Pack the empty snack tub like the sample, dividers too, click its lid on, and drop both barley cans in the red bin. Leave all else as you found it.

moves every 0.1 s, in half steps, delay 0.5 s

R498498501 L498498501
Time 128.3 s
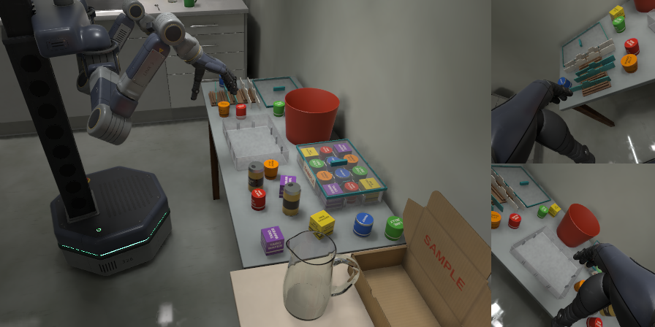C536 R477626512499600500590500543096t515488623i521606624m504606625r487607622l472604602e409631476 L433641612500600500410500456096t515512623i521394624m504394625r487393622l472396602e365647577

hold
Li501500500r500511501l500502501
Li502500500m501500500r500542494l502524507
Li502500500m502500500r502564467l506554496
Lr503551448l507561468
Lr502524456l504538454
Lr501504479l502512463
Ll500500483
Lr500499495l501500494
B500498499
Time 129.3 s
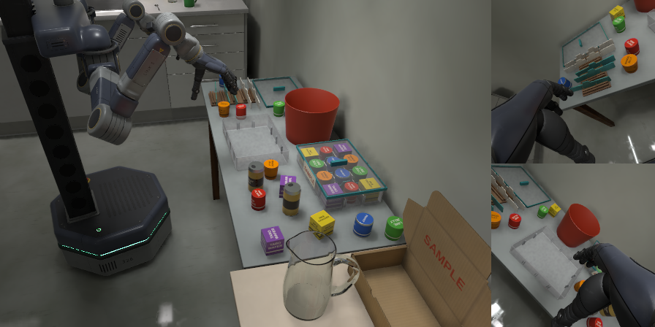C536 R477626512499600500590500543096t515488623i521606624m504606625r487607622l472604602e409631476 L433641612500600500410500456096t515512623i523394624m505394625r488450603l476437606e365647577

Lr500500498 B501493498
L497500500r500500499 B502487496
B503480494
B503473493
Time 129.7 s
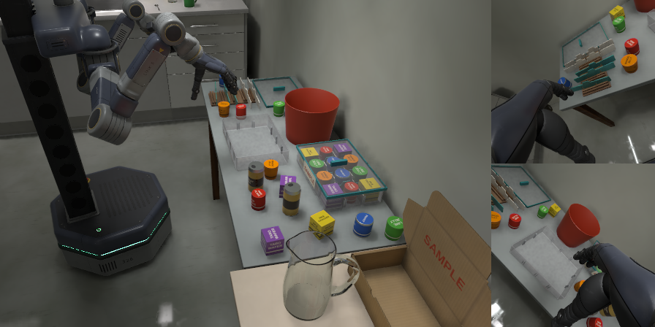C536 R477626512499600500590500543096t515488623i521606624m504606625r487607622l472604602e409631476 L433641612500600500410500456096t515512623i523394624m506394625r490461570l479462561e365647577

B504467491
B504462489
B505457487
R496498501 B506452486
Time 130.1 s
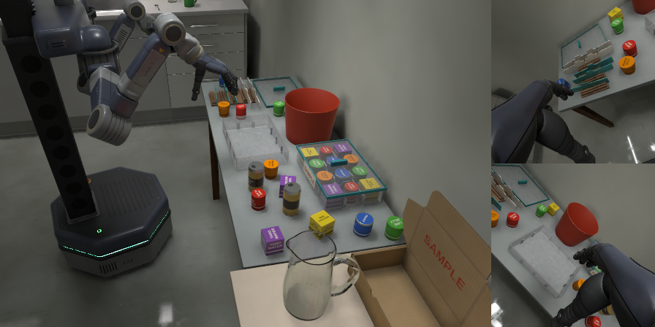C536 R479625508500600500591500542096t515488623i521606624m504606625r487607622l472604602e411631471 L435641608500600500410500457096t515512623i523394624m506394625r490460567l479461559e368648572

B506447485
B506444484
B507441483
B507439482
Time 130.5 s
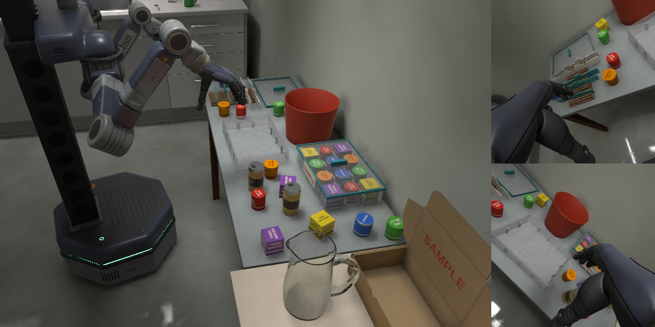C536 R485626491499600500592500540096t515488623i521606624m504606625r487607622l472604602e416631455 L444641592500600500408500460096t515512623i523394624m506394625r490460566l479461559e376648557

B507437482
B507436482
B507436482
B507436481
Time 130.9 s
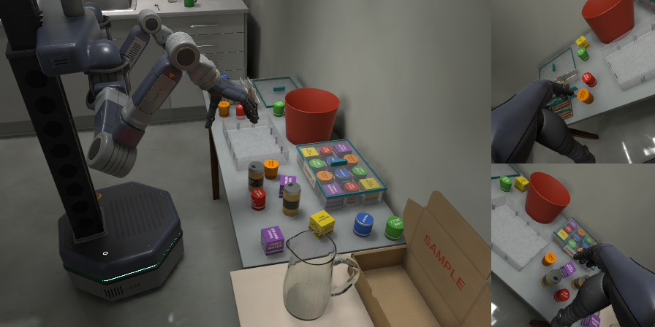C536 R492626464499600500594500535096t515488623i521606624m504606625r487607622l472604602e422631430 L457641567500600500407500464096t515512623i523394624m506394625r490460566l479461559e388648535

B507437481
B507439482
B507442484
B507445484
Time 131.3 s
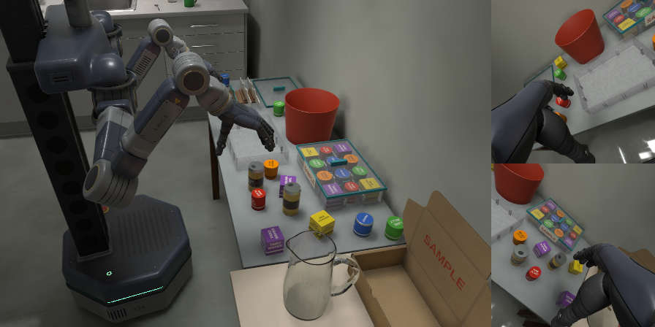C536 R500626432499600500595500530096t515488623i521606624m504606625r487607622l472604602e428631402 L470641537500600500405500470096t515512623i523394624m506394625r490460566l479461559e400648508

B506448485
B505452486
B505457488
B505463489
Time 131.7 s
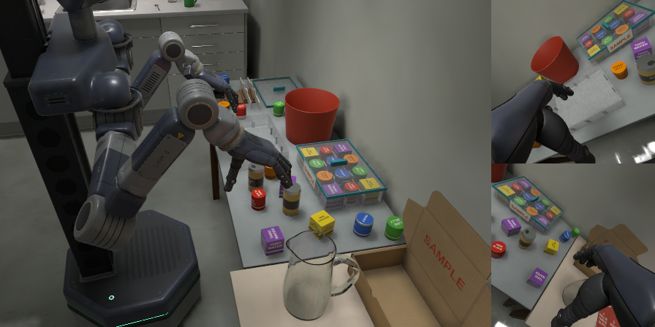C536 R506626399499600500597500524096t515488623i521606624m504606625r487607622l472604602e432631374 L482641506500600500403500475096t515512623i523394624m506394625r490460566l479461559e410648482

B504469491
B503475493
B502481495
B501487496
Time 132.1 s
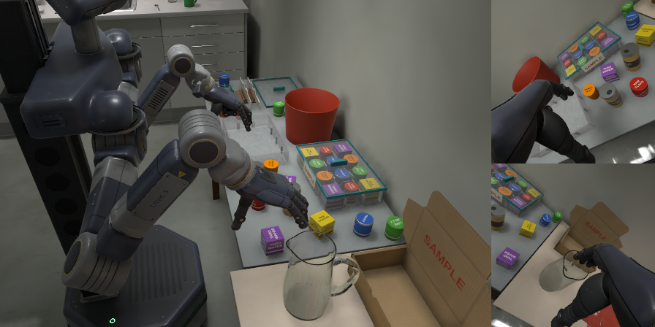C536 R509626373499600500598500520096t515488623i521606624m504606625r487607622l472604602e435631353 L490641481500600500402500480096t515512623i523394624m506394625r490460566l479461559e417648461

hold
hold
hold
hold
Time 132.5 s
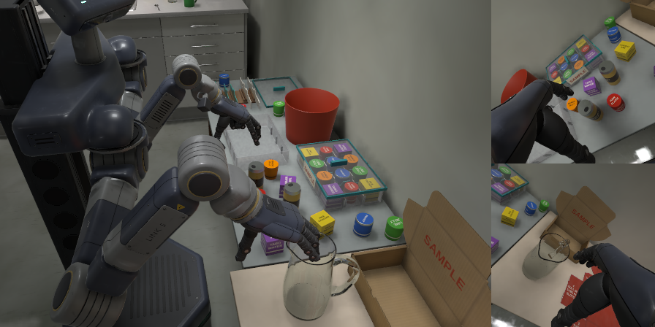C536 R511626358499600500598500518096t515488623i521606624m504606625r487607622l472604602e436631341 L495641466500600500402500482096t515512623i523394624m506394625r490460566l479461559e421648450

hold
hold
hold
hold
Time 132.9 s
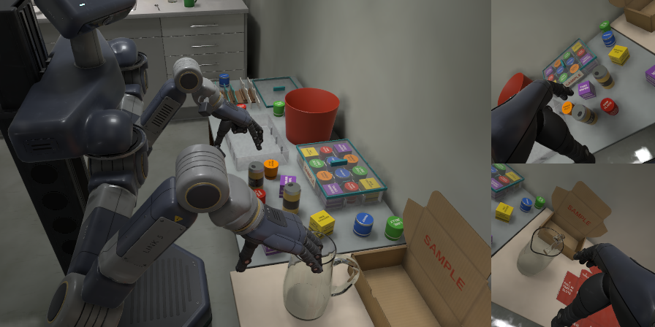C536 R511625356500600500599500517096t515488623i521606624m504606625r487607622l472604602e435631339 L495641464500600500402500483096t515512623i523394624m506394625r490460566l479461559e421648448

hold
L501498502
L504496502
L510494503
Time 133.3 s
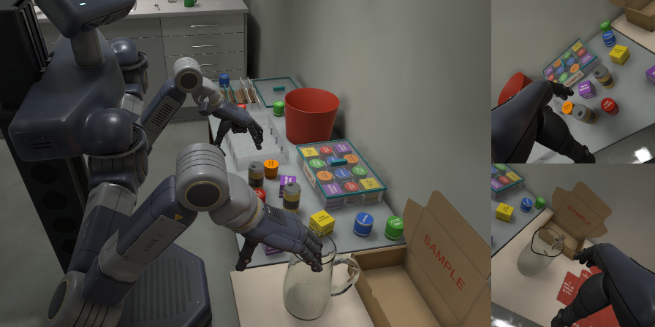C536 R511626356499600500599500517096t515488623i521606624m504606625r487607622l472604602e435631339 L495641464500600500402500483096t515512623i523394624m506394625r490460566l479461559e421648448

L515492504500500497500e519500503
L521490505502502496500e528502505
L526488506503502498500e532498504
L532484507503502498500e537494504
L536482509502502496500e545494508
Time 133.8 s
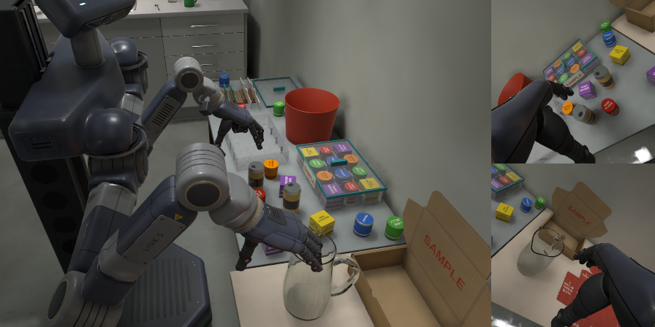C536 R511626356500600500599500517096t515488623i521606624m504606625r487607622l472604602e435631339 L496641464500600500402500483096t515512623i523394624m506394625r490460566l479461559e422647448

L542480515504500495500e548496510
L547480518505500497500e554494514
L550480523506502498500e559492518
L554478528508502497500e562492522
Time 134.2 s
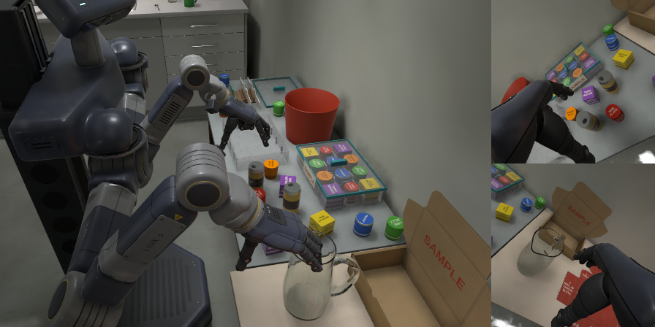C536 R511625356500600500599500517096t515488623i521606624m504606625r487607622l472604602e435631339 L502639465502600502401502484096t515512623i523394624m506394625r490460566l479461559e429646449

L556478534508502497500e567494529
L557478540508500497500e568492535
L560480548510500498500e569492542
L562480557512500499500e570490548
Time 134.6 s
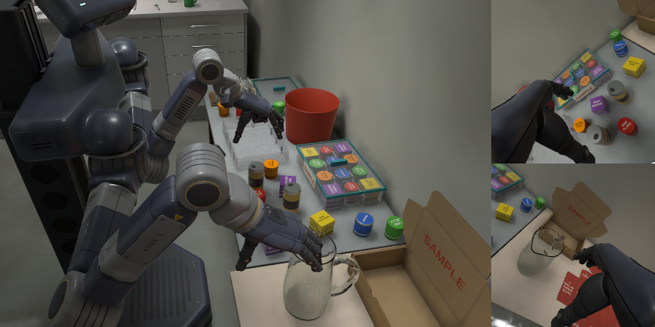C536 R511625356500600500599500517096t515488623i521606624m504606625r487607622l472604602e435631339 L512634468504600506401505484096t515512623i523394624m506394625r490460566l479461559e441645452

L561482567511498502500e571490556
L560486575512498504500e572486564
L558490586515498507500e568488572
L555492596515496507500e563488580
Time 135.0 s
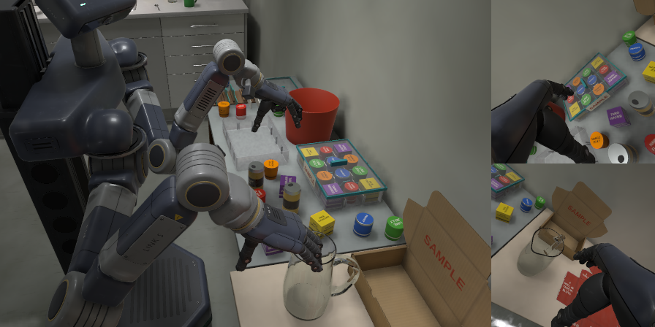C536 R511625356500600500599500517096t515488623i521606624m504606625r487607622l472604602e435631339 L525630476505599513401507486096t515512623i523394624m506394625r490460566l479461559e456643460

L548496608514494510500e557490589
L541502618514494512500e552488595
L533506628512492514500e545486600
L525510637510490518500e536486607
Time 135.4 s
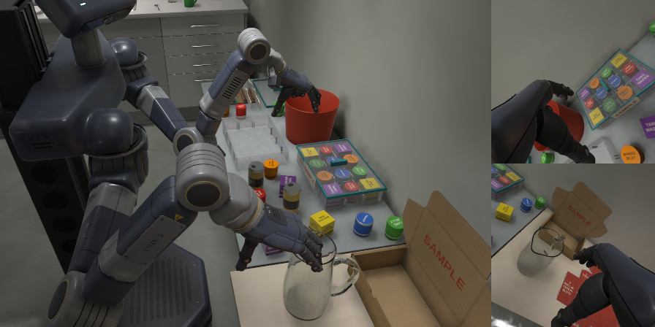C536 R511626356500600500599500517096t515488623i521606624m504606625r487607622l472604602e435631339 L539626492502597523401505485096t515512623i523394624m506394625r490460566l479461559e472640474

L513510645510490518500e528484610
L505502647508492514500e517482612
L503490640506496508500e510476615
L503476627504502502500e499472620
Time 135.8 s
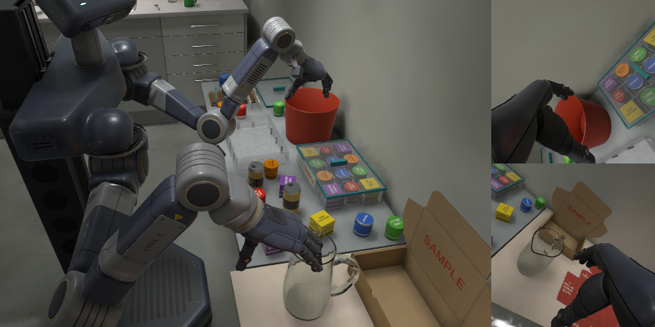C536 R511626356500600500599500517096t515488623i521606624m504606625r487607622l472604602e435631339 L550626516492594533402498481096t515512623i523394624m506394625r490460566l479461559e484637494

L502474608500508497500e488472618
L500478590498514497500e478474608
L497486580495516496500e473476597
L491496575493514497500e467480589
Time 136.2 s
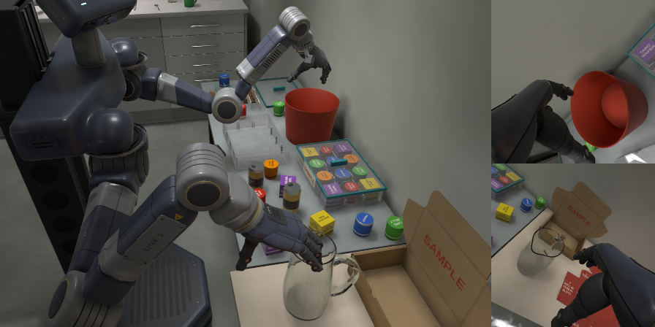C536 R511626356500600500599500517096t515488623i521606624m504606625r487607622l472604602e435631339 L553627548477590538404487474096t515512623i523394624m506394625r490460566l479461559e488632519

R498498501 L484500572492512499500e460478586
L477504572487510499500e456478580
L470506572487508499500e454478574
L463508570487506499500e449480570
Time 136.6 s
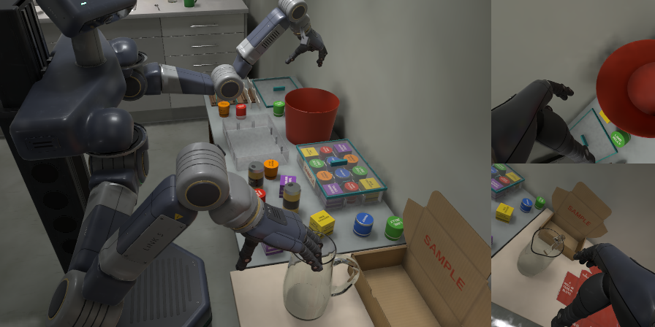C536 R511625356500600500599500517096t515488623i521606624m504606625r487607622l472604602e435631339 L554623571480589540403487481096t515512623i523394624m506394625r490460566l479461559e484626544

L458508569486504500500e447476564
L455510568484500499500e445478558
L453508565484498499500e443480552
Re500500500 L449510560484498499500e442480546
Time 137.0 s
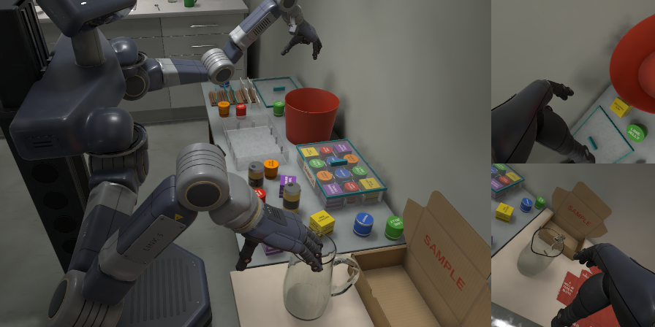C536 R511626356500600500599500517096t515488623i521606624m504606625r487607622l472604602e435631339 L550623587484592535401486490096t515512623i523394624m506394625r490460566l479461559e475622562

L450508557485496496500e441480541
L447506554485496496500e444484535
L449504550485494496500e451482527
L450504544487494495500e454486525
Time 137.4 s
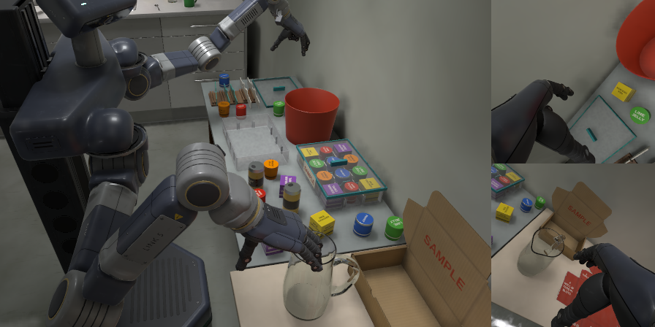C536 R511625356500600500599500517096t515488623i521606624m504606625r487607622l472604602e435631339 L541626602484595526401485493096t515512623i523394624m506394625r490460566l479461559e463617575

L453502540489494495500e456486521
L458500537489494495500e460484516
L460500533489494495500e465486512
L463500528492494496500e468492510
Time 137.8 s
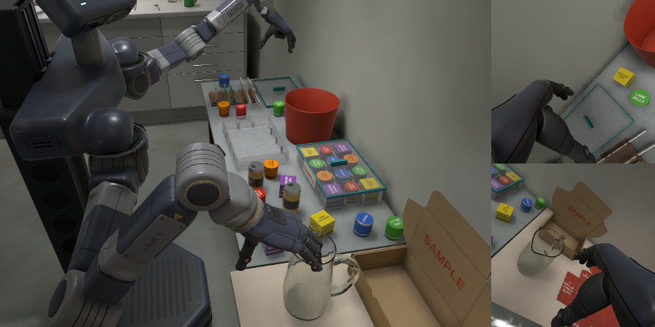C536 R511625356500600500599500517096t515488623i521606624m504606625r487607622l472604602e435631339 L530627614485598514401486492096t515512623i523394624m506394625r490460566l479461559e450613583

L467500523493494497500e476494507
L474498518495494496500e477494506
L480498514496496498500e482494503
L487498509496498498500e491494501
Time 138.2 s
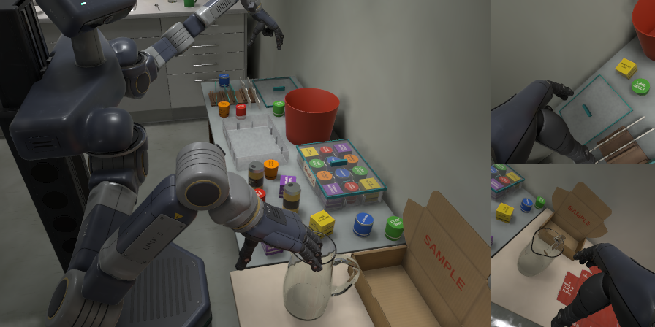C536 R511625356500600500599500517096t515488623i521606624m504606625r487607622l472604602e435631339 L521628622488599505401489488096t515512623i523394624m506394625r490460566l479461559e441610587

L491498504
hold
L497498500
hold
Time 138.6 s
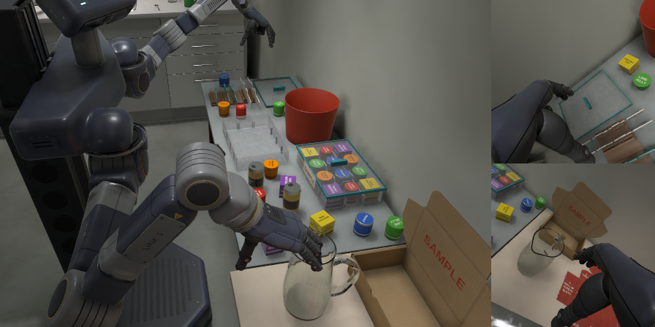C536 R511626356500600500599500517096t515488623i521606624m504606625r487607622l472604602e435631339 L515628627491600500402491484096t515512623i523394624m506394625r490460566l479461559e435608588

hold
hold
hold
hold
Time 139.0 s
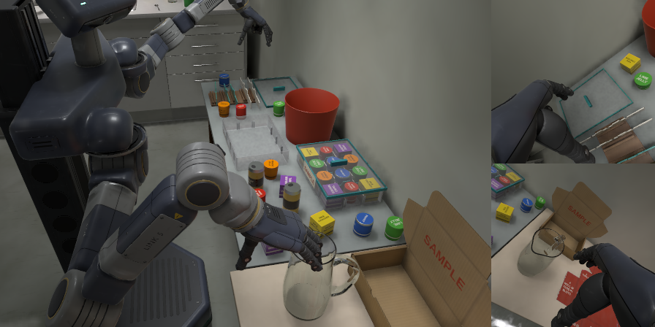C536 R511625356500600500599500517096t515488623i521606624m504606625r487607622l472604602e435631339 L513628628491600498402491484096t515512623i523394624m506394625r490460566l479461559e435608589

L497498500
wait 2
L499514498t500496501i501507501m500504500
L499534498t500488501i501515501m500512500
L497558500t500489501i500514501m500512500
L497576500t500487500i500511500m500512500
L497586500t500488500i500511500m500512500
L497590500t500487500i500511500m500512500e480552502
L497588500t500487500i500511500m500512500e483548500
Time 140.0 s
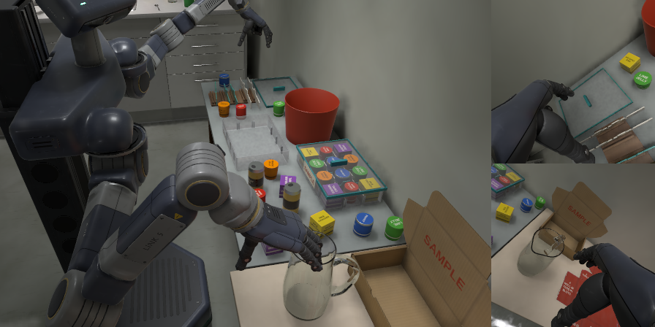C536 R511625356500600500599500517096t515488623i521606624m504606625r487607622l472604602e435631339 L513632628491600498402491484092t515507624i524402626m506399625r490460566l479461559e434611589

L499580498t500489500i500512500m500512500e488546496
L500562500t500490500i500512500m500512500e491536494
L498542501t500491500i500513500m500512500
L497522500t500491500i500506500m500512500
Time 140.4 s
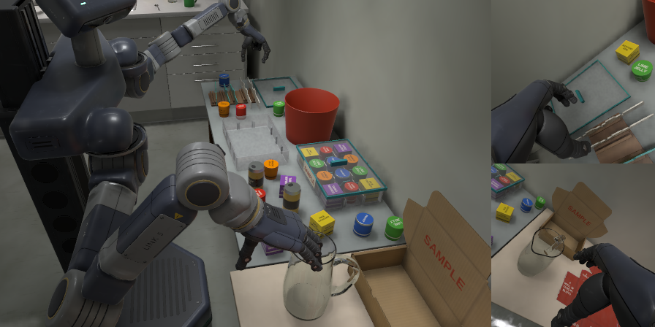C536 R511625356500600500599500517096t515488623i521606624m504606625r487607622l472604602e435631339 L513650628491600498402491484060t515491624i524418626m506415625r490460566l479461559e429623590

Lt500490500i500506500m500505500
L499498498t500497500m500505500
Lt500496500
Lt500497499i500503499m500503499
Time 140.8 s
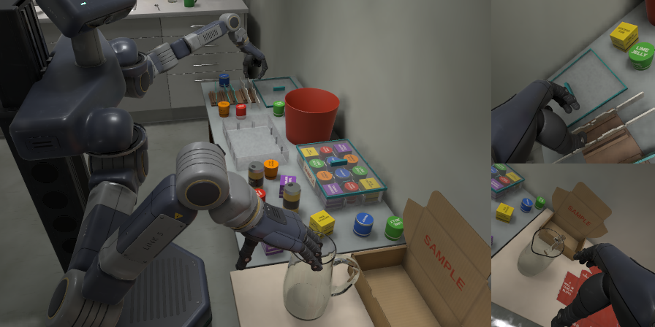C536 R511625356500600500599500517096t515488623i521606624m504606625r487607622l472604602e435631339 L513665628491600498402491484033t515479624i524432626m506430625r490460566l479461559e427630589

Lt501487496i499506497m500506497r500500497l500499498
L499506498t500499500i500501500m500501500r500500499l500499500
L499520498t500496499i500501500m500502500r500500499
L499530498t499504501i500497501m500498501r500500501
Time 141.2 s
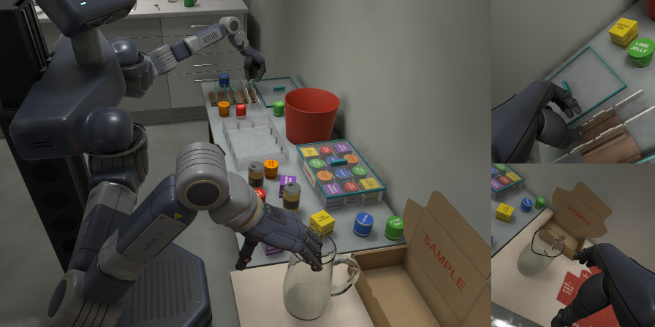C536 R511625356500600500599500517096t515488623i521606624m504606625r487607622l472604602e435631339 L513666628491600498402491484019t515471625i524438626m506437626r490460566l479461559e427631589

L499532498502500499500t500502501r500500501
L497532500m500498501
L497530500
L498528501t500496500i500504500m500504500
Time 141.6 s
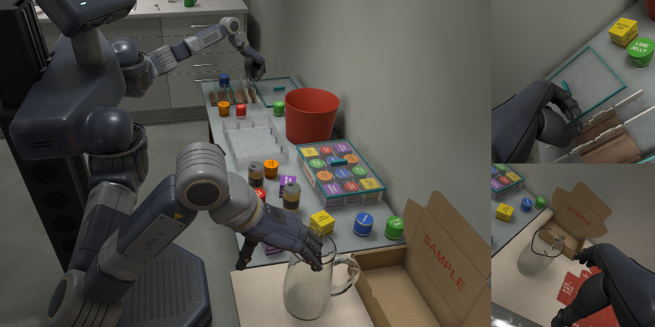C536 R511625356500600500599500517096t515488623i521606624m504606625r487607622l472604602e435631339 L513668628491600498402491484010t515465623i524441625m506440625r490460565l479461559e427632589

L500522500t500495500
L499512498m500505500
L499504498t500496500i500504500m500505500
Lt500496500i500504500m500505500
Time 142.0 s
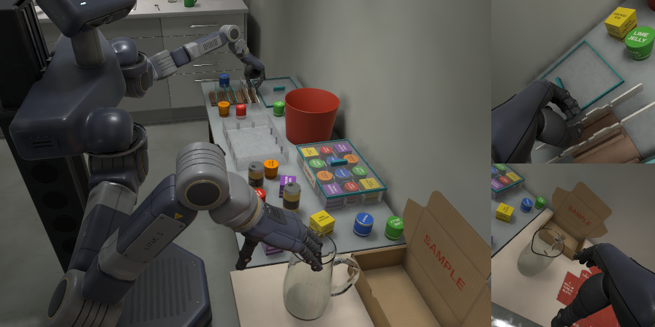C536 R511625356500600500599500517096t515488623i521606624m504606625r487607622l472604602e435631339 L513675628492600499402492484014t515467624i523439625m506439625r490460566l479460559e426637588

Li500504500m500505500
Lt500501500i500505500m501500500
Lt500493498i500502499m500503498r500500499
Lt501485494i499504497m500506496r500500497l500500498
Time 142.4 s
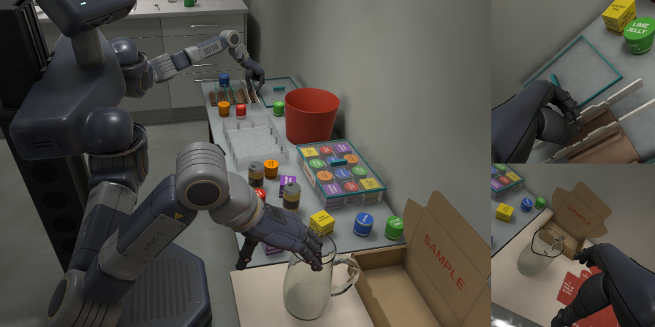C536 R511625356500600500599500517096t515488623i521606624m504606625r487607622l472604602e435631339 L513678628492600499402492484004t515462624i523444625m506444625r490460566l479460559e426638588

L498492501t502479491i498507496m499509495
L498482501t502481492r500500497l501500497
L499468498m499510495r500500497
L499456496t502483493i498509497l501499498e500474507
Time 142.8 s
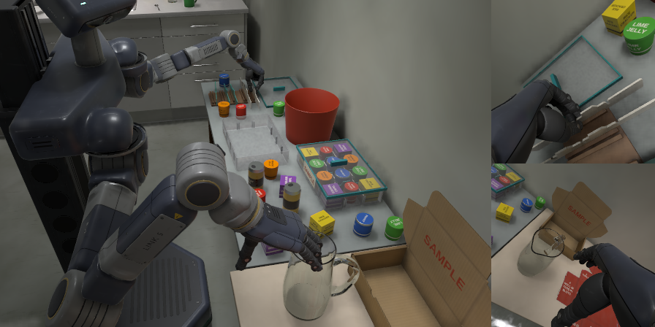C536 R511625356500600500599500517096t515488623i521606624m504606625r487607622l472604602e435631339 L513678628492600499402492484000t515462625i524447626m506447625r490460566l479460559e426638588

L499450484r500500497l500500498e496474508
L499450467500502500500e489482505
L499456447r500499497l500500498
L501464424500504497500
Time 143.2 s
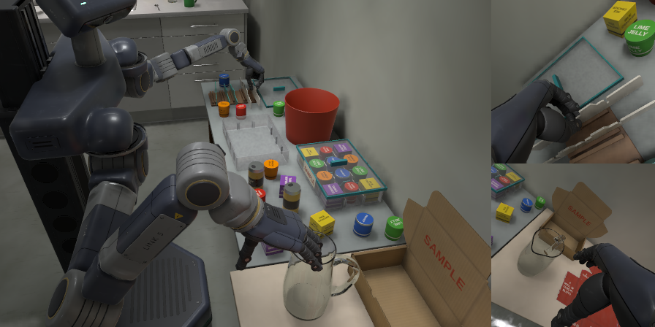C536 R511625356500600500599500517096t515488623i521606624m504606625r487607622l472604602e435631339 L513675628492600499402492484000t515459623i524446625m506447625r490460562l479460556e427637588

L502472408500506497500r500499498l500499498
L501476404499504498500e483506500
L501480400499504498500e486502500
L502484398499506498500t502483493r499499499l500499499e492508499
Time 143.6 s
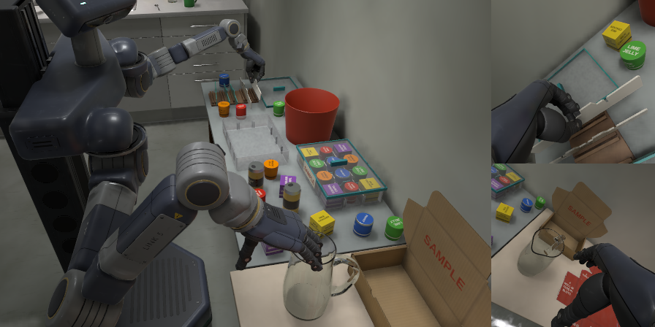C536 R511625356500600500599500517096t515488623i521606624m504606625r487607622l472604602e435631339 L514665621492600499402492484000t516459624i524447625m507447625r490460559l479460554e424633589

L502492398498506497500e500510497
L502498398499506498500e503510498
L502500398500506497500r500498499l500500499e512510496
L501502397500506497500e517510496
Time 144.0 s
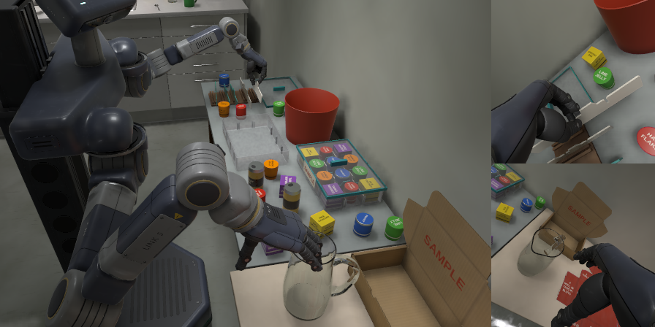C536 R511625356499600500599500517096t515488623i521606624m504606625r487607622l472604602e435631339 L514659600494600500401494488000t516459624i524447625m507447625r490459557l478459552e420635589

L501502397498506497500e524504496
L502504398499506498500e529502497
L502504398500506497500e537504494
L502506398500504497500e541504493
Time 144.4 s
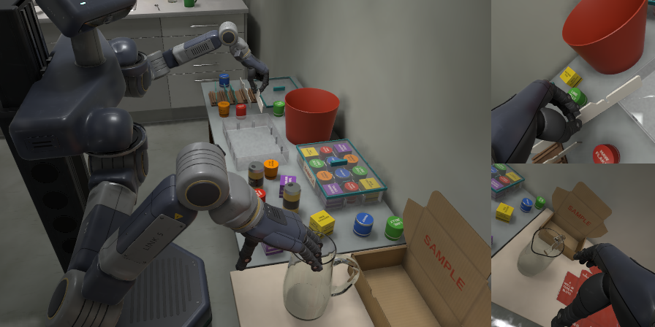C536 R511626356499600500599500517096t515488623i521606624m504606625r487607622l472604602e435631339 L515658577496600500400496492000t516459624i524447625m507447625r490458556l478458551e420637589

L501508404498504497500e545500491
L501508411498506497500
L501510431
L501512456500502500500
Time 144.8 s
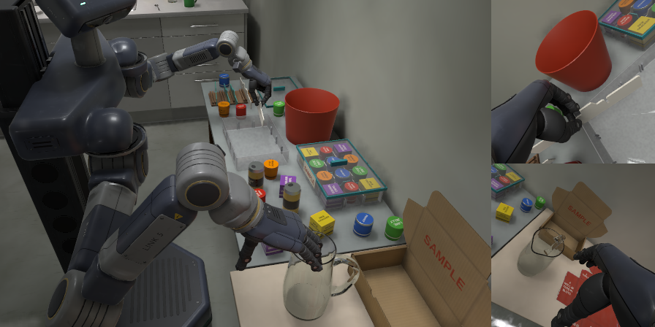C536 R511625356500600500599500517096t515488623i521606624m504606625r487607622l472604602e435631339 L516659554498600501400498497000t516459624i524447625m507447625r490457556l478458551e426638588

L498510477500502500500
Lt503483493i497509496
hold
L498498501
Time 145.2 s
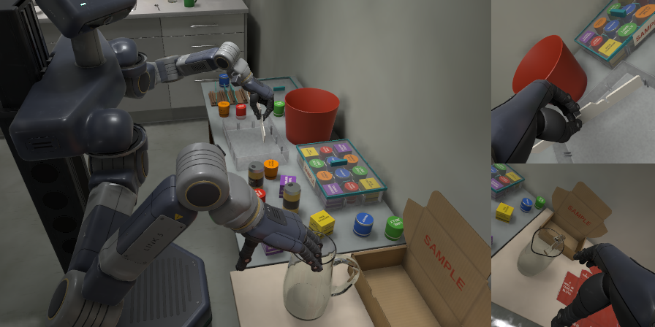C536 R511626356499600500599500517096t515488623i521606624m504606625r487607622l472604602e435631339 L516662535500600500400500500000t516459624i524447625m507447625r490457556l478458551e436639585

hold
hold
hold
L500500503
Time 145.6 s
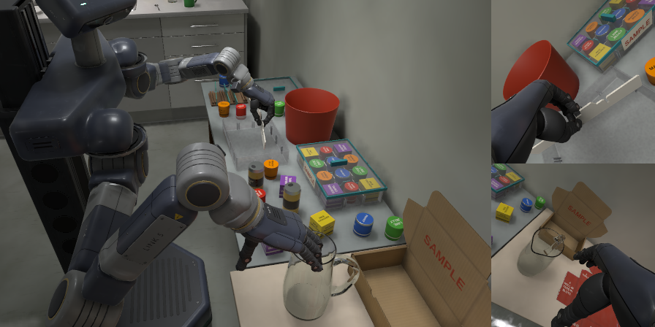C536 R511625356500600500599500517096t515488623i521606624m504606625r487607622l472604602e435631339 L516663532500600500400500501000t516459624i523447625m507448625r490457556l478458551e437639585

hold
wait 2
L497502500500506493500
L497508500500512486500
L497512502499512488500
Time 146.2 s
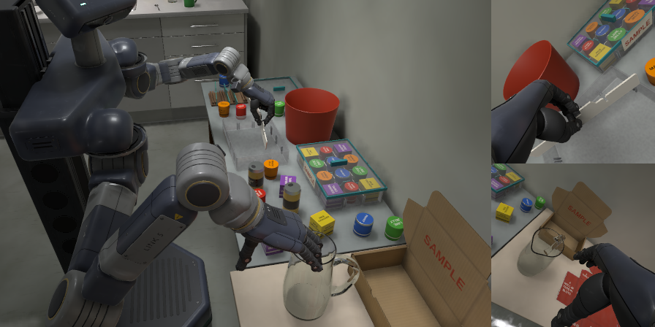C536 R511626356500600500599500517096t515488623i521606624m504606625r487607622l472604602e435631339 L516663532500600500400500501000t516459624i523447625m507448625r490457556l478458551e437639585

L496516501500508493500
L497516500499500496500
L500514500499492498500
L500512500500482500500
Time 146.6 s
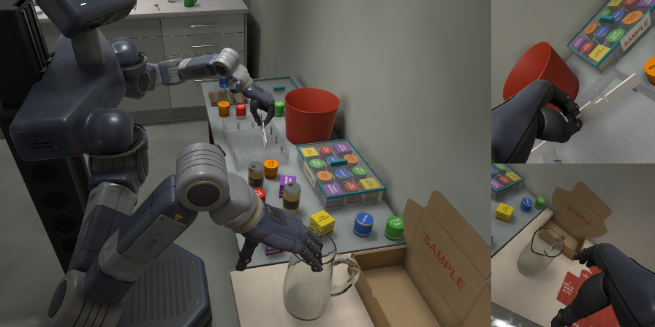C536 R511626356499600500599500517096t515488623i521606624m504606625r487607622l472604602e435631339 L516664532505600500400505505000t516459624i523447625m507448625r490457556l478458551e434642585

L498510501500476500500
L498508501500478500500e514500495
L497506500500480500500e513496498
L498506501
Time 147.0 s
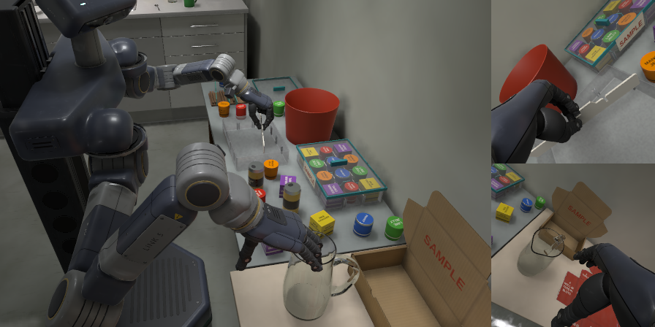C536 R511626356500600500599500517096t515488623i521606624m504606625r487607622l472604602e435631339 L516667532508600499401508506000t516459624i523447625m507448625r490457556l478458551e431646584

hold
hold
L498506501
L498510501
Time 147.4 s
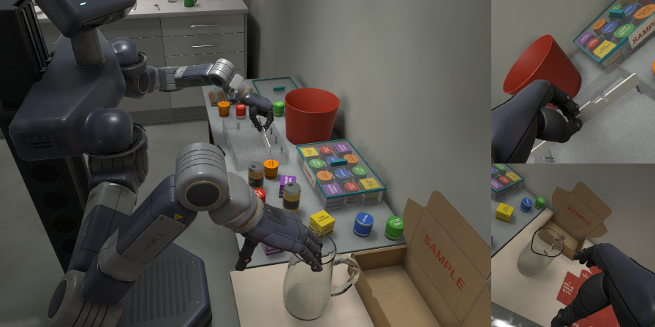C536 R511625356500600500599500517096t515488623i521606624m504606625r487607622l472604602e435631339 L516669532509600501401509489000t516459624i523446625m507448625r490457556l478458551e434646583

L498514501
L498516501500502500500
L498518501
L498520501
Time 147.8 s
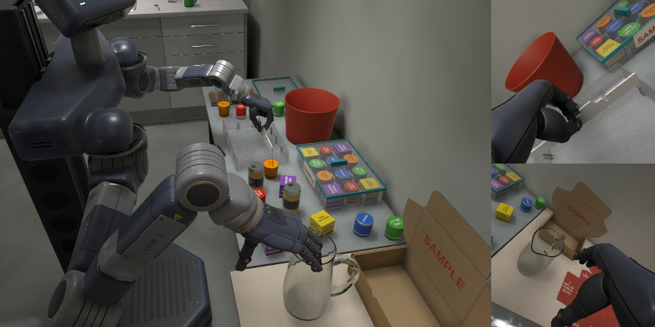C536 R511626356500600500599500517096t515488623i521606624m504606625r487607622l472604602e435631339 L517669532509600501401509488000t516459624i523447625m507448625r490457556l478458551e434646583

L498520501
L498518501
hold
L498506501
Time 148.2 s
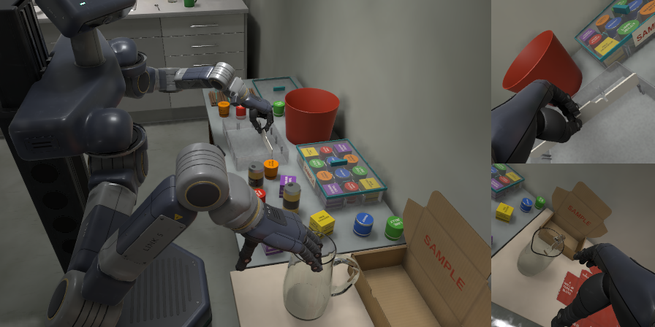C536 R511626356500600500599500517096t515488623i521606624m504606625r487607622l472604602e435631339 L517671532509600501401509489000t516459624i523447625m507448625r490457556l478458551e433648582

hold
hold
L498510501504500502500
L499516498506502501500
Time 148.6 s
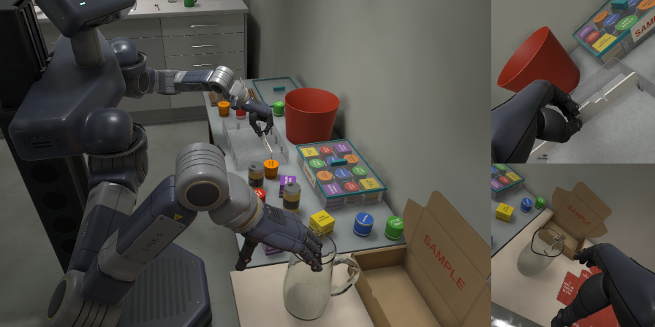C536 R511626356500600500599500517096t515488623i521606624m504606625r487607622l472604602e435631339 L517674532509600501401509489000t516459624i523447625m507448625r490457556l478458551e432649582

L499524498506502501500
L498528501
L498526501
L498522501
L498516501
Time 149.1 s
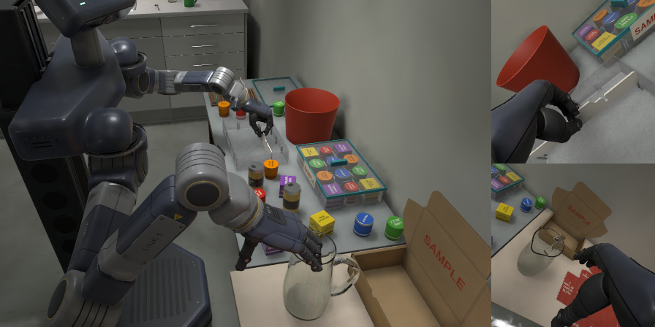C536 R511626356500600500599500517096t515488623i521606624m504606625r487607622l472604602e435631339 L517675532509600503401509489000t516459624i523447625m507448625r490457556l478458551e433649582

L498514501
L498512501
hold
hold
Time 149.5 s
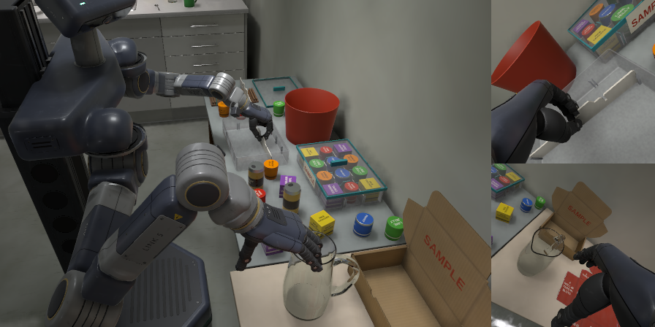C536 R511626356500600500599500517096t515488623i521606624m504606625r487607622l472604602e435631339 L517679532509600504401509490000t516459624i523447625m507448625r490457556l478458551e432652581

L498506501t501491497i500504498m499504498
L498502501t500501500i500501500m500501500
L498500501t500502500i500499500m500499500
Lt500503500i500498500m500497500
Lt500503500i500496500m500496500
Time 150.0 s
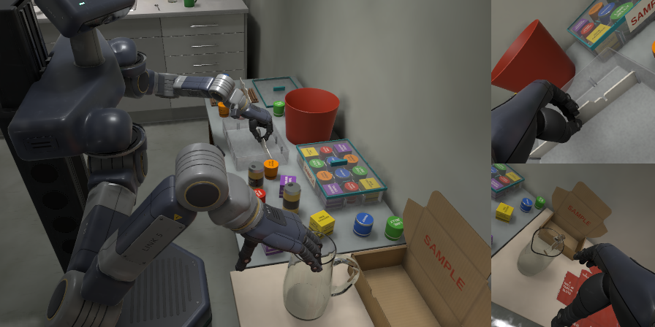C536 R511626356500600500599500517096t515488623i521606624m504606625r487607622l472604602e435631339 L517680532509599504401510490000t516459624i523447625m507448625r490457556l478458551e431652581

Lt500505500i500494500m500493500r500501502l500501501
Lm500494500r500500504l501503503
Lr500501504l501502505
L498498501r500503504
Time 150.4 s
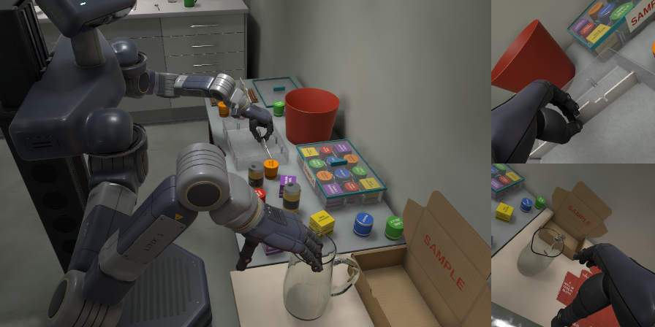C536 R511626356499600500599500517096t515488623i521606624m504606625r487607622l472604602e435631339 L517680532508600504401509490001t516462624i523445625m507446625r490457556l478458551e432652581

L498488501r500503504
L498476504t499501500i500499500m499499500r500501504l500499503e507482507
L498464514r500500504e504476512
L495456528498498501500r500500502l500500502e493474515
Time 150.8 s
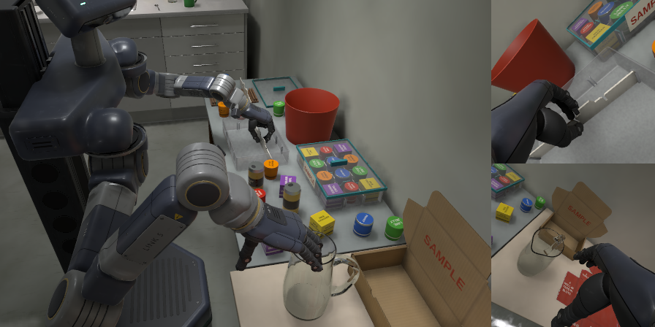C536 R511625356500600500599500517096t515488623i521606624m504606625r487607622l472604602e435631339 L517680532508600504401509490012t516467624i523439625m507439625r490457559l478461554e432652581

L491454553r500500502l500500501e475474517
L488458574l501500501e457476518
L487466590498498501500l501500501
L487472597498498504500
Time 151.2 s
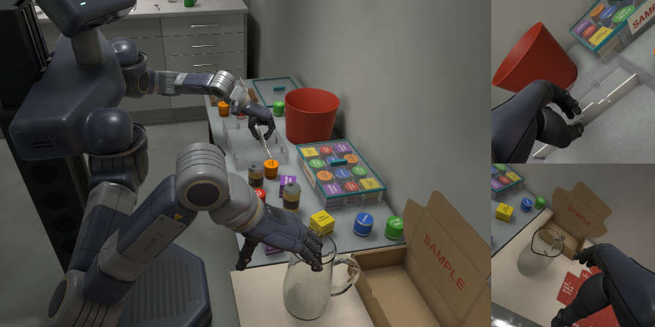C536 R511626356500600500599500517096t515488623i521606624m504606625r487607622l472604602e435631339 L517675533508600504401509490014t515467624i523439625m506438625r490460564l478460558e432649582

L487480600l500501501
L485488601498498501500e450492506
L485496601498498501500e456492504
L486500602500498503500e467494501
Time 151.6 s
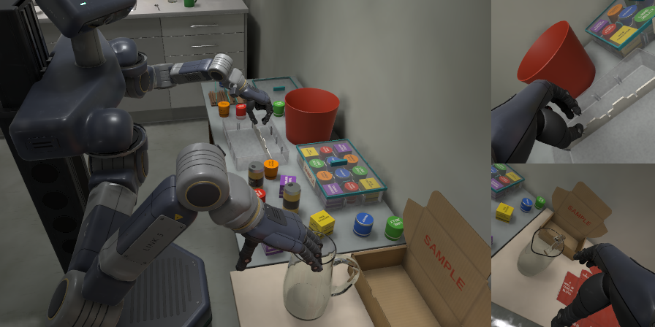C536 R511625356500600500599500517096t515488623i521606624m504606625r487607622l472604602e435631339 L515666548507600504401508488014t515467624i523438625m506438625r490460566l479460559e424644586

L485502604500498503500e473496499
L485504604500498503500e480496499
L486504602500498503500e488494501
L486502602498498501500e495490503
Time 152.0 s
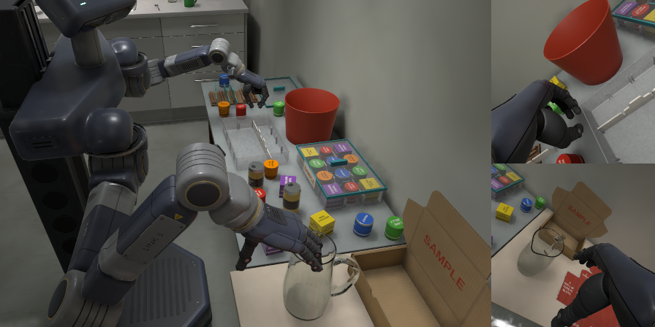C536 R511626356500600500599500517096t515488623i521606624m504606625r487607622l472604602e435631339 L512663570505600502401505487014t515467624i523438625m506438625r490460566l478461560e413642587

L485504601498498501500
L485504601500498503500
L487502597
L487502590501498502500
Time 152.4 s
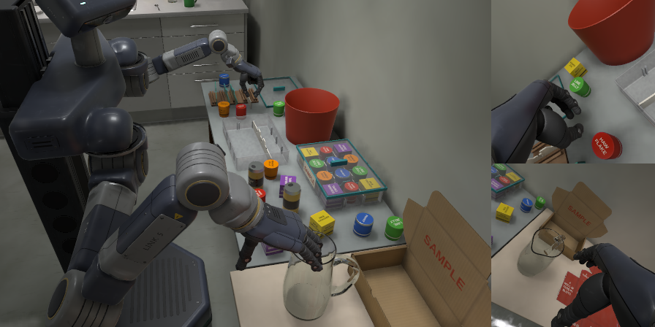C536 R511625356500600500599500517096t515488623i521606624m504606625r487607622l472604602e435631339 L509664593503600501401503486014t515467624i523438625m506438625r490460566l478461560e409641587

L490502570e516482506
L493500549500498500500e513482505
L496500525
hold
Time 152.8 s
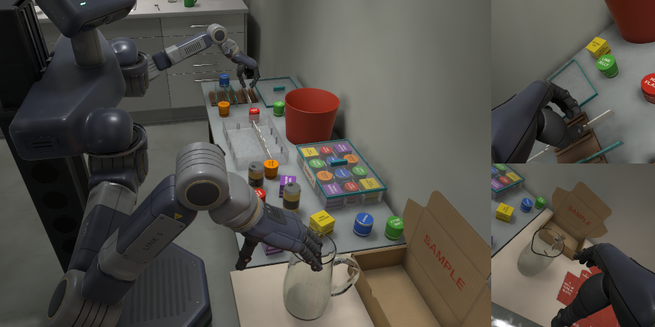C536 R511625356500600500599500517096t515488623i521606624m504606625r487607622l472604602e435631339 L506665615501600500401501484014t515467624i523438625m506438625r490460566l478461560e411639588

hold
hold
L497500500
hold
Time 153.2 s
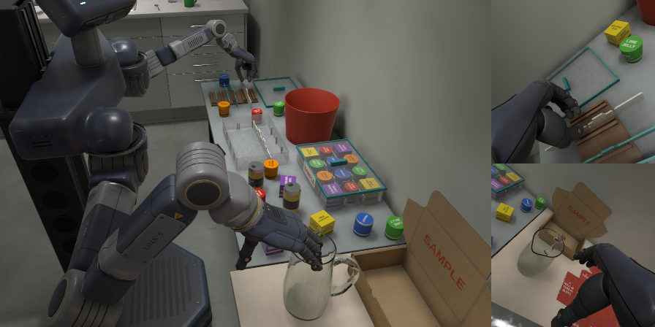C536 R511625356500600500599500517096t515488623i521606624m504606625r487607622l472604602e435631339 L505666627500600500401500483014t515467624i523438625m506438625r490460566l478461560e414636589

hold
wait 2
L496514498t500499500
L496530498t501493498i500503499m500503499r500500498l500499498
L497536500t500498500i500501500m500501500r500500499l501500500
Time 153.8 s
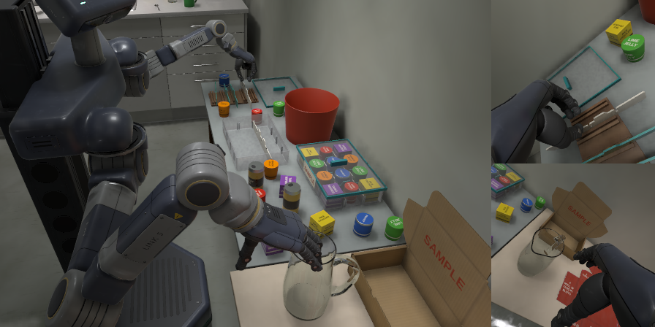C536 R511625356500600500599500517096t515488623i521606624m504606625r487607622l472604602e435631339 L505666627500600500401500483014t515467624i523438625m506438625r490460566l478461560e414636589

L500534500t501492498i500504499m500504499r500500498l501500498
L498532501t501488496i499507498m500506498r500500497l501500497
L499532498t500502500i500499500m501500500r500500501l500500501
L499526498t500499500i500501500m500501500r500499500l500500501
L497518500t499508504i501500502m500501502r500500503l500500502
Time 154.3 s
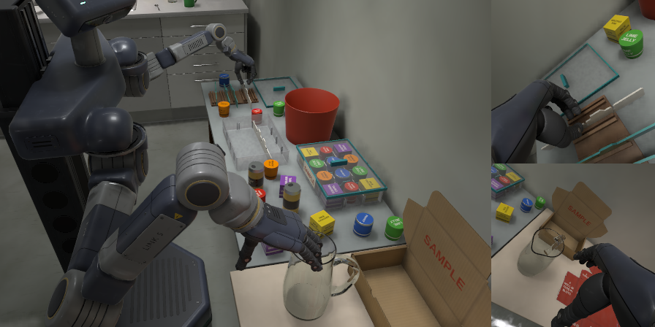C536 R511625356500600500599500517096t515488623i521606624m504606625r487607622l472604602e435631339 L504671627500600500401500483009t515463623i523440625m506440624r490460565l478461559e413639588

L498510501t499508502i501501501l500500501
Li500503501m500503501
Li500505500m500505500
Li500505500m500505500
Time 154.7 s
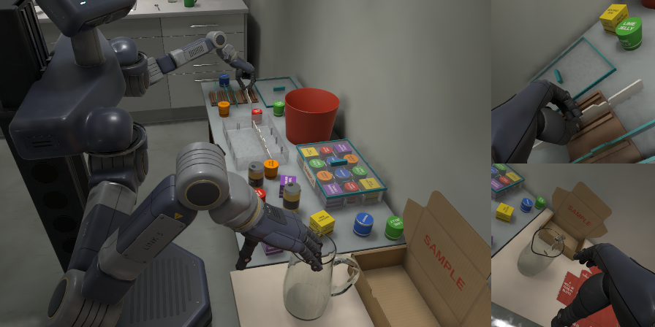C536 R511625356500600500599500517096t515488623i521606624m504606625r487607622l472604602e435631339 L504678627500600500401500483003t516460622i523442624m506442624r490460565l479461559e413643587

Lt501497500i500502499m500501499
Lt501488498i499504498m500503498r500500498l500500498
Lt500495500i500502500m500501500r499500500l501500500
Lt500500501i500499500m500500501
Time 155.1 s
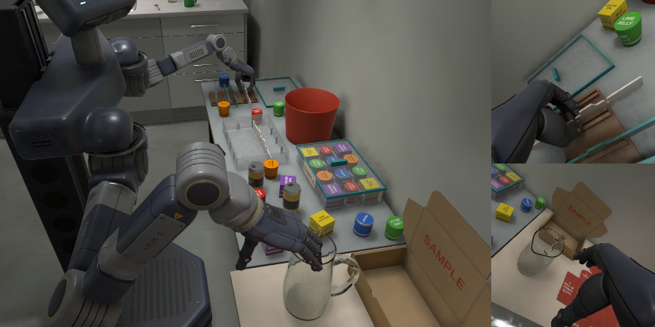C536 R511625356500600500599500517096t515488623i521606624m504606625r487607622l472604602e435631339 L504679627500600500401500483007t515468624i524445626m506446625r490460566l479461560e413643587

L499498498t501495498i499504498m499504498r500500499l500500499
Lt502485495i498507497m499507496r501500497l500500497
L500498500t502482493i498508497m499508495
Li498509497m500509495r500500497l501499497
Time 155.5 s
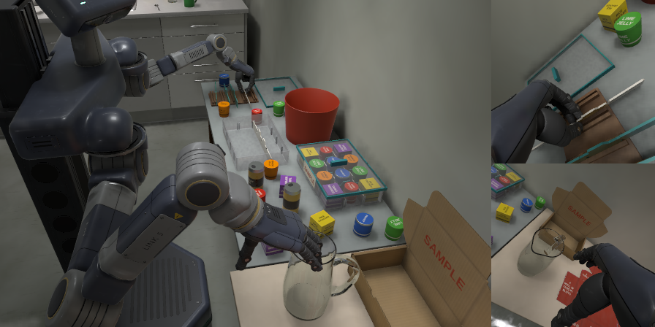C536 R511625356500600500599500517096t515488623i521606624m504606625r487607622l472604602e435631339 L504679627500600500401500483000t515463624i524448625m506448625r490460565l479461559e413643587

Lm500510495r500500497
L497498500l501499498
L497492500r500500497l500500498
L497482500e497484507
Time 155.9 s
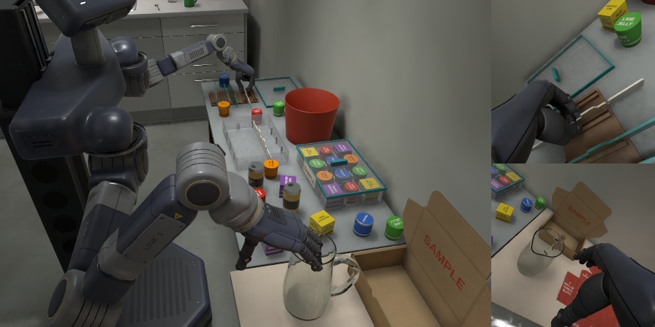C536 R511625356500600500599500517096t515488623i521606624m504606625r487607622l472604602e435631339 L505679627500600500401500483000t515462623i523449625m506449625r490460563l479461557e413643587

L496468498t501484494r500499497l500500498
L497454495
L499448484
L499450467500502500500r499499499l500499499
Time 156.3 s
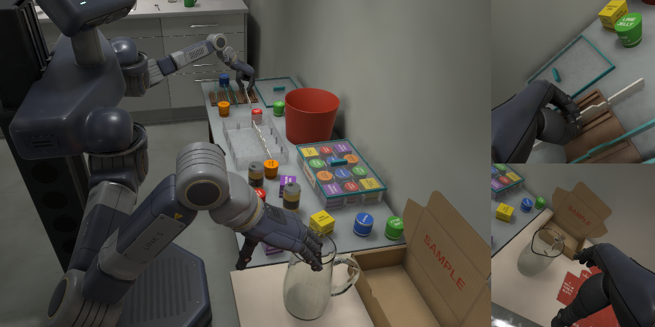C536 R511625356500600500599500517096t515488623i521606624m504606625r487607622l472604602e435631339 L505679627500600500401500483000t516462623i524449625m508449625r491460560l479460554e413643587

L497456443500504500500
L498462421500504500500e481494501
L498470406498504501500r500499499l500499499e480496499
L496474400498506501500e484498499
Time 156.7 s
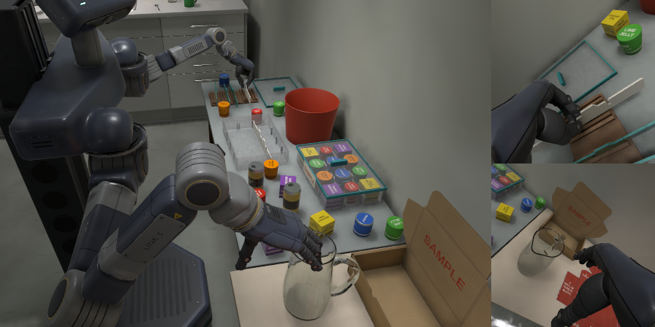C536 R511625356500600500599500517096t515488623i521606624m504606625r487607622l472604602e435631339 L504670625501600500401501483000t516462624i524450625m508450625r491459558l479460552e412639588

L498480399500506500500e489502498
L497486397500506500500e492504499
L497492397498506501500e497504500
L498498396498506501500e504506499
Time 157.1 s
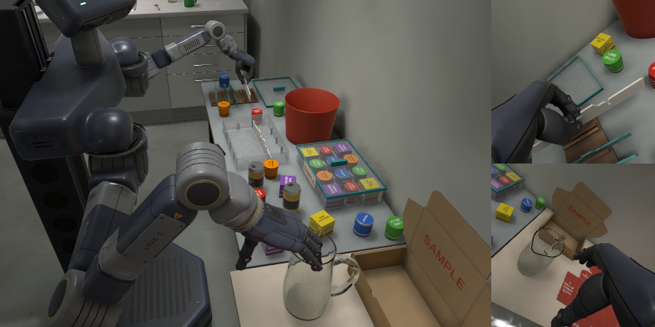C536 R511625356500600500599500517096t515488623i521606624m504606625r487607622l472604602e435631339 L504662609500600500401500486000t516462624i524450625m508450625r490458557l478459551e408637588

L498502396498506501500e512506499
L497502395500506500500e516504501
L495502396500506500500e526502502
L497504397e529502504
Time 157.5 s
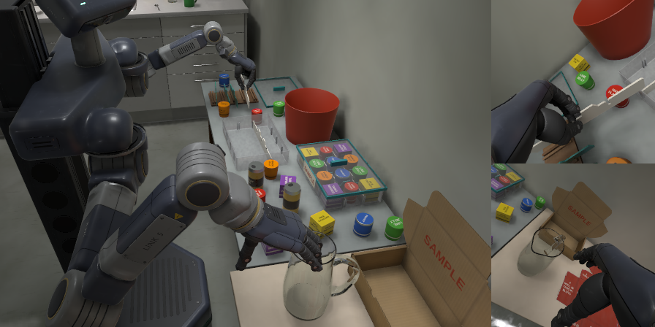C536 R511626356499600500599500517096t515488623i521606624m504606625r487607622l472604602e435631339 L504659587500600501400500490000t516462624i524450625m508450625r490458556l478458551e406638588

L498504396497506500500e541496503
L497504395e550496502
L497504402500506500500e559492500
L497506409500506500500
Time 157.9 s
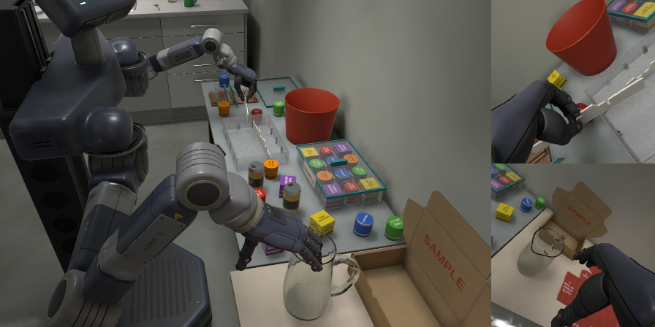C536 R511626356500600500599500517096t515488623i521606624m504606625r487607622l472604602e435631339 L503659563500600501400500495000t516462624i524450625m508450625r490458556l478458551e410639588

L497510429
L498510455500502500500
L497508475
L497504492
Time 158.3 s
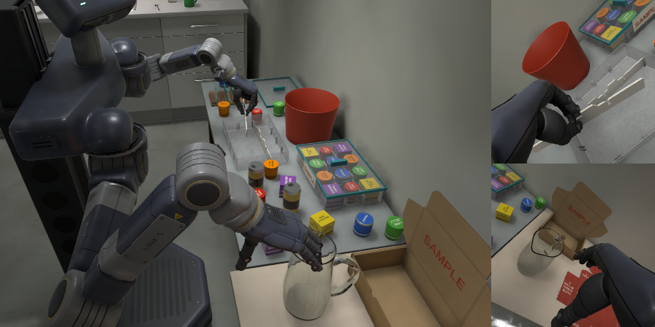C536 R511625356500600500599500517096t515488623i521606624m504606625r487607622l472604602e435631339 L503660541500600500400500499000t516462624i524450625m508450625r490458556l478458551e421638588

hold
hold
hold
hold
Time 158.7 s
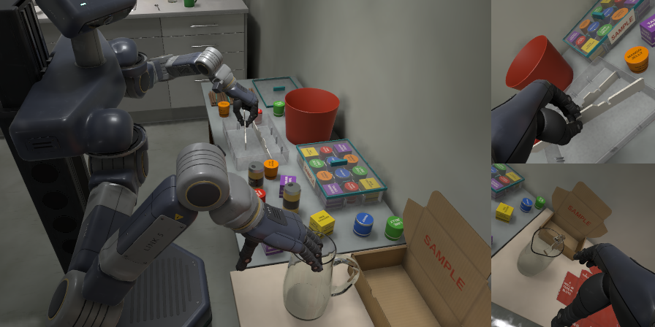C536 R511626356500600500599500517096t515488623i521606624m504606625r487607622l472604602e435631339 L502663529500600500400500501000t516462624i524450625m508450625r490458556l478458551e429638587

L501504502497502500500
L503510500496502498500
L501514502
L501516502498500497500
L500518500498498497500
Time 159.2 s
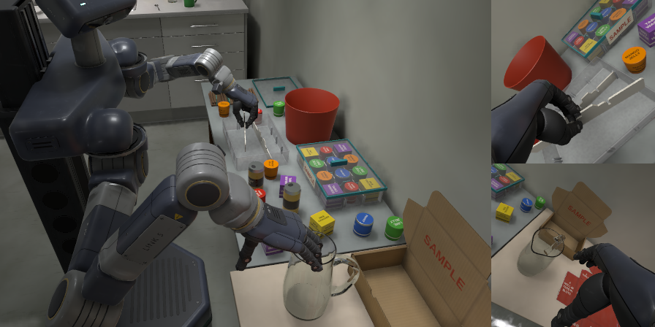C536 R511626356500600500599500517096t515488623i521606624m504606625r487607622l472604602e435631339 L502663529500600500400500501000t516462624i524450625m508450625r490458556l478458551e429638587

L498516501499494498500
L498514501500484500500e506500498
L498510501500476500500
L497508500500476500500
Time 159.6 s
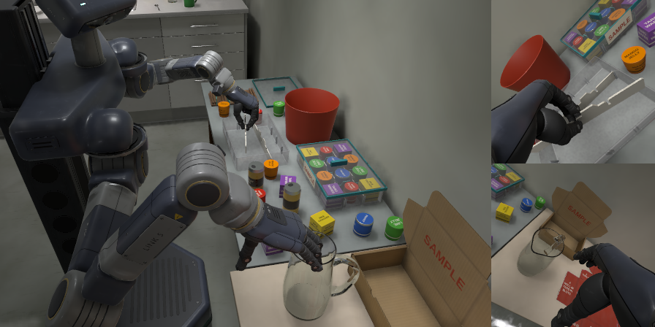C536 R511626356500600500599500517096t515488623i521606624m504606625r487607622l472604602e435631339 L503666529501600498400501502000t516462624i524450625m508450625r490458556l478458551e427641587

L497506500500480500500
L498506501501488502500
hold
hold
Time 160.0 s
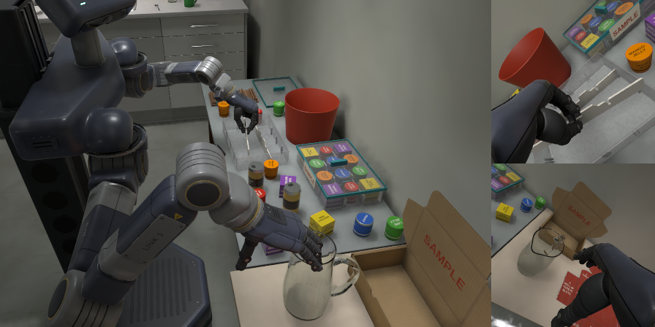C536 R511625356500600500599500517096t515488623i521606624m504606625r487607622l472604602e435631339 L503669529502600498400502491000t516462624i524450625m508450625r490458556l478458551e428643586

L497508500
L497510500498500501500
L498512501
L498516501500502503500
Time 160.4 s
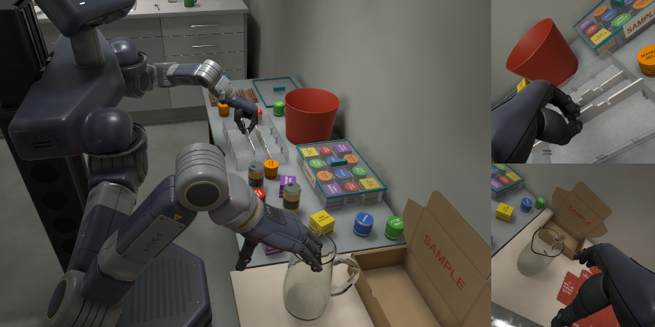C536 R511626356500600500599500517096t515488623i521606624m504606625r487607622l472604602e435631339 L503669529502600498402502481000t516462624i524450625m508450624r490458556l478458551e430643585

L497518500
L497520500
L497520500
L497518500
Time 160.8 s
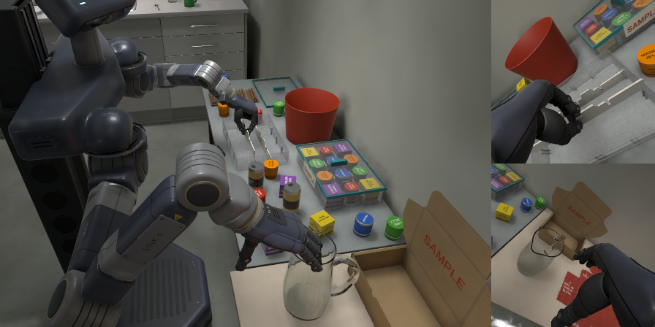C536 R511626356500600500599500517096t515488623i521606624m504606625r487607622l472604602e435631339 L503670529502600498402501480000t516462624i524450625m508450624r490458556l478458551e430644585

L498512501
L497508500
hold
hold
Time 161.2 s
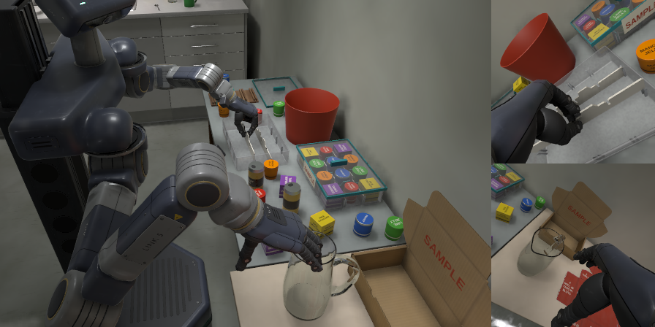C536 R511626356500600500599500517096t515488623i521606624m504606625r487607622l472604602e435631339 L503673529501600498402501481000t515462624i524450625m508450624r490458556l478458551e429645584

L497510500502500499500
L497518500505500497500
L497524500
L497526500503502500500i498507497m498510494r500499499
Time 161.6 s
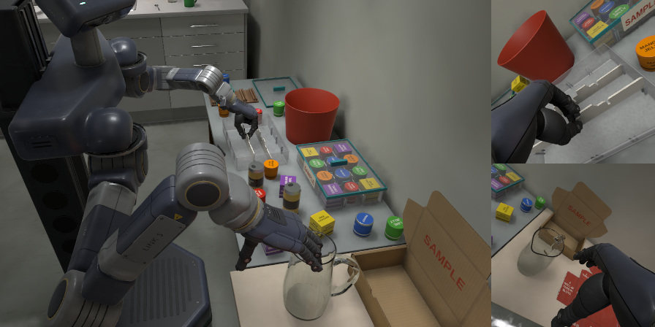C536 R511626356500600500599500517096t515488623i521606624m504606625r487607622l472604602e435631339 L503675529501600498402501481000t515462624i524450625m508450624r490458556l478458551e429646584

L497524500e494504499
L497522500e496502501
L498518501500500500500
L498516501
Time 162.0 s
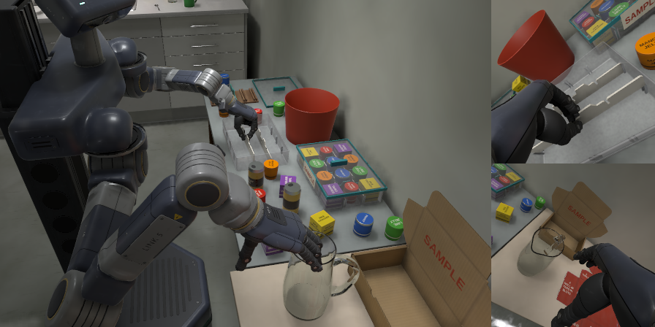C536 R511625356500600500599500517096t515488623i521606624m504606625r487607622l472604602e435631339 L503677529503600500402503481000t515462624i524450625m508450624r490458556l478458551e428647584

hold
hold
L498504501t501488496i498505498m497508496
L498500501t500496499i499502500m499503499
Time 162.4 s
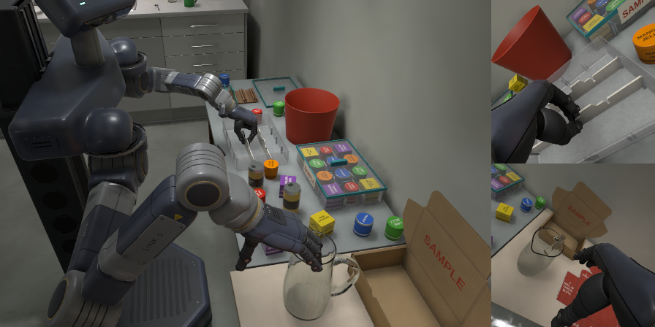C536 R511626356500600500599500517096t515488623i521606624m504606625r487607622l472604602e435631339 L503680529503600501402503481000t516462624i524450625m508450624r490457556l478458551e427648584

L498500501t500501500i500499500m501499500
Lt500502500i501498500m501498500
Lt500503500i501495500m501497499
Lt500504500i500496500m501496500
Lt500506500i500492500m500491500r500502504l500502504
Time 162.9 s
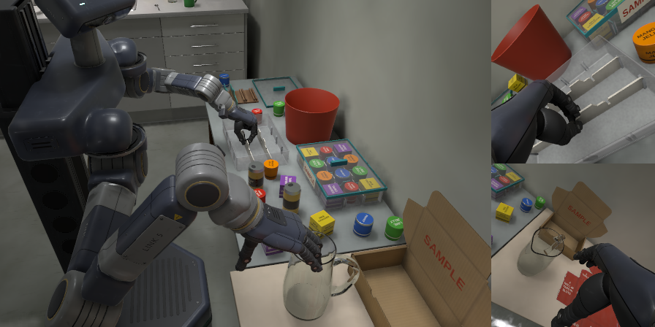C536 R511626356500600500599500517096t515488623i521606624m504606625r487607622l472604602e435631339 L503680529503600500402503481000t515463624i523450625m507450624r490457555l478458551e427648584

Lt500502500m499492501r500501503l500501503
Li500495500r500502507l501502506
L497496500m498498501r500501504
L498486501l500500503
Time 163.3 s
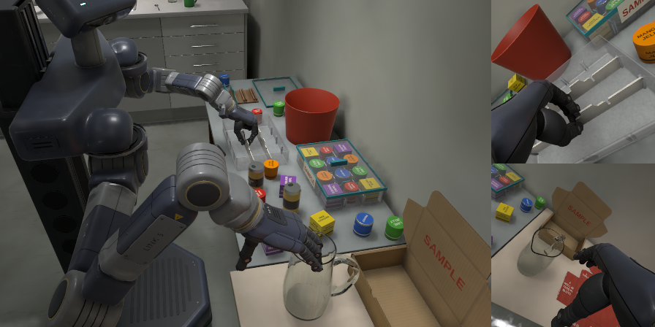C536 R511626356499600500599500517096t515488623i521606624m504606625r487607622l472604602e435631339 L503680529503600501402503481004t515466624i524447625m509448624r490457556l478458551e427648584

L498474504t500497500i500502500m499502500r500500504l500500503
L497462517t500496499i499501500m499502499
L494452533t500498500i500502500m500502500
L491450560500500503500t500496499i500502499m500502499
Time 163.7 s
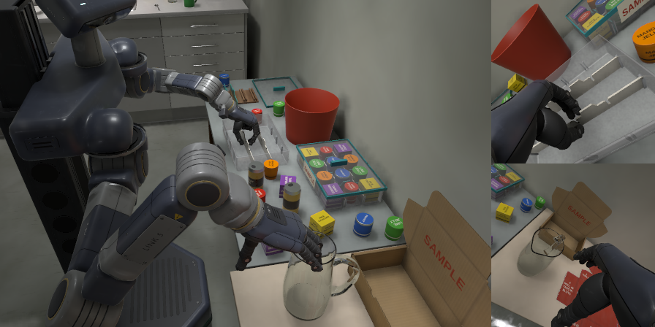C536 R511625356500600500599500517096t515488623i521606624m504606625r487607622l472604602e435631339 L503680529503600501402503481014t515469624i524440625m508439625r490459561l478460556e427648584

L488456581499500506500t501490497i499505498m500505498r500500497l500500498e444468517
L489464596499500506500t499500500i499500500m500501500r499500500l501500500e436472513
L487472604499500506500t500496499i499502500m500503499r500500499l501500499e434482507
L487484607498502504500t499506503i501497502m500497502r500500502l500500501e438492499
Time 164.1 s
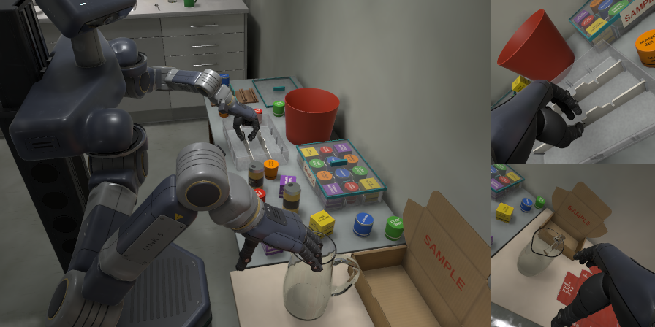C536 R511626356499600500599500517096t515488623i521606624m504606625r487607622l472604602e435631339 L503674532503600501402503481010t515466624i523441625m506441625r490460565l478461559e426644585

L485492608498502504500t500498500i501500500m500501500r500500501e446496496
L485498608499500506500t500504502i501498501m500497502e458498495
L486502610501500504500m500498500e471496496
L488504608501500504500t500503501e479496498
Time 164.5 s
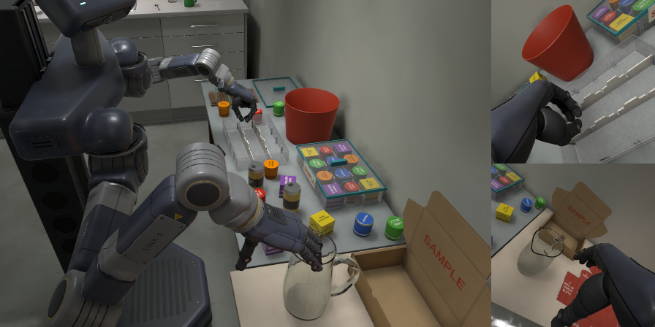C536 R511626356500600500599500517096t515488623i521606624m504606625r487607622l472604602e435631339 L501665550499600500402499481003t516461622i523443624m506443624r490460565l479461559e413639588

L487504607499500506500e486492500
L487504607
L485504608501502504500
L486504605501502504500
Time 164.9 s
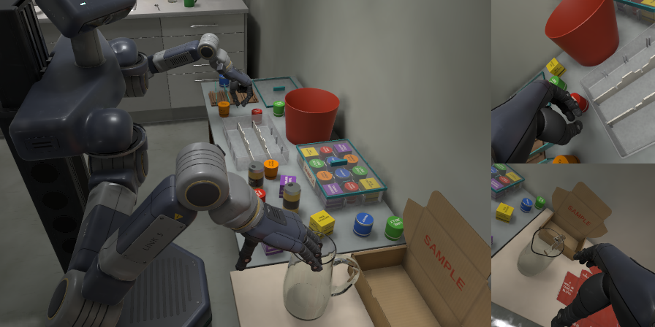C536 R511625356500600500599500517096t515488623i521606624m504606625r487607622l472604602e435631339 L498663574495600499402495482006t515463624i524442625m506442625r490460566l478461559e403638587

L487504597501500504500e517484507
L489504576501500504500e515482507
L493500553e513486505
L497500527
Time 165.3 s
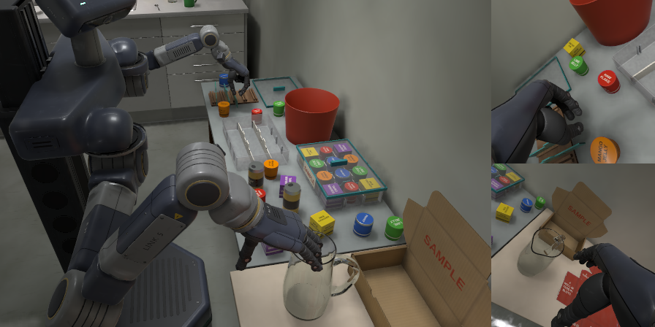C536 R511625356500600500599500517096t515488623i521606624m504606625r487607622l472604602e435631339 L495664598492600498402492482009t515465625i524441626m506441625r490460566l478461559e402637588

hold
hold
L497498500
L497502500
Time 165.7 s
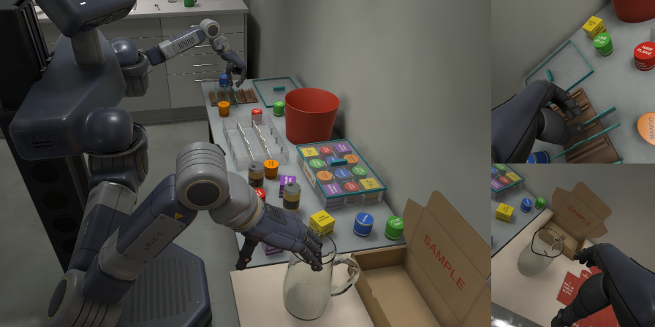C536 R511625356500600500599500517096t515488623i521606624m504606625r487607622l472604602e435631339 L493665617488599498402488483009t515465625i524441626m506441625r490460566l478461559e405634589

L497514500
L498530501
L500536500
L500534500t500495500i500505500m500503501
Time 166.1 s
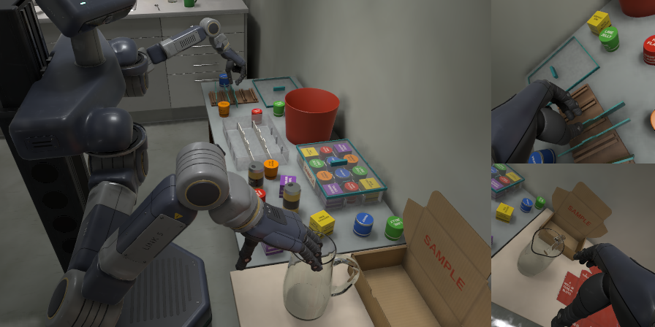C536 R511625356500600500599500517096t515488623i521606624m504606625r487607622l472604602e435631339 L493665619488599498402488483009t515465625i524441626m506441625r490460566l478461559e405633589

L500526500t500494500i500506500m500504501
L503518500t500494500i500506500m500505500
L502510499t500495500i500505500m500506500
Lt500495498i499503499m500502499
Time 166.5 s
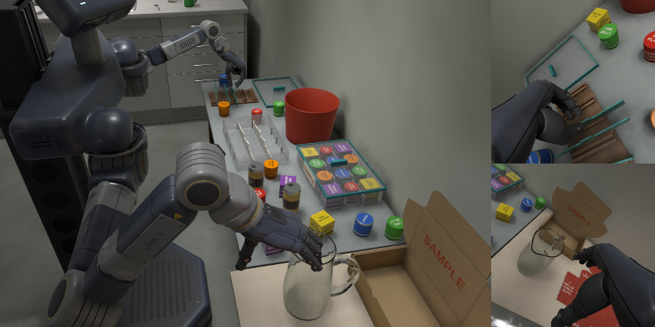C536 R511625356500600500599500517096t515488623i521606624m504606625r487607622l472604602e435631339 L493670620488599498402488483009t515465625i524441626m506441625r490460566l478461559e405637588

Lt501487495i498506497m499504497r500500498l501500498
L497502500498500501500t502480491i497510495m499507495r500500497
Lt503478491i498509496m499507496l501500497
L498500501t503478491i498508496r500500497
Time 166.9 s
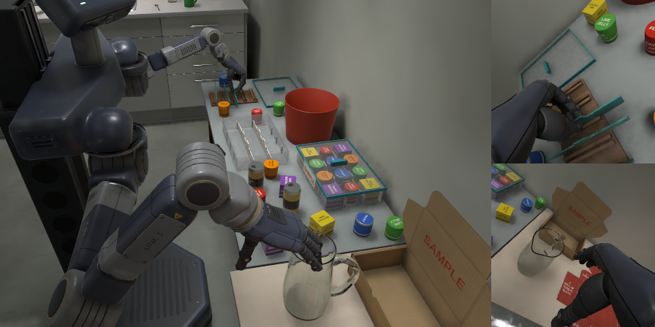C536 R511625356500600500599500517096t515488623i521606624m504606625r487607622l472604602e435631339 L494675620488599498402488483000t515461625i524446626m506445626r490460566l478461559e405639588

Li498508495r500500497l501500498
L499498498l501500498
L497488500r500500497l500500498
L500476500e499482506
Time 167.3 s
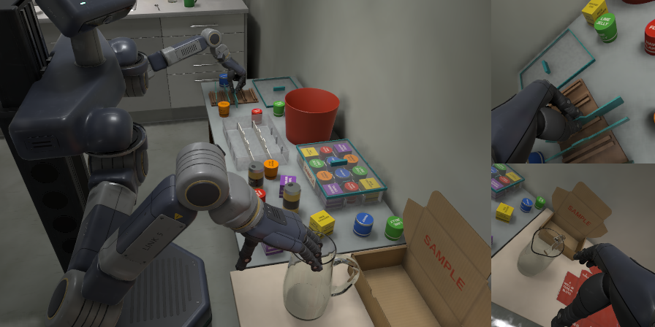C536 R511625356500600500599500517096t515488623i521606624m504606625r487607622l472604602e435631339 L493675619488599498402488483000t515460625i523449626m506447624r490460564l479461558e406639588

L500460497t503480492i497511496r500499497l500500498
L500450493500502500500
L503450476502508499500
L506456457500516497500t503481492r500499499l500499499
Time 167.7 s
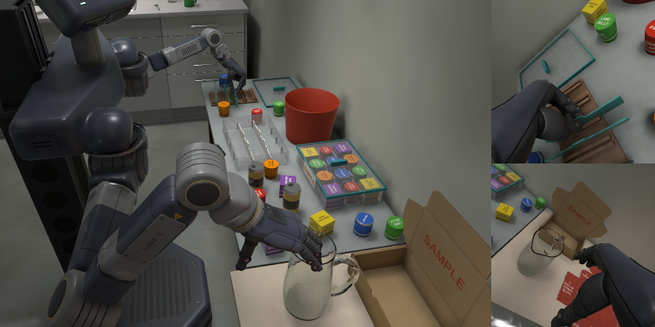C536 R511625356500600500599500517096t515488623i521606624m504606625r487607622l472604602e435631339 L493675619488599498402487483000t515459624i524447625m506447624r490460561l479461555e406639588

L510462434500524497500
L514470415500530497500e504492502
L517474405499534498500r499499499l500499499e504492502
L516476401498534497500
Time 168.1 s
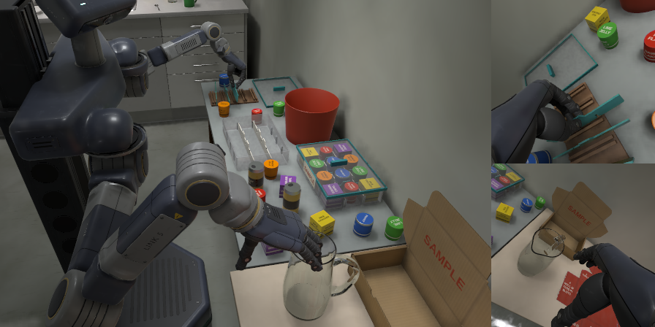C536 R511625356500600500599500517096t515488623i521606624m504606625r487607622l472604602e435631339 L494666618488599498402488484000t515459624i524447626m506446625r490459558l479460553e406634589

L518482400498536497500
L516488401498536497500
L516494401498534497500e527504501
L516496401498534497500e527502501
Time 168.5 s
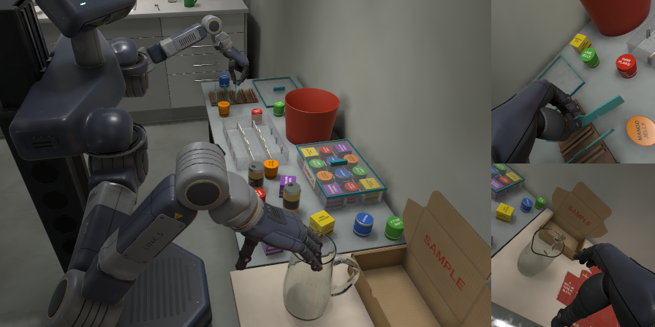C536 R511625356500600500599500517096t515488623i521606624m504606625r487607622l472604602e435631339 L497659603490599501401490504000t515459624i524447626m506446625r490459557l478459552e406632589

L516498401498536497500e534504500
L517500403498536497500e540508499
L517500403498534497500e547506497
L516500404498534497500e548506496
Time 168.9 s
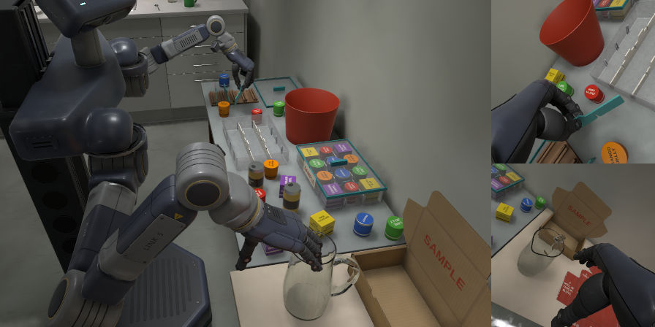C536 R511625356499600500599500517096t515488623i521606624m504606625r487607622l472604602e435631339 L501656581492600502405492530000t515459624i524447626m506446625r490458556l478459551e411634590

L514502402496534498500e556506493
L516504401496536498500e561504489
L517506403498536497500e561506486
L516510404498534497500e563506483
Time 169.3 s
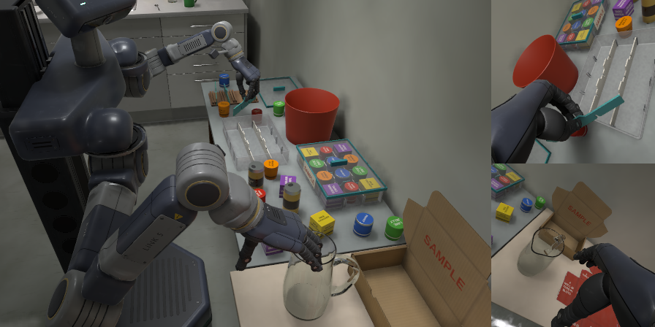C536 R511625356500600500599500517096t515488623i521606624m504606625r487607622l472604602e435631339 L505655559495600503417494555000t515459624i524447626m506446625r490458556l478459551e420635589

L516512411496532498500e561508479
L514512422496528498500e556506478
L508514445497518500500
L503514469499510498500
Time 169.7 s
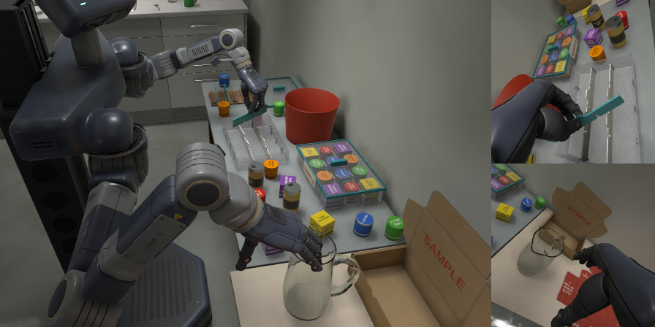C536 R511625356500600500599500517096t515488623i521606624m504606625r487607622l472604602e435631339 L509656537498600502434497575000t515459624i524447626m506446625r490458556l478459551e433635587

L501508487499506498500
hold
hold
hold
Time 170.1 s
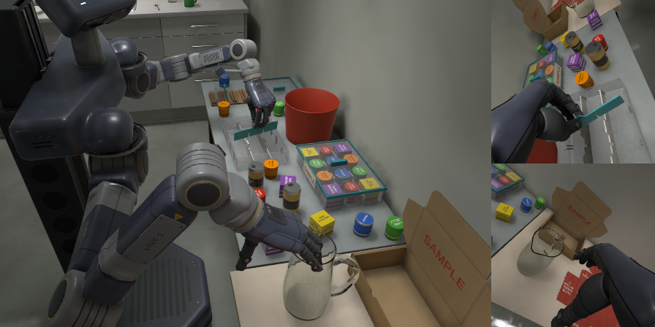C536 R511626356499600500599500517096t515488623i521606624m504606625r487607622l472604602e435631339 L512659518499600501453499588000t515459624i524447626m506446625r490458556l478459551e445637583

Li497512495m500507497r500499499
hold
hold
hold
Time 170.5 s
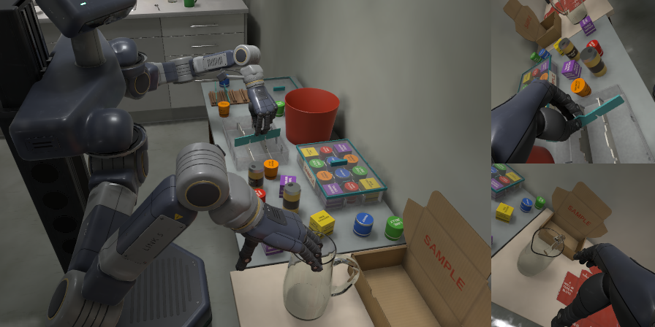C536 R511626356500600500599500517096t515488623i521606624m504606625r487607622l472604602e435631339 L512661515500600500456500590000t515459624i524447626m506446625r490458556l478459551e446638582

L500506503498496494500
L500512503496494488500
L497514502
L496516501498504497500
L498516501499518498500
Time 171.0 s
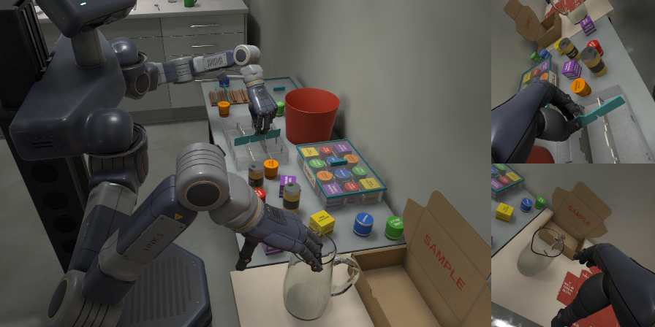C536 R511626356500600500599500517096t515488623i521606624m504606625r487607622l472604602e435631339 L513661515500600500456500590000t515459624i523447626m506446625r490457556l478459551e446638582

L500512500500528500500
L500508500500530500500
L498508501500528500500e518492495
L498508501500518500500e510494498
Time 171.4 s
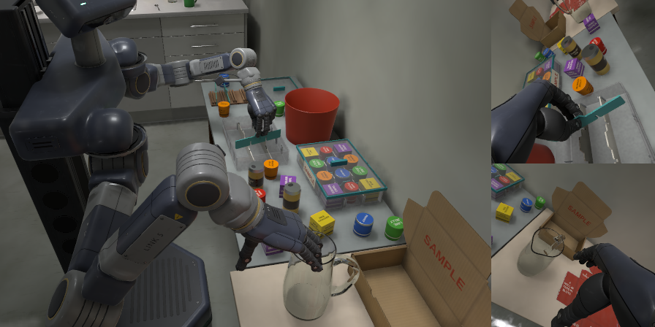C536 R511625356500600500599500517096t515488623i521606624m504606625r487607622l472604602e435631339 L513663515505600498454504589000t515459624i523447626m506446625r490457556l478459551e442642582

Le505500497
L498508501501500502500
hold
hold
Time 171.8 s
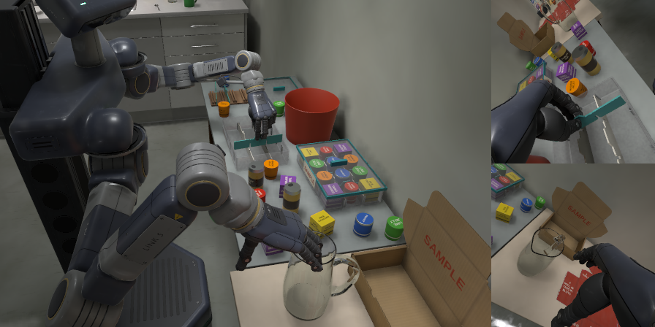C536 R511625356500600500599500517096t515488623i521606624m504606625r487607622l472604602e435631339 L513666515505600497472505596000t514459624i523447626m506446625r490457556l478459551e445642580

L497508502499498498500
L497510502498498497500
L497512502498498497500
L497516502498496497500
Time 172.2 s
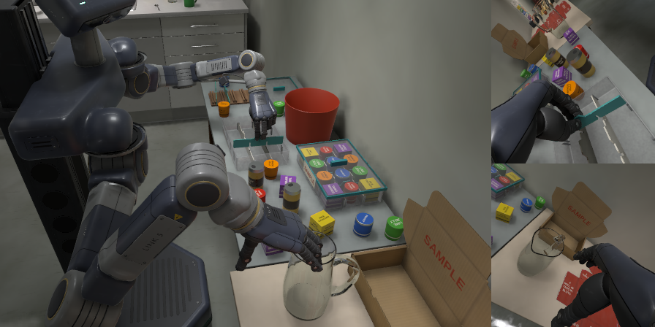C536 R511626356500600500599500517096t515488623i521606624m504606625r487607622l472604602e435631339 L513666515505600497477504597000t514458624i523447626m506446625r490457556l478459551e446642580

L497520502
L497522502
L500522503500500500500
L500522503
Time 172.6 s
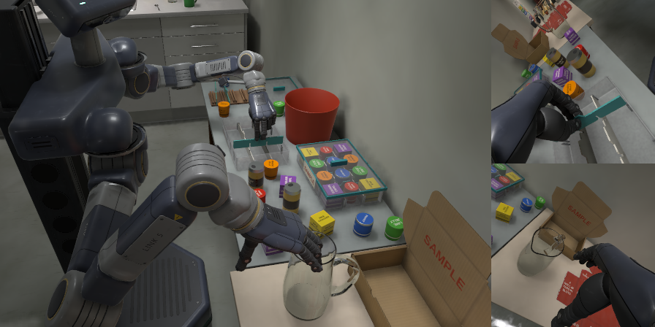C536 R511626356500600500599500517096t515488623i521606624m504606625r487607622l472604602e435631339 L513666515507600495477506597000t514458624i523447626m506446625r490457556l478459551e444643580

L497520502
L497518502
L498514501
hold
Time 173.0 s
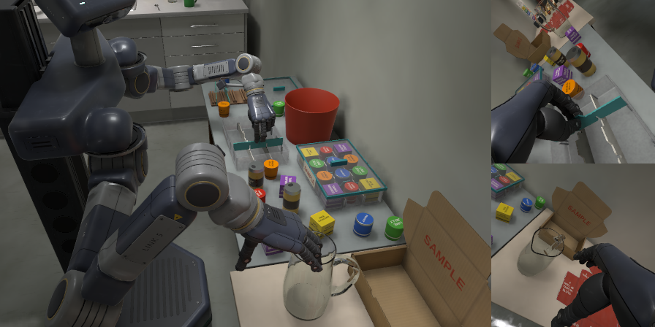C536 R511626356500600500599500517096t515488623i521606624m504606625r487607622l472604602e435631339 L513669515508599494476507597000t514458624i523447626m506445625r490457556l478459551e443646580

hold
hold
L500514503498500504500
L501520502496500508500
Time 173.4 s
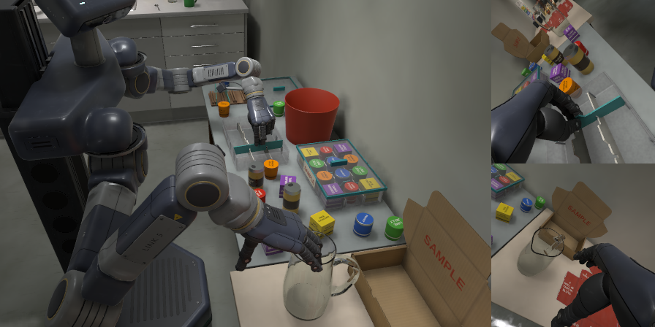C536 R511626356500600500599500517096t515488623i521606624m504606625r487607622l472604602e435631339 L513671515509599494476508597000t514458624i523447626m506446625r490457556l478459551e442647580

L501526502
L500530503
L500528503
L500524503
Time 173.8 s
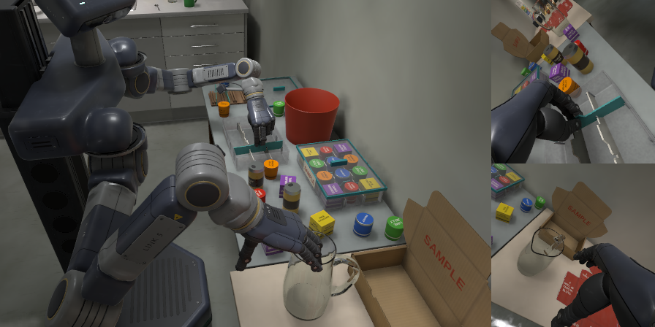C536 R511626356500600500599500517096t515488623i521606624m504606625r487607622l472604602e435631339 L513672515508599493476508597000t514458624i523447626m506446625r490457556l478459551e442648579

L500520503
L498518501
L498518501
Lt503481492i498510496m500509496
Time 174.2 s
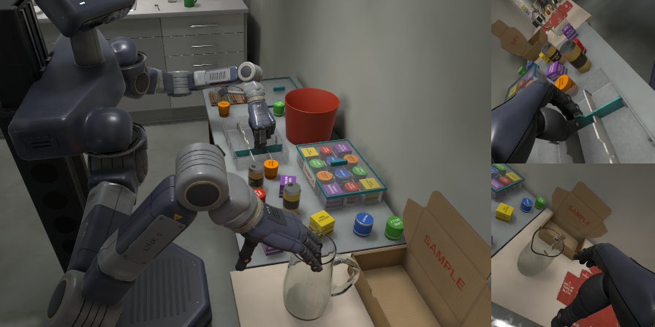C536 R511626356500600500599500517096t515488623i521606624m504606625r487607622l472604602e435631339 L513676515505600492476509597000t515458624i523447626m506446625r490457556l478459551e442650578

hold
hold
L498510501t501490497i499505498m499504498
L498502501t499500500i499500500m499500500
L498502501t500502500i500499500m499499500e502492503
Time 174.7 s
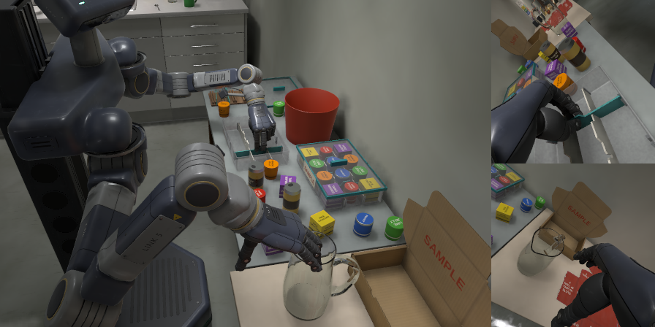C536 R511626356500600500599500517096t515488623i521606624m504606625r487607622l472604602e435631339 L513677515506599492475510596000t514458624i524447626m507446625r490457556l478459551e441651578

L498502501t500503500i500497500m500497500
Lt500503500i500496500m500496500
Lt500506500i500493500m500494500r500501502l500500502
Lm500496500r500502506l501503503
Lt501504500r500501504l501502505
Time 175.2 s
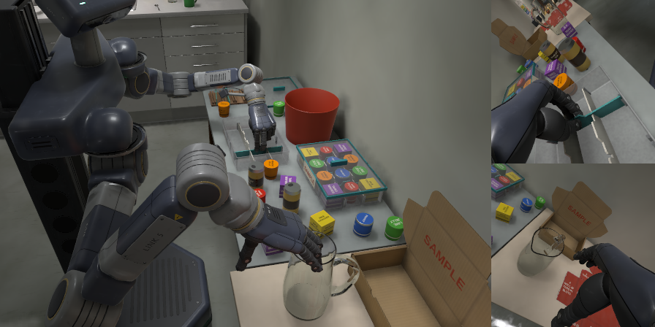C536 R511626356499600500599501517096t515488623i521606624m504606625r487607622l472604602e435631339 L513677515505600492476509597000t514460624i523446626m506445625r490457556l478459551e442650578

L498498501t501502500r500503504l500501502
L497488502r500501505l500500502
L496476505500498500500t500501500l500500502
L495466513500494500500
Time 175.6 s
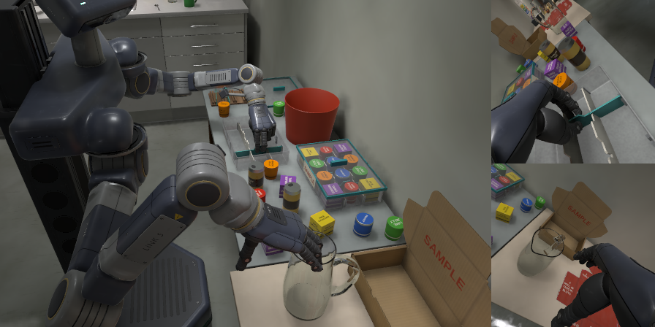C536 R511625356500600500599500517096t515488623i521606624m504606625r487607622l472604602e435631339 L513677515505600492475509597011t514465624i523439626m506439625r490458558l478459553e442649579

L491462529500488500500r500500502l501500502
L485468552501480502500r500500501l501500502
L480474573501472502500e446490523
L475480583501466502500l500500502e433492523
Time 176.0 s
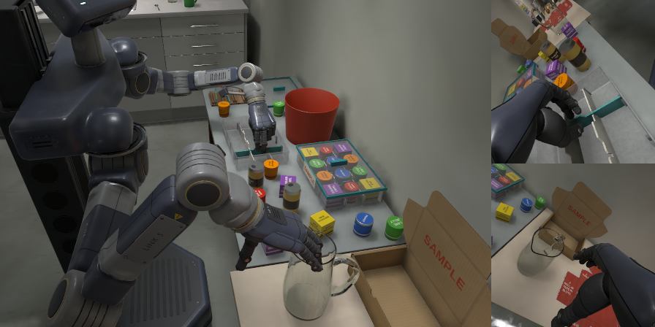C536 R511625356500600500599500517096t515488623i521606624m504606625r487607622l472604602e435631339 L513674516505600492475509596014t515467624i524438626m506439625r490460564l478461556e442648579

L473482587501464502500l500500501e429496518
L474484589501464502500e435496511
L475486590501464502500e440496508
L474490589502464503500e443496506
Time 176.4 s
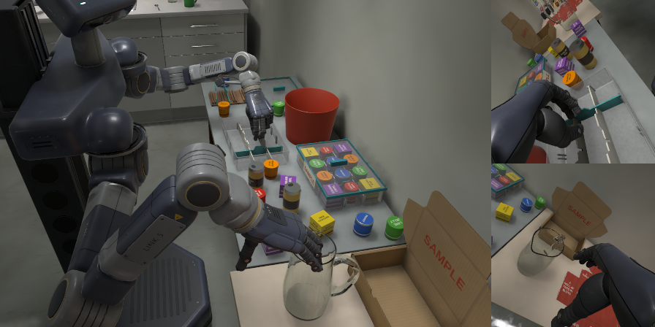C536 R511626356499600500599500517096t515488623i521606624m504606625r487607622l472604602e435631339 L510667526505600494461508592014t515468624i524438626m506439625r490460566l479461559e434646583

L474494589502464503500e445496502
L474496589501466502500e448496499
L474500589501466502500e452498497
L474502589502464503500e458498495
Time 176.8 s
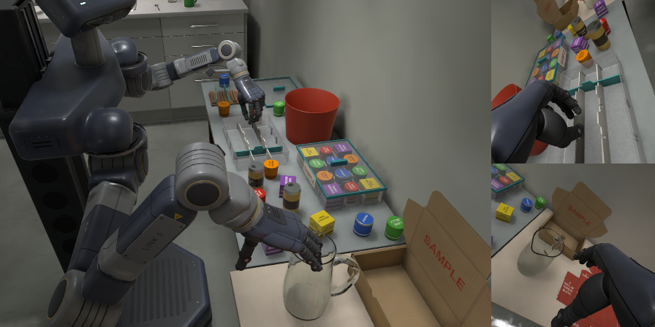C536 R511625356500600500599500517096t515488623i521606624m504606625r487607622l472604602e435631339 L505664546506600496437507577014t515468624i524438626m506439625r490460566l478461559e419645586

L474502589502464503500e462498495
L476504588501464502500e465496495
L477504589501464502500e469494497
L474502589501464502500e473494497
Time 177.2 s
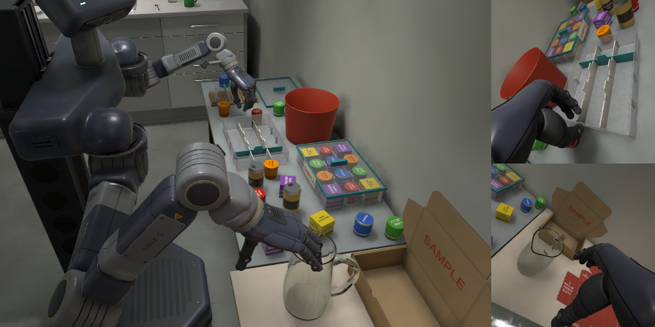C536 R511626356500600500599500517096t515488623i521606624m504606625r487607622l472604602e435631339 L499663566505600498419505558014t515468624i524438626m506439625r490460566l478461560e407645586

L474502589500464503500e479494498
L474502589500464503500e484492499
L476504588501464502500e487490499
L476504585501466502500e490490500
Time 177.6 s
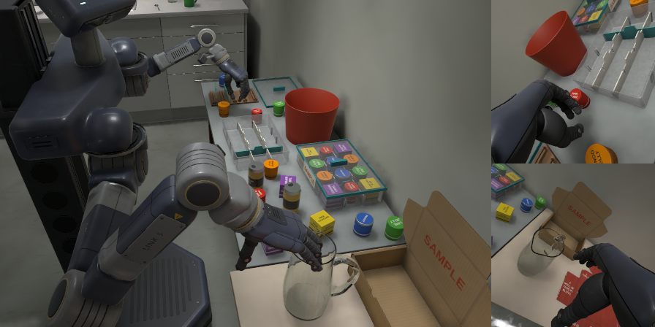C536 R511626356500600500599500517096t515488623i521606624m504606625r487607622l472604602e435631339 L494664586503600500406503533014t515468624i524438626m506439625r490460566l478461560e400644585

L477504579501468502500e495488503
L480502563501474502500
L487500544501482502500
L493498522500490500500
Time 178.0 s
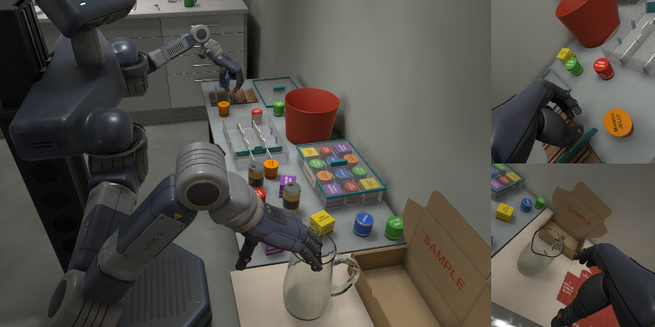C536 R511625356500600500599500517096t515488623i521606624m504606625r487607622l472604602e435631339 L489665606501600500400501505014t515468624i524438626m506439625r490460566l478461560e396642584

hold
hold
hold
hold
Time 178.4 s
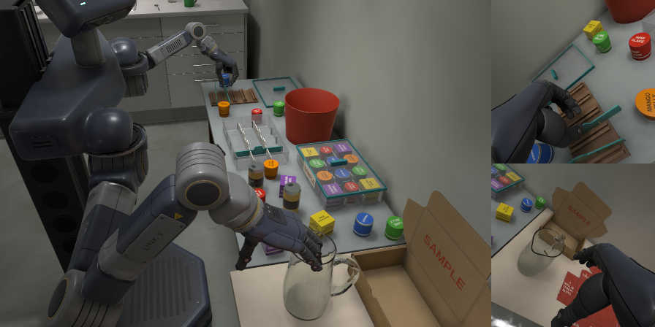C536 R511625356500600500599500517096t515488623i521606624m504606625r487607622l472604602e435631339 L485666620500600500401500486014t515468624i524438626m506439625r490460566l478461560e395640585

hold
L499500498
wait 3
L499512498
L499526498
L497530500
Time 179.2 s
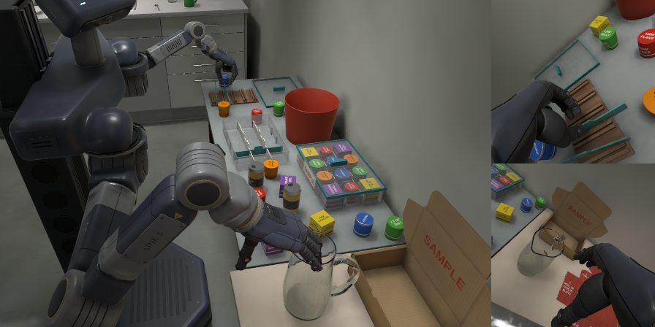C536 R511625356500600500599500517096t515488623i521606624m504606625r487607622l472604602e435631339 L485666620500600500401500484014t515468624i524438626m506439625r490460566l478461559e395640585

L498530501
L498526501
L499524498t500497500i500506499m500503500
L499520498t500496500i500507499m500504500
L499514498t500496500
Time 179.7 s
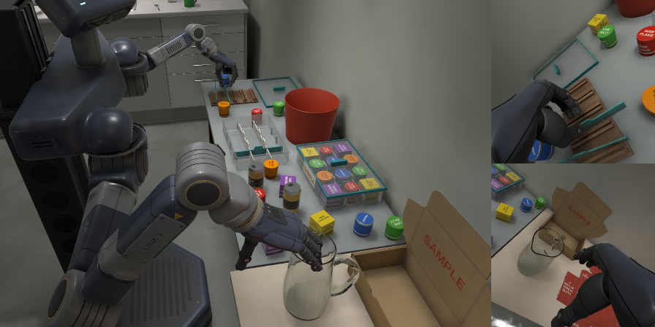C536 R511625356500600500599500517096t515488623i521606624m504606625r487607622l472604602e435631339 L485670620500600500401500485014t515468624i524438626m506439625r490460566l478461559e395643584

L498508501t500496500i500505500m500504500
Lt500496500i500504500m500504500
Lt500496500i500504500m500504500
L499498498t500501500i500501500m500504500
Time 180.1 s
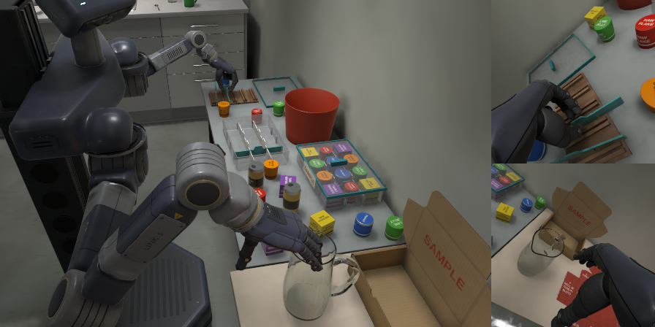C536 R511625356500600500599500517096t515488623i521606624m504606625r487607622l472604602e435631339 L485675620500600500401500484011t515466624i524441625m506440625r490460566l478461560e395646582

Lt500499499m500499500
Lt501491497i499504498m500502498r500499499l500500499
L497496500t502483494i498507497m499505497r500500497l501500497
L497488500t502480492i498509496m499509495
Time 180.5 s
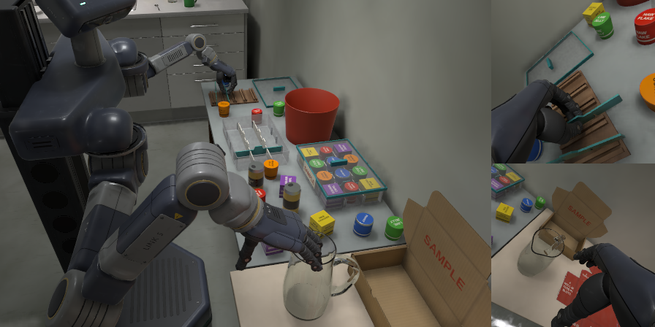C536 R511625356500600500599500517096t515488623i521606624m504606625r487607622l472604602e435631339 L485677620500600500401500484002t515462624i524447625m506445625r490460566l478461560e395647582

L500476500t502482493m499509496r500500497l501499497e499480508
L500462497500502500500r500500497l501499498
L500452493500504500500l501500498
L503452481500508500500r500500497l500500498
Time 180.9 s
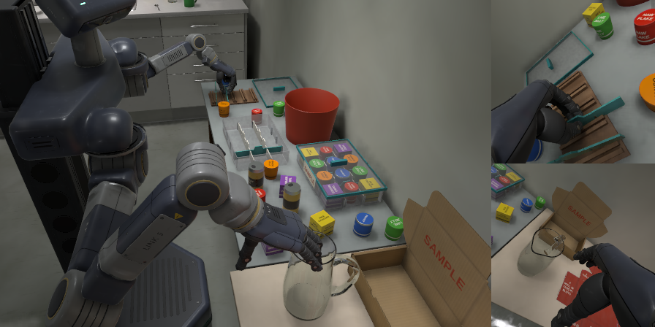C536 R511625356500600500599500517096t515488623i521606624m504606625r487607622l472604602e435631339 L485677620500600500401500484000t515461624i524448625m507446625r490460565l478461559e395647582

L508458465500514500500l500500498
L514466444500522500500
L520474427500528500500r500499498l500499498e509492506
L522478419500532500500e512492506
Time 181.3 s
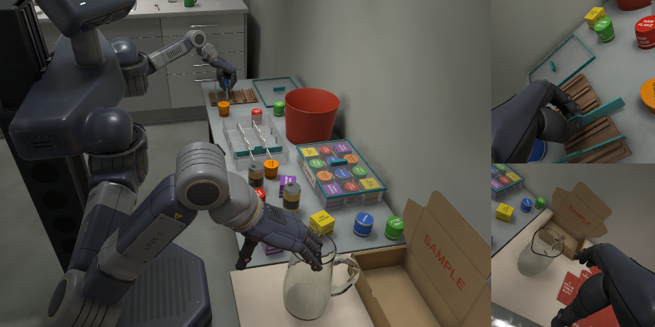C536 R511625356500600500599500517096t515488623i521606624m504606625r487607622l472604602e435631339 L485671620500600500401500485000t515460624i524448625m506447625r490460561l479460555e395643584

L521480415500536500500e516494506
L523482414500536500500i497509496r500499498l500499499e523498506
L524484415497534500500e526500506
L524488415497534500500e529500507
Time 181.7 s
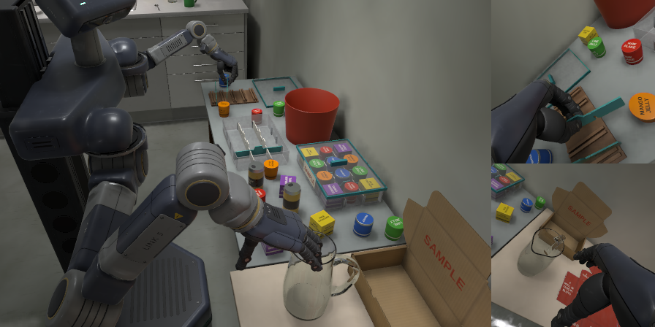C536 R511625356500600500599500517096t515488623i521606624m504606625r487607622l472604602e435631339 L488662610500600500400500499000t515460624i524448625m506447625r490460559l479460553e396640585

L523492414500534500500r499498499e532498507
L521496415500536500500e536498506
L521498415500536500500e542500505
L523498414500534500500e547500504
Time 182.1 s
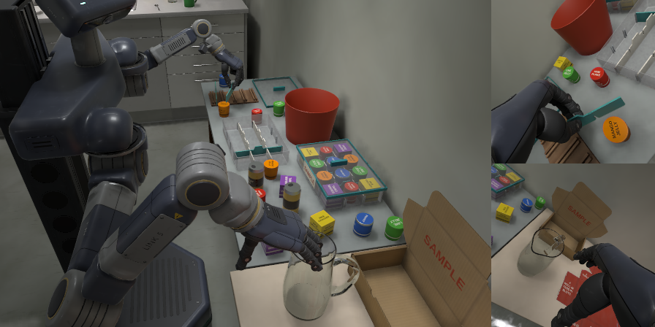C536 R511625356500600500599500517096t515488623i521606624m504606625r487607622l472604602e435631339 L493658592500600501403500525000t515460624i524448625m506447625r490459557l478459552e401639587

L524500415497534500500e548500503
L522502416497534500500e554496501
L522502416500534500500
L521502415500534500500
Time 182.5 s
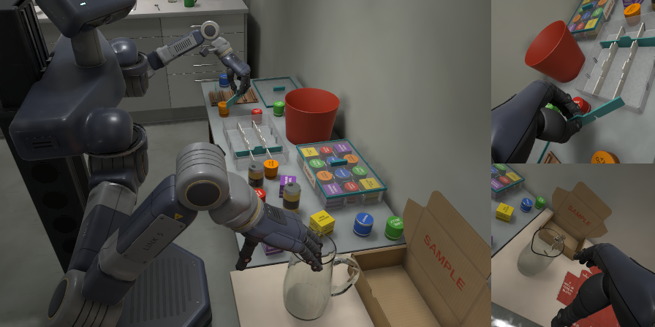C536 R511625356500600500599500517096t515488623i521606624m504606625r487607622l472604602e435631339 L498657573500600501413500550000t515460624i524448625m506447625r490457556l478458551e409639588

L522504416500534500500
L519508423499532498500e559496490
L516510433499528498500
L511510453500518500500
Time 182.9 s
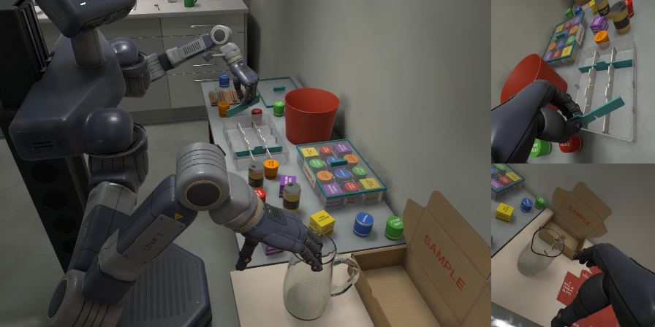C536 R511625356500600500599500517096t515488623i521606624m504606625r487607622l472604602e435631339 L503657554500600500429500571000t515460624i524448625m506447625r490457556l478458551e421638588

L507510471500510500500
L502506489499506498500
hold
hold
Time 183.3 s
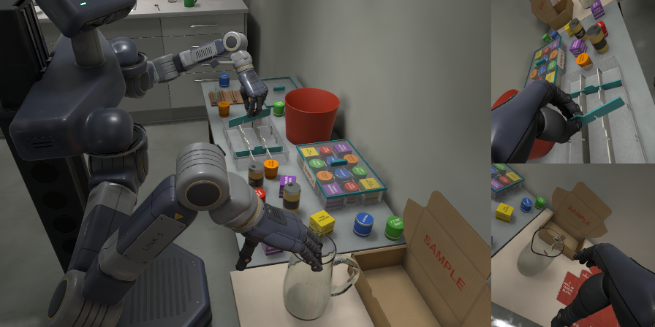C536 R511626356499600500599500517096t515488623i521606624m504606625r487607622l472604602e435631339 L508659536500600500449500586000t515460624i524448625m506447625r490457556l478458551e434638586

hold
hold
hold
hold
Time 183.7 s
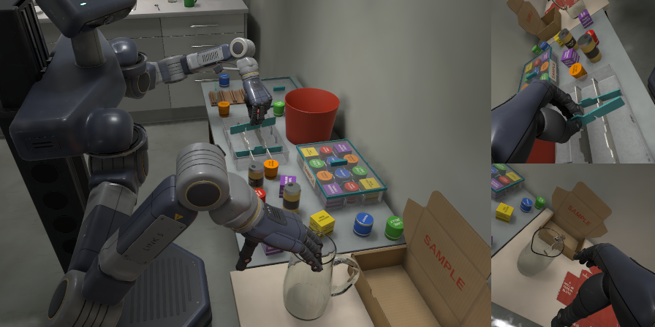C536 R511626356500600500599500517096t515488623i521606624m504606625r487607622l472604602e435631339 L509661530500600500456500590000t515460624i524448625m506447625r490457556l478458551e437639585

hold
L498504501496494498500
L498510501495490496500
L497516502495492496500
L498518501497494495500
L498518501498500497500
L497516500499508498500
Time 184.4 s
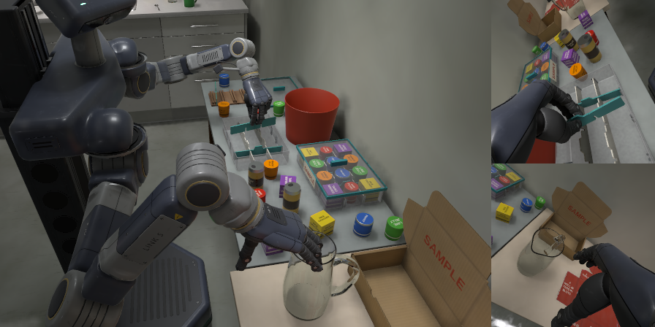C536 R511626356500600500599500517096t515488623i521606624m504606625r487607622l472604602e435631339 L509661530500600500456500590000t515460624i524448625m506447625r490457556l478458551e436640585

L497514500500518500500
L498510501500528500500
L498506501500530500500e522492497
L498506501500526500500
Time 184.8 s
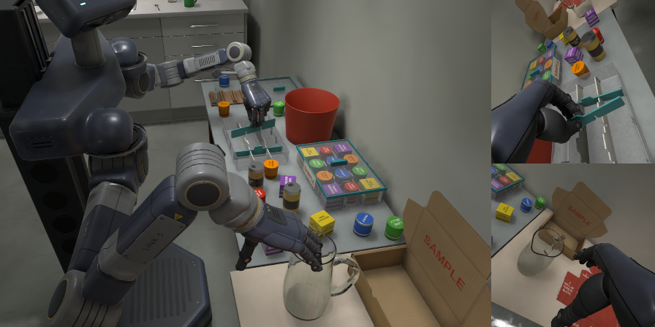C536 R511625356500600500599500517096t515488623i521606624m504606625r487607622l472604602e435631339 L509665530504600497451505587000t515460624i524448625m506447625r490457556l478458551e432644584

L498506501500514500500
L498506501
hold
hold
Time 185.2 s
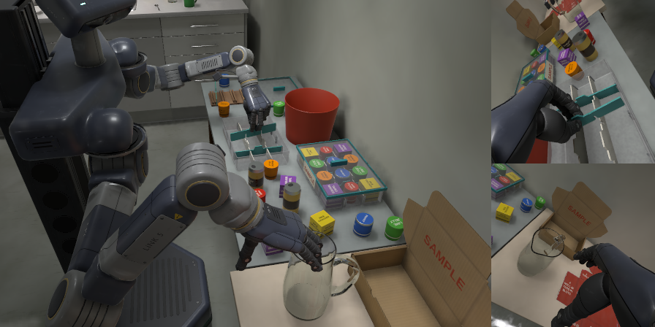C536 R511626356500600500599500517096t515488623i521606624m504606625r487607622l472604602e435631339 L509667530503600496465505594000t515460624i524448625m506447624r490457556l478458551e435644583

L498508501500500503500
L498510501499502506500
L500512503499502506500
L500514503497500507500
L498516501
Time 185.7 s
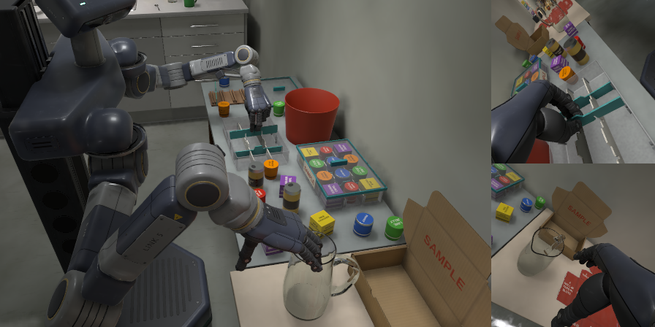C536 R511626356500600500599500517096t515488623i521606624m504606625r487607622l472604602e435631339 L509667530503600495474505596000t515460624i524448625m506447624r490457556l478458551e437644583

L498520501
L498522501
L497522502
L497520502
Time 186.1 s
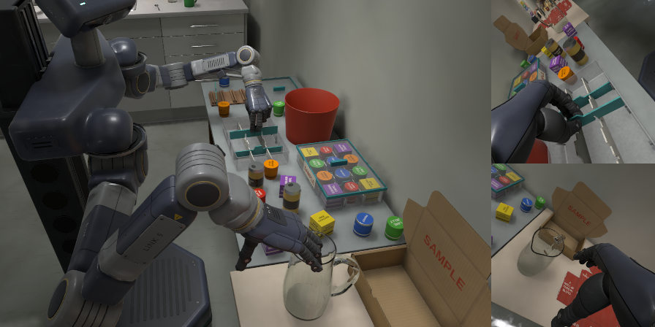C536 R511626356500600500599500517096t515488623i521606624m504606625r487607622l472604602e435631339 L510668530500600494475506597000t515460624i524448625m506447624r490457556l478458551e438644583

L497518502
hold
hold
L497508500
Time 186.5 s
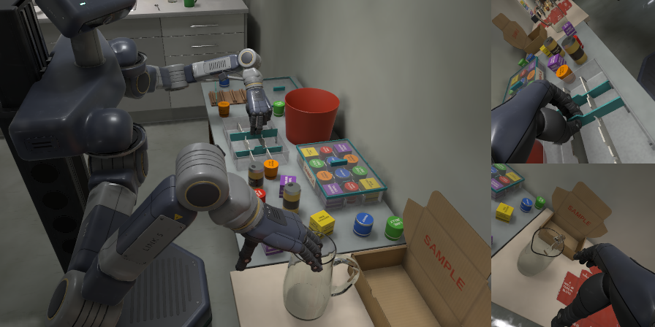C536 R511626356500600500599500517096t515488623i521606624m504606625r487607622l472604602e435631339 L510671530499600493474506596000t515460624i524448625m506447624r490457556l478458551e438646582

hold
hold
L496512501502500496500
L496518501504500492500
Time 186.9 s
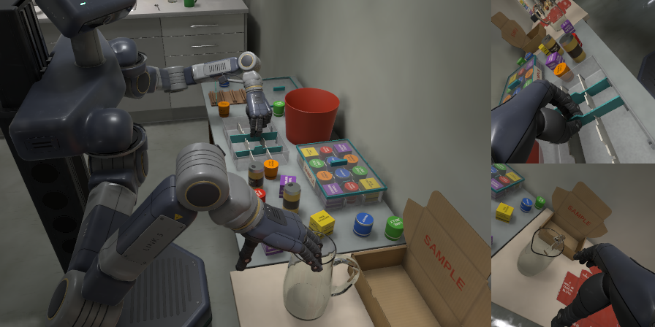C536 R511626356500600500599500517096t515488623i521606624m504606625r487607622l472604602e435631339 L510673530499600493474506596000t515460624i524448625m506447624r490457556l478458551e437646582

L496524501504500495500
L496528501503500498500e490508500
L496526501
L496522501
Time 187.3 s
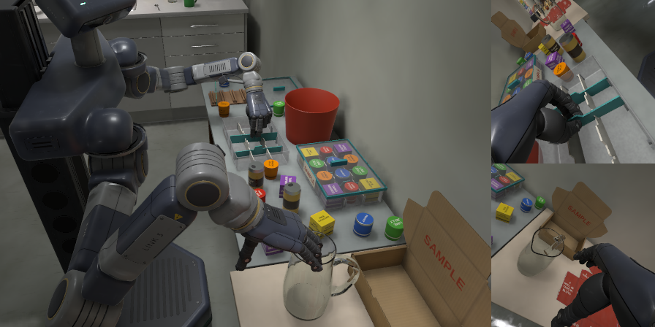C536 R511626356500600500599500517096t515488623i521606624m504606625r487607622l472604602e435631339 L510674530500600494474506596000t515460624i524448625m506447624r490457556l478458551e437647582

L496518501
L497518502
L498516501
hold
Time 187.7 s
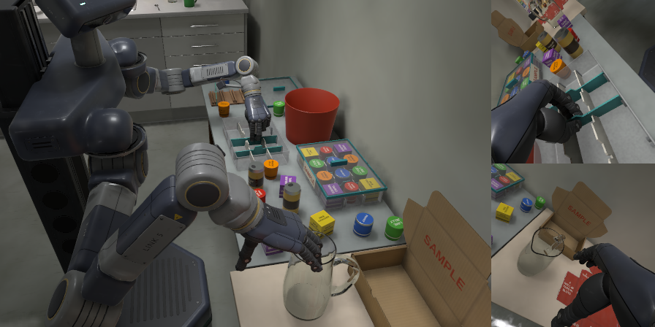C536 R511626356500600500599500517096t515488623i521606624m504606625r487607622l472604602e435631339 L510678530503600496475505597000t514460624i524448625m506447624r490457556l478458551e435649582

hold
L497508502t501491497i499504498m500504498
L497500502t500501500i500501500m500501500
Lt500502500i500499500m500499500
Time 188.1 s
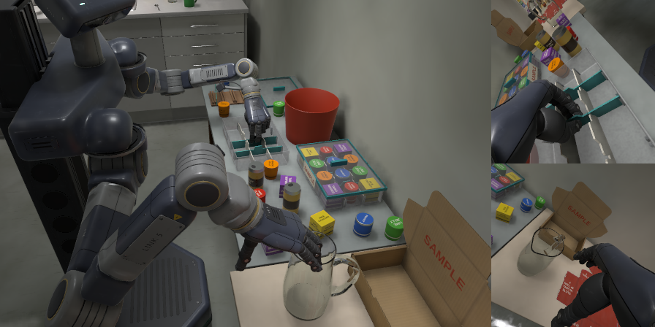C536 R510625356500600500599500517096t515488623i521606624m504606625r487607622l472604602e435631339 L510679530503600496475505597000t515460624i524448625m506447624r490457556l478458551e435649581

Lt500503500i500498500m500497500
Lt500503500i500496500m500496500
Lt500505500i500493500m500494500r500501502l500501501
Lr501503503l500500503
Lr500501505l500501503
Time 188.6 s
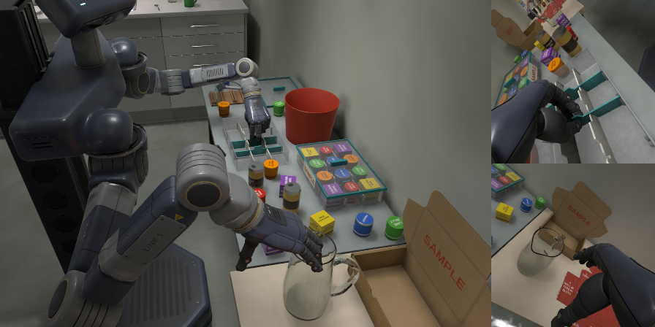C536 R511626356499600500599501517096t515488623i521606624m504606625r487607622l472604602e435631339 L510678530503600496475505597000t514462624i524447625m506446625r490457556l478458551e435649581

L498496501i500498501m500498501r500501503l501502506
L498486501m500499501r500499505
L497476502500498500500t501501501i500499501r500501505l500500503
L493464515500494500500i500499500l500500502
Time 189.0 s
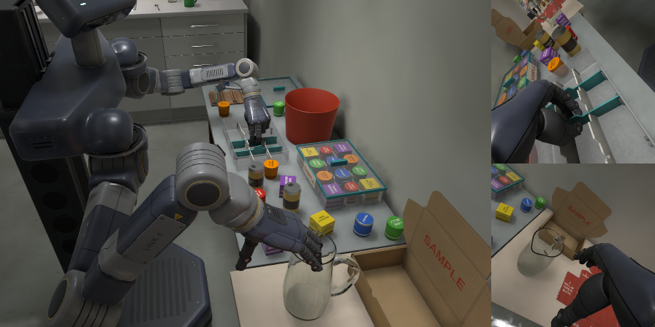C536 R511625356500600500599500517096t515488623i521606624m504606625r487607622l472604602e435631339 L509679530503600496475504597011t514466624i524441625m506440624r490458557l478459552e435649581

L487456531500488500500r500500502e481478515
L477458555500478500500r500500501e459480519
L470464572500470500500r500500501e441486517
L465470583501464502500e433494513
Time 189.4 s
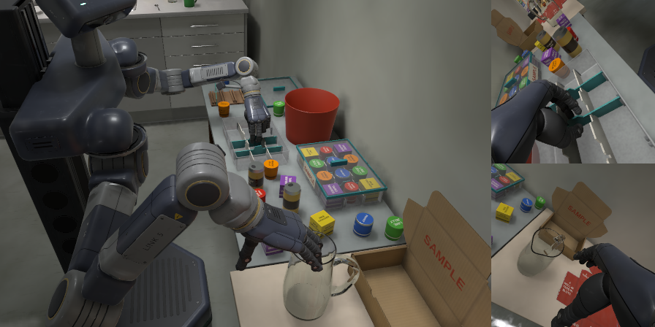C536 R511625356500600500599500517096t515488623i521606624m504606625r487607622l472604602e435631339 L509676531503600496474504596014t514468624i524439626m506439625r490459563l478461558e435648582

L464476588501464502500e434494510
L465484590501464502500e433496505
L464490588501464502500e437498500
L464496588501462502500e439500496
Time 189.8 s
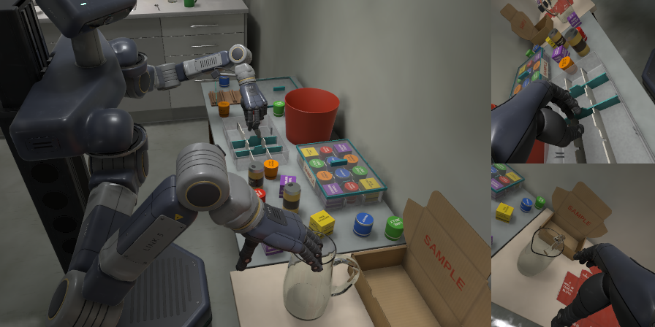C536 R511625356500600500599500517096t515488623i521606624m504606625r487607622l472604602e435631339 L505667542503600497459504591015t515468625i524438626m506439625r490460566l478461559e426644585

L464500588501462502500e444504493
L464502588501464502500e451500493
L464504588501464502500e455498492
L464502588501462502500e460498491
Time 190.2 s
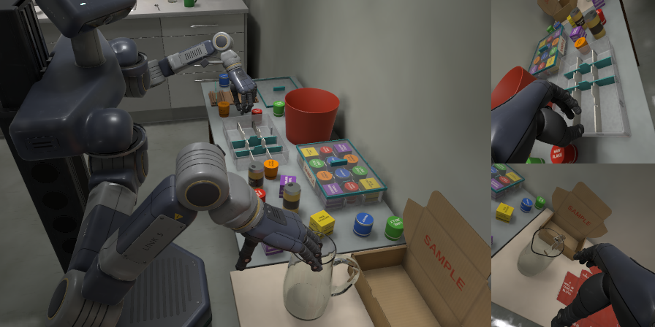C536 R511625356500600500599500517096t515488623i521606624m504606625r487607622l472604602e435631339 L498663561503600498435503576015t515468625i524438626m506439625r490460566l478461559e412644587

L464502588501462502500e465498492
L465504590501464502500e471496493
L466504587501464502500e474494494
L466502587500464500500e478492496
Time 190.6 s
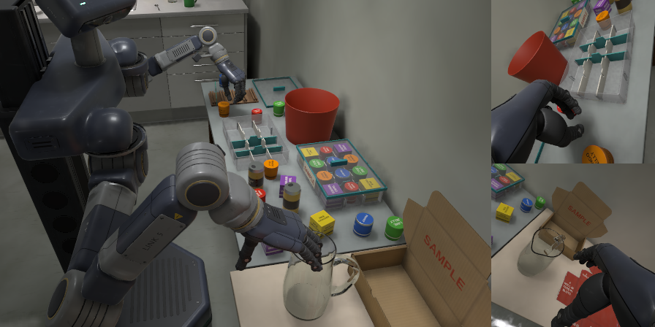C536 R511625356500600500599500517096t515488623i521606624m504606625r487607622l472604602e435631339 L490664581502600499416502555015t515468625i524438626m506439625r490460566l478461559e400644585

L464502588500464500500e481492497
L465502586501464502500e487490499
L468502581501466502500e490490500
L475502562501472502500
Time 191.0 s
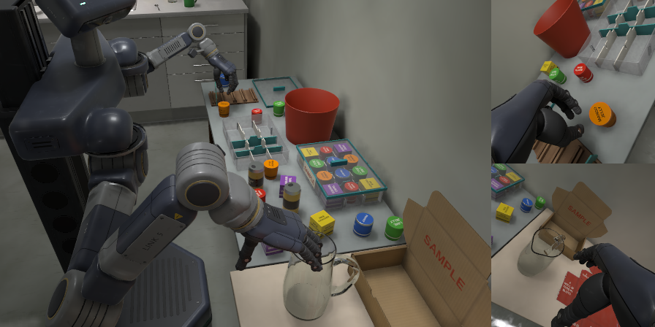C536 R511625356500600500599500517096t515488623i521606624m504606625r487607622l472604602e435631339 L482665601501600500404501529015t515468625i524438626m506439625r490460566l478461559e393643583

L481500543501482502500
L489500522500490500500
hold
hold
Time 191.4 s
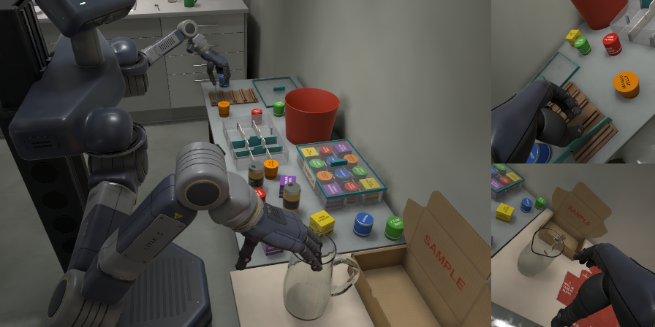C536 R511625356500600500599500517096t515488623i521606624m504606625r487607622l472604602e435631339 L475665620500600500400500502015t515468625i524438626m506439625r490460566l478461559e390641583

L499498498
hold
hold
L499498498
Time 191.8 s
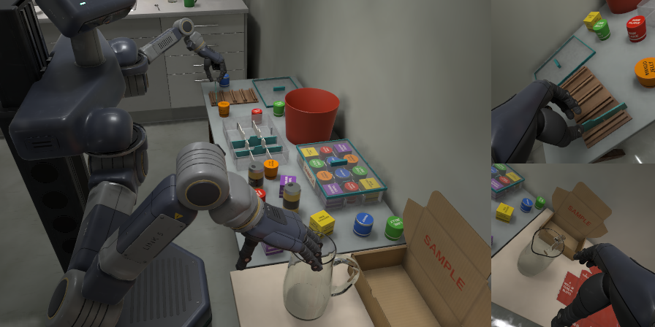C536 R511625356500600500599500517096t515488623i521606624m504606625r487607622l472604602e435631339 L473666626500600499400500492015t515468625i524438626m506439625r490460566l478461559e390641583

L500498497
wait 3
L497512500
L497526500
L499532498500502500500
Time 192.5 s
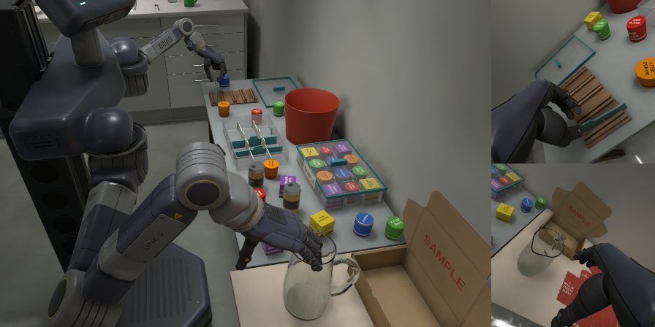C536 R511625356500600500599500517096t515488623i521606624m504606625r487607622l472604602e435631339 L473665626500600500400500493015t515468625i524438626m506439625r490460566l478461559e390640583

L499530498
L499526498
L497524500t500494500i500505500m500504500
L498518501i500506500m500505500e495504496
L498514501t500494500i500506500m500505500
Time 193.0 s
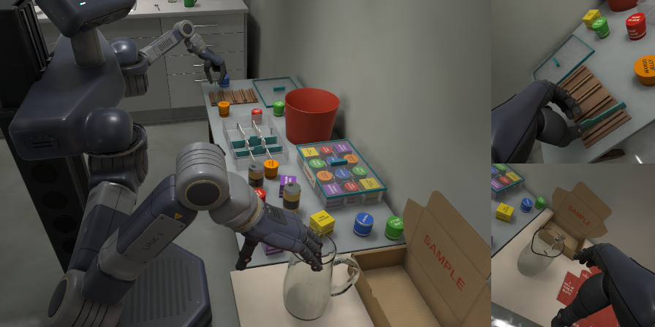C536 R511625356500600500599500517096t515488623i521606624m504606625r487607622l472604602e435631339 L473669626500600500400500493015t515468625i524438626m506439625r490460566l478461559e390643582

L499508498t500494500i500507500m500505500
L499502498t500494500i500506500m500505500
Lt500496499i500504499
Lt501491497i498504498m500503498r500500499
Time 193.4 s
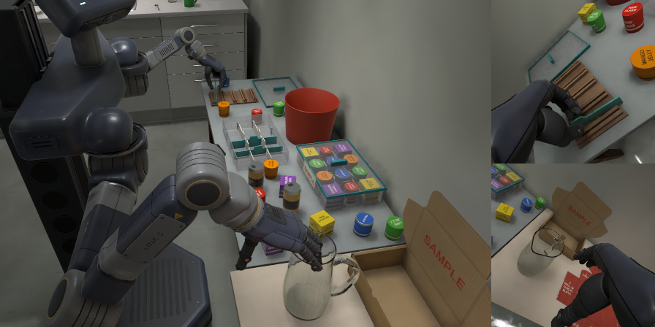C536 R511625356500600500599500517096t515488623i521606624m504606625r487607622l472604602e435631339 L473675626500600500400500494010t515466625i524440626m506441626r490460566l478461559e390646581

Lt502483493i497507496m499505496r500500497l501500497
Lt502478491i497510496m499508495
L497496500t502480491i498511495r500500497
L497488500i498512495m500509495r500500497l501499498
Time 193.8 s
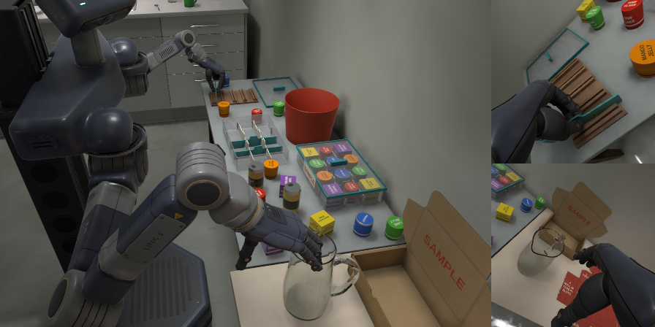C536 R511625356500600500599500517096t515488623i521606624m504606625r487607622l472604602e435631339 L473677626500600500400500494000t515461626i525446627m506446626r490460566l478461559e390646581

L499474498t502481492l501499498
L500460497r500500497l500499498
L501450494502502499500
L507452478500508500500t502480492r500499497l500500498
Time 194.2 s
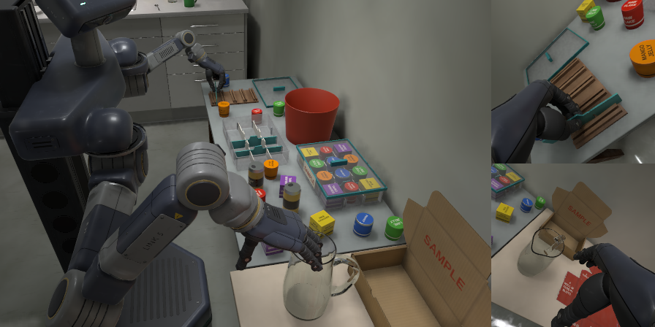C536 R511625356500600500599500517096t515488623i521606624m504606625r487607622l472604602e435631339 L473677626500600500400500494000t515458624i524446626m506446625r490460563l479461557e390646581

L514458461500516500500
L523466442500526500500r500499498l500499498e509484509
L530474428500532500500e510488508
L533480418500534500500r500499498e517494507
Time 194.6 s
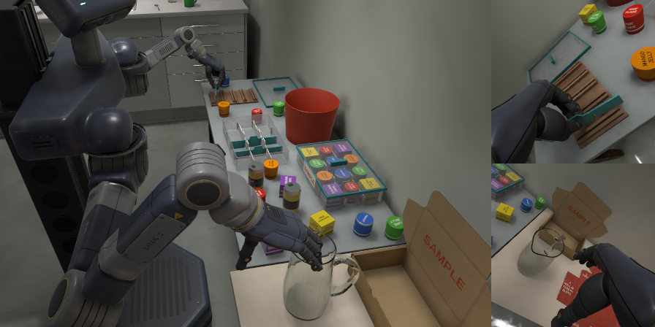C536 R511625356500600500599500517096t515488623i521606624m504606625r487607622l472604602e435631339 L473670626500600500400500494000t515459624i525447625m507446625r490460560l479460554e390643582

L534482415500536500500e523498508
L534484415500536500500e526498509
L534486415498536501500r499499499l500500499e531498510
L534490415497536500500e536498509
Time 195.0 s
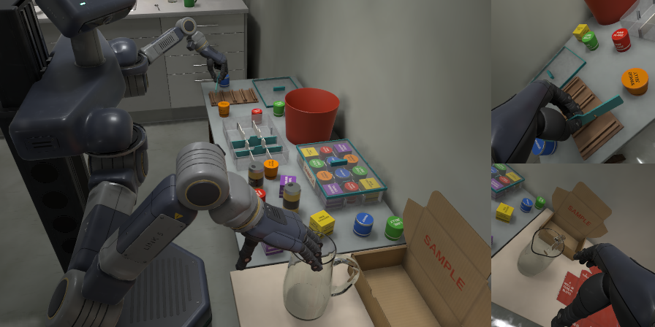C536 R511625356500600500599500517096t515488623i521606624m504606625r487607622l472604602e435631339 L477662616500600500400500509000t515459624i525447625m507446625r490459558l478459552e392640584

L534492415499536498500e536496509
L532494417500534500500
L532496417500534500500
L534498415499536498500
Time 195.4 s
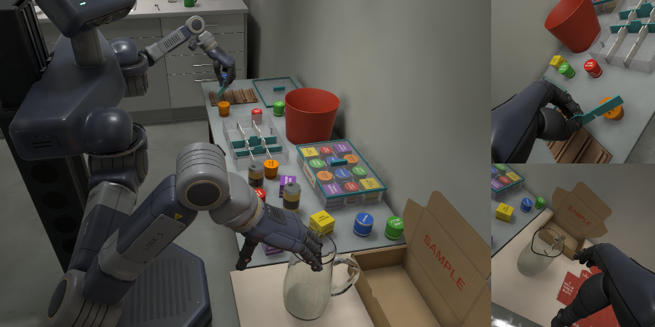C536 R511625356500600500599500517096t515488623i521606624m504606625r487607622l472604602e435631339 L485658597500600501406499535000t515459624i525447625m507446625r490458556l478459552e398639586

L535502417499536498500
L535504417500536500500e561492504
L532506417500536500500e562492501
L531506422500532500500e561498496
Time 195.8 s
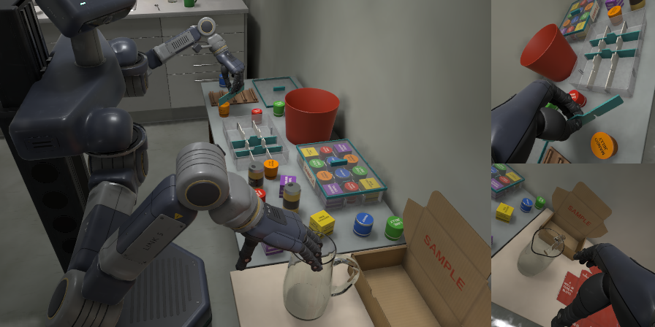C536 R511625356500600500599500517096t515488623i521606624m504606625r487607622l472604602e435631339 L493657578500600501419499559000t515459624i525447625m507446625r490457556l478459551e407639588

L526510433497528500500e554500494
L518510453497520500500
L511510473500512500500
L504506488
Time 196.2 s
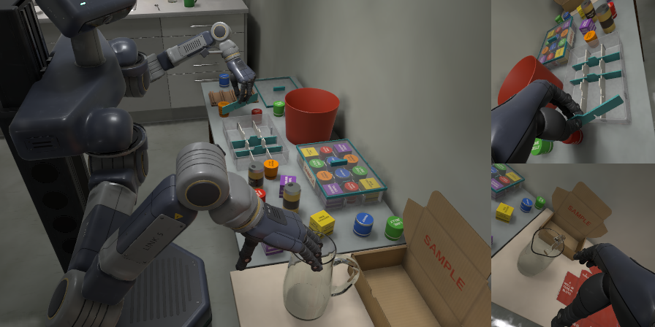C536 R511625356500600500599500517096t515488623i521606624m504606625r487607622l472604602e435631339 L501658559500600501439499579000t515459624i525447625m507446625r490457556l478459551e420638588

hold
L498500501499500498500
Lt503480492m499509496
hold
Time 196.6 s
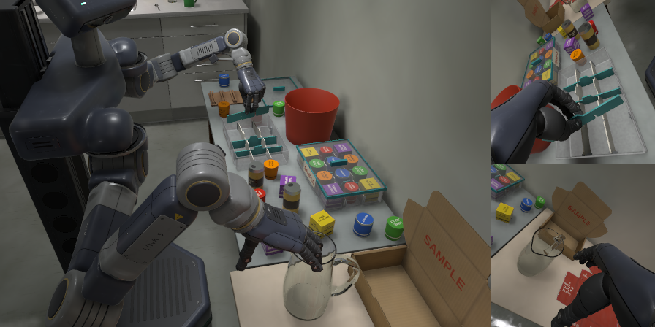C536 R511626356499600500599500517096t515488623i521606624m504606625r487607622l472604602e435631339 L506660546500600500455500589000t515459624i525447625m507446625r490457556l478459551e429638587

hold
hold
hold
hold
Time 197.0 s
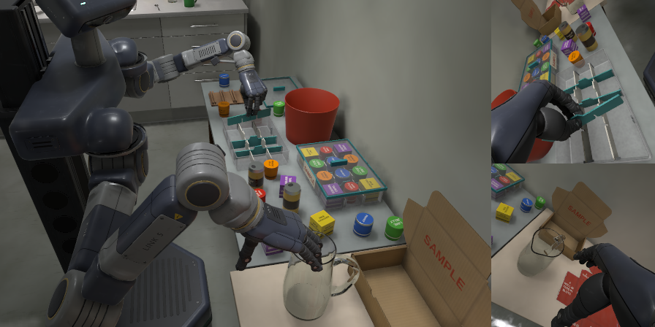C536 R511625356500600500599500517096t515488623i521606624m504606625r487607622l472604602e435631339 L506661546500600500456500590000t515459624i525447625m507446625r490457556l478459551e429638587

hold
L497506502499498498500
L497510502495496496500
L497514502495496496500
L498518504498496497500
L498520501499500498500
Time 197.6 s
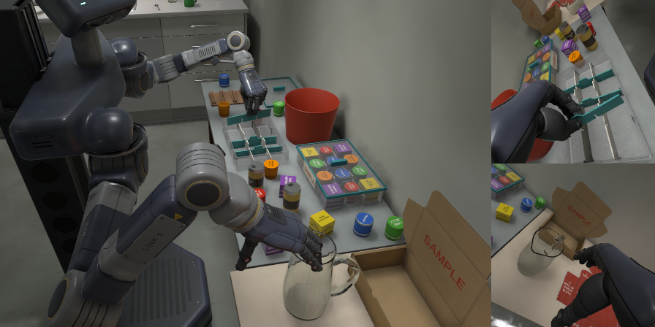C536 R511626356500600500599500517096t515488623i521606624m504606625r487607622l472604602e435631339 L506661546500600500456500590000t516459624i525447625m507446625r490457556l478459551e429638587

L497516500499508498500
L498512501499520498500
L498510501500528500500
L500508500500530500500
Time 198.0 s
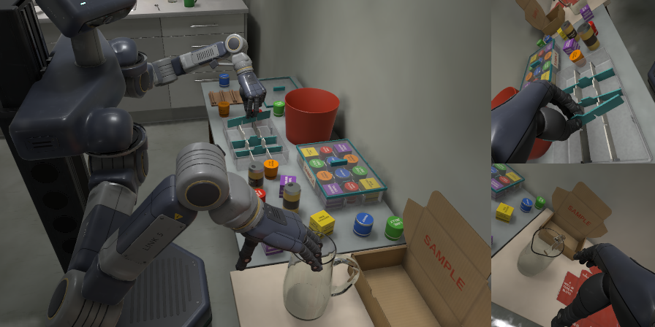C536 R511625356500600500599500517096t515488623i521606624m504606625r487607622l472604602e435631339 L506664546502600497453503588000t516459624i525447625m507446625r490457556l478459551e426642586

L500508500500526500500
L498508501500514500500
hold
hold
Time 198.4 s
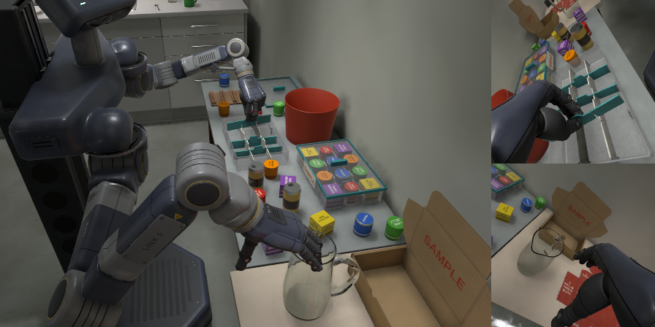C536 R511625356500600500599500517096t515488623i521606624m504606625r487607622l472604602e435631339 L506667546503600496465504594000t516459624i525447625m507446625r490457556l478459551e429644585

L498510501500500503500
L498512501e501496502
L498512501t504480492
L498514501498500501500
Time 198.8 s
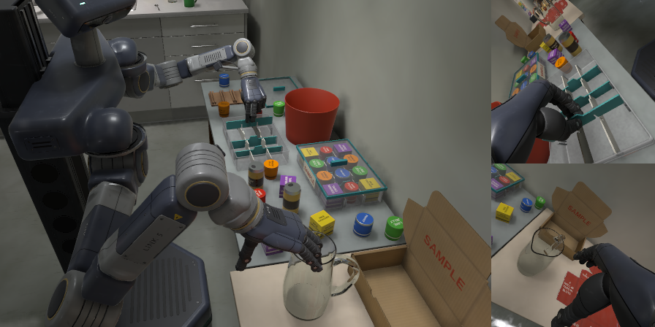C536 R511626356500600500599500517096t515488623i521606624m504606625r487607622l472604602e435631339 L506667546503600496477505597000t516459624i525447625m507446625r490457556l478459551e432643585

L498518501
L498522501
L498524501
L497524502
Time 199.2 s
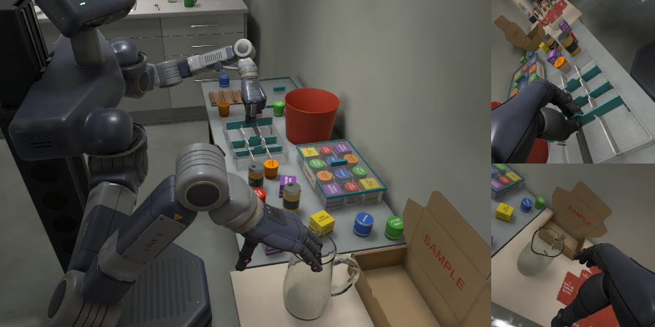C536 R511626356500600500599500517096t515488623i521606624m504606625r487607622l472604602e435631339 L506668546502600495477505597000t516459624i525447625m507446625r490457556l478459551e432642585

L497522502
L497518502
hold
hold
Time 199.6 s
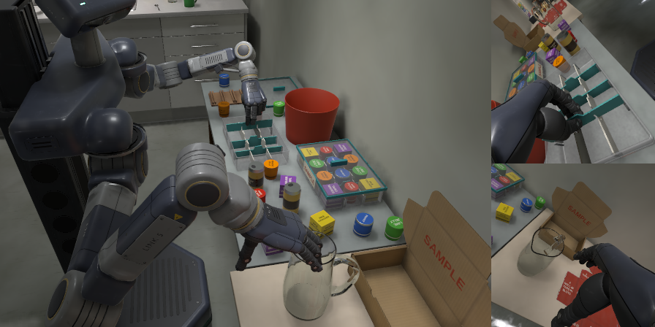C536 R511626356500600500599500517096t515488623i521606624m504606625r487607622l472604602e435631339 L507671546501600495477506597000t516459624i525447625m507446625r490457556l478459551e432644584

hold
L496514501502500496500
L496520501503502490500
L496524501
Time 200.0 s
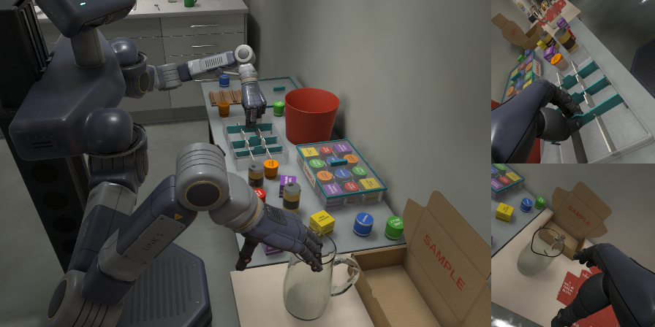C536 R511626356500600500599500517096t515488623i521606624m504606625r487607622l472604602e435631339 L507673546501600495477506597000t516459624i525447625m507446625r490457556l478459551e431645584

L496528501
L496528501
L496526501
L496522501
L498520501
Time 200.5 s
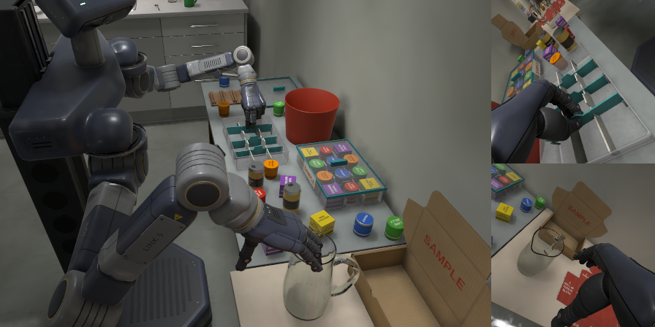C536 R511626356500600500599500517096t515488623i521606624m504606625r487607622l472604602e435631339 L506675546506600496478506597000t516459624i525447625m507446625r490457556l478459551e429647584

L498518501
Lt502480492i497510496
hold
hold
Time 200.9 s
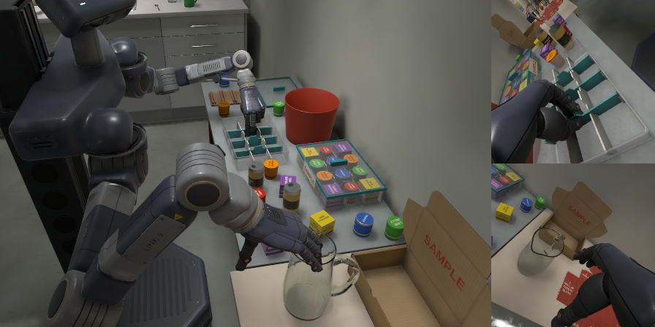C536 R511626356500600500599500517096t515488623i521606624m504606625r487607622l472604602e435631339 L506678546506600496478506597000t516459624i525447625m507446625r490457556l478459551e428649583

L498510501t501490496i498505498m499504498
L498502501t501500500i500501500m500501500
L498502501t500501500i500499500m500499500
Lt500502500i500497500m500497500e497494502
Lt500503500i500496500m500496500
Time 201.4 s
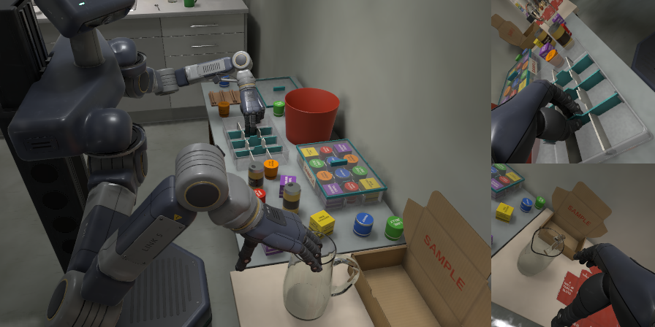C536 R511626356500600500599500517096t515488623i521606624m504606625r487607622l472604602e435631339 L506678546506600496478506597000t515459624i525447625m507446625r490457556l478459551e429649583

Lt500507500i500493500m500493500r500501502l500501501
L497498500m500495500r500502506l501503503
Li499497500r500501504l501502505
L498496501i499499500m499499500r500501503
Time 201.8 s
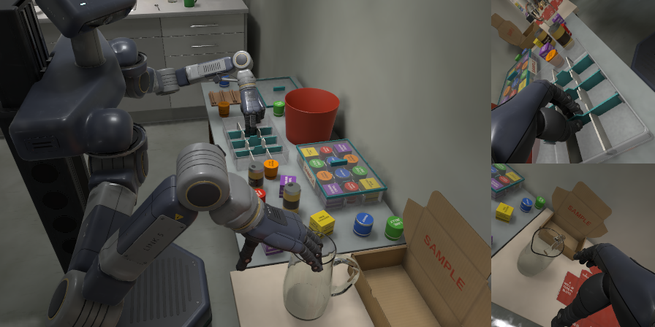C536 R511625356499600500599501517096t515488623i521606624m504606625r487607622l472604602e435631339 L506679546505600496478505598001t516461625i525445626m507445625r490457556l478459551e429649583

L498484501m499500500r500501505
L498466501l500499503
L499448498r500500504
L499438498t499500500l500500502
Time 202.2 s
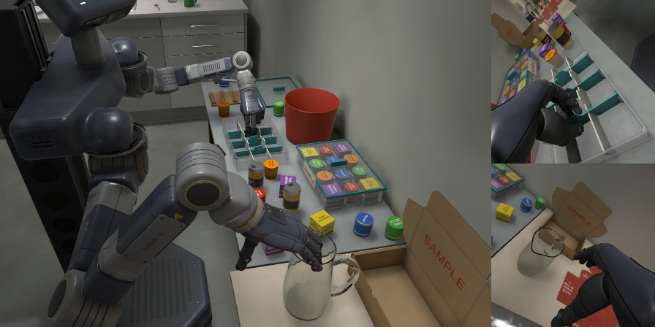C536 R511625356500600500599500517096t515488623i521606624m504606625r487607622l472604602e435631339 L506679546505600496478505597014t515468625i524439626m507439625r490459560l478461554e428649583

L498434501r500500501e514464512
L498440501l501500501e511464512
L498464501l501500501
L498488501
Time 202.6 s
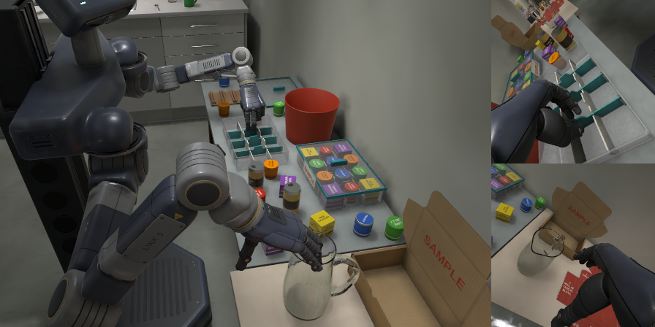C536 R511625356500600500599500517096t515488623i521606624m504606625r487607622l472604602e435631339 L506672546506600496478505597014t516468625i524439626m506438625r490460565l478460557e430646584

hold
hold
Lt500501500i500498500m500501500
Lt500510502i500487503m499506496
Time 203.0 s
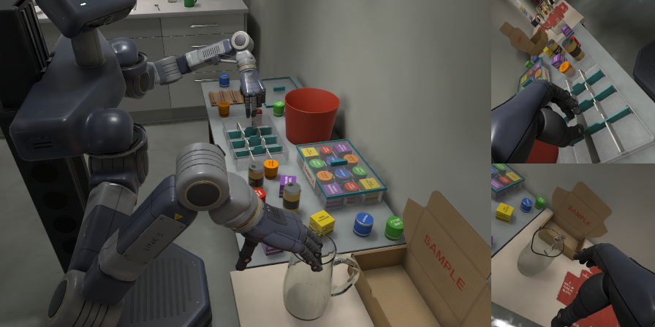C536 R511625356500600500599500517096t515488623i521606624m504606625r487607622l472604602e435631339 L506660546506600496478505597014t515468625i524439626m506438625r490460566l479460559e432639586

Lt500526502i497471502m499518476
Lt500537499i493464499m500518460
Lt501534497i494469496m501510461
Li494483496m501500474
Lt500510498
hold
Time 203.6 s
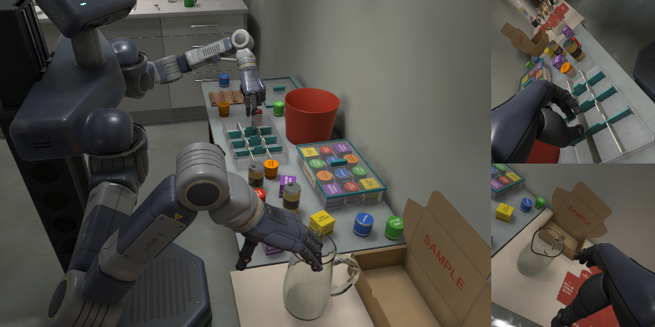C536 R511625356500600500599500517096t515488623i521606624m504606625r487607622l472604602e435631339 L506660546505600496478505597022t515473626i524431628m506443622r490460566l479461559e432639586

Lm500500498
L501498492500496500500t500488501i500508501
L507498475500490500500t500487501i500511501
L513498456500482500500t500485501i500513501
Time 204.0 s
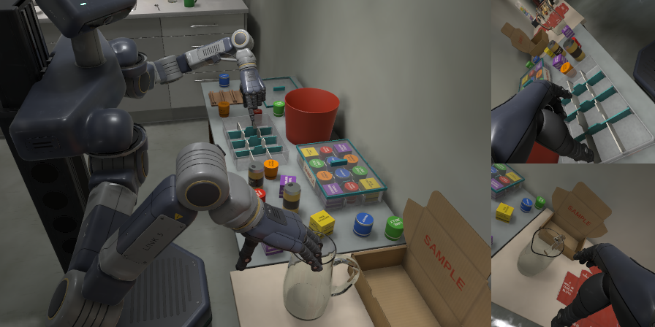C536 R511625356500600500599500517096t515488623i521606624m504606625r487607622l472604602e435631339 L506660546505600496478505597069t515510623i516396624m506457577r490460566l479461559e432639586

L520498437501472502500t500487500i500513500
L522498424501466502500t500496500i500504500e518492497
L526496418501464502500t500490500i500510500m500500498r500499499l500500499
L526496418500462500500t500499500i500502500m501500500r500499500l500500501
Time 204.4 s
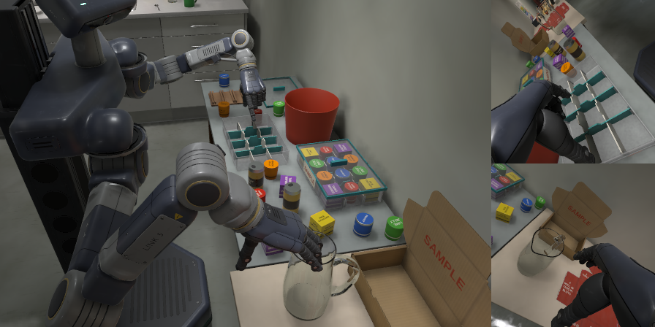C536 R511625356500600500599500517096t515488623i521606624m504606625r487607622l472604602e435631339 L507660545505600496476505597063t515506624i515400625m506456574r490460566l479461559e432639586

L528498417500462500500t500491500i500509500m500500499r500500499l500501500
L526498418500462500500t500499500i500501500m500500501r500500501l500500501
L526496418500462500500t500493500i500508500m499500500r500500499l500500499e561468479
L525496417500462503500t500502500i500498500m500500501r500500501l501500500e568462475
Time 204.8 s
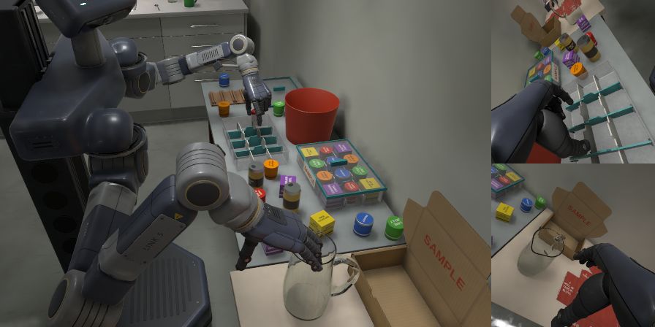C536 R511625356500600500599500517096t515488623i521606624m504606625r487607622l472604602e435631339 L511660530504600498455504589044t515493624i515412625m506456574r490460566l479461559e437638585

L526496416498462501500
L528496417498462501500
L527496420498462501500
L527498420498462501500e578468433
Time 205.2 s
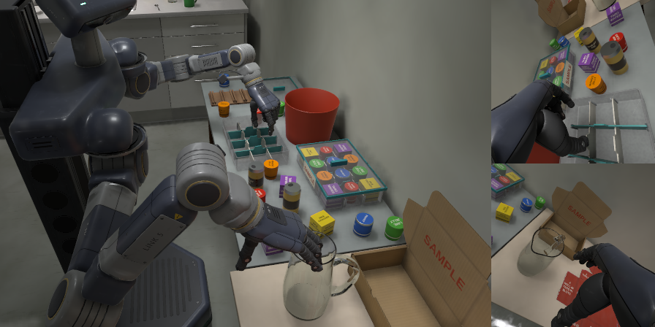C536 R511626356500600500599500517096t515488623i521606624m504606625r487607622l472604602e435631339 L518659512504600500432503573034t515487624i515419625m506456574r490460566l478461559e448634582

L526500418498462501500
L524504422500464500500
L523516428500466500500
L518524441498472501500
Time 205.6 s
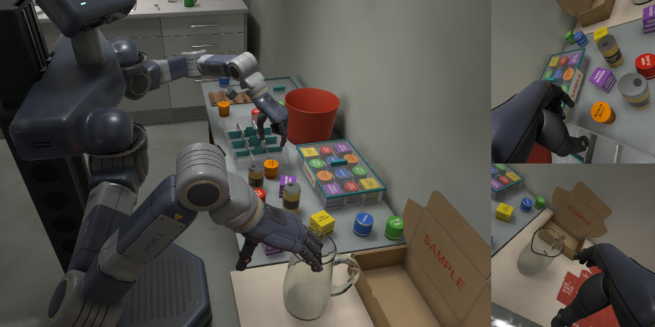C536 R511626356500600500599500517096t515488623i521606624m504606625r487607622l472604602e435631339 L524658493502600501414501551036t515488624i515418625m506456574r490460566l479461559e465627571

L511528460498480501500
L506522481499490498500
L501510494499496498500
hold
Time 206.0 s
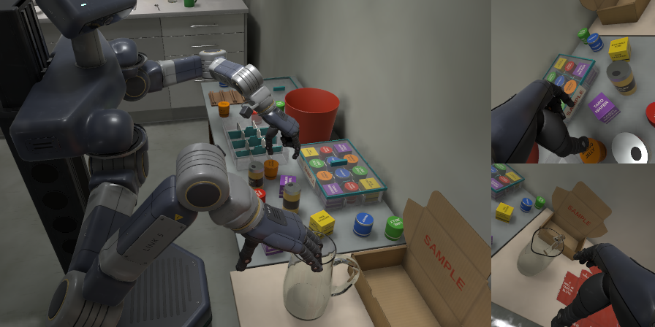C536 R511626356499600500599500517096t515488623i521606624m504606625r487607622l472604602e435631339 L530659476501600501403501526037t515489624i515418625m506456574r490460566l479461559e480623554

hold
L497514502e498502504
L497528502500502500500e496510505
L498534501e497516502
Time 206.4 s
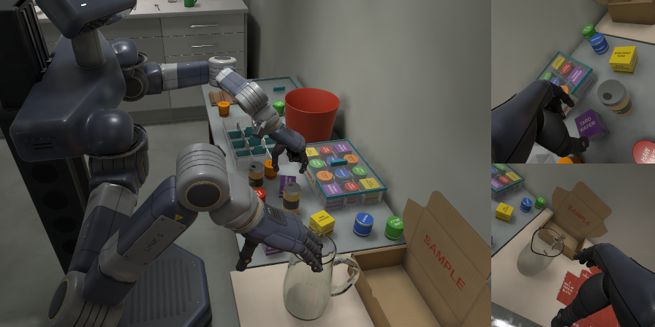C536 R511626356499600500599500517096t515488623i521606624m504606625r487607622l472604602e435631339 L532665468500600500401500513037t515489624i515418625m506456574r490460566l479461559e483625547

L498534501t500496500i500504500
L498528501t500495500i500505500
L498522501t500495500i500505500
L498512501t500496500i500505500
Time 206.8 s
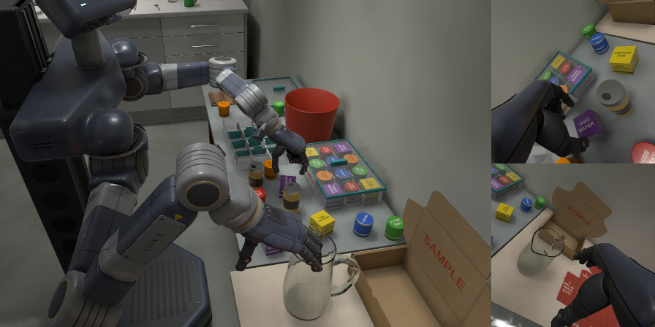C536 R511626356500600500599500517096t515488623i521606624m504606625r487607622l472604602e435631339 L532667468500600500401500513037t515489624i515418625m506456574r490460566l479461559e483625547

Lt500496500i500505500
Lt500501500i500505500
Lt500499500i500502500
Lt500494499i500506499m500500499r500500498l500500499
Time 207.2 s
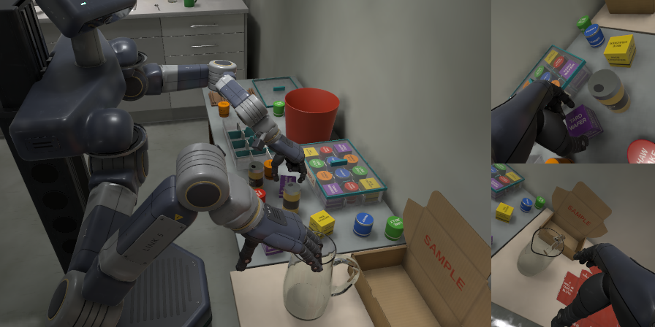C536 R511626356500600500599500517096t515488623i521606624m504606625r487607622l472604602e435631339 L532674468500600500401500514031t515485624i515421625m506456574r490460566l479461559e482629547

Lt501488498i501509498m500500497r500500497l500500497
L497498502t500488498i501510498
L498486504t500487498i501512498m500500497r500500497l501500497
L497472507m500500497r500500497
L496452515499498498500m500500497l501499498
L493436532499496498500t501488498m500500497r500500497l500500498e493466525
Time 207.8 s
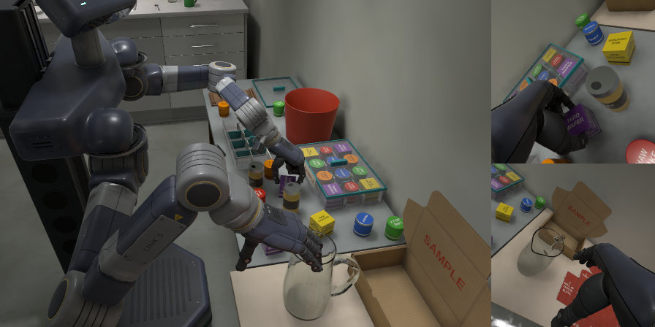C536 R511626356500600500599500517096t515488623i521606624m504606625r487607622l472604602e435631339 L532675468500600500401500514027t515483624i515426625m506456574r490460565l479461559e482629547

L487432555500494497500e483464541
L484438575500492497500m500500497r500499497l500500498e470472558
L483452590499490496500e458486566
L481464599499490496500m500500497r500499498l500499498e447494571
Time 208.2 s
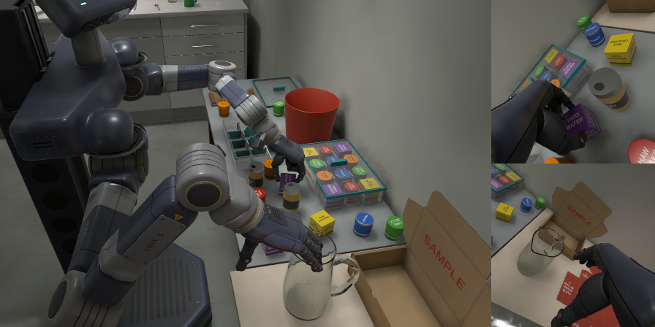C536 R511626356499600500599500517096t515488623i521606624m504606625r487607622l472604602e435631339 L532671469500600500401500514026t515482624i515426625m506456570r490460562l479461555e482627549

L480478604499490496500e435500575
L478488608501488494500e427506573
L478496608501488494500m500499498r499499499l500499499e423514564
L480498607499488496500e418518557
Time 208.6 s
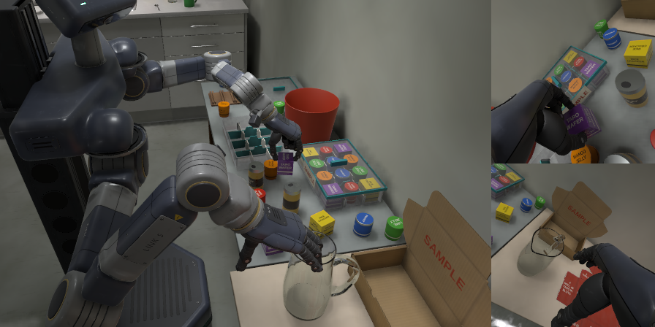C536 R511626356500600500599500517096t515488623i521606624m504606625r487607622l472604602e435631339 L530657482503600500400503508026t515482624i515426625m506456566r490460559l479460553e476621561

L478500608499488496500e410518553
L478502608501488494500r500498499l500499500e407518545
L478504608501488494500e406520536
L478506608502488496500e409522527
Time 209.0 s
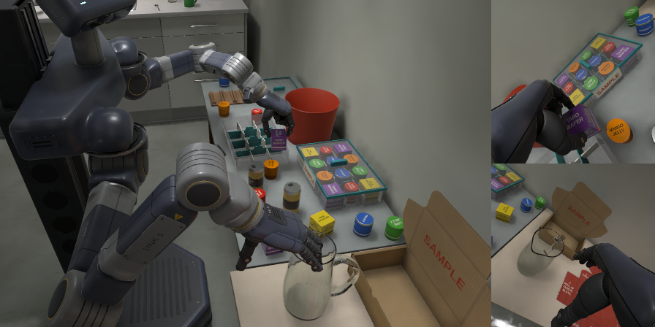C536 R511626356499600500599500517096t515488623i521606624m504606625r487607622l472604602e435631339 L526654505507600500400507500026t515482624i515426625m506456564r490459557l478460552e460623577

L480506604502488496500e413524519
L482508596501488494500e420522512
L483508577502492496500e439516506
L489504554500494497500e458510503
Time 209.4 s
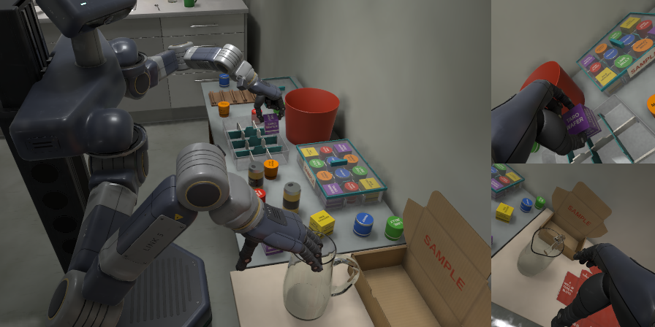C536 R511625356500600500599500517096t515488623i521606624m504606625r487607622l472604602e435631339 L522654529511599501401511491026t515482624i515426625m506455562r490457556l478458551e439627587

L495500528
hold
hold
hold
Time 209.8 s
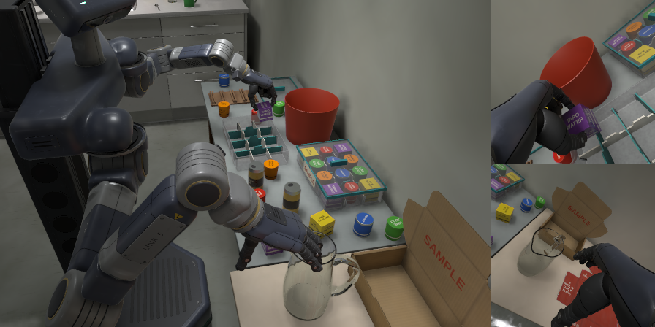C536 R511626356500600500599500517096t515488623i521606624m504606625r487607622l472604602e435631339 L518656551515599503403515482026t515482624i515426625m506455562r490457556l478458551e422632590

L498518497
L499540496502502499500
L500552497
L497556500500500500500
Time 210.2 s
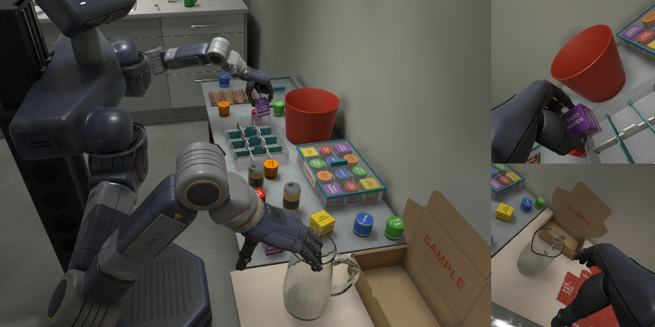C536 R511626356500600500599500517096t515488623i521606624m504606625r487607622l472604602e435631339 L517656556515599503403516480026t515482624i515426625m506455562r490457556l478458551e419632590

L497546500e488526494
L497530500t500491499i501509499e493512497
L498516501t500497500i500503500
L500508500t500501500i500499500
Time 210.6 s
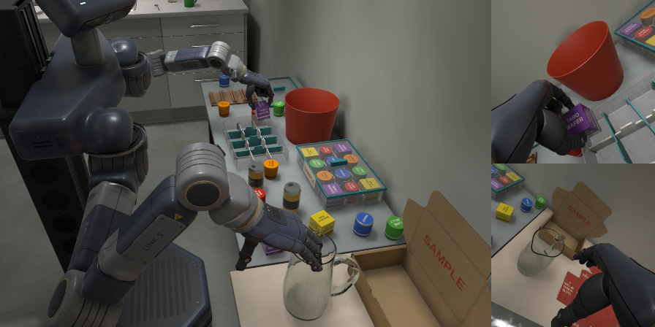C536 R511626356500600500599500517096t515488623i521606624m504606625r487607622l472604602e435631339 L517662556516599503403516481026t515482624i515426625m506455562r490457556l478458551e418637589

Lt500502500i500498500
Lt500503500i500497500
L498500501
Li500496500
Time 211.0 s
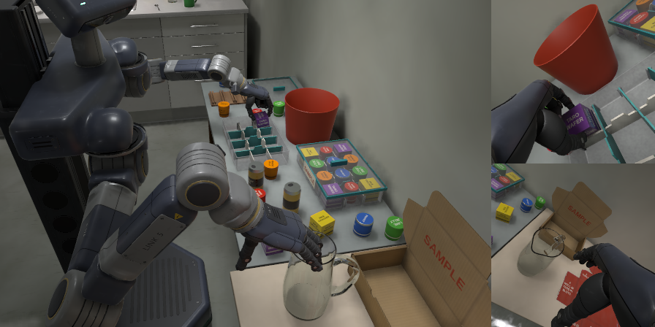C536 R511626356500600500599500517096t515488623i521606624m504606625r487607622l472604602e435631339 L517671556515599503403516481026t515482624i514426625m506455562r490457556l478458551e416641588

hold
L498498501i500495500
L500488500i500495500
L499478496500502500500t500502500i500492500m500500501
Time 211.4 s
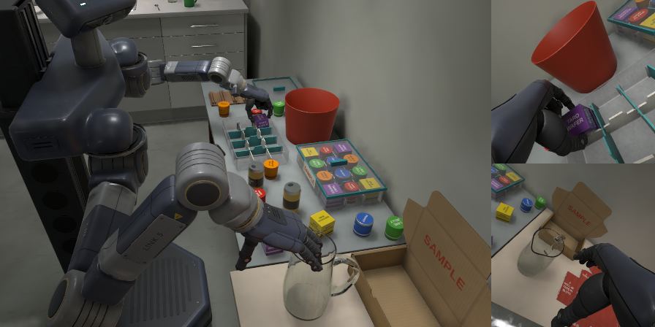C536 R511625356500600500599500517096t515488623i521606624m504606625r487607622l472604602e435631339 L517672556516599503403516481030t515485624i514425625m506455562r490457556l478458551e416642587

L499468484500506500500t500503500i500492500m500501505r500501502l500500503
L498464470498510501500i500497500m500502507r500502506l501502505
L498468445500516503500m500502508r500502504l501502506
L499476425500524503500i500502500m500500506r500502506l500501503e540480501
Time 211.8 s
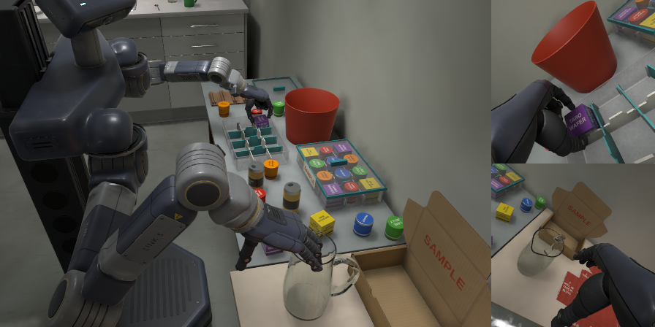C536 R511626356500600500599500517096t515488623i521606624m504606625r487607622l472604602e435631339 L517672556515599503403516481031t515486624i515424625m506455562r490457556l478458551e417641588

L499480408500528503500m500499504r500501505l500500502e549478500
L499484401500530503500m500499503l500500502e558480496
L498486399500532503500e562484491
L499486401500532503500r500500501e567486485
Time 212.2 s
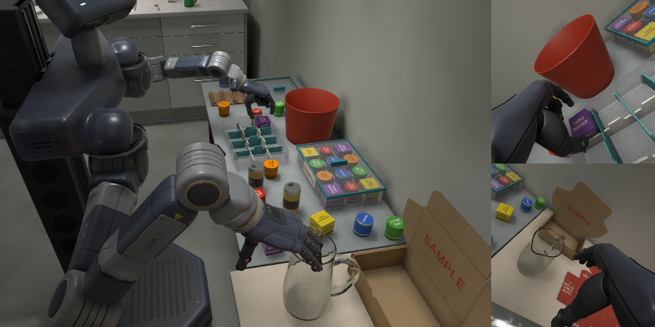C536 R511625356500600500599500517096t515488623i521606624m504606625r487607622l472604602e435631339 L517665551515599502402515486037t515488624i515416625m506457568r490458560l478459555e421637589

L499484401500532503500e571480482
L499484401500532503500l501501501
L499484401500532503500
L499486401501532502500
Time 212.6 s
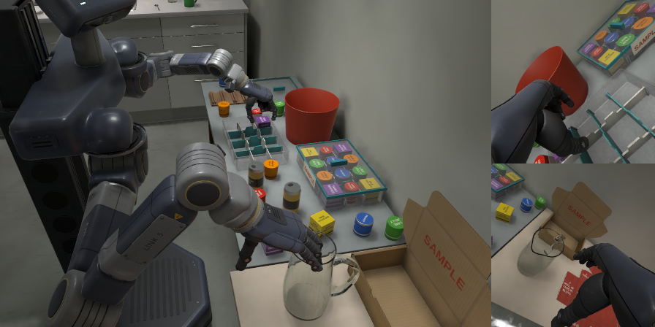C536 R511626356500600500599500517096t515488623i521606624m504606625r487607622l472604602e435631339 L517661530513599499401513508037t515489624i515418625m506456574r490460565l478460558e433633588

L498486399501530502500e575480457
L498486399501530502500e573478451
L499490401501532504500e570484446
L499494401500532503500e565490440
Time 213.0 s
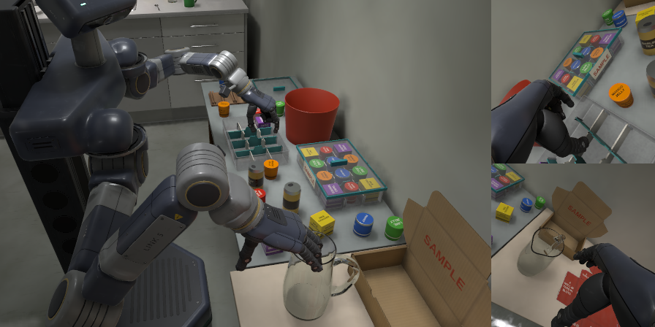C536 R511626356500600500599500517096t515488623i521606624m504606625r487607622l472604602e435631339 L517658508510599497406510532037t515489624i515418625m506456574r490460566l478461559e450629582

L499498398501532502500e561492438
L498500399501532502500e559492427
L498500399501532502500e554494423
L499502401501532502500e547498424
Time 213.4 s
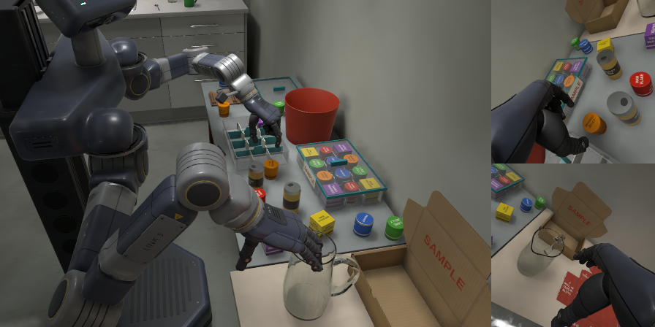C536 R511626356500600500599500517096t515488623i521606624m504606625r487607622l472604602e435631339 L517655485507600496416508554037t515489624i515418625m506456574r490460566l479461559e466625571

L499510401501530502500e542500417
L497516402501530502500
L498522403503530500500
L498524403502530499500
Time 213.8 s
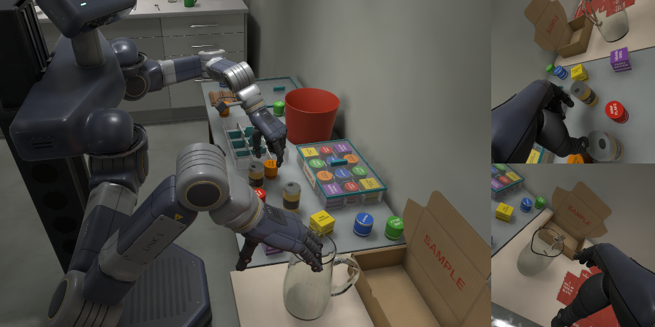C536 R511626356500600500599500517096t515488623i521606624m504606625r487607622l472604602e435631339 L517655462503600497432505573037t515489624i515418625m506456574r490460566l479461559e479623555

L496526407500530500500e515512414
L498524416500526500500e511504414
L499520435500520500500
L498514455500514500500
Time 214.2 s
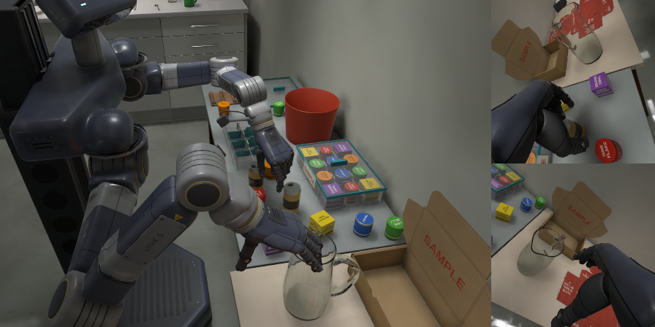C536 R511626356500600500599500517096t515488623i521606624m504606625r487607622l472604602e435631339 L517658440501600498451502587037t515489624i515418625m506456574r490460566l479461559e487624536

L498506477500508500500
hold
hold
hold
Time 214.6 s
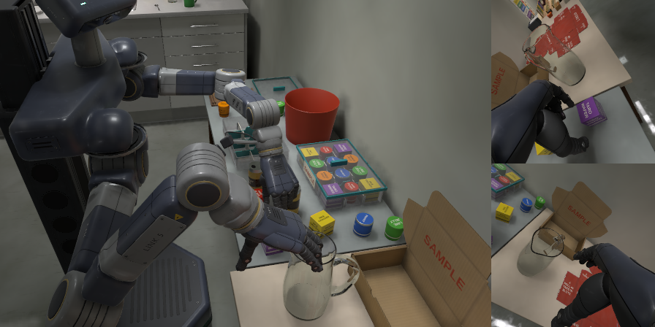C536 R511626356500600500599500517096t515488623i521606624m504606625r487607622l472604602e435631339 L516663420500600500470500596037t515489624i515418625m506456574r490460566l479461559e490625518

hold
hold
L498512501500498500500
L497528502500496500500
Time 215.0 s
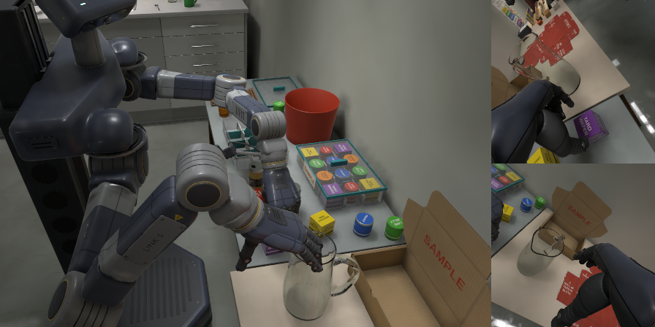C536 R511626356500600500599500517096t515488623i521606624m504606625r487607622l472604602e435631339 L516665415500600500476500597037t515489624i515418625m506456574r490460566l479461559e490626515

L497534502
L500534503t500496500i500504500
L498530501t500495500i500505500
L497524502i500505500
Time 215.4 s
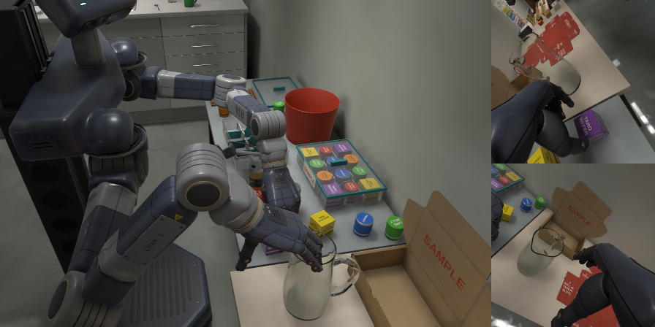C536 R511626356500600500599500517096t515488623i521606624m504606625r487607622l472604602e435631339 L517666415500600500475500597037t515489624i515418625m506456574r490460566l479461559e490627515

L498510501t500496500i500505500
L498502501t500496500i500505500
Li500505500
Lt500499500i500502500
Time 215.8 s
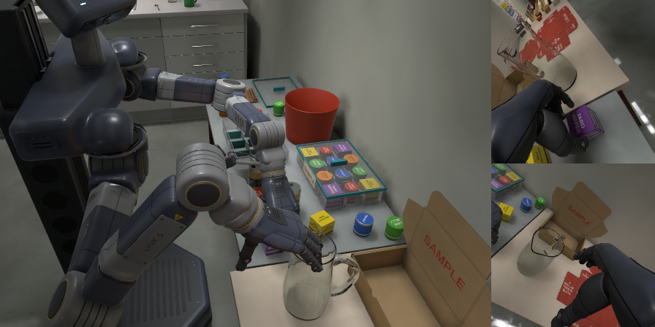C536 R511626356500600500599500517096t515488623i521606624m504606625r487607622l472604602e435631339 L516674416500600500474500596033t515486624i515421625m506456574r490460566l479461559e489631515

Lt501494499i501506499m500500498r500500499l500500499
Lt501489498i502510498m500500497r500500497l500500497
L498496501i502511498m500500497l501500497
L498488504t501488498i501512498m500500497r500500497e503488500
L497474507m500500497r500500497l501499498
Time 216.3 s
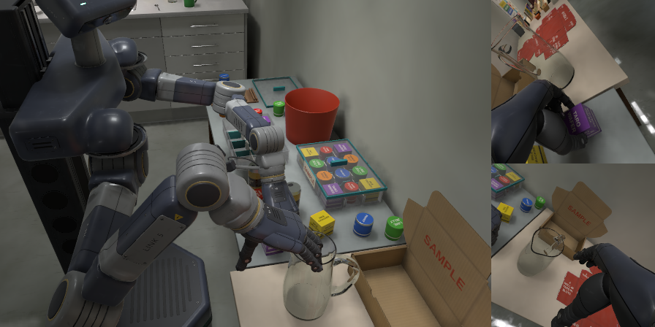C536 R511626356500600500599500517096t515488623i521606624m504606625r487607622l472604602e435631339 L516675416500600500474500596028t515483624i515425625m506456574r490460566l479461559e489632515

L495460521499500498500m500500497l500500498
L491450536m500500497r500500497l500500498
L488446560497500500500m500500497r500500497l500500498
L483446577494502499500e494486575
L483446587m500500497r500499498l500499498e488484584
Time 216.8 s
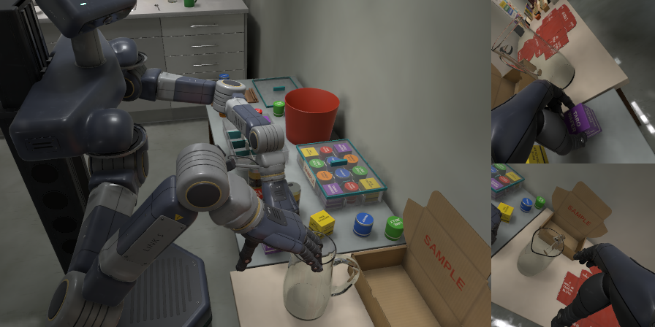C536 R511626356499600500599500517096t515488623i521606624m504606625r487607622l472604602e435631339 L516673416500600500474500596026t515482624i515426625m506456570r490460562l479461556e489630516

L480446590497502500500e481490584
L480448590497502500500e476496580
L481450591496504501500m500499498r500499499l500499499e470498579
L480456594496504501500
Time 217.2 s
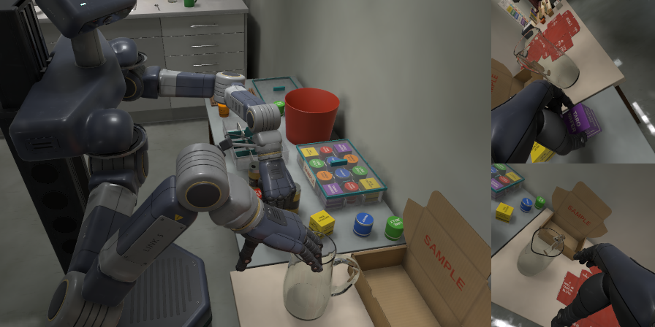C536 R511626356499600500599500517096t515488623i521606624m504606625r487607622l472604602e435631339 L514662428501600498474503597026t515482624i515426625m506456566r490460559l479460553e489627528

L480464597496502498500
L479478600496502498500r499499499
L479490603496504501500e443526572
L479500603496504501500e434528570
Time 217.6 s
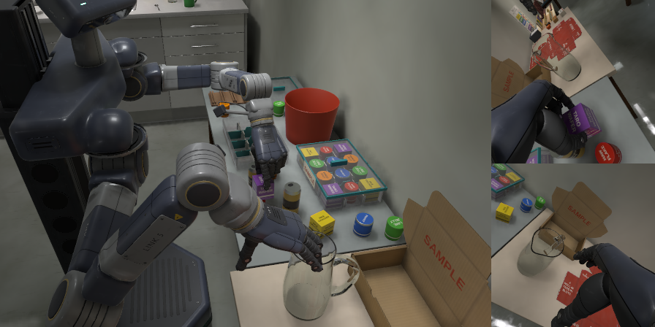C536 R511626356500600500599500517096t515488623i521606624m504606625r487607622l472604602e435631339 L511651448502600494476506597026t515482624i515426625m507456564r490459558l478459552e483625547

L479508603496502501500e430536561
L479520600496502501500e425546553
L481530599496502501500e422550542
L482536593496502501500e420546536
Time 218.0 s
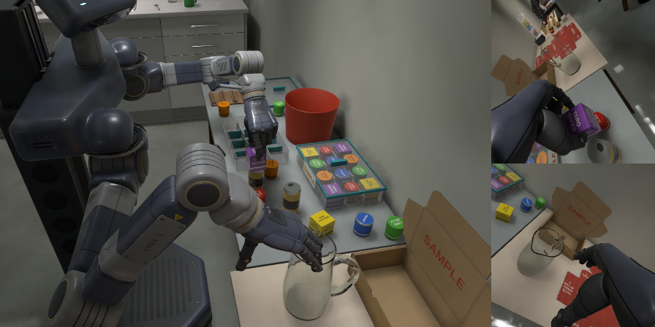C536 R511626356500600500599500517096t515488623i521606624m504606625r487607622l472604602e435631339 L507645469503600491477510597026t515482624i515426625m507455563r490458557l478459551e472629563

L484538585497504500500
L485532566497502500500
L490522546
L494510523
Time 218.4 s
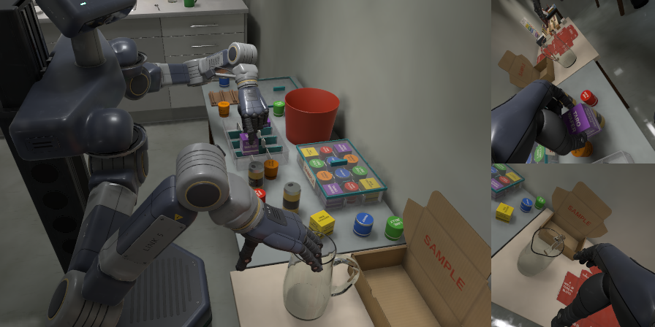C536 R511626356500600500599500517096t515488623i521606624m504606625r487607622l472604602e435631339 L503650491503599487479513597026t515482624i515426625m507455563r490458556l478459551e455639576

hold
hold
hold
L498512501500502500500
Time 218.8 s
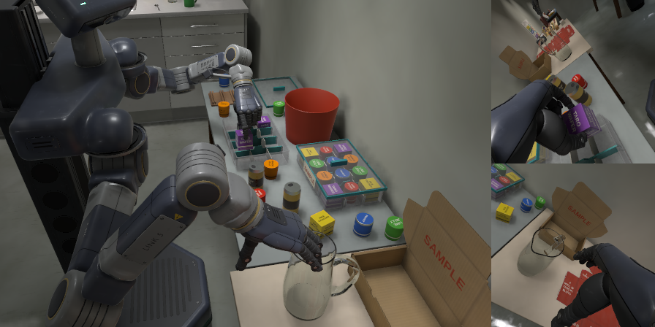C536 R511625356500600500599500517096t515488623i521606624m504606625r487607622l472604602e435631339 L500657506503599484480516597026t515482624i515426625m507455563r490458556l478459551e442647580

L499528498
L499540498500502500500
L498544501e484522494
L498544501e482520495
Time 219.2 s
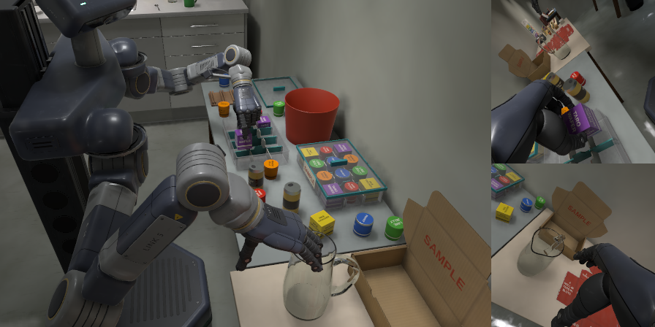C536 R511626356500600500599500517096t515488623i521606624m504606625r487607622l472604602e435631339 L500657507503599485480516597026t515482624i515426625m507455563r490458556l478459551e442647580

L497540500e485520493
L498530501
L498518501t500492499i501509499r500499499
L498510501t500497500i500503500r500499500
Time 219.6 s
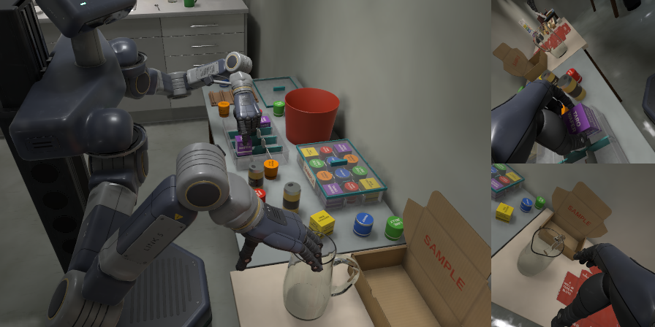C536 R511626356499600500599500517096t515488623i521606624m504606625r487607622l472604602e435631339 L500665507503599485481515597026t515482624i515426625m507455563r490458556l478459551e439652578

L498506501t500501500i500499500r500501500
Lt500502500i500498500r500501500
L498500501t500503500i500497500
hold
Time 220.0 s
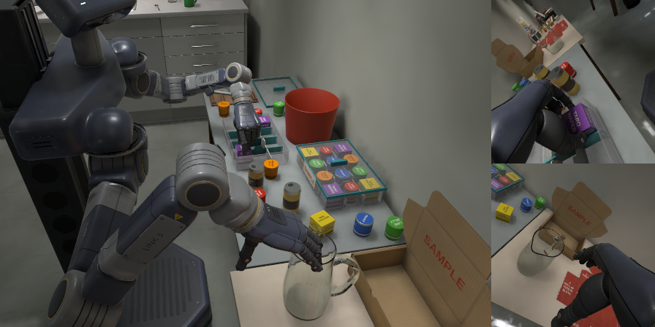C536 R511626356500600500599500517096t515488623i521606624m504606625r487607622l472604602e435631339 L500672507503599485481516597026t515482624i515426625m507455563r490458556l478459551e437656577

Lt500501500
hold
hold
hold
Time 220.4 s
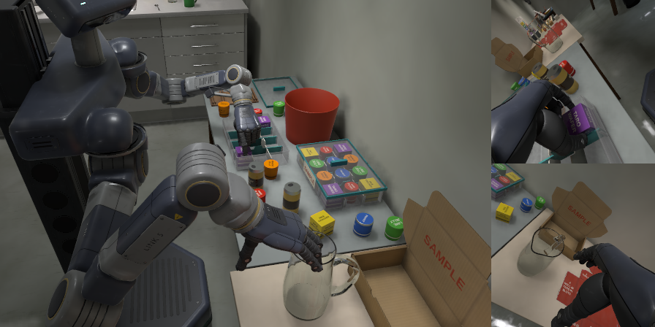C536 R511626356500600500599500517096t515488623i521606624m504606625r487607622l472604602e435631339 L500673507503599485481515597030t515484624i515423625m507455563r490458556l478459551e436656577

Li500498500
hold
Li500498499
hold
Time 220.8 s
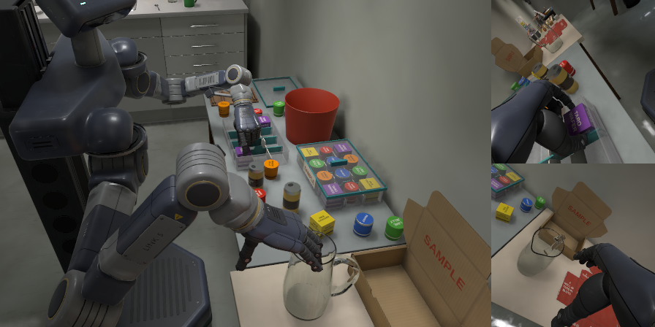C536 R511626356500600500599500517096t515488623i521606624m504606625r487607622l472604602e435631339 L500673507503599485481515597031t515485624i515423625m507455563r490458556l478459551e436656577

L497492500
L499480498i500498500
L502472496500496500500t500503500i500494501m500501504r500501502l500500502
L507466493502490499500i500496501m500501506r500501506l500501503
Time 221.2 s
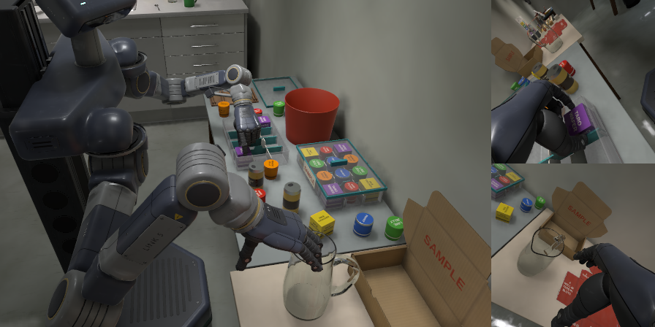C536 R511626356500600500599500517096t515488623i521606624m504606625r487607622l472604602e435631339 L500673507503599485481515597031t515485624i515423625m507455563r490458556l478459551e436656577

L515470487504482499500m500500506r500501505l501502506
L522482480506474501500m500500506
L529490475506468501500m500500506r500500502l500500503e526478502
L532494473506466501500r500500502l500500502e530474501
L532496473505464504500r500500502l500500502
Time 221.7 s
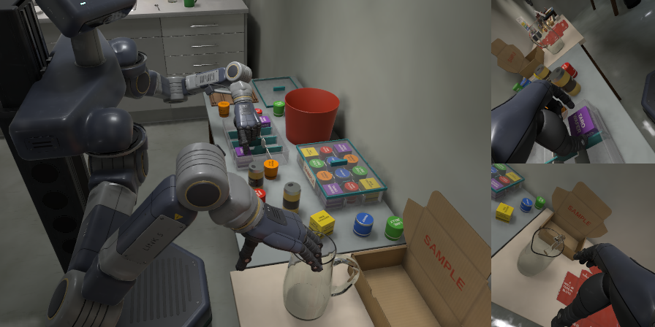C536 R511626356500600500599500517096t515488623i521606624m504606625r487607622l472604602e435631339 L501669506503599485479515597034t515487624i515419625m507456565r490459557l478459552e439653577

L532498473505464504500r500500502
L534498472507464503500r500500502
L534496472505464504500r500500502
L532498473505464504500
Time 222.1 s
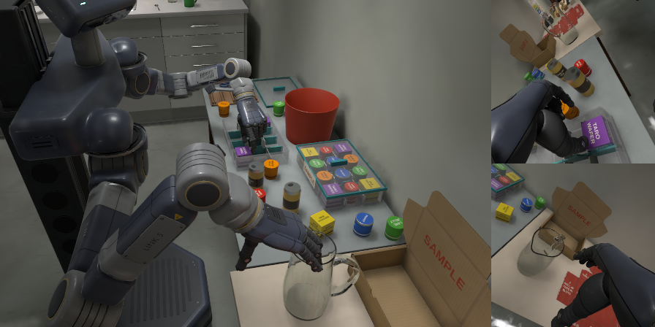C536 R511626356500600500599500517096t515488623i521606624m504606625r487607622l472604602e435631339 L506665501505599490460511591036t515488624i515417625m507456573r490460562l478460557e445648578

L530498474505464504500
L526498477502470503500
L519498485501478502500
L510498493501486502500
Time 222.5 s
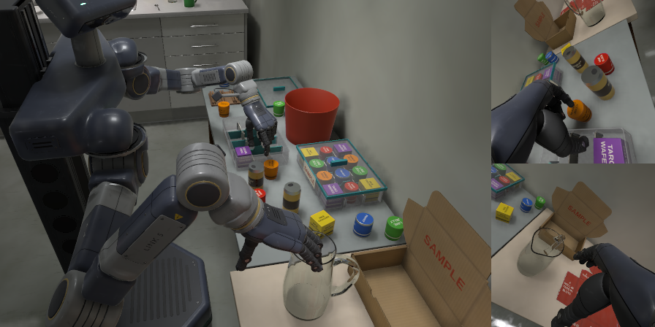C536 R511626356500600500599500517096t515488623i521606624m504606625r487607622l472604602e435631339 L514665495503600496436505577037t515488624i515417625m506456574r490460565l478461559e455643575

hold
L498498501
hold
hold
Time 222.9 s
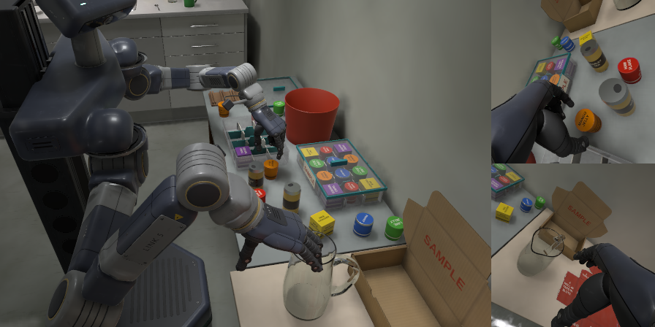C536 R511626356499600500599500517096t515488623i521606624m504606625r487607622l472604602e435631339 L520665489500600499420501560037t515488624i515417625m506456574r490460566l478461559e463639570

L498502501499494498500e500492503
L498506501500486500500e503494500
L498508501500478500500
L497508500500472500500
L497510500500474500500
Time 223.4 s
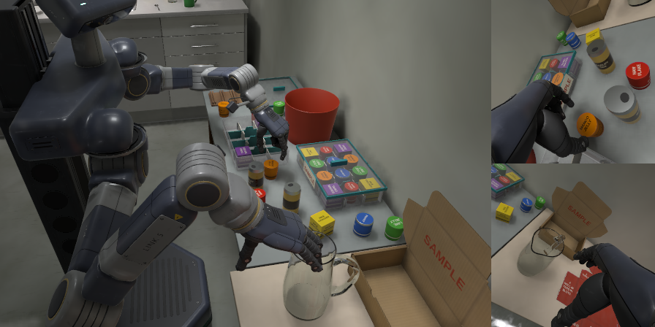C536 R511626356500600500599500517096t515488623i521606624m504606625r487607622l472604602e435631339 L521664489500600500417500556037t515488624i515417625m506456574r490460566l478461559e464639569

L498518501502480499500
L498524501502488499500
L498528501t500499500i500501500
L498528501t500495500i500505500
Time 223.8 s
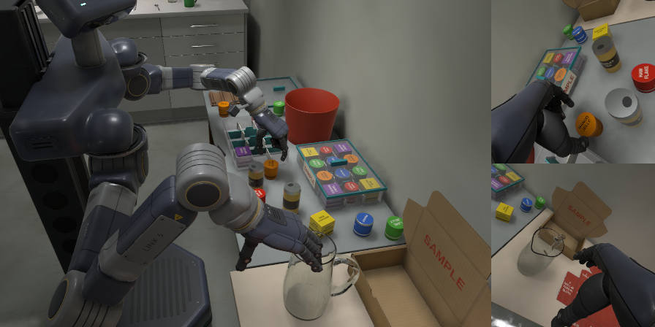C536 R511626356499600500599500517096t515488623i521606624m504606625r487607622l472604602e435631339 L521666489500600500409500542037t515488624i515417625m506456574r490460566l478461559e465638568

L497526502
L497516502t500496500i500505500
Lt500496500i500505500
Li500505500
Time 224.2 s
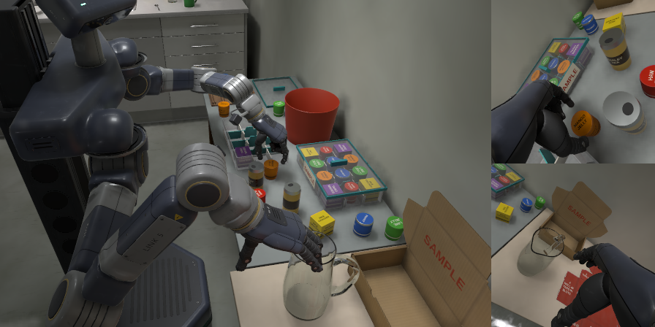C536 R511626356500600500599500517096t515488623i521606624m504606625r487607622l472604602e435631339 L522671489500600500406500533036t515488624i515418625m506456574r490460566l478461559e465641567

Lt500496500i500506500
Lt500499500i501503500
Lt500494499i501506499m500500499r500500499l501500499
Lt500490498i501510498m500500497r500500497l501500497
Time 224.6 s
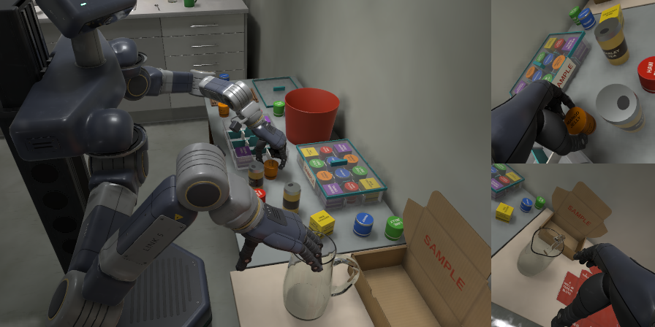C536 R511626356500600500599500517096t515488623i521606624m504606625r487607622l472604602e435631339 L521675489500600500406500533028t515483624i515424625m506456574r490460566l478461559e464643567

L498492501t501488498i501511498
L498482501t501487498i501512498m500500497r500500497
L496466505500502500500m500500497r500500497l500500498e505478507
L491450511500504500500m500500497l500500498e504468509
L483438521499508498500m500500497r500500497l500499498e492470520
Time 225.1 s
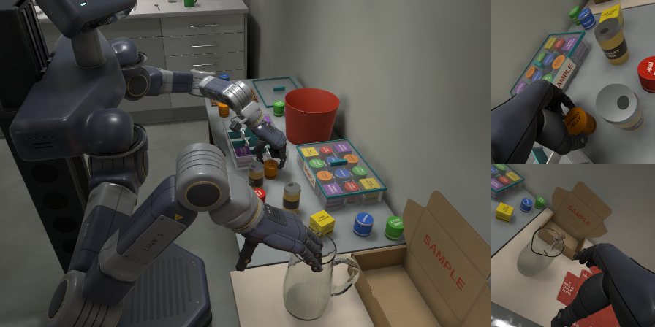C536 R511626356500600500599500517096t515488623i521606624m504606625r487607622l472604602e435631339 L521675489500600501406500533026t515482624i515426626m507456573r490460565l479461559e464643567

L472436534498516501500e477474530
L463446548498522501500m500500497r500499497l500499498
L453462562500526500500
L446478569500530500500m500500497r500499498l500499498
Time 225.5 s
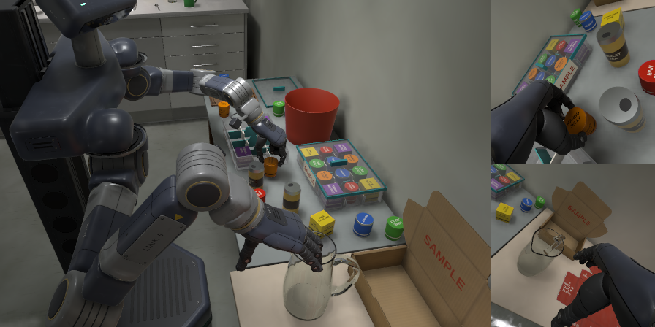C536 R511626356499600500599500517096t515488623i521606624m504606625r487607622l472604602e435631339 L521670489500600501406500534025t515481624i515427625m507456569r490460562l479460555e465639568

L443492572500534500500
L444502571500532500500e412526532
L448506568500530500500m500499499r500499499l500500499e417526521
L457508557501526502500e435522511
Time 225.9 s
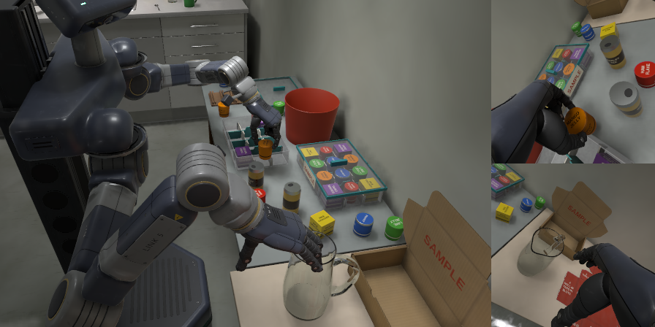C536 R511626356499600500599500517096t515488623i521606624m504606625r487607622l472604602e435631339 L515658498501600500411501546025t515481624i515427625m507456566r490459559l478459553e456636577

L468506542501520502500e456514507
L481504525500512500500r499499499
hold
hold
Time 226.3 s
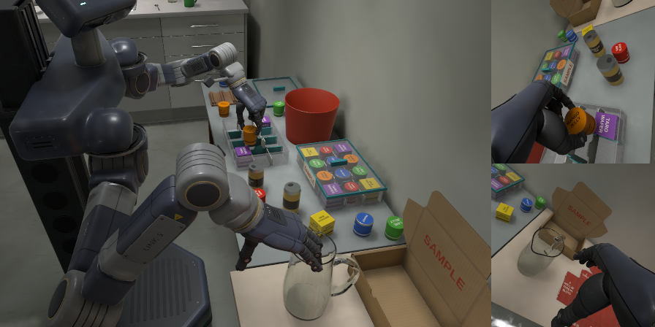C536 R511626356500600500599500517096t515488623i521606624m504606625r487607622l472604602e435631339 L503657514501600500425501566025t515481624i515427625m507456564r490459557l478458552e436643584

L500502500501500502500
L498512501
L498524501
L497538500
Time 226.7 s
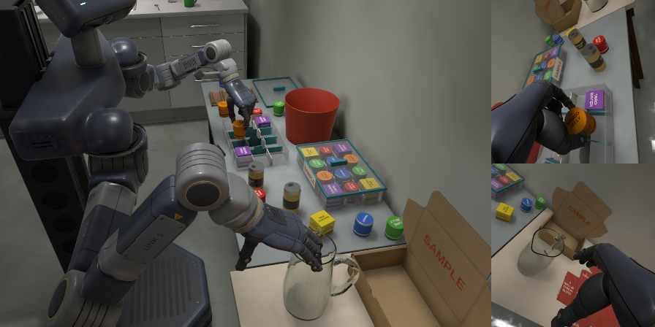C536 R511626356500600500599500517096t515488623i521606624m504606625r487607622l472604602e435631339 L497658521501600500434501575025t515481624i515427625m507455563r490458556l478458551e429645585

L497546500
L500544500
L500540500500500500500
L498530501
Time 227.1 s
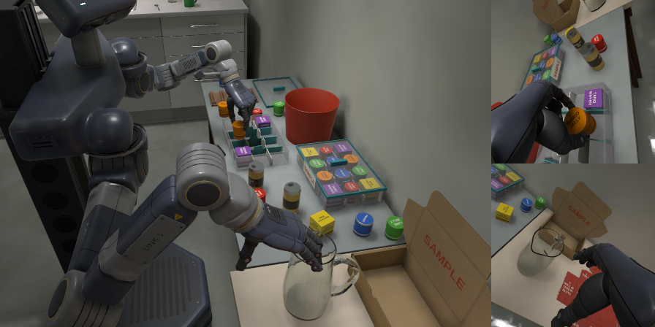C536 R511626356500600500599500517096t515488623i521606624m504606625r487607622l472604602e435631339 L497660521500600500434500575025t515481624i515427625m507455563r490457556l478458551e429647584

L498518501t501491499i501509499
L498510501t500497500i500503500e493500500
L498506501t500501500i500499500
L498502501t500502500i500498500
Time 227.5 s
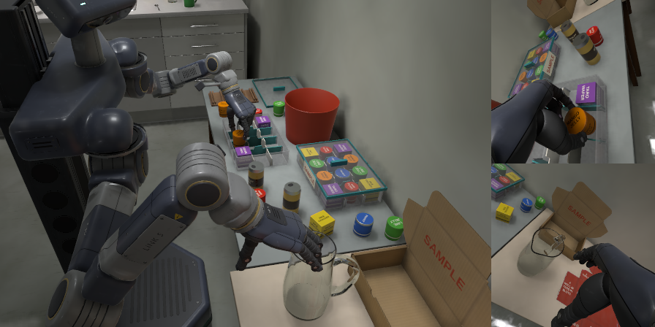C536 R511626356500600500599500517096t515488623i521606624m504606625r487607622l472604602e435631339 L497670521500600500434500575025t515481624i515427625m507455563r490457556l478458551e425654581

Lt500503500i500497500
Lt500503500i500497500
hold
Lt500501500m500501504r500502502l500501501
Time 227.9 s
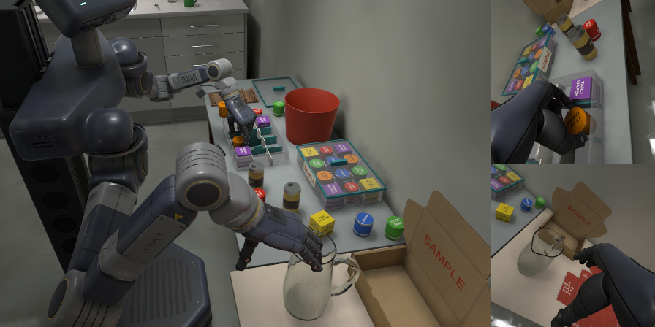C536 R511625356500600500599500517096t515488623i521606624m504606625r487607622l472604602e435631339 L497674521500600500434500575026t515482624i515426626m507455563r490457556l478458551e423655581

L498488501m500500506r500502506l501502505
L498476504t500503500i500496500m500500506r500500505l500501504
L494468516500496500500m500500506r500500503l501501503
L494466533500490500500m500501505r500500502l500500502
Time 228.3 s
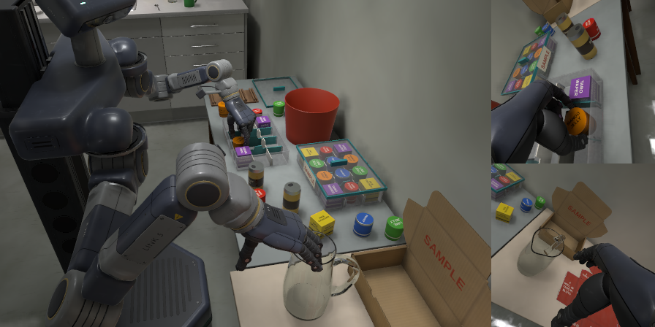C536 R511626356500600500599500517096t515488623i521606624m504606625r487607622l472604602e435631339 L497674521500600500434500575032t515485624i515422626m507455563r490457556l478458551e423655581

L491468560500484500500r500500502
L487476582500478500500m500500502r500500502l500500502
L487484597500474500500r500500502e443494506
L486488602498472501500r500500502l501500502e443492503
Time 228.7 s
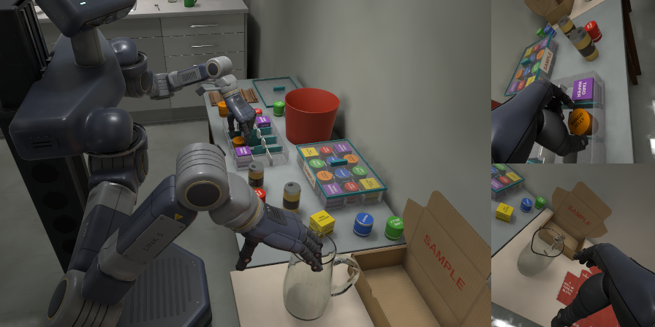C536 R511626356499600500599500517096t515488623i521606624m504606625r487607622l472604602e435631339 L497670523500600500433500574035t515487624i515419626m507456570r490459561l478460555e424653582

L487492604500470500500r500500502e448496499
L487496604500470500500e454498498
L486498605500472500500r500501501l500500501e461498496
L485498604501472502500e466496497
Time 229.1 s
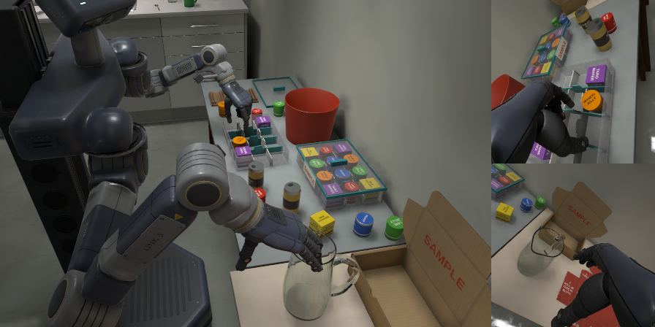C536 R511626356500600500599500517096t515488623i521606624m504606625r487607622l472604602e435631339 L495664539500600500422500563036t515488624i515418626m507456574r490459563l478460557e414651583

L485500604503470500500e473494497
L487500604502470499500e477492499
L487500604500472500500e481490501
L485502604500472500500e488490501
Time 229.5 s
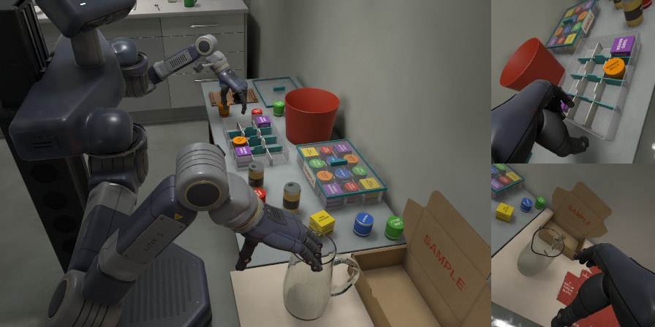C536 R511625356500600500599500517096t515488623i521606624m504606625r487607622l472604602e435631339 L492663563500600499410500544036t515488624i515418626m507456574r490459565l479460559e404650583

L485502604502470499500e492488503
L487502604502470499500e497486507
L487500604503472500500e503484508
L486500602503472500500e507482510
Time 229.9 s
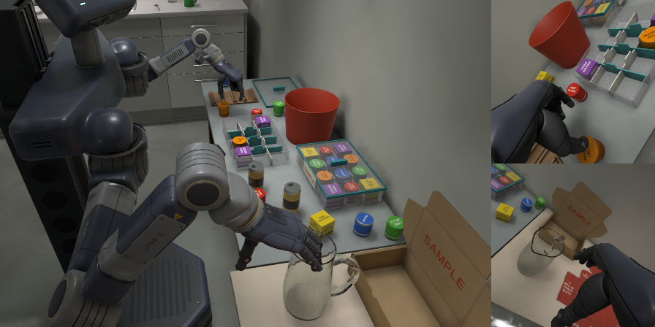C536 R511626356500600500599500517096t515488623i521606624m504606625r487607622l472604602e435631339 L490663586500600499403500523036t515488624i515418626m507456574r490460566l478460559e399649583

L486500602500470500500e510480510
L486500602500470500500e514476512
L486500602502472499500e519476513
L486502602502472499500e524476513
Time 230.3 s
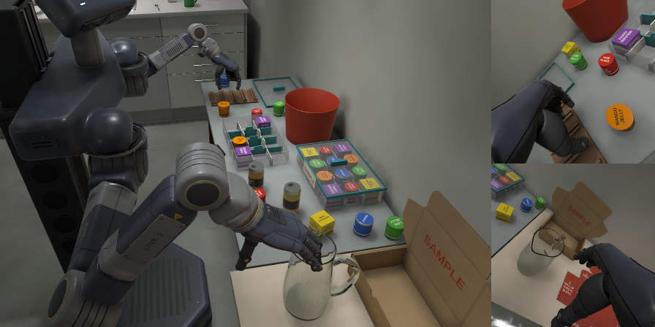C536 R511625356500600500599500517096t515488623i521606624m504606625r487607622l472604602e435631339 L487664609500600500400500500036t515488624i515418626m507456574r490460566l478460559e398646584

L487502600503472500500e529472514
L488500591503474500500e532470514
L490498573502478499500
L494498551502484499500
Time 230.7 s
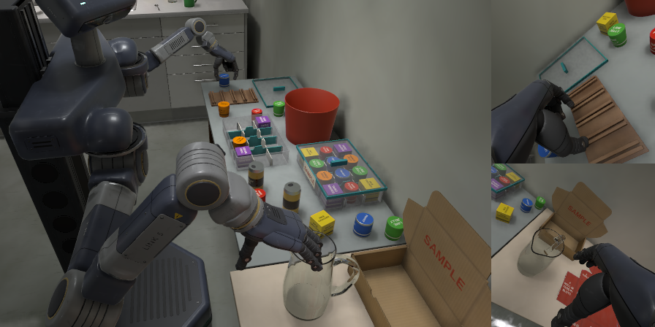C536 R511625356500600500599500517096t515488623i521606624m504606625r487607622l472604602e435631339 L484664632500600499402500478036t515488624i515418626m507456574r490460566l478460559e401641586

L497500524
L497498507
hold
L499498498
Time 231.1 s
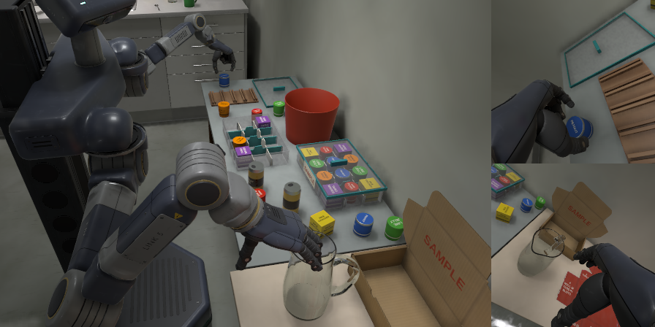C536 R511625356500600500599500517096t515488623i521606624m504606625r487607622l472604602e435631339 L482665652500600499408500460036t515488624i515418626m507456574r490460566l478460559e408635589

hold
hold
L500500497
hold
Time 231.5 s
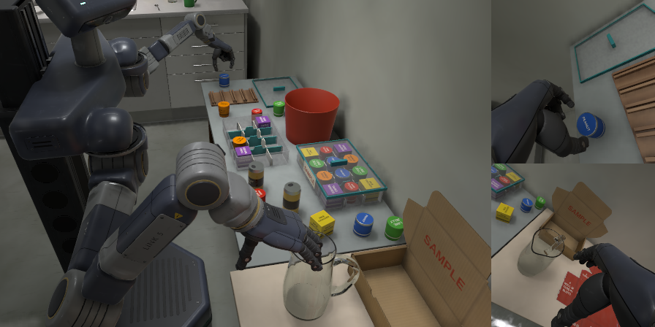C536 R511625356500600500599500517096t515488623i521606624m504606625r487607622l472604602e435631339 L481665655500600500410500457036t515488624i515418626m507456574r490460566l478460559e409634589

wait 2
L499512498
L499528498
L499534498
L497534500t500496500i500503500
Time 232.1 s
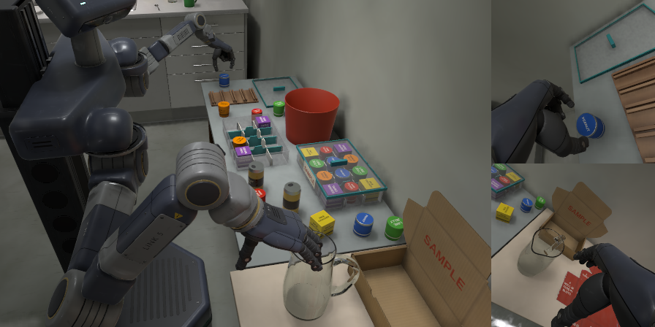C536 R511625356500600500599500517096t515488623i521606624m504606625r487607622l472604602e435631339 L482665655500600500410500457036t515488624i515418626m507456574r490460566l478460559e409634589

L497528500t500495500i500504500
L499522498i500505500
L499512498t500496500i500506500
Lt500496500i500506500
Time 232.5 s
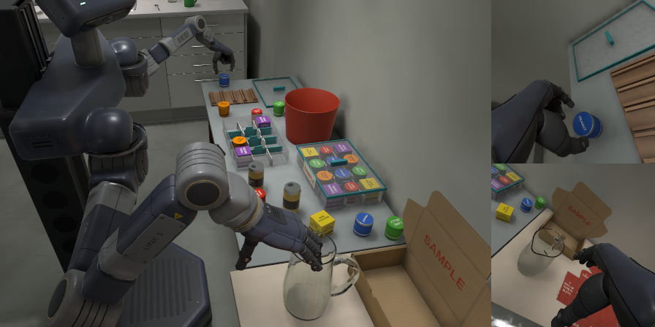C536 R511625356500600500599500517096t515488623i521606624m504606625r487607622l472604602e435631339 L482670655500600500410500457036t515488624i515418626m507456574r490460566l478460559e409637589

Lt500496500i500507500
Lt500499500i500503500
Lt500495499i501507498m500500499r500500499l501500499
Lt501490498i502511497m500500497r500500497l501500497
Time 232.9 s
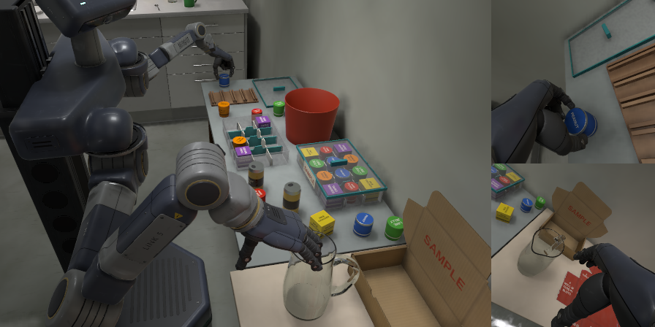C536 R511625356500600500599500517096t515488623i521606624m504606625r487607622l472604602e435631339 L482675655500600500410500457029t515484624i515423626m507456574r490460566l478460559e409639588

Lt501488498i502512498
L499488498t501487498i501511498m500500497r500500497
L500476493m500500497r500500497l501500498
L502466479500504500500m500500497l501499498
L507462461500510500500m500500497r500500497l500500498e484490501
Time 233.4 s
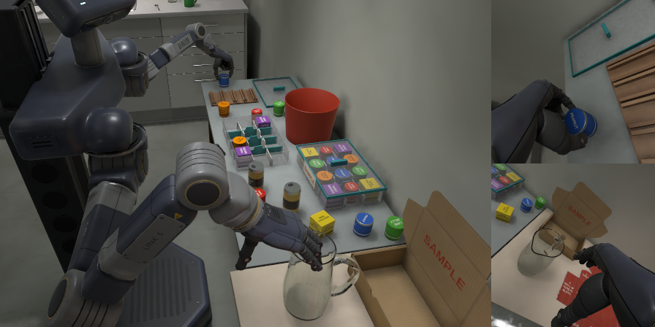C536 R511625356500600500599500517096t515488623i521606624m504606625r487607622l472604602e435631339 L482675655500600500410500457027t515483624i515427625m507456573r490460565l479460559e409639588

L514464439500516500500m500500497r500499497l500500498e477496499
L517470420498520501500e475508493
L521474407498524501500m500500497r500499498l500499498e480512492
L522474402499524498500e485512493
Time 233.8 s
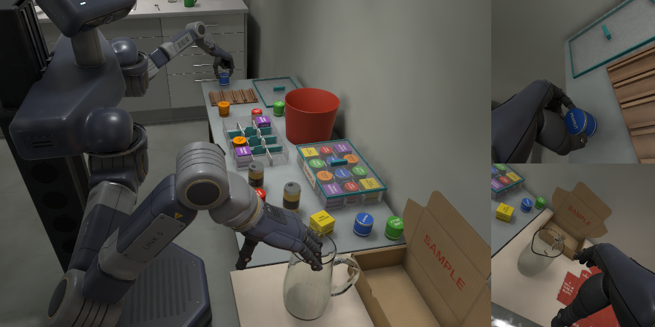C536 R511625356500600500599500517096t515488623i521606624m504606625r487607622l472604602e435631339 L482672654500600500410500457026t515482624i515427625m507456569r490460561l479460556e408639588

L520476403499524498500e488512494
L520476403498526501500m500499498r500499498l500499499e495508496
L522474402498526501500e502504499
L522476402499524498500e504504499
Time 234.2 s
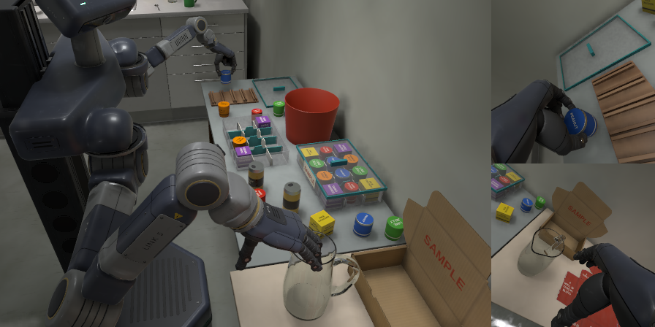C536 R511625356500600500599500517096t515488623i521606624m504606625r487607622l472604602e435631339 L485665639500600500405500469026t515482624i515427625m507456566r490459558l479460553e403639587

L522480402499524498500r500498499e507504500
L522484402498526501500e514502502
L522486402498526501500e519502503
L522490402500526500500e521502502
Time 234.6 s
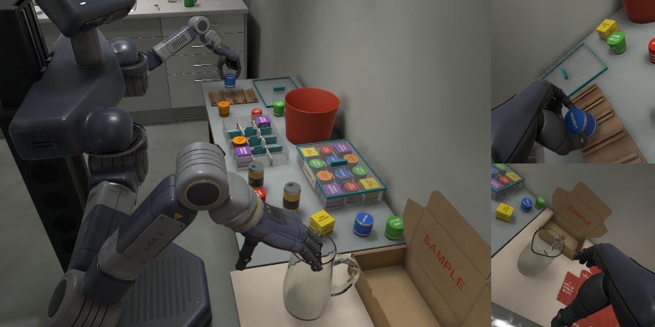C536 R511625356500600500599500517096t515488623i521606624m504606625r487607622l472604602e435631339 L490660617500600500401500488026t515482624i515427625m507455563r490459557l478459552e402641586

L522492402499526498500e526502502
L522494402497526500500e531502503
L522496402498524501500e537502504
L522498399500524500500e541500503
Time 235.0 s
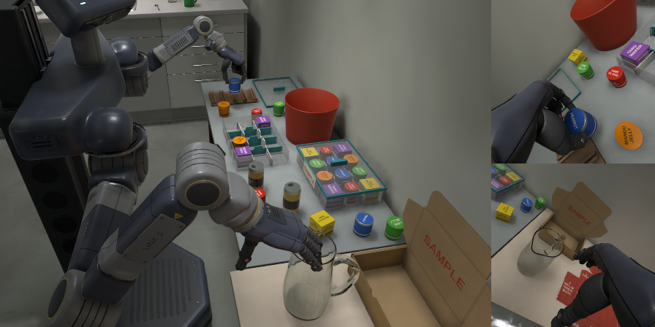C536 R511625356500600500599500517096t515488623i521606624m504606625r487607622l472604602e435631339 L495656596500600500400500507026t515482624i515427625m507455562r490457556l478458551e404642587

L522504399499526498500e542502500
L520508403499526498500e545502498
L521510407500524500500e549502497
L520510413500522500500e551502496
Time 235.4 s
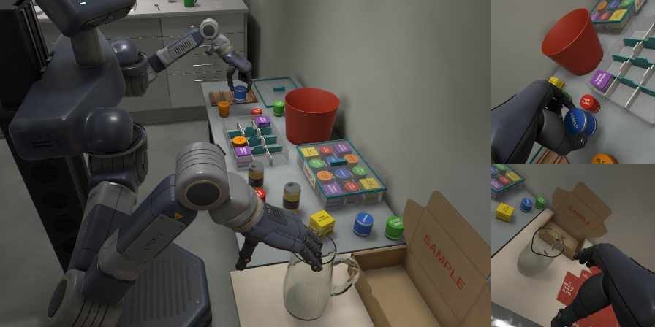C536 R511626356500600500599500517096t515488623i521606624m504606625r487607622l472604602e435631339 L500655574500600500404500527026t515482624i515427625m507455562r490457556l478458551e411642587

L515510431500518500500e541502496
L508506453499512498500
L503502476
hold
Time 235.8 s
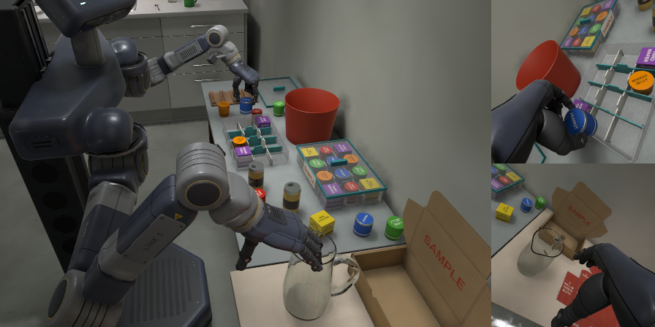C536 R511625356500600500599500517096t515488623i521606624m504606625r487607622l472604602e435631339 L505656552500600500411500545026t515482624i515427625m507455562r490457556l478458551e421642587

hold
hold
hold
hold
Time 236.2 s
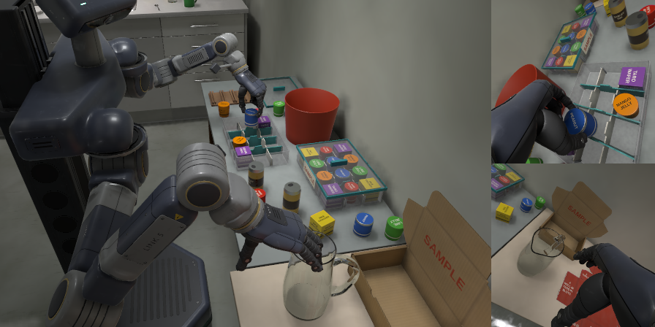C536 R511626356499600500599500517096t515488623i521606624m504606625r487607622l472604602e435631339 L508658538500600500417500555026t515482624i515427625m507455562r490457556l478458551e427643586

L498498504
hold
hold
hold
L497512500
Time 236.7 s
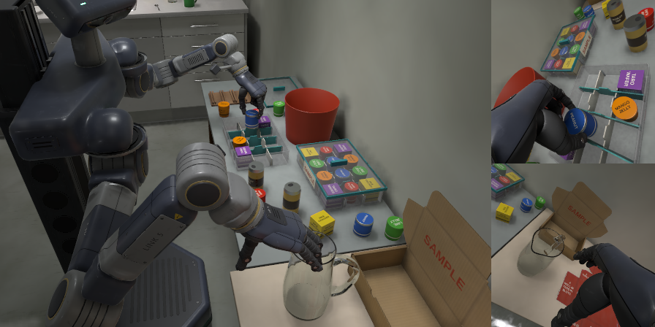C536 R511626356500600500599500517096t515488623i521606624m504606625r487607622l472604602e435631339 L508658538500600500416500555026t515482624i515427625m507455562r490457556l478458551e427643586

L497526500
L499540498500502500500
L499546498
L497546500
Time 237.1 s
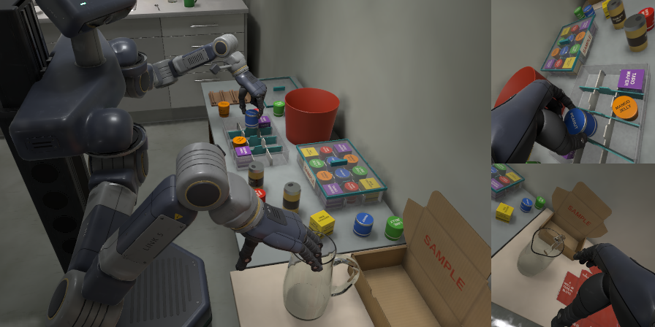C536 R511626356500600500599500517096t515488623i521606624m504606625r487607622l472604602e435631339 L508658538500600500416500555026t515482624i515427625m507455562r490457556l478458551e427643586

L497540500e485518493
L498530501
L498520501t501491499i501508499
L497512500t500497500i500503500
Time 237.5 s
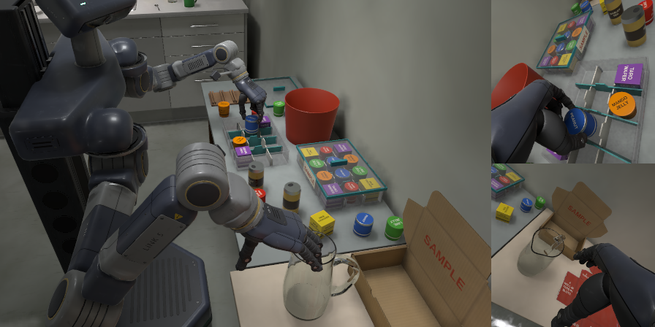C536 R511626356500600500599500517096t515488623i521606624m504606625r487607622l472604602e435631339 L508666538500600500417500556026t515482624i515427625m507455562r490457556l478458551e425648584

L497506500t500501500i500499500
L498502501t500502500i500498500
Lt500503500i500497500
hold
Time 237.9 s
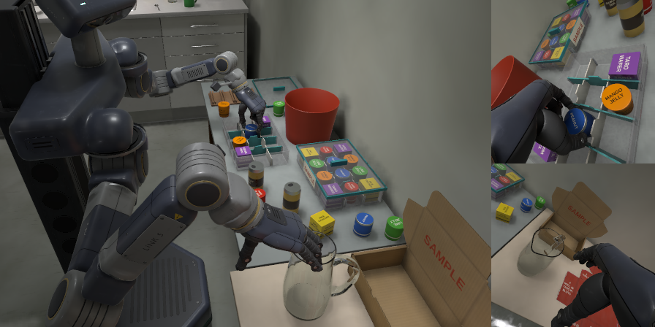C536 R511626356500600500599500517096t515488623i521606624m504606625r487607622l472604602e435631339 L508673538500600500417500556026t515482624i515427625m507455562r490457556l478458551e422652583

Li500498500m500500501
Lt500499500i500498500m500501505r500501502l500502504
L498488501t500499500m500502507r500502506l500501504
L500478503500498500500t500502500i500496500m500502508r500502504l501503504
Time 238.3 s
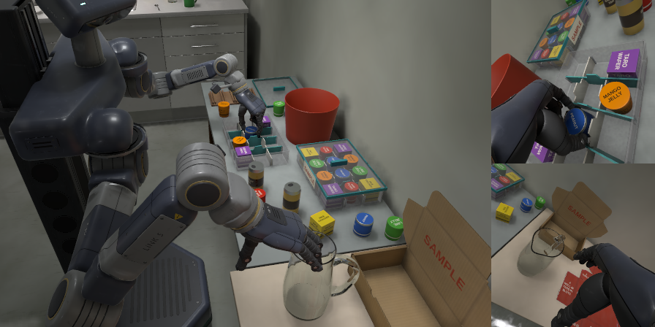C536 R511626356500600500599500517096t515488623i521606624m504606625r487607622l472604602e435631339 L508674538500600500417500556030t515485624i515425626m507455562r490457556l478458551e422652582

L501470512500496500500t500504500i500495500m500500506r500502506l501502503
L504464527500492500500m500499504r500501505l501501503
L508468550500484500500
L515476570500476500500m500500502
L521482583500470500500r500500501l500500501e492478510
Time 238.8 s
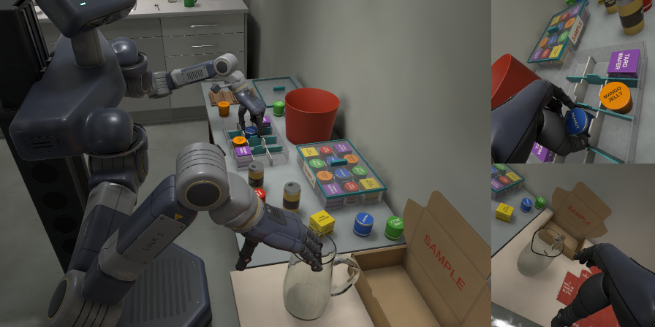C536 R511626356500600500599500517096t515488623i521606624m504606625r487607622l472604602e435631339 L508673538500600500417500555031t515485624i515422626m507457568r490458559l478460555e423651583

L526486589500468500500r500500501l500500501e497478510
L532490588500466500500l500500501e505482507
L539494580500466500500e518482505
L548496572502466499500e525480504
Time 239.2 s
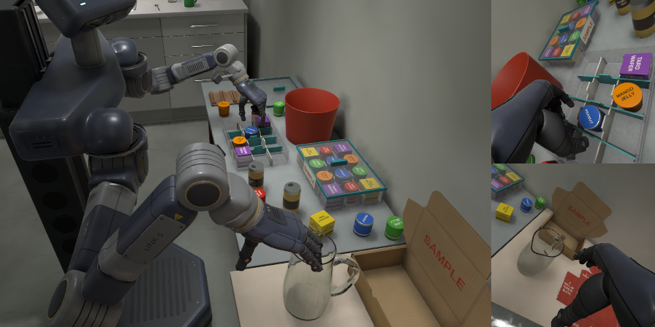C536 R511626356500600500599500517096t515488623i521606624m504606625r487607622l472604602e435631339 L510666546500600500412500547037t515489624i515417626m507456573r490460565l479461558e422648585

L555500564502466499500
L563502556502466499500
L572502547502466499500
L581502539502466499500e566472490
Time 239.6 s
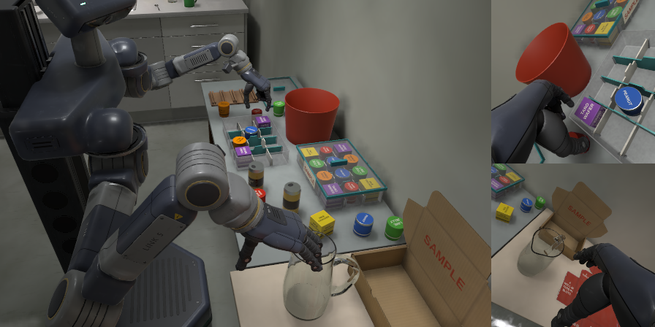C536 R511625356500600500599500517096t515488623i521606624m504606625r487607622l472604602e435631339 L517663565499600499403500524037t515489624i515417626m507457574r490460566l479461559e423643586

L586502533502466499500e575470484
L587502527502468499500e579472477
L581502522502472499500e577474471
L564502514502478499500e561478472
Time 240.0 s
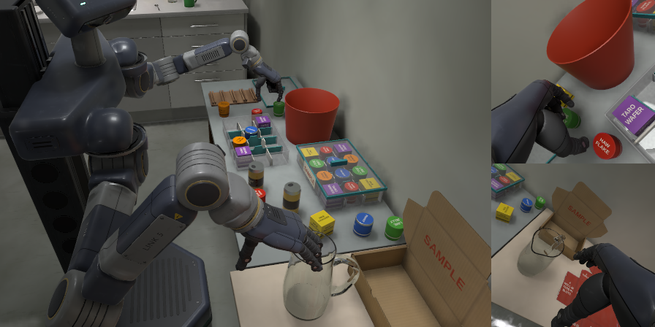C536 R511625356500600500599500517096t515488623i521606624m504606625r487607622l472604602e435631339 L530664579499600500400499498037t515489624i515417626m507457574r490460566l479461559e433639586

L545502508502484499500e544486476
L522500504e522492487
L506498501500498497500
hold
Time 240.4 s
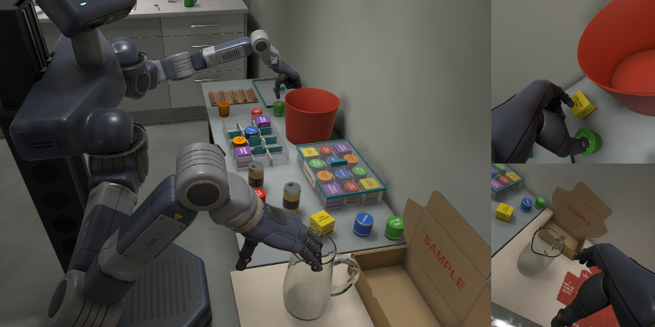C536 R511626356500600500599500517096t515488623i521606624m504606625r487607622l472604602e435631339 L549664586499600499404499474037t515489624i515417626m507457574r490460566l479461559e450632581

hold
hold
hold
L499500498
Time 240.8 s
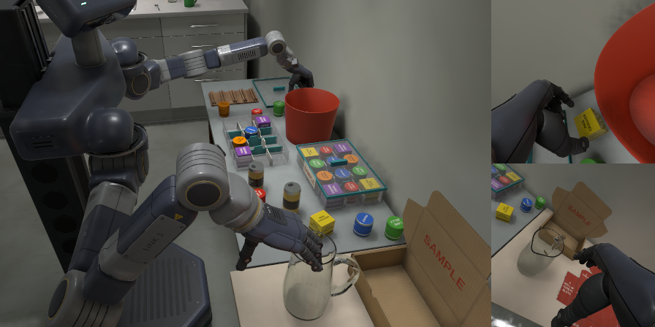C536 R511626356500600500599500517096t515488623i521606624m504606625r487607622l472604602e435631339 L557665588499600500406499465037t515489624i515417626m507457574r490460566l479461559e456630578

hold
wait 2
L497514500
L497528500
L498536501
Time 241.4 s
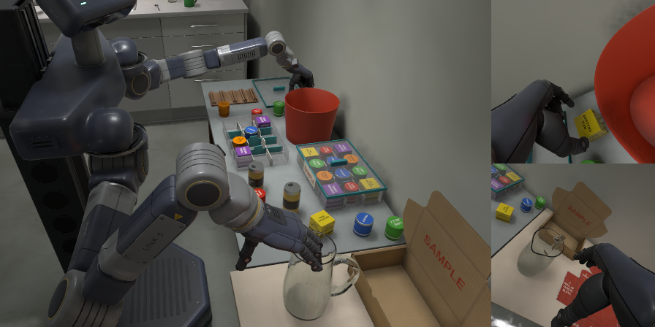C536 R511626356500600500599500517096t515488623i521606624m504606625r487607622l472604602e435631339 L557665588500600500407500465037t515489624i515417626m507457574r490460566l479461559e456630578

L498534501t500496500i500504500
L497530500t500495500
L497522500i500504500
L497512500500500500500t500496500i500505500
L498502501t500496500i500505500
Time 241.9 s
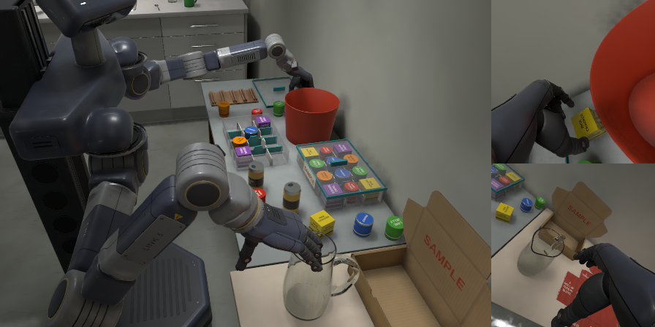C536 R511626356500600500599500517096t515488623i521606624m504606625r487607622l472604602e435631339 L557669587500600500407500465037t515489624i515417626m507457574r490460566l479461559e455633578

Li500506500
Lt500500499i500502500
Lt500495499i501505499m500500499
Lt500490499i501509498m500500497r500500497l501499498
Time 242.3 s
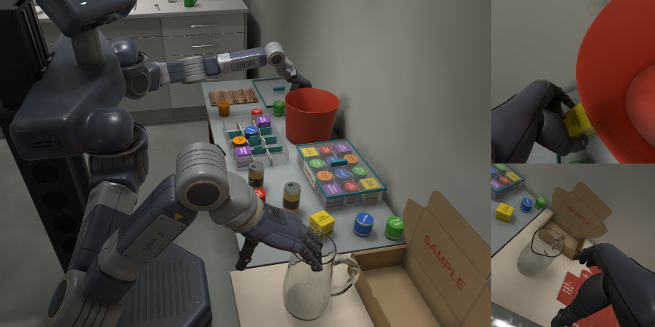C536 R511625356500600500599500517096t515488623i521606624m504606625r487607622l472604602e435631339 L557675587500600500406500465031t515485624i515421626m507457574r490460566l479461559e455636577

Lt501488499i502511498
Li501511498m500500497l501499497
Lt501488498i501512498m500500497r500500497
L498496501m500500497l500500498
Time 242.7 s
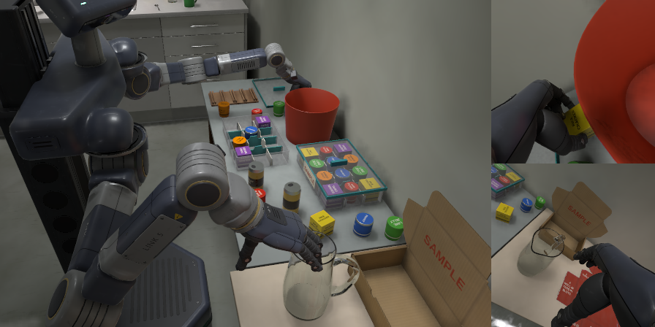C536 R511626356500600500599500517096t515488623i521606624m504606625r487607622l472604602e435631339 L557675587500600500407500465028t515484624i515425626m507457574r490460566l479461559e455636577

Lm500500497r500500497l500500498
hold
Lm500500497r500500497l500499498
hold
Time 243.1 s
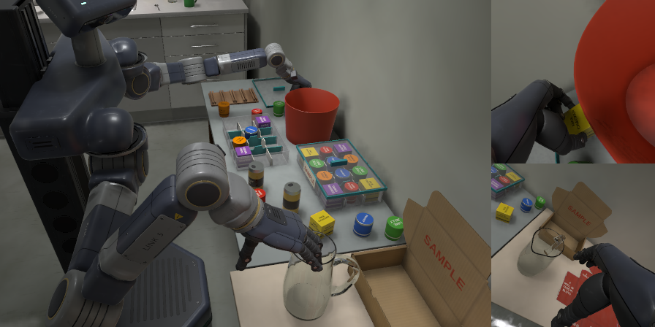C536 R511625356500600500599500517096t515488623i521606624m504606625r487607622l472604602e435631339 L557675587500600500407500465026t515482624i515426625m507456570r490460562l479460556e455636577

L499492498m500500497r499499497l500499498
L499480498
L497458495
L494436492500502500500m500499498r500499499l500499499e503464508
L491418487
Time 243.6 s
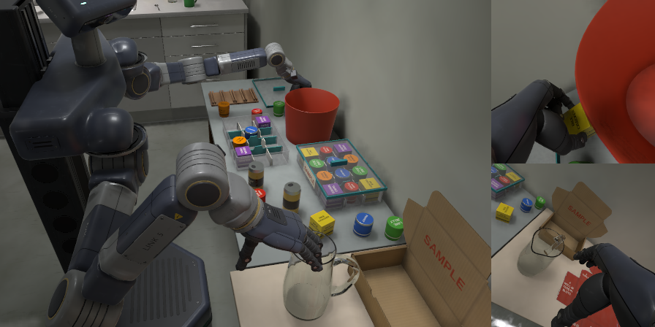C536 R511625356500600500599500517096t515488623i521606624m504606625r487607622l472604602e435631339 L557675588500600500407500465026t515482624i515426625m507456566r491460559l479460554e455636577

L488404479500504503500
L489398474500504503500r500498499
L488396469498504501500
L484406463498506501500e509448499
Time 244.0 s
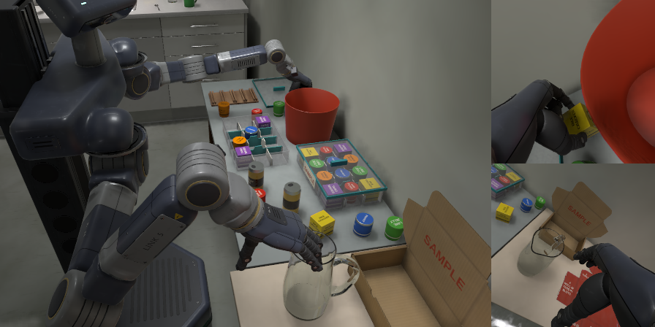C536 R511626356499600500599500517096t515488623i521606624m504606625r487607622l472604602e435631339 L557669587500600500406500465026t515482624i515426625m507456564r490459557l478459552e455632578

L477422450500508503500e502458499
L469444434500510503500e497470502
L463464419498514504500e497484502
L459480409499516506500
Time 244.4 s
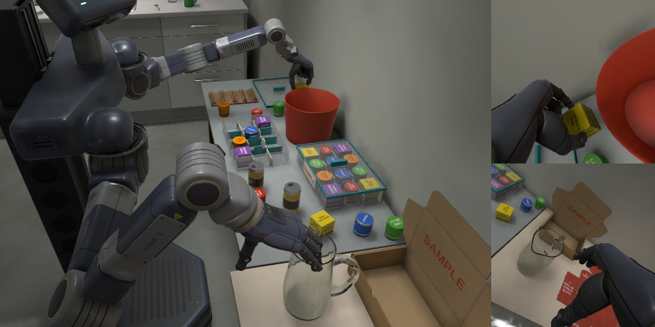C536 R511625356500600500599500517096t515488623i521606624m504606625r487607622l472604602e435631339 L555648582499600500406499467026t515482624i515426625m507455563r490457556l478458551e457621579

L458490402499516506500
L457496401498516504500
L457498401498516504500e508500494
L458504402499516506500
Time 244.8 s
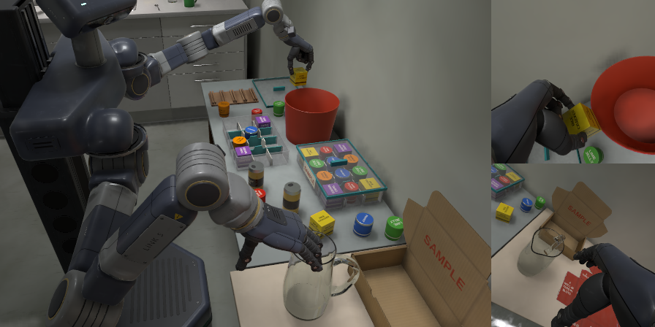C536 R511625356499600500599500517096t515488623i521606624m504606625r487607622l472604602e435631339 L549633569497600499404497474026t515482624i515426625m507455563r490457556l478458551e456614579

L458512405499516506500
L461530410498514504500
L465550422498512504500e511522492
L469566431499512506500
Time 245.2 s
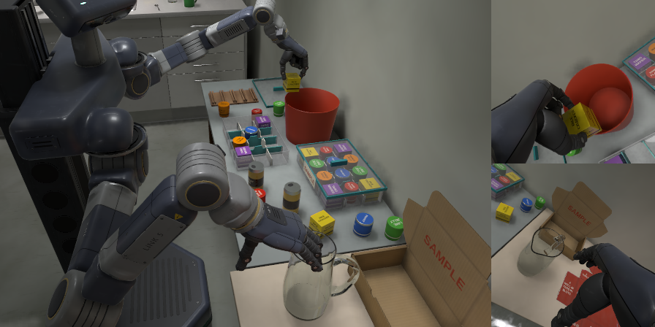C536 R511626356499600500599500517096t515488623i521606624m504606625r487607622l472604602e435631339 L540631548494600499401494486026t515482624i515426625m507455563r490457556l478458551e457615579

L472572439500510503500
L477566450500508503500
L482552464500506503500
L490530478
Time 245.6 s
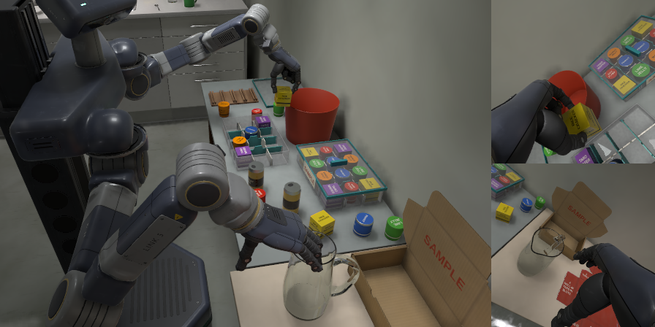C536 R511626356499600500599500517096t515488623i521606624m504606625r487607622l472604602e435631339 L531636527491600500400491497026t515482624i515426625m507455563r490457556l478458551e460618576

L494512492
hold
hold
hold
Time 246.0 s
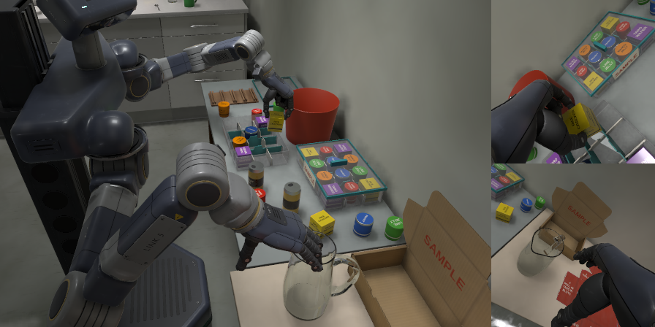C536 R511625356500600500599500517096t515488623i521606624m504606625r487607622l472604602e436631339 L526651514488599501401488504026t515482624i515426625m507455563r490457556l478458551e462626574

hold
hold
hold
hold
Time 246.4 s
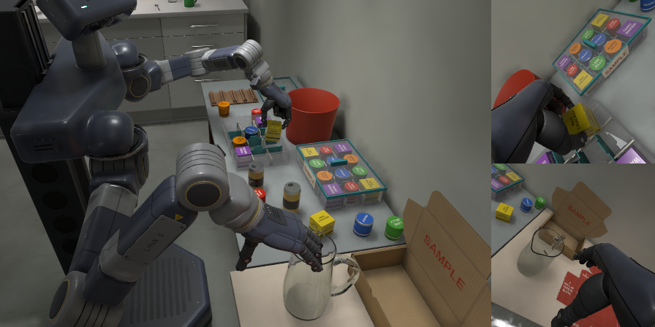C536 R511626356500600500599500517096t515488623i521606624m504606625r487607622l472604602e436631339 L525654512488599501401488505026t515482624i515426625m507455563r490457556l478458551e463627574

B499501504
B496504515
L498498504 B493508531
L496498505499502498500 B489511546
B486514558
B485516565
B484516567
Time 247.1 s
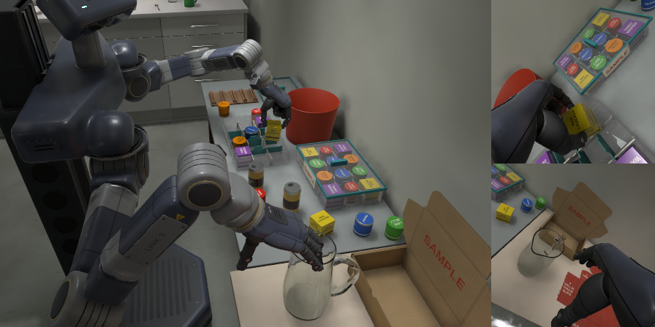C536 R512626358499600500598501519096t515488623i521606624m504606625r487607622l472604602e437631340 L524654515487599501401487503026t515482624i515426625m507455563r490457556l478458551e460627576

B484515565
B486514559
B489511548
B492508534
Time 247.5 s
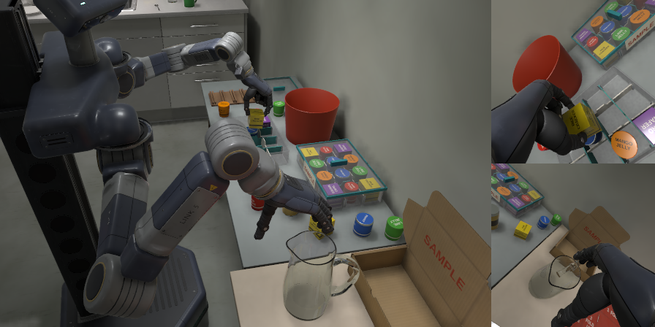C536 R521625382500600500594500535096t515488623i521606624m504606625r487607622l472604602e450631352 L506654539488599498402488487026t515482624i515426625m507455563r490457556l478458551e433627588

B496504519
hold
hold
hold
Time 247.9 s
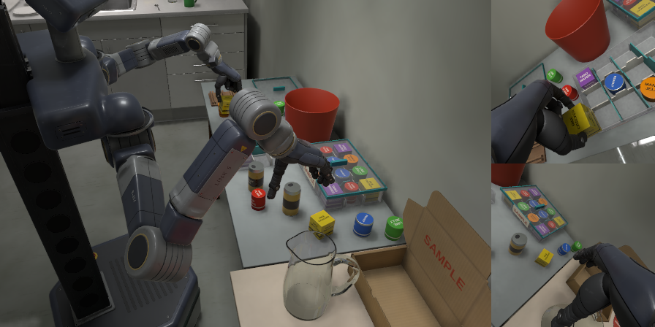C536 R526625409500600500586500551096t515488623i521606624m504606625r487607622l472604602e462631367 L483654561489599496405488469026t515482624i515426625m507455563r490457556l478458551e402627596

hold
hold
L511500488500504500500
L527504472500508503500
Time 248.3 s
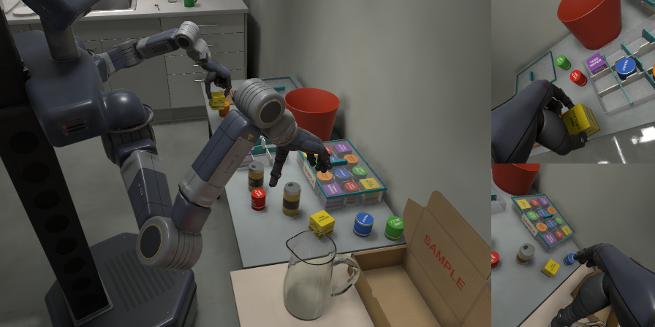C536 R527626414499600500584501554096t515488623i521606624m504606625r487607622l472604602e464631369 L479654564489599496407488466026t515482624i515426625m507455563r490457556l478458551e397627596

L542506456500514503500
L552508449500516503500
L546506454500514503500e554490477
L530504467500512503500
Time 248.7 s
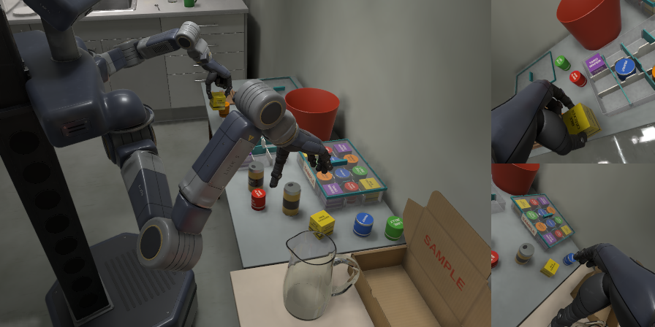C536 R526625414500600500584500554096t515488623i521606624m504606625r487607622l472604602e464631369 L480654563489599496406488467026t515482624i515426625m507455563r490457556l478458551e398627596

L515500482
hold
L498498501499500498500
hold
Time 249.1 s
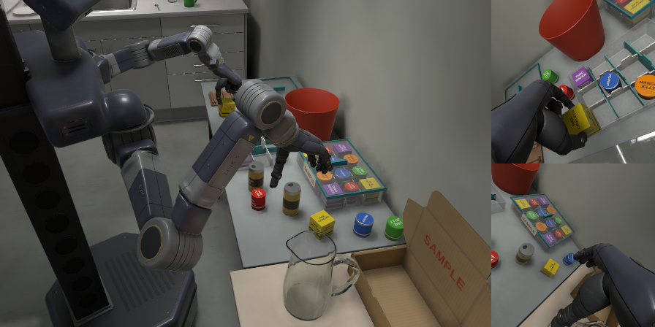C536 R527626414499600500584500554096t515488623i521606624m504606625r487607622l472604602e464631369 L490656553485599497404485477026t515482624i515426625m507455563r490457556l478458551e410626591

L497502500
L497512500
L497524500500502500500
L497538500
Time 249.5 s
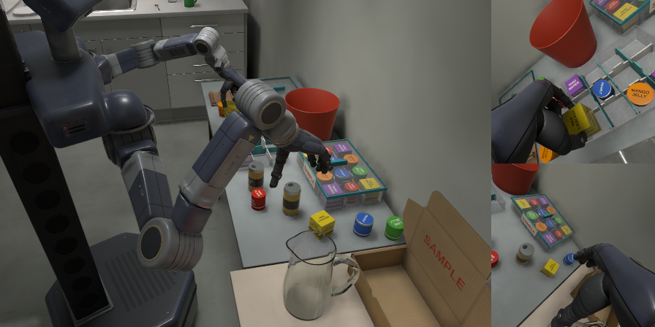C536 R526626414499600500584500554096t515488623i521606624m504606625r487607622l472604602e464631369 L492656551485599497403484480026t515482624i515426625m507455563r490457556l478458551e412625590

L498546501
L498544501
L498538501e493516500
L497528500
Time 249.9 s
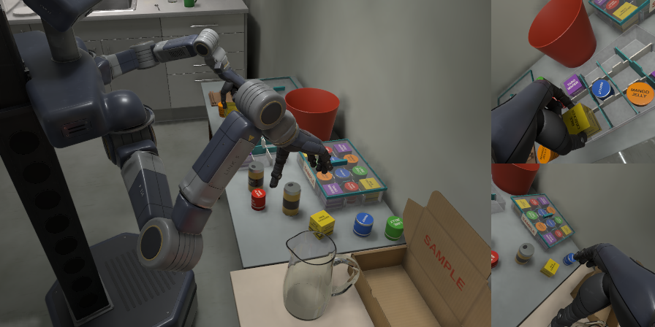C536 R527626414499600500584500554096t515488623i521606624m504606625r487607622l472604602e464631369 L492659551485599497403484481026t515482624i515426625m507455563r490457556l478458551e412627590

L497518500t500491499i501509499
L497512500t500497500i500503500
L498506501t500501500i500499500
L498506501t500502500i500498500
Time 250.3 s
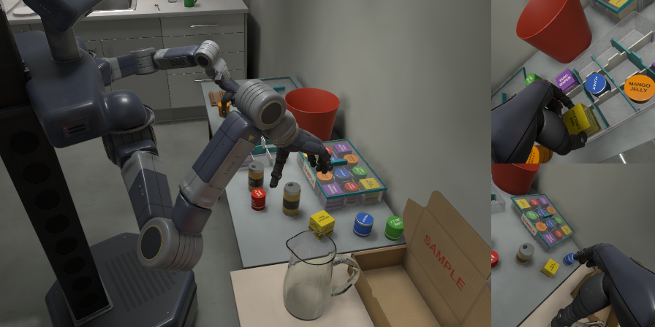C536 R527626414499600500584500554096t515488623i521606624m504606625r487607622l472604602e464631369 L492669551484599497403484481026t515482624i515426625m507455563r490457556l478458551e410633590

Lt500503500i500497500
Lt500503500
Lt500503500
Lt500503500
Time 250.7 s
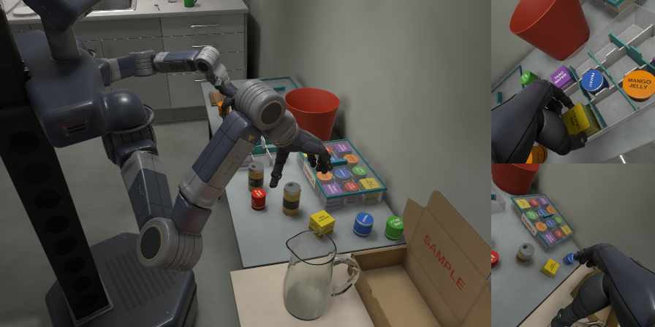C536 R526626414500600500584500554096t515488623i521606624m504606625r487607622l472604602e464631369 L492671551485599497403484481027t515482624i515425626m507455563r490457556l478458551e410634590

L496502501t500504500
L496494501
L495482503t500506501i500496500m500500501r500501501l500500501
L495470513500498497500t500503501m500501506r500502504l501502503
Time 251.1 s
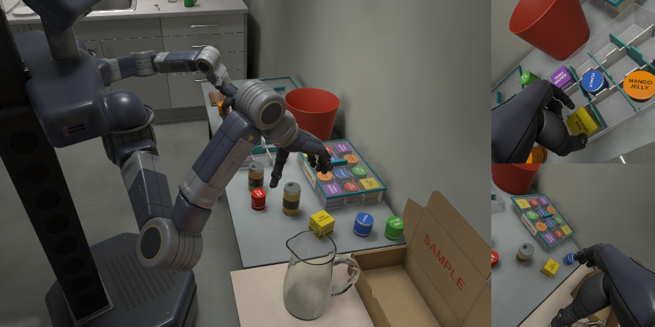C536 R527626414499600500584500554096t515488623i521606624m504606625r487607622l472604602e464631369 L493671551484599497403484481030t515484624i514422626m507455563r490457556l478458551e410634590

L489466527499496496500t500501500m500502507r500501503l501503504
L484474550501490494500m500501507r500502506l500501504
L477484572503486490500t500499500m499500506r500501504l500500503e452496522
L473492587502482489500r500500504l500500503e436506523
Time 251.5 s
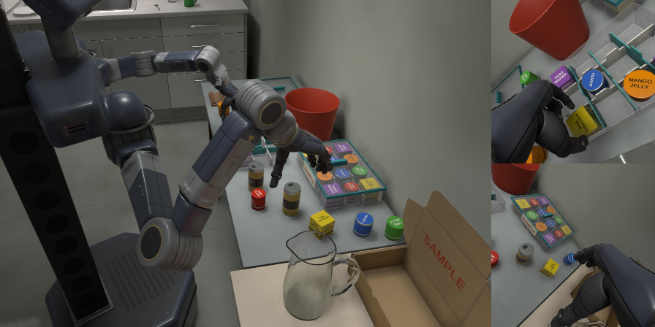C536 R527626414499600500584500554096t515488623i521606624m504606625r487607622l472604602e464631369 L492670551485599497403484481035t515488624i514421626m507455563r490457556l478458551e410633590

L470498594502480489500r500500503e435512519
L471500591505482489500m500500501l500500502e439514514
L474500584506484491500r500500502e450512508
L480500565504486492500r500500502l501500501e460508506
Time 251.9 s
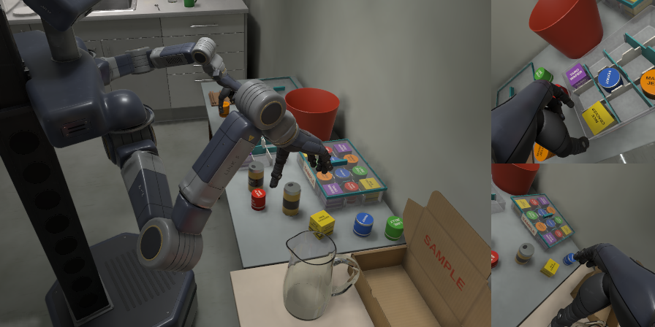C536 R527626414499600500584500554096t515488623i521606624m504606625r487607622l472604602e464631369 L489665561489599497404489474037t515489624i514418626m507457571r490459562l478460556e403632593

L485500545501490494500
L492500523500494497500
Ll500501500
hold
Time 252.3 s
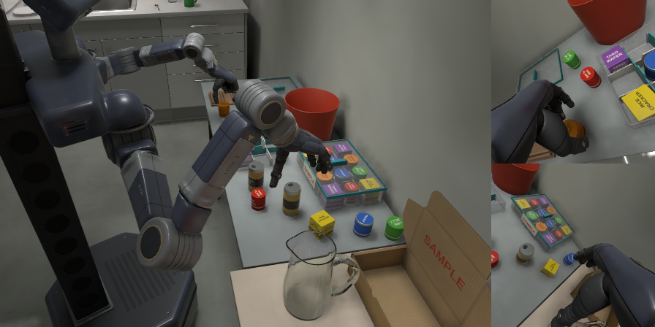C536 R526625414499600500584500554096t515488623i521606624m504606625r487607622l472604602e464631369 L484664581498600499408497461036t515489625i514418626m506457574r490459565l478460559e389635597

hold
hold
hold
hold
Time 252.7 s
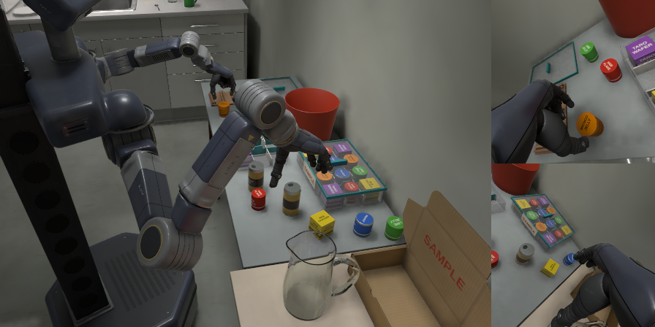C536 R526626414499600500584500554096t515488623i521606624m504606625r487607622l472604602e464631369 L482665588500600499410500456036t515489625i514418626m506457574r490459566l479461559e386636597

hold
L499514498
L499530498
L497536500
L498534501t500496500i501504500
L498528501i501505500
L497522500t500496500i500505500
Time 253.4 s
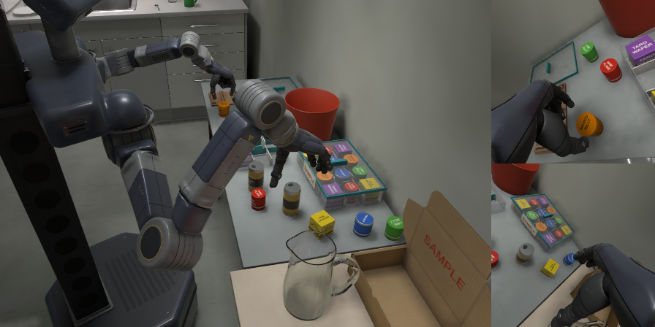C536 R526626414499600500584500554096t515488623i521606624m504606625r487607622l472604602e464631369 L483666587500600500410500456036t515489625i514418626m506457574r490459566l479461559e386637597

L497512500t500496500i500505500
Lt500496500i500505500
Lt500496500i500506500
Lt500500499i500502500
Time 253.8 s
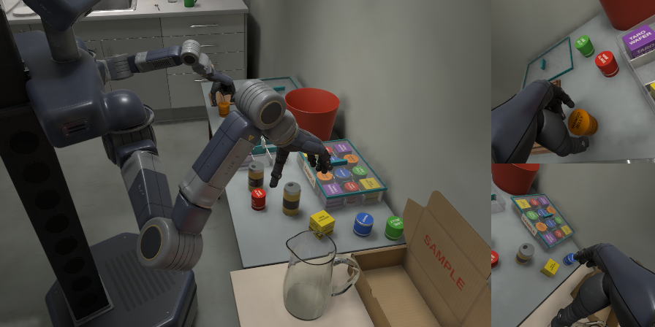C536 R526626414499600500584500554096t515488623i521606624m504606625r487607622l472604602e464631369 L483673587500600499410500456032t515486625i515421626m506457574r490459566l479461559e384641596

L498500501t500496499i500505499r500500499
Lt500491498i501509498m500500497r500500497l500499498
Lt500487498i501511497l501500497
Li501510498m500500497r500500497l501499497
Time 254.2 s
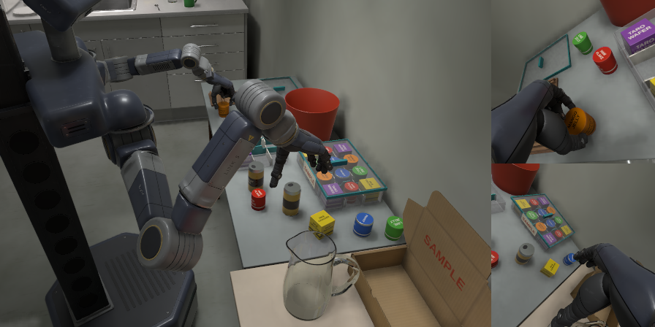C536 R526626414499600500584500554096t515488623i521606624m504606625r487607622l472604602e464631369 L483675587500600500410500456027t515483625i515426626m506457574r490459566l479461559e384642596

L499492498t501487498i501511498m500500497r500500497l501499498
L499480498m500500497l500500498e505484504
L506464491502496499500m500500497r500500497l500500498e516474506
L517450479502490499500t501489499m500500497l500500498e537468504
L530442459500482500500m500500497r500500497l500499498e562462498
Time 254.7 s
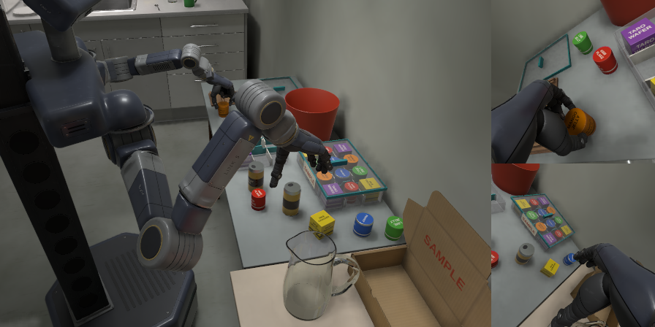C536 R526626414499600500584500554096t515488623i521606624m504606625r487607622l472604602e464631369 L483675587500600500410500456025t515482624i515428625m506457571r490459564l479461557e384642596

L543440446500474500500e590452489
L551444437500468500500m500499497r499499497l500499498e602452478
L557450431500466500500e607456464
L557462428500464500500e611458449
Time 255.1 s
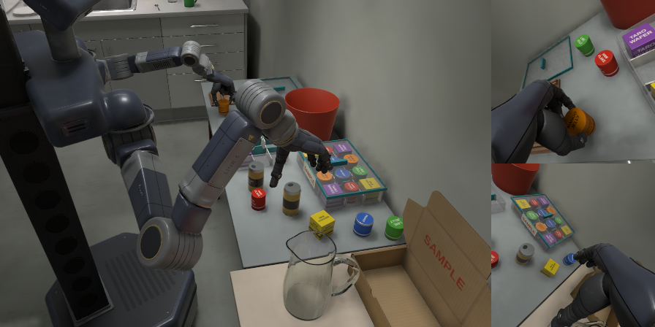C536 R526625414500600500584500554096t515488623i521606624m504606625r487607622l472604602e464631369 L484670586500600500411500454025t515482624i515427625m506457568r491460560l479460554e388637596

L558480425500464500500e604468439
L558496425500464500500t501488498m500499499r500498499l500499499
L559504427502464499500
L559510427502464499500
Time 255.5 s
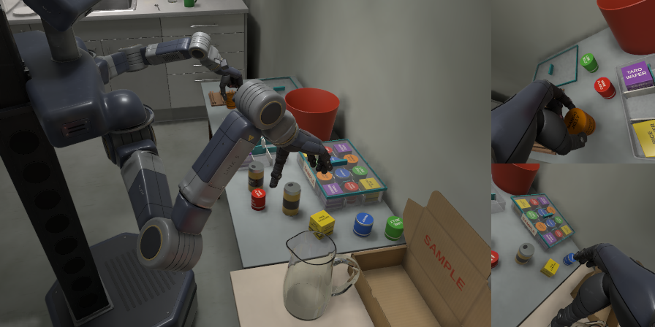C536 R527626414499600500584500554096t515488623i521606624m504606625r487607622l472604602e464631369 L494658574500600500422500437025t515482624i515427625m506456564r490459557l479459552e409627592

L556512429500466500500e577488400
L548510440500470500500e558484408
L534506454502478499500
L519504472500486497500
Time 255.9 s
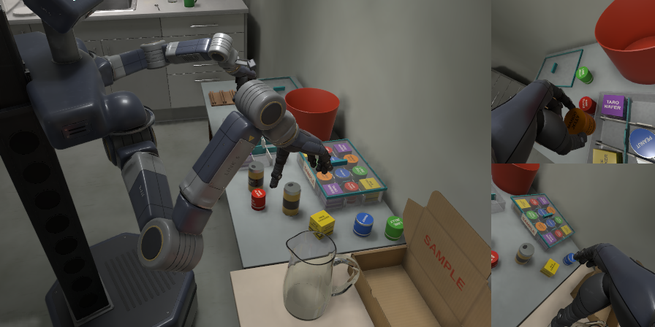C536 R527626414499600500584500554096t515488623i521606624m504606625r487607622l472604602e464631369 L507654557500600500443500418026t515482624i515427625m506455563r490458556l478458551e431622576

hold
hold
hold
hold
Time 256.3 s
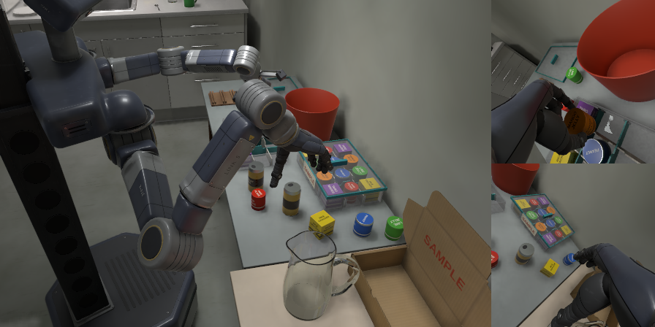C536 R527626414499600500584500554096t515488623i521606624m504606625r487607622l472604602e464631369 L519657543499600500464500407026t515482624i515427625m506455562r490457556l478458551e444620556

L502512499
L503526500
L501538502
L500544500500500500500
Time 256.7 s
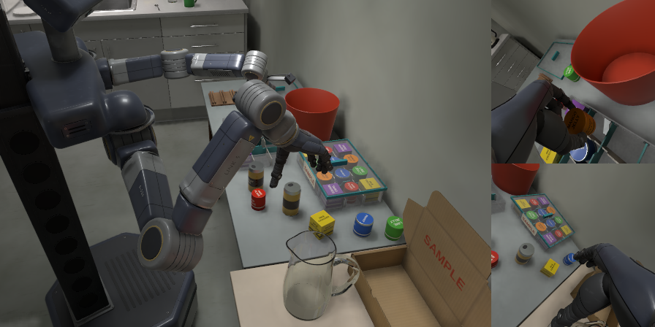C536 R526626414499600500584500554096t515488623i521606624m504606625r487607622l472604602e464631369 L521658541501600500468500405026t515482624i515427625m506455562r490457556l478458551e445620554

L497544500
L497538500
L498528501
L498518501t501491499i501509499
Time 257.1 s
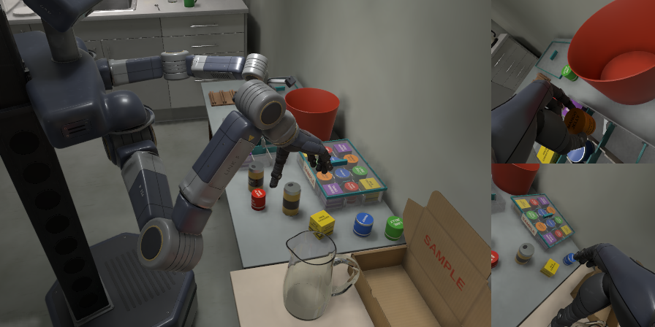C536 R527626414499600500584500554096t515488623i521606624m504606625r487607622l472604602e464631369 L522662541501600500468500405026t515482624i515427625m506455562r490457556l478458551e445623554

L497510500t500497500i500503500
L497506500t500501500i500499500
Lt500502500i500498500
Lt500503500i500497500
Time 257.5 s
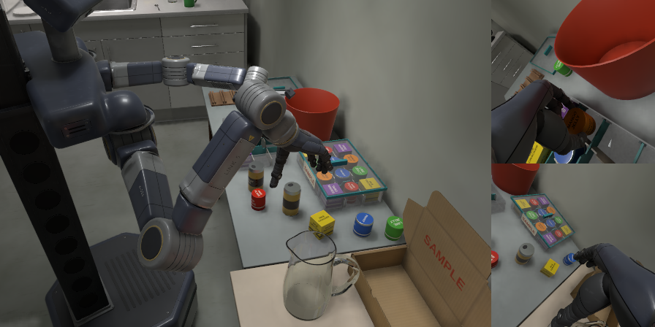C536 R527626414499600500584500554096t515488623i521606624m504606625r487607622l472604602e464631369 L522671540500600500468500405026t515482624i515427625m506455562r490457556l478458551e445628553

Lt500503500
Li500498500
Lt500501500i500498500m500501504r500501502l500501501
Lt500499500m500501506r500502506l501503503
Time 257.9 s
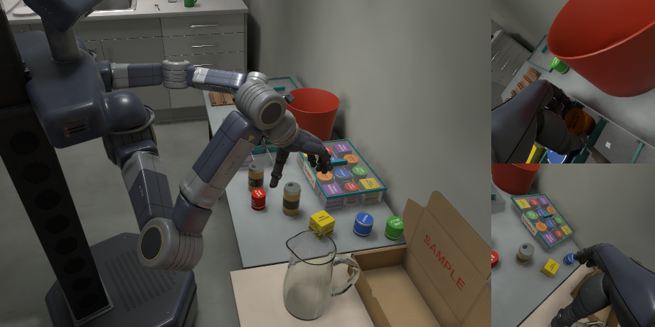C536 R527626414499600500584500554096t515488623i521606624m504606625r487607622l472604602e464631369 L522674540500600500468500405028t515483625i515426626m506455562r490457556l478458551e444629553

Rm500499500 Lr500501505l500502504
Ri498500500m500485500r500492501l500499501 Lm500500506r500501503l501502506
Ri496500500m500453485r500462496l502480507 Lm500500506r500500502
Ri495500500m501445465r502437471l505448498 Lr500500502l501500504
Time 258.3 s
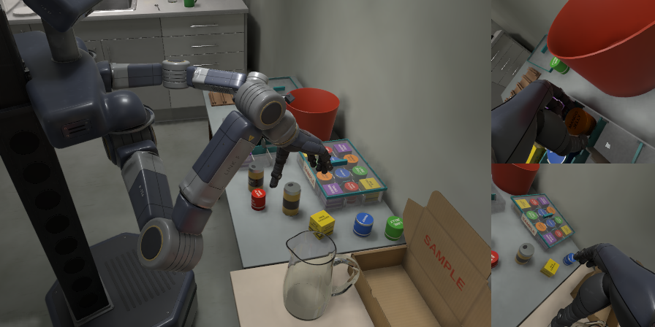C536 R526626414499600500584500554096t515488623i521606624m504606625r487607622l472604602e464631369 L522674541500600500468500405032t515486625i515423626m506455562r490457556l478458551e444629553

Rm502458453r502446450l507437471 Lm500500503r500500502l500500502
Ri498500500m502482464r502473451l505458452 Lr500500502l500500502
Rr501495473l502486464 Lr500500502
Rl500500482
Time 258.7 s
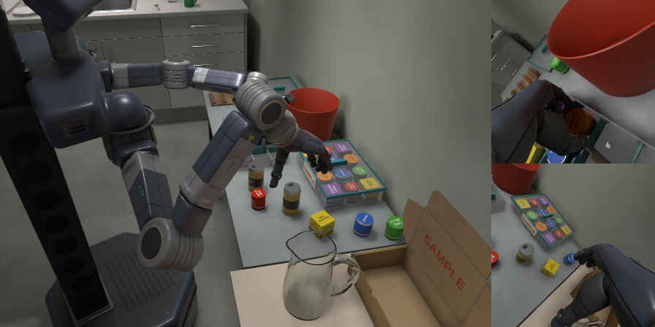C536 R527626414499600500584500554096t515488623i520606624m504597625r487601622l472603603e464631369 L522674541500600500468500405031t515485625i515422626m506456570r490459561l478461556e444629553

Rr500501497l500501496 Lr500501501
R502506503t500508501i500492501l501501496 L498492501r500501501
R510518508t500512501i500489501 L497482502
R520536515t500513501i500488501 L492472506500504500500t500508500i500492500e498480511
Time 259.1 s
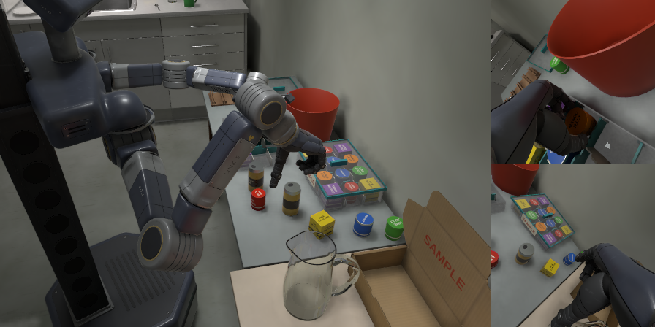C536 R527626414499600500584500554071t515488623i516604624m506544577r489540572l479537570e464631369 L522674540500600500468500405031t515485625i515422626m506456574r490459564l478461559e444629553

R530552523t500513500i500487500 L486464515500508500500t500516500i500483500
R538564527499502498500i500493500 L475464530500516500500t500523500i500480500
R542572529t500512500i500488500m500500498r500500499l500500499 L460472547498524501500t500520498i500481498
R543574531500502500500t500503500i500496500m500500499r500499500l500499500e511538519 L449478560498530501500
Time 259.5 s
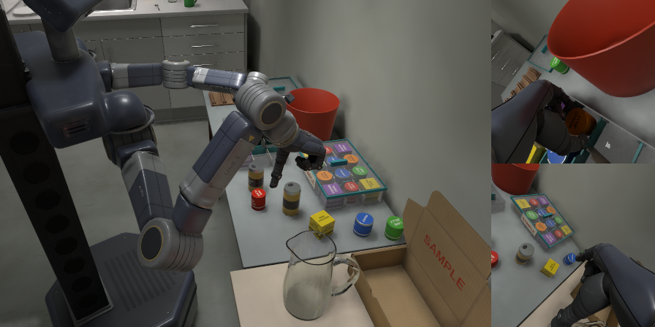C536 R527627414499600500584500554065t515492624i516600625m506543575r490540566l479539560e464632370 L522673541500600500468500405031t515485625i515422626m506456574r490460565l478461560e445628554

R543574531t500511500i500488500m500500499r500500499l500500499e511532519 L444484563500534500500
R542572529500502497500t499500500i500501500m500500501r500500501l500500501 L444484563500536500500
R540570526t500499500 L444484563498536501500
R535558522 L444486566498536501500e413502568
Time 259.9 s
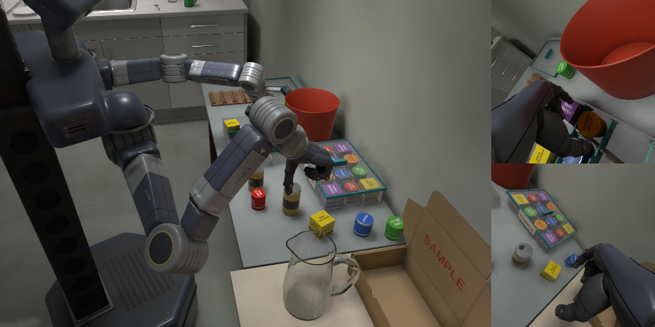C536 R535639419499600500584501554043t515507624i516587625m506543575r490541566l479539560e467641374 L518666545500600500459501409060t515504625i515402626m506456574r490460566l478461560e439625565

R526542516 L444486566500536500500
R514524510 L444484566500536500500
L444484566500536500500
R498500501 L444484566500536500500e411512530
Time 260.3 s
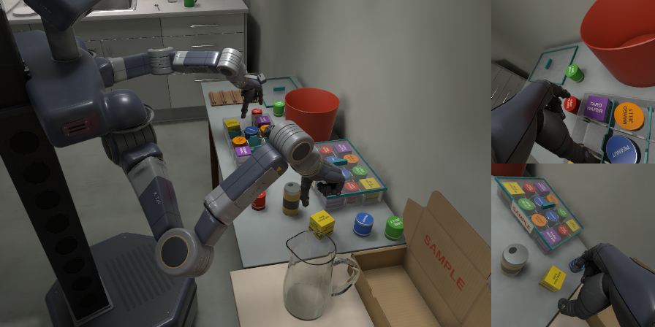C536 R545656426500600500585500553032t515514624i516579625m506543574r490540566l478539560e469648378 L507662559500600500437500422071t515512623i515395624m506456574r490460566l478461560e422628583

L443484565500536500500e416510522
L443486565500536500500e418512516
L445486565498536501500e426512510
L445486565498536501500e437512505
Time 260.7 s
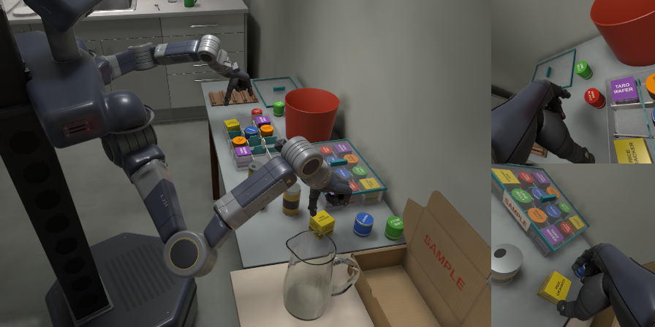C536 R551665429500600500585500552037t515511624i516583625m506543574r490540567l478539560e471651381 L495659574500600500418500442071t515512623i515395624m506456574r490460566l478461560e402629594

L444486566500538500500e445512502
L444484566500538500500e456510499
L444484566500536500500e467506498
L446486562500536500500e476496500
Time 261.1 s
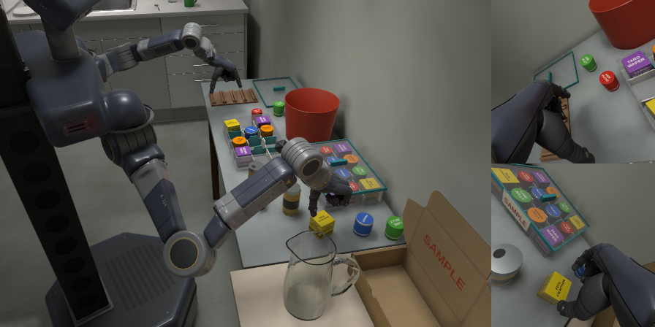C536 R550665429500600500585500552037t515511624i516583625m506543574r490540567l478539560e470651381 L482656588500600500406500467071t515512623i515395624m506456574r490460566l478461560e384632598

L448486561500536500500
L455488554502530499500
L466490538502522499500
L479494522501514502500
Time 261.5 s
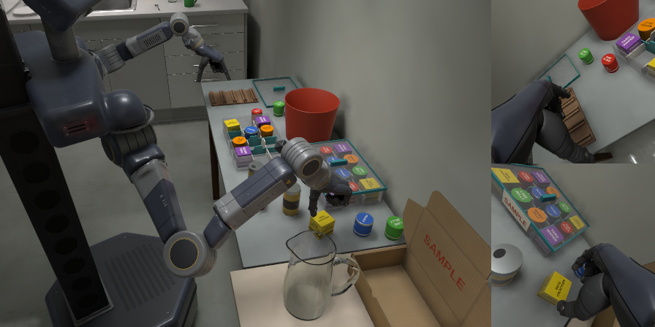C536 R550665429500600500585500552037t515511624i516583625m506543574r490540567l478539560e471651381 L471652603500600500400500494071t515512623i515395624m506456574r490460566l478461560e374634598

L490498510
hold
L499498498
hold
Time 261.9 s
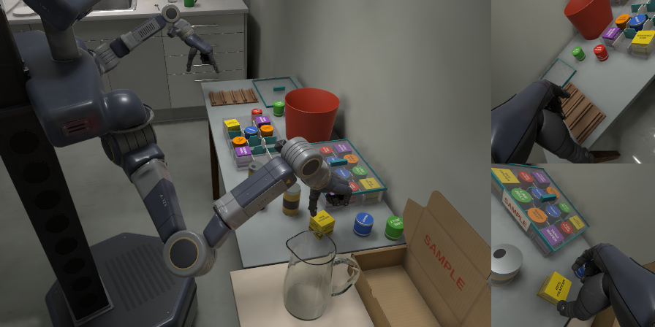C536 R550665429500600500585500552037t515511624i516583625m506543574r490540567l478539560e471651381 L460650616501600500402501518071t515512623i515395624m506456574r490460566l478461560e371633598

hold
hold
R497496500
hold
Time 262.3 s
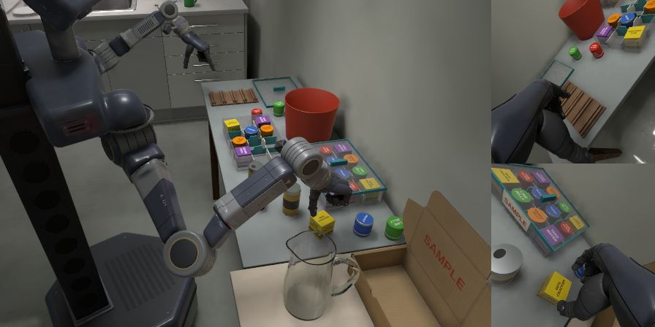C536 R550665429500600500585500552037t515511624i516583625m506543574r490540567l478539560e471651381 L459650618500600500402500522071t515512623i515395624m506456574r490460566l478461560e371632599

hold
hold
hold
hold
hold
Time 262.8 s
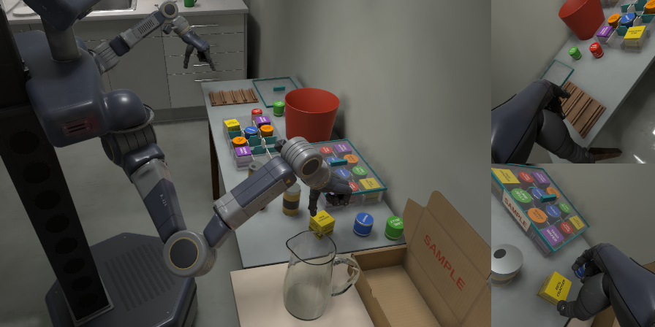C536 R550664429500600500585500552037t515511624i516583625m506543574r490540567l478539560e471651381 L459649618500600500402500522071t515512623i515395624m506456574r490460566l478461560e371632599

R499502498500502500500
R499514498
R497528500500504500500
R497534500
R500532500t500504500i500496500e490514502
R500530500t500505500i500495500
R499524498t500505500
R497512500t500504500i500495500
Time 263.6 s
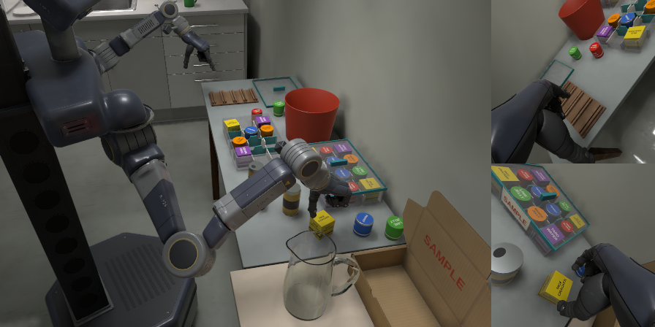C536 R550668429500600500586500551037t515511624i516583625m506543574r490540567l478539560e469653381 L459649618500600500402500522071t515512623i515395624m506456574r490460566l478461560e371632599

Rt500504500i500495500
Ri499500500
Rt500500499i499500500
R499500498t500504499i500495499m500500499r500500499l501500499
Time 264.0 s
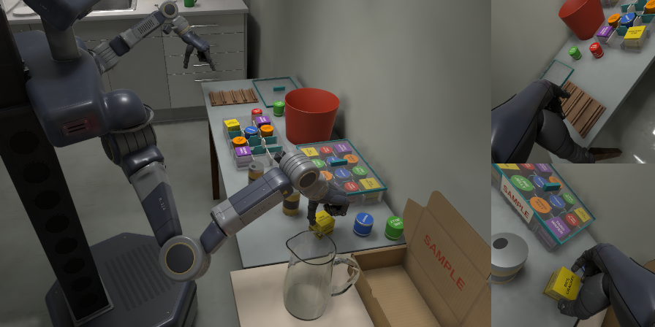C536 R550674429500600500586500550031t515515624i516578625m506543574r490540567l478539560e467657382 L459649618500600500402500522071t515512623i515395624m506456574r490460566l478461560e371632599

Rt500508499i501490499m500500497r500500497l501500497
Rt500511499i501488499
Ri501490499m500500497r500500497l501500497
Rt501513498i501489498m500500497r500500497l501500497
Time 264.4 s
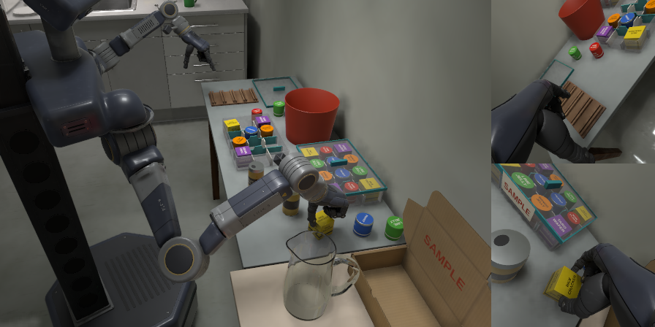C536 R550675429500600500586500550028t515517624i515577625m506543574r490540567l478539560e467657382 L459649618500600500402500522071t515512623i515395624m506456574r490460566l478461560e371632599

R500498500m500500497
R498488501i501489498m500500497r500500497l500500498
R497474502m500500497r500500497l500500498
R495454511500496500500
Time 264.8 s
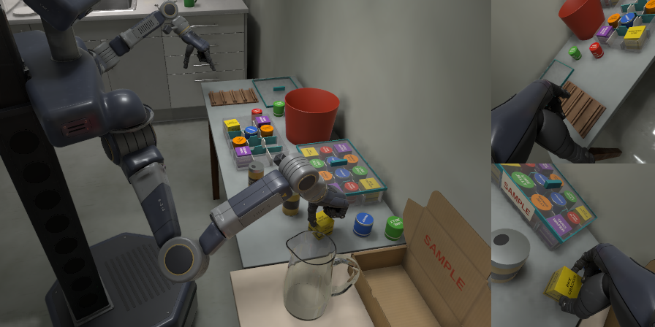C536 R550675429500600500586500550026t515518624i515574626m506544571r490540563l479539557e467657382 L459649618500600500402500522071t515512623i515395624m506456574r490460566l478461560e371632599

R493436522498490501500m500500497r500501497l500501498
R490422534498486501500e539448497
R487416544500480503500e546442502
R482422554500476503500m500501498r500501499l500501499e551444513
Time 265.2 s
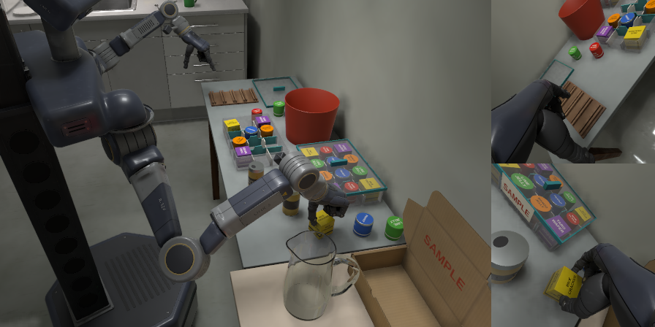C536 R550672429500600500586500550025t515519624i515574625m506544568r490540560l479539554e468656382 L459649618500600500402500522071t515512623i515395624m506456574r490460566l478461560e371632599

R481436564497474502500e547454518
R480454573497470502500e546464527
R476472578498466504500r500501499l500501499e542476532
R476488580498464504500e541482537
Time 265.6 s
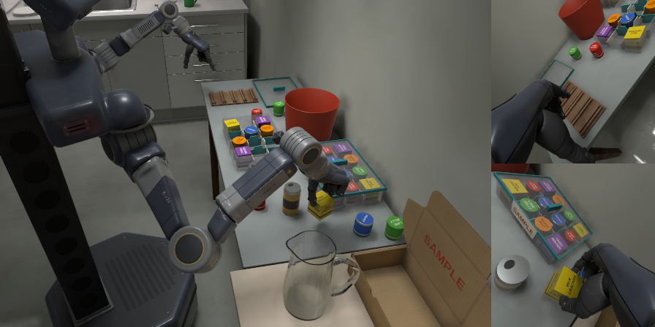C536 R548657436499600499580502559025t515519624i515574625m506544565r490541557l478540552e476646382 L459649618500600500402500522071t515512623i515395624m506456574r490460566l478461560e371632599

R477496582497464502500e540488543
R475502583497464502500e538488544
R475510583497464502500
R475514583497466502500
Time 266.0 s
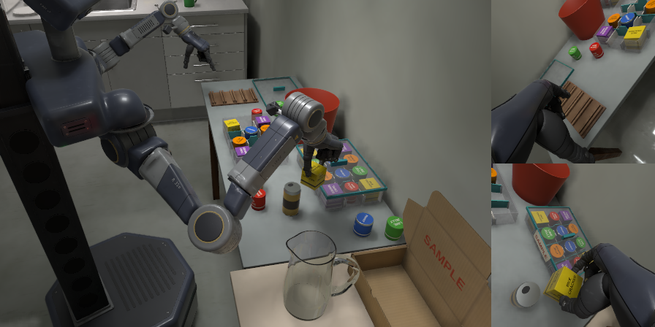C536 R544646452497600496565505576026t515519624i515574625m506545563r490542557l478541551e486637387 L459649618500600500402500522071t515512623i515395624m506456574r490460566l478461560e371632599

R475516583497466502500
R474518582497464500500
R474520582497464500500
R474518582496464501500e527492567
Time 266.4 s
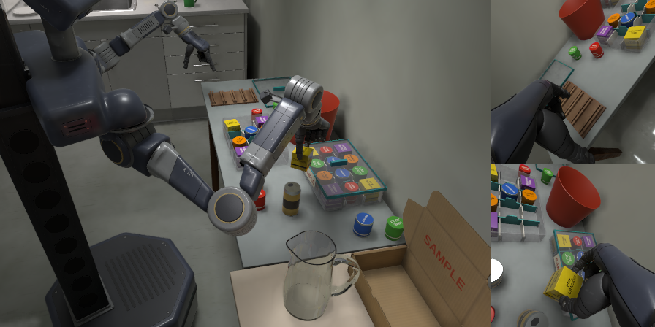C536 R539647470497600492541508591026t515519624i515574625m506545563r490542556l478542551e494635397 L459650618500600500402500522071t515512623i515395624m506456574r490460566l478461560e371632599

R475518583496464501500e525488570
R476518580497466500500e520490571
R477516575497468500500e515492567
R481512557497474500500e510492556
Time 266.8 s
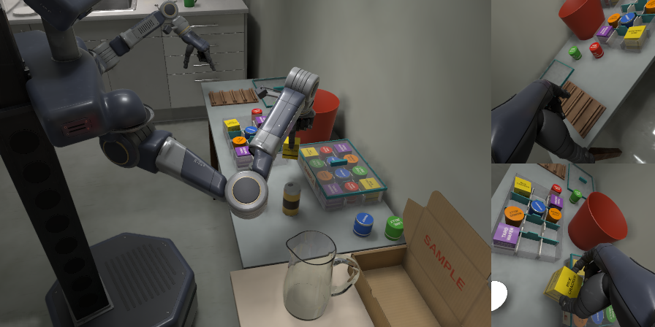C536 R534651489498599489515512598026t515519624i515574625m506545563r490542556l478542551e501635410 L459649618500600500402500522071t515512623i515395624m506456574r490460566l478461560e371632599

R487508541499482498500
R492504520
R496502505500498500500
hold
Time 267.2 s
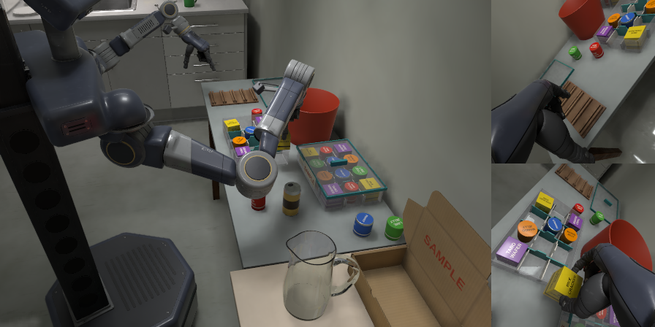C536 R529656506501599485489515598026t515519624i515574625m506545563r490542556l478542551e506632425 L459650618500600500402500522071t515512623i515395624m506456574r490460566l478461560e371632599

hold
hold
hold
hold
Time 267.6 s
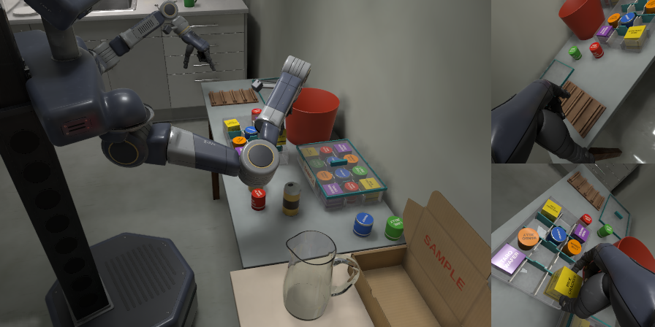C536 R527657512503599484481516597026t515519624i515574625m506545563r490542556l478542551e506632431 L459650618500600500402500522071t515512623i515395624m506456574r490460566l478461560e371632598

hold
R499498498
R499500498
R499510498502498499500
R499524498
R499538498500498500500
R499546498
R499546498
R499540498
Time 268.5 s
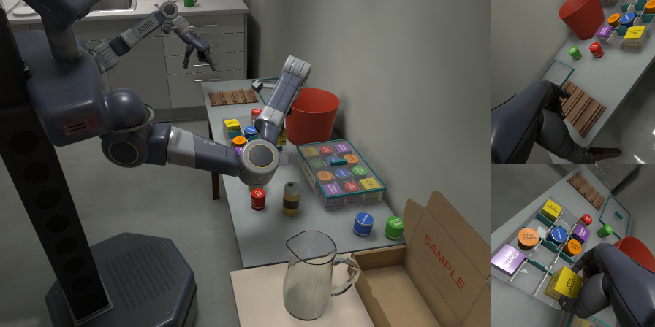C536 R528657512503599484480516597026t515519624i515574625m506545563r490542556l478542551e506632430 L459650618500600500402500522071t515512623i515395624m506456574r490460566l478461560e371632598

R499528498e497510495
R499518498t501509499i501491499r500501500
R500510497t500503500i500497500
R499506498t500499500i500501500r500499500
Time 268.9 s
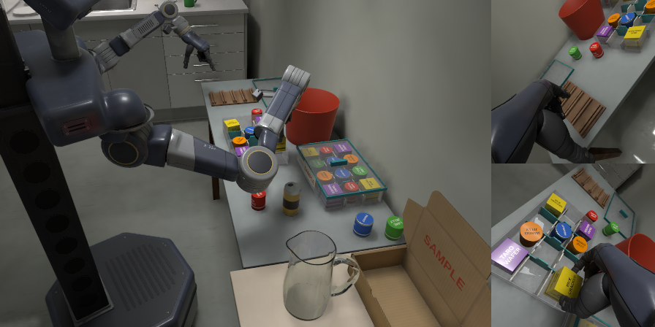C536 R528666512503599485479516596026t515519624i515574625m506545563r490542556l478542551e505638430 L459650618500600500402500522071t515512623i515395624m506456574r490460566l478461560e371632598

Rt500498500i500502500r500499500
Rt500497500i500503500
Rt500497500
Rt500497500
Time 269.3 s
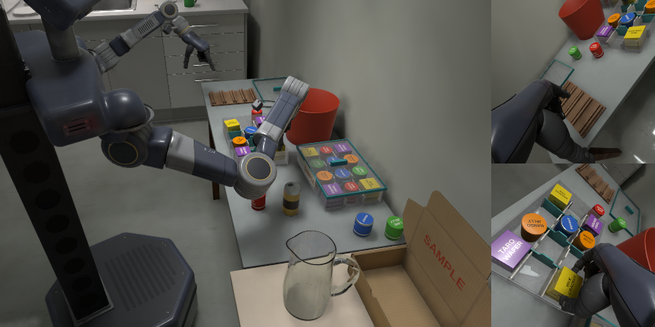C536 R528672512503599484479516596026t515518624i515574625m506545563r490543556l478542551e504640429 L459650618500600500402500522071t515512623i515395624m506456574r490460566l478461560e371632598

Rt500496500
hold
Rt500496500
Rt500495500
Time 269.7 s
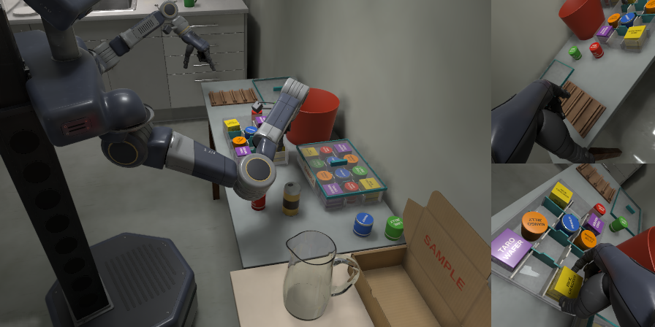C536 R528673512504599484479516596029t515517624i514578626m506545563r490542556l478542551e504640429 L459650618500600500402500522071t515512623i515395624m506456574r490460566l478461560e371632598

hold
hold
Rt500495500
R499500496
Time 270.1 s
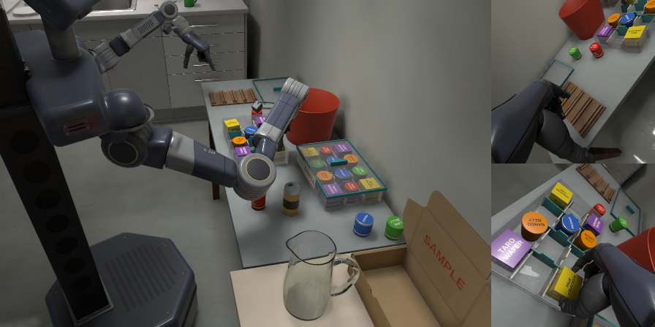C536 R528673513504599485479516596030t515516624i514578626m506545563r490542556l478542551e504640429 L459650618500600500402500522071t515512623i515395624m506456574r490460566l478461560e371632599

R499496496t500494500
R499486496
R504474495500502500500t500491500i500504500m500499503r500499502l500499501
R510466490501506502500t500491500m500500506r500499506l501497503
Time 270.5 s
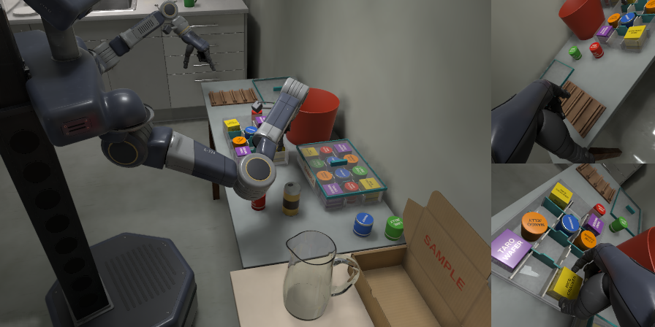C536 R527673513504599485479516596031t515516624i514578626m506545563r490542556l478542551e504640429 L459650618500600500402500522071t515512623i515395624m506456574r490460566l478461560e371632599

R519466485503514500500t500499501m500498507l500499504
R533472477503524500500t500503501m500500506l501499503
R543478470503530500500t500505500m500500505r500500502l500501504
R548484464503532500500r500500502l501499504
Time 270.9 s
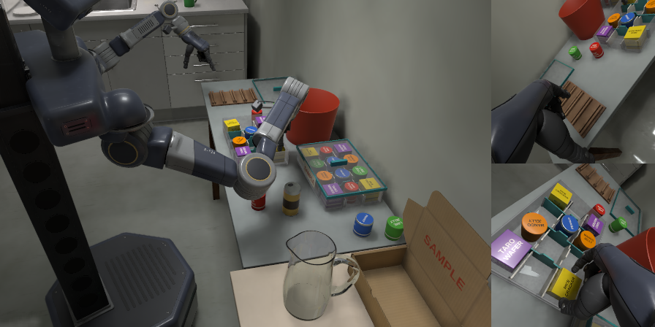C536 R528671512504599484479516597034t515512624i514578626m506545563r490542556l478542551e505639429 L459650618500600500402500522071t515512623i515395624m506456574r490460566l478461560e371632598

R551488462502534499500m500500502l500499504e499488474
R551488462502536499500m500500501r500500502
R547486462502536499500r499500502
R546488461502536499500
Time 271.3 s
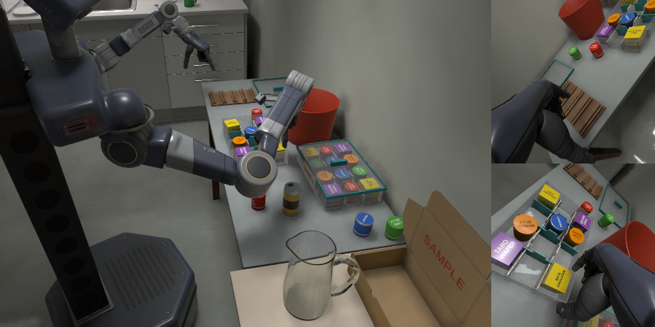C536 R533664508501599486492514599038t515509625i514582626m506543571r490541562l478540555e505637426 L459650618500600500402500522071t515512623i515395624m506456574r490460566l478461560e371632598

R545488459503534498500
R545488459503534498500r500500501
R543488457502536499500e495490479
R538488456502536499500e496486476
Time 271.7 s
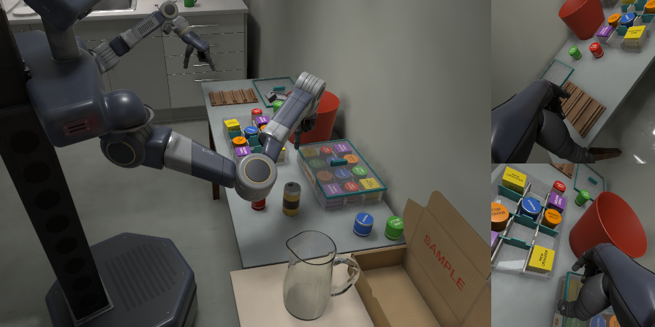C536 R545662500497599487519513597036t515512624i514582626m506544574r490541564l478539559e504635420 L459650618500600500402500522071t515512623i515395624m506456574r490460566l478461560e371632599

R537490455503534498500
R534492454503534498500
R533494453502536499500
R530498452500536497500
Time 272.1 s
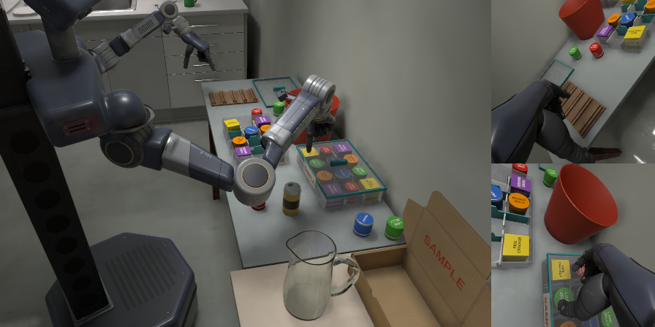C536 R555659492495599490544511589036t515512624i514582626m506544574r490541566l478539559e503633415 L459649618500600500402500522071t515512623i515395624m506456574r490460566l478461560e371632599

R529500451500534497500
R525502448500534497500
R524502447500536497500e488500476
R520504445500536497500e488500476
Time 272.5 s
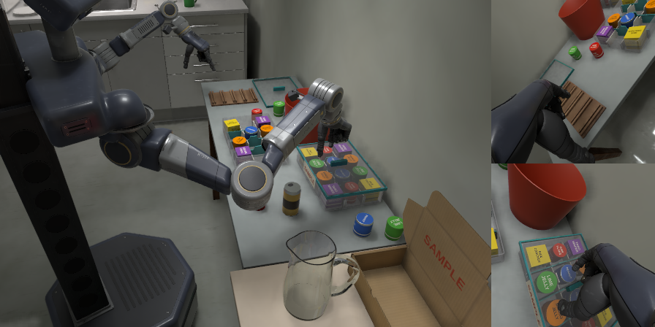C536 R563657482494600494567509574036t515512624i514582626m506544574r490541566l478539559e502632410 L459649618500600500402500522071t515512623i515395624m506456574r490460566l478461560e371632599

R518504446502534496500e490500478
R517508444503534498500
R513508442500536497500
R512508440499536498500
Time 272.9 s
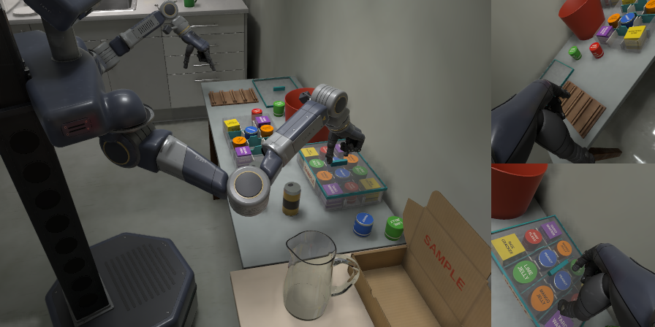C536 R569658471494600496584507553036t515512624i514582626m506544574r490541566l478539559e500633405 L459649618500600500402500522071t515512623i515395624m506456574r490460566l478461560e371632599

R510508442500534497500
R509510440500534497500
R508510438499536498500e489502484
R508508438499536498500e487498482
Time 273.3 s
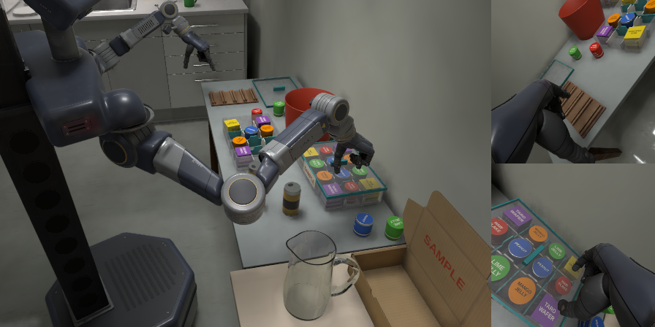C536 R573659459495600499596505529036t515512624i514582626m506544574r490541566l478539559e497634400 L459649618500600500402500522071t515512623i515395624m506456574r490460566l478461560e371632598

R506508439499534496500e490502485
R505508441500534497500e492502489
R502508447499530498500
R501504460499522498500
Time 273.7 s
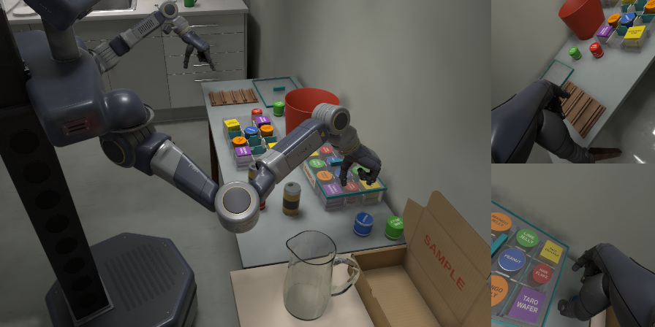C536 R576662446497600500600503502036t515512624i514582626m506544574r490541566l478539559e494635396 L459649618500600500402500522071t515512623i515395624m506456574r490460566l478461560e371632598

R502504474499514498500
R499500488
hold
hold
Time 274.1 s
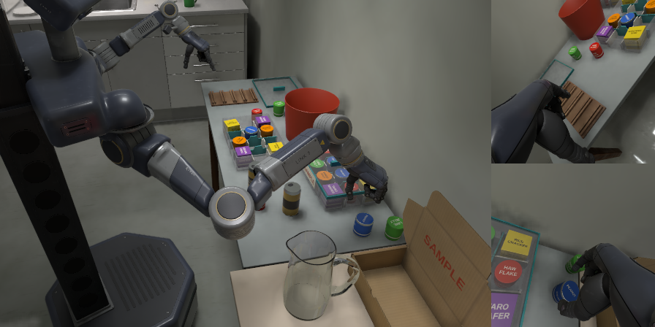C536 R578664432499600501597501476036t515512624i514582626m506544574r490541566l478539559e491635393 L459649618500600500402500522071t515512623i515395624m506456574r490460566l478461560e371632599

R500498500500500500500
hold
hold
hold
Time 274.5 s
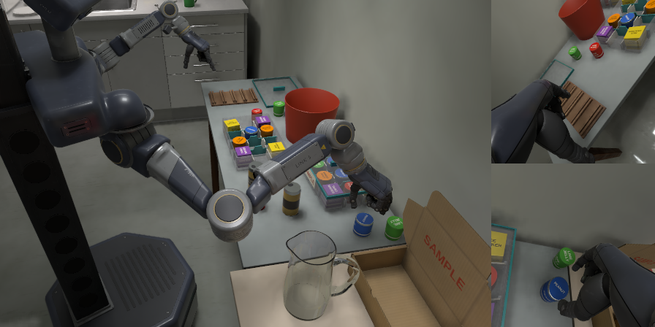C536 R578665428500600500594500467036t515512624i514582626m506544574r490541566l478539559e491636392 L459649618500600500402500522071t515512623i515395624m506456574r490460566l478461560e371632599

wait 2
R497500500
R497504500
R496518501
R497530502
R498534501
R497532500t500505500i500495500
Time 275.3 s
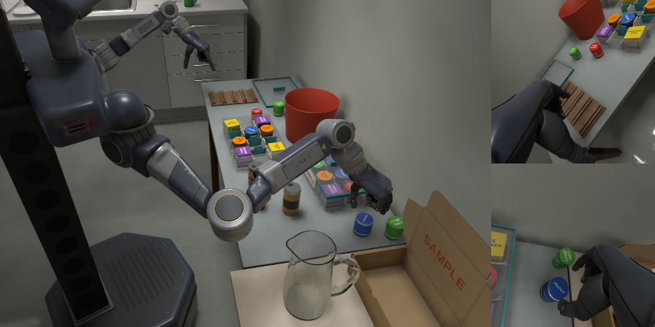C536 R578665428500600500594500467036t515512624i514582626m506544574r490541566l478539559e491636392 L459649618500600500402500522071t515512623i515395624m506456574r490460566l478461560e371632599

R497528500
R498520501i500495500
R497510500t500504500i500494500
Rt500504500i500494500
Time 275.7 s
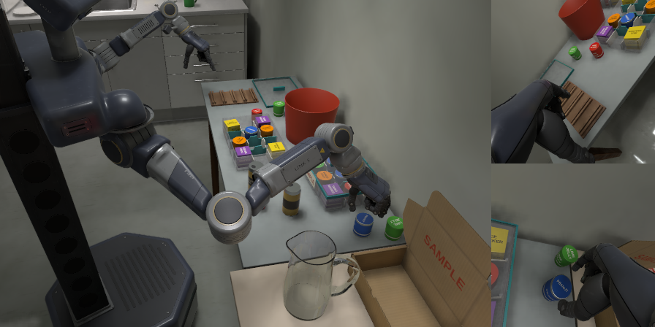C536 R578669428500600500594500467036t515512624i514582626m506544574r490541566l478539559e490639393 L459649618500600500402500522071t515512623i515395624m506456574r490460566l478461560e371632599

R499498498i500494499
Rt500502500i501496499
Rt501507499i502492498m500500498r500500498l501501498
Rt501512498i502488498m500500497r500500497
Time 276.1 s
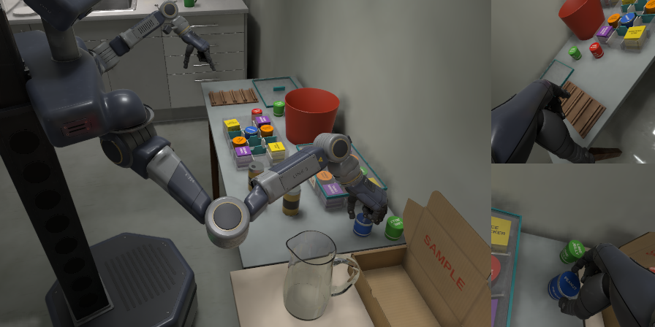C536 R578675428500600500594500467029t515517624i514577626m506544574r490541566l478539559e489642393 L459649618500600500402500522071t515512623i515395624m506456574r490460566l478461560e371632599

Ri501489498m500500497l501501497
Rt501512498i501489498m500500497r500500497
R498492501m500500497r500500497l501500498e504488499
R498482501m500500497l500500498
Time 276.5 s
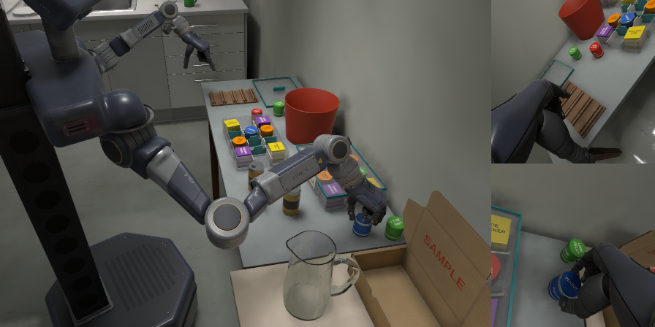C536 R578675428500600500594500467027t515517624i515574625m506544574r490541566l478539559e489642393 L459649618500600500402500522071t515512623i515395624m506456574r490460566l478461560e371632599

R492466506500498500500m500500497r500500497l500500498
R485452518500492500500
R477440530500486500500m500500497r500501497l500501498
R464436547500482500500
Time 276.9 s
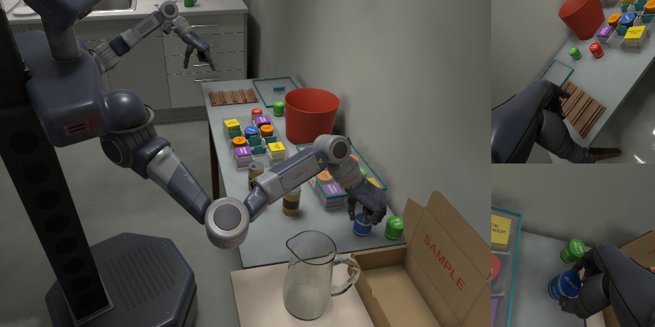C536 R578675428500600500594500467025t515518624i515573625m506544570r490541562l479540556e489641393 L459649618500600500402500522071t515512623i515395624m506456574r490460566l478461560e371632599

R456440560500476500500e507476500
R448452568500472500500m500501498r500501498l500501498e507482503
R444466573500470500500e507490507
R443482579501468502500e509496509
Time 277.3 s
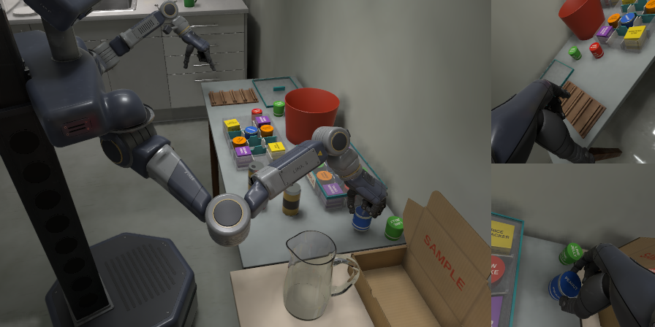C536 R576667431500600500596500471025t515518624i515573625m506544567r490540559l479540554e490637392 L459649618500600500402500522071t515512623i515395624m506456574r490460566l478461560e371632598

R441492580501468502500
R440496581500466500500
R439496584500466500500
R438498582501466502500e516502526
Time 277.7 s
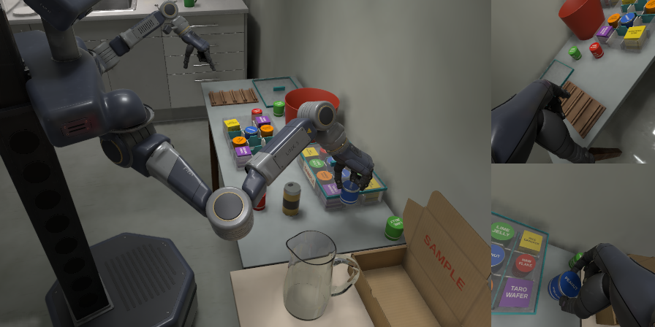C536 R566655445501600500599499489026t515518624i515573625m506544564r490542557l478541552e491634392 L459649618500600500402500522071t515512623i515395624m506456574r490460566l478461560e371632598

R440500581501466502500e516498526
R440500581500466500500e518498529
R438500582500466500500e521500537
R441498583500468500500e523500543
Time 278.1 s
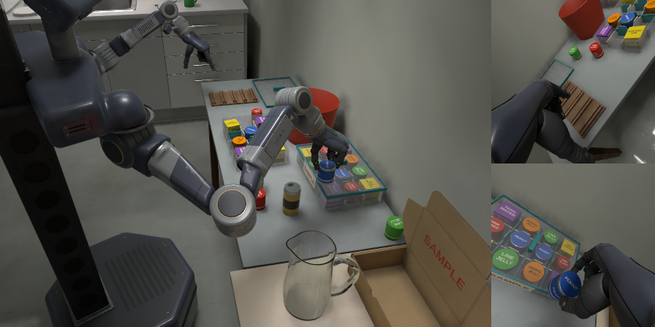C536 R553654463501600500599500515026t515518624i515573625m506545563r490542556l478542551e494635396 L459649618500600500402500522071t515512623i515395624m506456574r490460566l478461560e371632599

R441500583501468502500e522500546
R440502581501466502500e520498547
R438504580500466500500e519500548
R440506581502468499500e517502556
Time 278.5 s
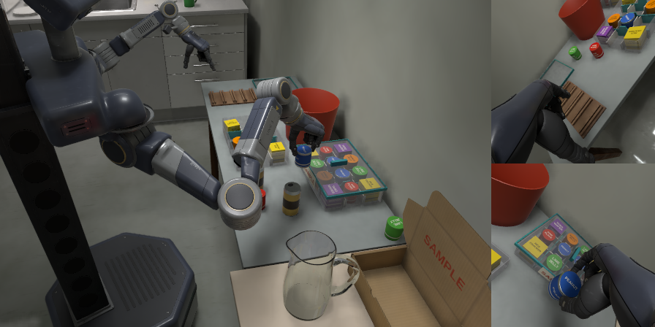C536 R540654481500600499592500540026t515518624i515573625m506545563r490542556l478542551e498635402 L459650618500600500402500522071t515512623i515395624m506456574r490460566l478461560e371632599

R441510580503468500500e515504556
R445512575501468502500t502512498r500501499
R451510563500474500500
R464508547502480499500
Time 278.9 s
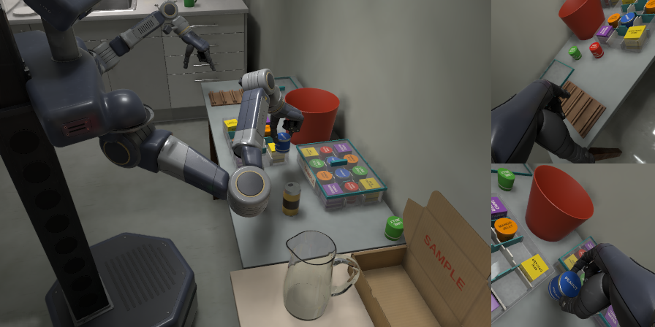C536 R527654500500600499579501562026t515518624i515573625m506545563r490542556l478542551e502634413 L459650618500600500402500522071t515512623i515395624m506456574r490460566l478461560e371632599

R478504528502488499500
hold
hold
R500498497501500502500
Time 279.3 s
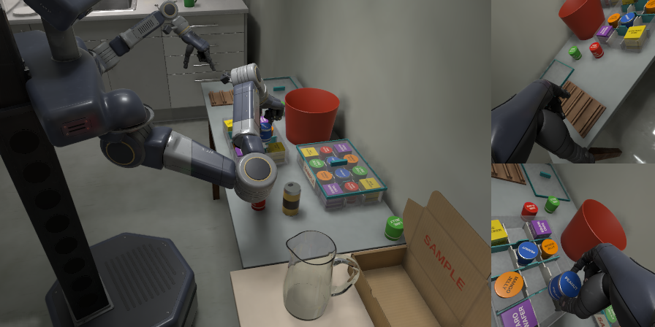C536 R515657517500600499562501579026t516518624i515573625m506545563r490542556l478542551e505635425 L459650618500600500402500522071t515512623i515395624m506456574r490460566l478461560e371632599

hold
hold
hold
hold
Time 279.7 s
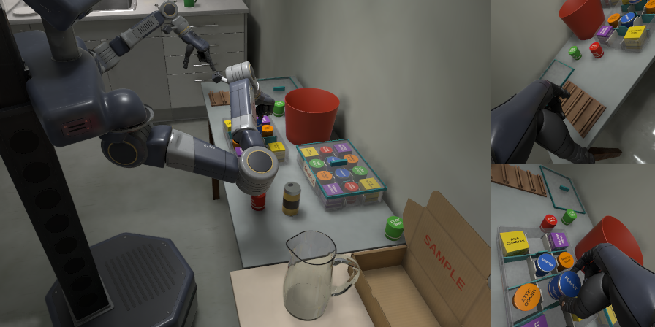C536 R511658523500600500556500583026t516518624i515573625m506545563r490543556l478542551e506635428 L459650618500600500402500522071t515512623i515395624m506456574r490460566l478461560e371632599

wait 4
R499512498
R502526499
R502540499e494518492
R500546497
R499546498
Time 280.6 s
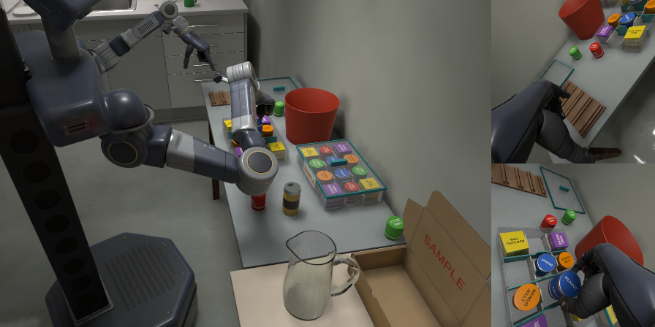C536 R511658523500600500556500583026t516518624i515573625m506545563r490543556l478542551e505635428 L459650618500600500402500522071t515512623i515395624m506456574r490460566l478461560e371632599

R499542498
R499530498
R499518498t500509499i500492499
R500512497t500503500i500497500
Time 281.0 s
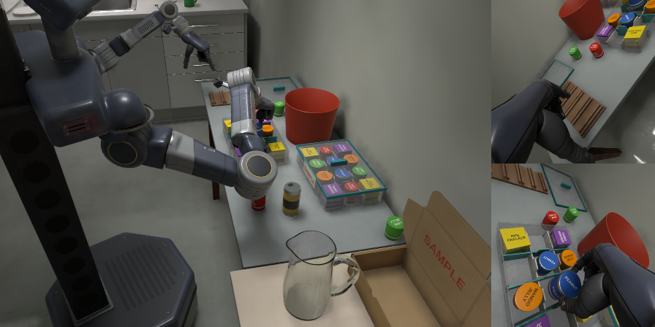C536 R511665523500600500555500583026t516518624i515573625m506545563r490543556l478542551e504639426 L459650618500600500402500522071t515512623i515395624m506456574r490460566l478461560e371632599

R500508497t500499500i500501500
Rt500498500i500502500
Rt500497500i500502500
Rt500498500
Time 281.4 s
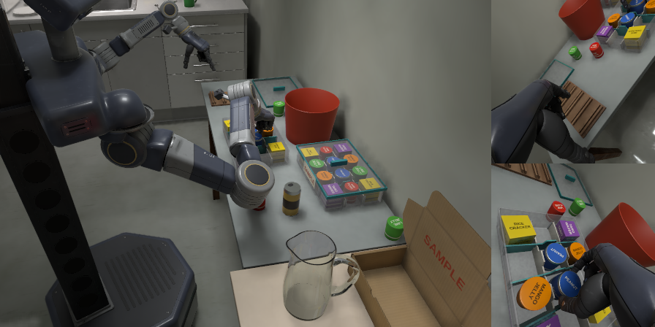C536 R511673523500600500555500583026t516518624i515573625m506545563r490543556l478542551e503644425 L459650618500600500402500522071t515512623i515395624m506456574r490460566l478461560e371632599

Rt500499500
Ri500502500m500499505r500498504l500498504
Rm500498507r500499503l500499503
Rt499500500m500498507r500498507l501498506
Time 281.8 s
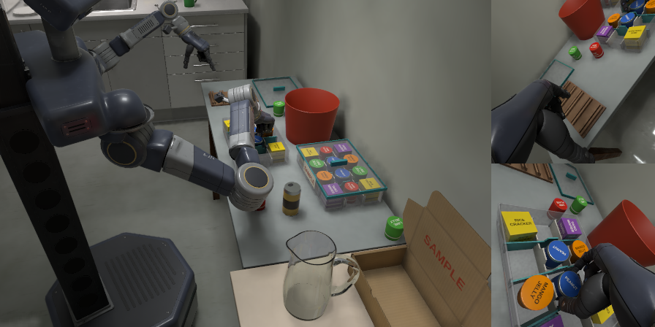C536 R511674523500600500556500583030t516516624i515576625m506545563r490543556l478542551e502645425 L459650618500600500402500522071t515512623i515395624m506456574r490460566l478461560e371632599

Rm500500506r500499504
Rm500501504l500500503
Rr500500502l500500502
hold
Rm500500501r500500502
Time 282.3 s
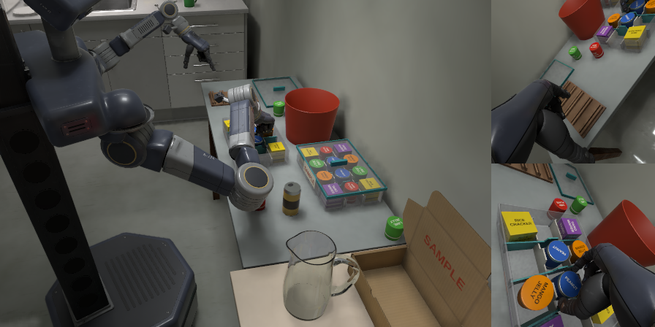C536 R511674523500600500556500583030t516515624i515578625m506543570r490541560l478540554e502645425 L459650618500600500402500522071t515512623i515395624m506456574r490460566l478461560e371632599

Rr500500502l501500501
hold
hold
hold
hold
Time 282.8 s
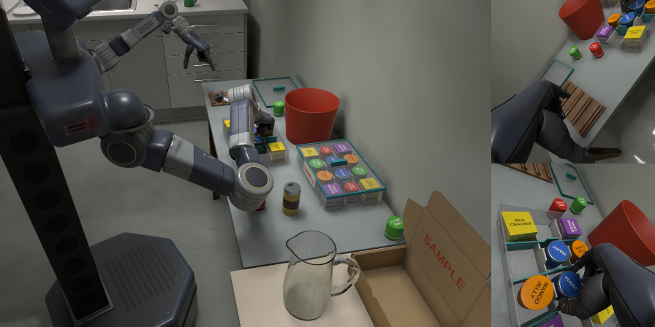C536 R511674523500600500556500583031t515515624i515578625m506544574r490540565l479539559e502645425 L459650618500600500402500522071t515512623i515395624m506456574r490460566l478461560e371632599

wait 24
R499488498
R502476496t500497500i500504500
R508466487499504498500
R521462473499510498500t500497500e507472485
R537466455500520500500
R552474439501528502500
R562480428500532500500
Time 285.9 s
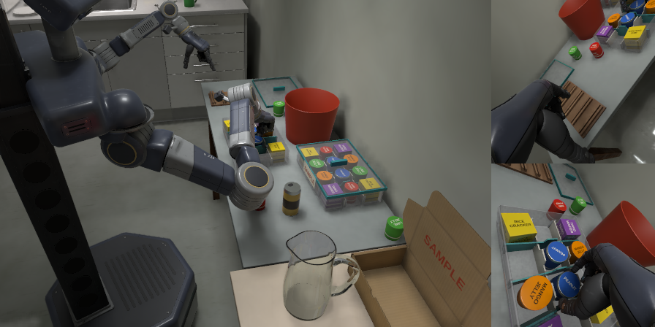C536 R512672523500600500555500583031t515515624i515579625m506544574r490540565l479539559e503643425 L459650618500600500402500522071t515512623i515395624m506456574r490460566l478461560e371632599

R567482424500536500500e490492454
R568482423500536500500e489488456
R567484421500536500500e488494462
R565486423499536498500e490492468
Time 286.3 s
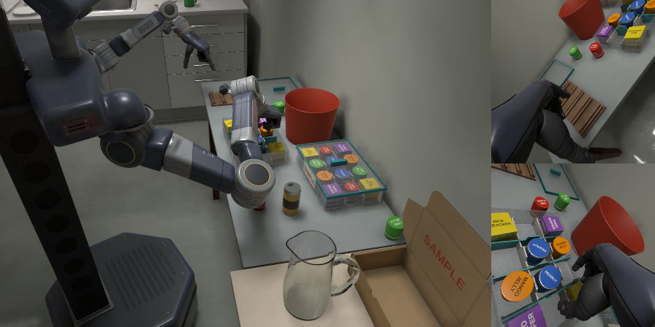C536 R519665514500600500567500575036t515512624i515582625m506544574r490540565l479539559e503640419 L459650618500600500402500522071t515512623i515395624m506456574r490460566l478461560e371632599

R565486423499536498500e490490468
R567486421500536500500e491490472
R567488424500534500500e491490477
R567492424500534500500e493492483
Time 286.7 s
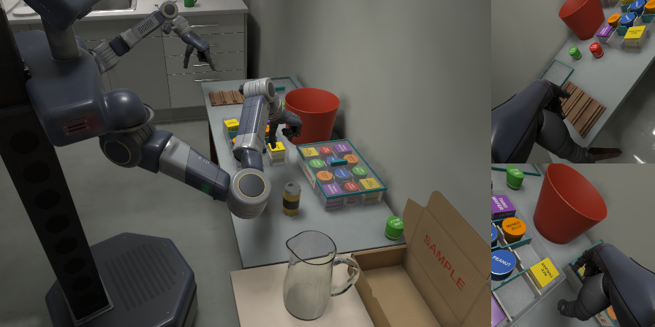C536 R534661497500600500584500554036t515512624i515582625m506544574r490540565l479539559e500638410 L459650618500600500402500522071t515512623i515395624m506456574r490460566l478461560e371632598

R565496423499536498500e494492485
R565502423499536498500e495492486
R565506423499536498500
R565508423500536500500
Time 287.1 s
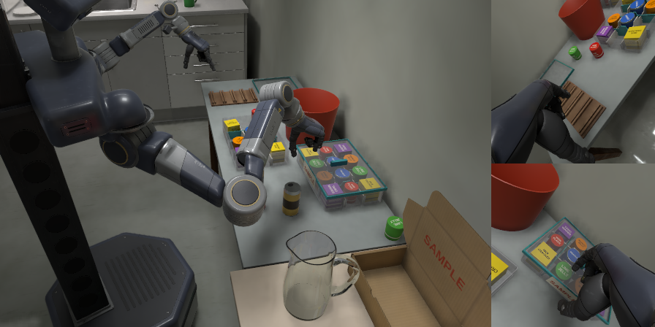C536 R549659480500600500596500529036t515512624i515582625m506544574r490540565l479539559e498636403 L459649618500600500402500522071t515512623i515395624m506456574r490460566l478461560e371632599

R567510424500536500500
R567510424499534498500e506488505
R567508424499534498500e507484507
R565508423499536498500e510486515
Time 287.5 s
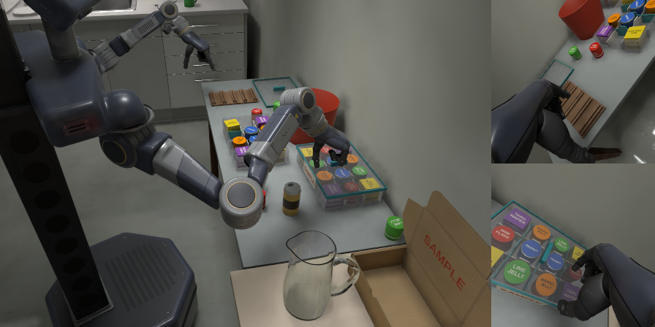C536 R564659463500600500600500502036t515512624i515582625m506544574r490540565l479539559e496635400 L459650618500600500402500522071t515512623i515395624m506456574r490460566l478461560e371632599

R565508425500536497500e515482521
R562508428499534498500
R558508433499532498500
R547506448499526498500
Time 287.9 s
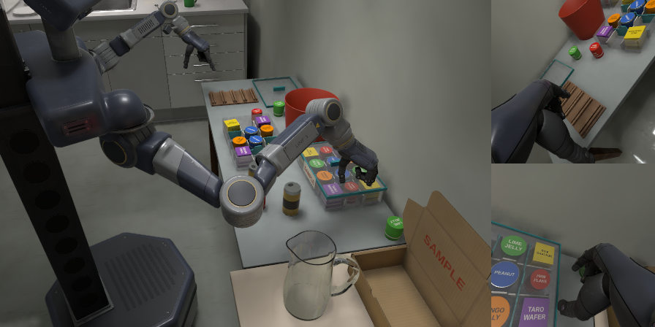C536 R579661445499600500597501475036t515512624i515582625m506544574r490540565l479539559e497633401 L459649618500600500402500522071t515512623i515395624m506456574r490460566l478461560e371632599

R532504463499518498500
R515500482
hold
R497498500
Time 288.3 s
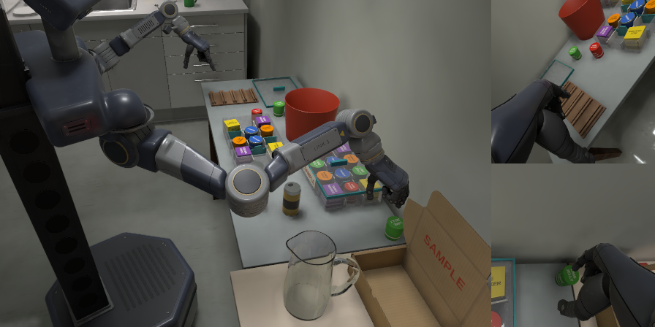C536 R593664429500600500587500451036t515512624i515582625m506544574r490540565l479539559e501629407 L459649618500600500402500522071t515512623i515395624m506456574r490460566l478461560e371632598

hold
hold
hold
hold
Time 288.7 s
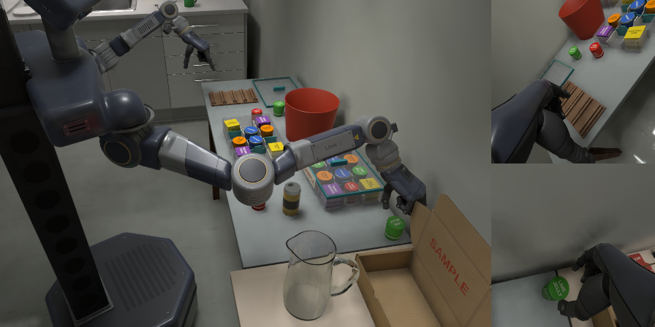C536 R597664424500600500583500444036t515512624i515582625m506544574r490540565l479539559e503627410 L459649618500600500402500522071t515512623i515395624m506456574r490460566l478461560e371632598

hold
R499514498
R499530498
R499536498
R500532500t500505500i500496500
R497528500t500506500i500495500
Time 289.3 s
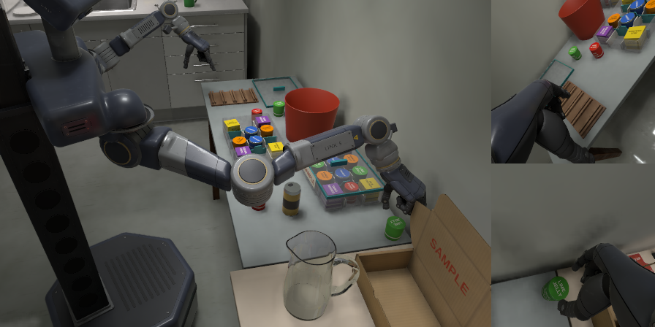C536 R597664424500600499583500444036t515512624i515582625m506544574r490540565l479539559e503627410 L459649618500600500402500522071t515512623i515395624m506456574r490460566l478461560e371632598

R497522500502500499500i500495500
R497512500t500504500i500495500
Rt500504500i500495500
R498498501t500499500i500498500
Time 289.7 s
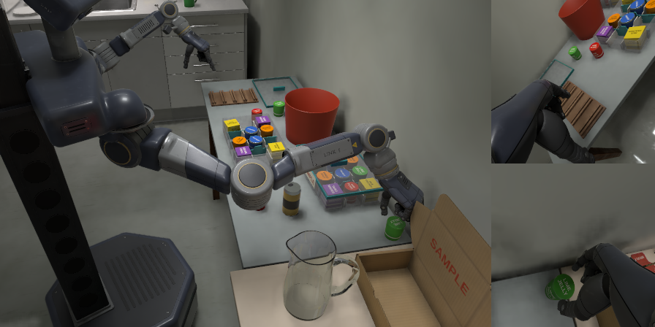C536 R598672424500600499583500444035t515513624i515581625m506544574r490540565l479539559e502631410 L459649618500600500402500522071t515512623i515395624m506456574r490460566l478461560e371632598

Rt501503499i501496499
Rt501508499i501492499m500500497r500500498l500500498
Rt501512498i501489498r500500497
Rm500500497l501500497
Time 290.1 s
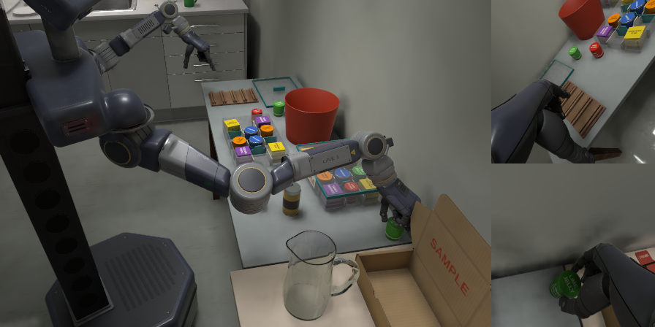C536 R597675424500600500583500444027t515518624i515576626m506544574r490540565l479539559e502633410 L459649618500600500402500522071t515512623i515395624m506456574r490460566l478461560e371632598

Rt500512498i501489498m500500497r500500497
R499494498m500500497r500500497l501500498
R497486500m500500497l500500498
R495474503500498500500t501511498m500500497r499500497l500500498
R489462508500492500500e500482490
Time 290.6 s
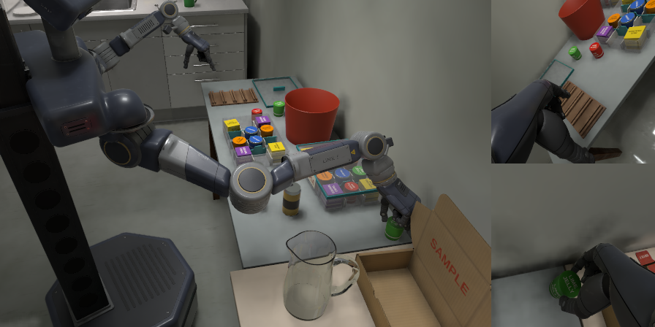C536 R598675424500600500583500444025t515519624i515574625m506544572r490540563l479539557e502633410 L459649618500600500402500522071t515512623i515395624m506456574r490460566l478461560e371632598

R480454517500486500500m500500497r500501497l500501498
R470450526500478500500
R462450534500472500500i501488498m500500497r500501498l500501498
R458454537500468500500
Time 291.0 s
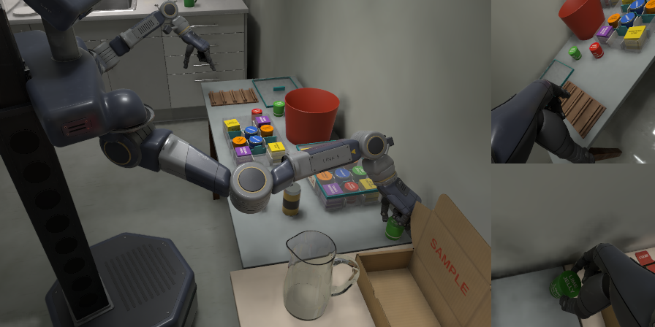C536 R597673424500600500583500444025t515519624i515574625m506544568r491540560l479539555e502632410 L459649618500600500402500522071t515512623i515395624m506456574r490460566l478461560e371632598

R457454540500466500500
R455454541501466502500m500501499r500502499l500501499e490490478
R457454540501466502500e492486481
R459458539500466500500e492492486
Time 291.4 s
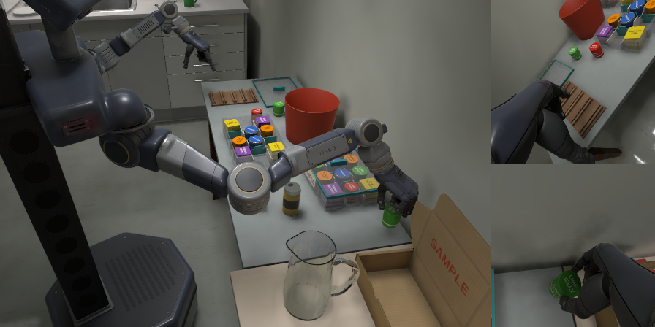C536 R593664429500600500590500456025t515519624i515574625m506544565r490541557l479540553e499630404 L459649618500600500402500522071t515512623i515395624m506456574r490460566l478461560e371632598

R464460535500470500500e498490494
R471470525501478502500
R480480517501486502500
R490490507500494500500
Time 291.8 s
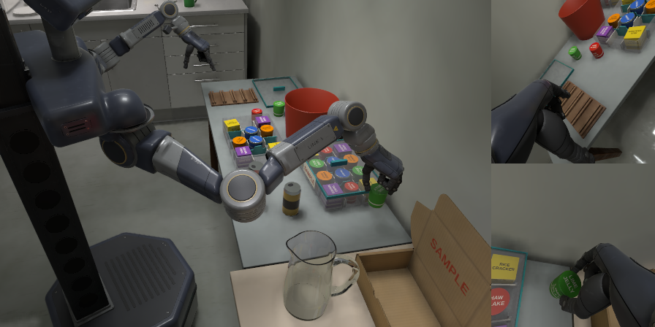C536 R583654438500600500598500480025t515519624i515574625m506544563r490542556l478541551e497628398 L459650618500600500402500522071t515512623i515395624m506456574r490460566l478461560e371632599

R497496502500498500500
hold
hold
hold
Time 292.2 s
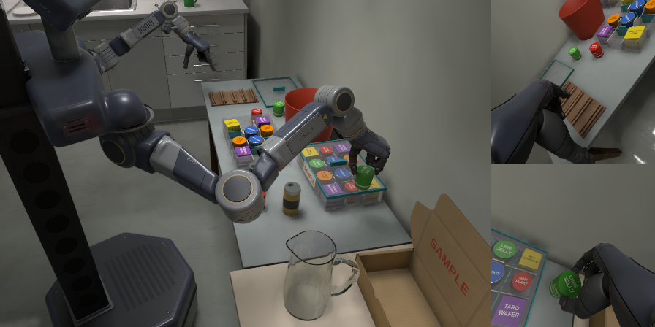C536 R577647445500600500600500500025t515519624i515574625m506545563r490543556l478542551e496627397 L459649618500600500402500522071t515512623i515395624m506456574r490460566l478461560e371632599

B501501499
B503506494
B506514485
B511524476
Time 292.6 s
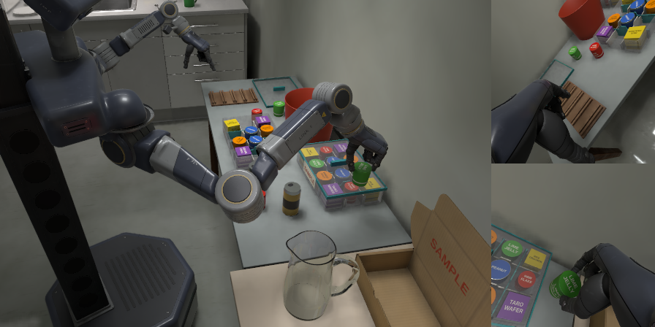C536 R576646446500600500600500502025t515519624i515574625m506545563r490543556l478542551e496627397 L459649618500600500402500522071t515512623i515395624m506456574r490460566l478461560e371632599

B515533468
B519540460
B522546453
B525551448
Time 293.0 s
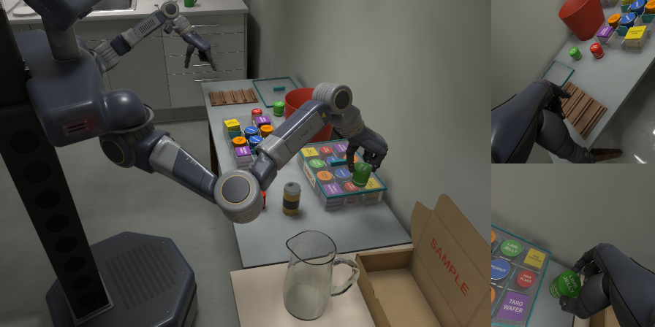C536 R575646444500600500600500499025t515519624i515574625m506545563r490543556l478542551e494627398 L462649618500600500403500524071t515512623i515395624m506456574r490460566l478461560e373632602

B528555444
B529558441
B530559439
B530559439
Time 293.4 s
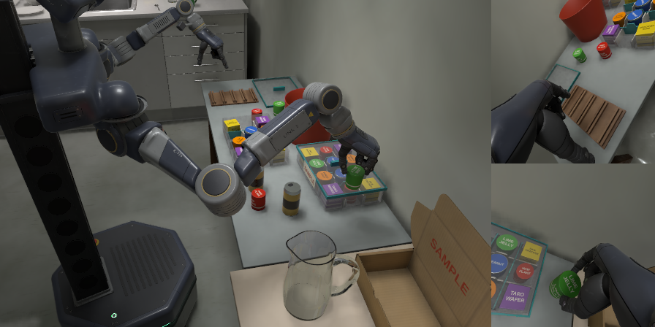C536 R569646441500600500599500488025t515519624i515574625m506545563r490543556l478542551e483627404 L476649628500600500406500535071t515512623i515395624m506456574r490460566l478461560e387632621

B530558440
R499498498 B528556442
B526552446
B523547452
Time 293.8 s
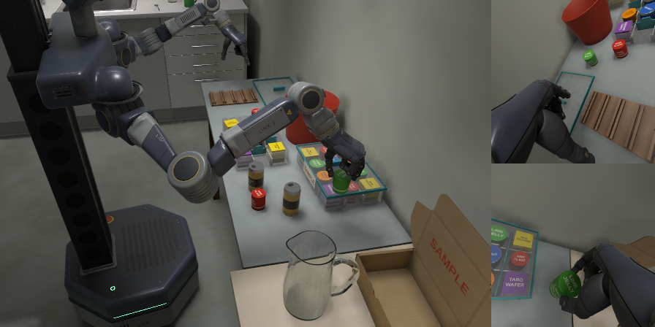C536 R558646437500600500595500470025t515519624i515574625m506545563r490543556l478542551e467627417 L501650638500600500414500552071t515512623i515395624m506456574r490460566l478461560e412632647

B520540459
B516533466
B512526474
B507517482
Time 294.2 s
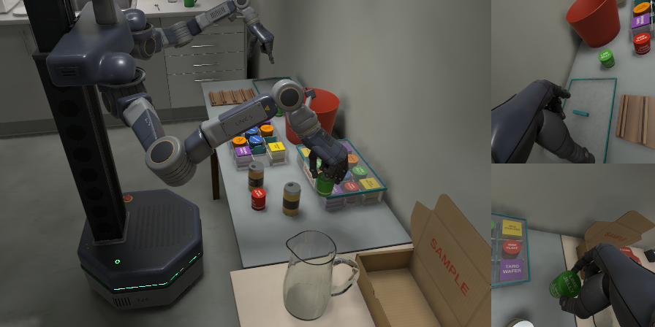C536 R548646435500600500589500453025t515519624i515574625m506545563r490543556l478542551e454627431 L528650643500600500425500566071t515512623i515395624m506456574r490460566l478461560e442632668

B503508491
hold
hold
hold
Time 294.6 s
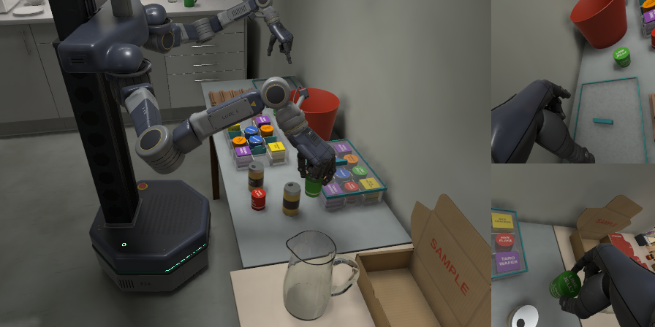C536 R542646435500600500583500444025t515519624i515574625m506545563r490543556l478542551e448627441 L544650643500600500433500574071t515512623i515395624m506456574r490460566l478461560e461632678

hold
hold
hold
hold
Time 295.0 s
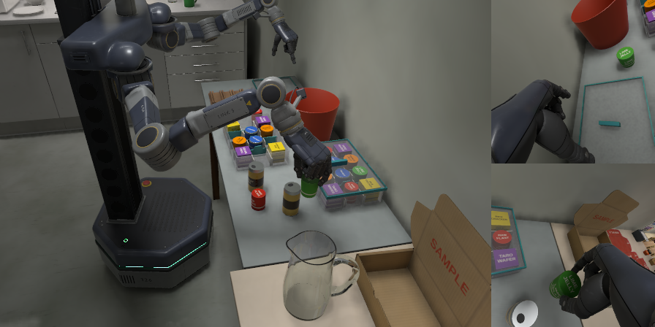C536 R540646434500600500582500443025t515519624i515574625m506545563r490543556l478542551e447627442 L545649643500600500434500575071t515512623i515395624m506456574r490460566l478461560e463632679

hold
hold
hold
hold
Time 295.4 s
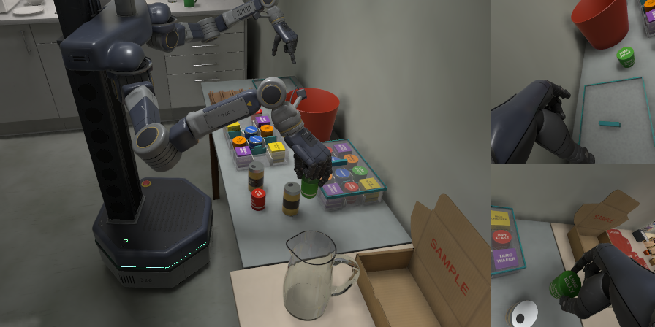C536 R540646435500600500582500443025t515519624i515574625m506545563r490543556l478542551e447627442 L546649643500600500434500575071t515512623i515395624m506456574r490460566l478461560e463632678

R496498512500494500500
R493498525500486500500
R490496538500478500500
R488496550500470500500
R488498557500466500500
R488498560500466500500e494508499
R489496561500466500500
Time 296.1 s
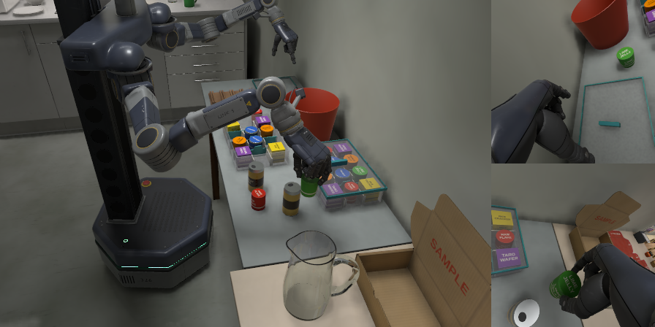C536 R540646437500600500585500447025t515519624i515574625m506545563r490543556l478542551e446628442 L546649643500600500434500575071t515512623i515395624m506456574r490460566l478461560e463632679

R488496560500464500500
R488498560502464499500
R488498560502466499500
R487502562500466500500e505506504
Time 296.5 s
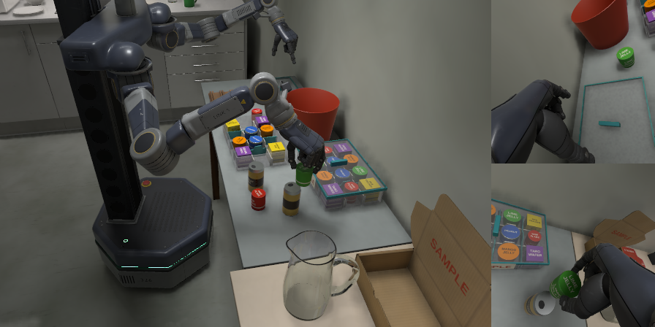C536 R538646449500600500595500469025t515519624i515574625m506545563r490543556l478542551e445630442 L546650643500600500434500575071t515512623i515395624m506456574r490460566l478461560e463632679

R487504562501464502500
R488506560501464502500t500511498
R488508560500464500500
R488510560500466500500
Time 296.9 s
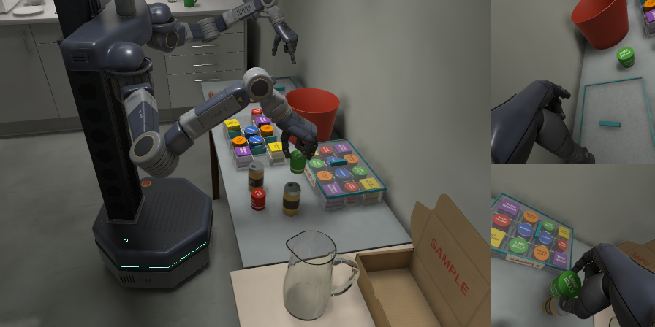C536 R536646462500600500600500496025t515519624i515574625m506545563r490543556l478542551e445633442 L546649643500600500434500575071t515512623i515395624m506456574r490460566l478461560e463632679

R488512560502466499500
R488510560502464499500e513510508
R488510560500464500500
R488510560500466500500
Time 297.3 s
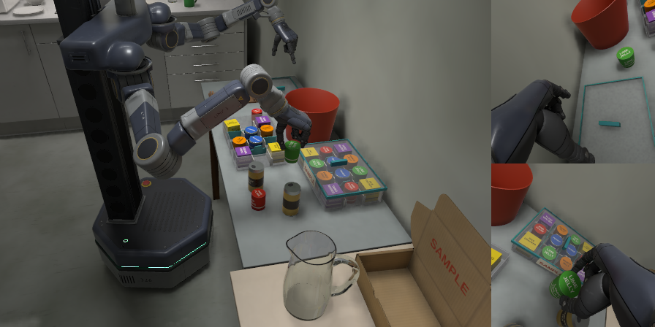C536 R533647476500600500597500523025t515519624i515574625m506545563r490543556l478542551e447635444 L546650643500600500434500575071t515512623i515395624m506456574r490460566l478461560e463632679

R486512561500466500500
R488510560500464500500
R488510560501464502500
R488510560501466502500e526504516
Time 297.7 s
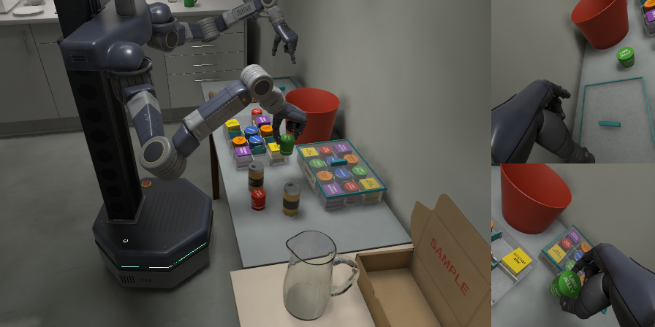C536 R531650489500600500588500548025t514519624i515574625m506545563r490543556l478542551e450638445 L546650643500600500434500575071t515512623i515395624m506456574r490460566l478461560e463632679

R488512560502466499500e527500518
R488510560502466499500
R488510560500466500500
R488510557500466500500
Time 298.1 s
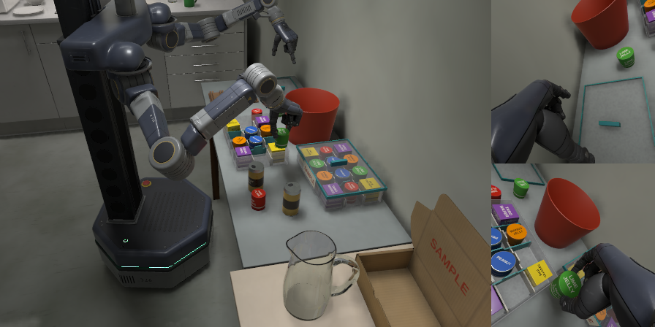C536 R529653503500600500571500570025t514519624i515574625m506545563r490543556l478542551e455640449 L546649643500600500434500575071t515512623i515395624m506456574r490460566l478461560e463632679

R488510552500468500500
R490508541500476500500
R493504529502484499500
R496500515502492499500
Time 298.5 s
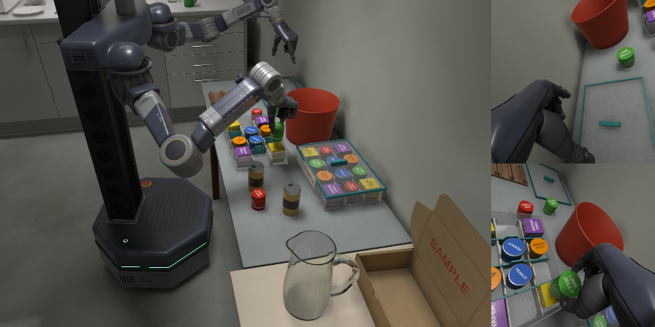C536 R527656516500600500551500586025t514519624i515574625m506545563r490543556l478542551e461641453 L546649643500600500434500575071t515512623i515395624m506456574r490460566l478461560e463632679

hold
R499498498
R499498498500500500500
hold
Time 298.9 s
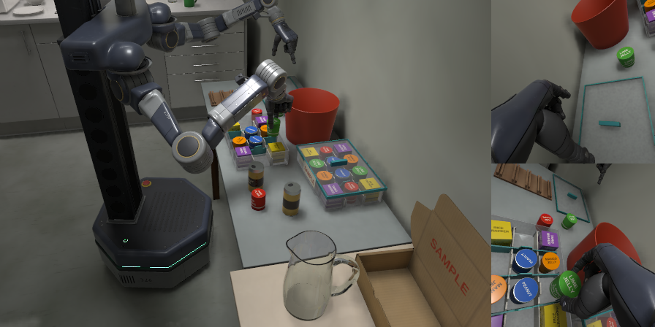C536 R525658526500600500533500594025t514519624i515574625m506545563r490543556l478542551e466642458 L546650643500600500434500575071t515512623i515395624m506456574r490460566l478461560e463632679

hold
hold
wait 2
R499512498
R498526497e490512497
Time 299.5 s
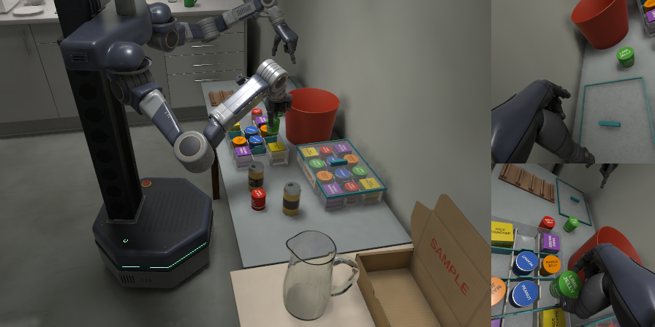C536 R525658526500600500532500595025t514519624i515574625m506545563r490543556l478542551e466642458 L546650643500600500434500575071t515512623i515395624m506456574r490460566l478461560e463632679

R496538498e489516498
R497546500
R497546500
R497540500
R500528500
R499518498t501509499i502491499
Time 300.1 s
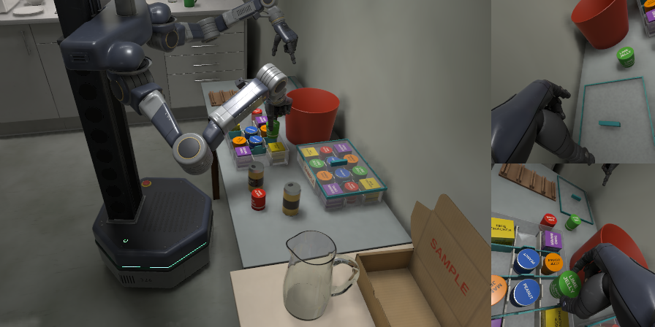C536 R525663526500600500532500595025t514519624i515574625m506545563r490543556l478542551e465644458 L546650643500600500434500575071t515512623i515395624m506456574r490460566l478461560e463632679

R497512500t500503500i500497500
R497506500t500499500i500501500
Rt500498500i499502500
Rt500497500i500503500
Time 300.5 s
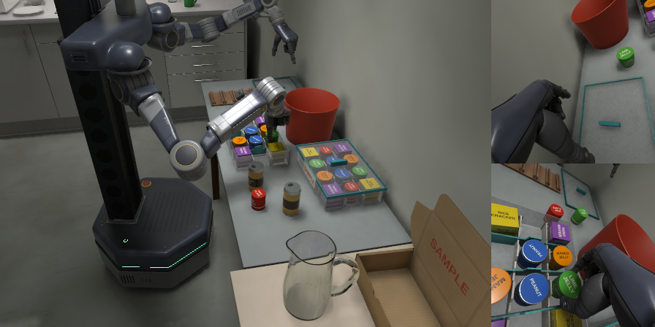C536 R525672526500600500532500595025t514519624i515574625m506545563r490543556l478542551e462650459 L546650643500600500434500575071t515512623i515395624m506456574r490460566l478461560e463632679

hold
hold
R499500498t500498500
hold
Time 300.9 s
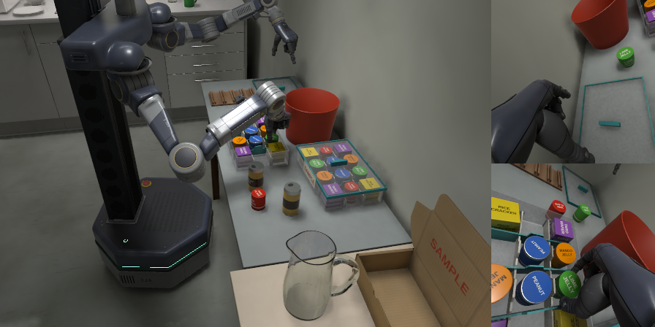C536 R525674526500600500532500595028t514517624i514576625m506545563r490543556l478542551e461651459 L546650643500600500434500575071t515512623i515395624m506456574r490460566l478461560e463632679

hold
hold
hold
Rt500498500
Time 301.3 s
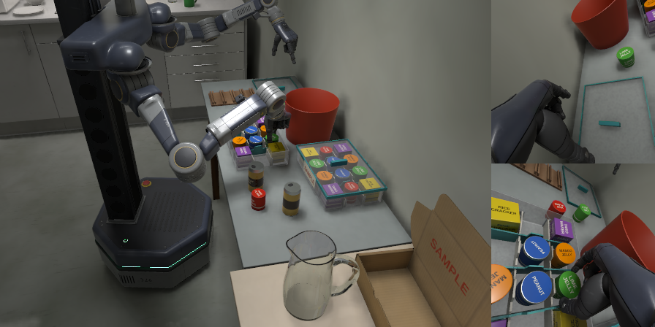C536 R525674526500600500532500595030t515516624i515578626m506545563r490543556l478542551e462651459 L546650643500600500434500575071t515512623i515395624m506456574r490460566l478461560e463632679

hold
R497498500
R497488500t499498500
R496478501
R485468510500504500500
R470464521500510500500t500501500i500501500m500500502r500499501l500499501e501484492
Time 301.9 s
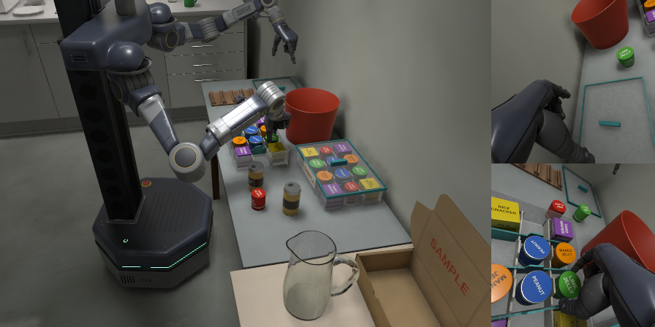C536 R525674526500600500532500595031t515515624i515578626m506545563r490543556l478542551e462651459 L546650643500600500434500575071t515512623i515395624m506456574r490460566l478461560e463632679

R453468538500518500500m500499506r500497503e496488491
R437476556500524500500t501501500r500498506l501498505
R439486574500530500500m500500506r500499504l501499504
R453490589500532500500m500500506r500500503l501498504
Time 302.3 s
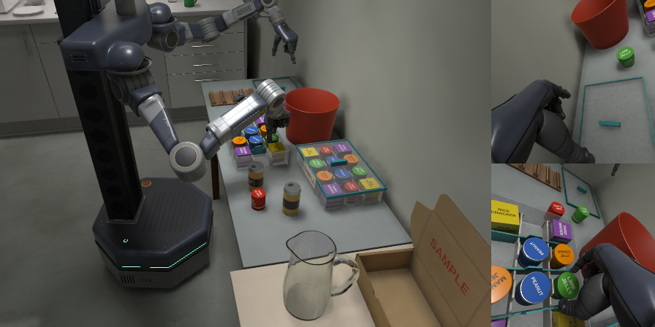C536 R524671526500600500533500595032t514514624i515578626m506545563r490543556l478542551e462649458 L546650643500600500434500575071t515512623i515395624m506456574r490460566l478461560e463632679

R474494599500532500500r500500502l500499504
R493496602501532502500m500500503l500500504e572474562
R509500601501528502500r500500502e573474576
R520504596502526499500m500500501r500500502e563478580
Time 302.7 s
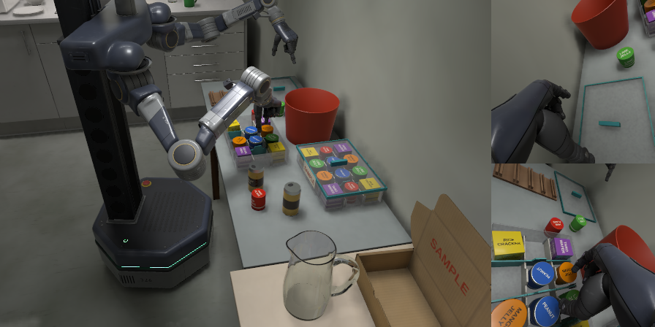C536 R514665536500600500546500589031t514514624i515578625m506544568r491540560l479540554e463648458 L546649643500600500434500575071t515512623i515395624m506456574r490460566l478461560e463632679

R521504576502520499500
R517502552502514499500r500500502
R508500526
hold
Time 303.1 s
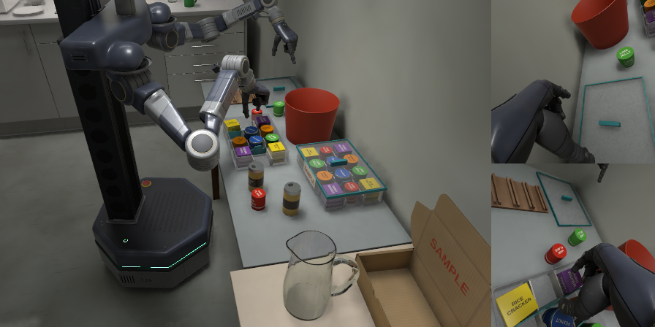C536 R510664558500600499566501575031t515514624i515578625m506544573r491540563l479539559e478643471 L546650643500600500434500575071t515512623i515395624m506456574r490460566l478461560e463632679

hold
hold
hold
hold
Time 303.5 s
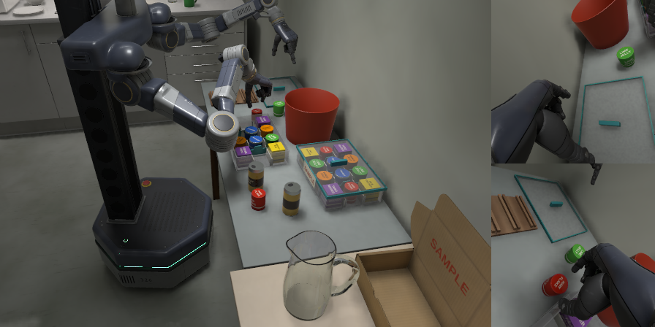C536 R514665573500600500575500566031t515515624i515578625m506544574r491540565l479539560e485640483 L546650643500600500434500575071t515512623i515395624m506456574r490460566l478461560e463632679

R498500497
hold
hold
hold
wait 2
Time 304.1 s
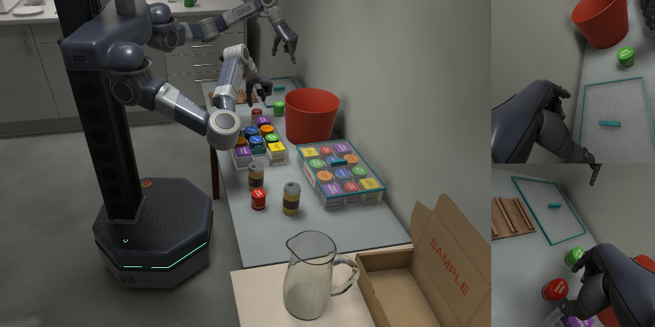C536 R514665574500600500575500566031t515515624i515578625m506544574r491540566l479539560e485640483 L546650643500600500434500575071t515512623i515395624m506456574r490460566l478461560e463632679

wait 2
R499514498
R499530498500502500500
R499534498
R499532498500500500500t500504500i500495500
R498530497t500505500
R497524500i500494500
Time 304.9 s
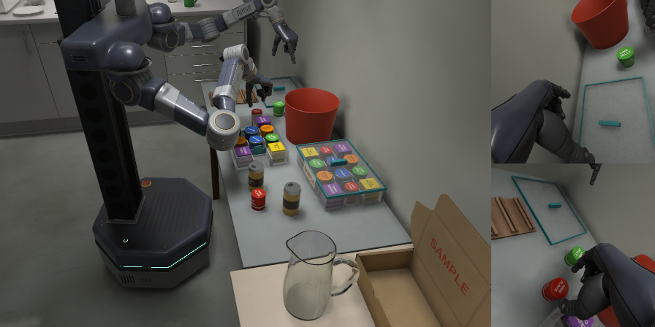C536 R514666573500600500575500566031t515515624i515578625m506544574r491540566l479539560e484641482 L546650643500600500434500575071t515512623i515395624m506456574r490460566l478461560e463632679

R497512500t500504500i500494500
Rt500504500i500494500
Ri500499500
Ri501496499
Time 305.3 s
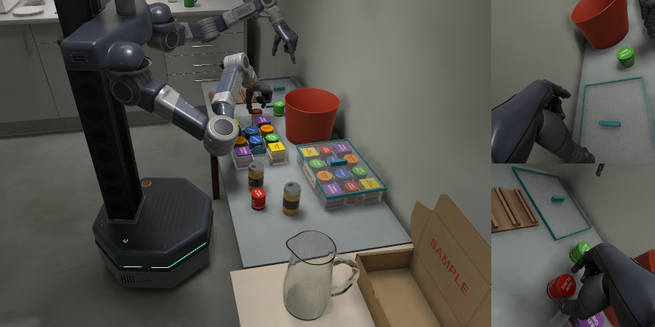C536 R514674573500600500576500565027t515517624i515575626m506544574r491540566l479539560e482646482 L546650643500600500434500575071t515512623i515395624m506456574r490460566l478461560e463632679

Rt501507499i502492498m500500498r499500498l500500498
Rt501511498i502487497m500500497r500500497
Rm500500497l501500497
R499498498t501511498m500500497r500500497
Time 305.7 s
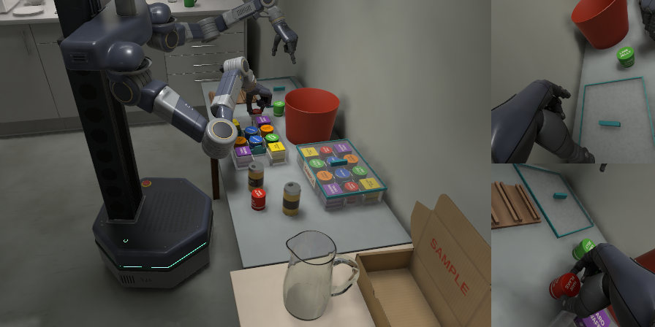C536 R514675573500600500576500565023t515519624i515571626m507544574r491540566l479539560e482647482 L546650643500600500434500575071t515512623i515395624m506456574r490460566l478461560e463632679

R499488498m500500497r500500497l501501498e504488499
R498474497m500500497l500500498e506482498
R494456492500498500500t501511498m500500497r500500497l500500498e508476497
R491440484500494500500e508470490
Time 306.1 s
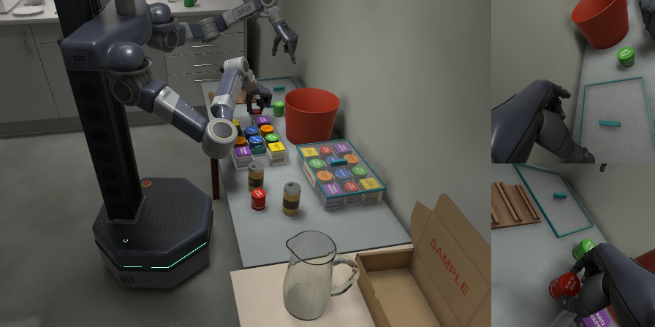C536 R514675573500600500576500565021t515520624i516570625m507544572r490540563l479539557e482647482 L546650643500600500434500575071t515512623i515395624m506456574r490460566l478461560e463632679

R484434467500488500500m500500497r500501497l500501498
R477440450500482500500
R469460434500476500500m500500497l500501498
R465480425500474500500m500501498r499501499l500501498
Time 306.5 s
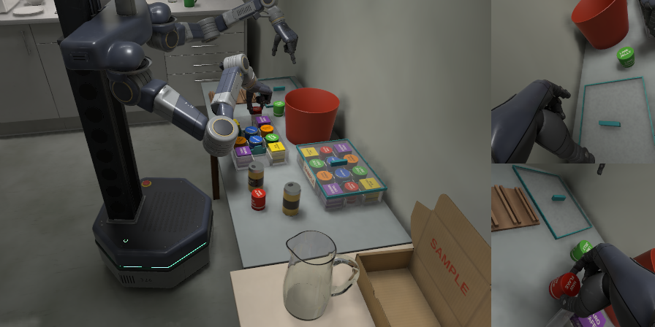C536 R514670573500600500575500566021t515520624i516570625m507544568r490540560l479540555e483643481 L546650643500600500434500575071t515512623i515395624m506456574r490460566l478461560e463632679

R469494434500476500500
R476500451501482502500e461514459
R484502474501490502500m500501499r500501499
hold
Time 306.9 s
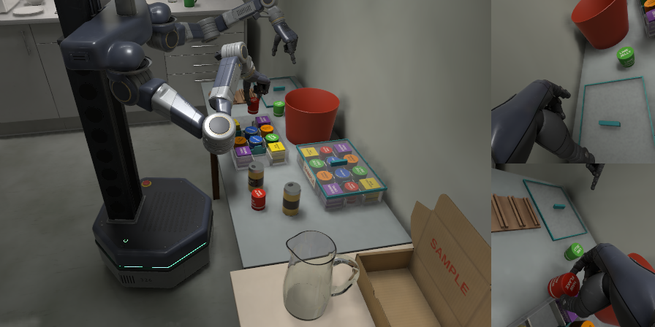C536 R509658563500600500566500575021t515521624i515570625m507544565r491541557l479541553e480640473 L546650643500600500434500575071t515512623i515395624m506456574r490460566l479461560e463632679

hold
hold
hold
R499498498
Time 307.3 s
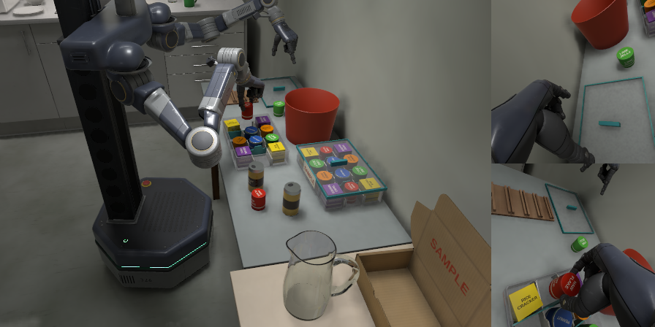C536 R504658552500600500555500583022t515521624i515570625m507545563r490542557l478541551e471643464 L546649643500600500434500575071t515512623i515395624m506456574r490460566l478461560e463632678

hold
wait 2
R499512498
R500528497
R499540498t502511498i501489498r500501499
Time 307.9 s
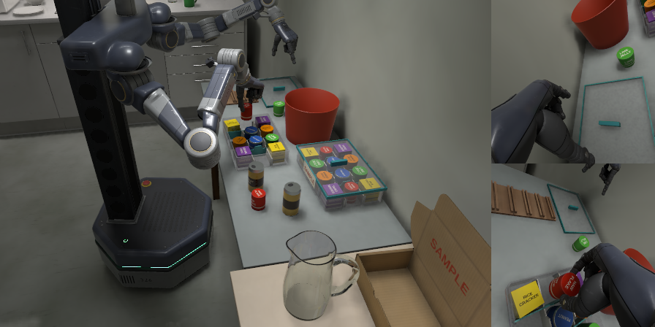C536 R504658552500600500555500583022t515521624i515570625m507546563r490542556l478542551e472643464 L546650643500600500434500575071t515512623i515395624m506456574r490460566l478461560e463632679

R499544498
R499544498
R497540500
R497530500
R499518498t501508498i501491498
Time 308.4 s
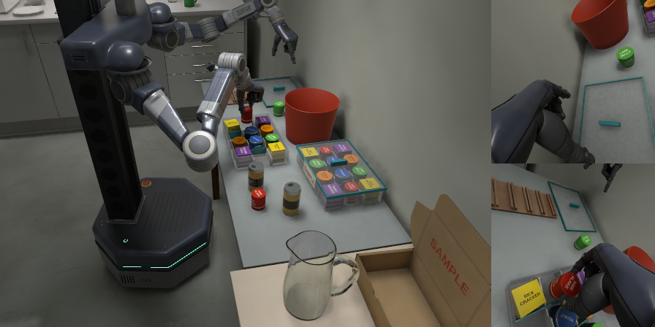C536 R504663552500600500555500583022t515521624i515570625m507546563r490542556l478542551e469647463 L546650643500600500434500575071t515512623i515395624m506456574r490460566l478461560e463632679

R499510498t500503500i500497500e498500497
R497506500t500499500i500501500
R497502500t500498500i500502500
Rt500497500i500503500
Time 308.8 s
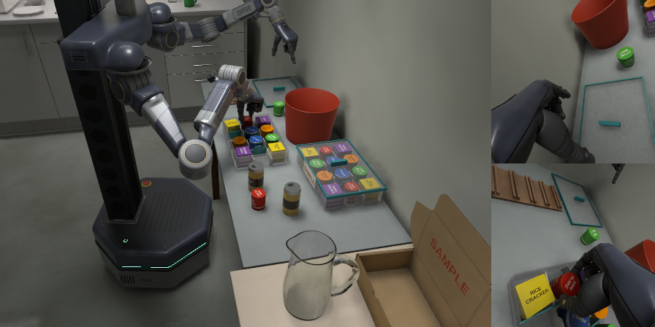C536 R504672552500600500555500583022t516521624i515570625m507546563r490543556l478542551e465653463 L546650643500600500434500575071t515512623i515395624m506456574r490460566l478461560e463632679

hold
Rt500499500i500503500m500499502r500499501l500499501
Rt499501500m500498506r500499502l501498503
Rm500498507r500499505l501498505
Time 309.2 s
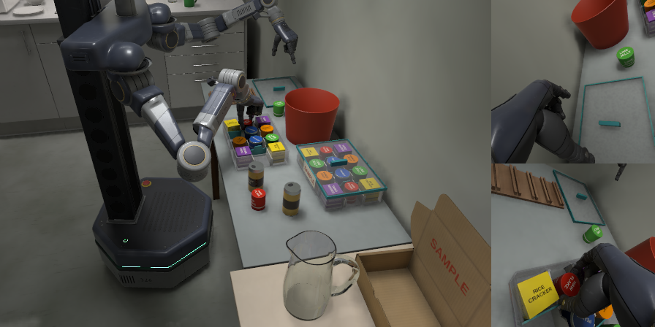C536 R504674552500600500555500583025t516519624i515572626m507546563r490543556l478542551e465653463 L546650643500600500434500575071t515512623i515395624m506456574r490460566l478461560e463632679

Rm500499507r500499504
Rm500500506r500499506
Rr500499505l500500502
Rr500499505
Rr500500502l500500502
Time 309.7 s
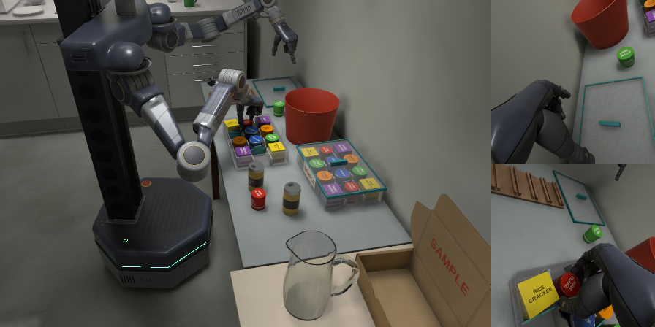C536 R504674552500600500555500583027t515518624i515576626m507544568r490542558l479540554e465653463 L546650643500600500434500575071t515512623i515395624m506456574r490460566l478461560e463632679

R499496498r500500501l500500502
R499488498
R499476496t500497500i500503500
R499466481l500500501
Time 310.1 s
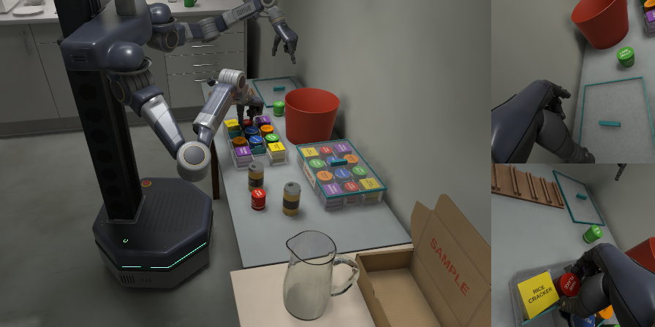C536 R504674552500600500555500583027t515518624i515576626m507543574r490540565l479539557e465653463 L546650643500600500434500575071t515512623i515395624m506456574r490460566l478461560e463632679

R501460463t500497500
R503464437m500500501
R504472414
R503476400e440498456
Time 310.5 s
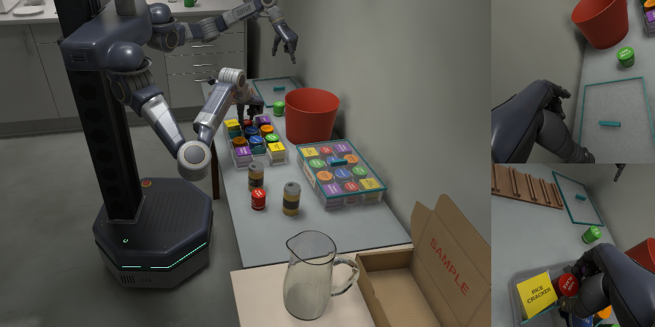C536 R504671551500600500555500583027t515518624i515576626m507543574r490540566l478539559e466652463 L546650643500600500434500575071t515512623i515395624m506456574r490460566l478461560e463632679

R505478396e440494459
R505478396e444494466
R505480396e449496472
R505480396e454494476
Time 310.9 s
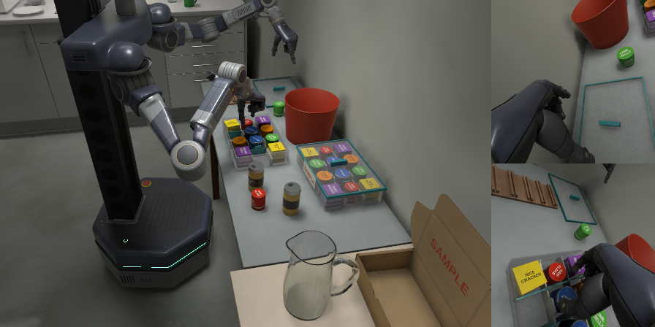C536 R505664539500600500555500583031t515515624i515578626m507543574r490540566l478539560e459650456 L546650643500600500434500575071t515512623i515395624m506456574r490460566l478461560e463632679

R505480396e459490480
R505480396497502500500
R504484394
R504492394
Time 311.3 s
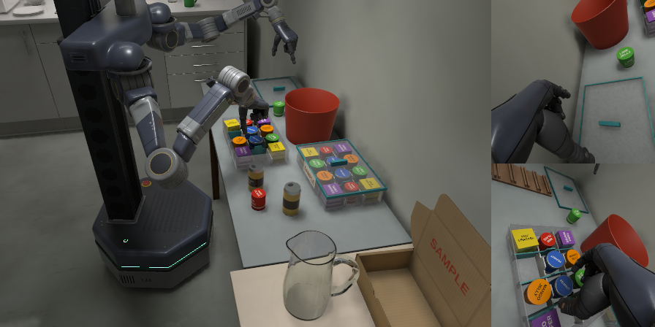C536 R506659516500600501555500583031t515515624i515578626m507543575r490540566l478539560e446649448 L546650643500600500434500575071t515512623i515395624m506456574r490460566l478461560e463632679

R507500395e475490488
R507508395e478488489
R505516399e483492493
R505526406e488498496
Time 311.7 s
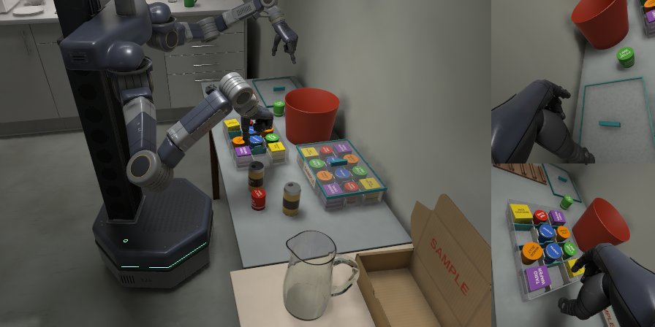C536 R508655492500600500556500583031t515515624i515578626m507543575r490540566l478539560e438648445 L546649643500600500434500575071t515512623i515395624m506456574r490460566l478461560e463632678

R503532417e492500499
R501532438
R501526460
R500514483
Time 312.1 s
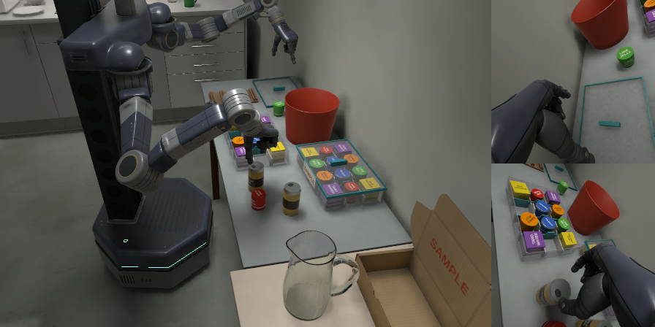C536 R509657469500600500556500583031t515515624i515578626m507543575r490540566l478539560e432646443 L546649643500600500434500575071t515512623i515395624m506456574r490460566l478461560e463632678

hold
hold
hold
hold
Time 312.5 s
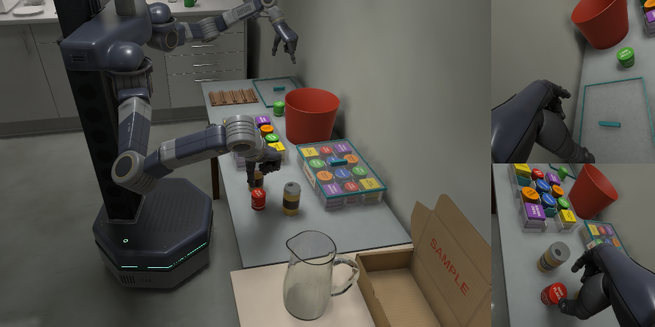C536 R510664455500600500556500583031t515515624i515578626m507543575r490540566l478539560e431646443 L546649643500600500434500575071t515512623i515395624m506456574r490460566l479461560e463632678

hold
R500498503
hold
hold
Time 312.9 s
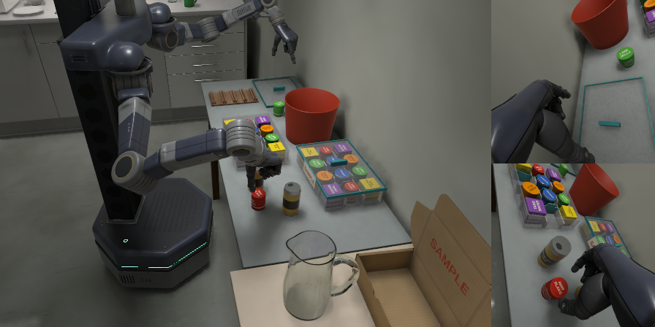C536 R510665455500600500556500583031t515515624i515578626m507543575r490540566l478539560e431647443 L546649643500600500434500575071t515512623i515395624m506456574r490460566l478461560e463632678

R498498501
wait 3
R500500500
R497514500
R497528500
R497534500
R497534500t500505500i500495500
R498530501
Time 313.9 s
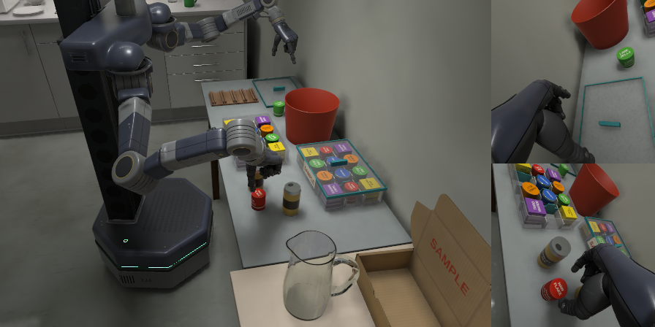C536 R510664455500600500556500583031t515515624i515579626m507543575r490540566l478539560e431646443 L546649643500600500434500575071t515512623i515395624m506456574r490460566l478461560e463632678

R498524501t500505500i500495500
R497512500500502500500t500504500i500494500
Rt500504500i500494500
Rt499500500i500499500
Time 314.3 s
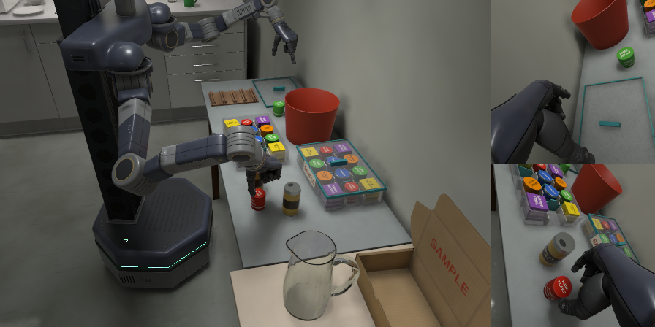C536 R510671455500600500556500583031t515515624i515578626m507543575r490540566l478539560e430651444 L546649643500600500434500575071t515512623i515395624m506456574r490460566l478461560e463632678

Rt500504499i500495499m500500499
Rt501508498i501491498m500500497r500500498l501500498
Rt501512498i501488497r500500497
Rm500500497l501501497
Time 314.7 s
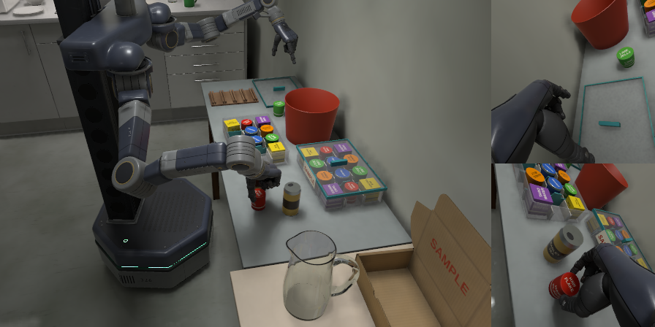C536 R510675455500600500557500582023t515520624i515572626m507543575r490540566l478539560e429652445 L546649643500600500434500575071t515512623i515395624m506456574r490460566l478461560e463632678

Rt501512498i502488498m500500497r500500497
R498488501m500500497r500500497l501500498
R500476503m500500497l500500498e504484492
R500458507m500500497r500500497l500500498e506474488
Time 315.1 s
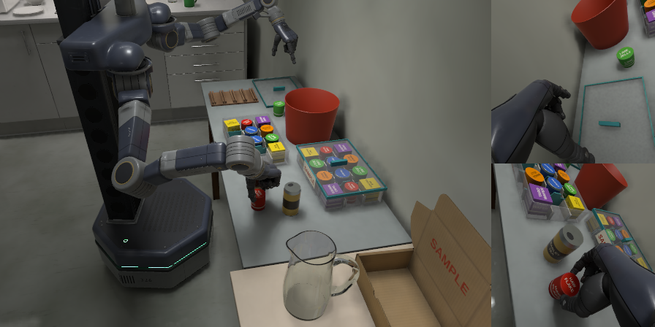C536 R510675455500600500557500582022t515520624i515571625m507544573r490540565l479539559e429652445 L546649643500600500434500575071t515512623i515395624m506456574r490460566l478461560e463632678

R500440510
R499426520m500500497r500501497l500501498
R502418530
R504422544m500500497l500501498
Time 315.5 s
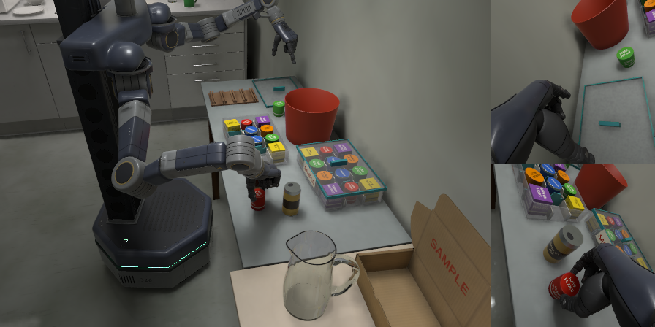C536 R510673455500600500557500582021t515521624i516570626m507544569r490540561l479540556e429651444 L546649643500600500434500575071t515512623i515395624m506456574r490460566l478461560e463632678

R503434557500498500500m500501498r499501498l500501498e523468494
R503454571e523476498
R505470584e528492505
R506486593m500501499r500502499e530500508
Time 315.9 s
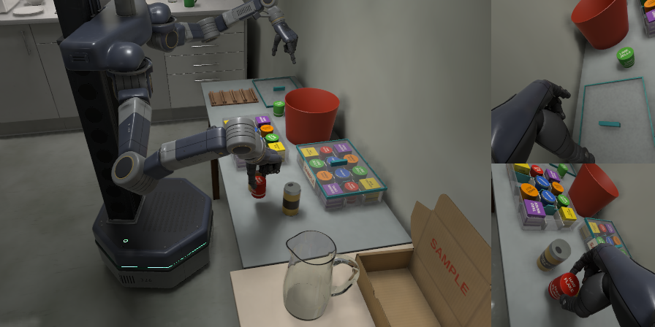C536 R510660458500600500557500582021t515521624i516570626m507544566r491541558l479541553e433644442 L546649643500600500434500575071t515512623i515395624m506456574r490460566l478461560e463632678

R508498595e532504511
R506514593502498499500e529512514
R504530590e526518516
R504538583e524522517
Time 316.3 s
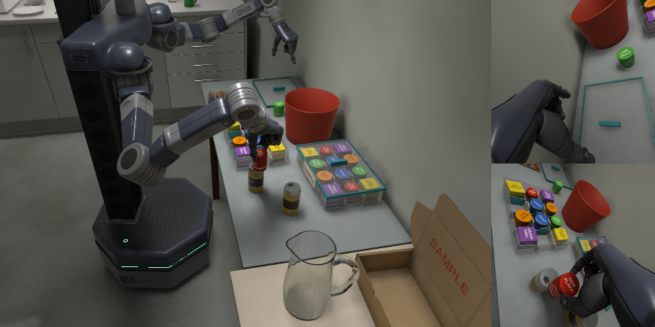C536 R511647472500600499556501583022t515521624i516570626m507545563r490542556l478542551e438639442 L546649643500600500434500575071t515512623i515395624m506456574r490460566l478461560e463632678

R505538577e525522519
R504530561e521518517
R503522542e516512513
R500512522
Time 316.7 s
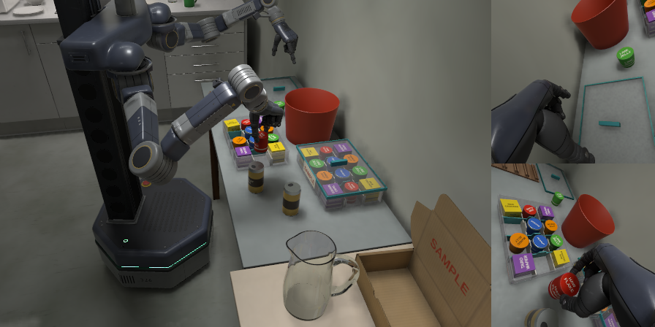C536 R513649493500600500555500583022t515521624i516570626m507545562r490543555l478542551e444641444 L546650643500600500434500575071t515512623i515395624m506456574r490460566l478461560e463632679

hold
hold
hold
hold
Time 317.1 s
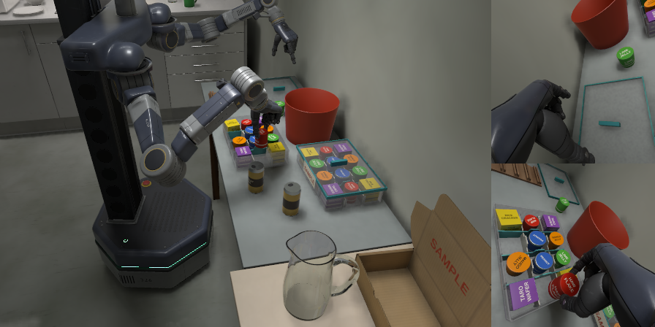C536 R515656508500600500555500583022t515521624i516570626m507545562r490543555l478542551e449645448 L546650643500600500434500575071t515512623i515395624m506456574r490460566l478461560e463632679

hold
Rt502512498i500489497
hold
hold
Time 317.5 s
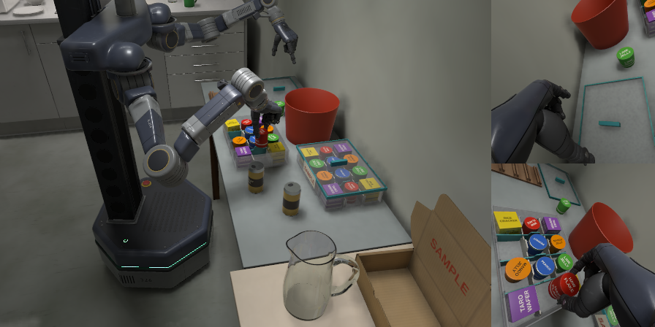C536 R515658509500600500555500583022t515521624i516570626m507545562r490543555l478542551e449646448 L546649643500600500434500575071t515512623i515395624m506456574r490460566l478461560e463632679

hold
hold
hold
hold
hold
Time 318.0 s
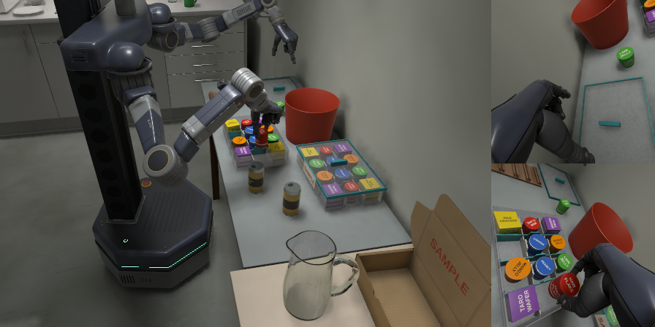C536 R515658509500600500555500583022t516521624i514570625m507545562r490543555l478542551e449646448 L546649643500600500434500575071t515512623i515395624m506456574r490460566l478461560e463632679

R499518498
R499540498
R499554498
R497558500
R498546501t500512498i502489498
R498530501t500509498i502492498e490510502
R497516500t500503500i501497500e496500501
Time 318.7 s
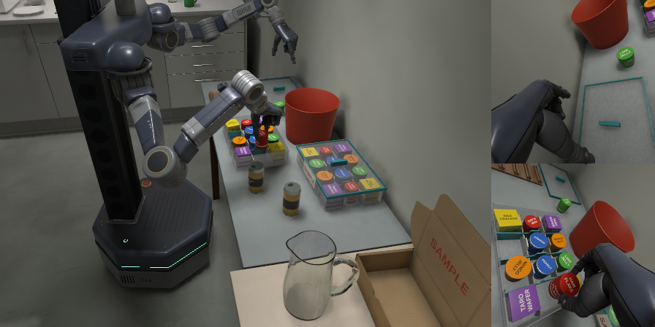C536 R515662509500600500555500583022t516521624i514570625m507545562r490543555l478542551e447649449 L546650643500600500434500575071t515512623i515395624m506456574r490460566l478461560e463632679

R497508500t500499500i499501500
Rt500498500i499502500
Rt500497500i499503500
R499498498i500502500
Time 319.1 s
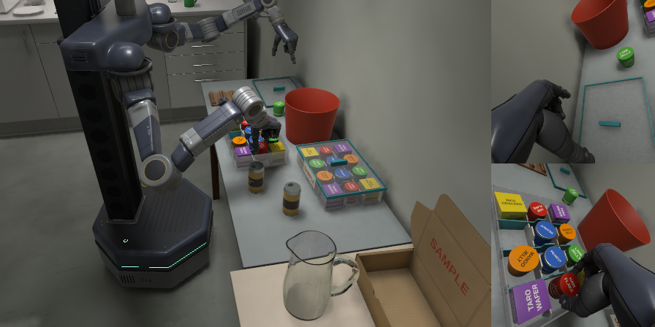C536 R515672509500600500555500583022t516521624i515570625m507545562r490543555l478542551e444654450 L546649643500600500434500575071t515512623i515395624m506456574r490460566l478461560e463632679

Rt500499500
hold
Ri500501500
hold
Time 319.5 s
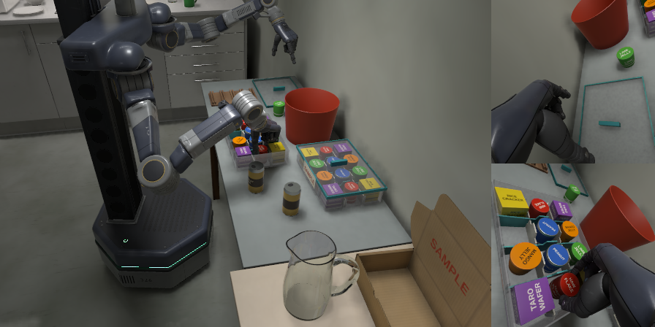C536 R515674509500600500555500583026t516518624i514573625m507545562r490543555l478542551e443655450 L546650643500600500434500575071t515512623i515395624m506456574r490460566l478461560e463632679

hold
Ri500502499
hold
hold
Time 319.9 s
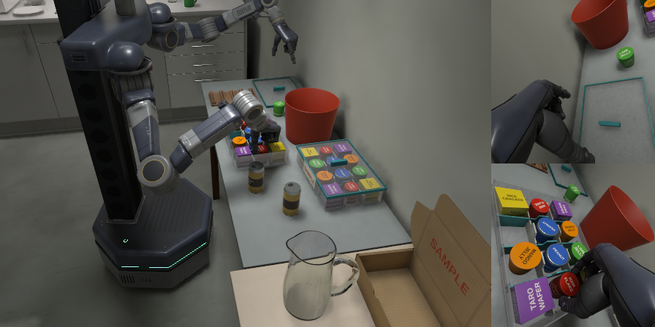C536 R515674509500600500555500583027t516517624i514574626m507545562r490543555l478542551e443655450 L546650643500600500434500575071t515512623i515395624m506456574r490460566l478461560e463632678

R498488501i500501500
R498474504500498500500t500496500i500506501m500499502r500499502l500499501
R494460516t500494500i501507501m500499506r500498504l500498504
R491452533500496500500r500496505l501497504
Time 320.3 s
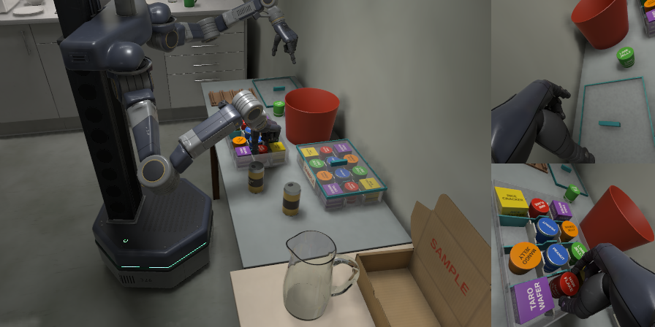C536 R515674509500600500555500583028t516517624i514575625m507545562r490543555l478542551e443655450 L546650643500600500434500575071t515512623i515395624m506456574r490460566l478461560e463632678

R490450558500494500500m500500506r500498506l501499505
R487452580500492500500m500500506
R493452591500490500500l500500503e569458522
R499454596500490500500m499499504r500500502e576454532
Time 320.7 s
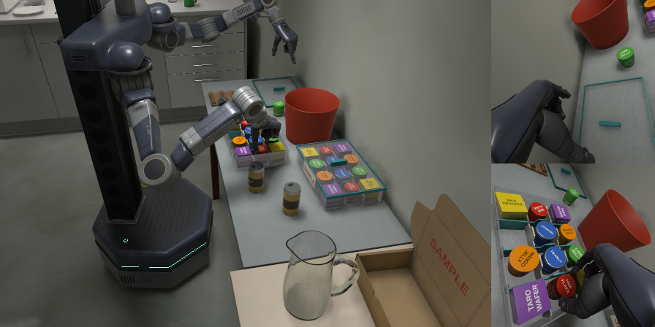C536 R515669511500600500554500584033t516514624i514580625m507544565r490542557l478541552e446652450 L546649643500600500434500575071t515512623i515395624m506456574r490460566l478461560e463632679

R507458597501490502500r500500502l500500502e580456544
R515464599501490502500r500500502e579462557
R524476598502490499500r500500502e572464564
R532488598502492499500e563468566
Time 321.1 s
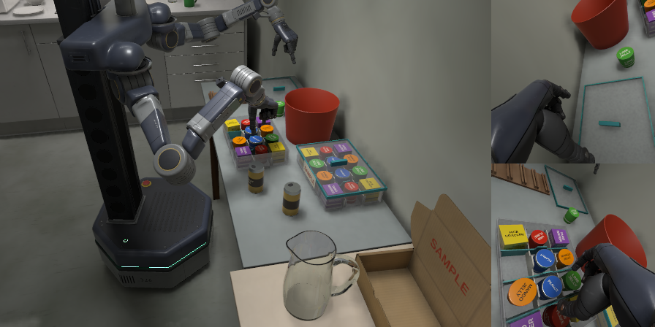C536 R513658527500600500549500587037t516511624i515582625m507544572r490540563l479539557e458645453 L546649643500600500434500575071t515512623i515395624m506456574r490460566l478461560e463632679

R538500596502494499500e557478575
R542508595502492499500e549486578
R545524588500492497500
R544540584500494497500
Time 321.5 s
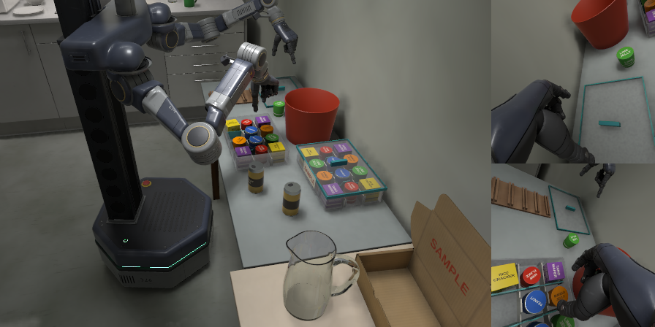C536 R517650549500600500542501591036t516511624i515582625m506543574r490540566l478539559e475635465 L546650643500600500434500575071t515512623i515395624m506456574r490460566l478461560e463632679

R544548577502494499500
R541550569
R532542553500496497500
R522530536
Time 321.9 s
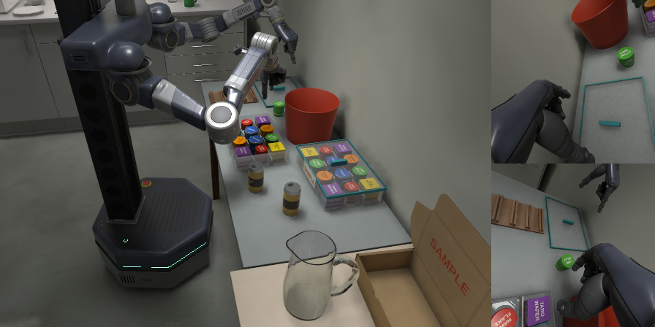C536 R526652570500600500537501593036t516511624i515582625m506543574r490540566l478539559e487631482 L546650643500600500434500575071t515512623i515395624m506456574r490460566l478461560e463632679

R511516516
R502506503
R498500497500500500500
hold
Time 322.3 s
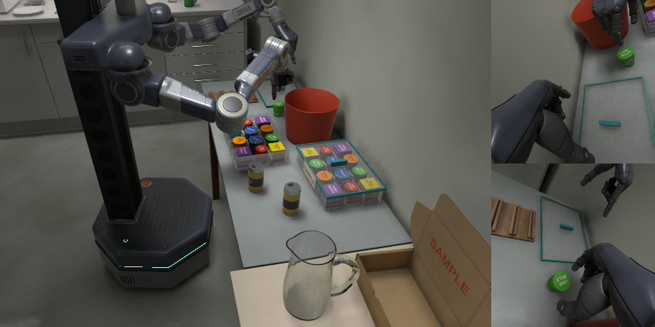C536 R535662586500600500533500594036t516511624i515582625m506543574r490540566l478539559e491634497 L546650643500600500434500575071t515512623i515395624m506456574r490460566l478461560e463632679

R499498498
hold
hold
hold
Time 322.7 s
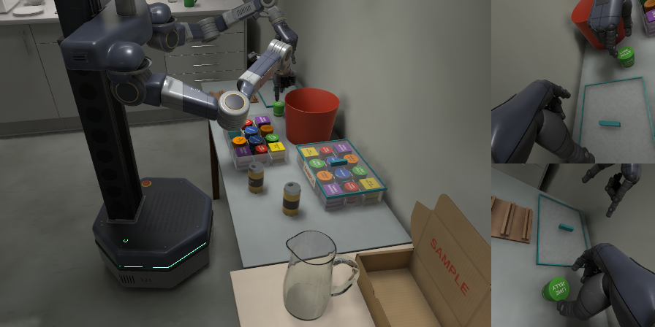C536 R537665588500600499533501594036t516511624i515582625m506543574r490540566l478539559e491634499 L546650643500600500434500575071t515512623i515395624m506456574r490460566l478461560e463632679

hold
R499514498
R498530497e497512495
R498536497
R499532498t500504500i500496500
R499528498t500505500i500495500
R499522498t499505500
R499512498t499504500i500495500
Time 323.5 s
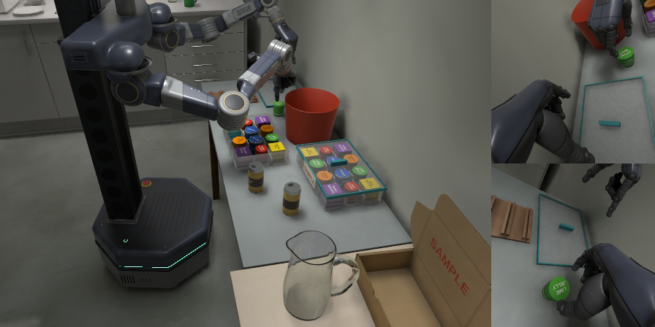C536 R537667588500600500533500594036t516511624i515582625m506543574r490540566l478539559e491636499 L546650643500600500434500575071t515512623i515395624m506456574r490460566l478461560e463632679

Rt500504500i500495500
Rt500504500i500495500
Rt500499500i500499500
Rt500504499i500495499m500500499r500500499
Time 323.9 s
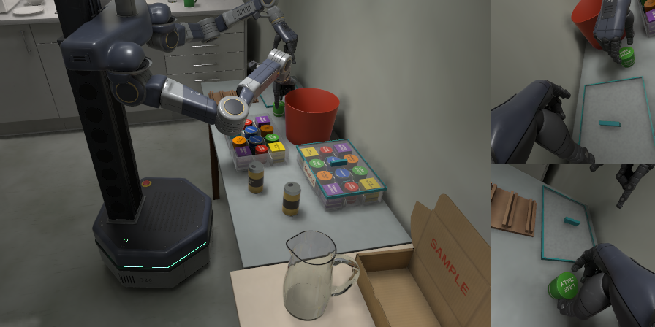C536 R537674588500600499533501594031t516515624i515578626m506543574r490540566l478539559e490639499 L546650643500600500434500575071t515512623i515395624m506456574r490460566l478461560e463632679

Rt500508498i500491498m501500497r500500497l501500498
Rt501512498i501488498
Rm500500497r500500497l501500497
R496490498t500512498m500500497r500500497
R495478496i501489498m500500497r500500497l500500498
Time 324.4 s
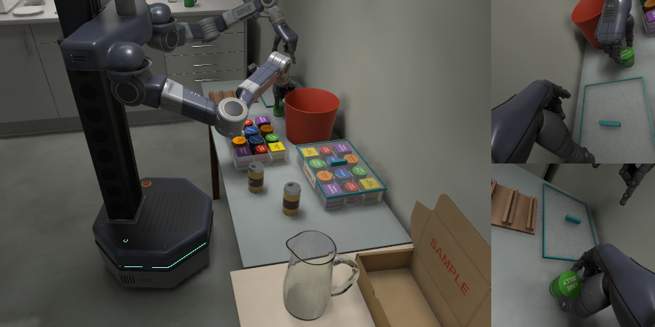C536 R537675588500600500533500594027t515517624i515575626m506543574r490540566l478539559e490639499 L546650643500600500434500575071t515512623i515395624m506456574r490460566l478461560e463632679

R490464490m500500497r500500497l500500498
R483452480
R470442465t501511499m500500497r500500497l500501498e496480463
R458438451e491482448
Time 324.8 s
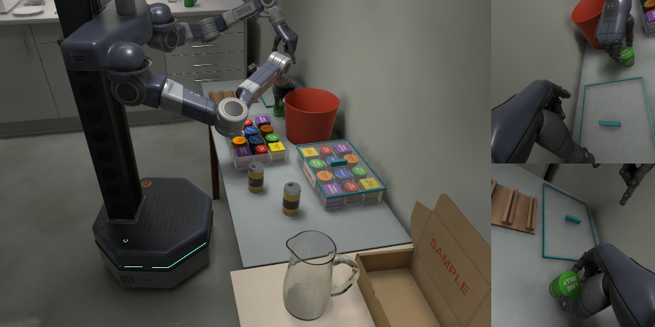C536 R537675588500600499533501594025t515519624i515573625m506543570r490540562l479539556e490639499 L546650643500600500434500575071t515512623i515395624m506456574r490460566l478461560e463632679

R450446440m500500497r500501498l500501498e486486441
R446454433e480492436
R442466428501498502500e472502432
R438478426m500501499r499501499l500501499
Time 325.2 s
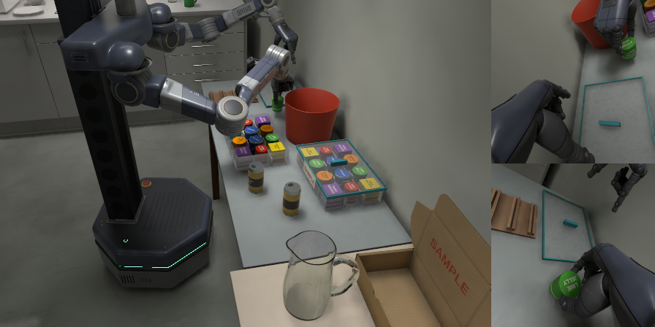C536 R533665583500600500533500594024t515519624i515573625m506543567r490540559l479540554e490636494 L546650643500600500434500575071t515512623i515395624m506456574r490460566l478461560e463632679

R437492424
R436500423
R435504421m500501499r500502499e444526437
R435508421e436526437
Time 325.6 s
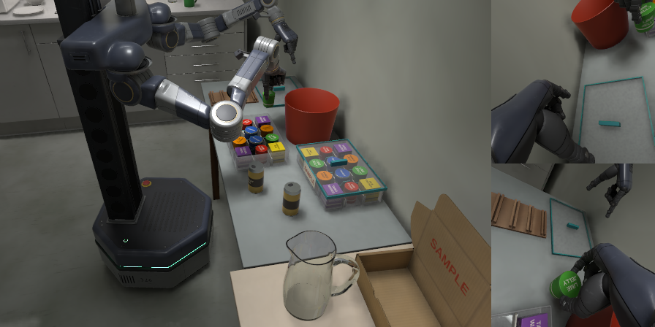C536 R522655569501600500533500595024t515519624i515573625m506543564r491541558l479541552e485634480 L546650643500600500434500575071t515512623i515395624m506456574r490460566l478461560e463632679

R438512426e433528442
R444514430
R453512443498498501500
R467508460
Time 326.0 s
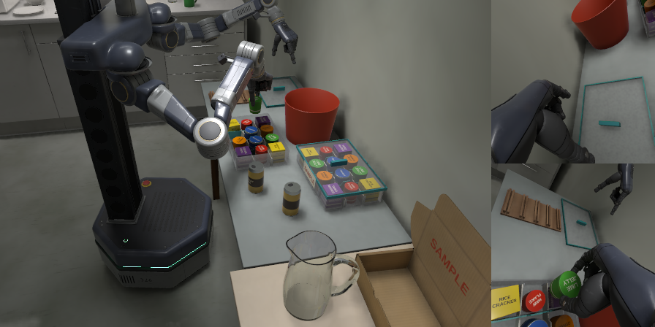C536 R508654553500600500532499595025t515519624i515573625m506544563r490542557l478542552e474639465 L546649643500600500434500575071t515512623i515395624m506456574r490460566l478461560e463632679

R481502479
R493500493
hold
hold
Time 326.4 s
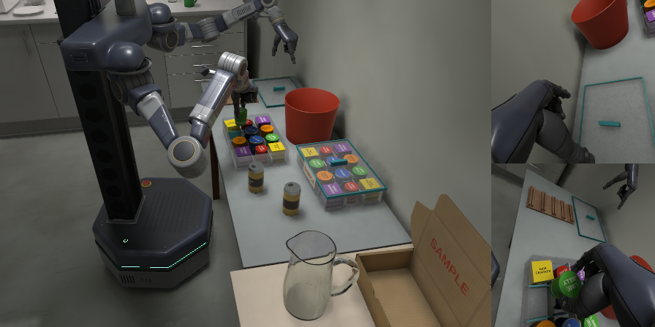C536 R496657538500600500532500595025t515519624i515573625m506545563r490543556l478542551e459646454 L546649643500600500434500575071t515512623i515395624m506456574r490460566l478461560e463632679

hold
hold
hold
hold
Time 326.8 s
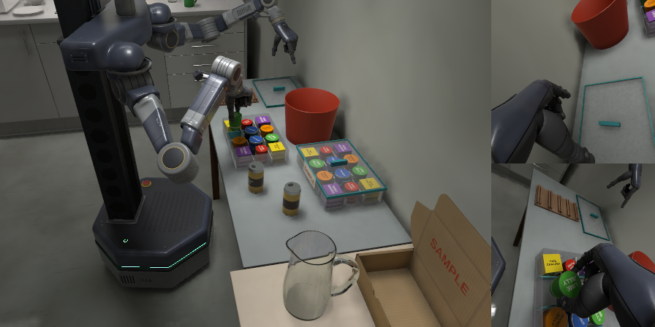C536 R494658535500600500532500595025t515519624i515573625m506545563r490543556l478542551e456647453 L546650643500600500434500575071t515512623i515395624m506456574r490460566l478461560e464632678

hold
R499512498
R497526500
R497538500
R497544500
R497544500e474526501
R497540500e477522502
R499530498e484518501
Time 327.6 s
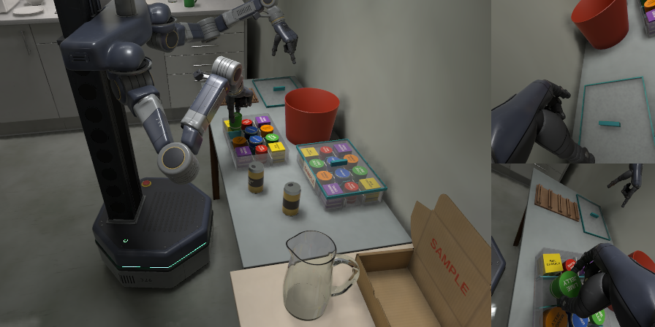C536 R494660535500600500532500595025t515519624i515573625m506545563r490543556l478542551e455649453 L546650643500600500434500575071t515512623i515395624m506456574r490460566l478461560e463632679

R500518500t500509499i501492499
R500510500t500503500i500497500
R499506498t500499500i500501500
Rt500498500i500502500
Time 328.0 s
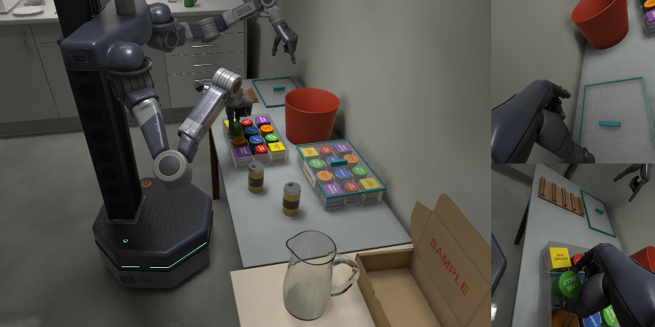C536 R494669535500600500532500595025t515519624i515573625m506545563r490543556l478542551e450655454 L546649643500600500434500575071t515512623i515395624m506456574r490460566l478461560e463632678

R497500500t500497500i500503500
Rt500497500
Ri500502500
Rt500499500m500499505r500499502l500499501
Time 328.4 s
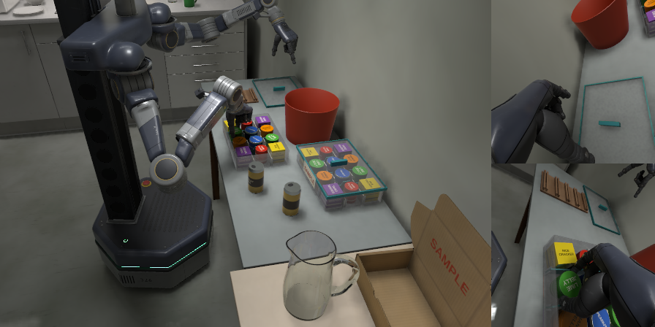C536 R494674535500600500531500595026t515518625i515574626m506545563r490543556l478542551e448657454 L546650643500600500434500575071t515512623i515395624m506456574r490460566l478461560e463632678

Rm500499506r500498506l501497503
Rm500500506r500499505l500499504
Rm500500506r500499503l500499503
Rt500501500m500500505r500500502l500500502
Rm500499504r500500502l500500502
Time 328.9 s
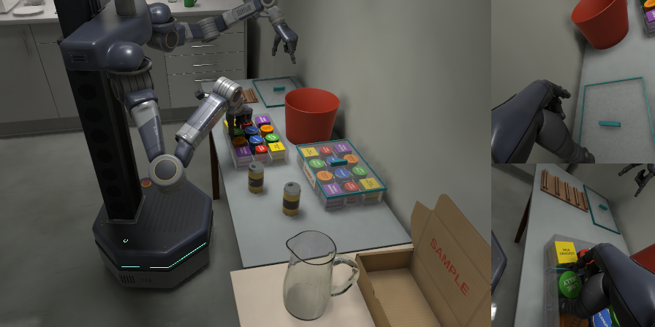C536 R494674535500600500532500595032t515514625i515578626m506545564r490543556l478541552e448657454 L546650643500600500434500575071t515512623i515395624m506456574r490460566l478461560e463632678

Rr500500502
Rm500500501r500500502l501500502
Rr500500502
Rr500500502l500500502
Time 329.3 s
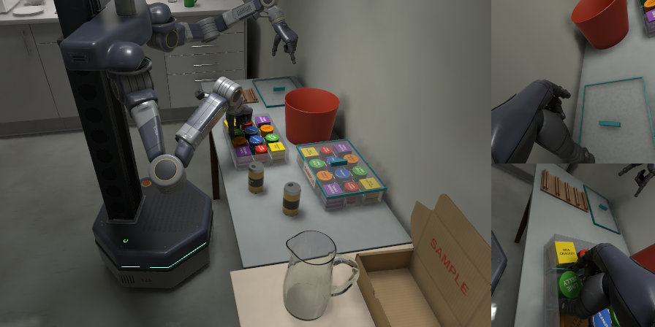C536 R494674535500600500532500595031t515514625i515578626m506544572r490541562l478540556e448657454 L546650643500600500434500575071t515512623i515395624m506456574r490460566l478461560e463632678

Rl500500502
Rr500499501
hold
hold
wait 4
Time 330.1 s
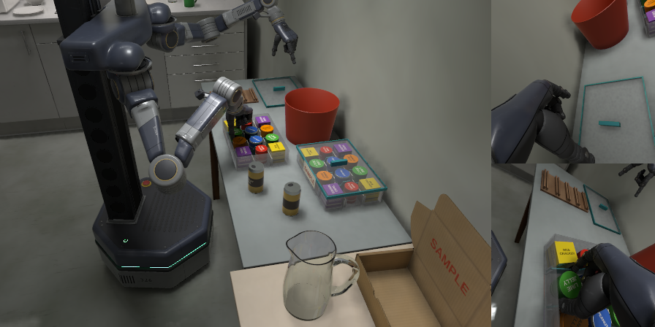C536 R494674535500600500532500595031t515515625i515578626m506544574r490540566l478539560e448657454 L546650643500600500434500575071t515512623i515395624m506456574r490460566l478461560e463632678

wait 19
Li501499500
Li502499500m500500508
Li505499500m499492529
Li507500500m499465546
Li507500500m500441540
Lm501453522
Lm501472503
Lm501488499
hold
Lm500496500
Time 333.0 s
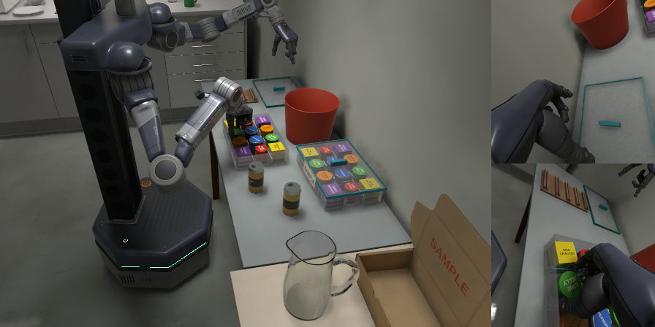C536 R494674535500600500532500595031t515515625i515578626m506544574r490540566l478539560e448657454 L546650643500600500434500575085t515512623i522398625m505425621r490460566l478461560e463632678

R499498498 L497500500t500490502i500501500m500506501
R499488498 L496508498500508500500t500482502i500509500m500513501
R500476497t500496500i500504500 L495520493500516500500m500513500
R508466487500504500500t500495500i500505500 L493532490500524500500t500488500m500511500
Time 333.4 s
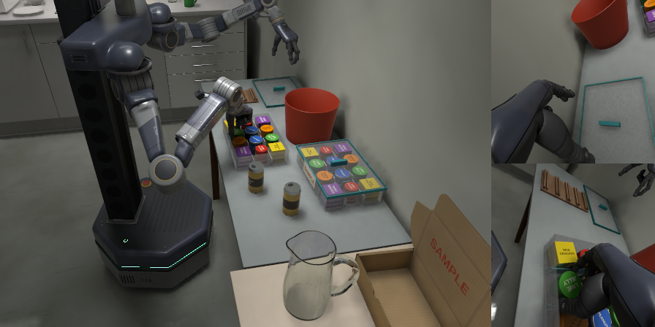C536 R494674535500600500532500595031t515515625i515578626m506544574r490540566l478539560e448657454 L546650643500600500434500575096t515512623i524399626m506395625r490460566l478461560e463632678

R517460471500510500500 L492542489500530500500t500489500i500507499m500512500
R529462448500516500500 L491548487500534500500t500487500i500509500m500512500
R541468430500522500500e481476477 L489550488500536500500t500488500i500510500m500512500
R545472417500526500500 L489548488500536500500t500490500i500511500m500512500
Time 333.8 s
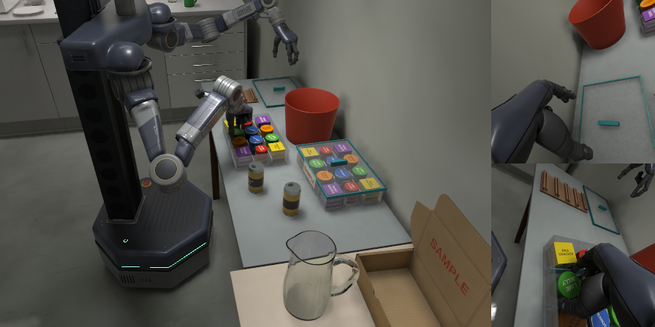C536 R494671535500600500532500595032t515515625i515579626m506544574r490540566l478539560e449656454 L545652642500600500438500579076t515497625i523407627m506405626r490460566l478461560e464633678

R542472410500530500500 L492544489499534498500t500491500i500511500m500512500
R537474406500532500500 L491536491499528498500t500492500i500512500m500507500
R530474403500532500500 L494524495500520500500t500497500i500506500m500506500e508498494
R518476400499532498500 L496510498t500497500i500507500e506494498
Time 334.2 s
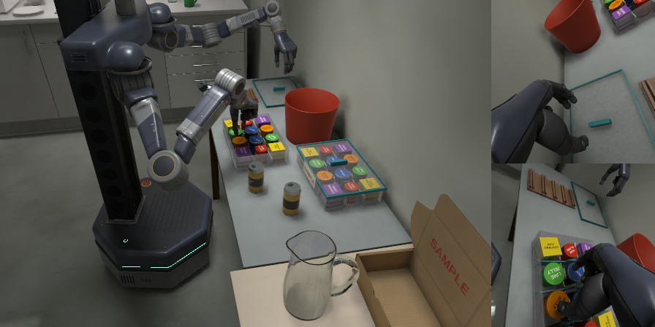C536 R500664525500600500542500591038t514510625i515583626m506544574r490540566l478539560e448651450 L544662640500600500460500592050t515483625i524416626m506420625r490460566l478461560e466638675

R508478399499532498500e455486480 Lt500496499i500503499m500503499
R497480397500532500500e451488483 L497498500t500499500i500503500m500501500
R485482398500532500500e449494487 Li500501500
R475484401500530500500e444498490 Lt500501500
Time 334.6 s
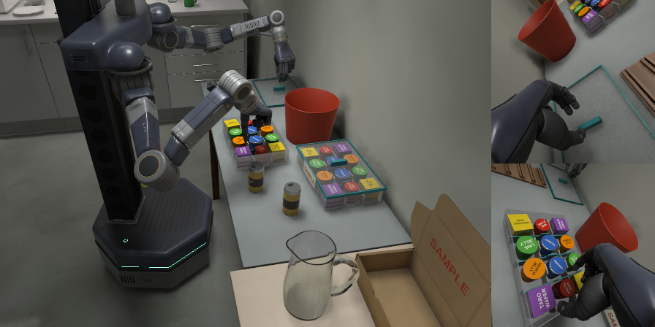C536 R509658504499600501563500578038t514510625i515583626m506544574r490540566l478539560e441648446 L542671638500600500480500598029t515474625i524430626m506431626r490460566l478461560e468641673

R467486404498530501500e444498493
R462486407498530501500e445498495
R460488415499526498500e447498498
R466490434500520500500
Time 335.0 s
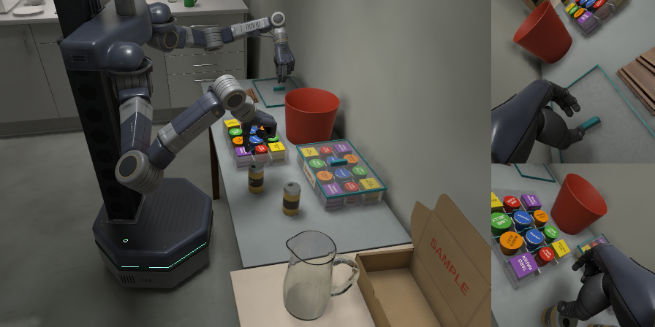C536 R509653481500600501580499560038t514510625i515583626m506544574r490540566l478539560e430646442 L542671638500600500481500598024t515472625i524433626m506433625r490460566l478461560e468641673

R475492454498514501500
R487496478498508501500
R495498493
hold
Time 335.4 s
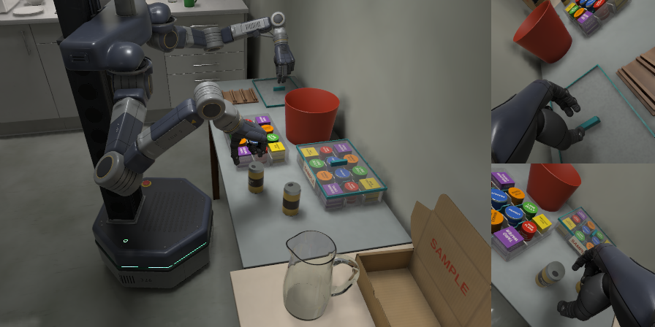C536 R501651461500600501591499541038t514510625i515583626m506544574r490540566l478539560e417646441 L542671638500600500481500598024t515473624i524433626m506433626r490460566l478461560e468641673

hold
hold
hold
R500498503
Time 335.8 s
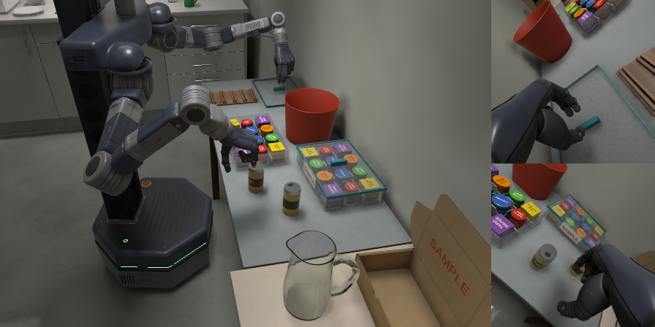C536 R497650454500600500594500535038t514510625i515583626m506544574r490540566l478539560e414646442 L542671638500600500481500598024t515473624i524433626m506433626r490460566l478461560e468640673

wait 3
L497514500
L497530500
L498536501
L500534500t500496500i500505500m500505500
L500530500t500495500i500506500m500506500
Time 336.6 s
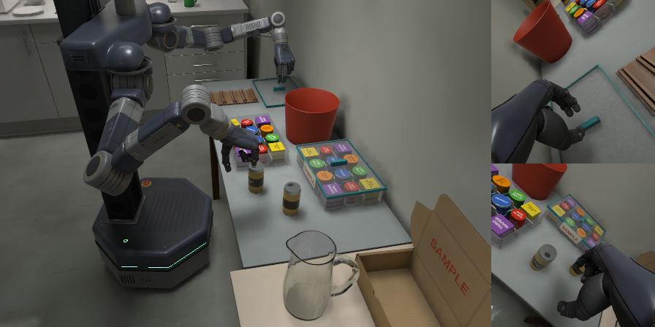C536 R498650455500600500594500535038t514510625i515583626m506544574r490540566l478539560e414646441 L542671638500600500481500598024t515473624i524433626m506433626r490460566l478461560e468640673

L498524501t500495500i500506500m500506500
L498512501t500496500i500506500m500506500
Lt500496500i500506500m500506500
Lt500496500i500507500m500506500
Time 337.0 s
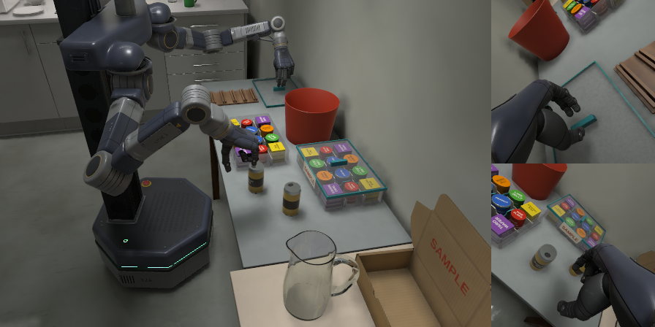C536 R498650455500600500594500535038t514510625i515583626m506544574r490540566l478539560e414646441 L542677638500600500481500598024t515473624i524433626m506433626r490460566l478461560e467644672

Lt500498500i500507499m500501499
Lt501493498i499504498m500503498
Lt502482493i498507496m499508495r500500498l501499498
L497498500t503472488i497512494m499512494r500500497
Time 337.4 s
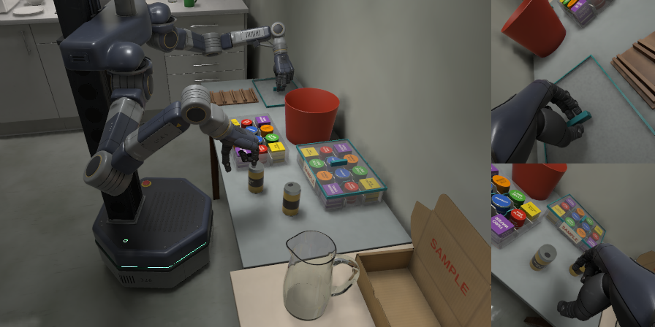C536 R498650455500600500594500535038t514510625i515583626m506544574r490540566l478539560e414646441 L542682638500600500481500598011t515467624i524441626m506441626r490460566l478461560e467646671

L497486500t503472488i497514494m499513493l501500497
L497474500r500500497l500500497
L488462494m499513493r500500497
L475454486r500500497l500500498e490486514
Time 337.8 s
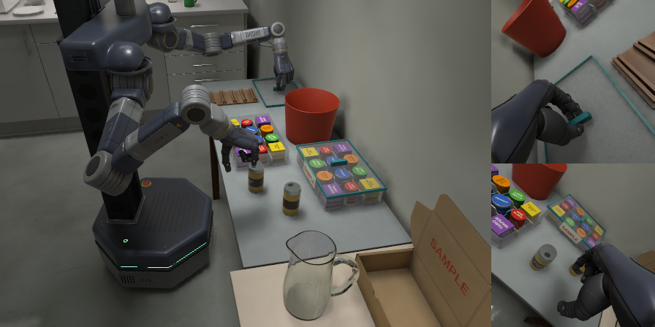C536 R498650455500600500594500535038t514510625i515583626m506544574r490540566l478539560e414646441 L542681638500600500481500598007t515466625i524444626m506444625r490460566l479461560e467646671

L453454474r500500497l501499498
L433460459
L418466450500500500500r500499497l500499498
L414470443e459518514
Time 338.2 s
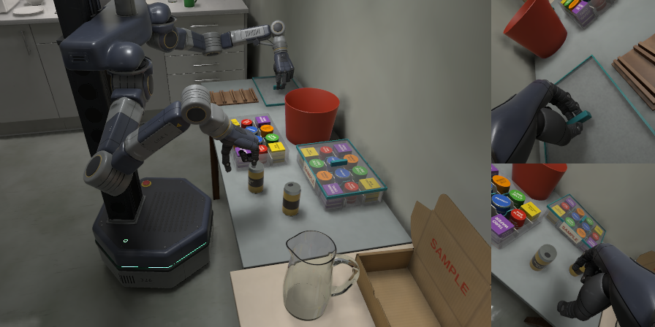C536 R498650455500600500594500535038t514510625i515583626m506544574r490540566l478539560e414646441 L542678638500600500481500598005t515464624i524444625m506444625r490460562l479460556e467645672

L413472439e465514512
R498500501 L415472438r499499499l500499498e474510508
L419472432
L424472426
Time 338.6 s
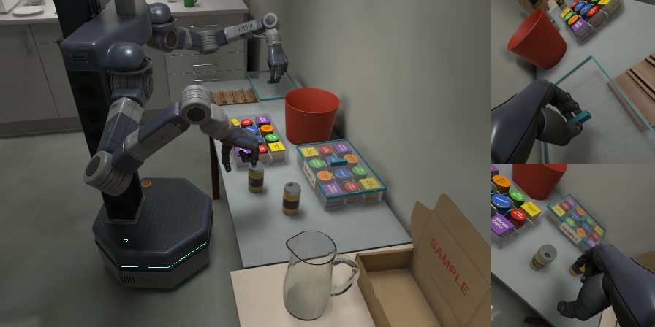C536 R498650455500600500594500535038t514510625i515583626m506544574r490540566l478539560e414646441 L530669631500600500481500598005t515464624i524444625m504444625r490460559l479460554e459647676

L434478419i497515494r500498499
L442484414e525494490
L452490407500500500500e542490483
L463496401500498500500e558486474
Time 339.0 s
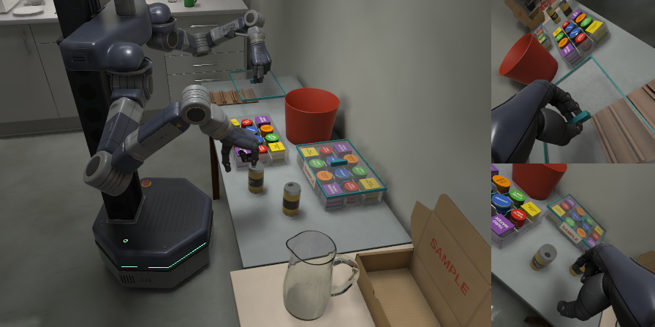C536 R498650455500600500594500535038t514510625i515583626m506544574r490540566l478539560e414646441 L511663617500600500481500598005t515464624i524444625m504444625r490459557l478459552e453649678

L478498396e572478464
L492498394
L504498394
L515500396
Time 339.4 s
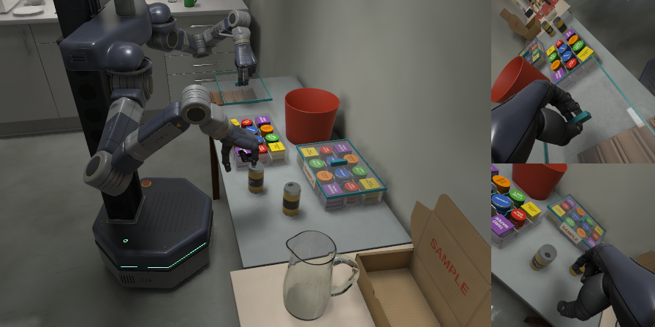C536 R498650455500600500594500535038t514510625i515583626m506544574r490540566l478539560e414646441 L497659599500600500481500598005t514464624i525445625m504444625r490457556l478458551e458648676

L525502397
L531502398e563476419
L538504400e553476419
L543506404e544482416
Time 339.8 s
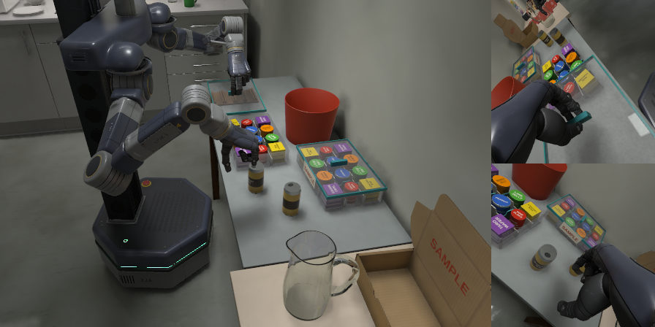C536 R498650455500600500594500535038t514510625i515583626m506544574r490540566l478539560e414646441 L494659576500600501480499598005t514464624i525445625m504444625r490457556l478458551e476643665

L542508410e534488420
L538510422499498498500e524492427
L528512446e513498449
L517510469e507500471
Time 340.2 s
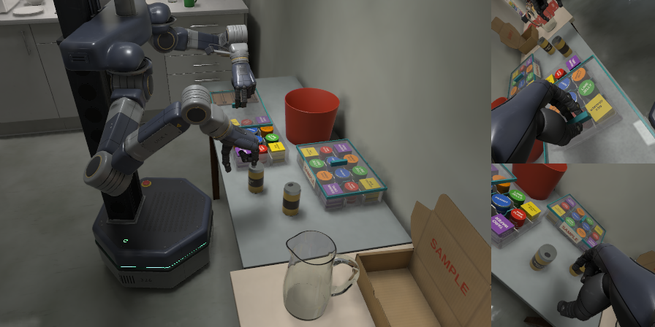C536 R498650455500600500594500535038t514510625i515583626m506544574r490540566l478539560e414646441 L499659552500600501480499598005t514464624i525445625m504444625r490457556l478458551e490638646

L509506489e502502489
hold
hold
Li495515493
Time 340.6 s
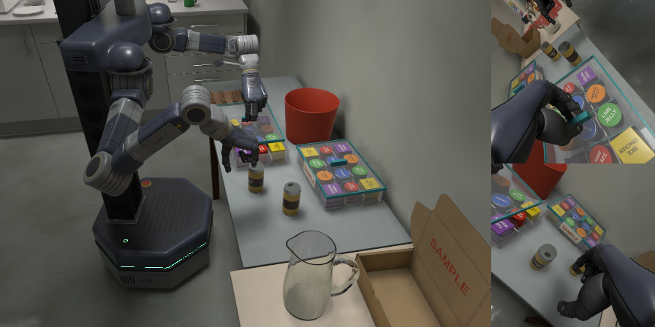C536 R498650455500600500594500535038t514510625i515583626m506544574r490540566l478539560e414646441 L507661533500600501480499598005t514464624i525445625m504444625r490457556l478458551e496636631

L498498501
hold
L498502501498500501500
L500506503497498502500
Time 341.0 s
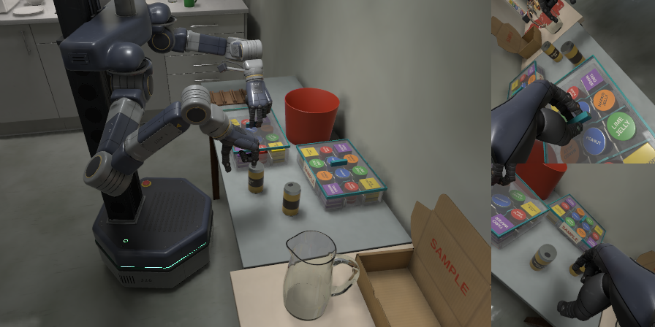C536 R498650455500600500594500535038t514510625i515583626m506544574r490540566l478539560e414646441 L509663530500600501480499598005t514464624i525445625m504444625r490457556l478458551e496636629

L501510502497498502500
L501512502498498504500
L500508503498498504500
L498502501
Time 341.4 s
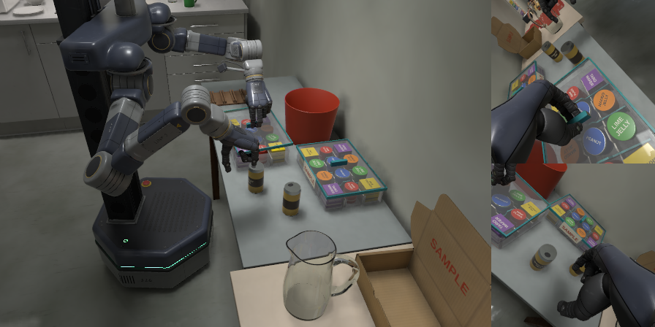C536 R498650455500600500594500535038t514510625i515583626m506544574r490540566l478539560e414646441 L509663530500600500480500598005t514464624i521444625m504445624r490457556l478458551e496636629

L498498501
Lt503473488i500515494m501512494
hold
hold
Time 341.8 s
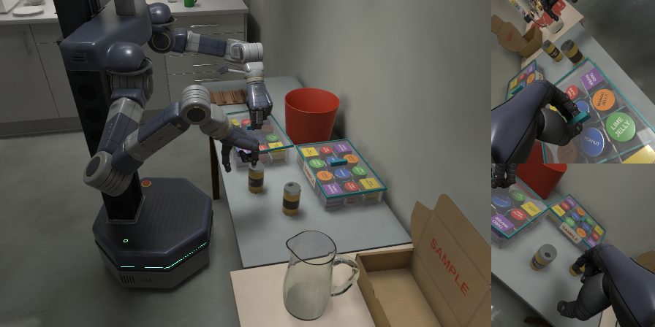C536 R498650455500600500594500535038t514510625i515583626m506544574r490540566l478539560e414646441 L509666530497600498478501598005t514464624i521444625m504445624r490457556l478458551e495639630

hold
hold
L500498503
hold
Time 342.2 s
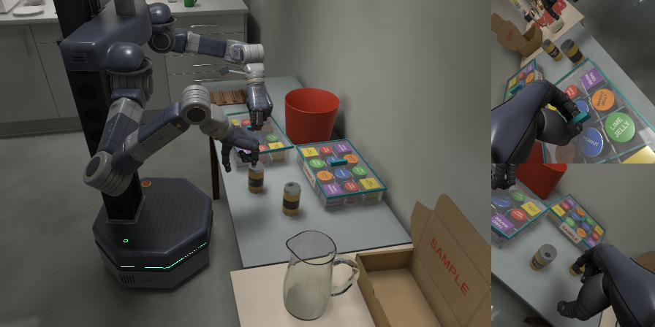C536 R498650455500600500594500535038t514510625i515583626m506544574r490540566l478539560e414646441 L509666530497600498478501598005t514464624i522444626m505445625r490457556l478458551e495639630

hold
hold
L497502502499498498500
L497506502
L497510502499498498500
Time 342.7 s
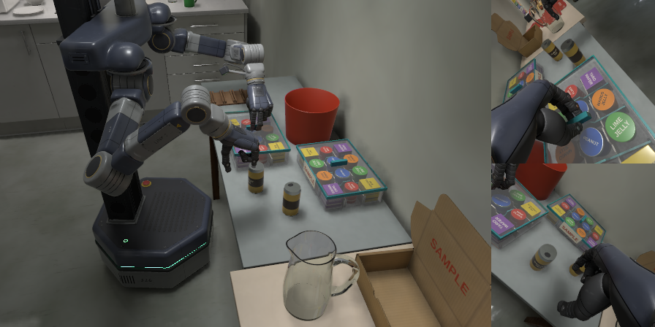C536 R498650455500600500594500535038t514510625i515583626m506544574r490540566l478539560e414646441 L510666530497600498478501598005t514464624i524445626m505444625r490457556l478458551e495639630

L498512501
L498512501
L498512501
L497514502
L497518502
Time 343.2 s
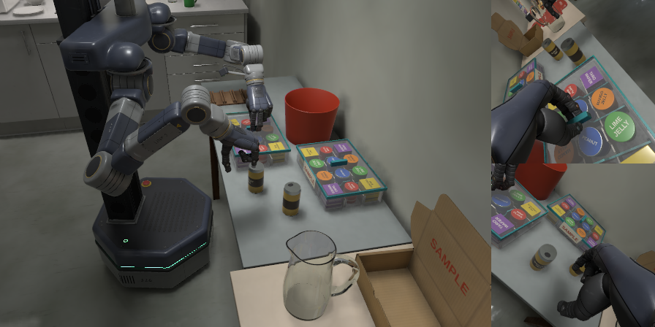C536 R498650455500600500594500535038t514510625i515583626m506544574r490540566l478539560e414646441 L509667530498600497477502597005t514464624i524445626m505444625r490457556l478458551e494640631

L500520503
L500522503
L498522504
hold
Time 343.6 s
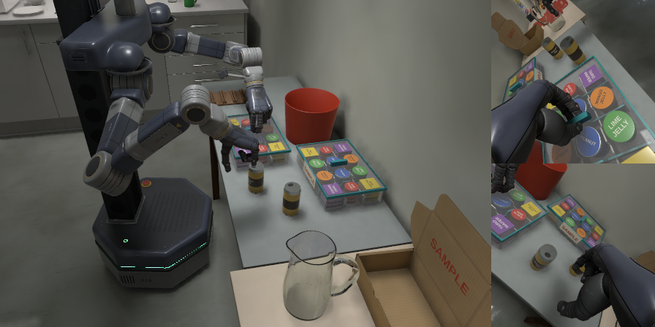C536 R497650455500600500594500535038t514510625i515583626m506544574r490540566l478539560e414646441 L509669530499600496476503597005t514464624i524445625m505444625r490457556l478458551e494641631

hold
L498510504t502486495i498507497m500507497
L498500504t500499500i500501500m500501500
L497498502t500502500i500499500m500499500
L497500502t500503500i500498500m500498500
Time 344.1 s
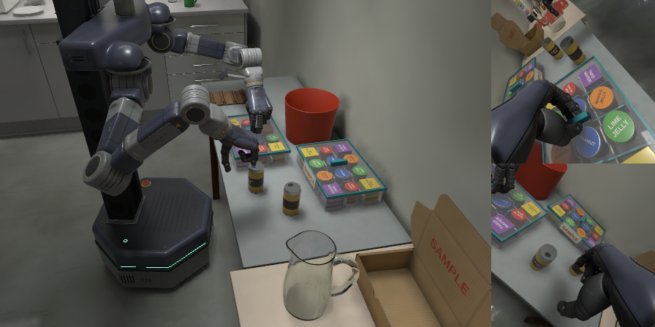C536 R497650455500600500594500535038t514510625i515583626m506544574r490540566l478539560e414646442 L509669530499600496476504597004t514464624i524445625m505444625r490457556l478458551e494642631

Lt500503500i500496500m500496500e501494504
Lt500507500i500490500m500492500r500501502l500501501
Lt501507500i500489499m500491500r500503503l501503503
Lt501506500i500493499r500501505l501502505
Lt501504500r500501503
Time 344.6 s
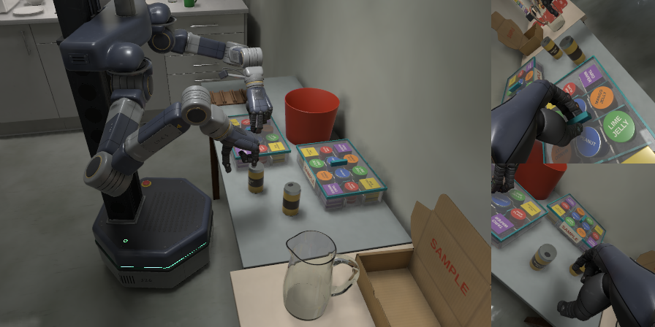C536 R498650455500600500594500535038t514510625i515583626m506544574r490540566l478539560e414646441 L509669530498600497476502597009t514467624i524443626m506443625r490457556l478458551e494641631

R500500503 L498496501t500501500m501499500r500499505l500500502
R505502514500498500500 L500486503r500501505l500500503
R514506527500496500500 L501474504t500505500i500495500m500495500
R523512543500494500500 L503460515500496500500t500513500i500486500m500486500r500501503l500500503
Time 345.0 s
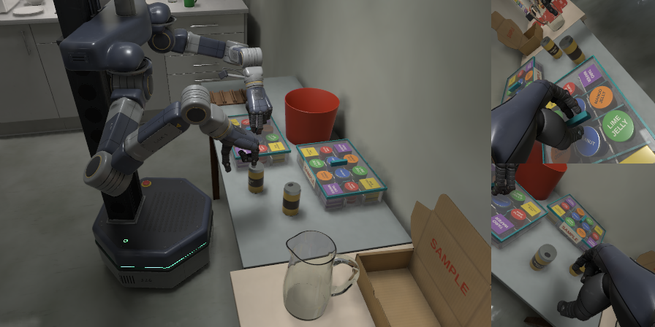C536 R498650455500600500594500535038t514510625i515583626m506544574r490540566l478539560e414646441 L509669530498600497476502597024t514473624i524434625m506434625r490459558l478460553e494640631

R529516555500492500500 L508448529500492500500t500521500i500479500m500479500
R531516559499492498500 L516440550500484500500t500525500i500475500m500475500
R530514557499492498500e533502502 L523438567500478500500t501520501i500482501m500478500l501500501e494468548
R525512546500494500500e527498501 L525438578500476500500t500514500e490468556
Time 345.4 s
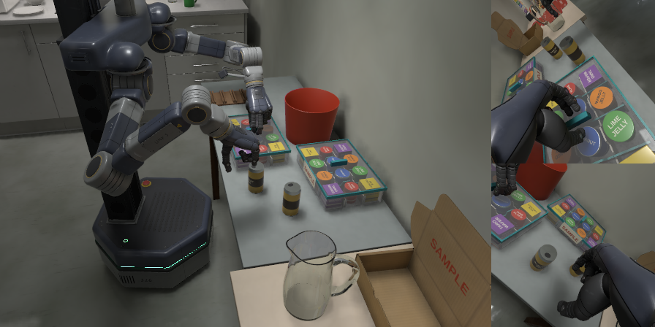C536 R499650456500600500593500536038t514510625i515583626m506544574r490540566l478539560e416646442 L509667531498600497476502597028t515475624i524432625m506432625r490459564l478461557e495639631

R517508532500496500500 L524440583500474500500i500494500e485472555
R507504517 L523448589502472499500e480478555
L523456592502472499500t500501500e475480559
L520470596501470502500e469488561
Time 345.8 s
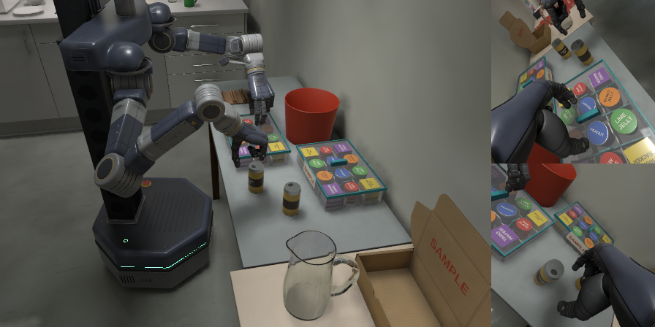C536 R506654468500600500591500541038t514510625i515583626m506544574r490540566l478539560e423648442 L512656539498600497468502595076t515499625i524407625m506407626r490460566l478461559e494633638

L518482602501468502500e461496564
L513492606502466499500e454504564
L507496607502466499500e449506563
R498498501 L498496606503466500500e445506561
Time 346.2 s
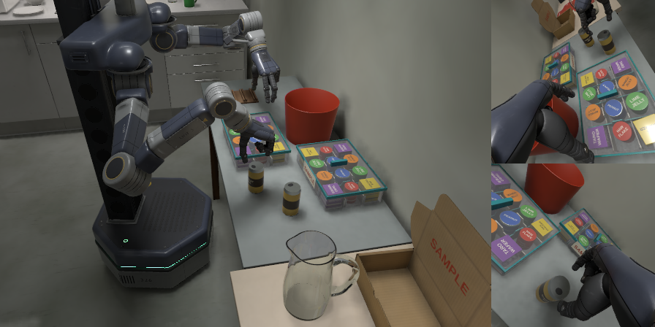C536 R509656473500600500590500544038t514510625i515583626m506544574r490540566l478539560e425648442 L518643557500600497449502586095t515508624i524398626m506398625r490460566l479461560e490628651

L493494605503466500500e445506553
L487494604503466500500e439506552
L481494606501466502500e434506549
L473494604501466502500e430506544
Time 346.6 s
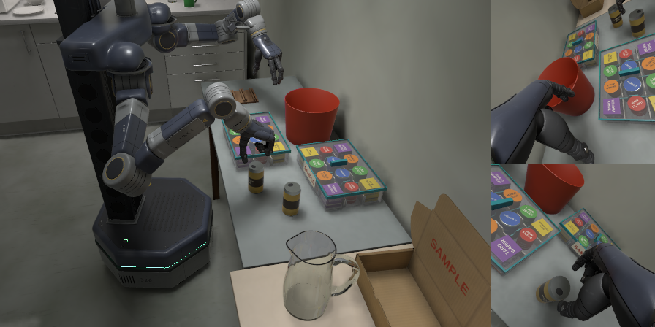C536 R509656473500600500590500544038t514510625i515583626m506544574r490540566l478539560e425648442 L522640579500600497429502571096t515509624i524398625m506398625r490460566l479461560e480628666

L469496602502468499500e427508539
L465496600502468499500
L462494600501468502500
L462494595501468502500
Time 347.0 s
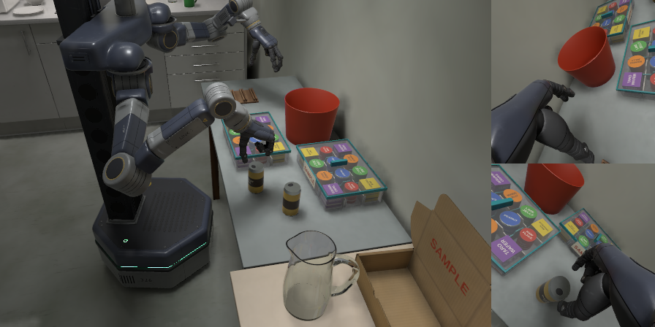C536 R509656473500600500590500543038t514510625i515583626m506544574r490540566l478539560e425647442 L521639603500600499413501550096t515509624i524398625m506398625r490460566l479461560e466630677

L461496588501470502500e429504518
L468496569501478502500
L477496548501486502500
L487498524503492500500
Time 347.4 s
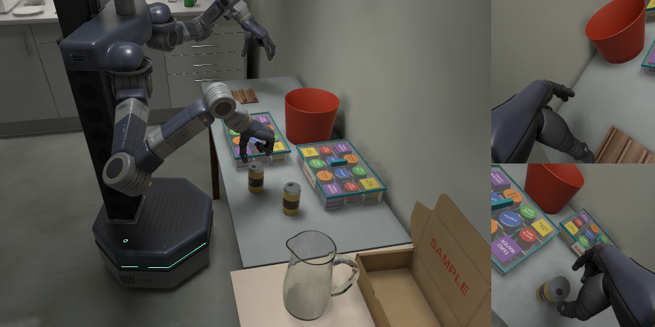C536 R509656473500600500590500543038t514510625i515583626m506544574r490540566l478539560e426648442 L514638626501600499403501526096t515509624i524398625m506398625r490460566l479461560e449633685

hold
L497500500500500500500
hold
R498500501
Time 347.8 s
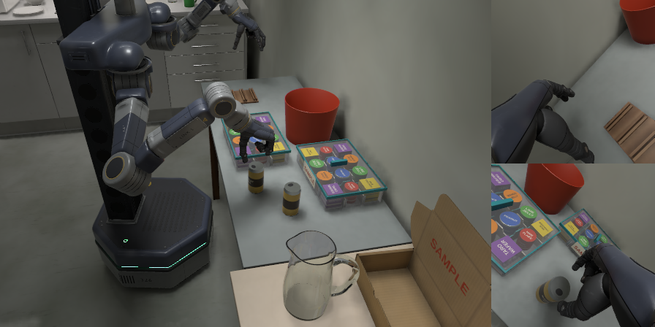C536 R509656473500600500590500544038t514510625i515583626m506544574r490540566l478539560e425647442 L506637643500600499400500507096t515509624i524398625m506398625r490460566l479461560e436635688

R498514501 L500498500
R499528498
R499534498
R497534500t500505500i500496500
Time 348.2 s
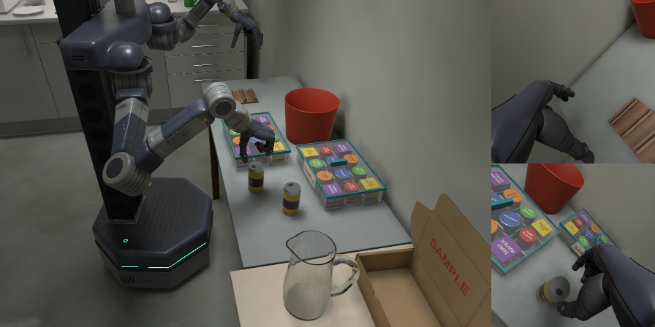C536 R509656473500600500590500543038t514510625i515583626m506544574r490540566l478539560e425647442 L506637645500600500400500504096t515509624i524398625m506398625r490460566l479461560e435635688

R498530501i500495500
R498522501t500506500
R497512500i500495500
Rt500504500i500494500
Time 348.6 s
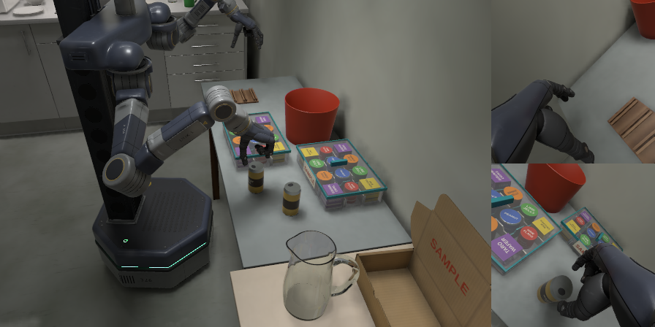C536 R509660473500600500590500543038t514510625i515583626m506544574r490540566l478539560e424651444 L506637645500600500400500504096t515509624i524398625m506398625r490460566l479461560e436635688

Rt500504500i500494500
Rt500504500i500494500
Rt501502499i501497499
Rt501506499i501493499m500500499r500500499l501500498
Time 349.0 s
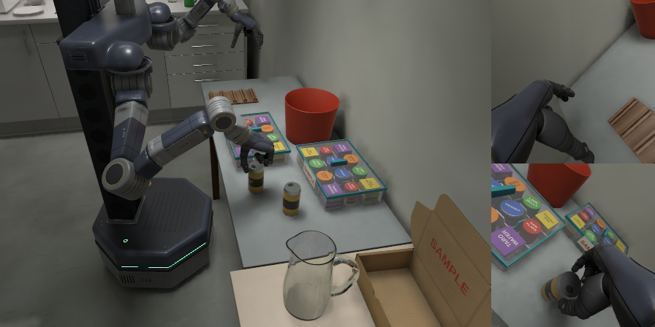C536 R509666473500600500590500544030t515516625i515578626m506544574r490540566l478539560e422655446 L506637645500600500400500504096t515509624i524398625m506398625r490460566l479461560e436635688

R500496500t501511498i501489498m500500497r500500497
R501488502t501512498i501489498l501500497
R501474504t501513498i501488498m500500497r500500497
R507458517m500500497r500500497l500500498
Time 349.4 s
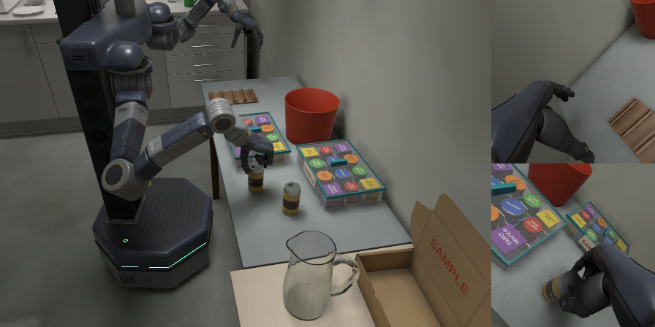C536 R509666473500600500590500544026t515518625i515573626m506544574r490540566l478539560e422655446 L506637645500600500400500504096t515509624i524398625m506398625r490460566l479461560e436635688

R516446533m500500497r500500497l500500498e540458484
R527438552m500500497r500500497l500500498e557448484
R534436566e572446491
R540436575m500500497r500501497l500501498e582444502
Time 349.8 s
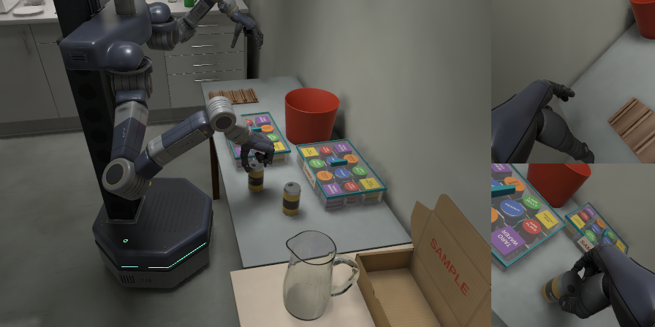C536 R509663474500600500590500543024t515519624i515572625m506544571r490540563l479539557e424653445 L506637645500600500400500504096t515509624i524398625m506398625r490460566l479461560e436635688

R541436576e582440509
R541438579m500500497l500501498
R541440579
R542440578m500501498r499501499l500501498
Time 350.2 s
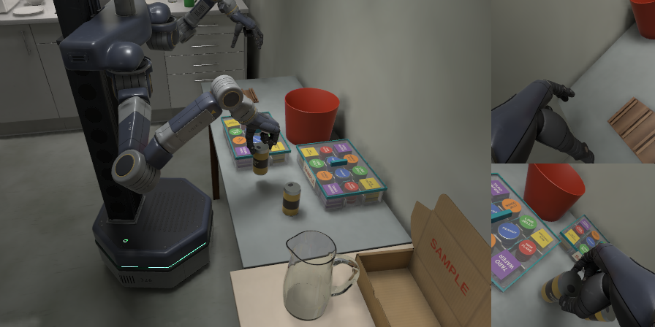C536 R515651484500600500590500543024t515519624i515572626m506544567r490540560l479540554e436642442 L506637645500600500400500504096t515509624i524398625m506398625r490460566l479461560e436635688

R541442579
R542446581e569440547
R543452582t500512498r500501499e565444555
R545466586e562458561
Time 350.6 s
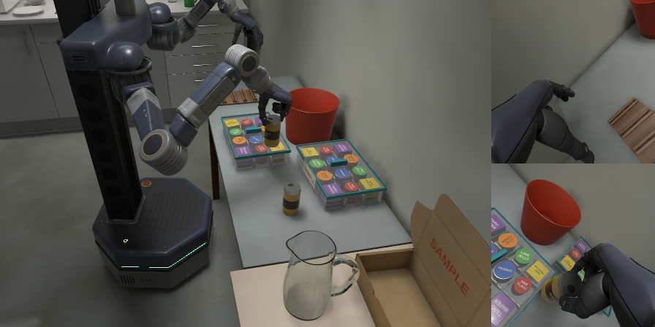C536 R525637502499600500590501544024t515519624i515572626m506544564r490541557l478541552e455629446 L506637645500600500400500504096t515509624i524398625m506398625r490460566l479461560e436635688

R546480587e555466564
R549496590
R550504592
R547510589
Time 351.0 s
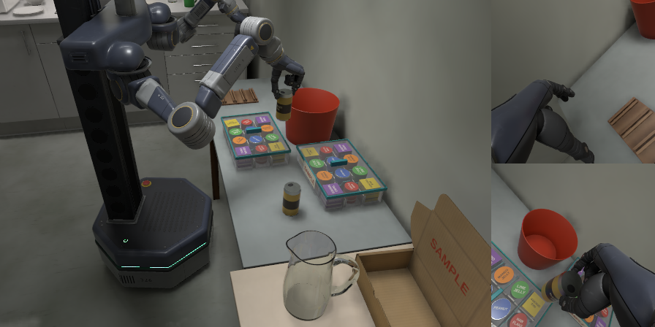C536 R535625519499600500590501543025t515519624i515572626m506545563r490542556l478542551e471616457 L506637645500600500400500504096t515509624i524398625m506398625r490460566l479461560e435635688

R545514581e535490571
R535512564
R524508544
R512504521
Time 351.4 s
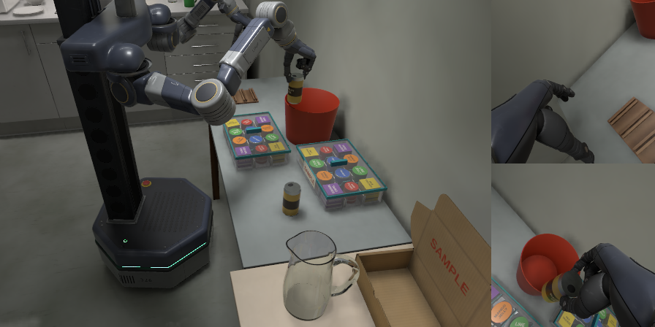C536 R546624540499600500590501544025t514519624i515572626m506545563r490542556l478542551e483610473 L506637645500600500400500504096t515509624i524398625m506398625r490460566l479461560e436635689

hold
hold
hold
hold
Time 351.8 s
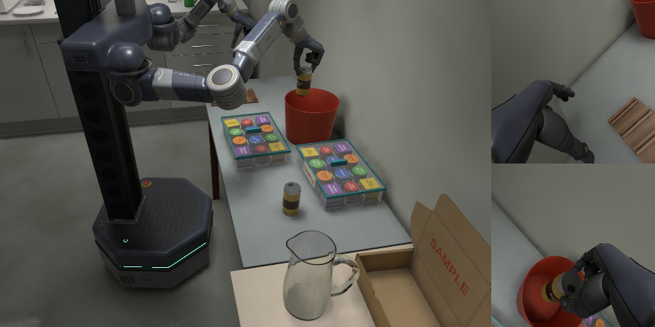C536 R554626555499600500590501543025t514519624i515572626m506545563r490542556l478542551e489608486 L506637645500600500400500504096t515509624i524398625m506398625r490460566l479461560e436635688

hold
hold
R497498495
hold
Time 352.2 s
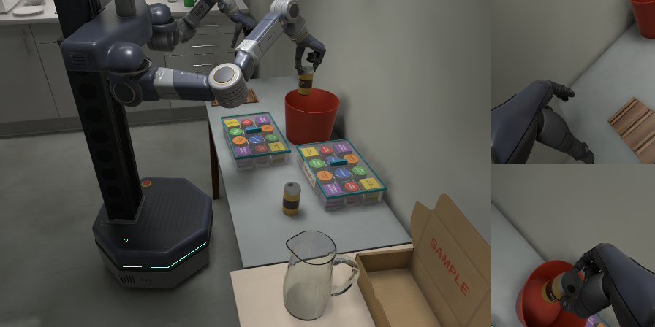C536 R555626555500600500590500543025t514519624i515572626m506545563r490542556l478542551e489608487 L506637645500600500400500504096t515509624i524398625m506398625r490460566l479461560e436635688

hold
Rt502512498r500501500
hold
R497514500
R496538498
R498564497
R498582497e495544479
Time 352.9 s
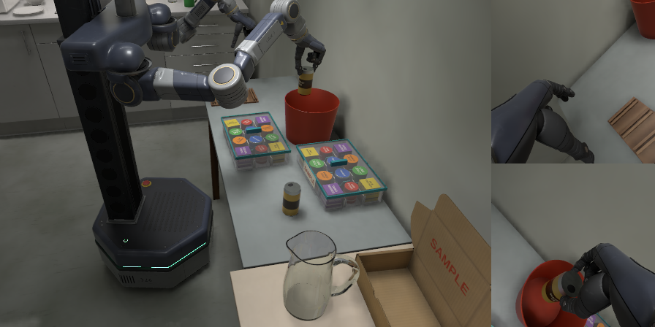C536 R555626555500600500590500543025t514519624i515572626m506545563r490542556l478542551e489608486 L506637645500600500400500504096t515509624i524398625m506398625r490460566l479461560e436635688

R498590497
R497592500
R497586500
R499572498
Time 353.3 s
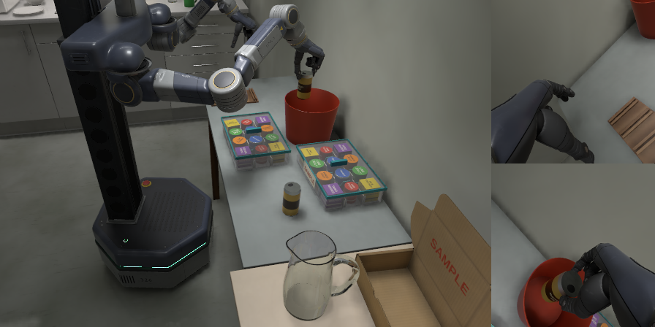C536 R555634555500600500590500543025t515519624i515572626m506545563r490543556l478542551e489614485 L506637645500600500400500504096t515509624i524398625m506398625r490460566l479461560e436635688

R499556498e495530496
R499536498e495514493
R499520498t500506499i500494499
R497510500t499500500i500499500
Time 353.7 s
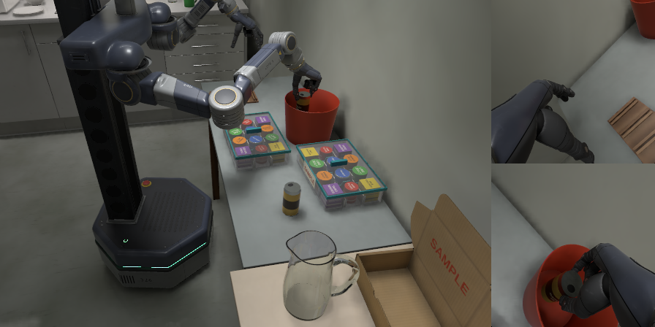C536 R554654555500600500590500543025t515519624i515572626m506545563r490543556l478542551e488625481 L506637645500600500400500504096t515509624i524398625m506398625r490460566l479461560e435635688

R497506500t500498500i500502500
Rt500497500i500503500
Rt500497500i500504500
Rt500494500i500507500m500499503r500499502l500499501
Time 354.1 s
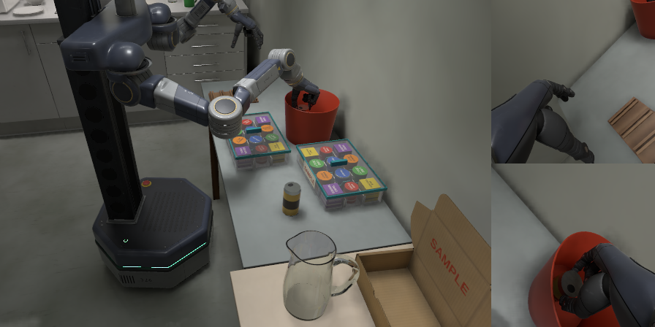C536 R555664555500600500590500543025t515519624i515572626m506545563r490543556l478542551e487629480 L506637645500600500400500504096t515509624i524398625m506398625r490460566l479461560e436635688

Rt500497500m500500506r500500504l501497503
Rm500500506r500499504l501498505
Rm500500506r500497504
R499494498m500499505r500498504l500500502
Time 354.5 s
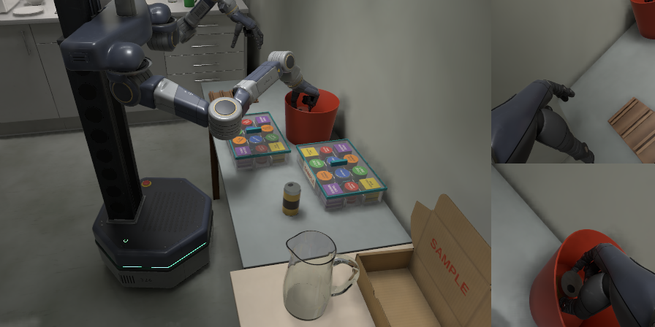C536 R554665555500600500590500543030t515515624i515576626m506545563r490543556l478542551e487630480 L506637645500600500400500504096t515509624i524398625m506398625r490460566l479461560e436635688

R499482498m500499504r500498504l500500502
R497466500t500498500i500502500r500500502
R496448498r500500502l500500502
R496432491m500500501
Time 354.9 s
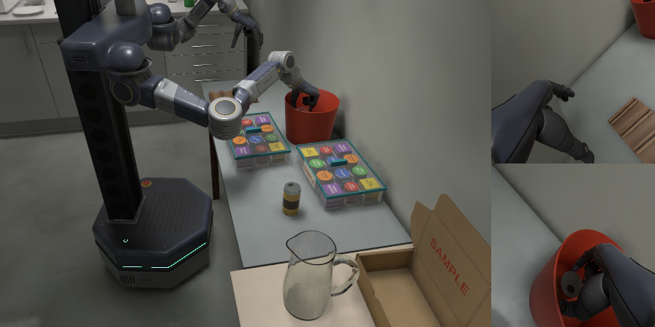C536 R555665555500600500590500543035t514512624i515581626m506544570r490541561l479539555e487630480 L506637645500600500400500504096t515509624i524398625m506398625r490460566l479461560e436635688

R494428477r500500502l500500502
R490436458e490470475
R485452433e478480454
R481466413e469490441
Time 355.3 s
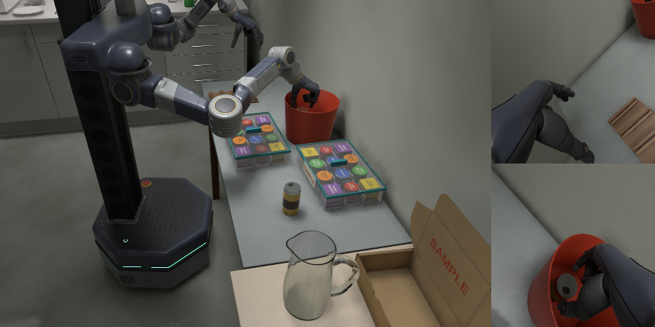C536 R554658555500600500590500543037t514511624i515583626m506543574r490540564l478539557e487626481 L506637645500600500400500504096t515509624i524398625m506398625r490460566l479461560e436635688

R480478402e461504437
R479484397e458508439
R477490397e450514440
R475500398e448516443
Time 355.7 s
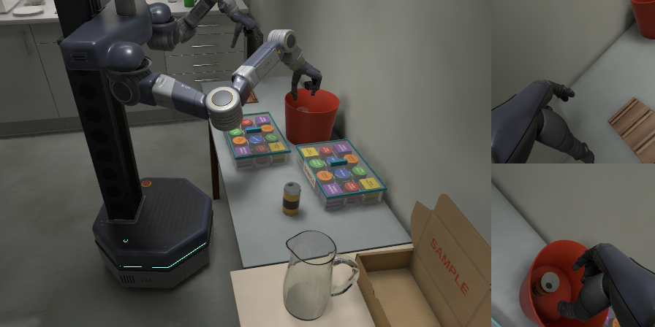C536 R553644546500600500590500543038t515511624i515583626m506543574r490540566l478539559e485620475 L506637645500600500400500504096t515509624i524398625m506398625r490460566l479461560e435635688

R478504398
R479512400500500500500
R479516400
R478522398e446524465
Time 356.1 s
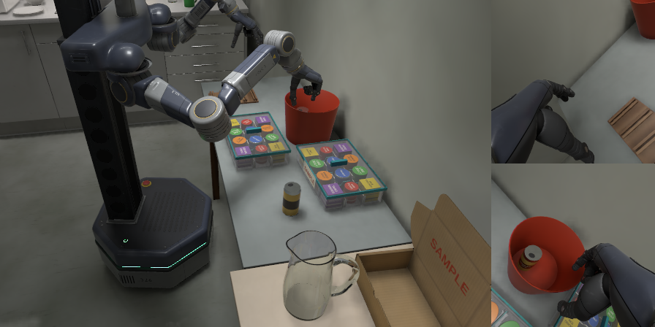C536 R548641524500600500590500543038t515511624i515583626m506543574r490540566l478539559e475622461 L506637645500600500400500504096t515509624i524398625m506398625r490460566l479461560e436635688

R479522400e445518467
R479522400
R479522400
R479522400
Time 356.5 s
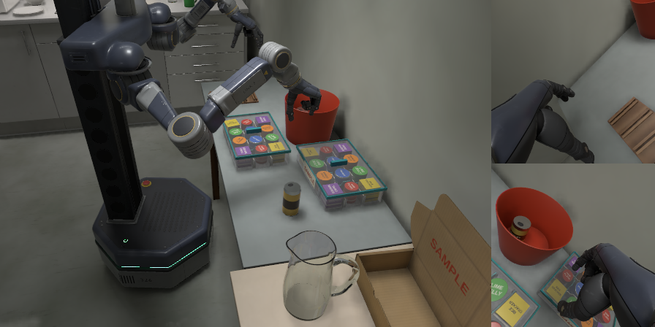C536 R543643502500600500590500543038t515511624i515583626m506543574r490540566l478539559e463628451 L506637645500600500400500504096t515509624i524398625m506398625r490460566l479461560e436635688

R479524400
R478522403e462512488
R479520407e468504489
R482518418e477500492
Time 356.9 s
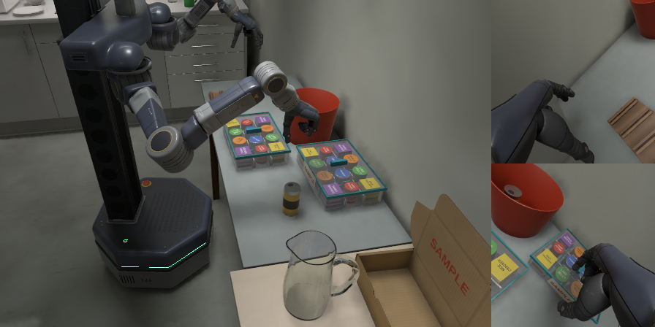C536 R539648480500600500590500544038t515511624i515583626m506543574r490540566l478539559e451633445 L506637645500600500400500504096t515509624i524398625m506398625r490460566l479461560e436635688

R486514439
R491508462
R494502485
hold
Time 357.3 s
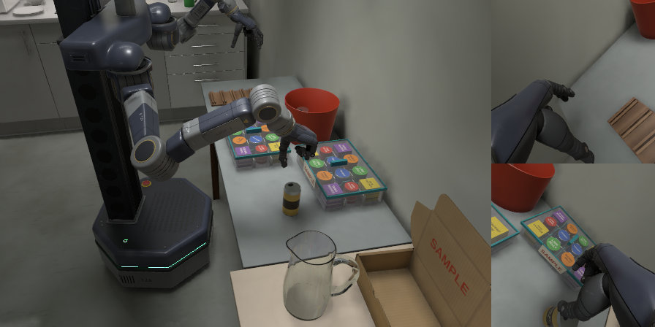C536 R534654458500600500590500543038t515511624i515583626m506543574r490540566l478539559e443636442 L506637645500600500400500504096t515509624i524398625m506398625r490460566l479461560e436635688

hold
hold
hold
hold
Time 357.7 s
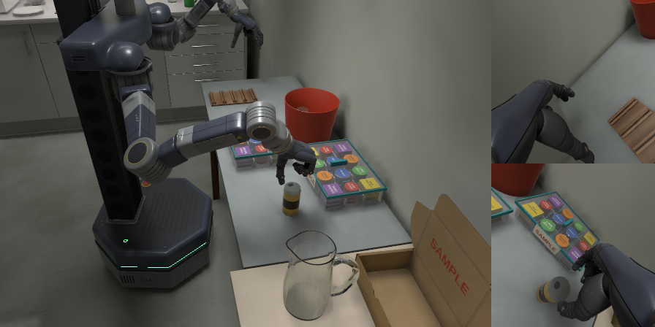C536 R532656449500600500590500544038t515511624i515583626m506543574r490540566l478539559e440636442 L506637645500600500400500504096t515509624i524398625m506398625r490460566l479461560e436635688

R500498503
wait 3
R500512500
R500528500
R499536498
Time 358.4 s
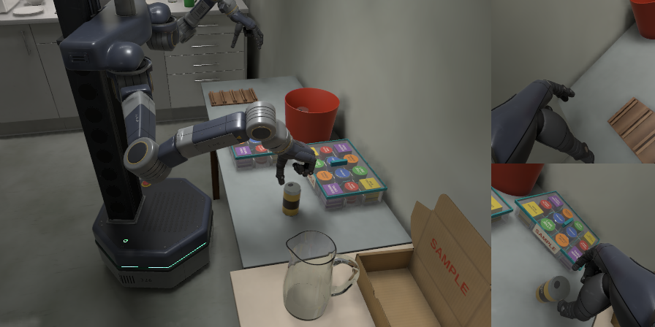C536 R532656449500600500590500543038t515511624i515583626m506543574r490540566l478539559e441636442 L506637645500600500400500504096t515509624i524398625m506398625r490460566l479461560e436635688

R497534500t500504500i500496500
R498528501t500505500
R498522501i500496500
R498512501t500504500i500495500
Rt500504500i500495500
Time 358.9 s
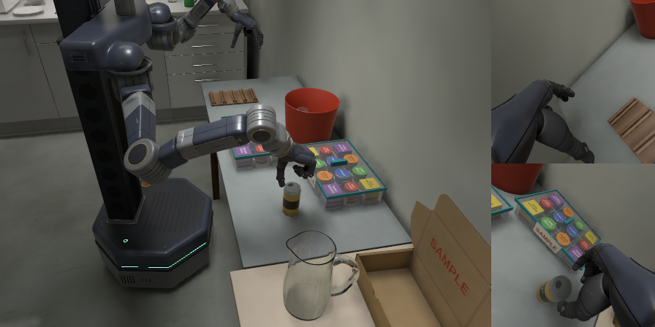C536 R533660449500600500590500543038t515511624i515583626m506543574r490540566l478539559e440639442 L506637645500600500400500504096t515509624i524398625m506398625r490460566l479461560e436635688

Ri500494500
Rt500504500i500494500
Rt500504500i500493500
Rt501503500i501495499
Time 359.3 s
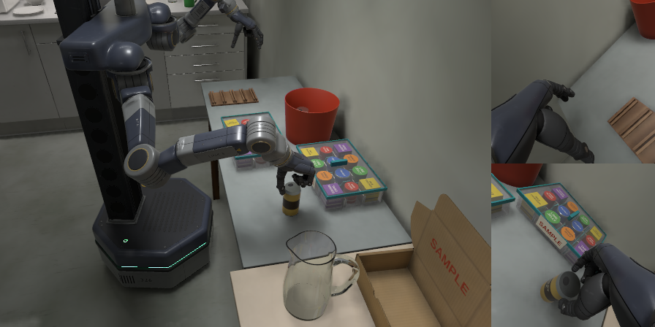C536 R532666449500600500590500543031t515515624i515579626m506543574r490540566l478539559e439643443 L506637645500600500400500504096t515509624i524398625m506398625r490460566l479461560e436635688

Rt501508499i501492498m500500497r500501498l501500498
R498488501t501512498i501489497r500500497
R499474506i501490498m500500497r500500497l501501497
R505458521t501513498i502488498m500500497r500500497
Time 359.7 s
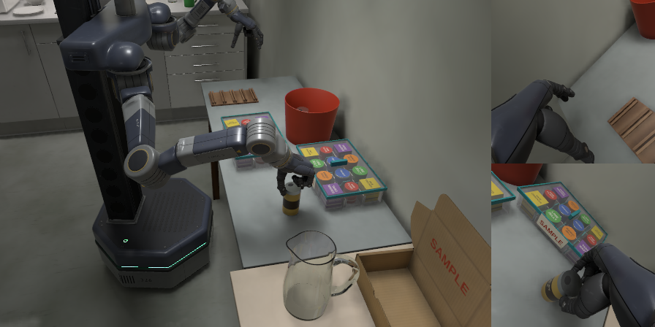C536 R533666449500600500590500543026t515518624i515574626m506543574r490540566l478539559e439642443 L506637645500600500400500504096t515509624i524398625m506398625r490460566l479461560e436635688

R511448541i502488498m500500497r500500497l501500498e519468496
R516442562m500500497r500500497l500500498 L498500501
R521440578
R523440589m500500497r500500497l500500498
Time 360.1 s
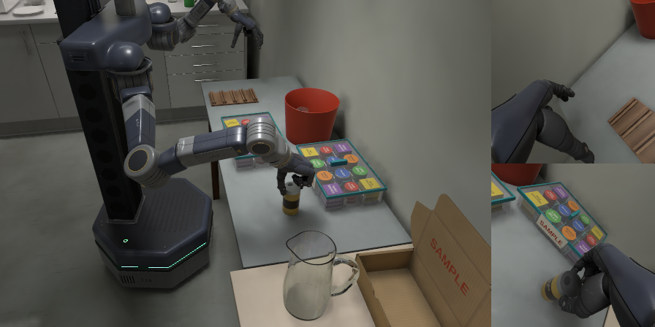C536 R533664449500600500590500543024t515518624i515572625m506543572r490540564l479539557e440641443 L506637645500600500400500504096t515509624i524398625m506398625r490460566l479461560e436635688

R524442590e548460513
R527444591m500500497r500501497l500501498e551458518
R525446592e556458524
R525448592m500501498e554460528
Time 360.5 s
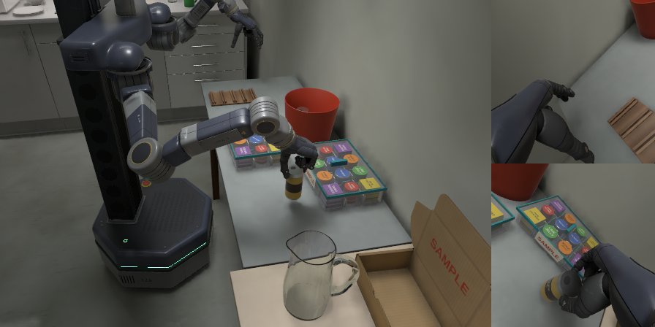C536 R536653460500600500590500543024t515519624i515572625m507543568r490540561l479540555e446634443 L506637645500600500400500504096t515509624i524398625m506398625r490460566l479461560e436635688

R525448592r499501499l500501499e555454533
R525448592
R525450592
R526456594m500501499r500502499
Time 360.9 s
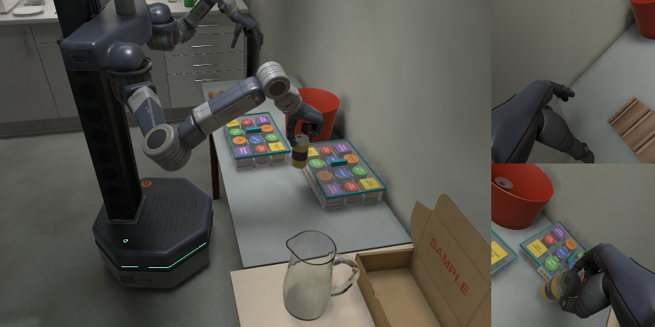C536 R542641480500600500590500543024t515519624i515572625m507543565r491540558l479540552e457626447 L506637645500600500400500504096t515509624i524398625m506398625r490460566l479461560e436635688

R526464597e552462557
R527480598e550468560
R528496600e547480564
R527508598e543490565
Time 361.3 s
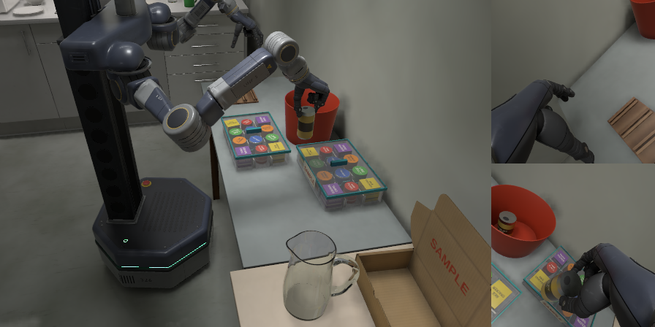C536 R548629500500600500590500543025t515519624i515572625m507544564r490541557l478542551e469616455 L506637645500600500400500504096t515509624i524398625m506398625r490460566l479461560e436635688

R525512592e536494562
R519512572
R513508550
R506502525
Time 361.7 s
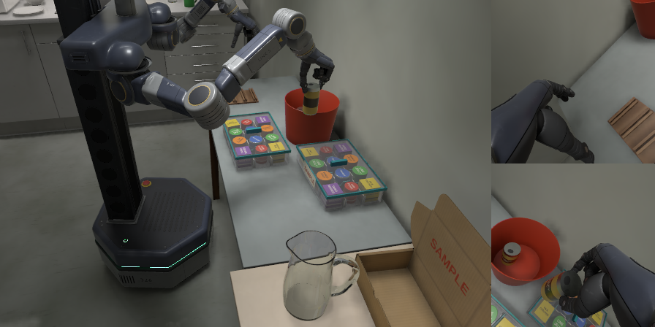C536 R555623522500600500590500543025t515519624i515572625m506545563r490543556l478542551e480609468 L506637645500600500400500504096t515509624i524398625m506398625r490460566l479461560e436635688

hold
hold
hold
hold
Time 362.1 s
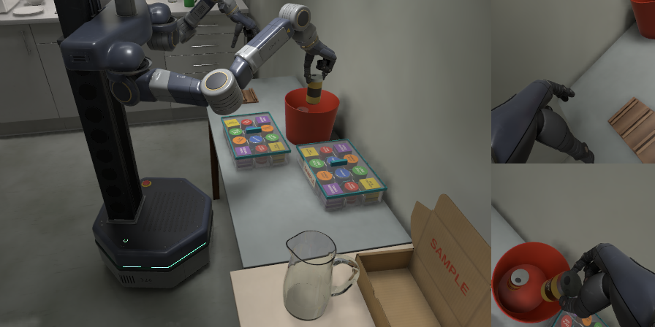C536 R560626540500600500590500543025t515519624i515572625m506545563r490543556l478542551e487608480 L506637645500600500400500504096t515509624i524398625m506398625r490460566l479461560e436635688

hold
R497500495
hold
hold
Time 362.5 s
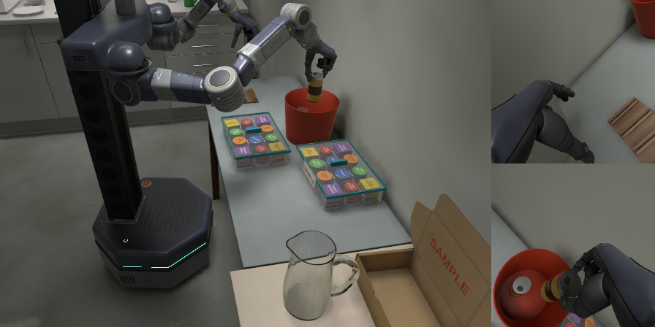C536 R561626542500600500590500543025t515519624i515572625m506545563r490543556l478542551e487608481 L506637645500600500400500504096t515509624i524398625m506398625r490460566l479461560e436635688

hold
R499524498
R499554498
R499576498e496542483
R499588498e497546485
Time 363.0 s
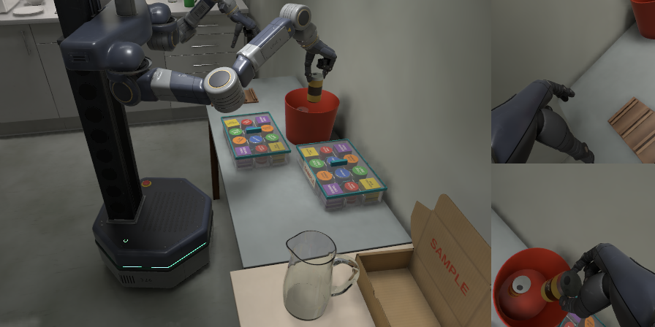C536 R561627542500600500590500543025t515519624i515572625m506545563r490543556l478542551e487608480 L506637645500600500400500504096t515509624i524398625m506398625r490460566l479461560e436635688

R499592498e492552486
R497590500e492552489
R496578498e491546491
R497564500e495534496
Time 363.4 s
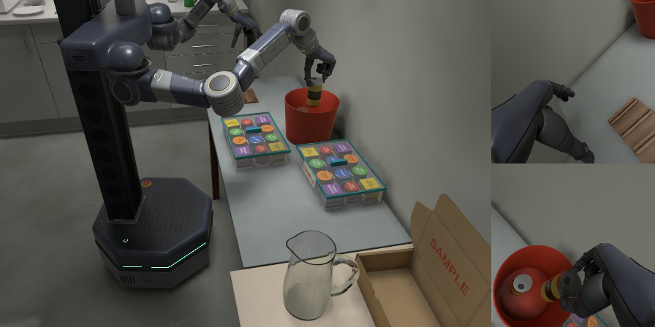C536 R561635542500600500590500543025t515519624i515572625m506545563r490543556l478542551e486614478 L506637645500600500400500504096t515509624i524398625m506398625r490460566l479461560e436635688

R499544498
R499530498t501510498i501491498
R499516498t500503500i500497500
R497508500t500499500i500501500
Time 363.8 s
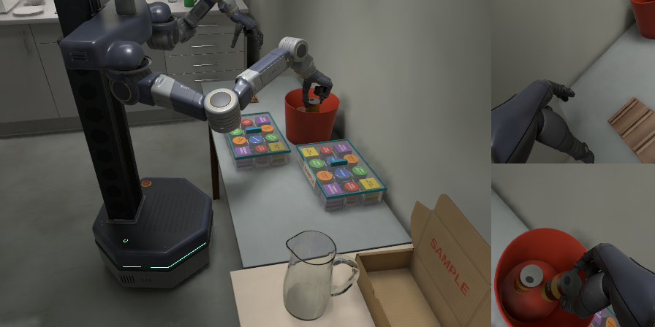C536 R561655542500600500590500543025t515519624i515572625m506545563r490543556l478542551e485625475 L506637645500600500400500505096t515509624i524398625m506398625r490460566l479461560e435635688

Rt500498500i500502500
Rt500497500i500503500
Rt500496500i500504500
Rt500495500i500507500m500499505r500498504l500499501
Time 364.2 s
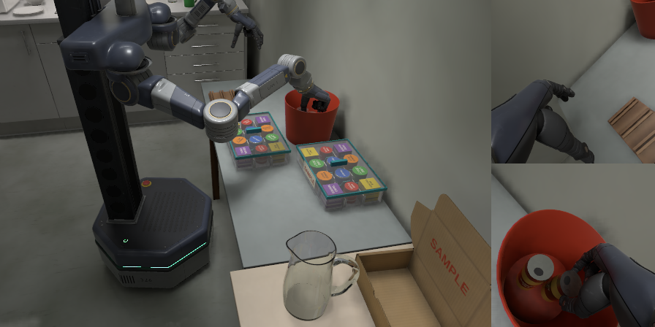C536 R561664542500600500590500543025t515519624i515572625m506545563r490543556l478542551e484629475 L506637645500600500400500504096t515509624i524398625m506398625r490460566l479461560e435635688

Rt500497500m500498507r500499503l501498505
Ri500503500m500498507r500498507l500499504
R499490498m500500506r500500504l500499503
R499476498t500498500i500502500m500500505r500500504l500500502
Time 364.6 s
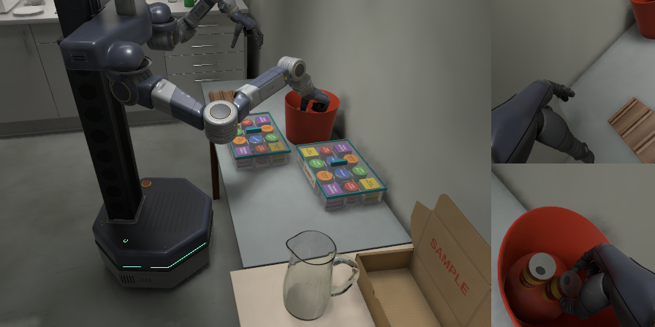C536 R561665542500600500590500543029t515516624i515575626m506545563r490543556l478542551e484629475 L506637645500600500400500504096t515509624i524398625m506398625r490460566l479461560e435635688

R496454498t500490500i500510500r500500502
R496434498t500482500i500519500r500500502l500500502
R488422489t500478498i500521498r500500502e502458496
R478416479r500500502l500500502e494456485
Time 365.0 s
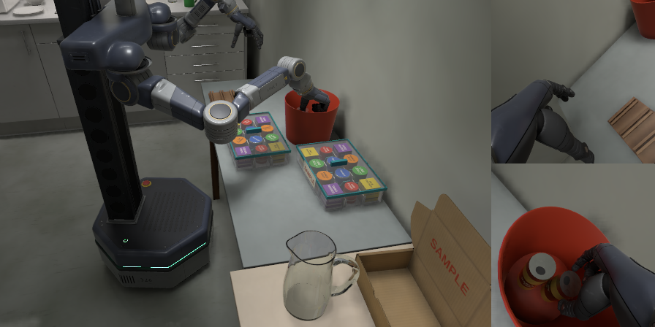C536 R561664542500600500590500543035t515512624i515581626m506543570r490541561l478540555e484629475 L506637645500600500400500504096t515509624i524398625m506398625r490460566l479461560e435635688

R459420463r500499501e487464470
R444430449i500503499r500499501l501500501e470474453
R437438441
R437442441
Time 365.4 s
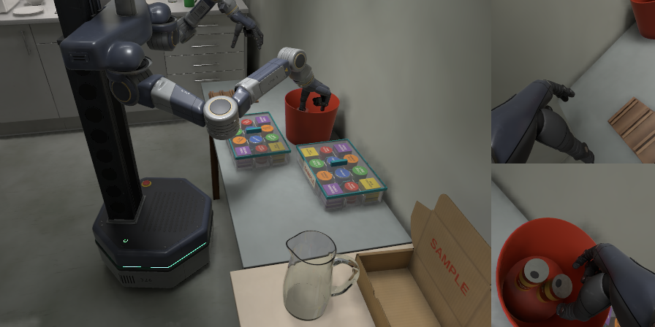C536 R560653542500600500590500543056t515499625i515596626m506543574r490541564l478540557e485622475 L506637645500600500400500504096t515509624i524398625m506398625r490460566l479461560e435635688

R447454452l500499501
R460466464
R478482479
hold
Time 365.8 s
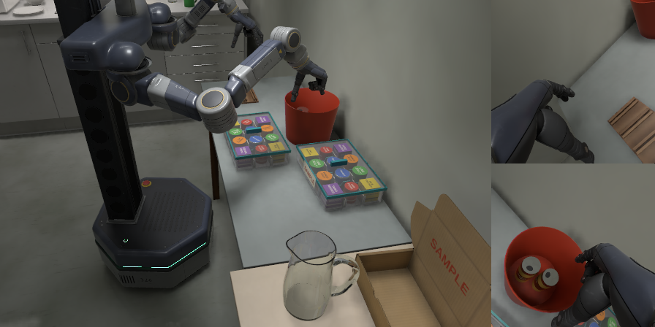C536 R551637533501600500590499543071t515488623i515604624m506543574r490540566l478540559e478616465 L506637645500600500400500505096t515509624i524398625m506398625r490460566l479461560e436635688

hold
hold
hold
R497498500
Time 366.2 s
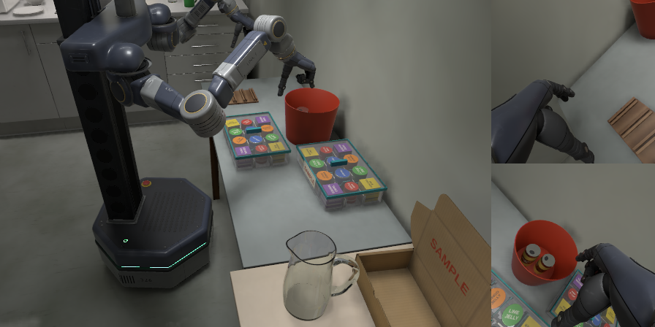C536 R541628524501600500590499543072t515487623i515606624m506543574r490540566l478539560e473614459 L506637645500600500400500504096t515509624i524398625m506398625r490460566l479461560e436635688

hold
hold
hold
hold
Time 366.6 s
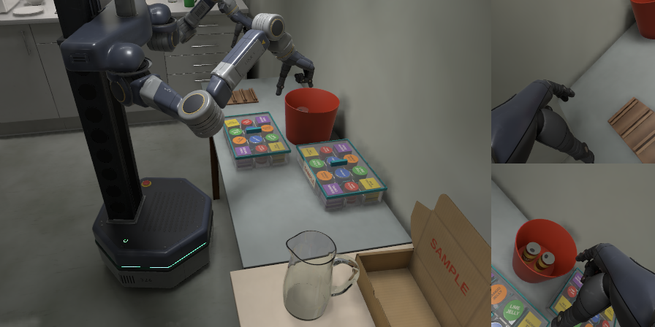C536 R541628523500600500590500543072t515488623i515606624m506543574r490540566l478539560e473614459 L506637645500600500400500504096t515509624i524398625m506398625r490460566l479461560e436635688

hold
hold
hold
hold
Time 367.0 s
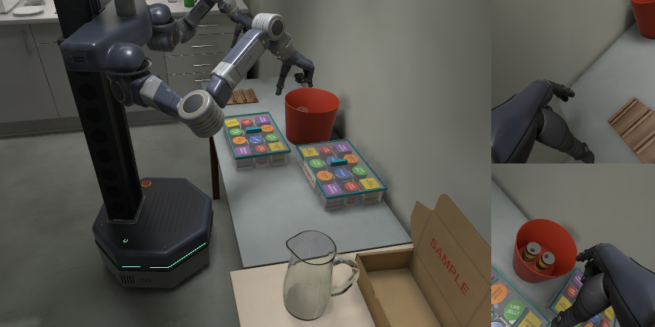C536 R541628523500600500590500543072t515488623i515606624m506543574r490540566l478539560e473614459 L506637645500600500400500504096t515509624i524398625m506398625r490460566l479461560e436635688

hold
hold
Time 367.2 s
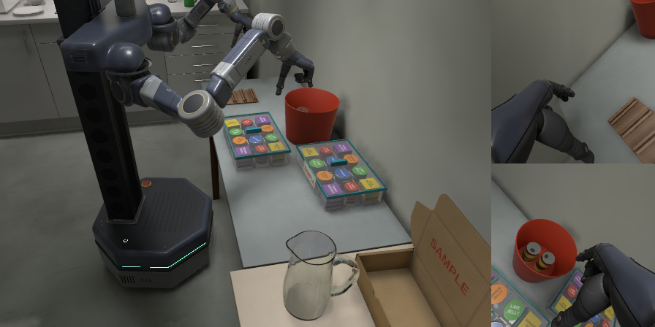C536 R541628523500600500590500543072t515488623i515606624m506543574r490540566l478539560e473614459 L506637645500600500400500504096t515509624i524398625m506398625r490460566l479461560e436635688

hold
hold
hold
hold
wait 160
done
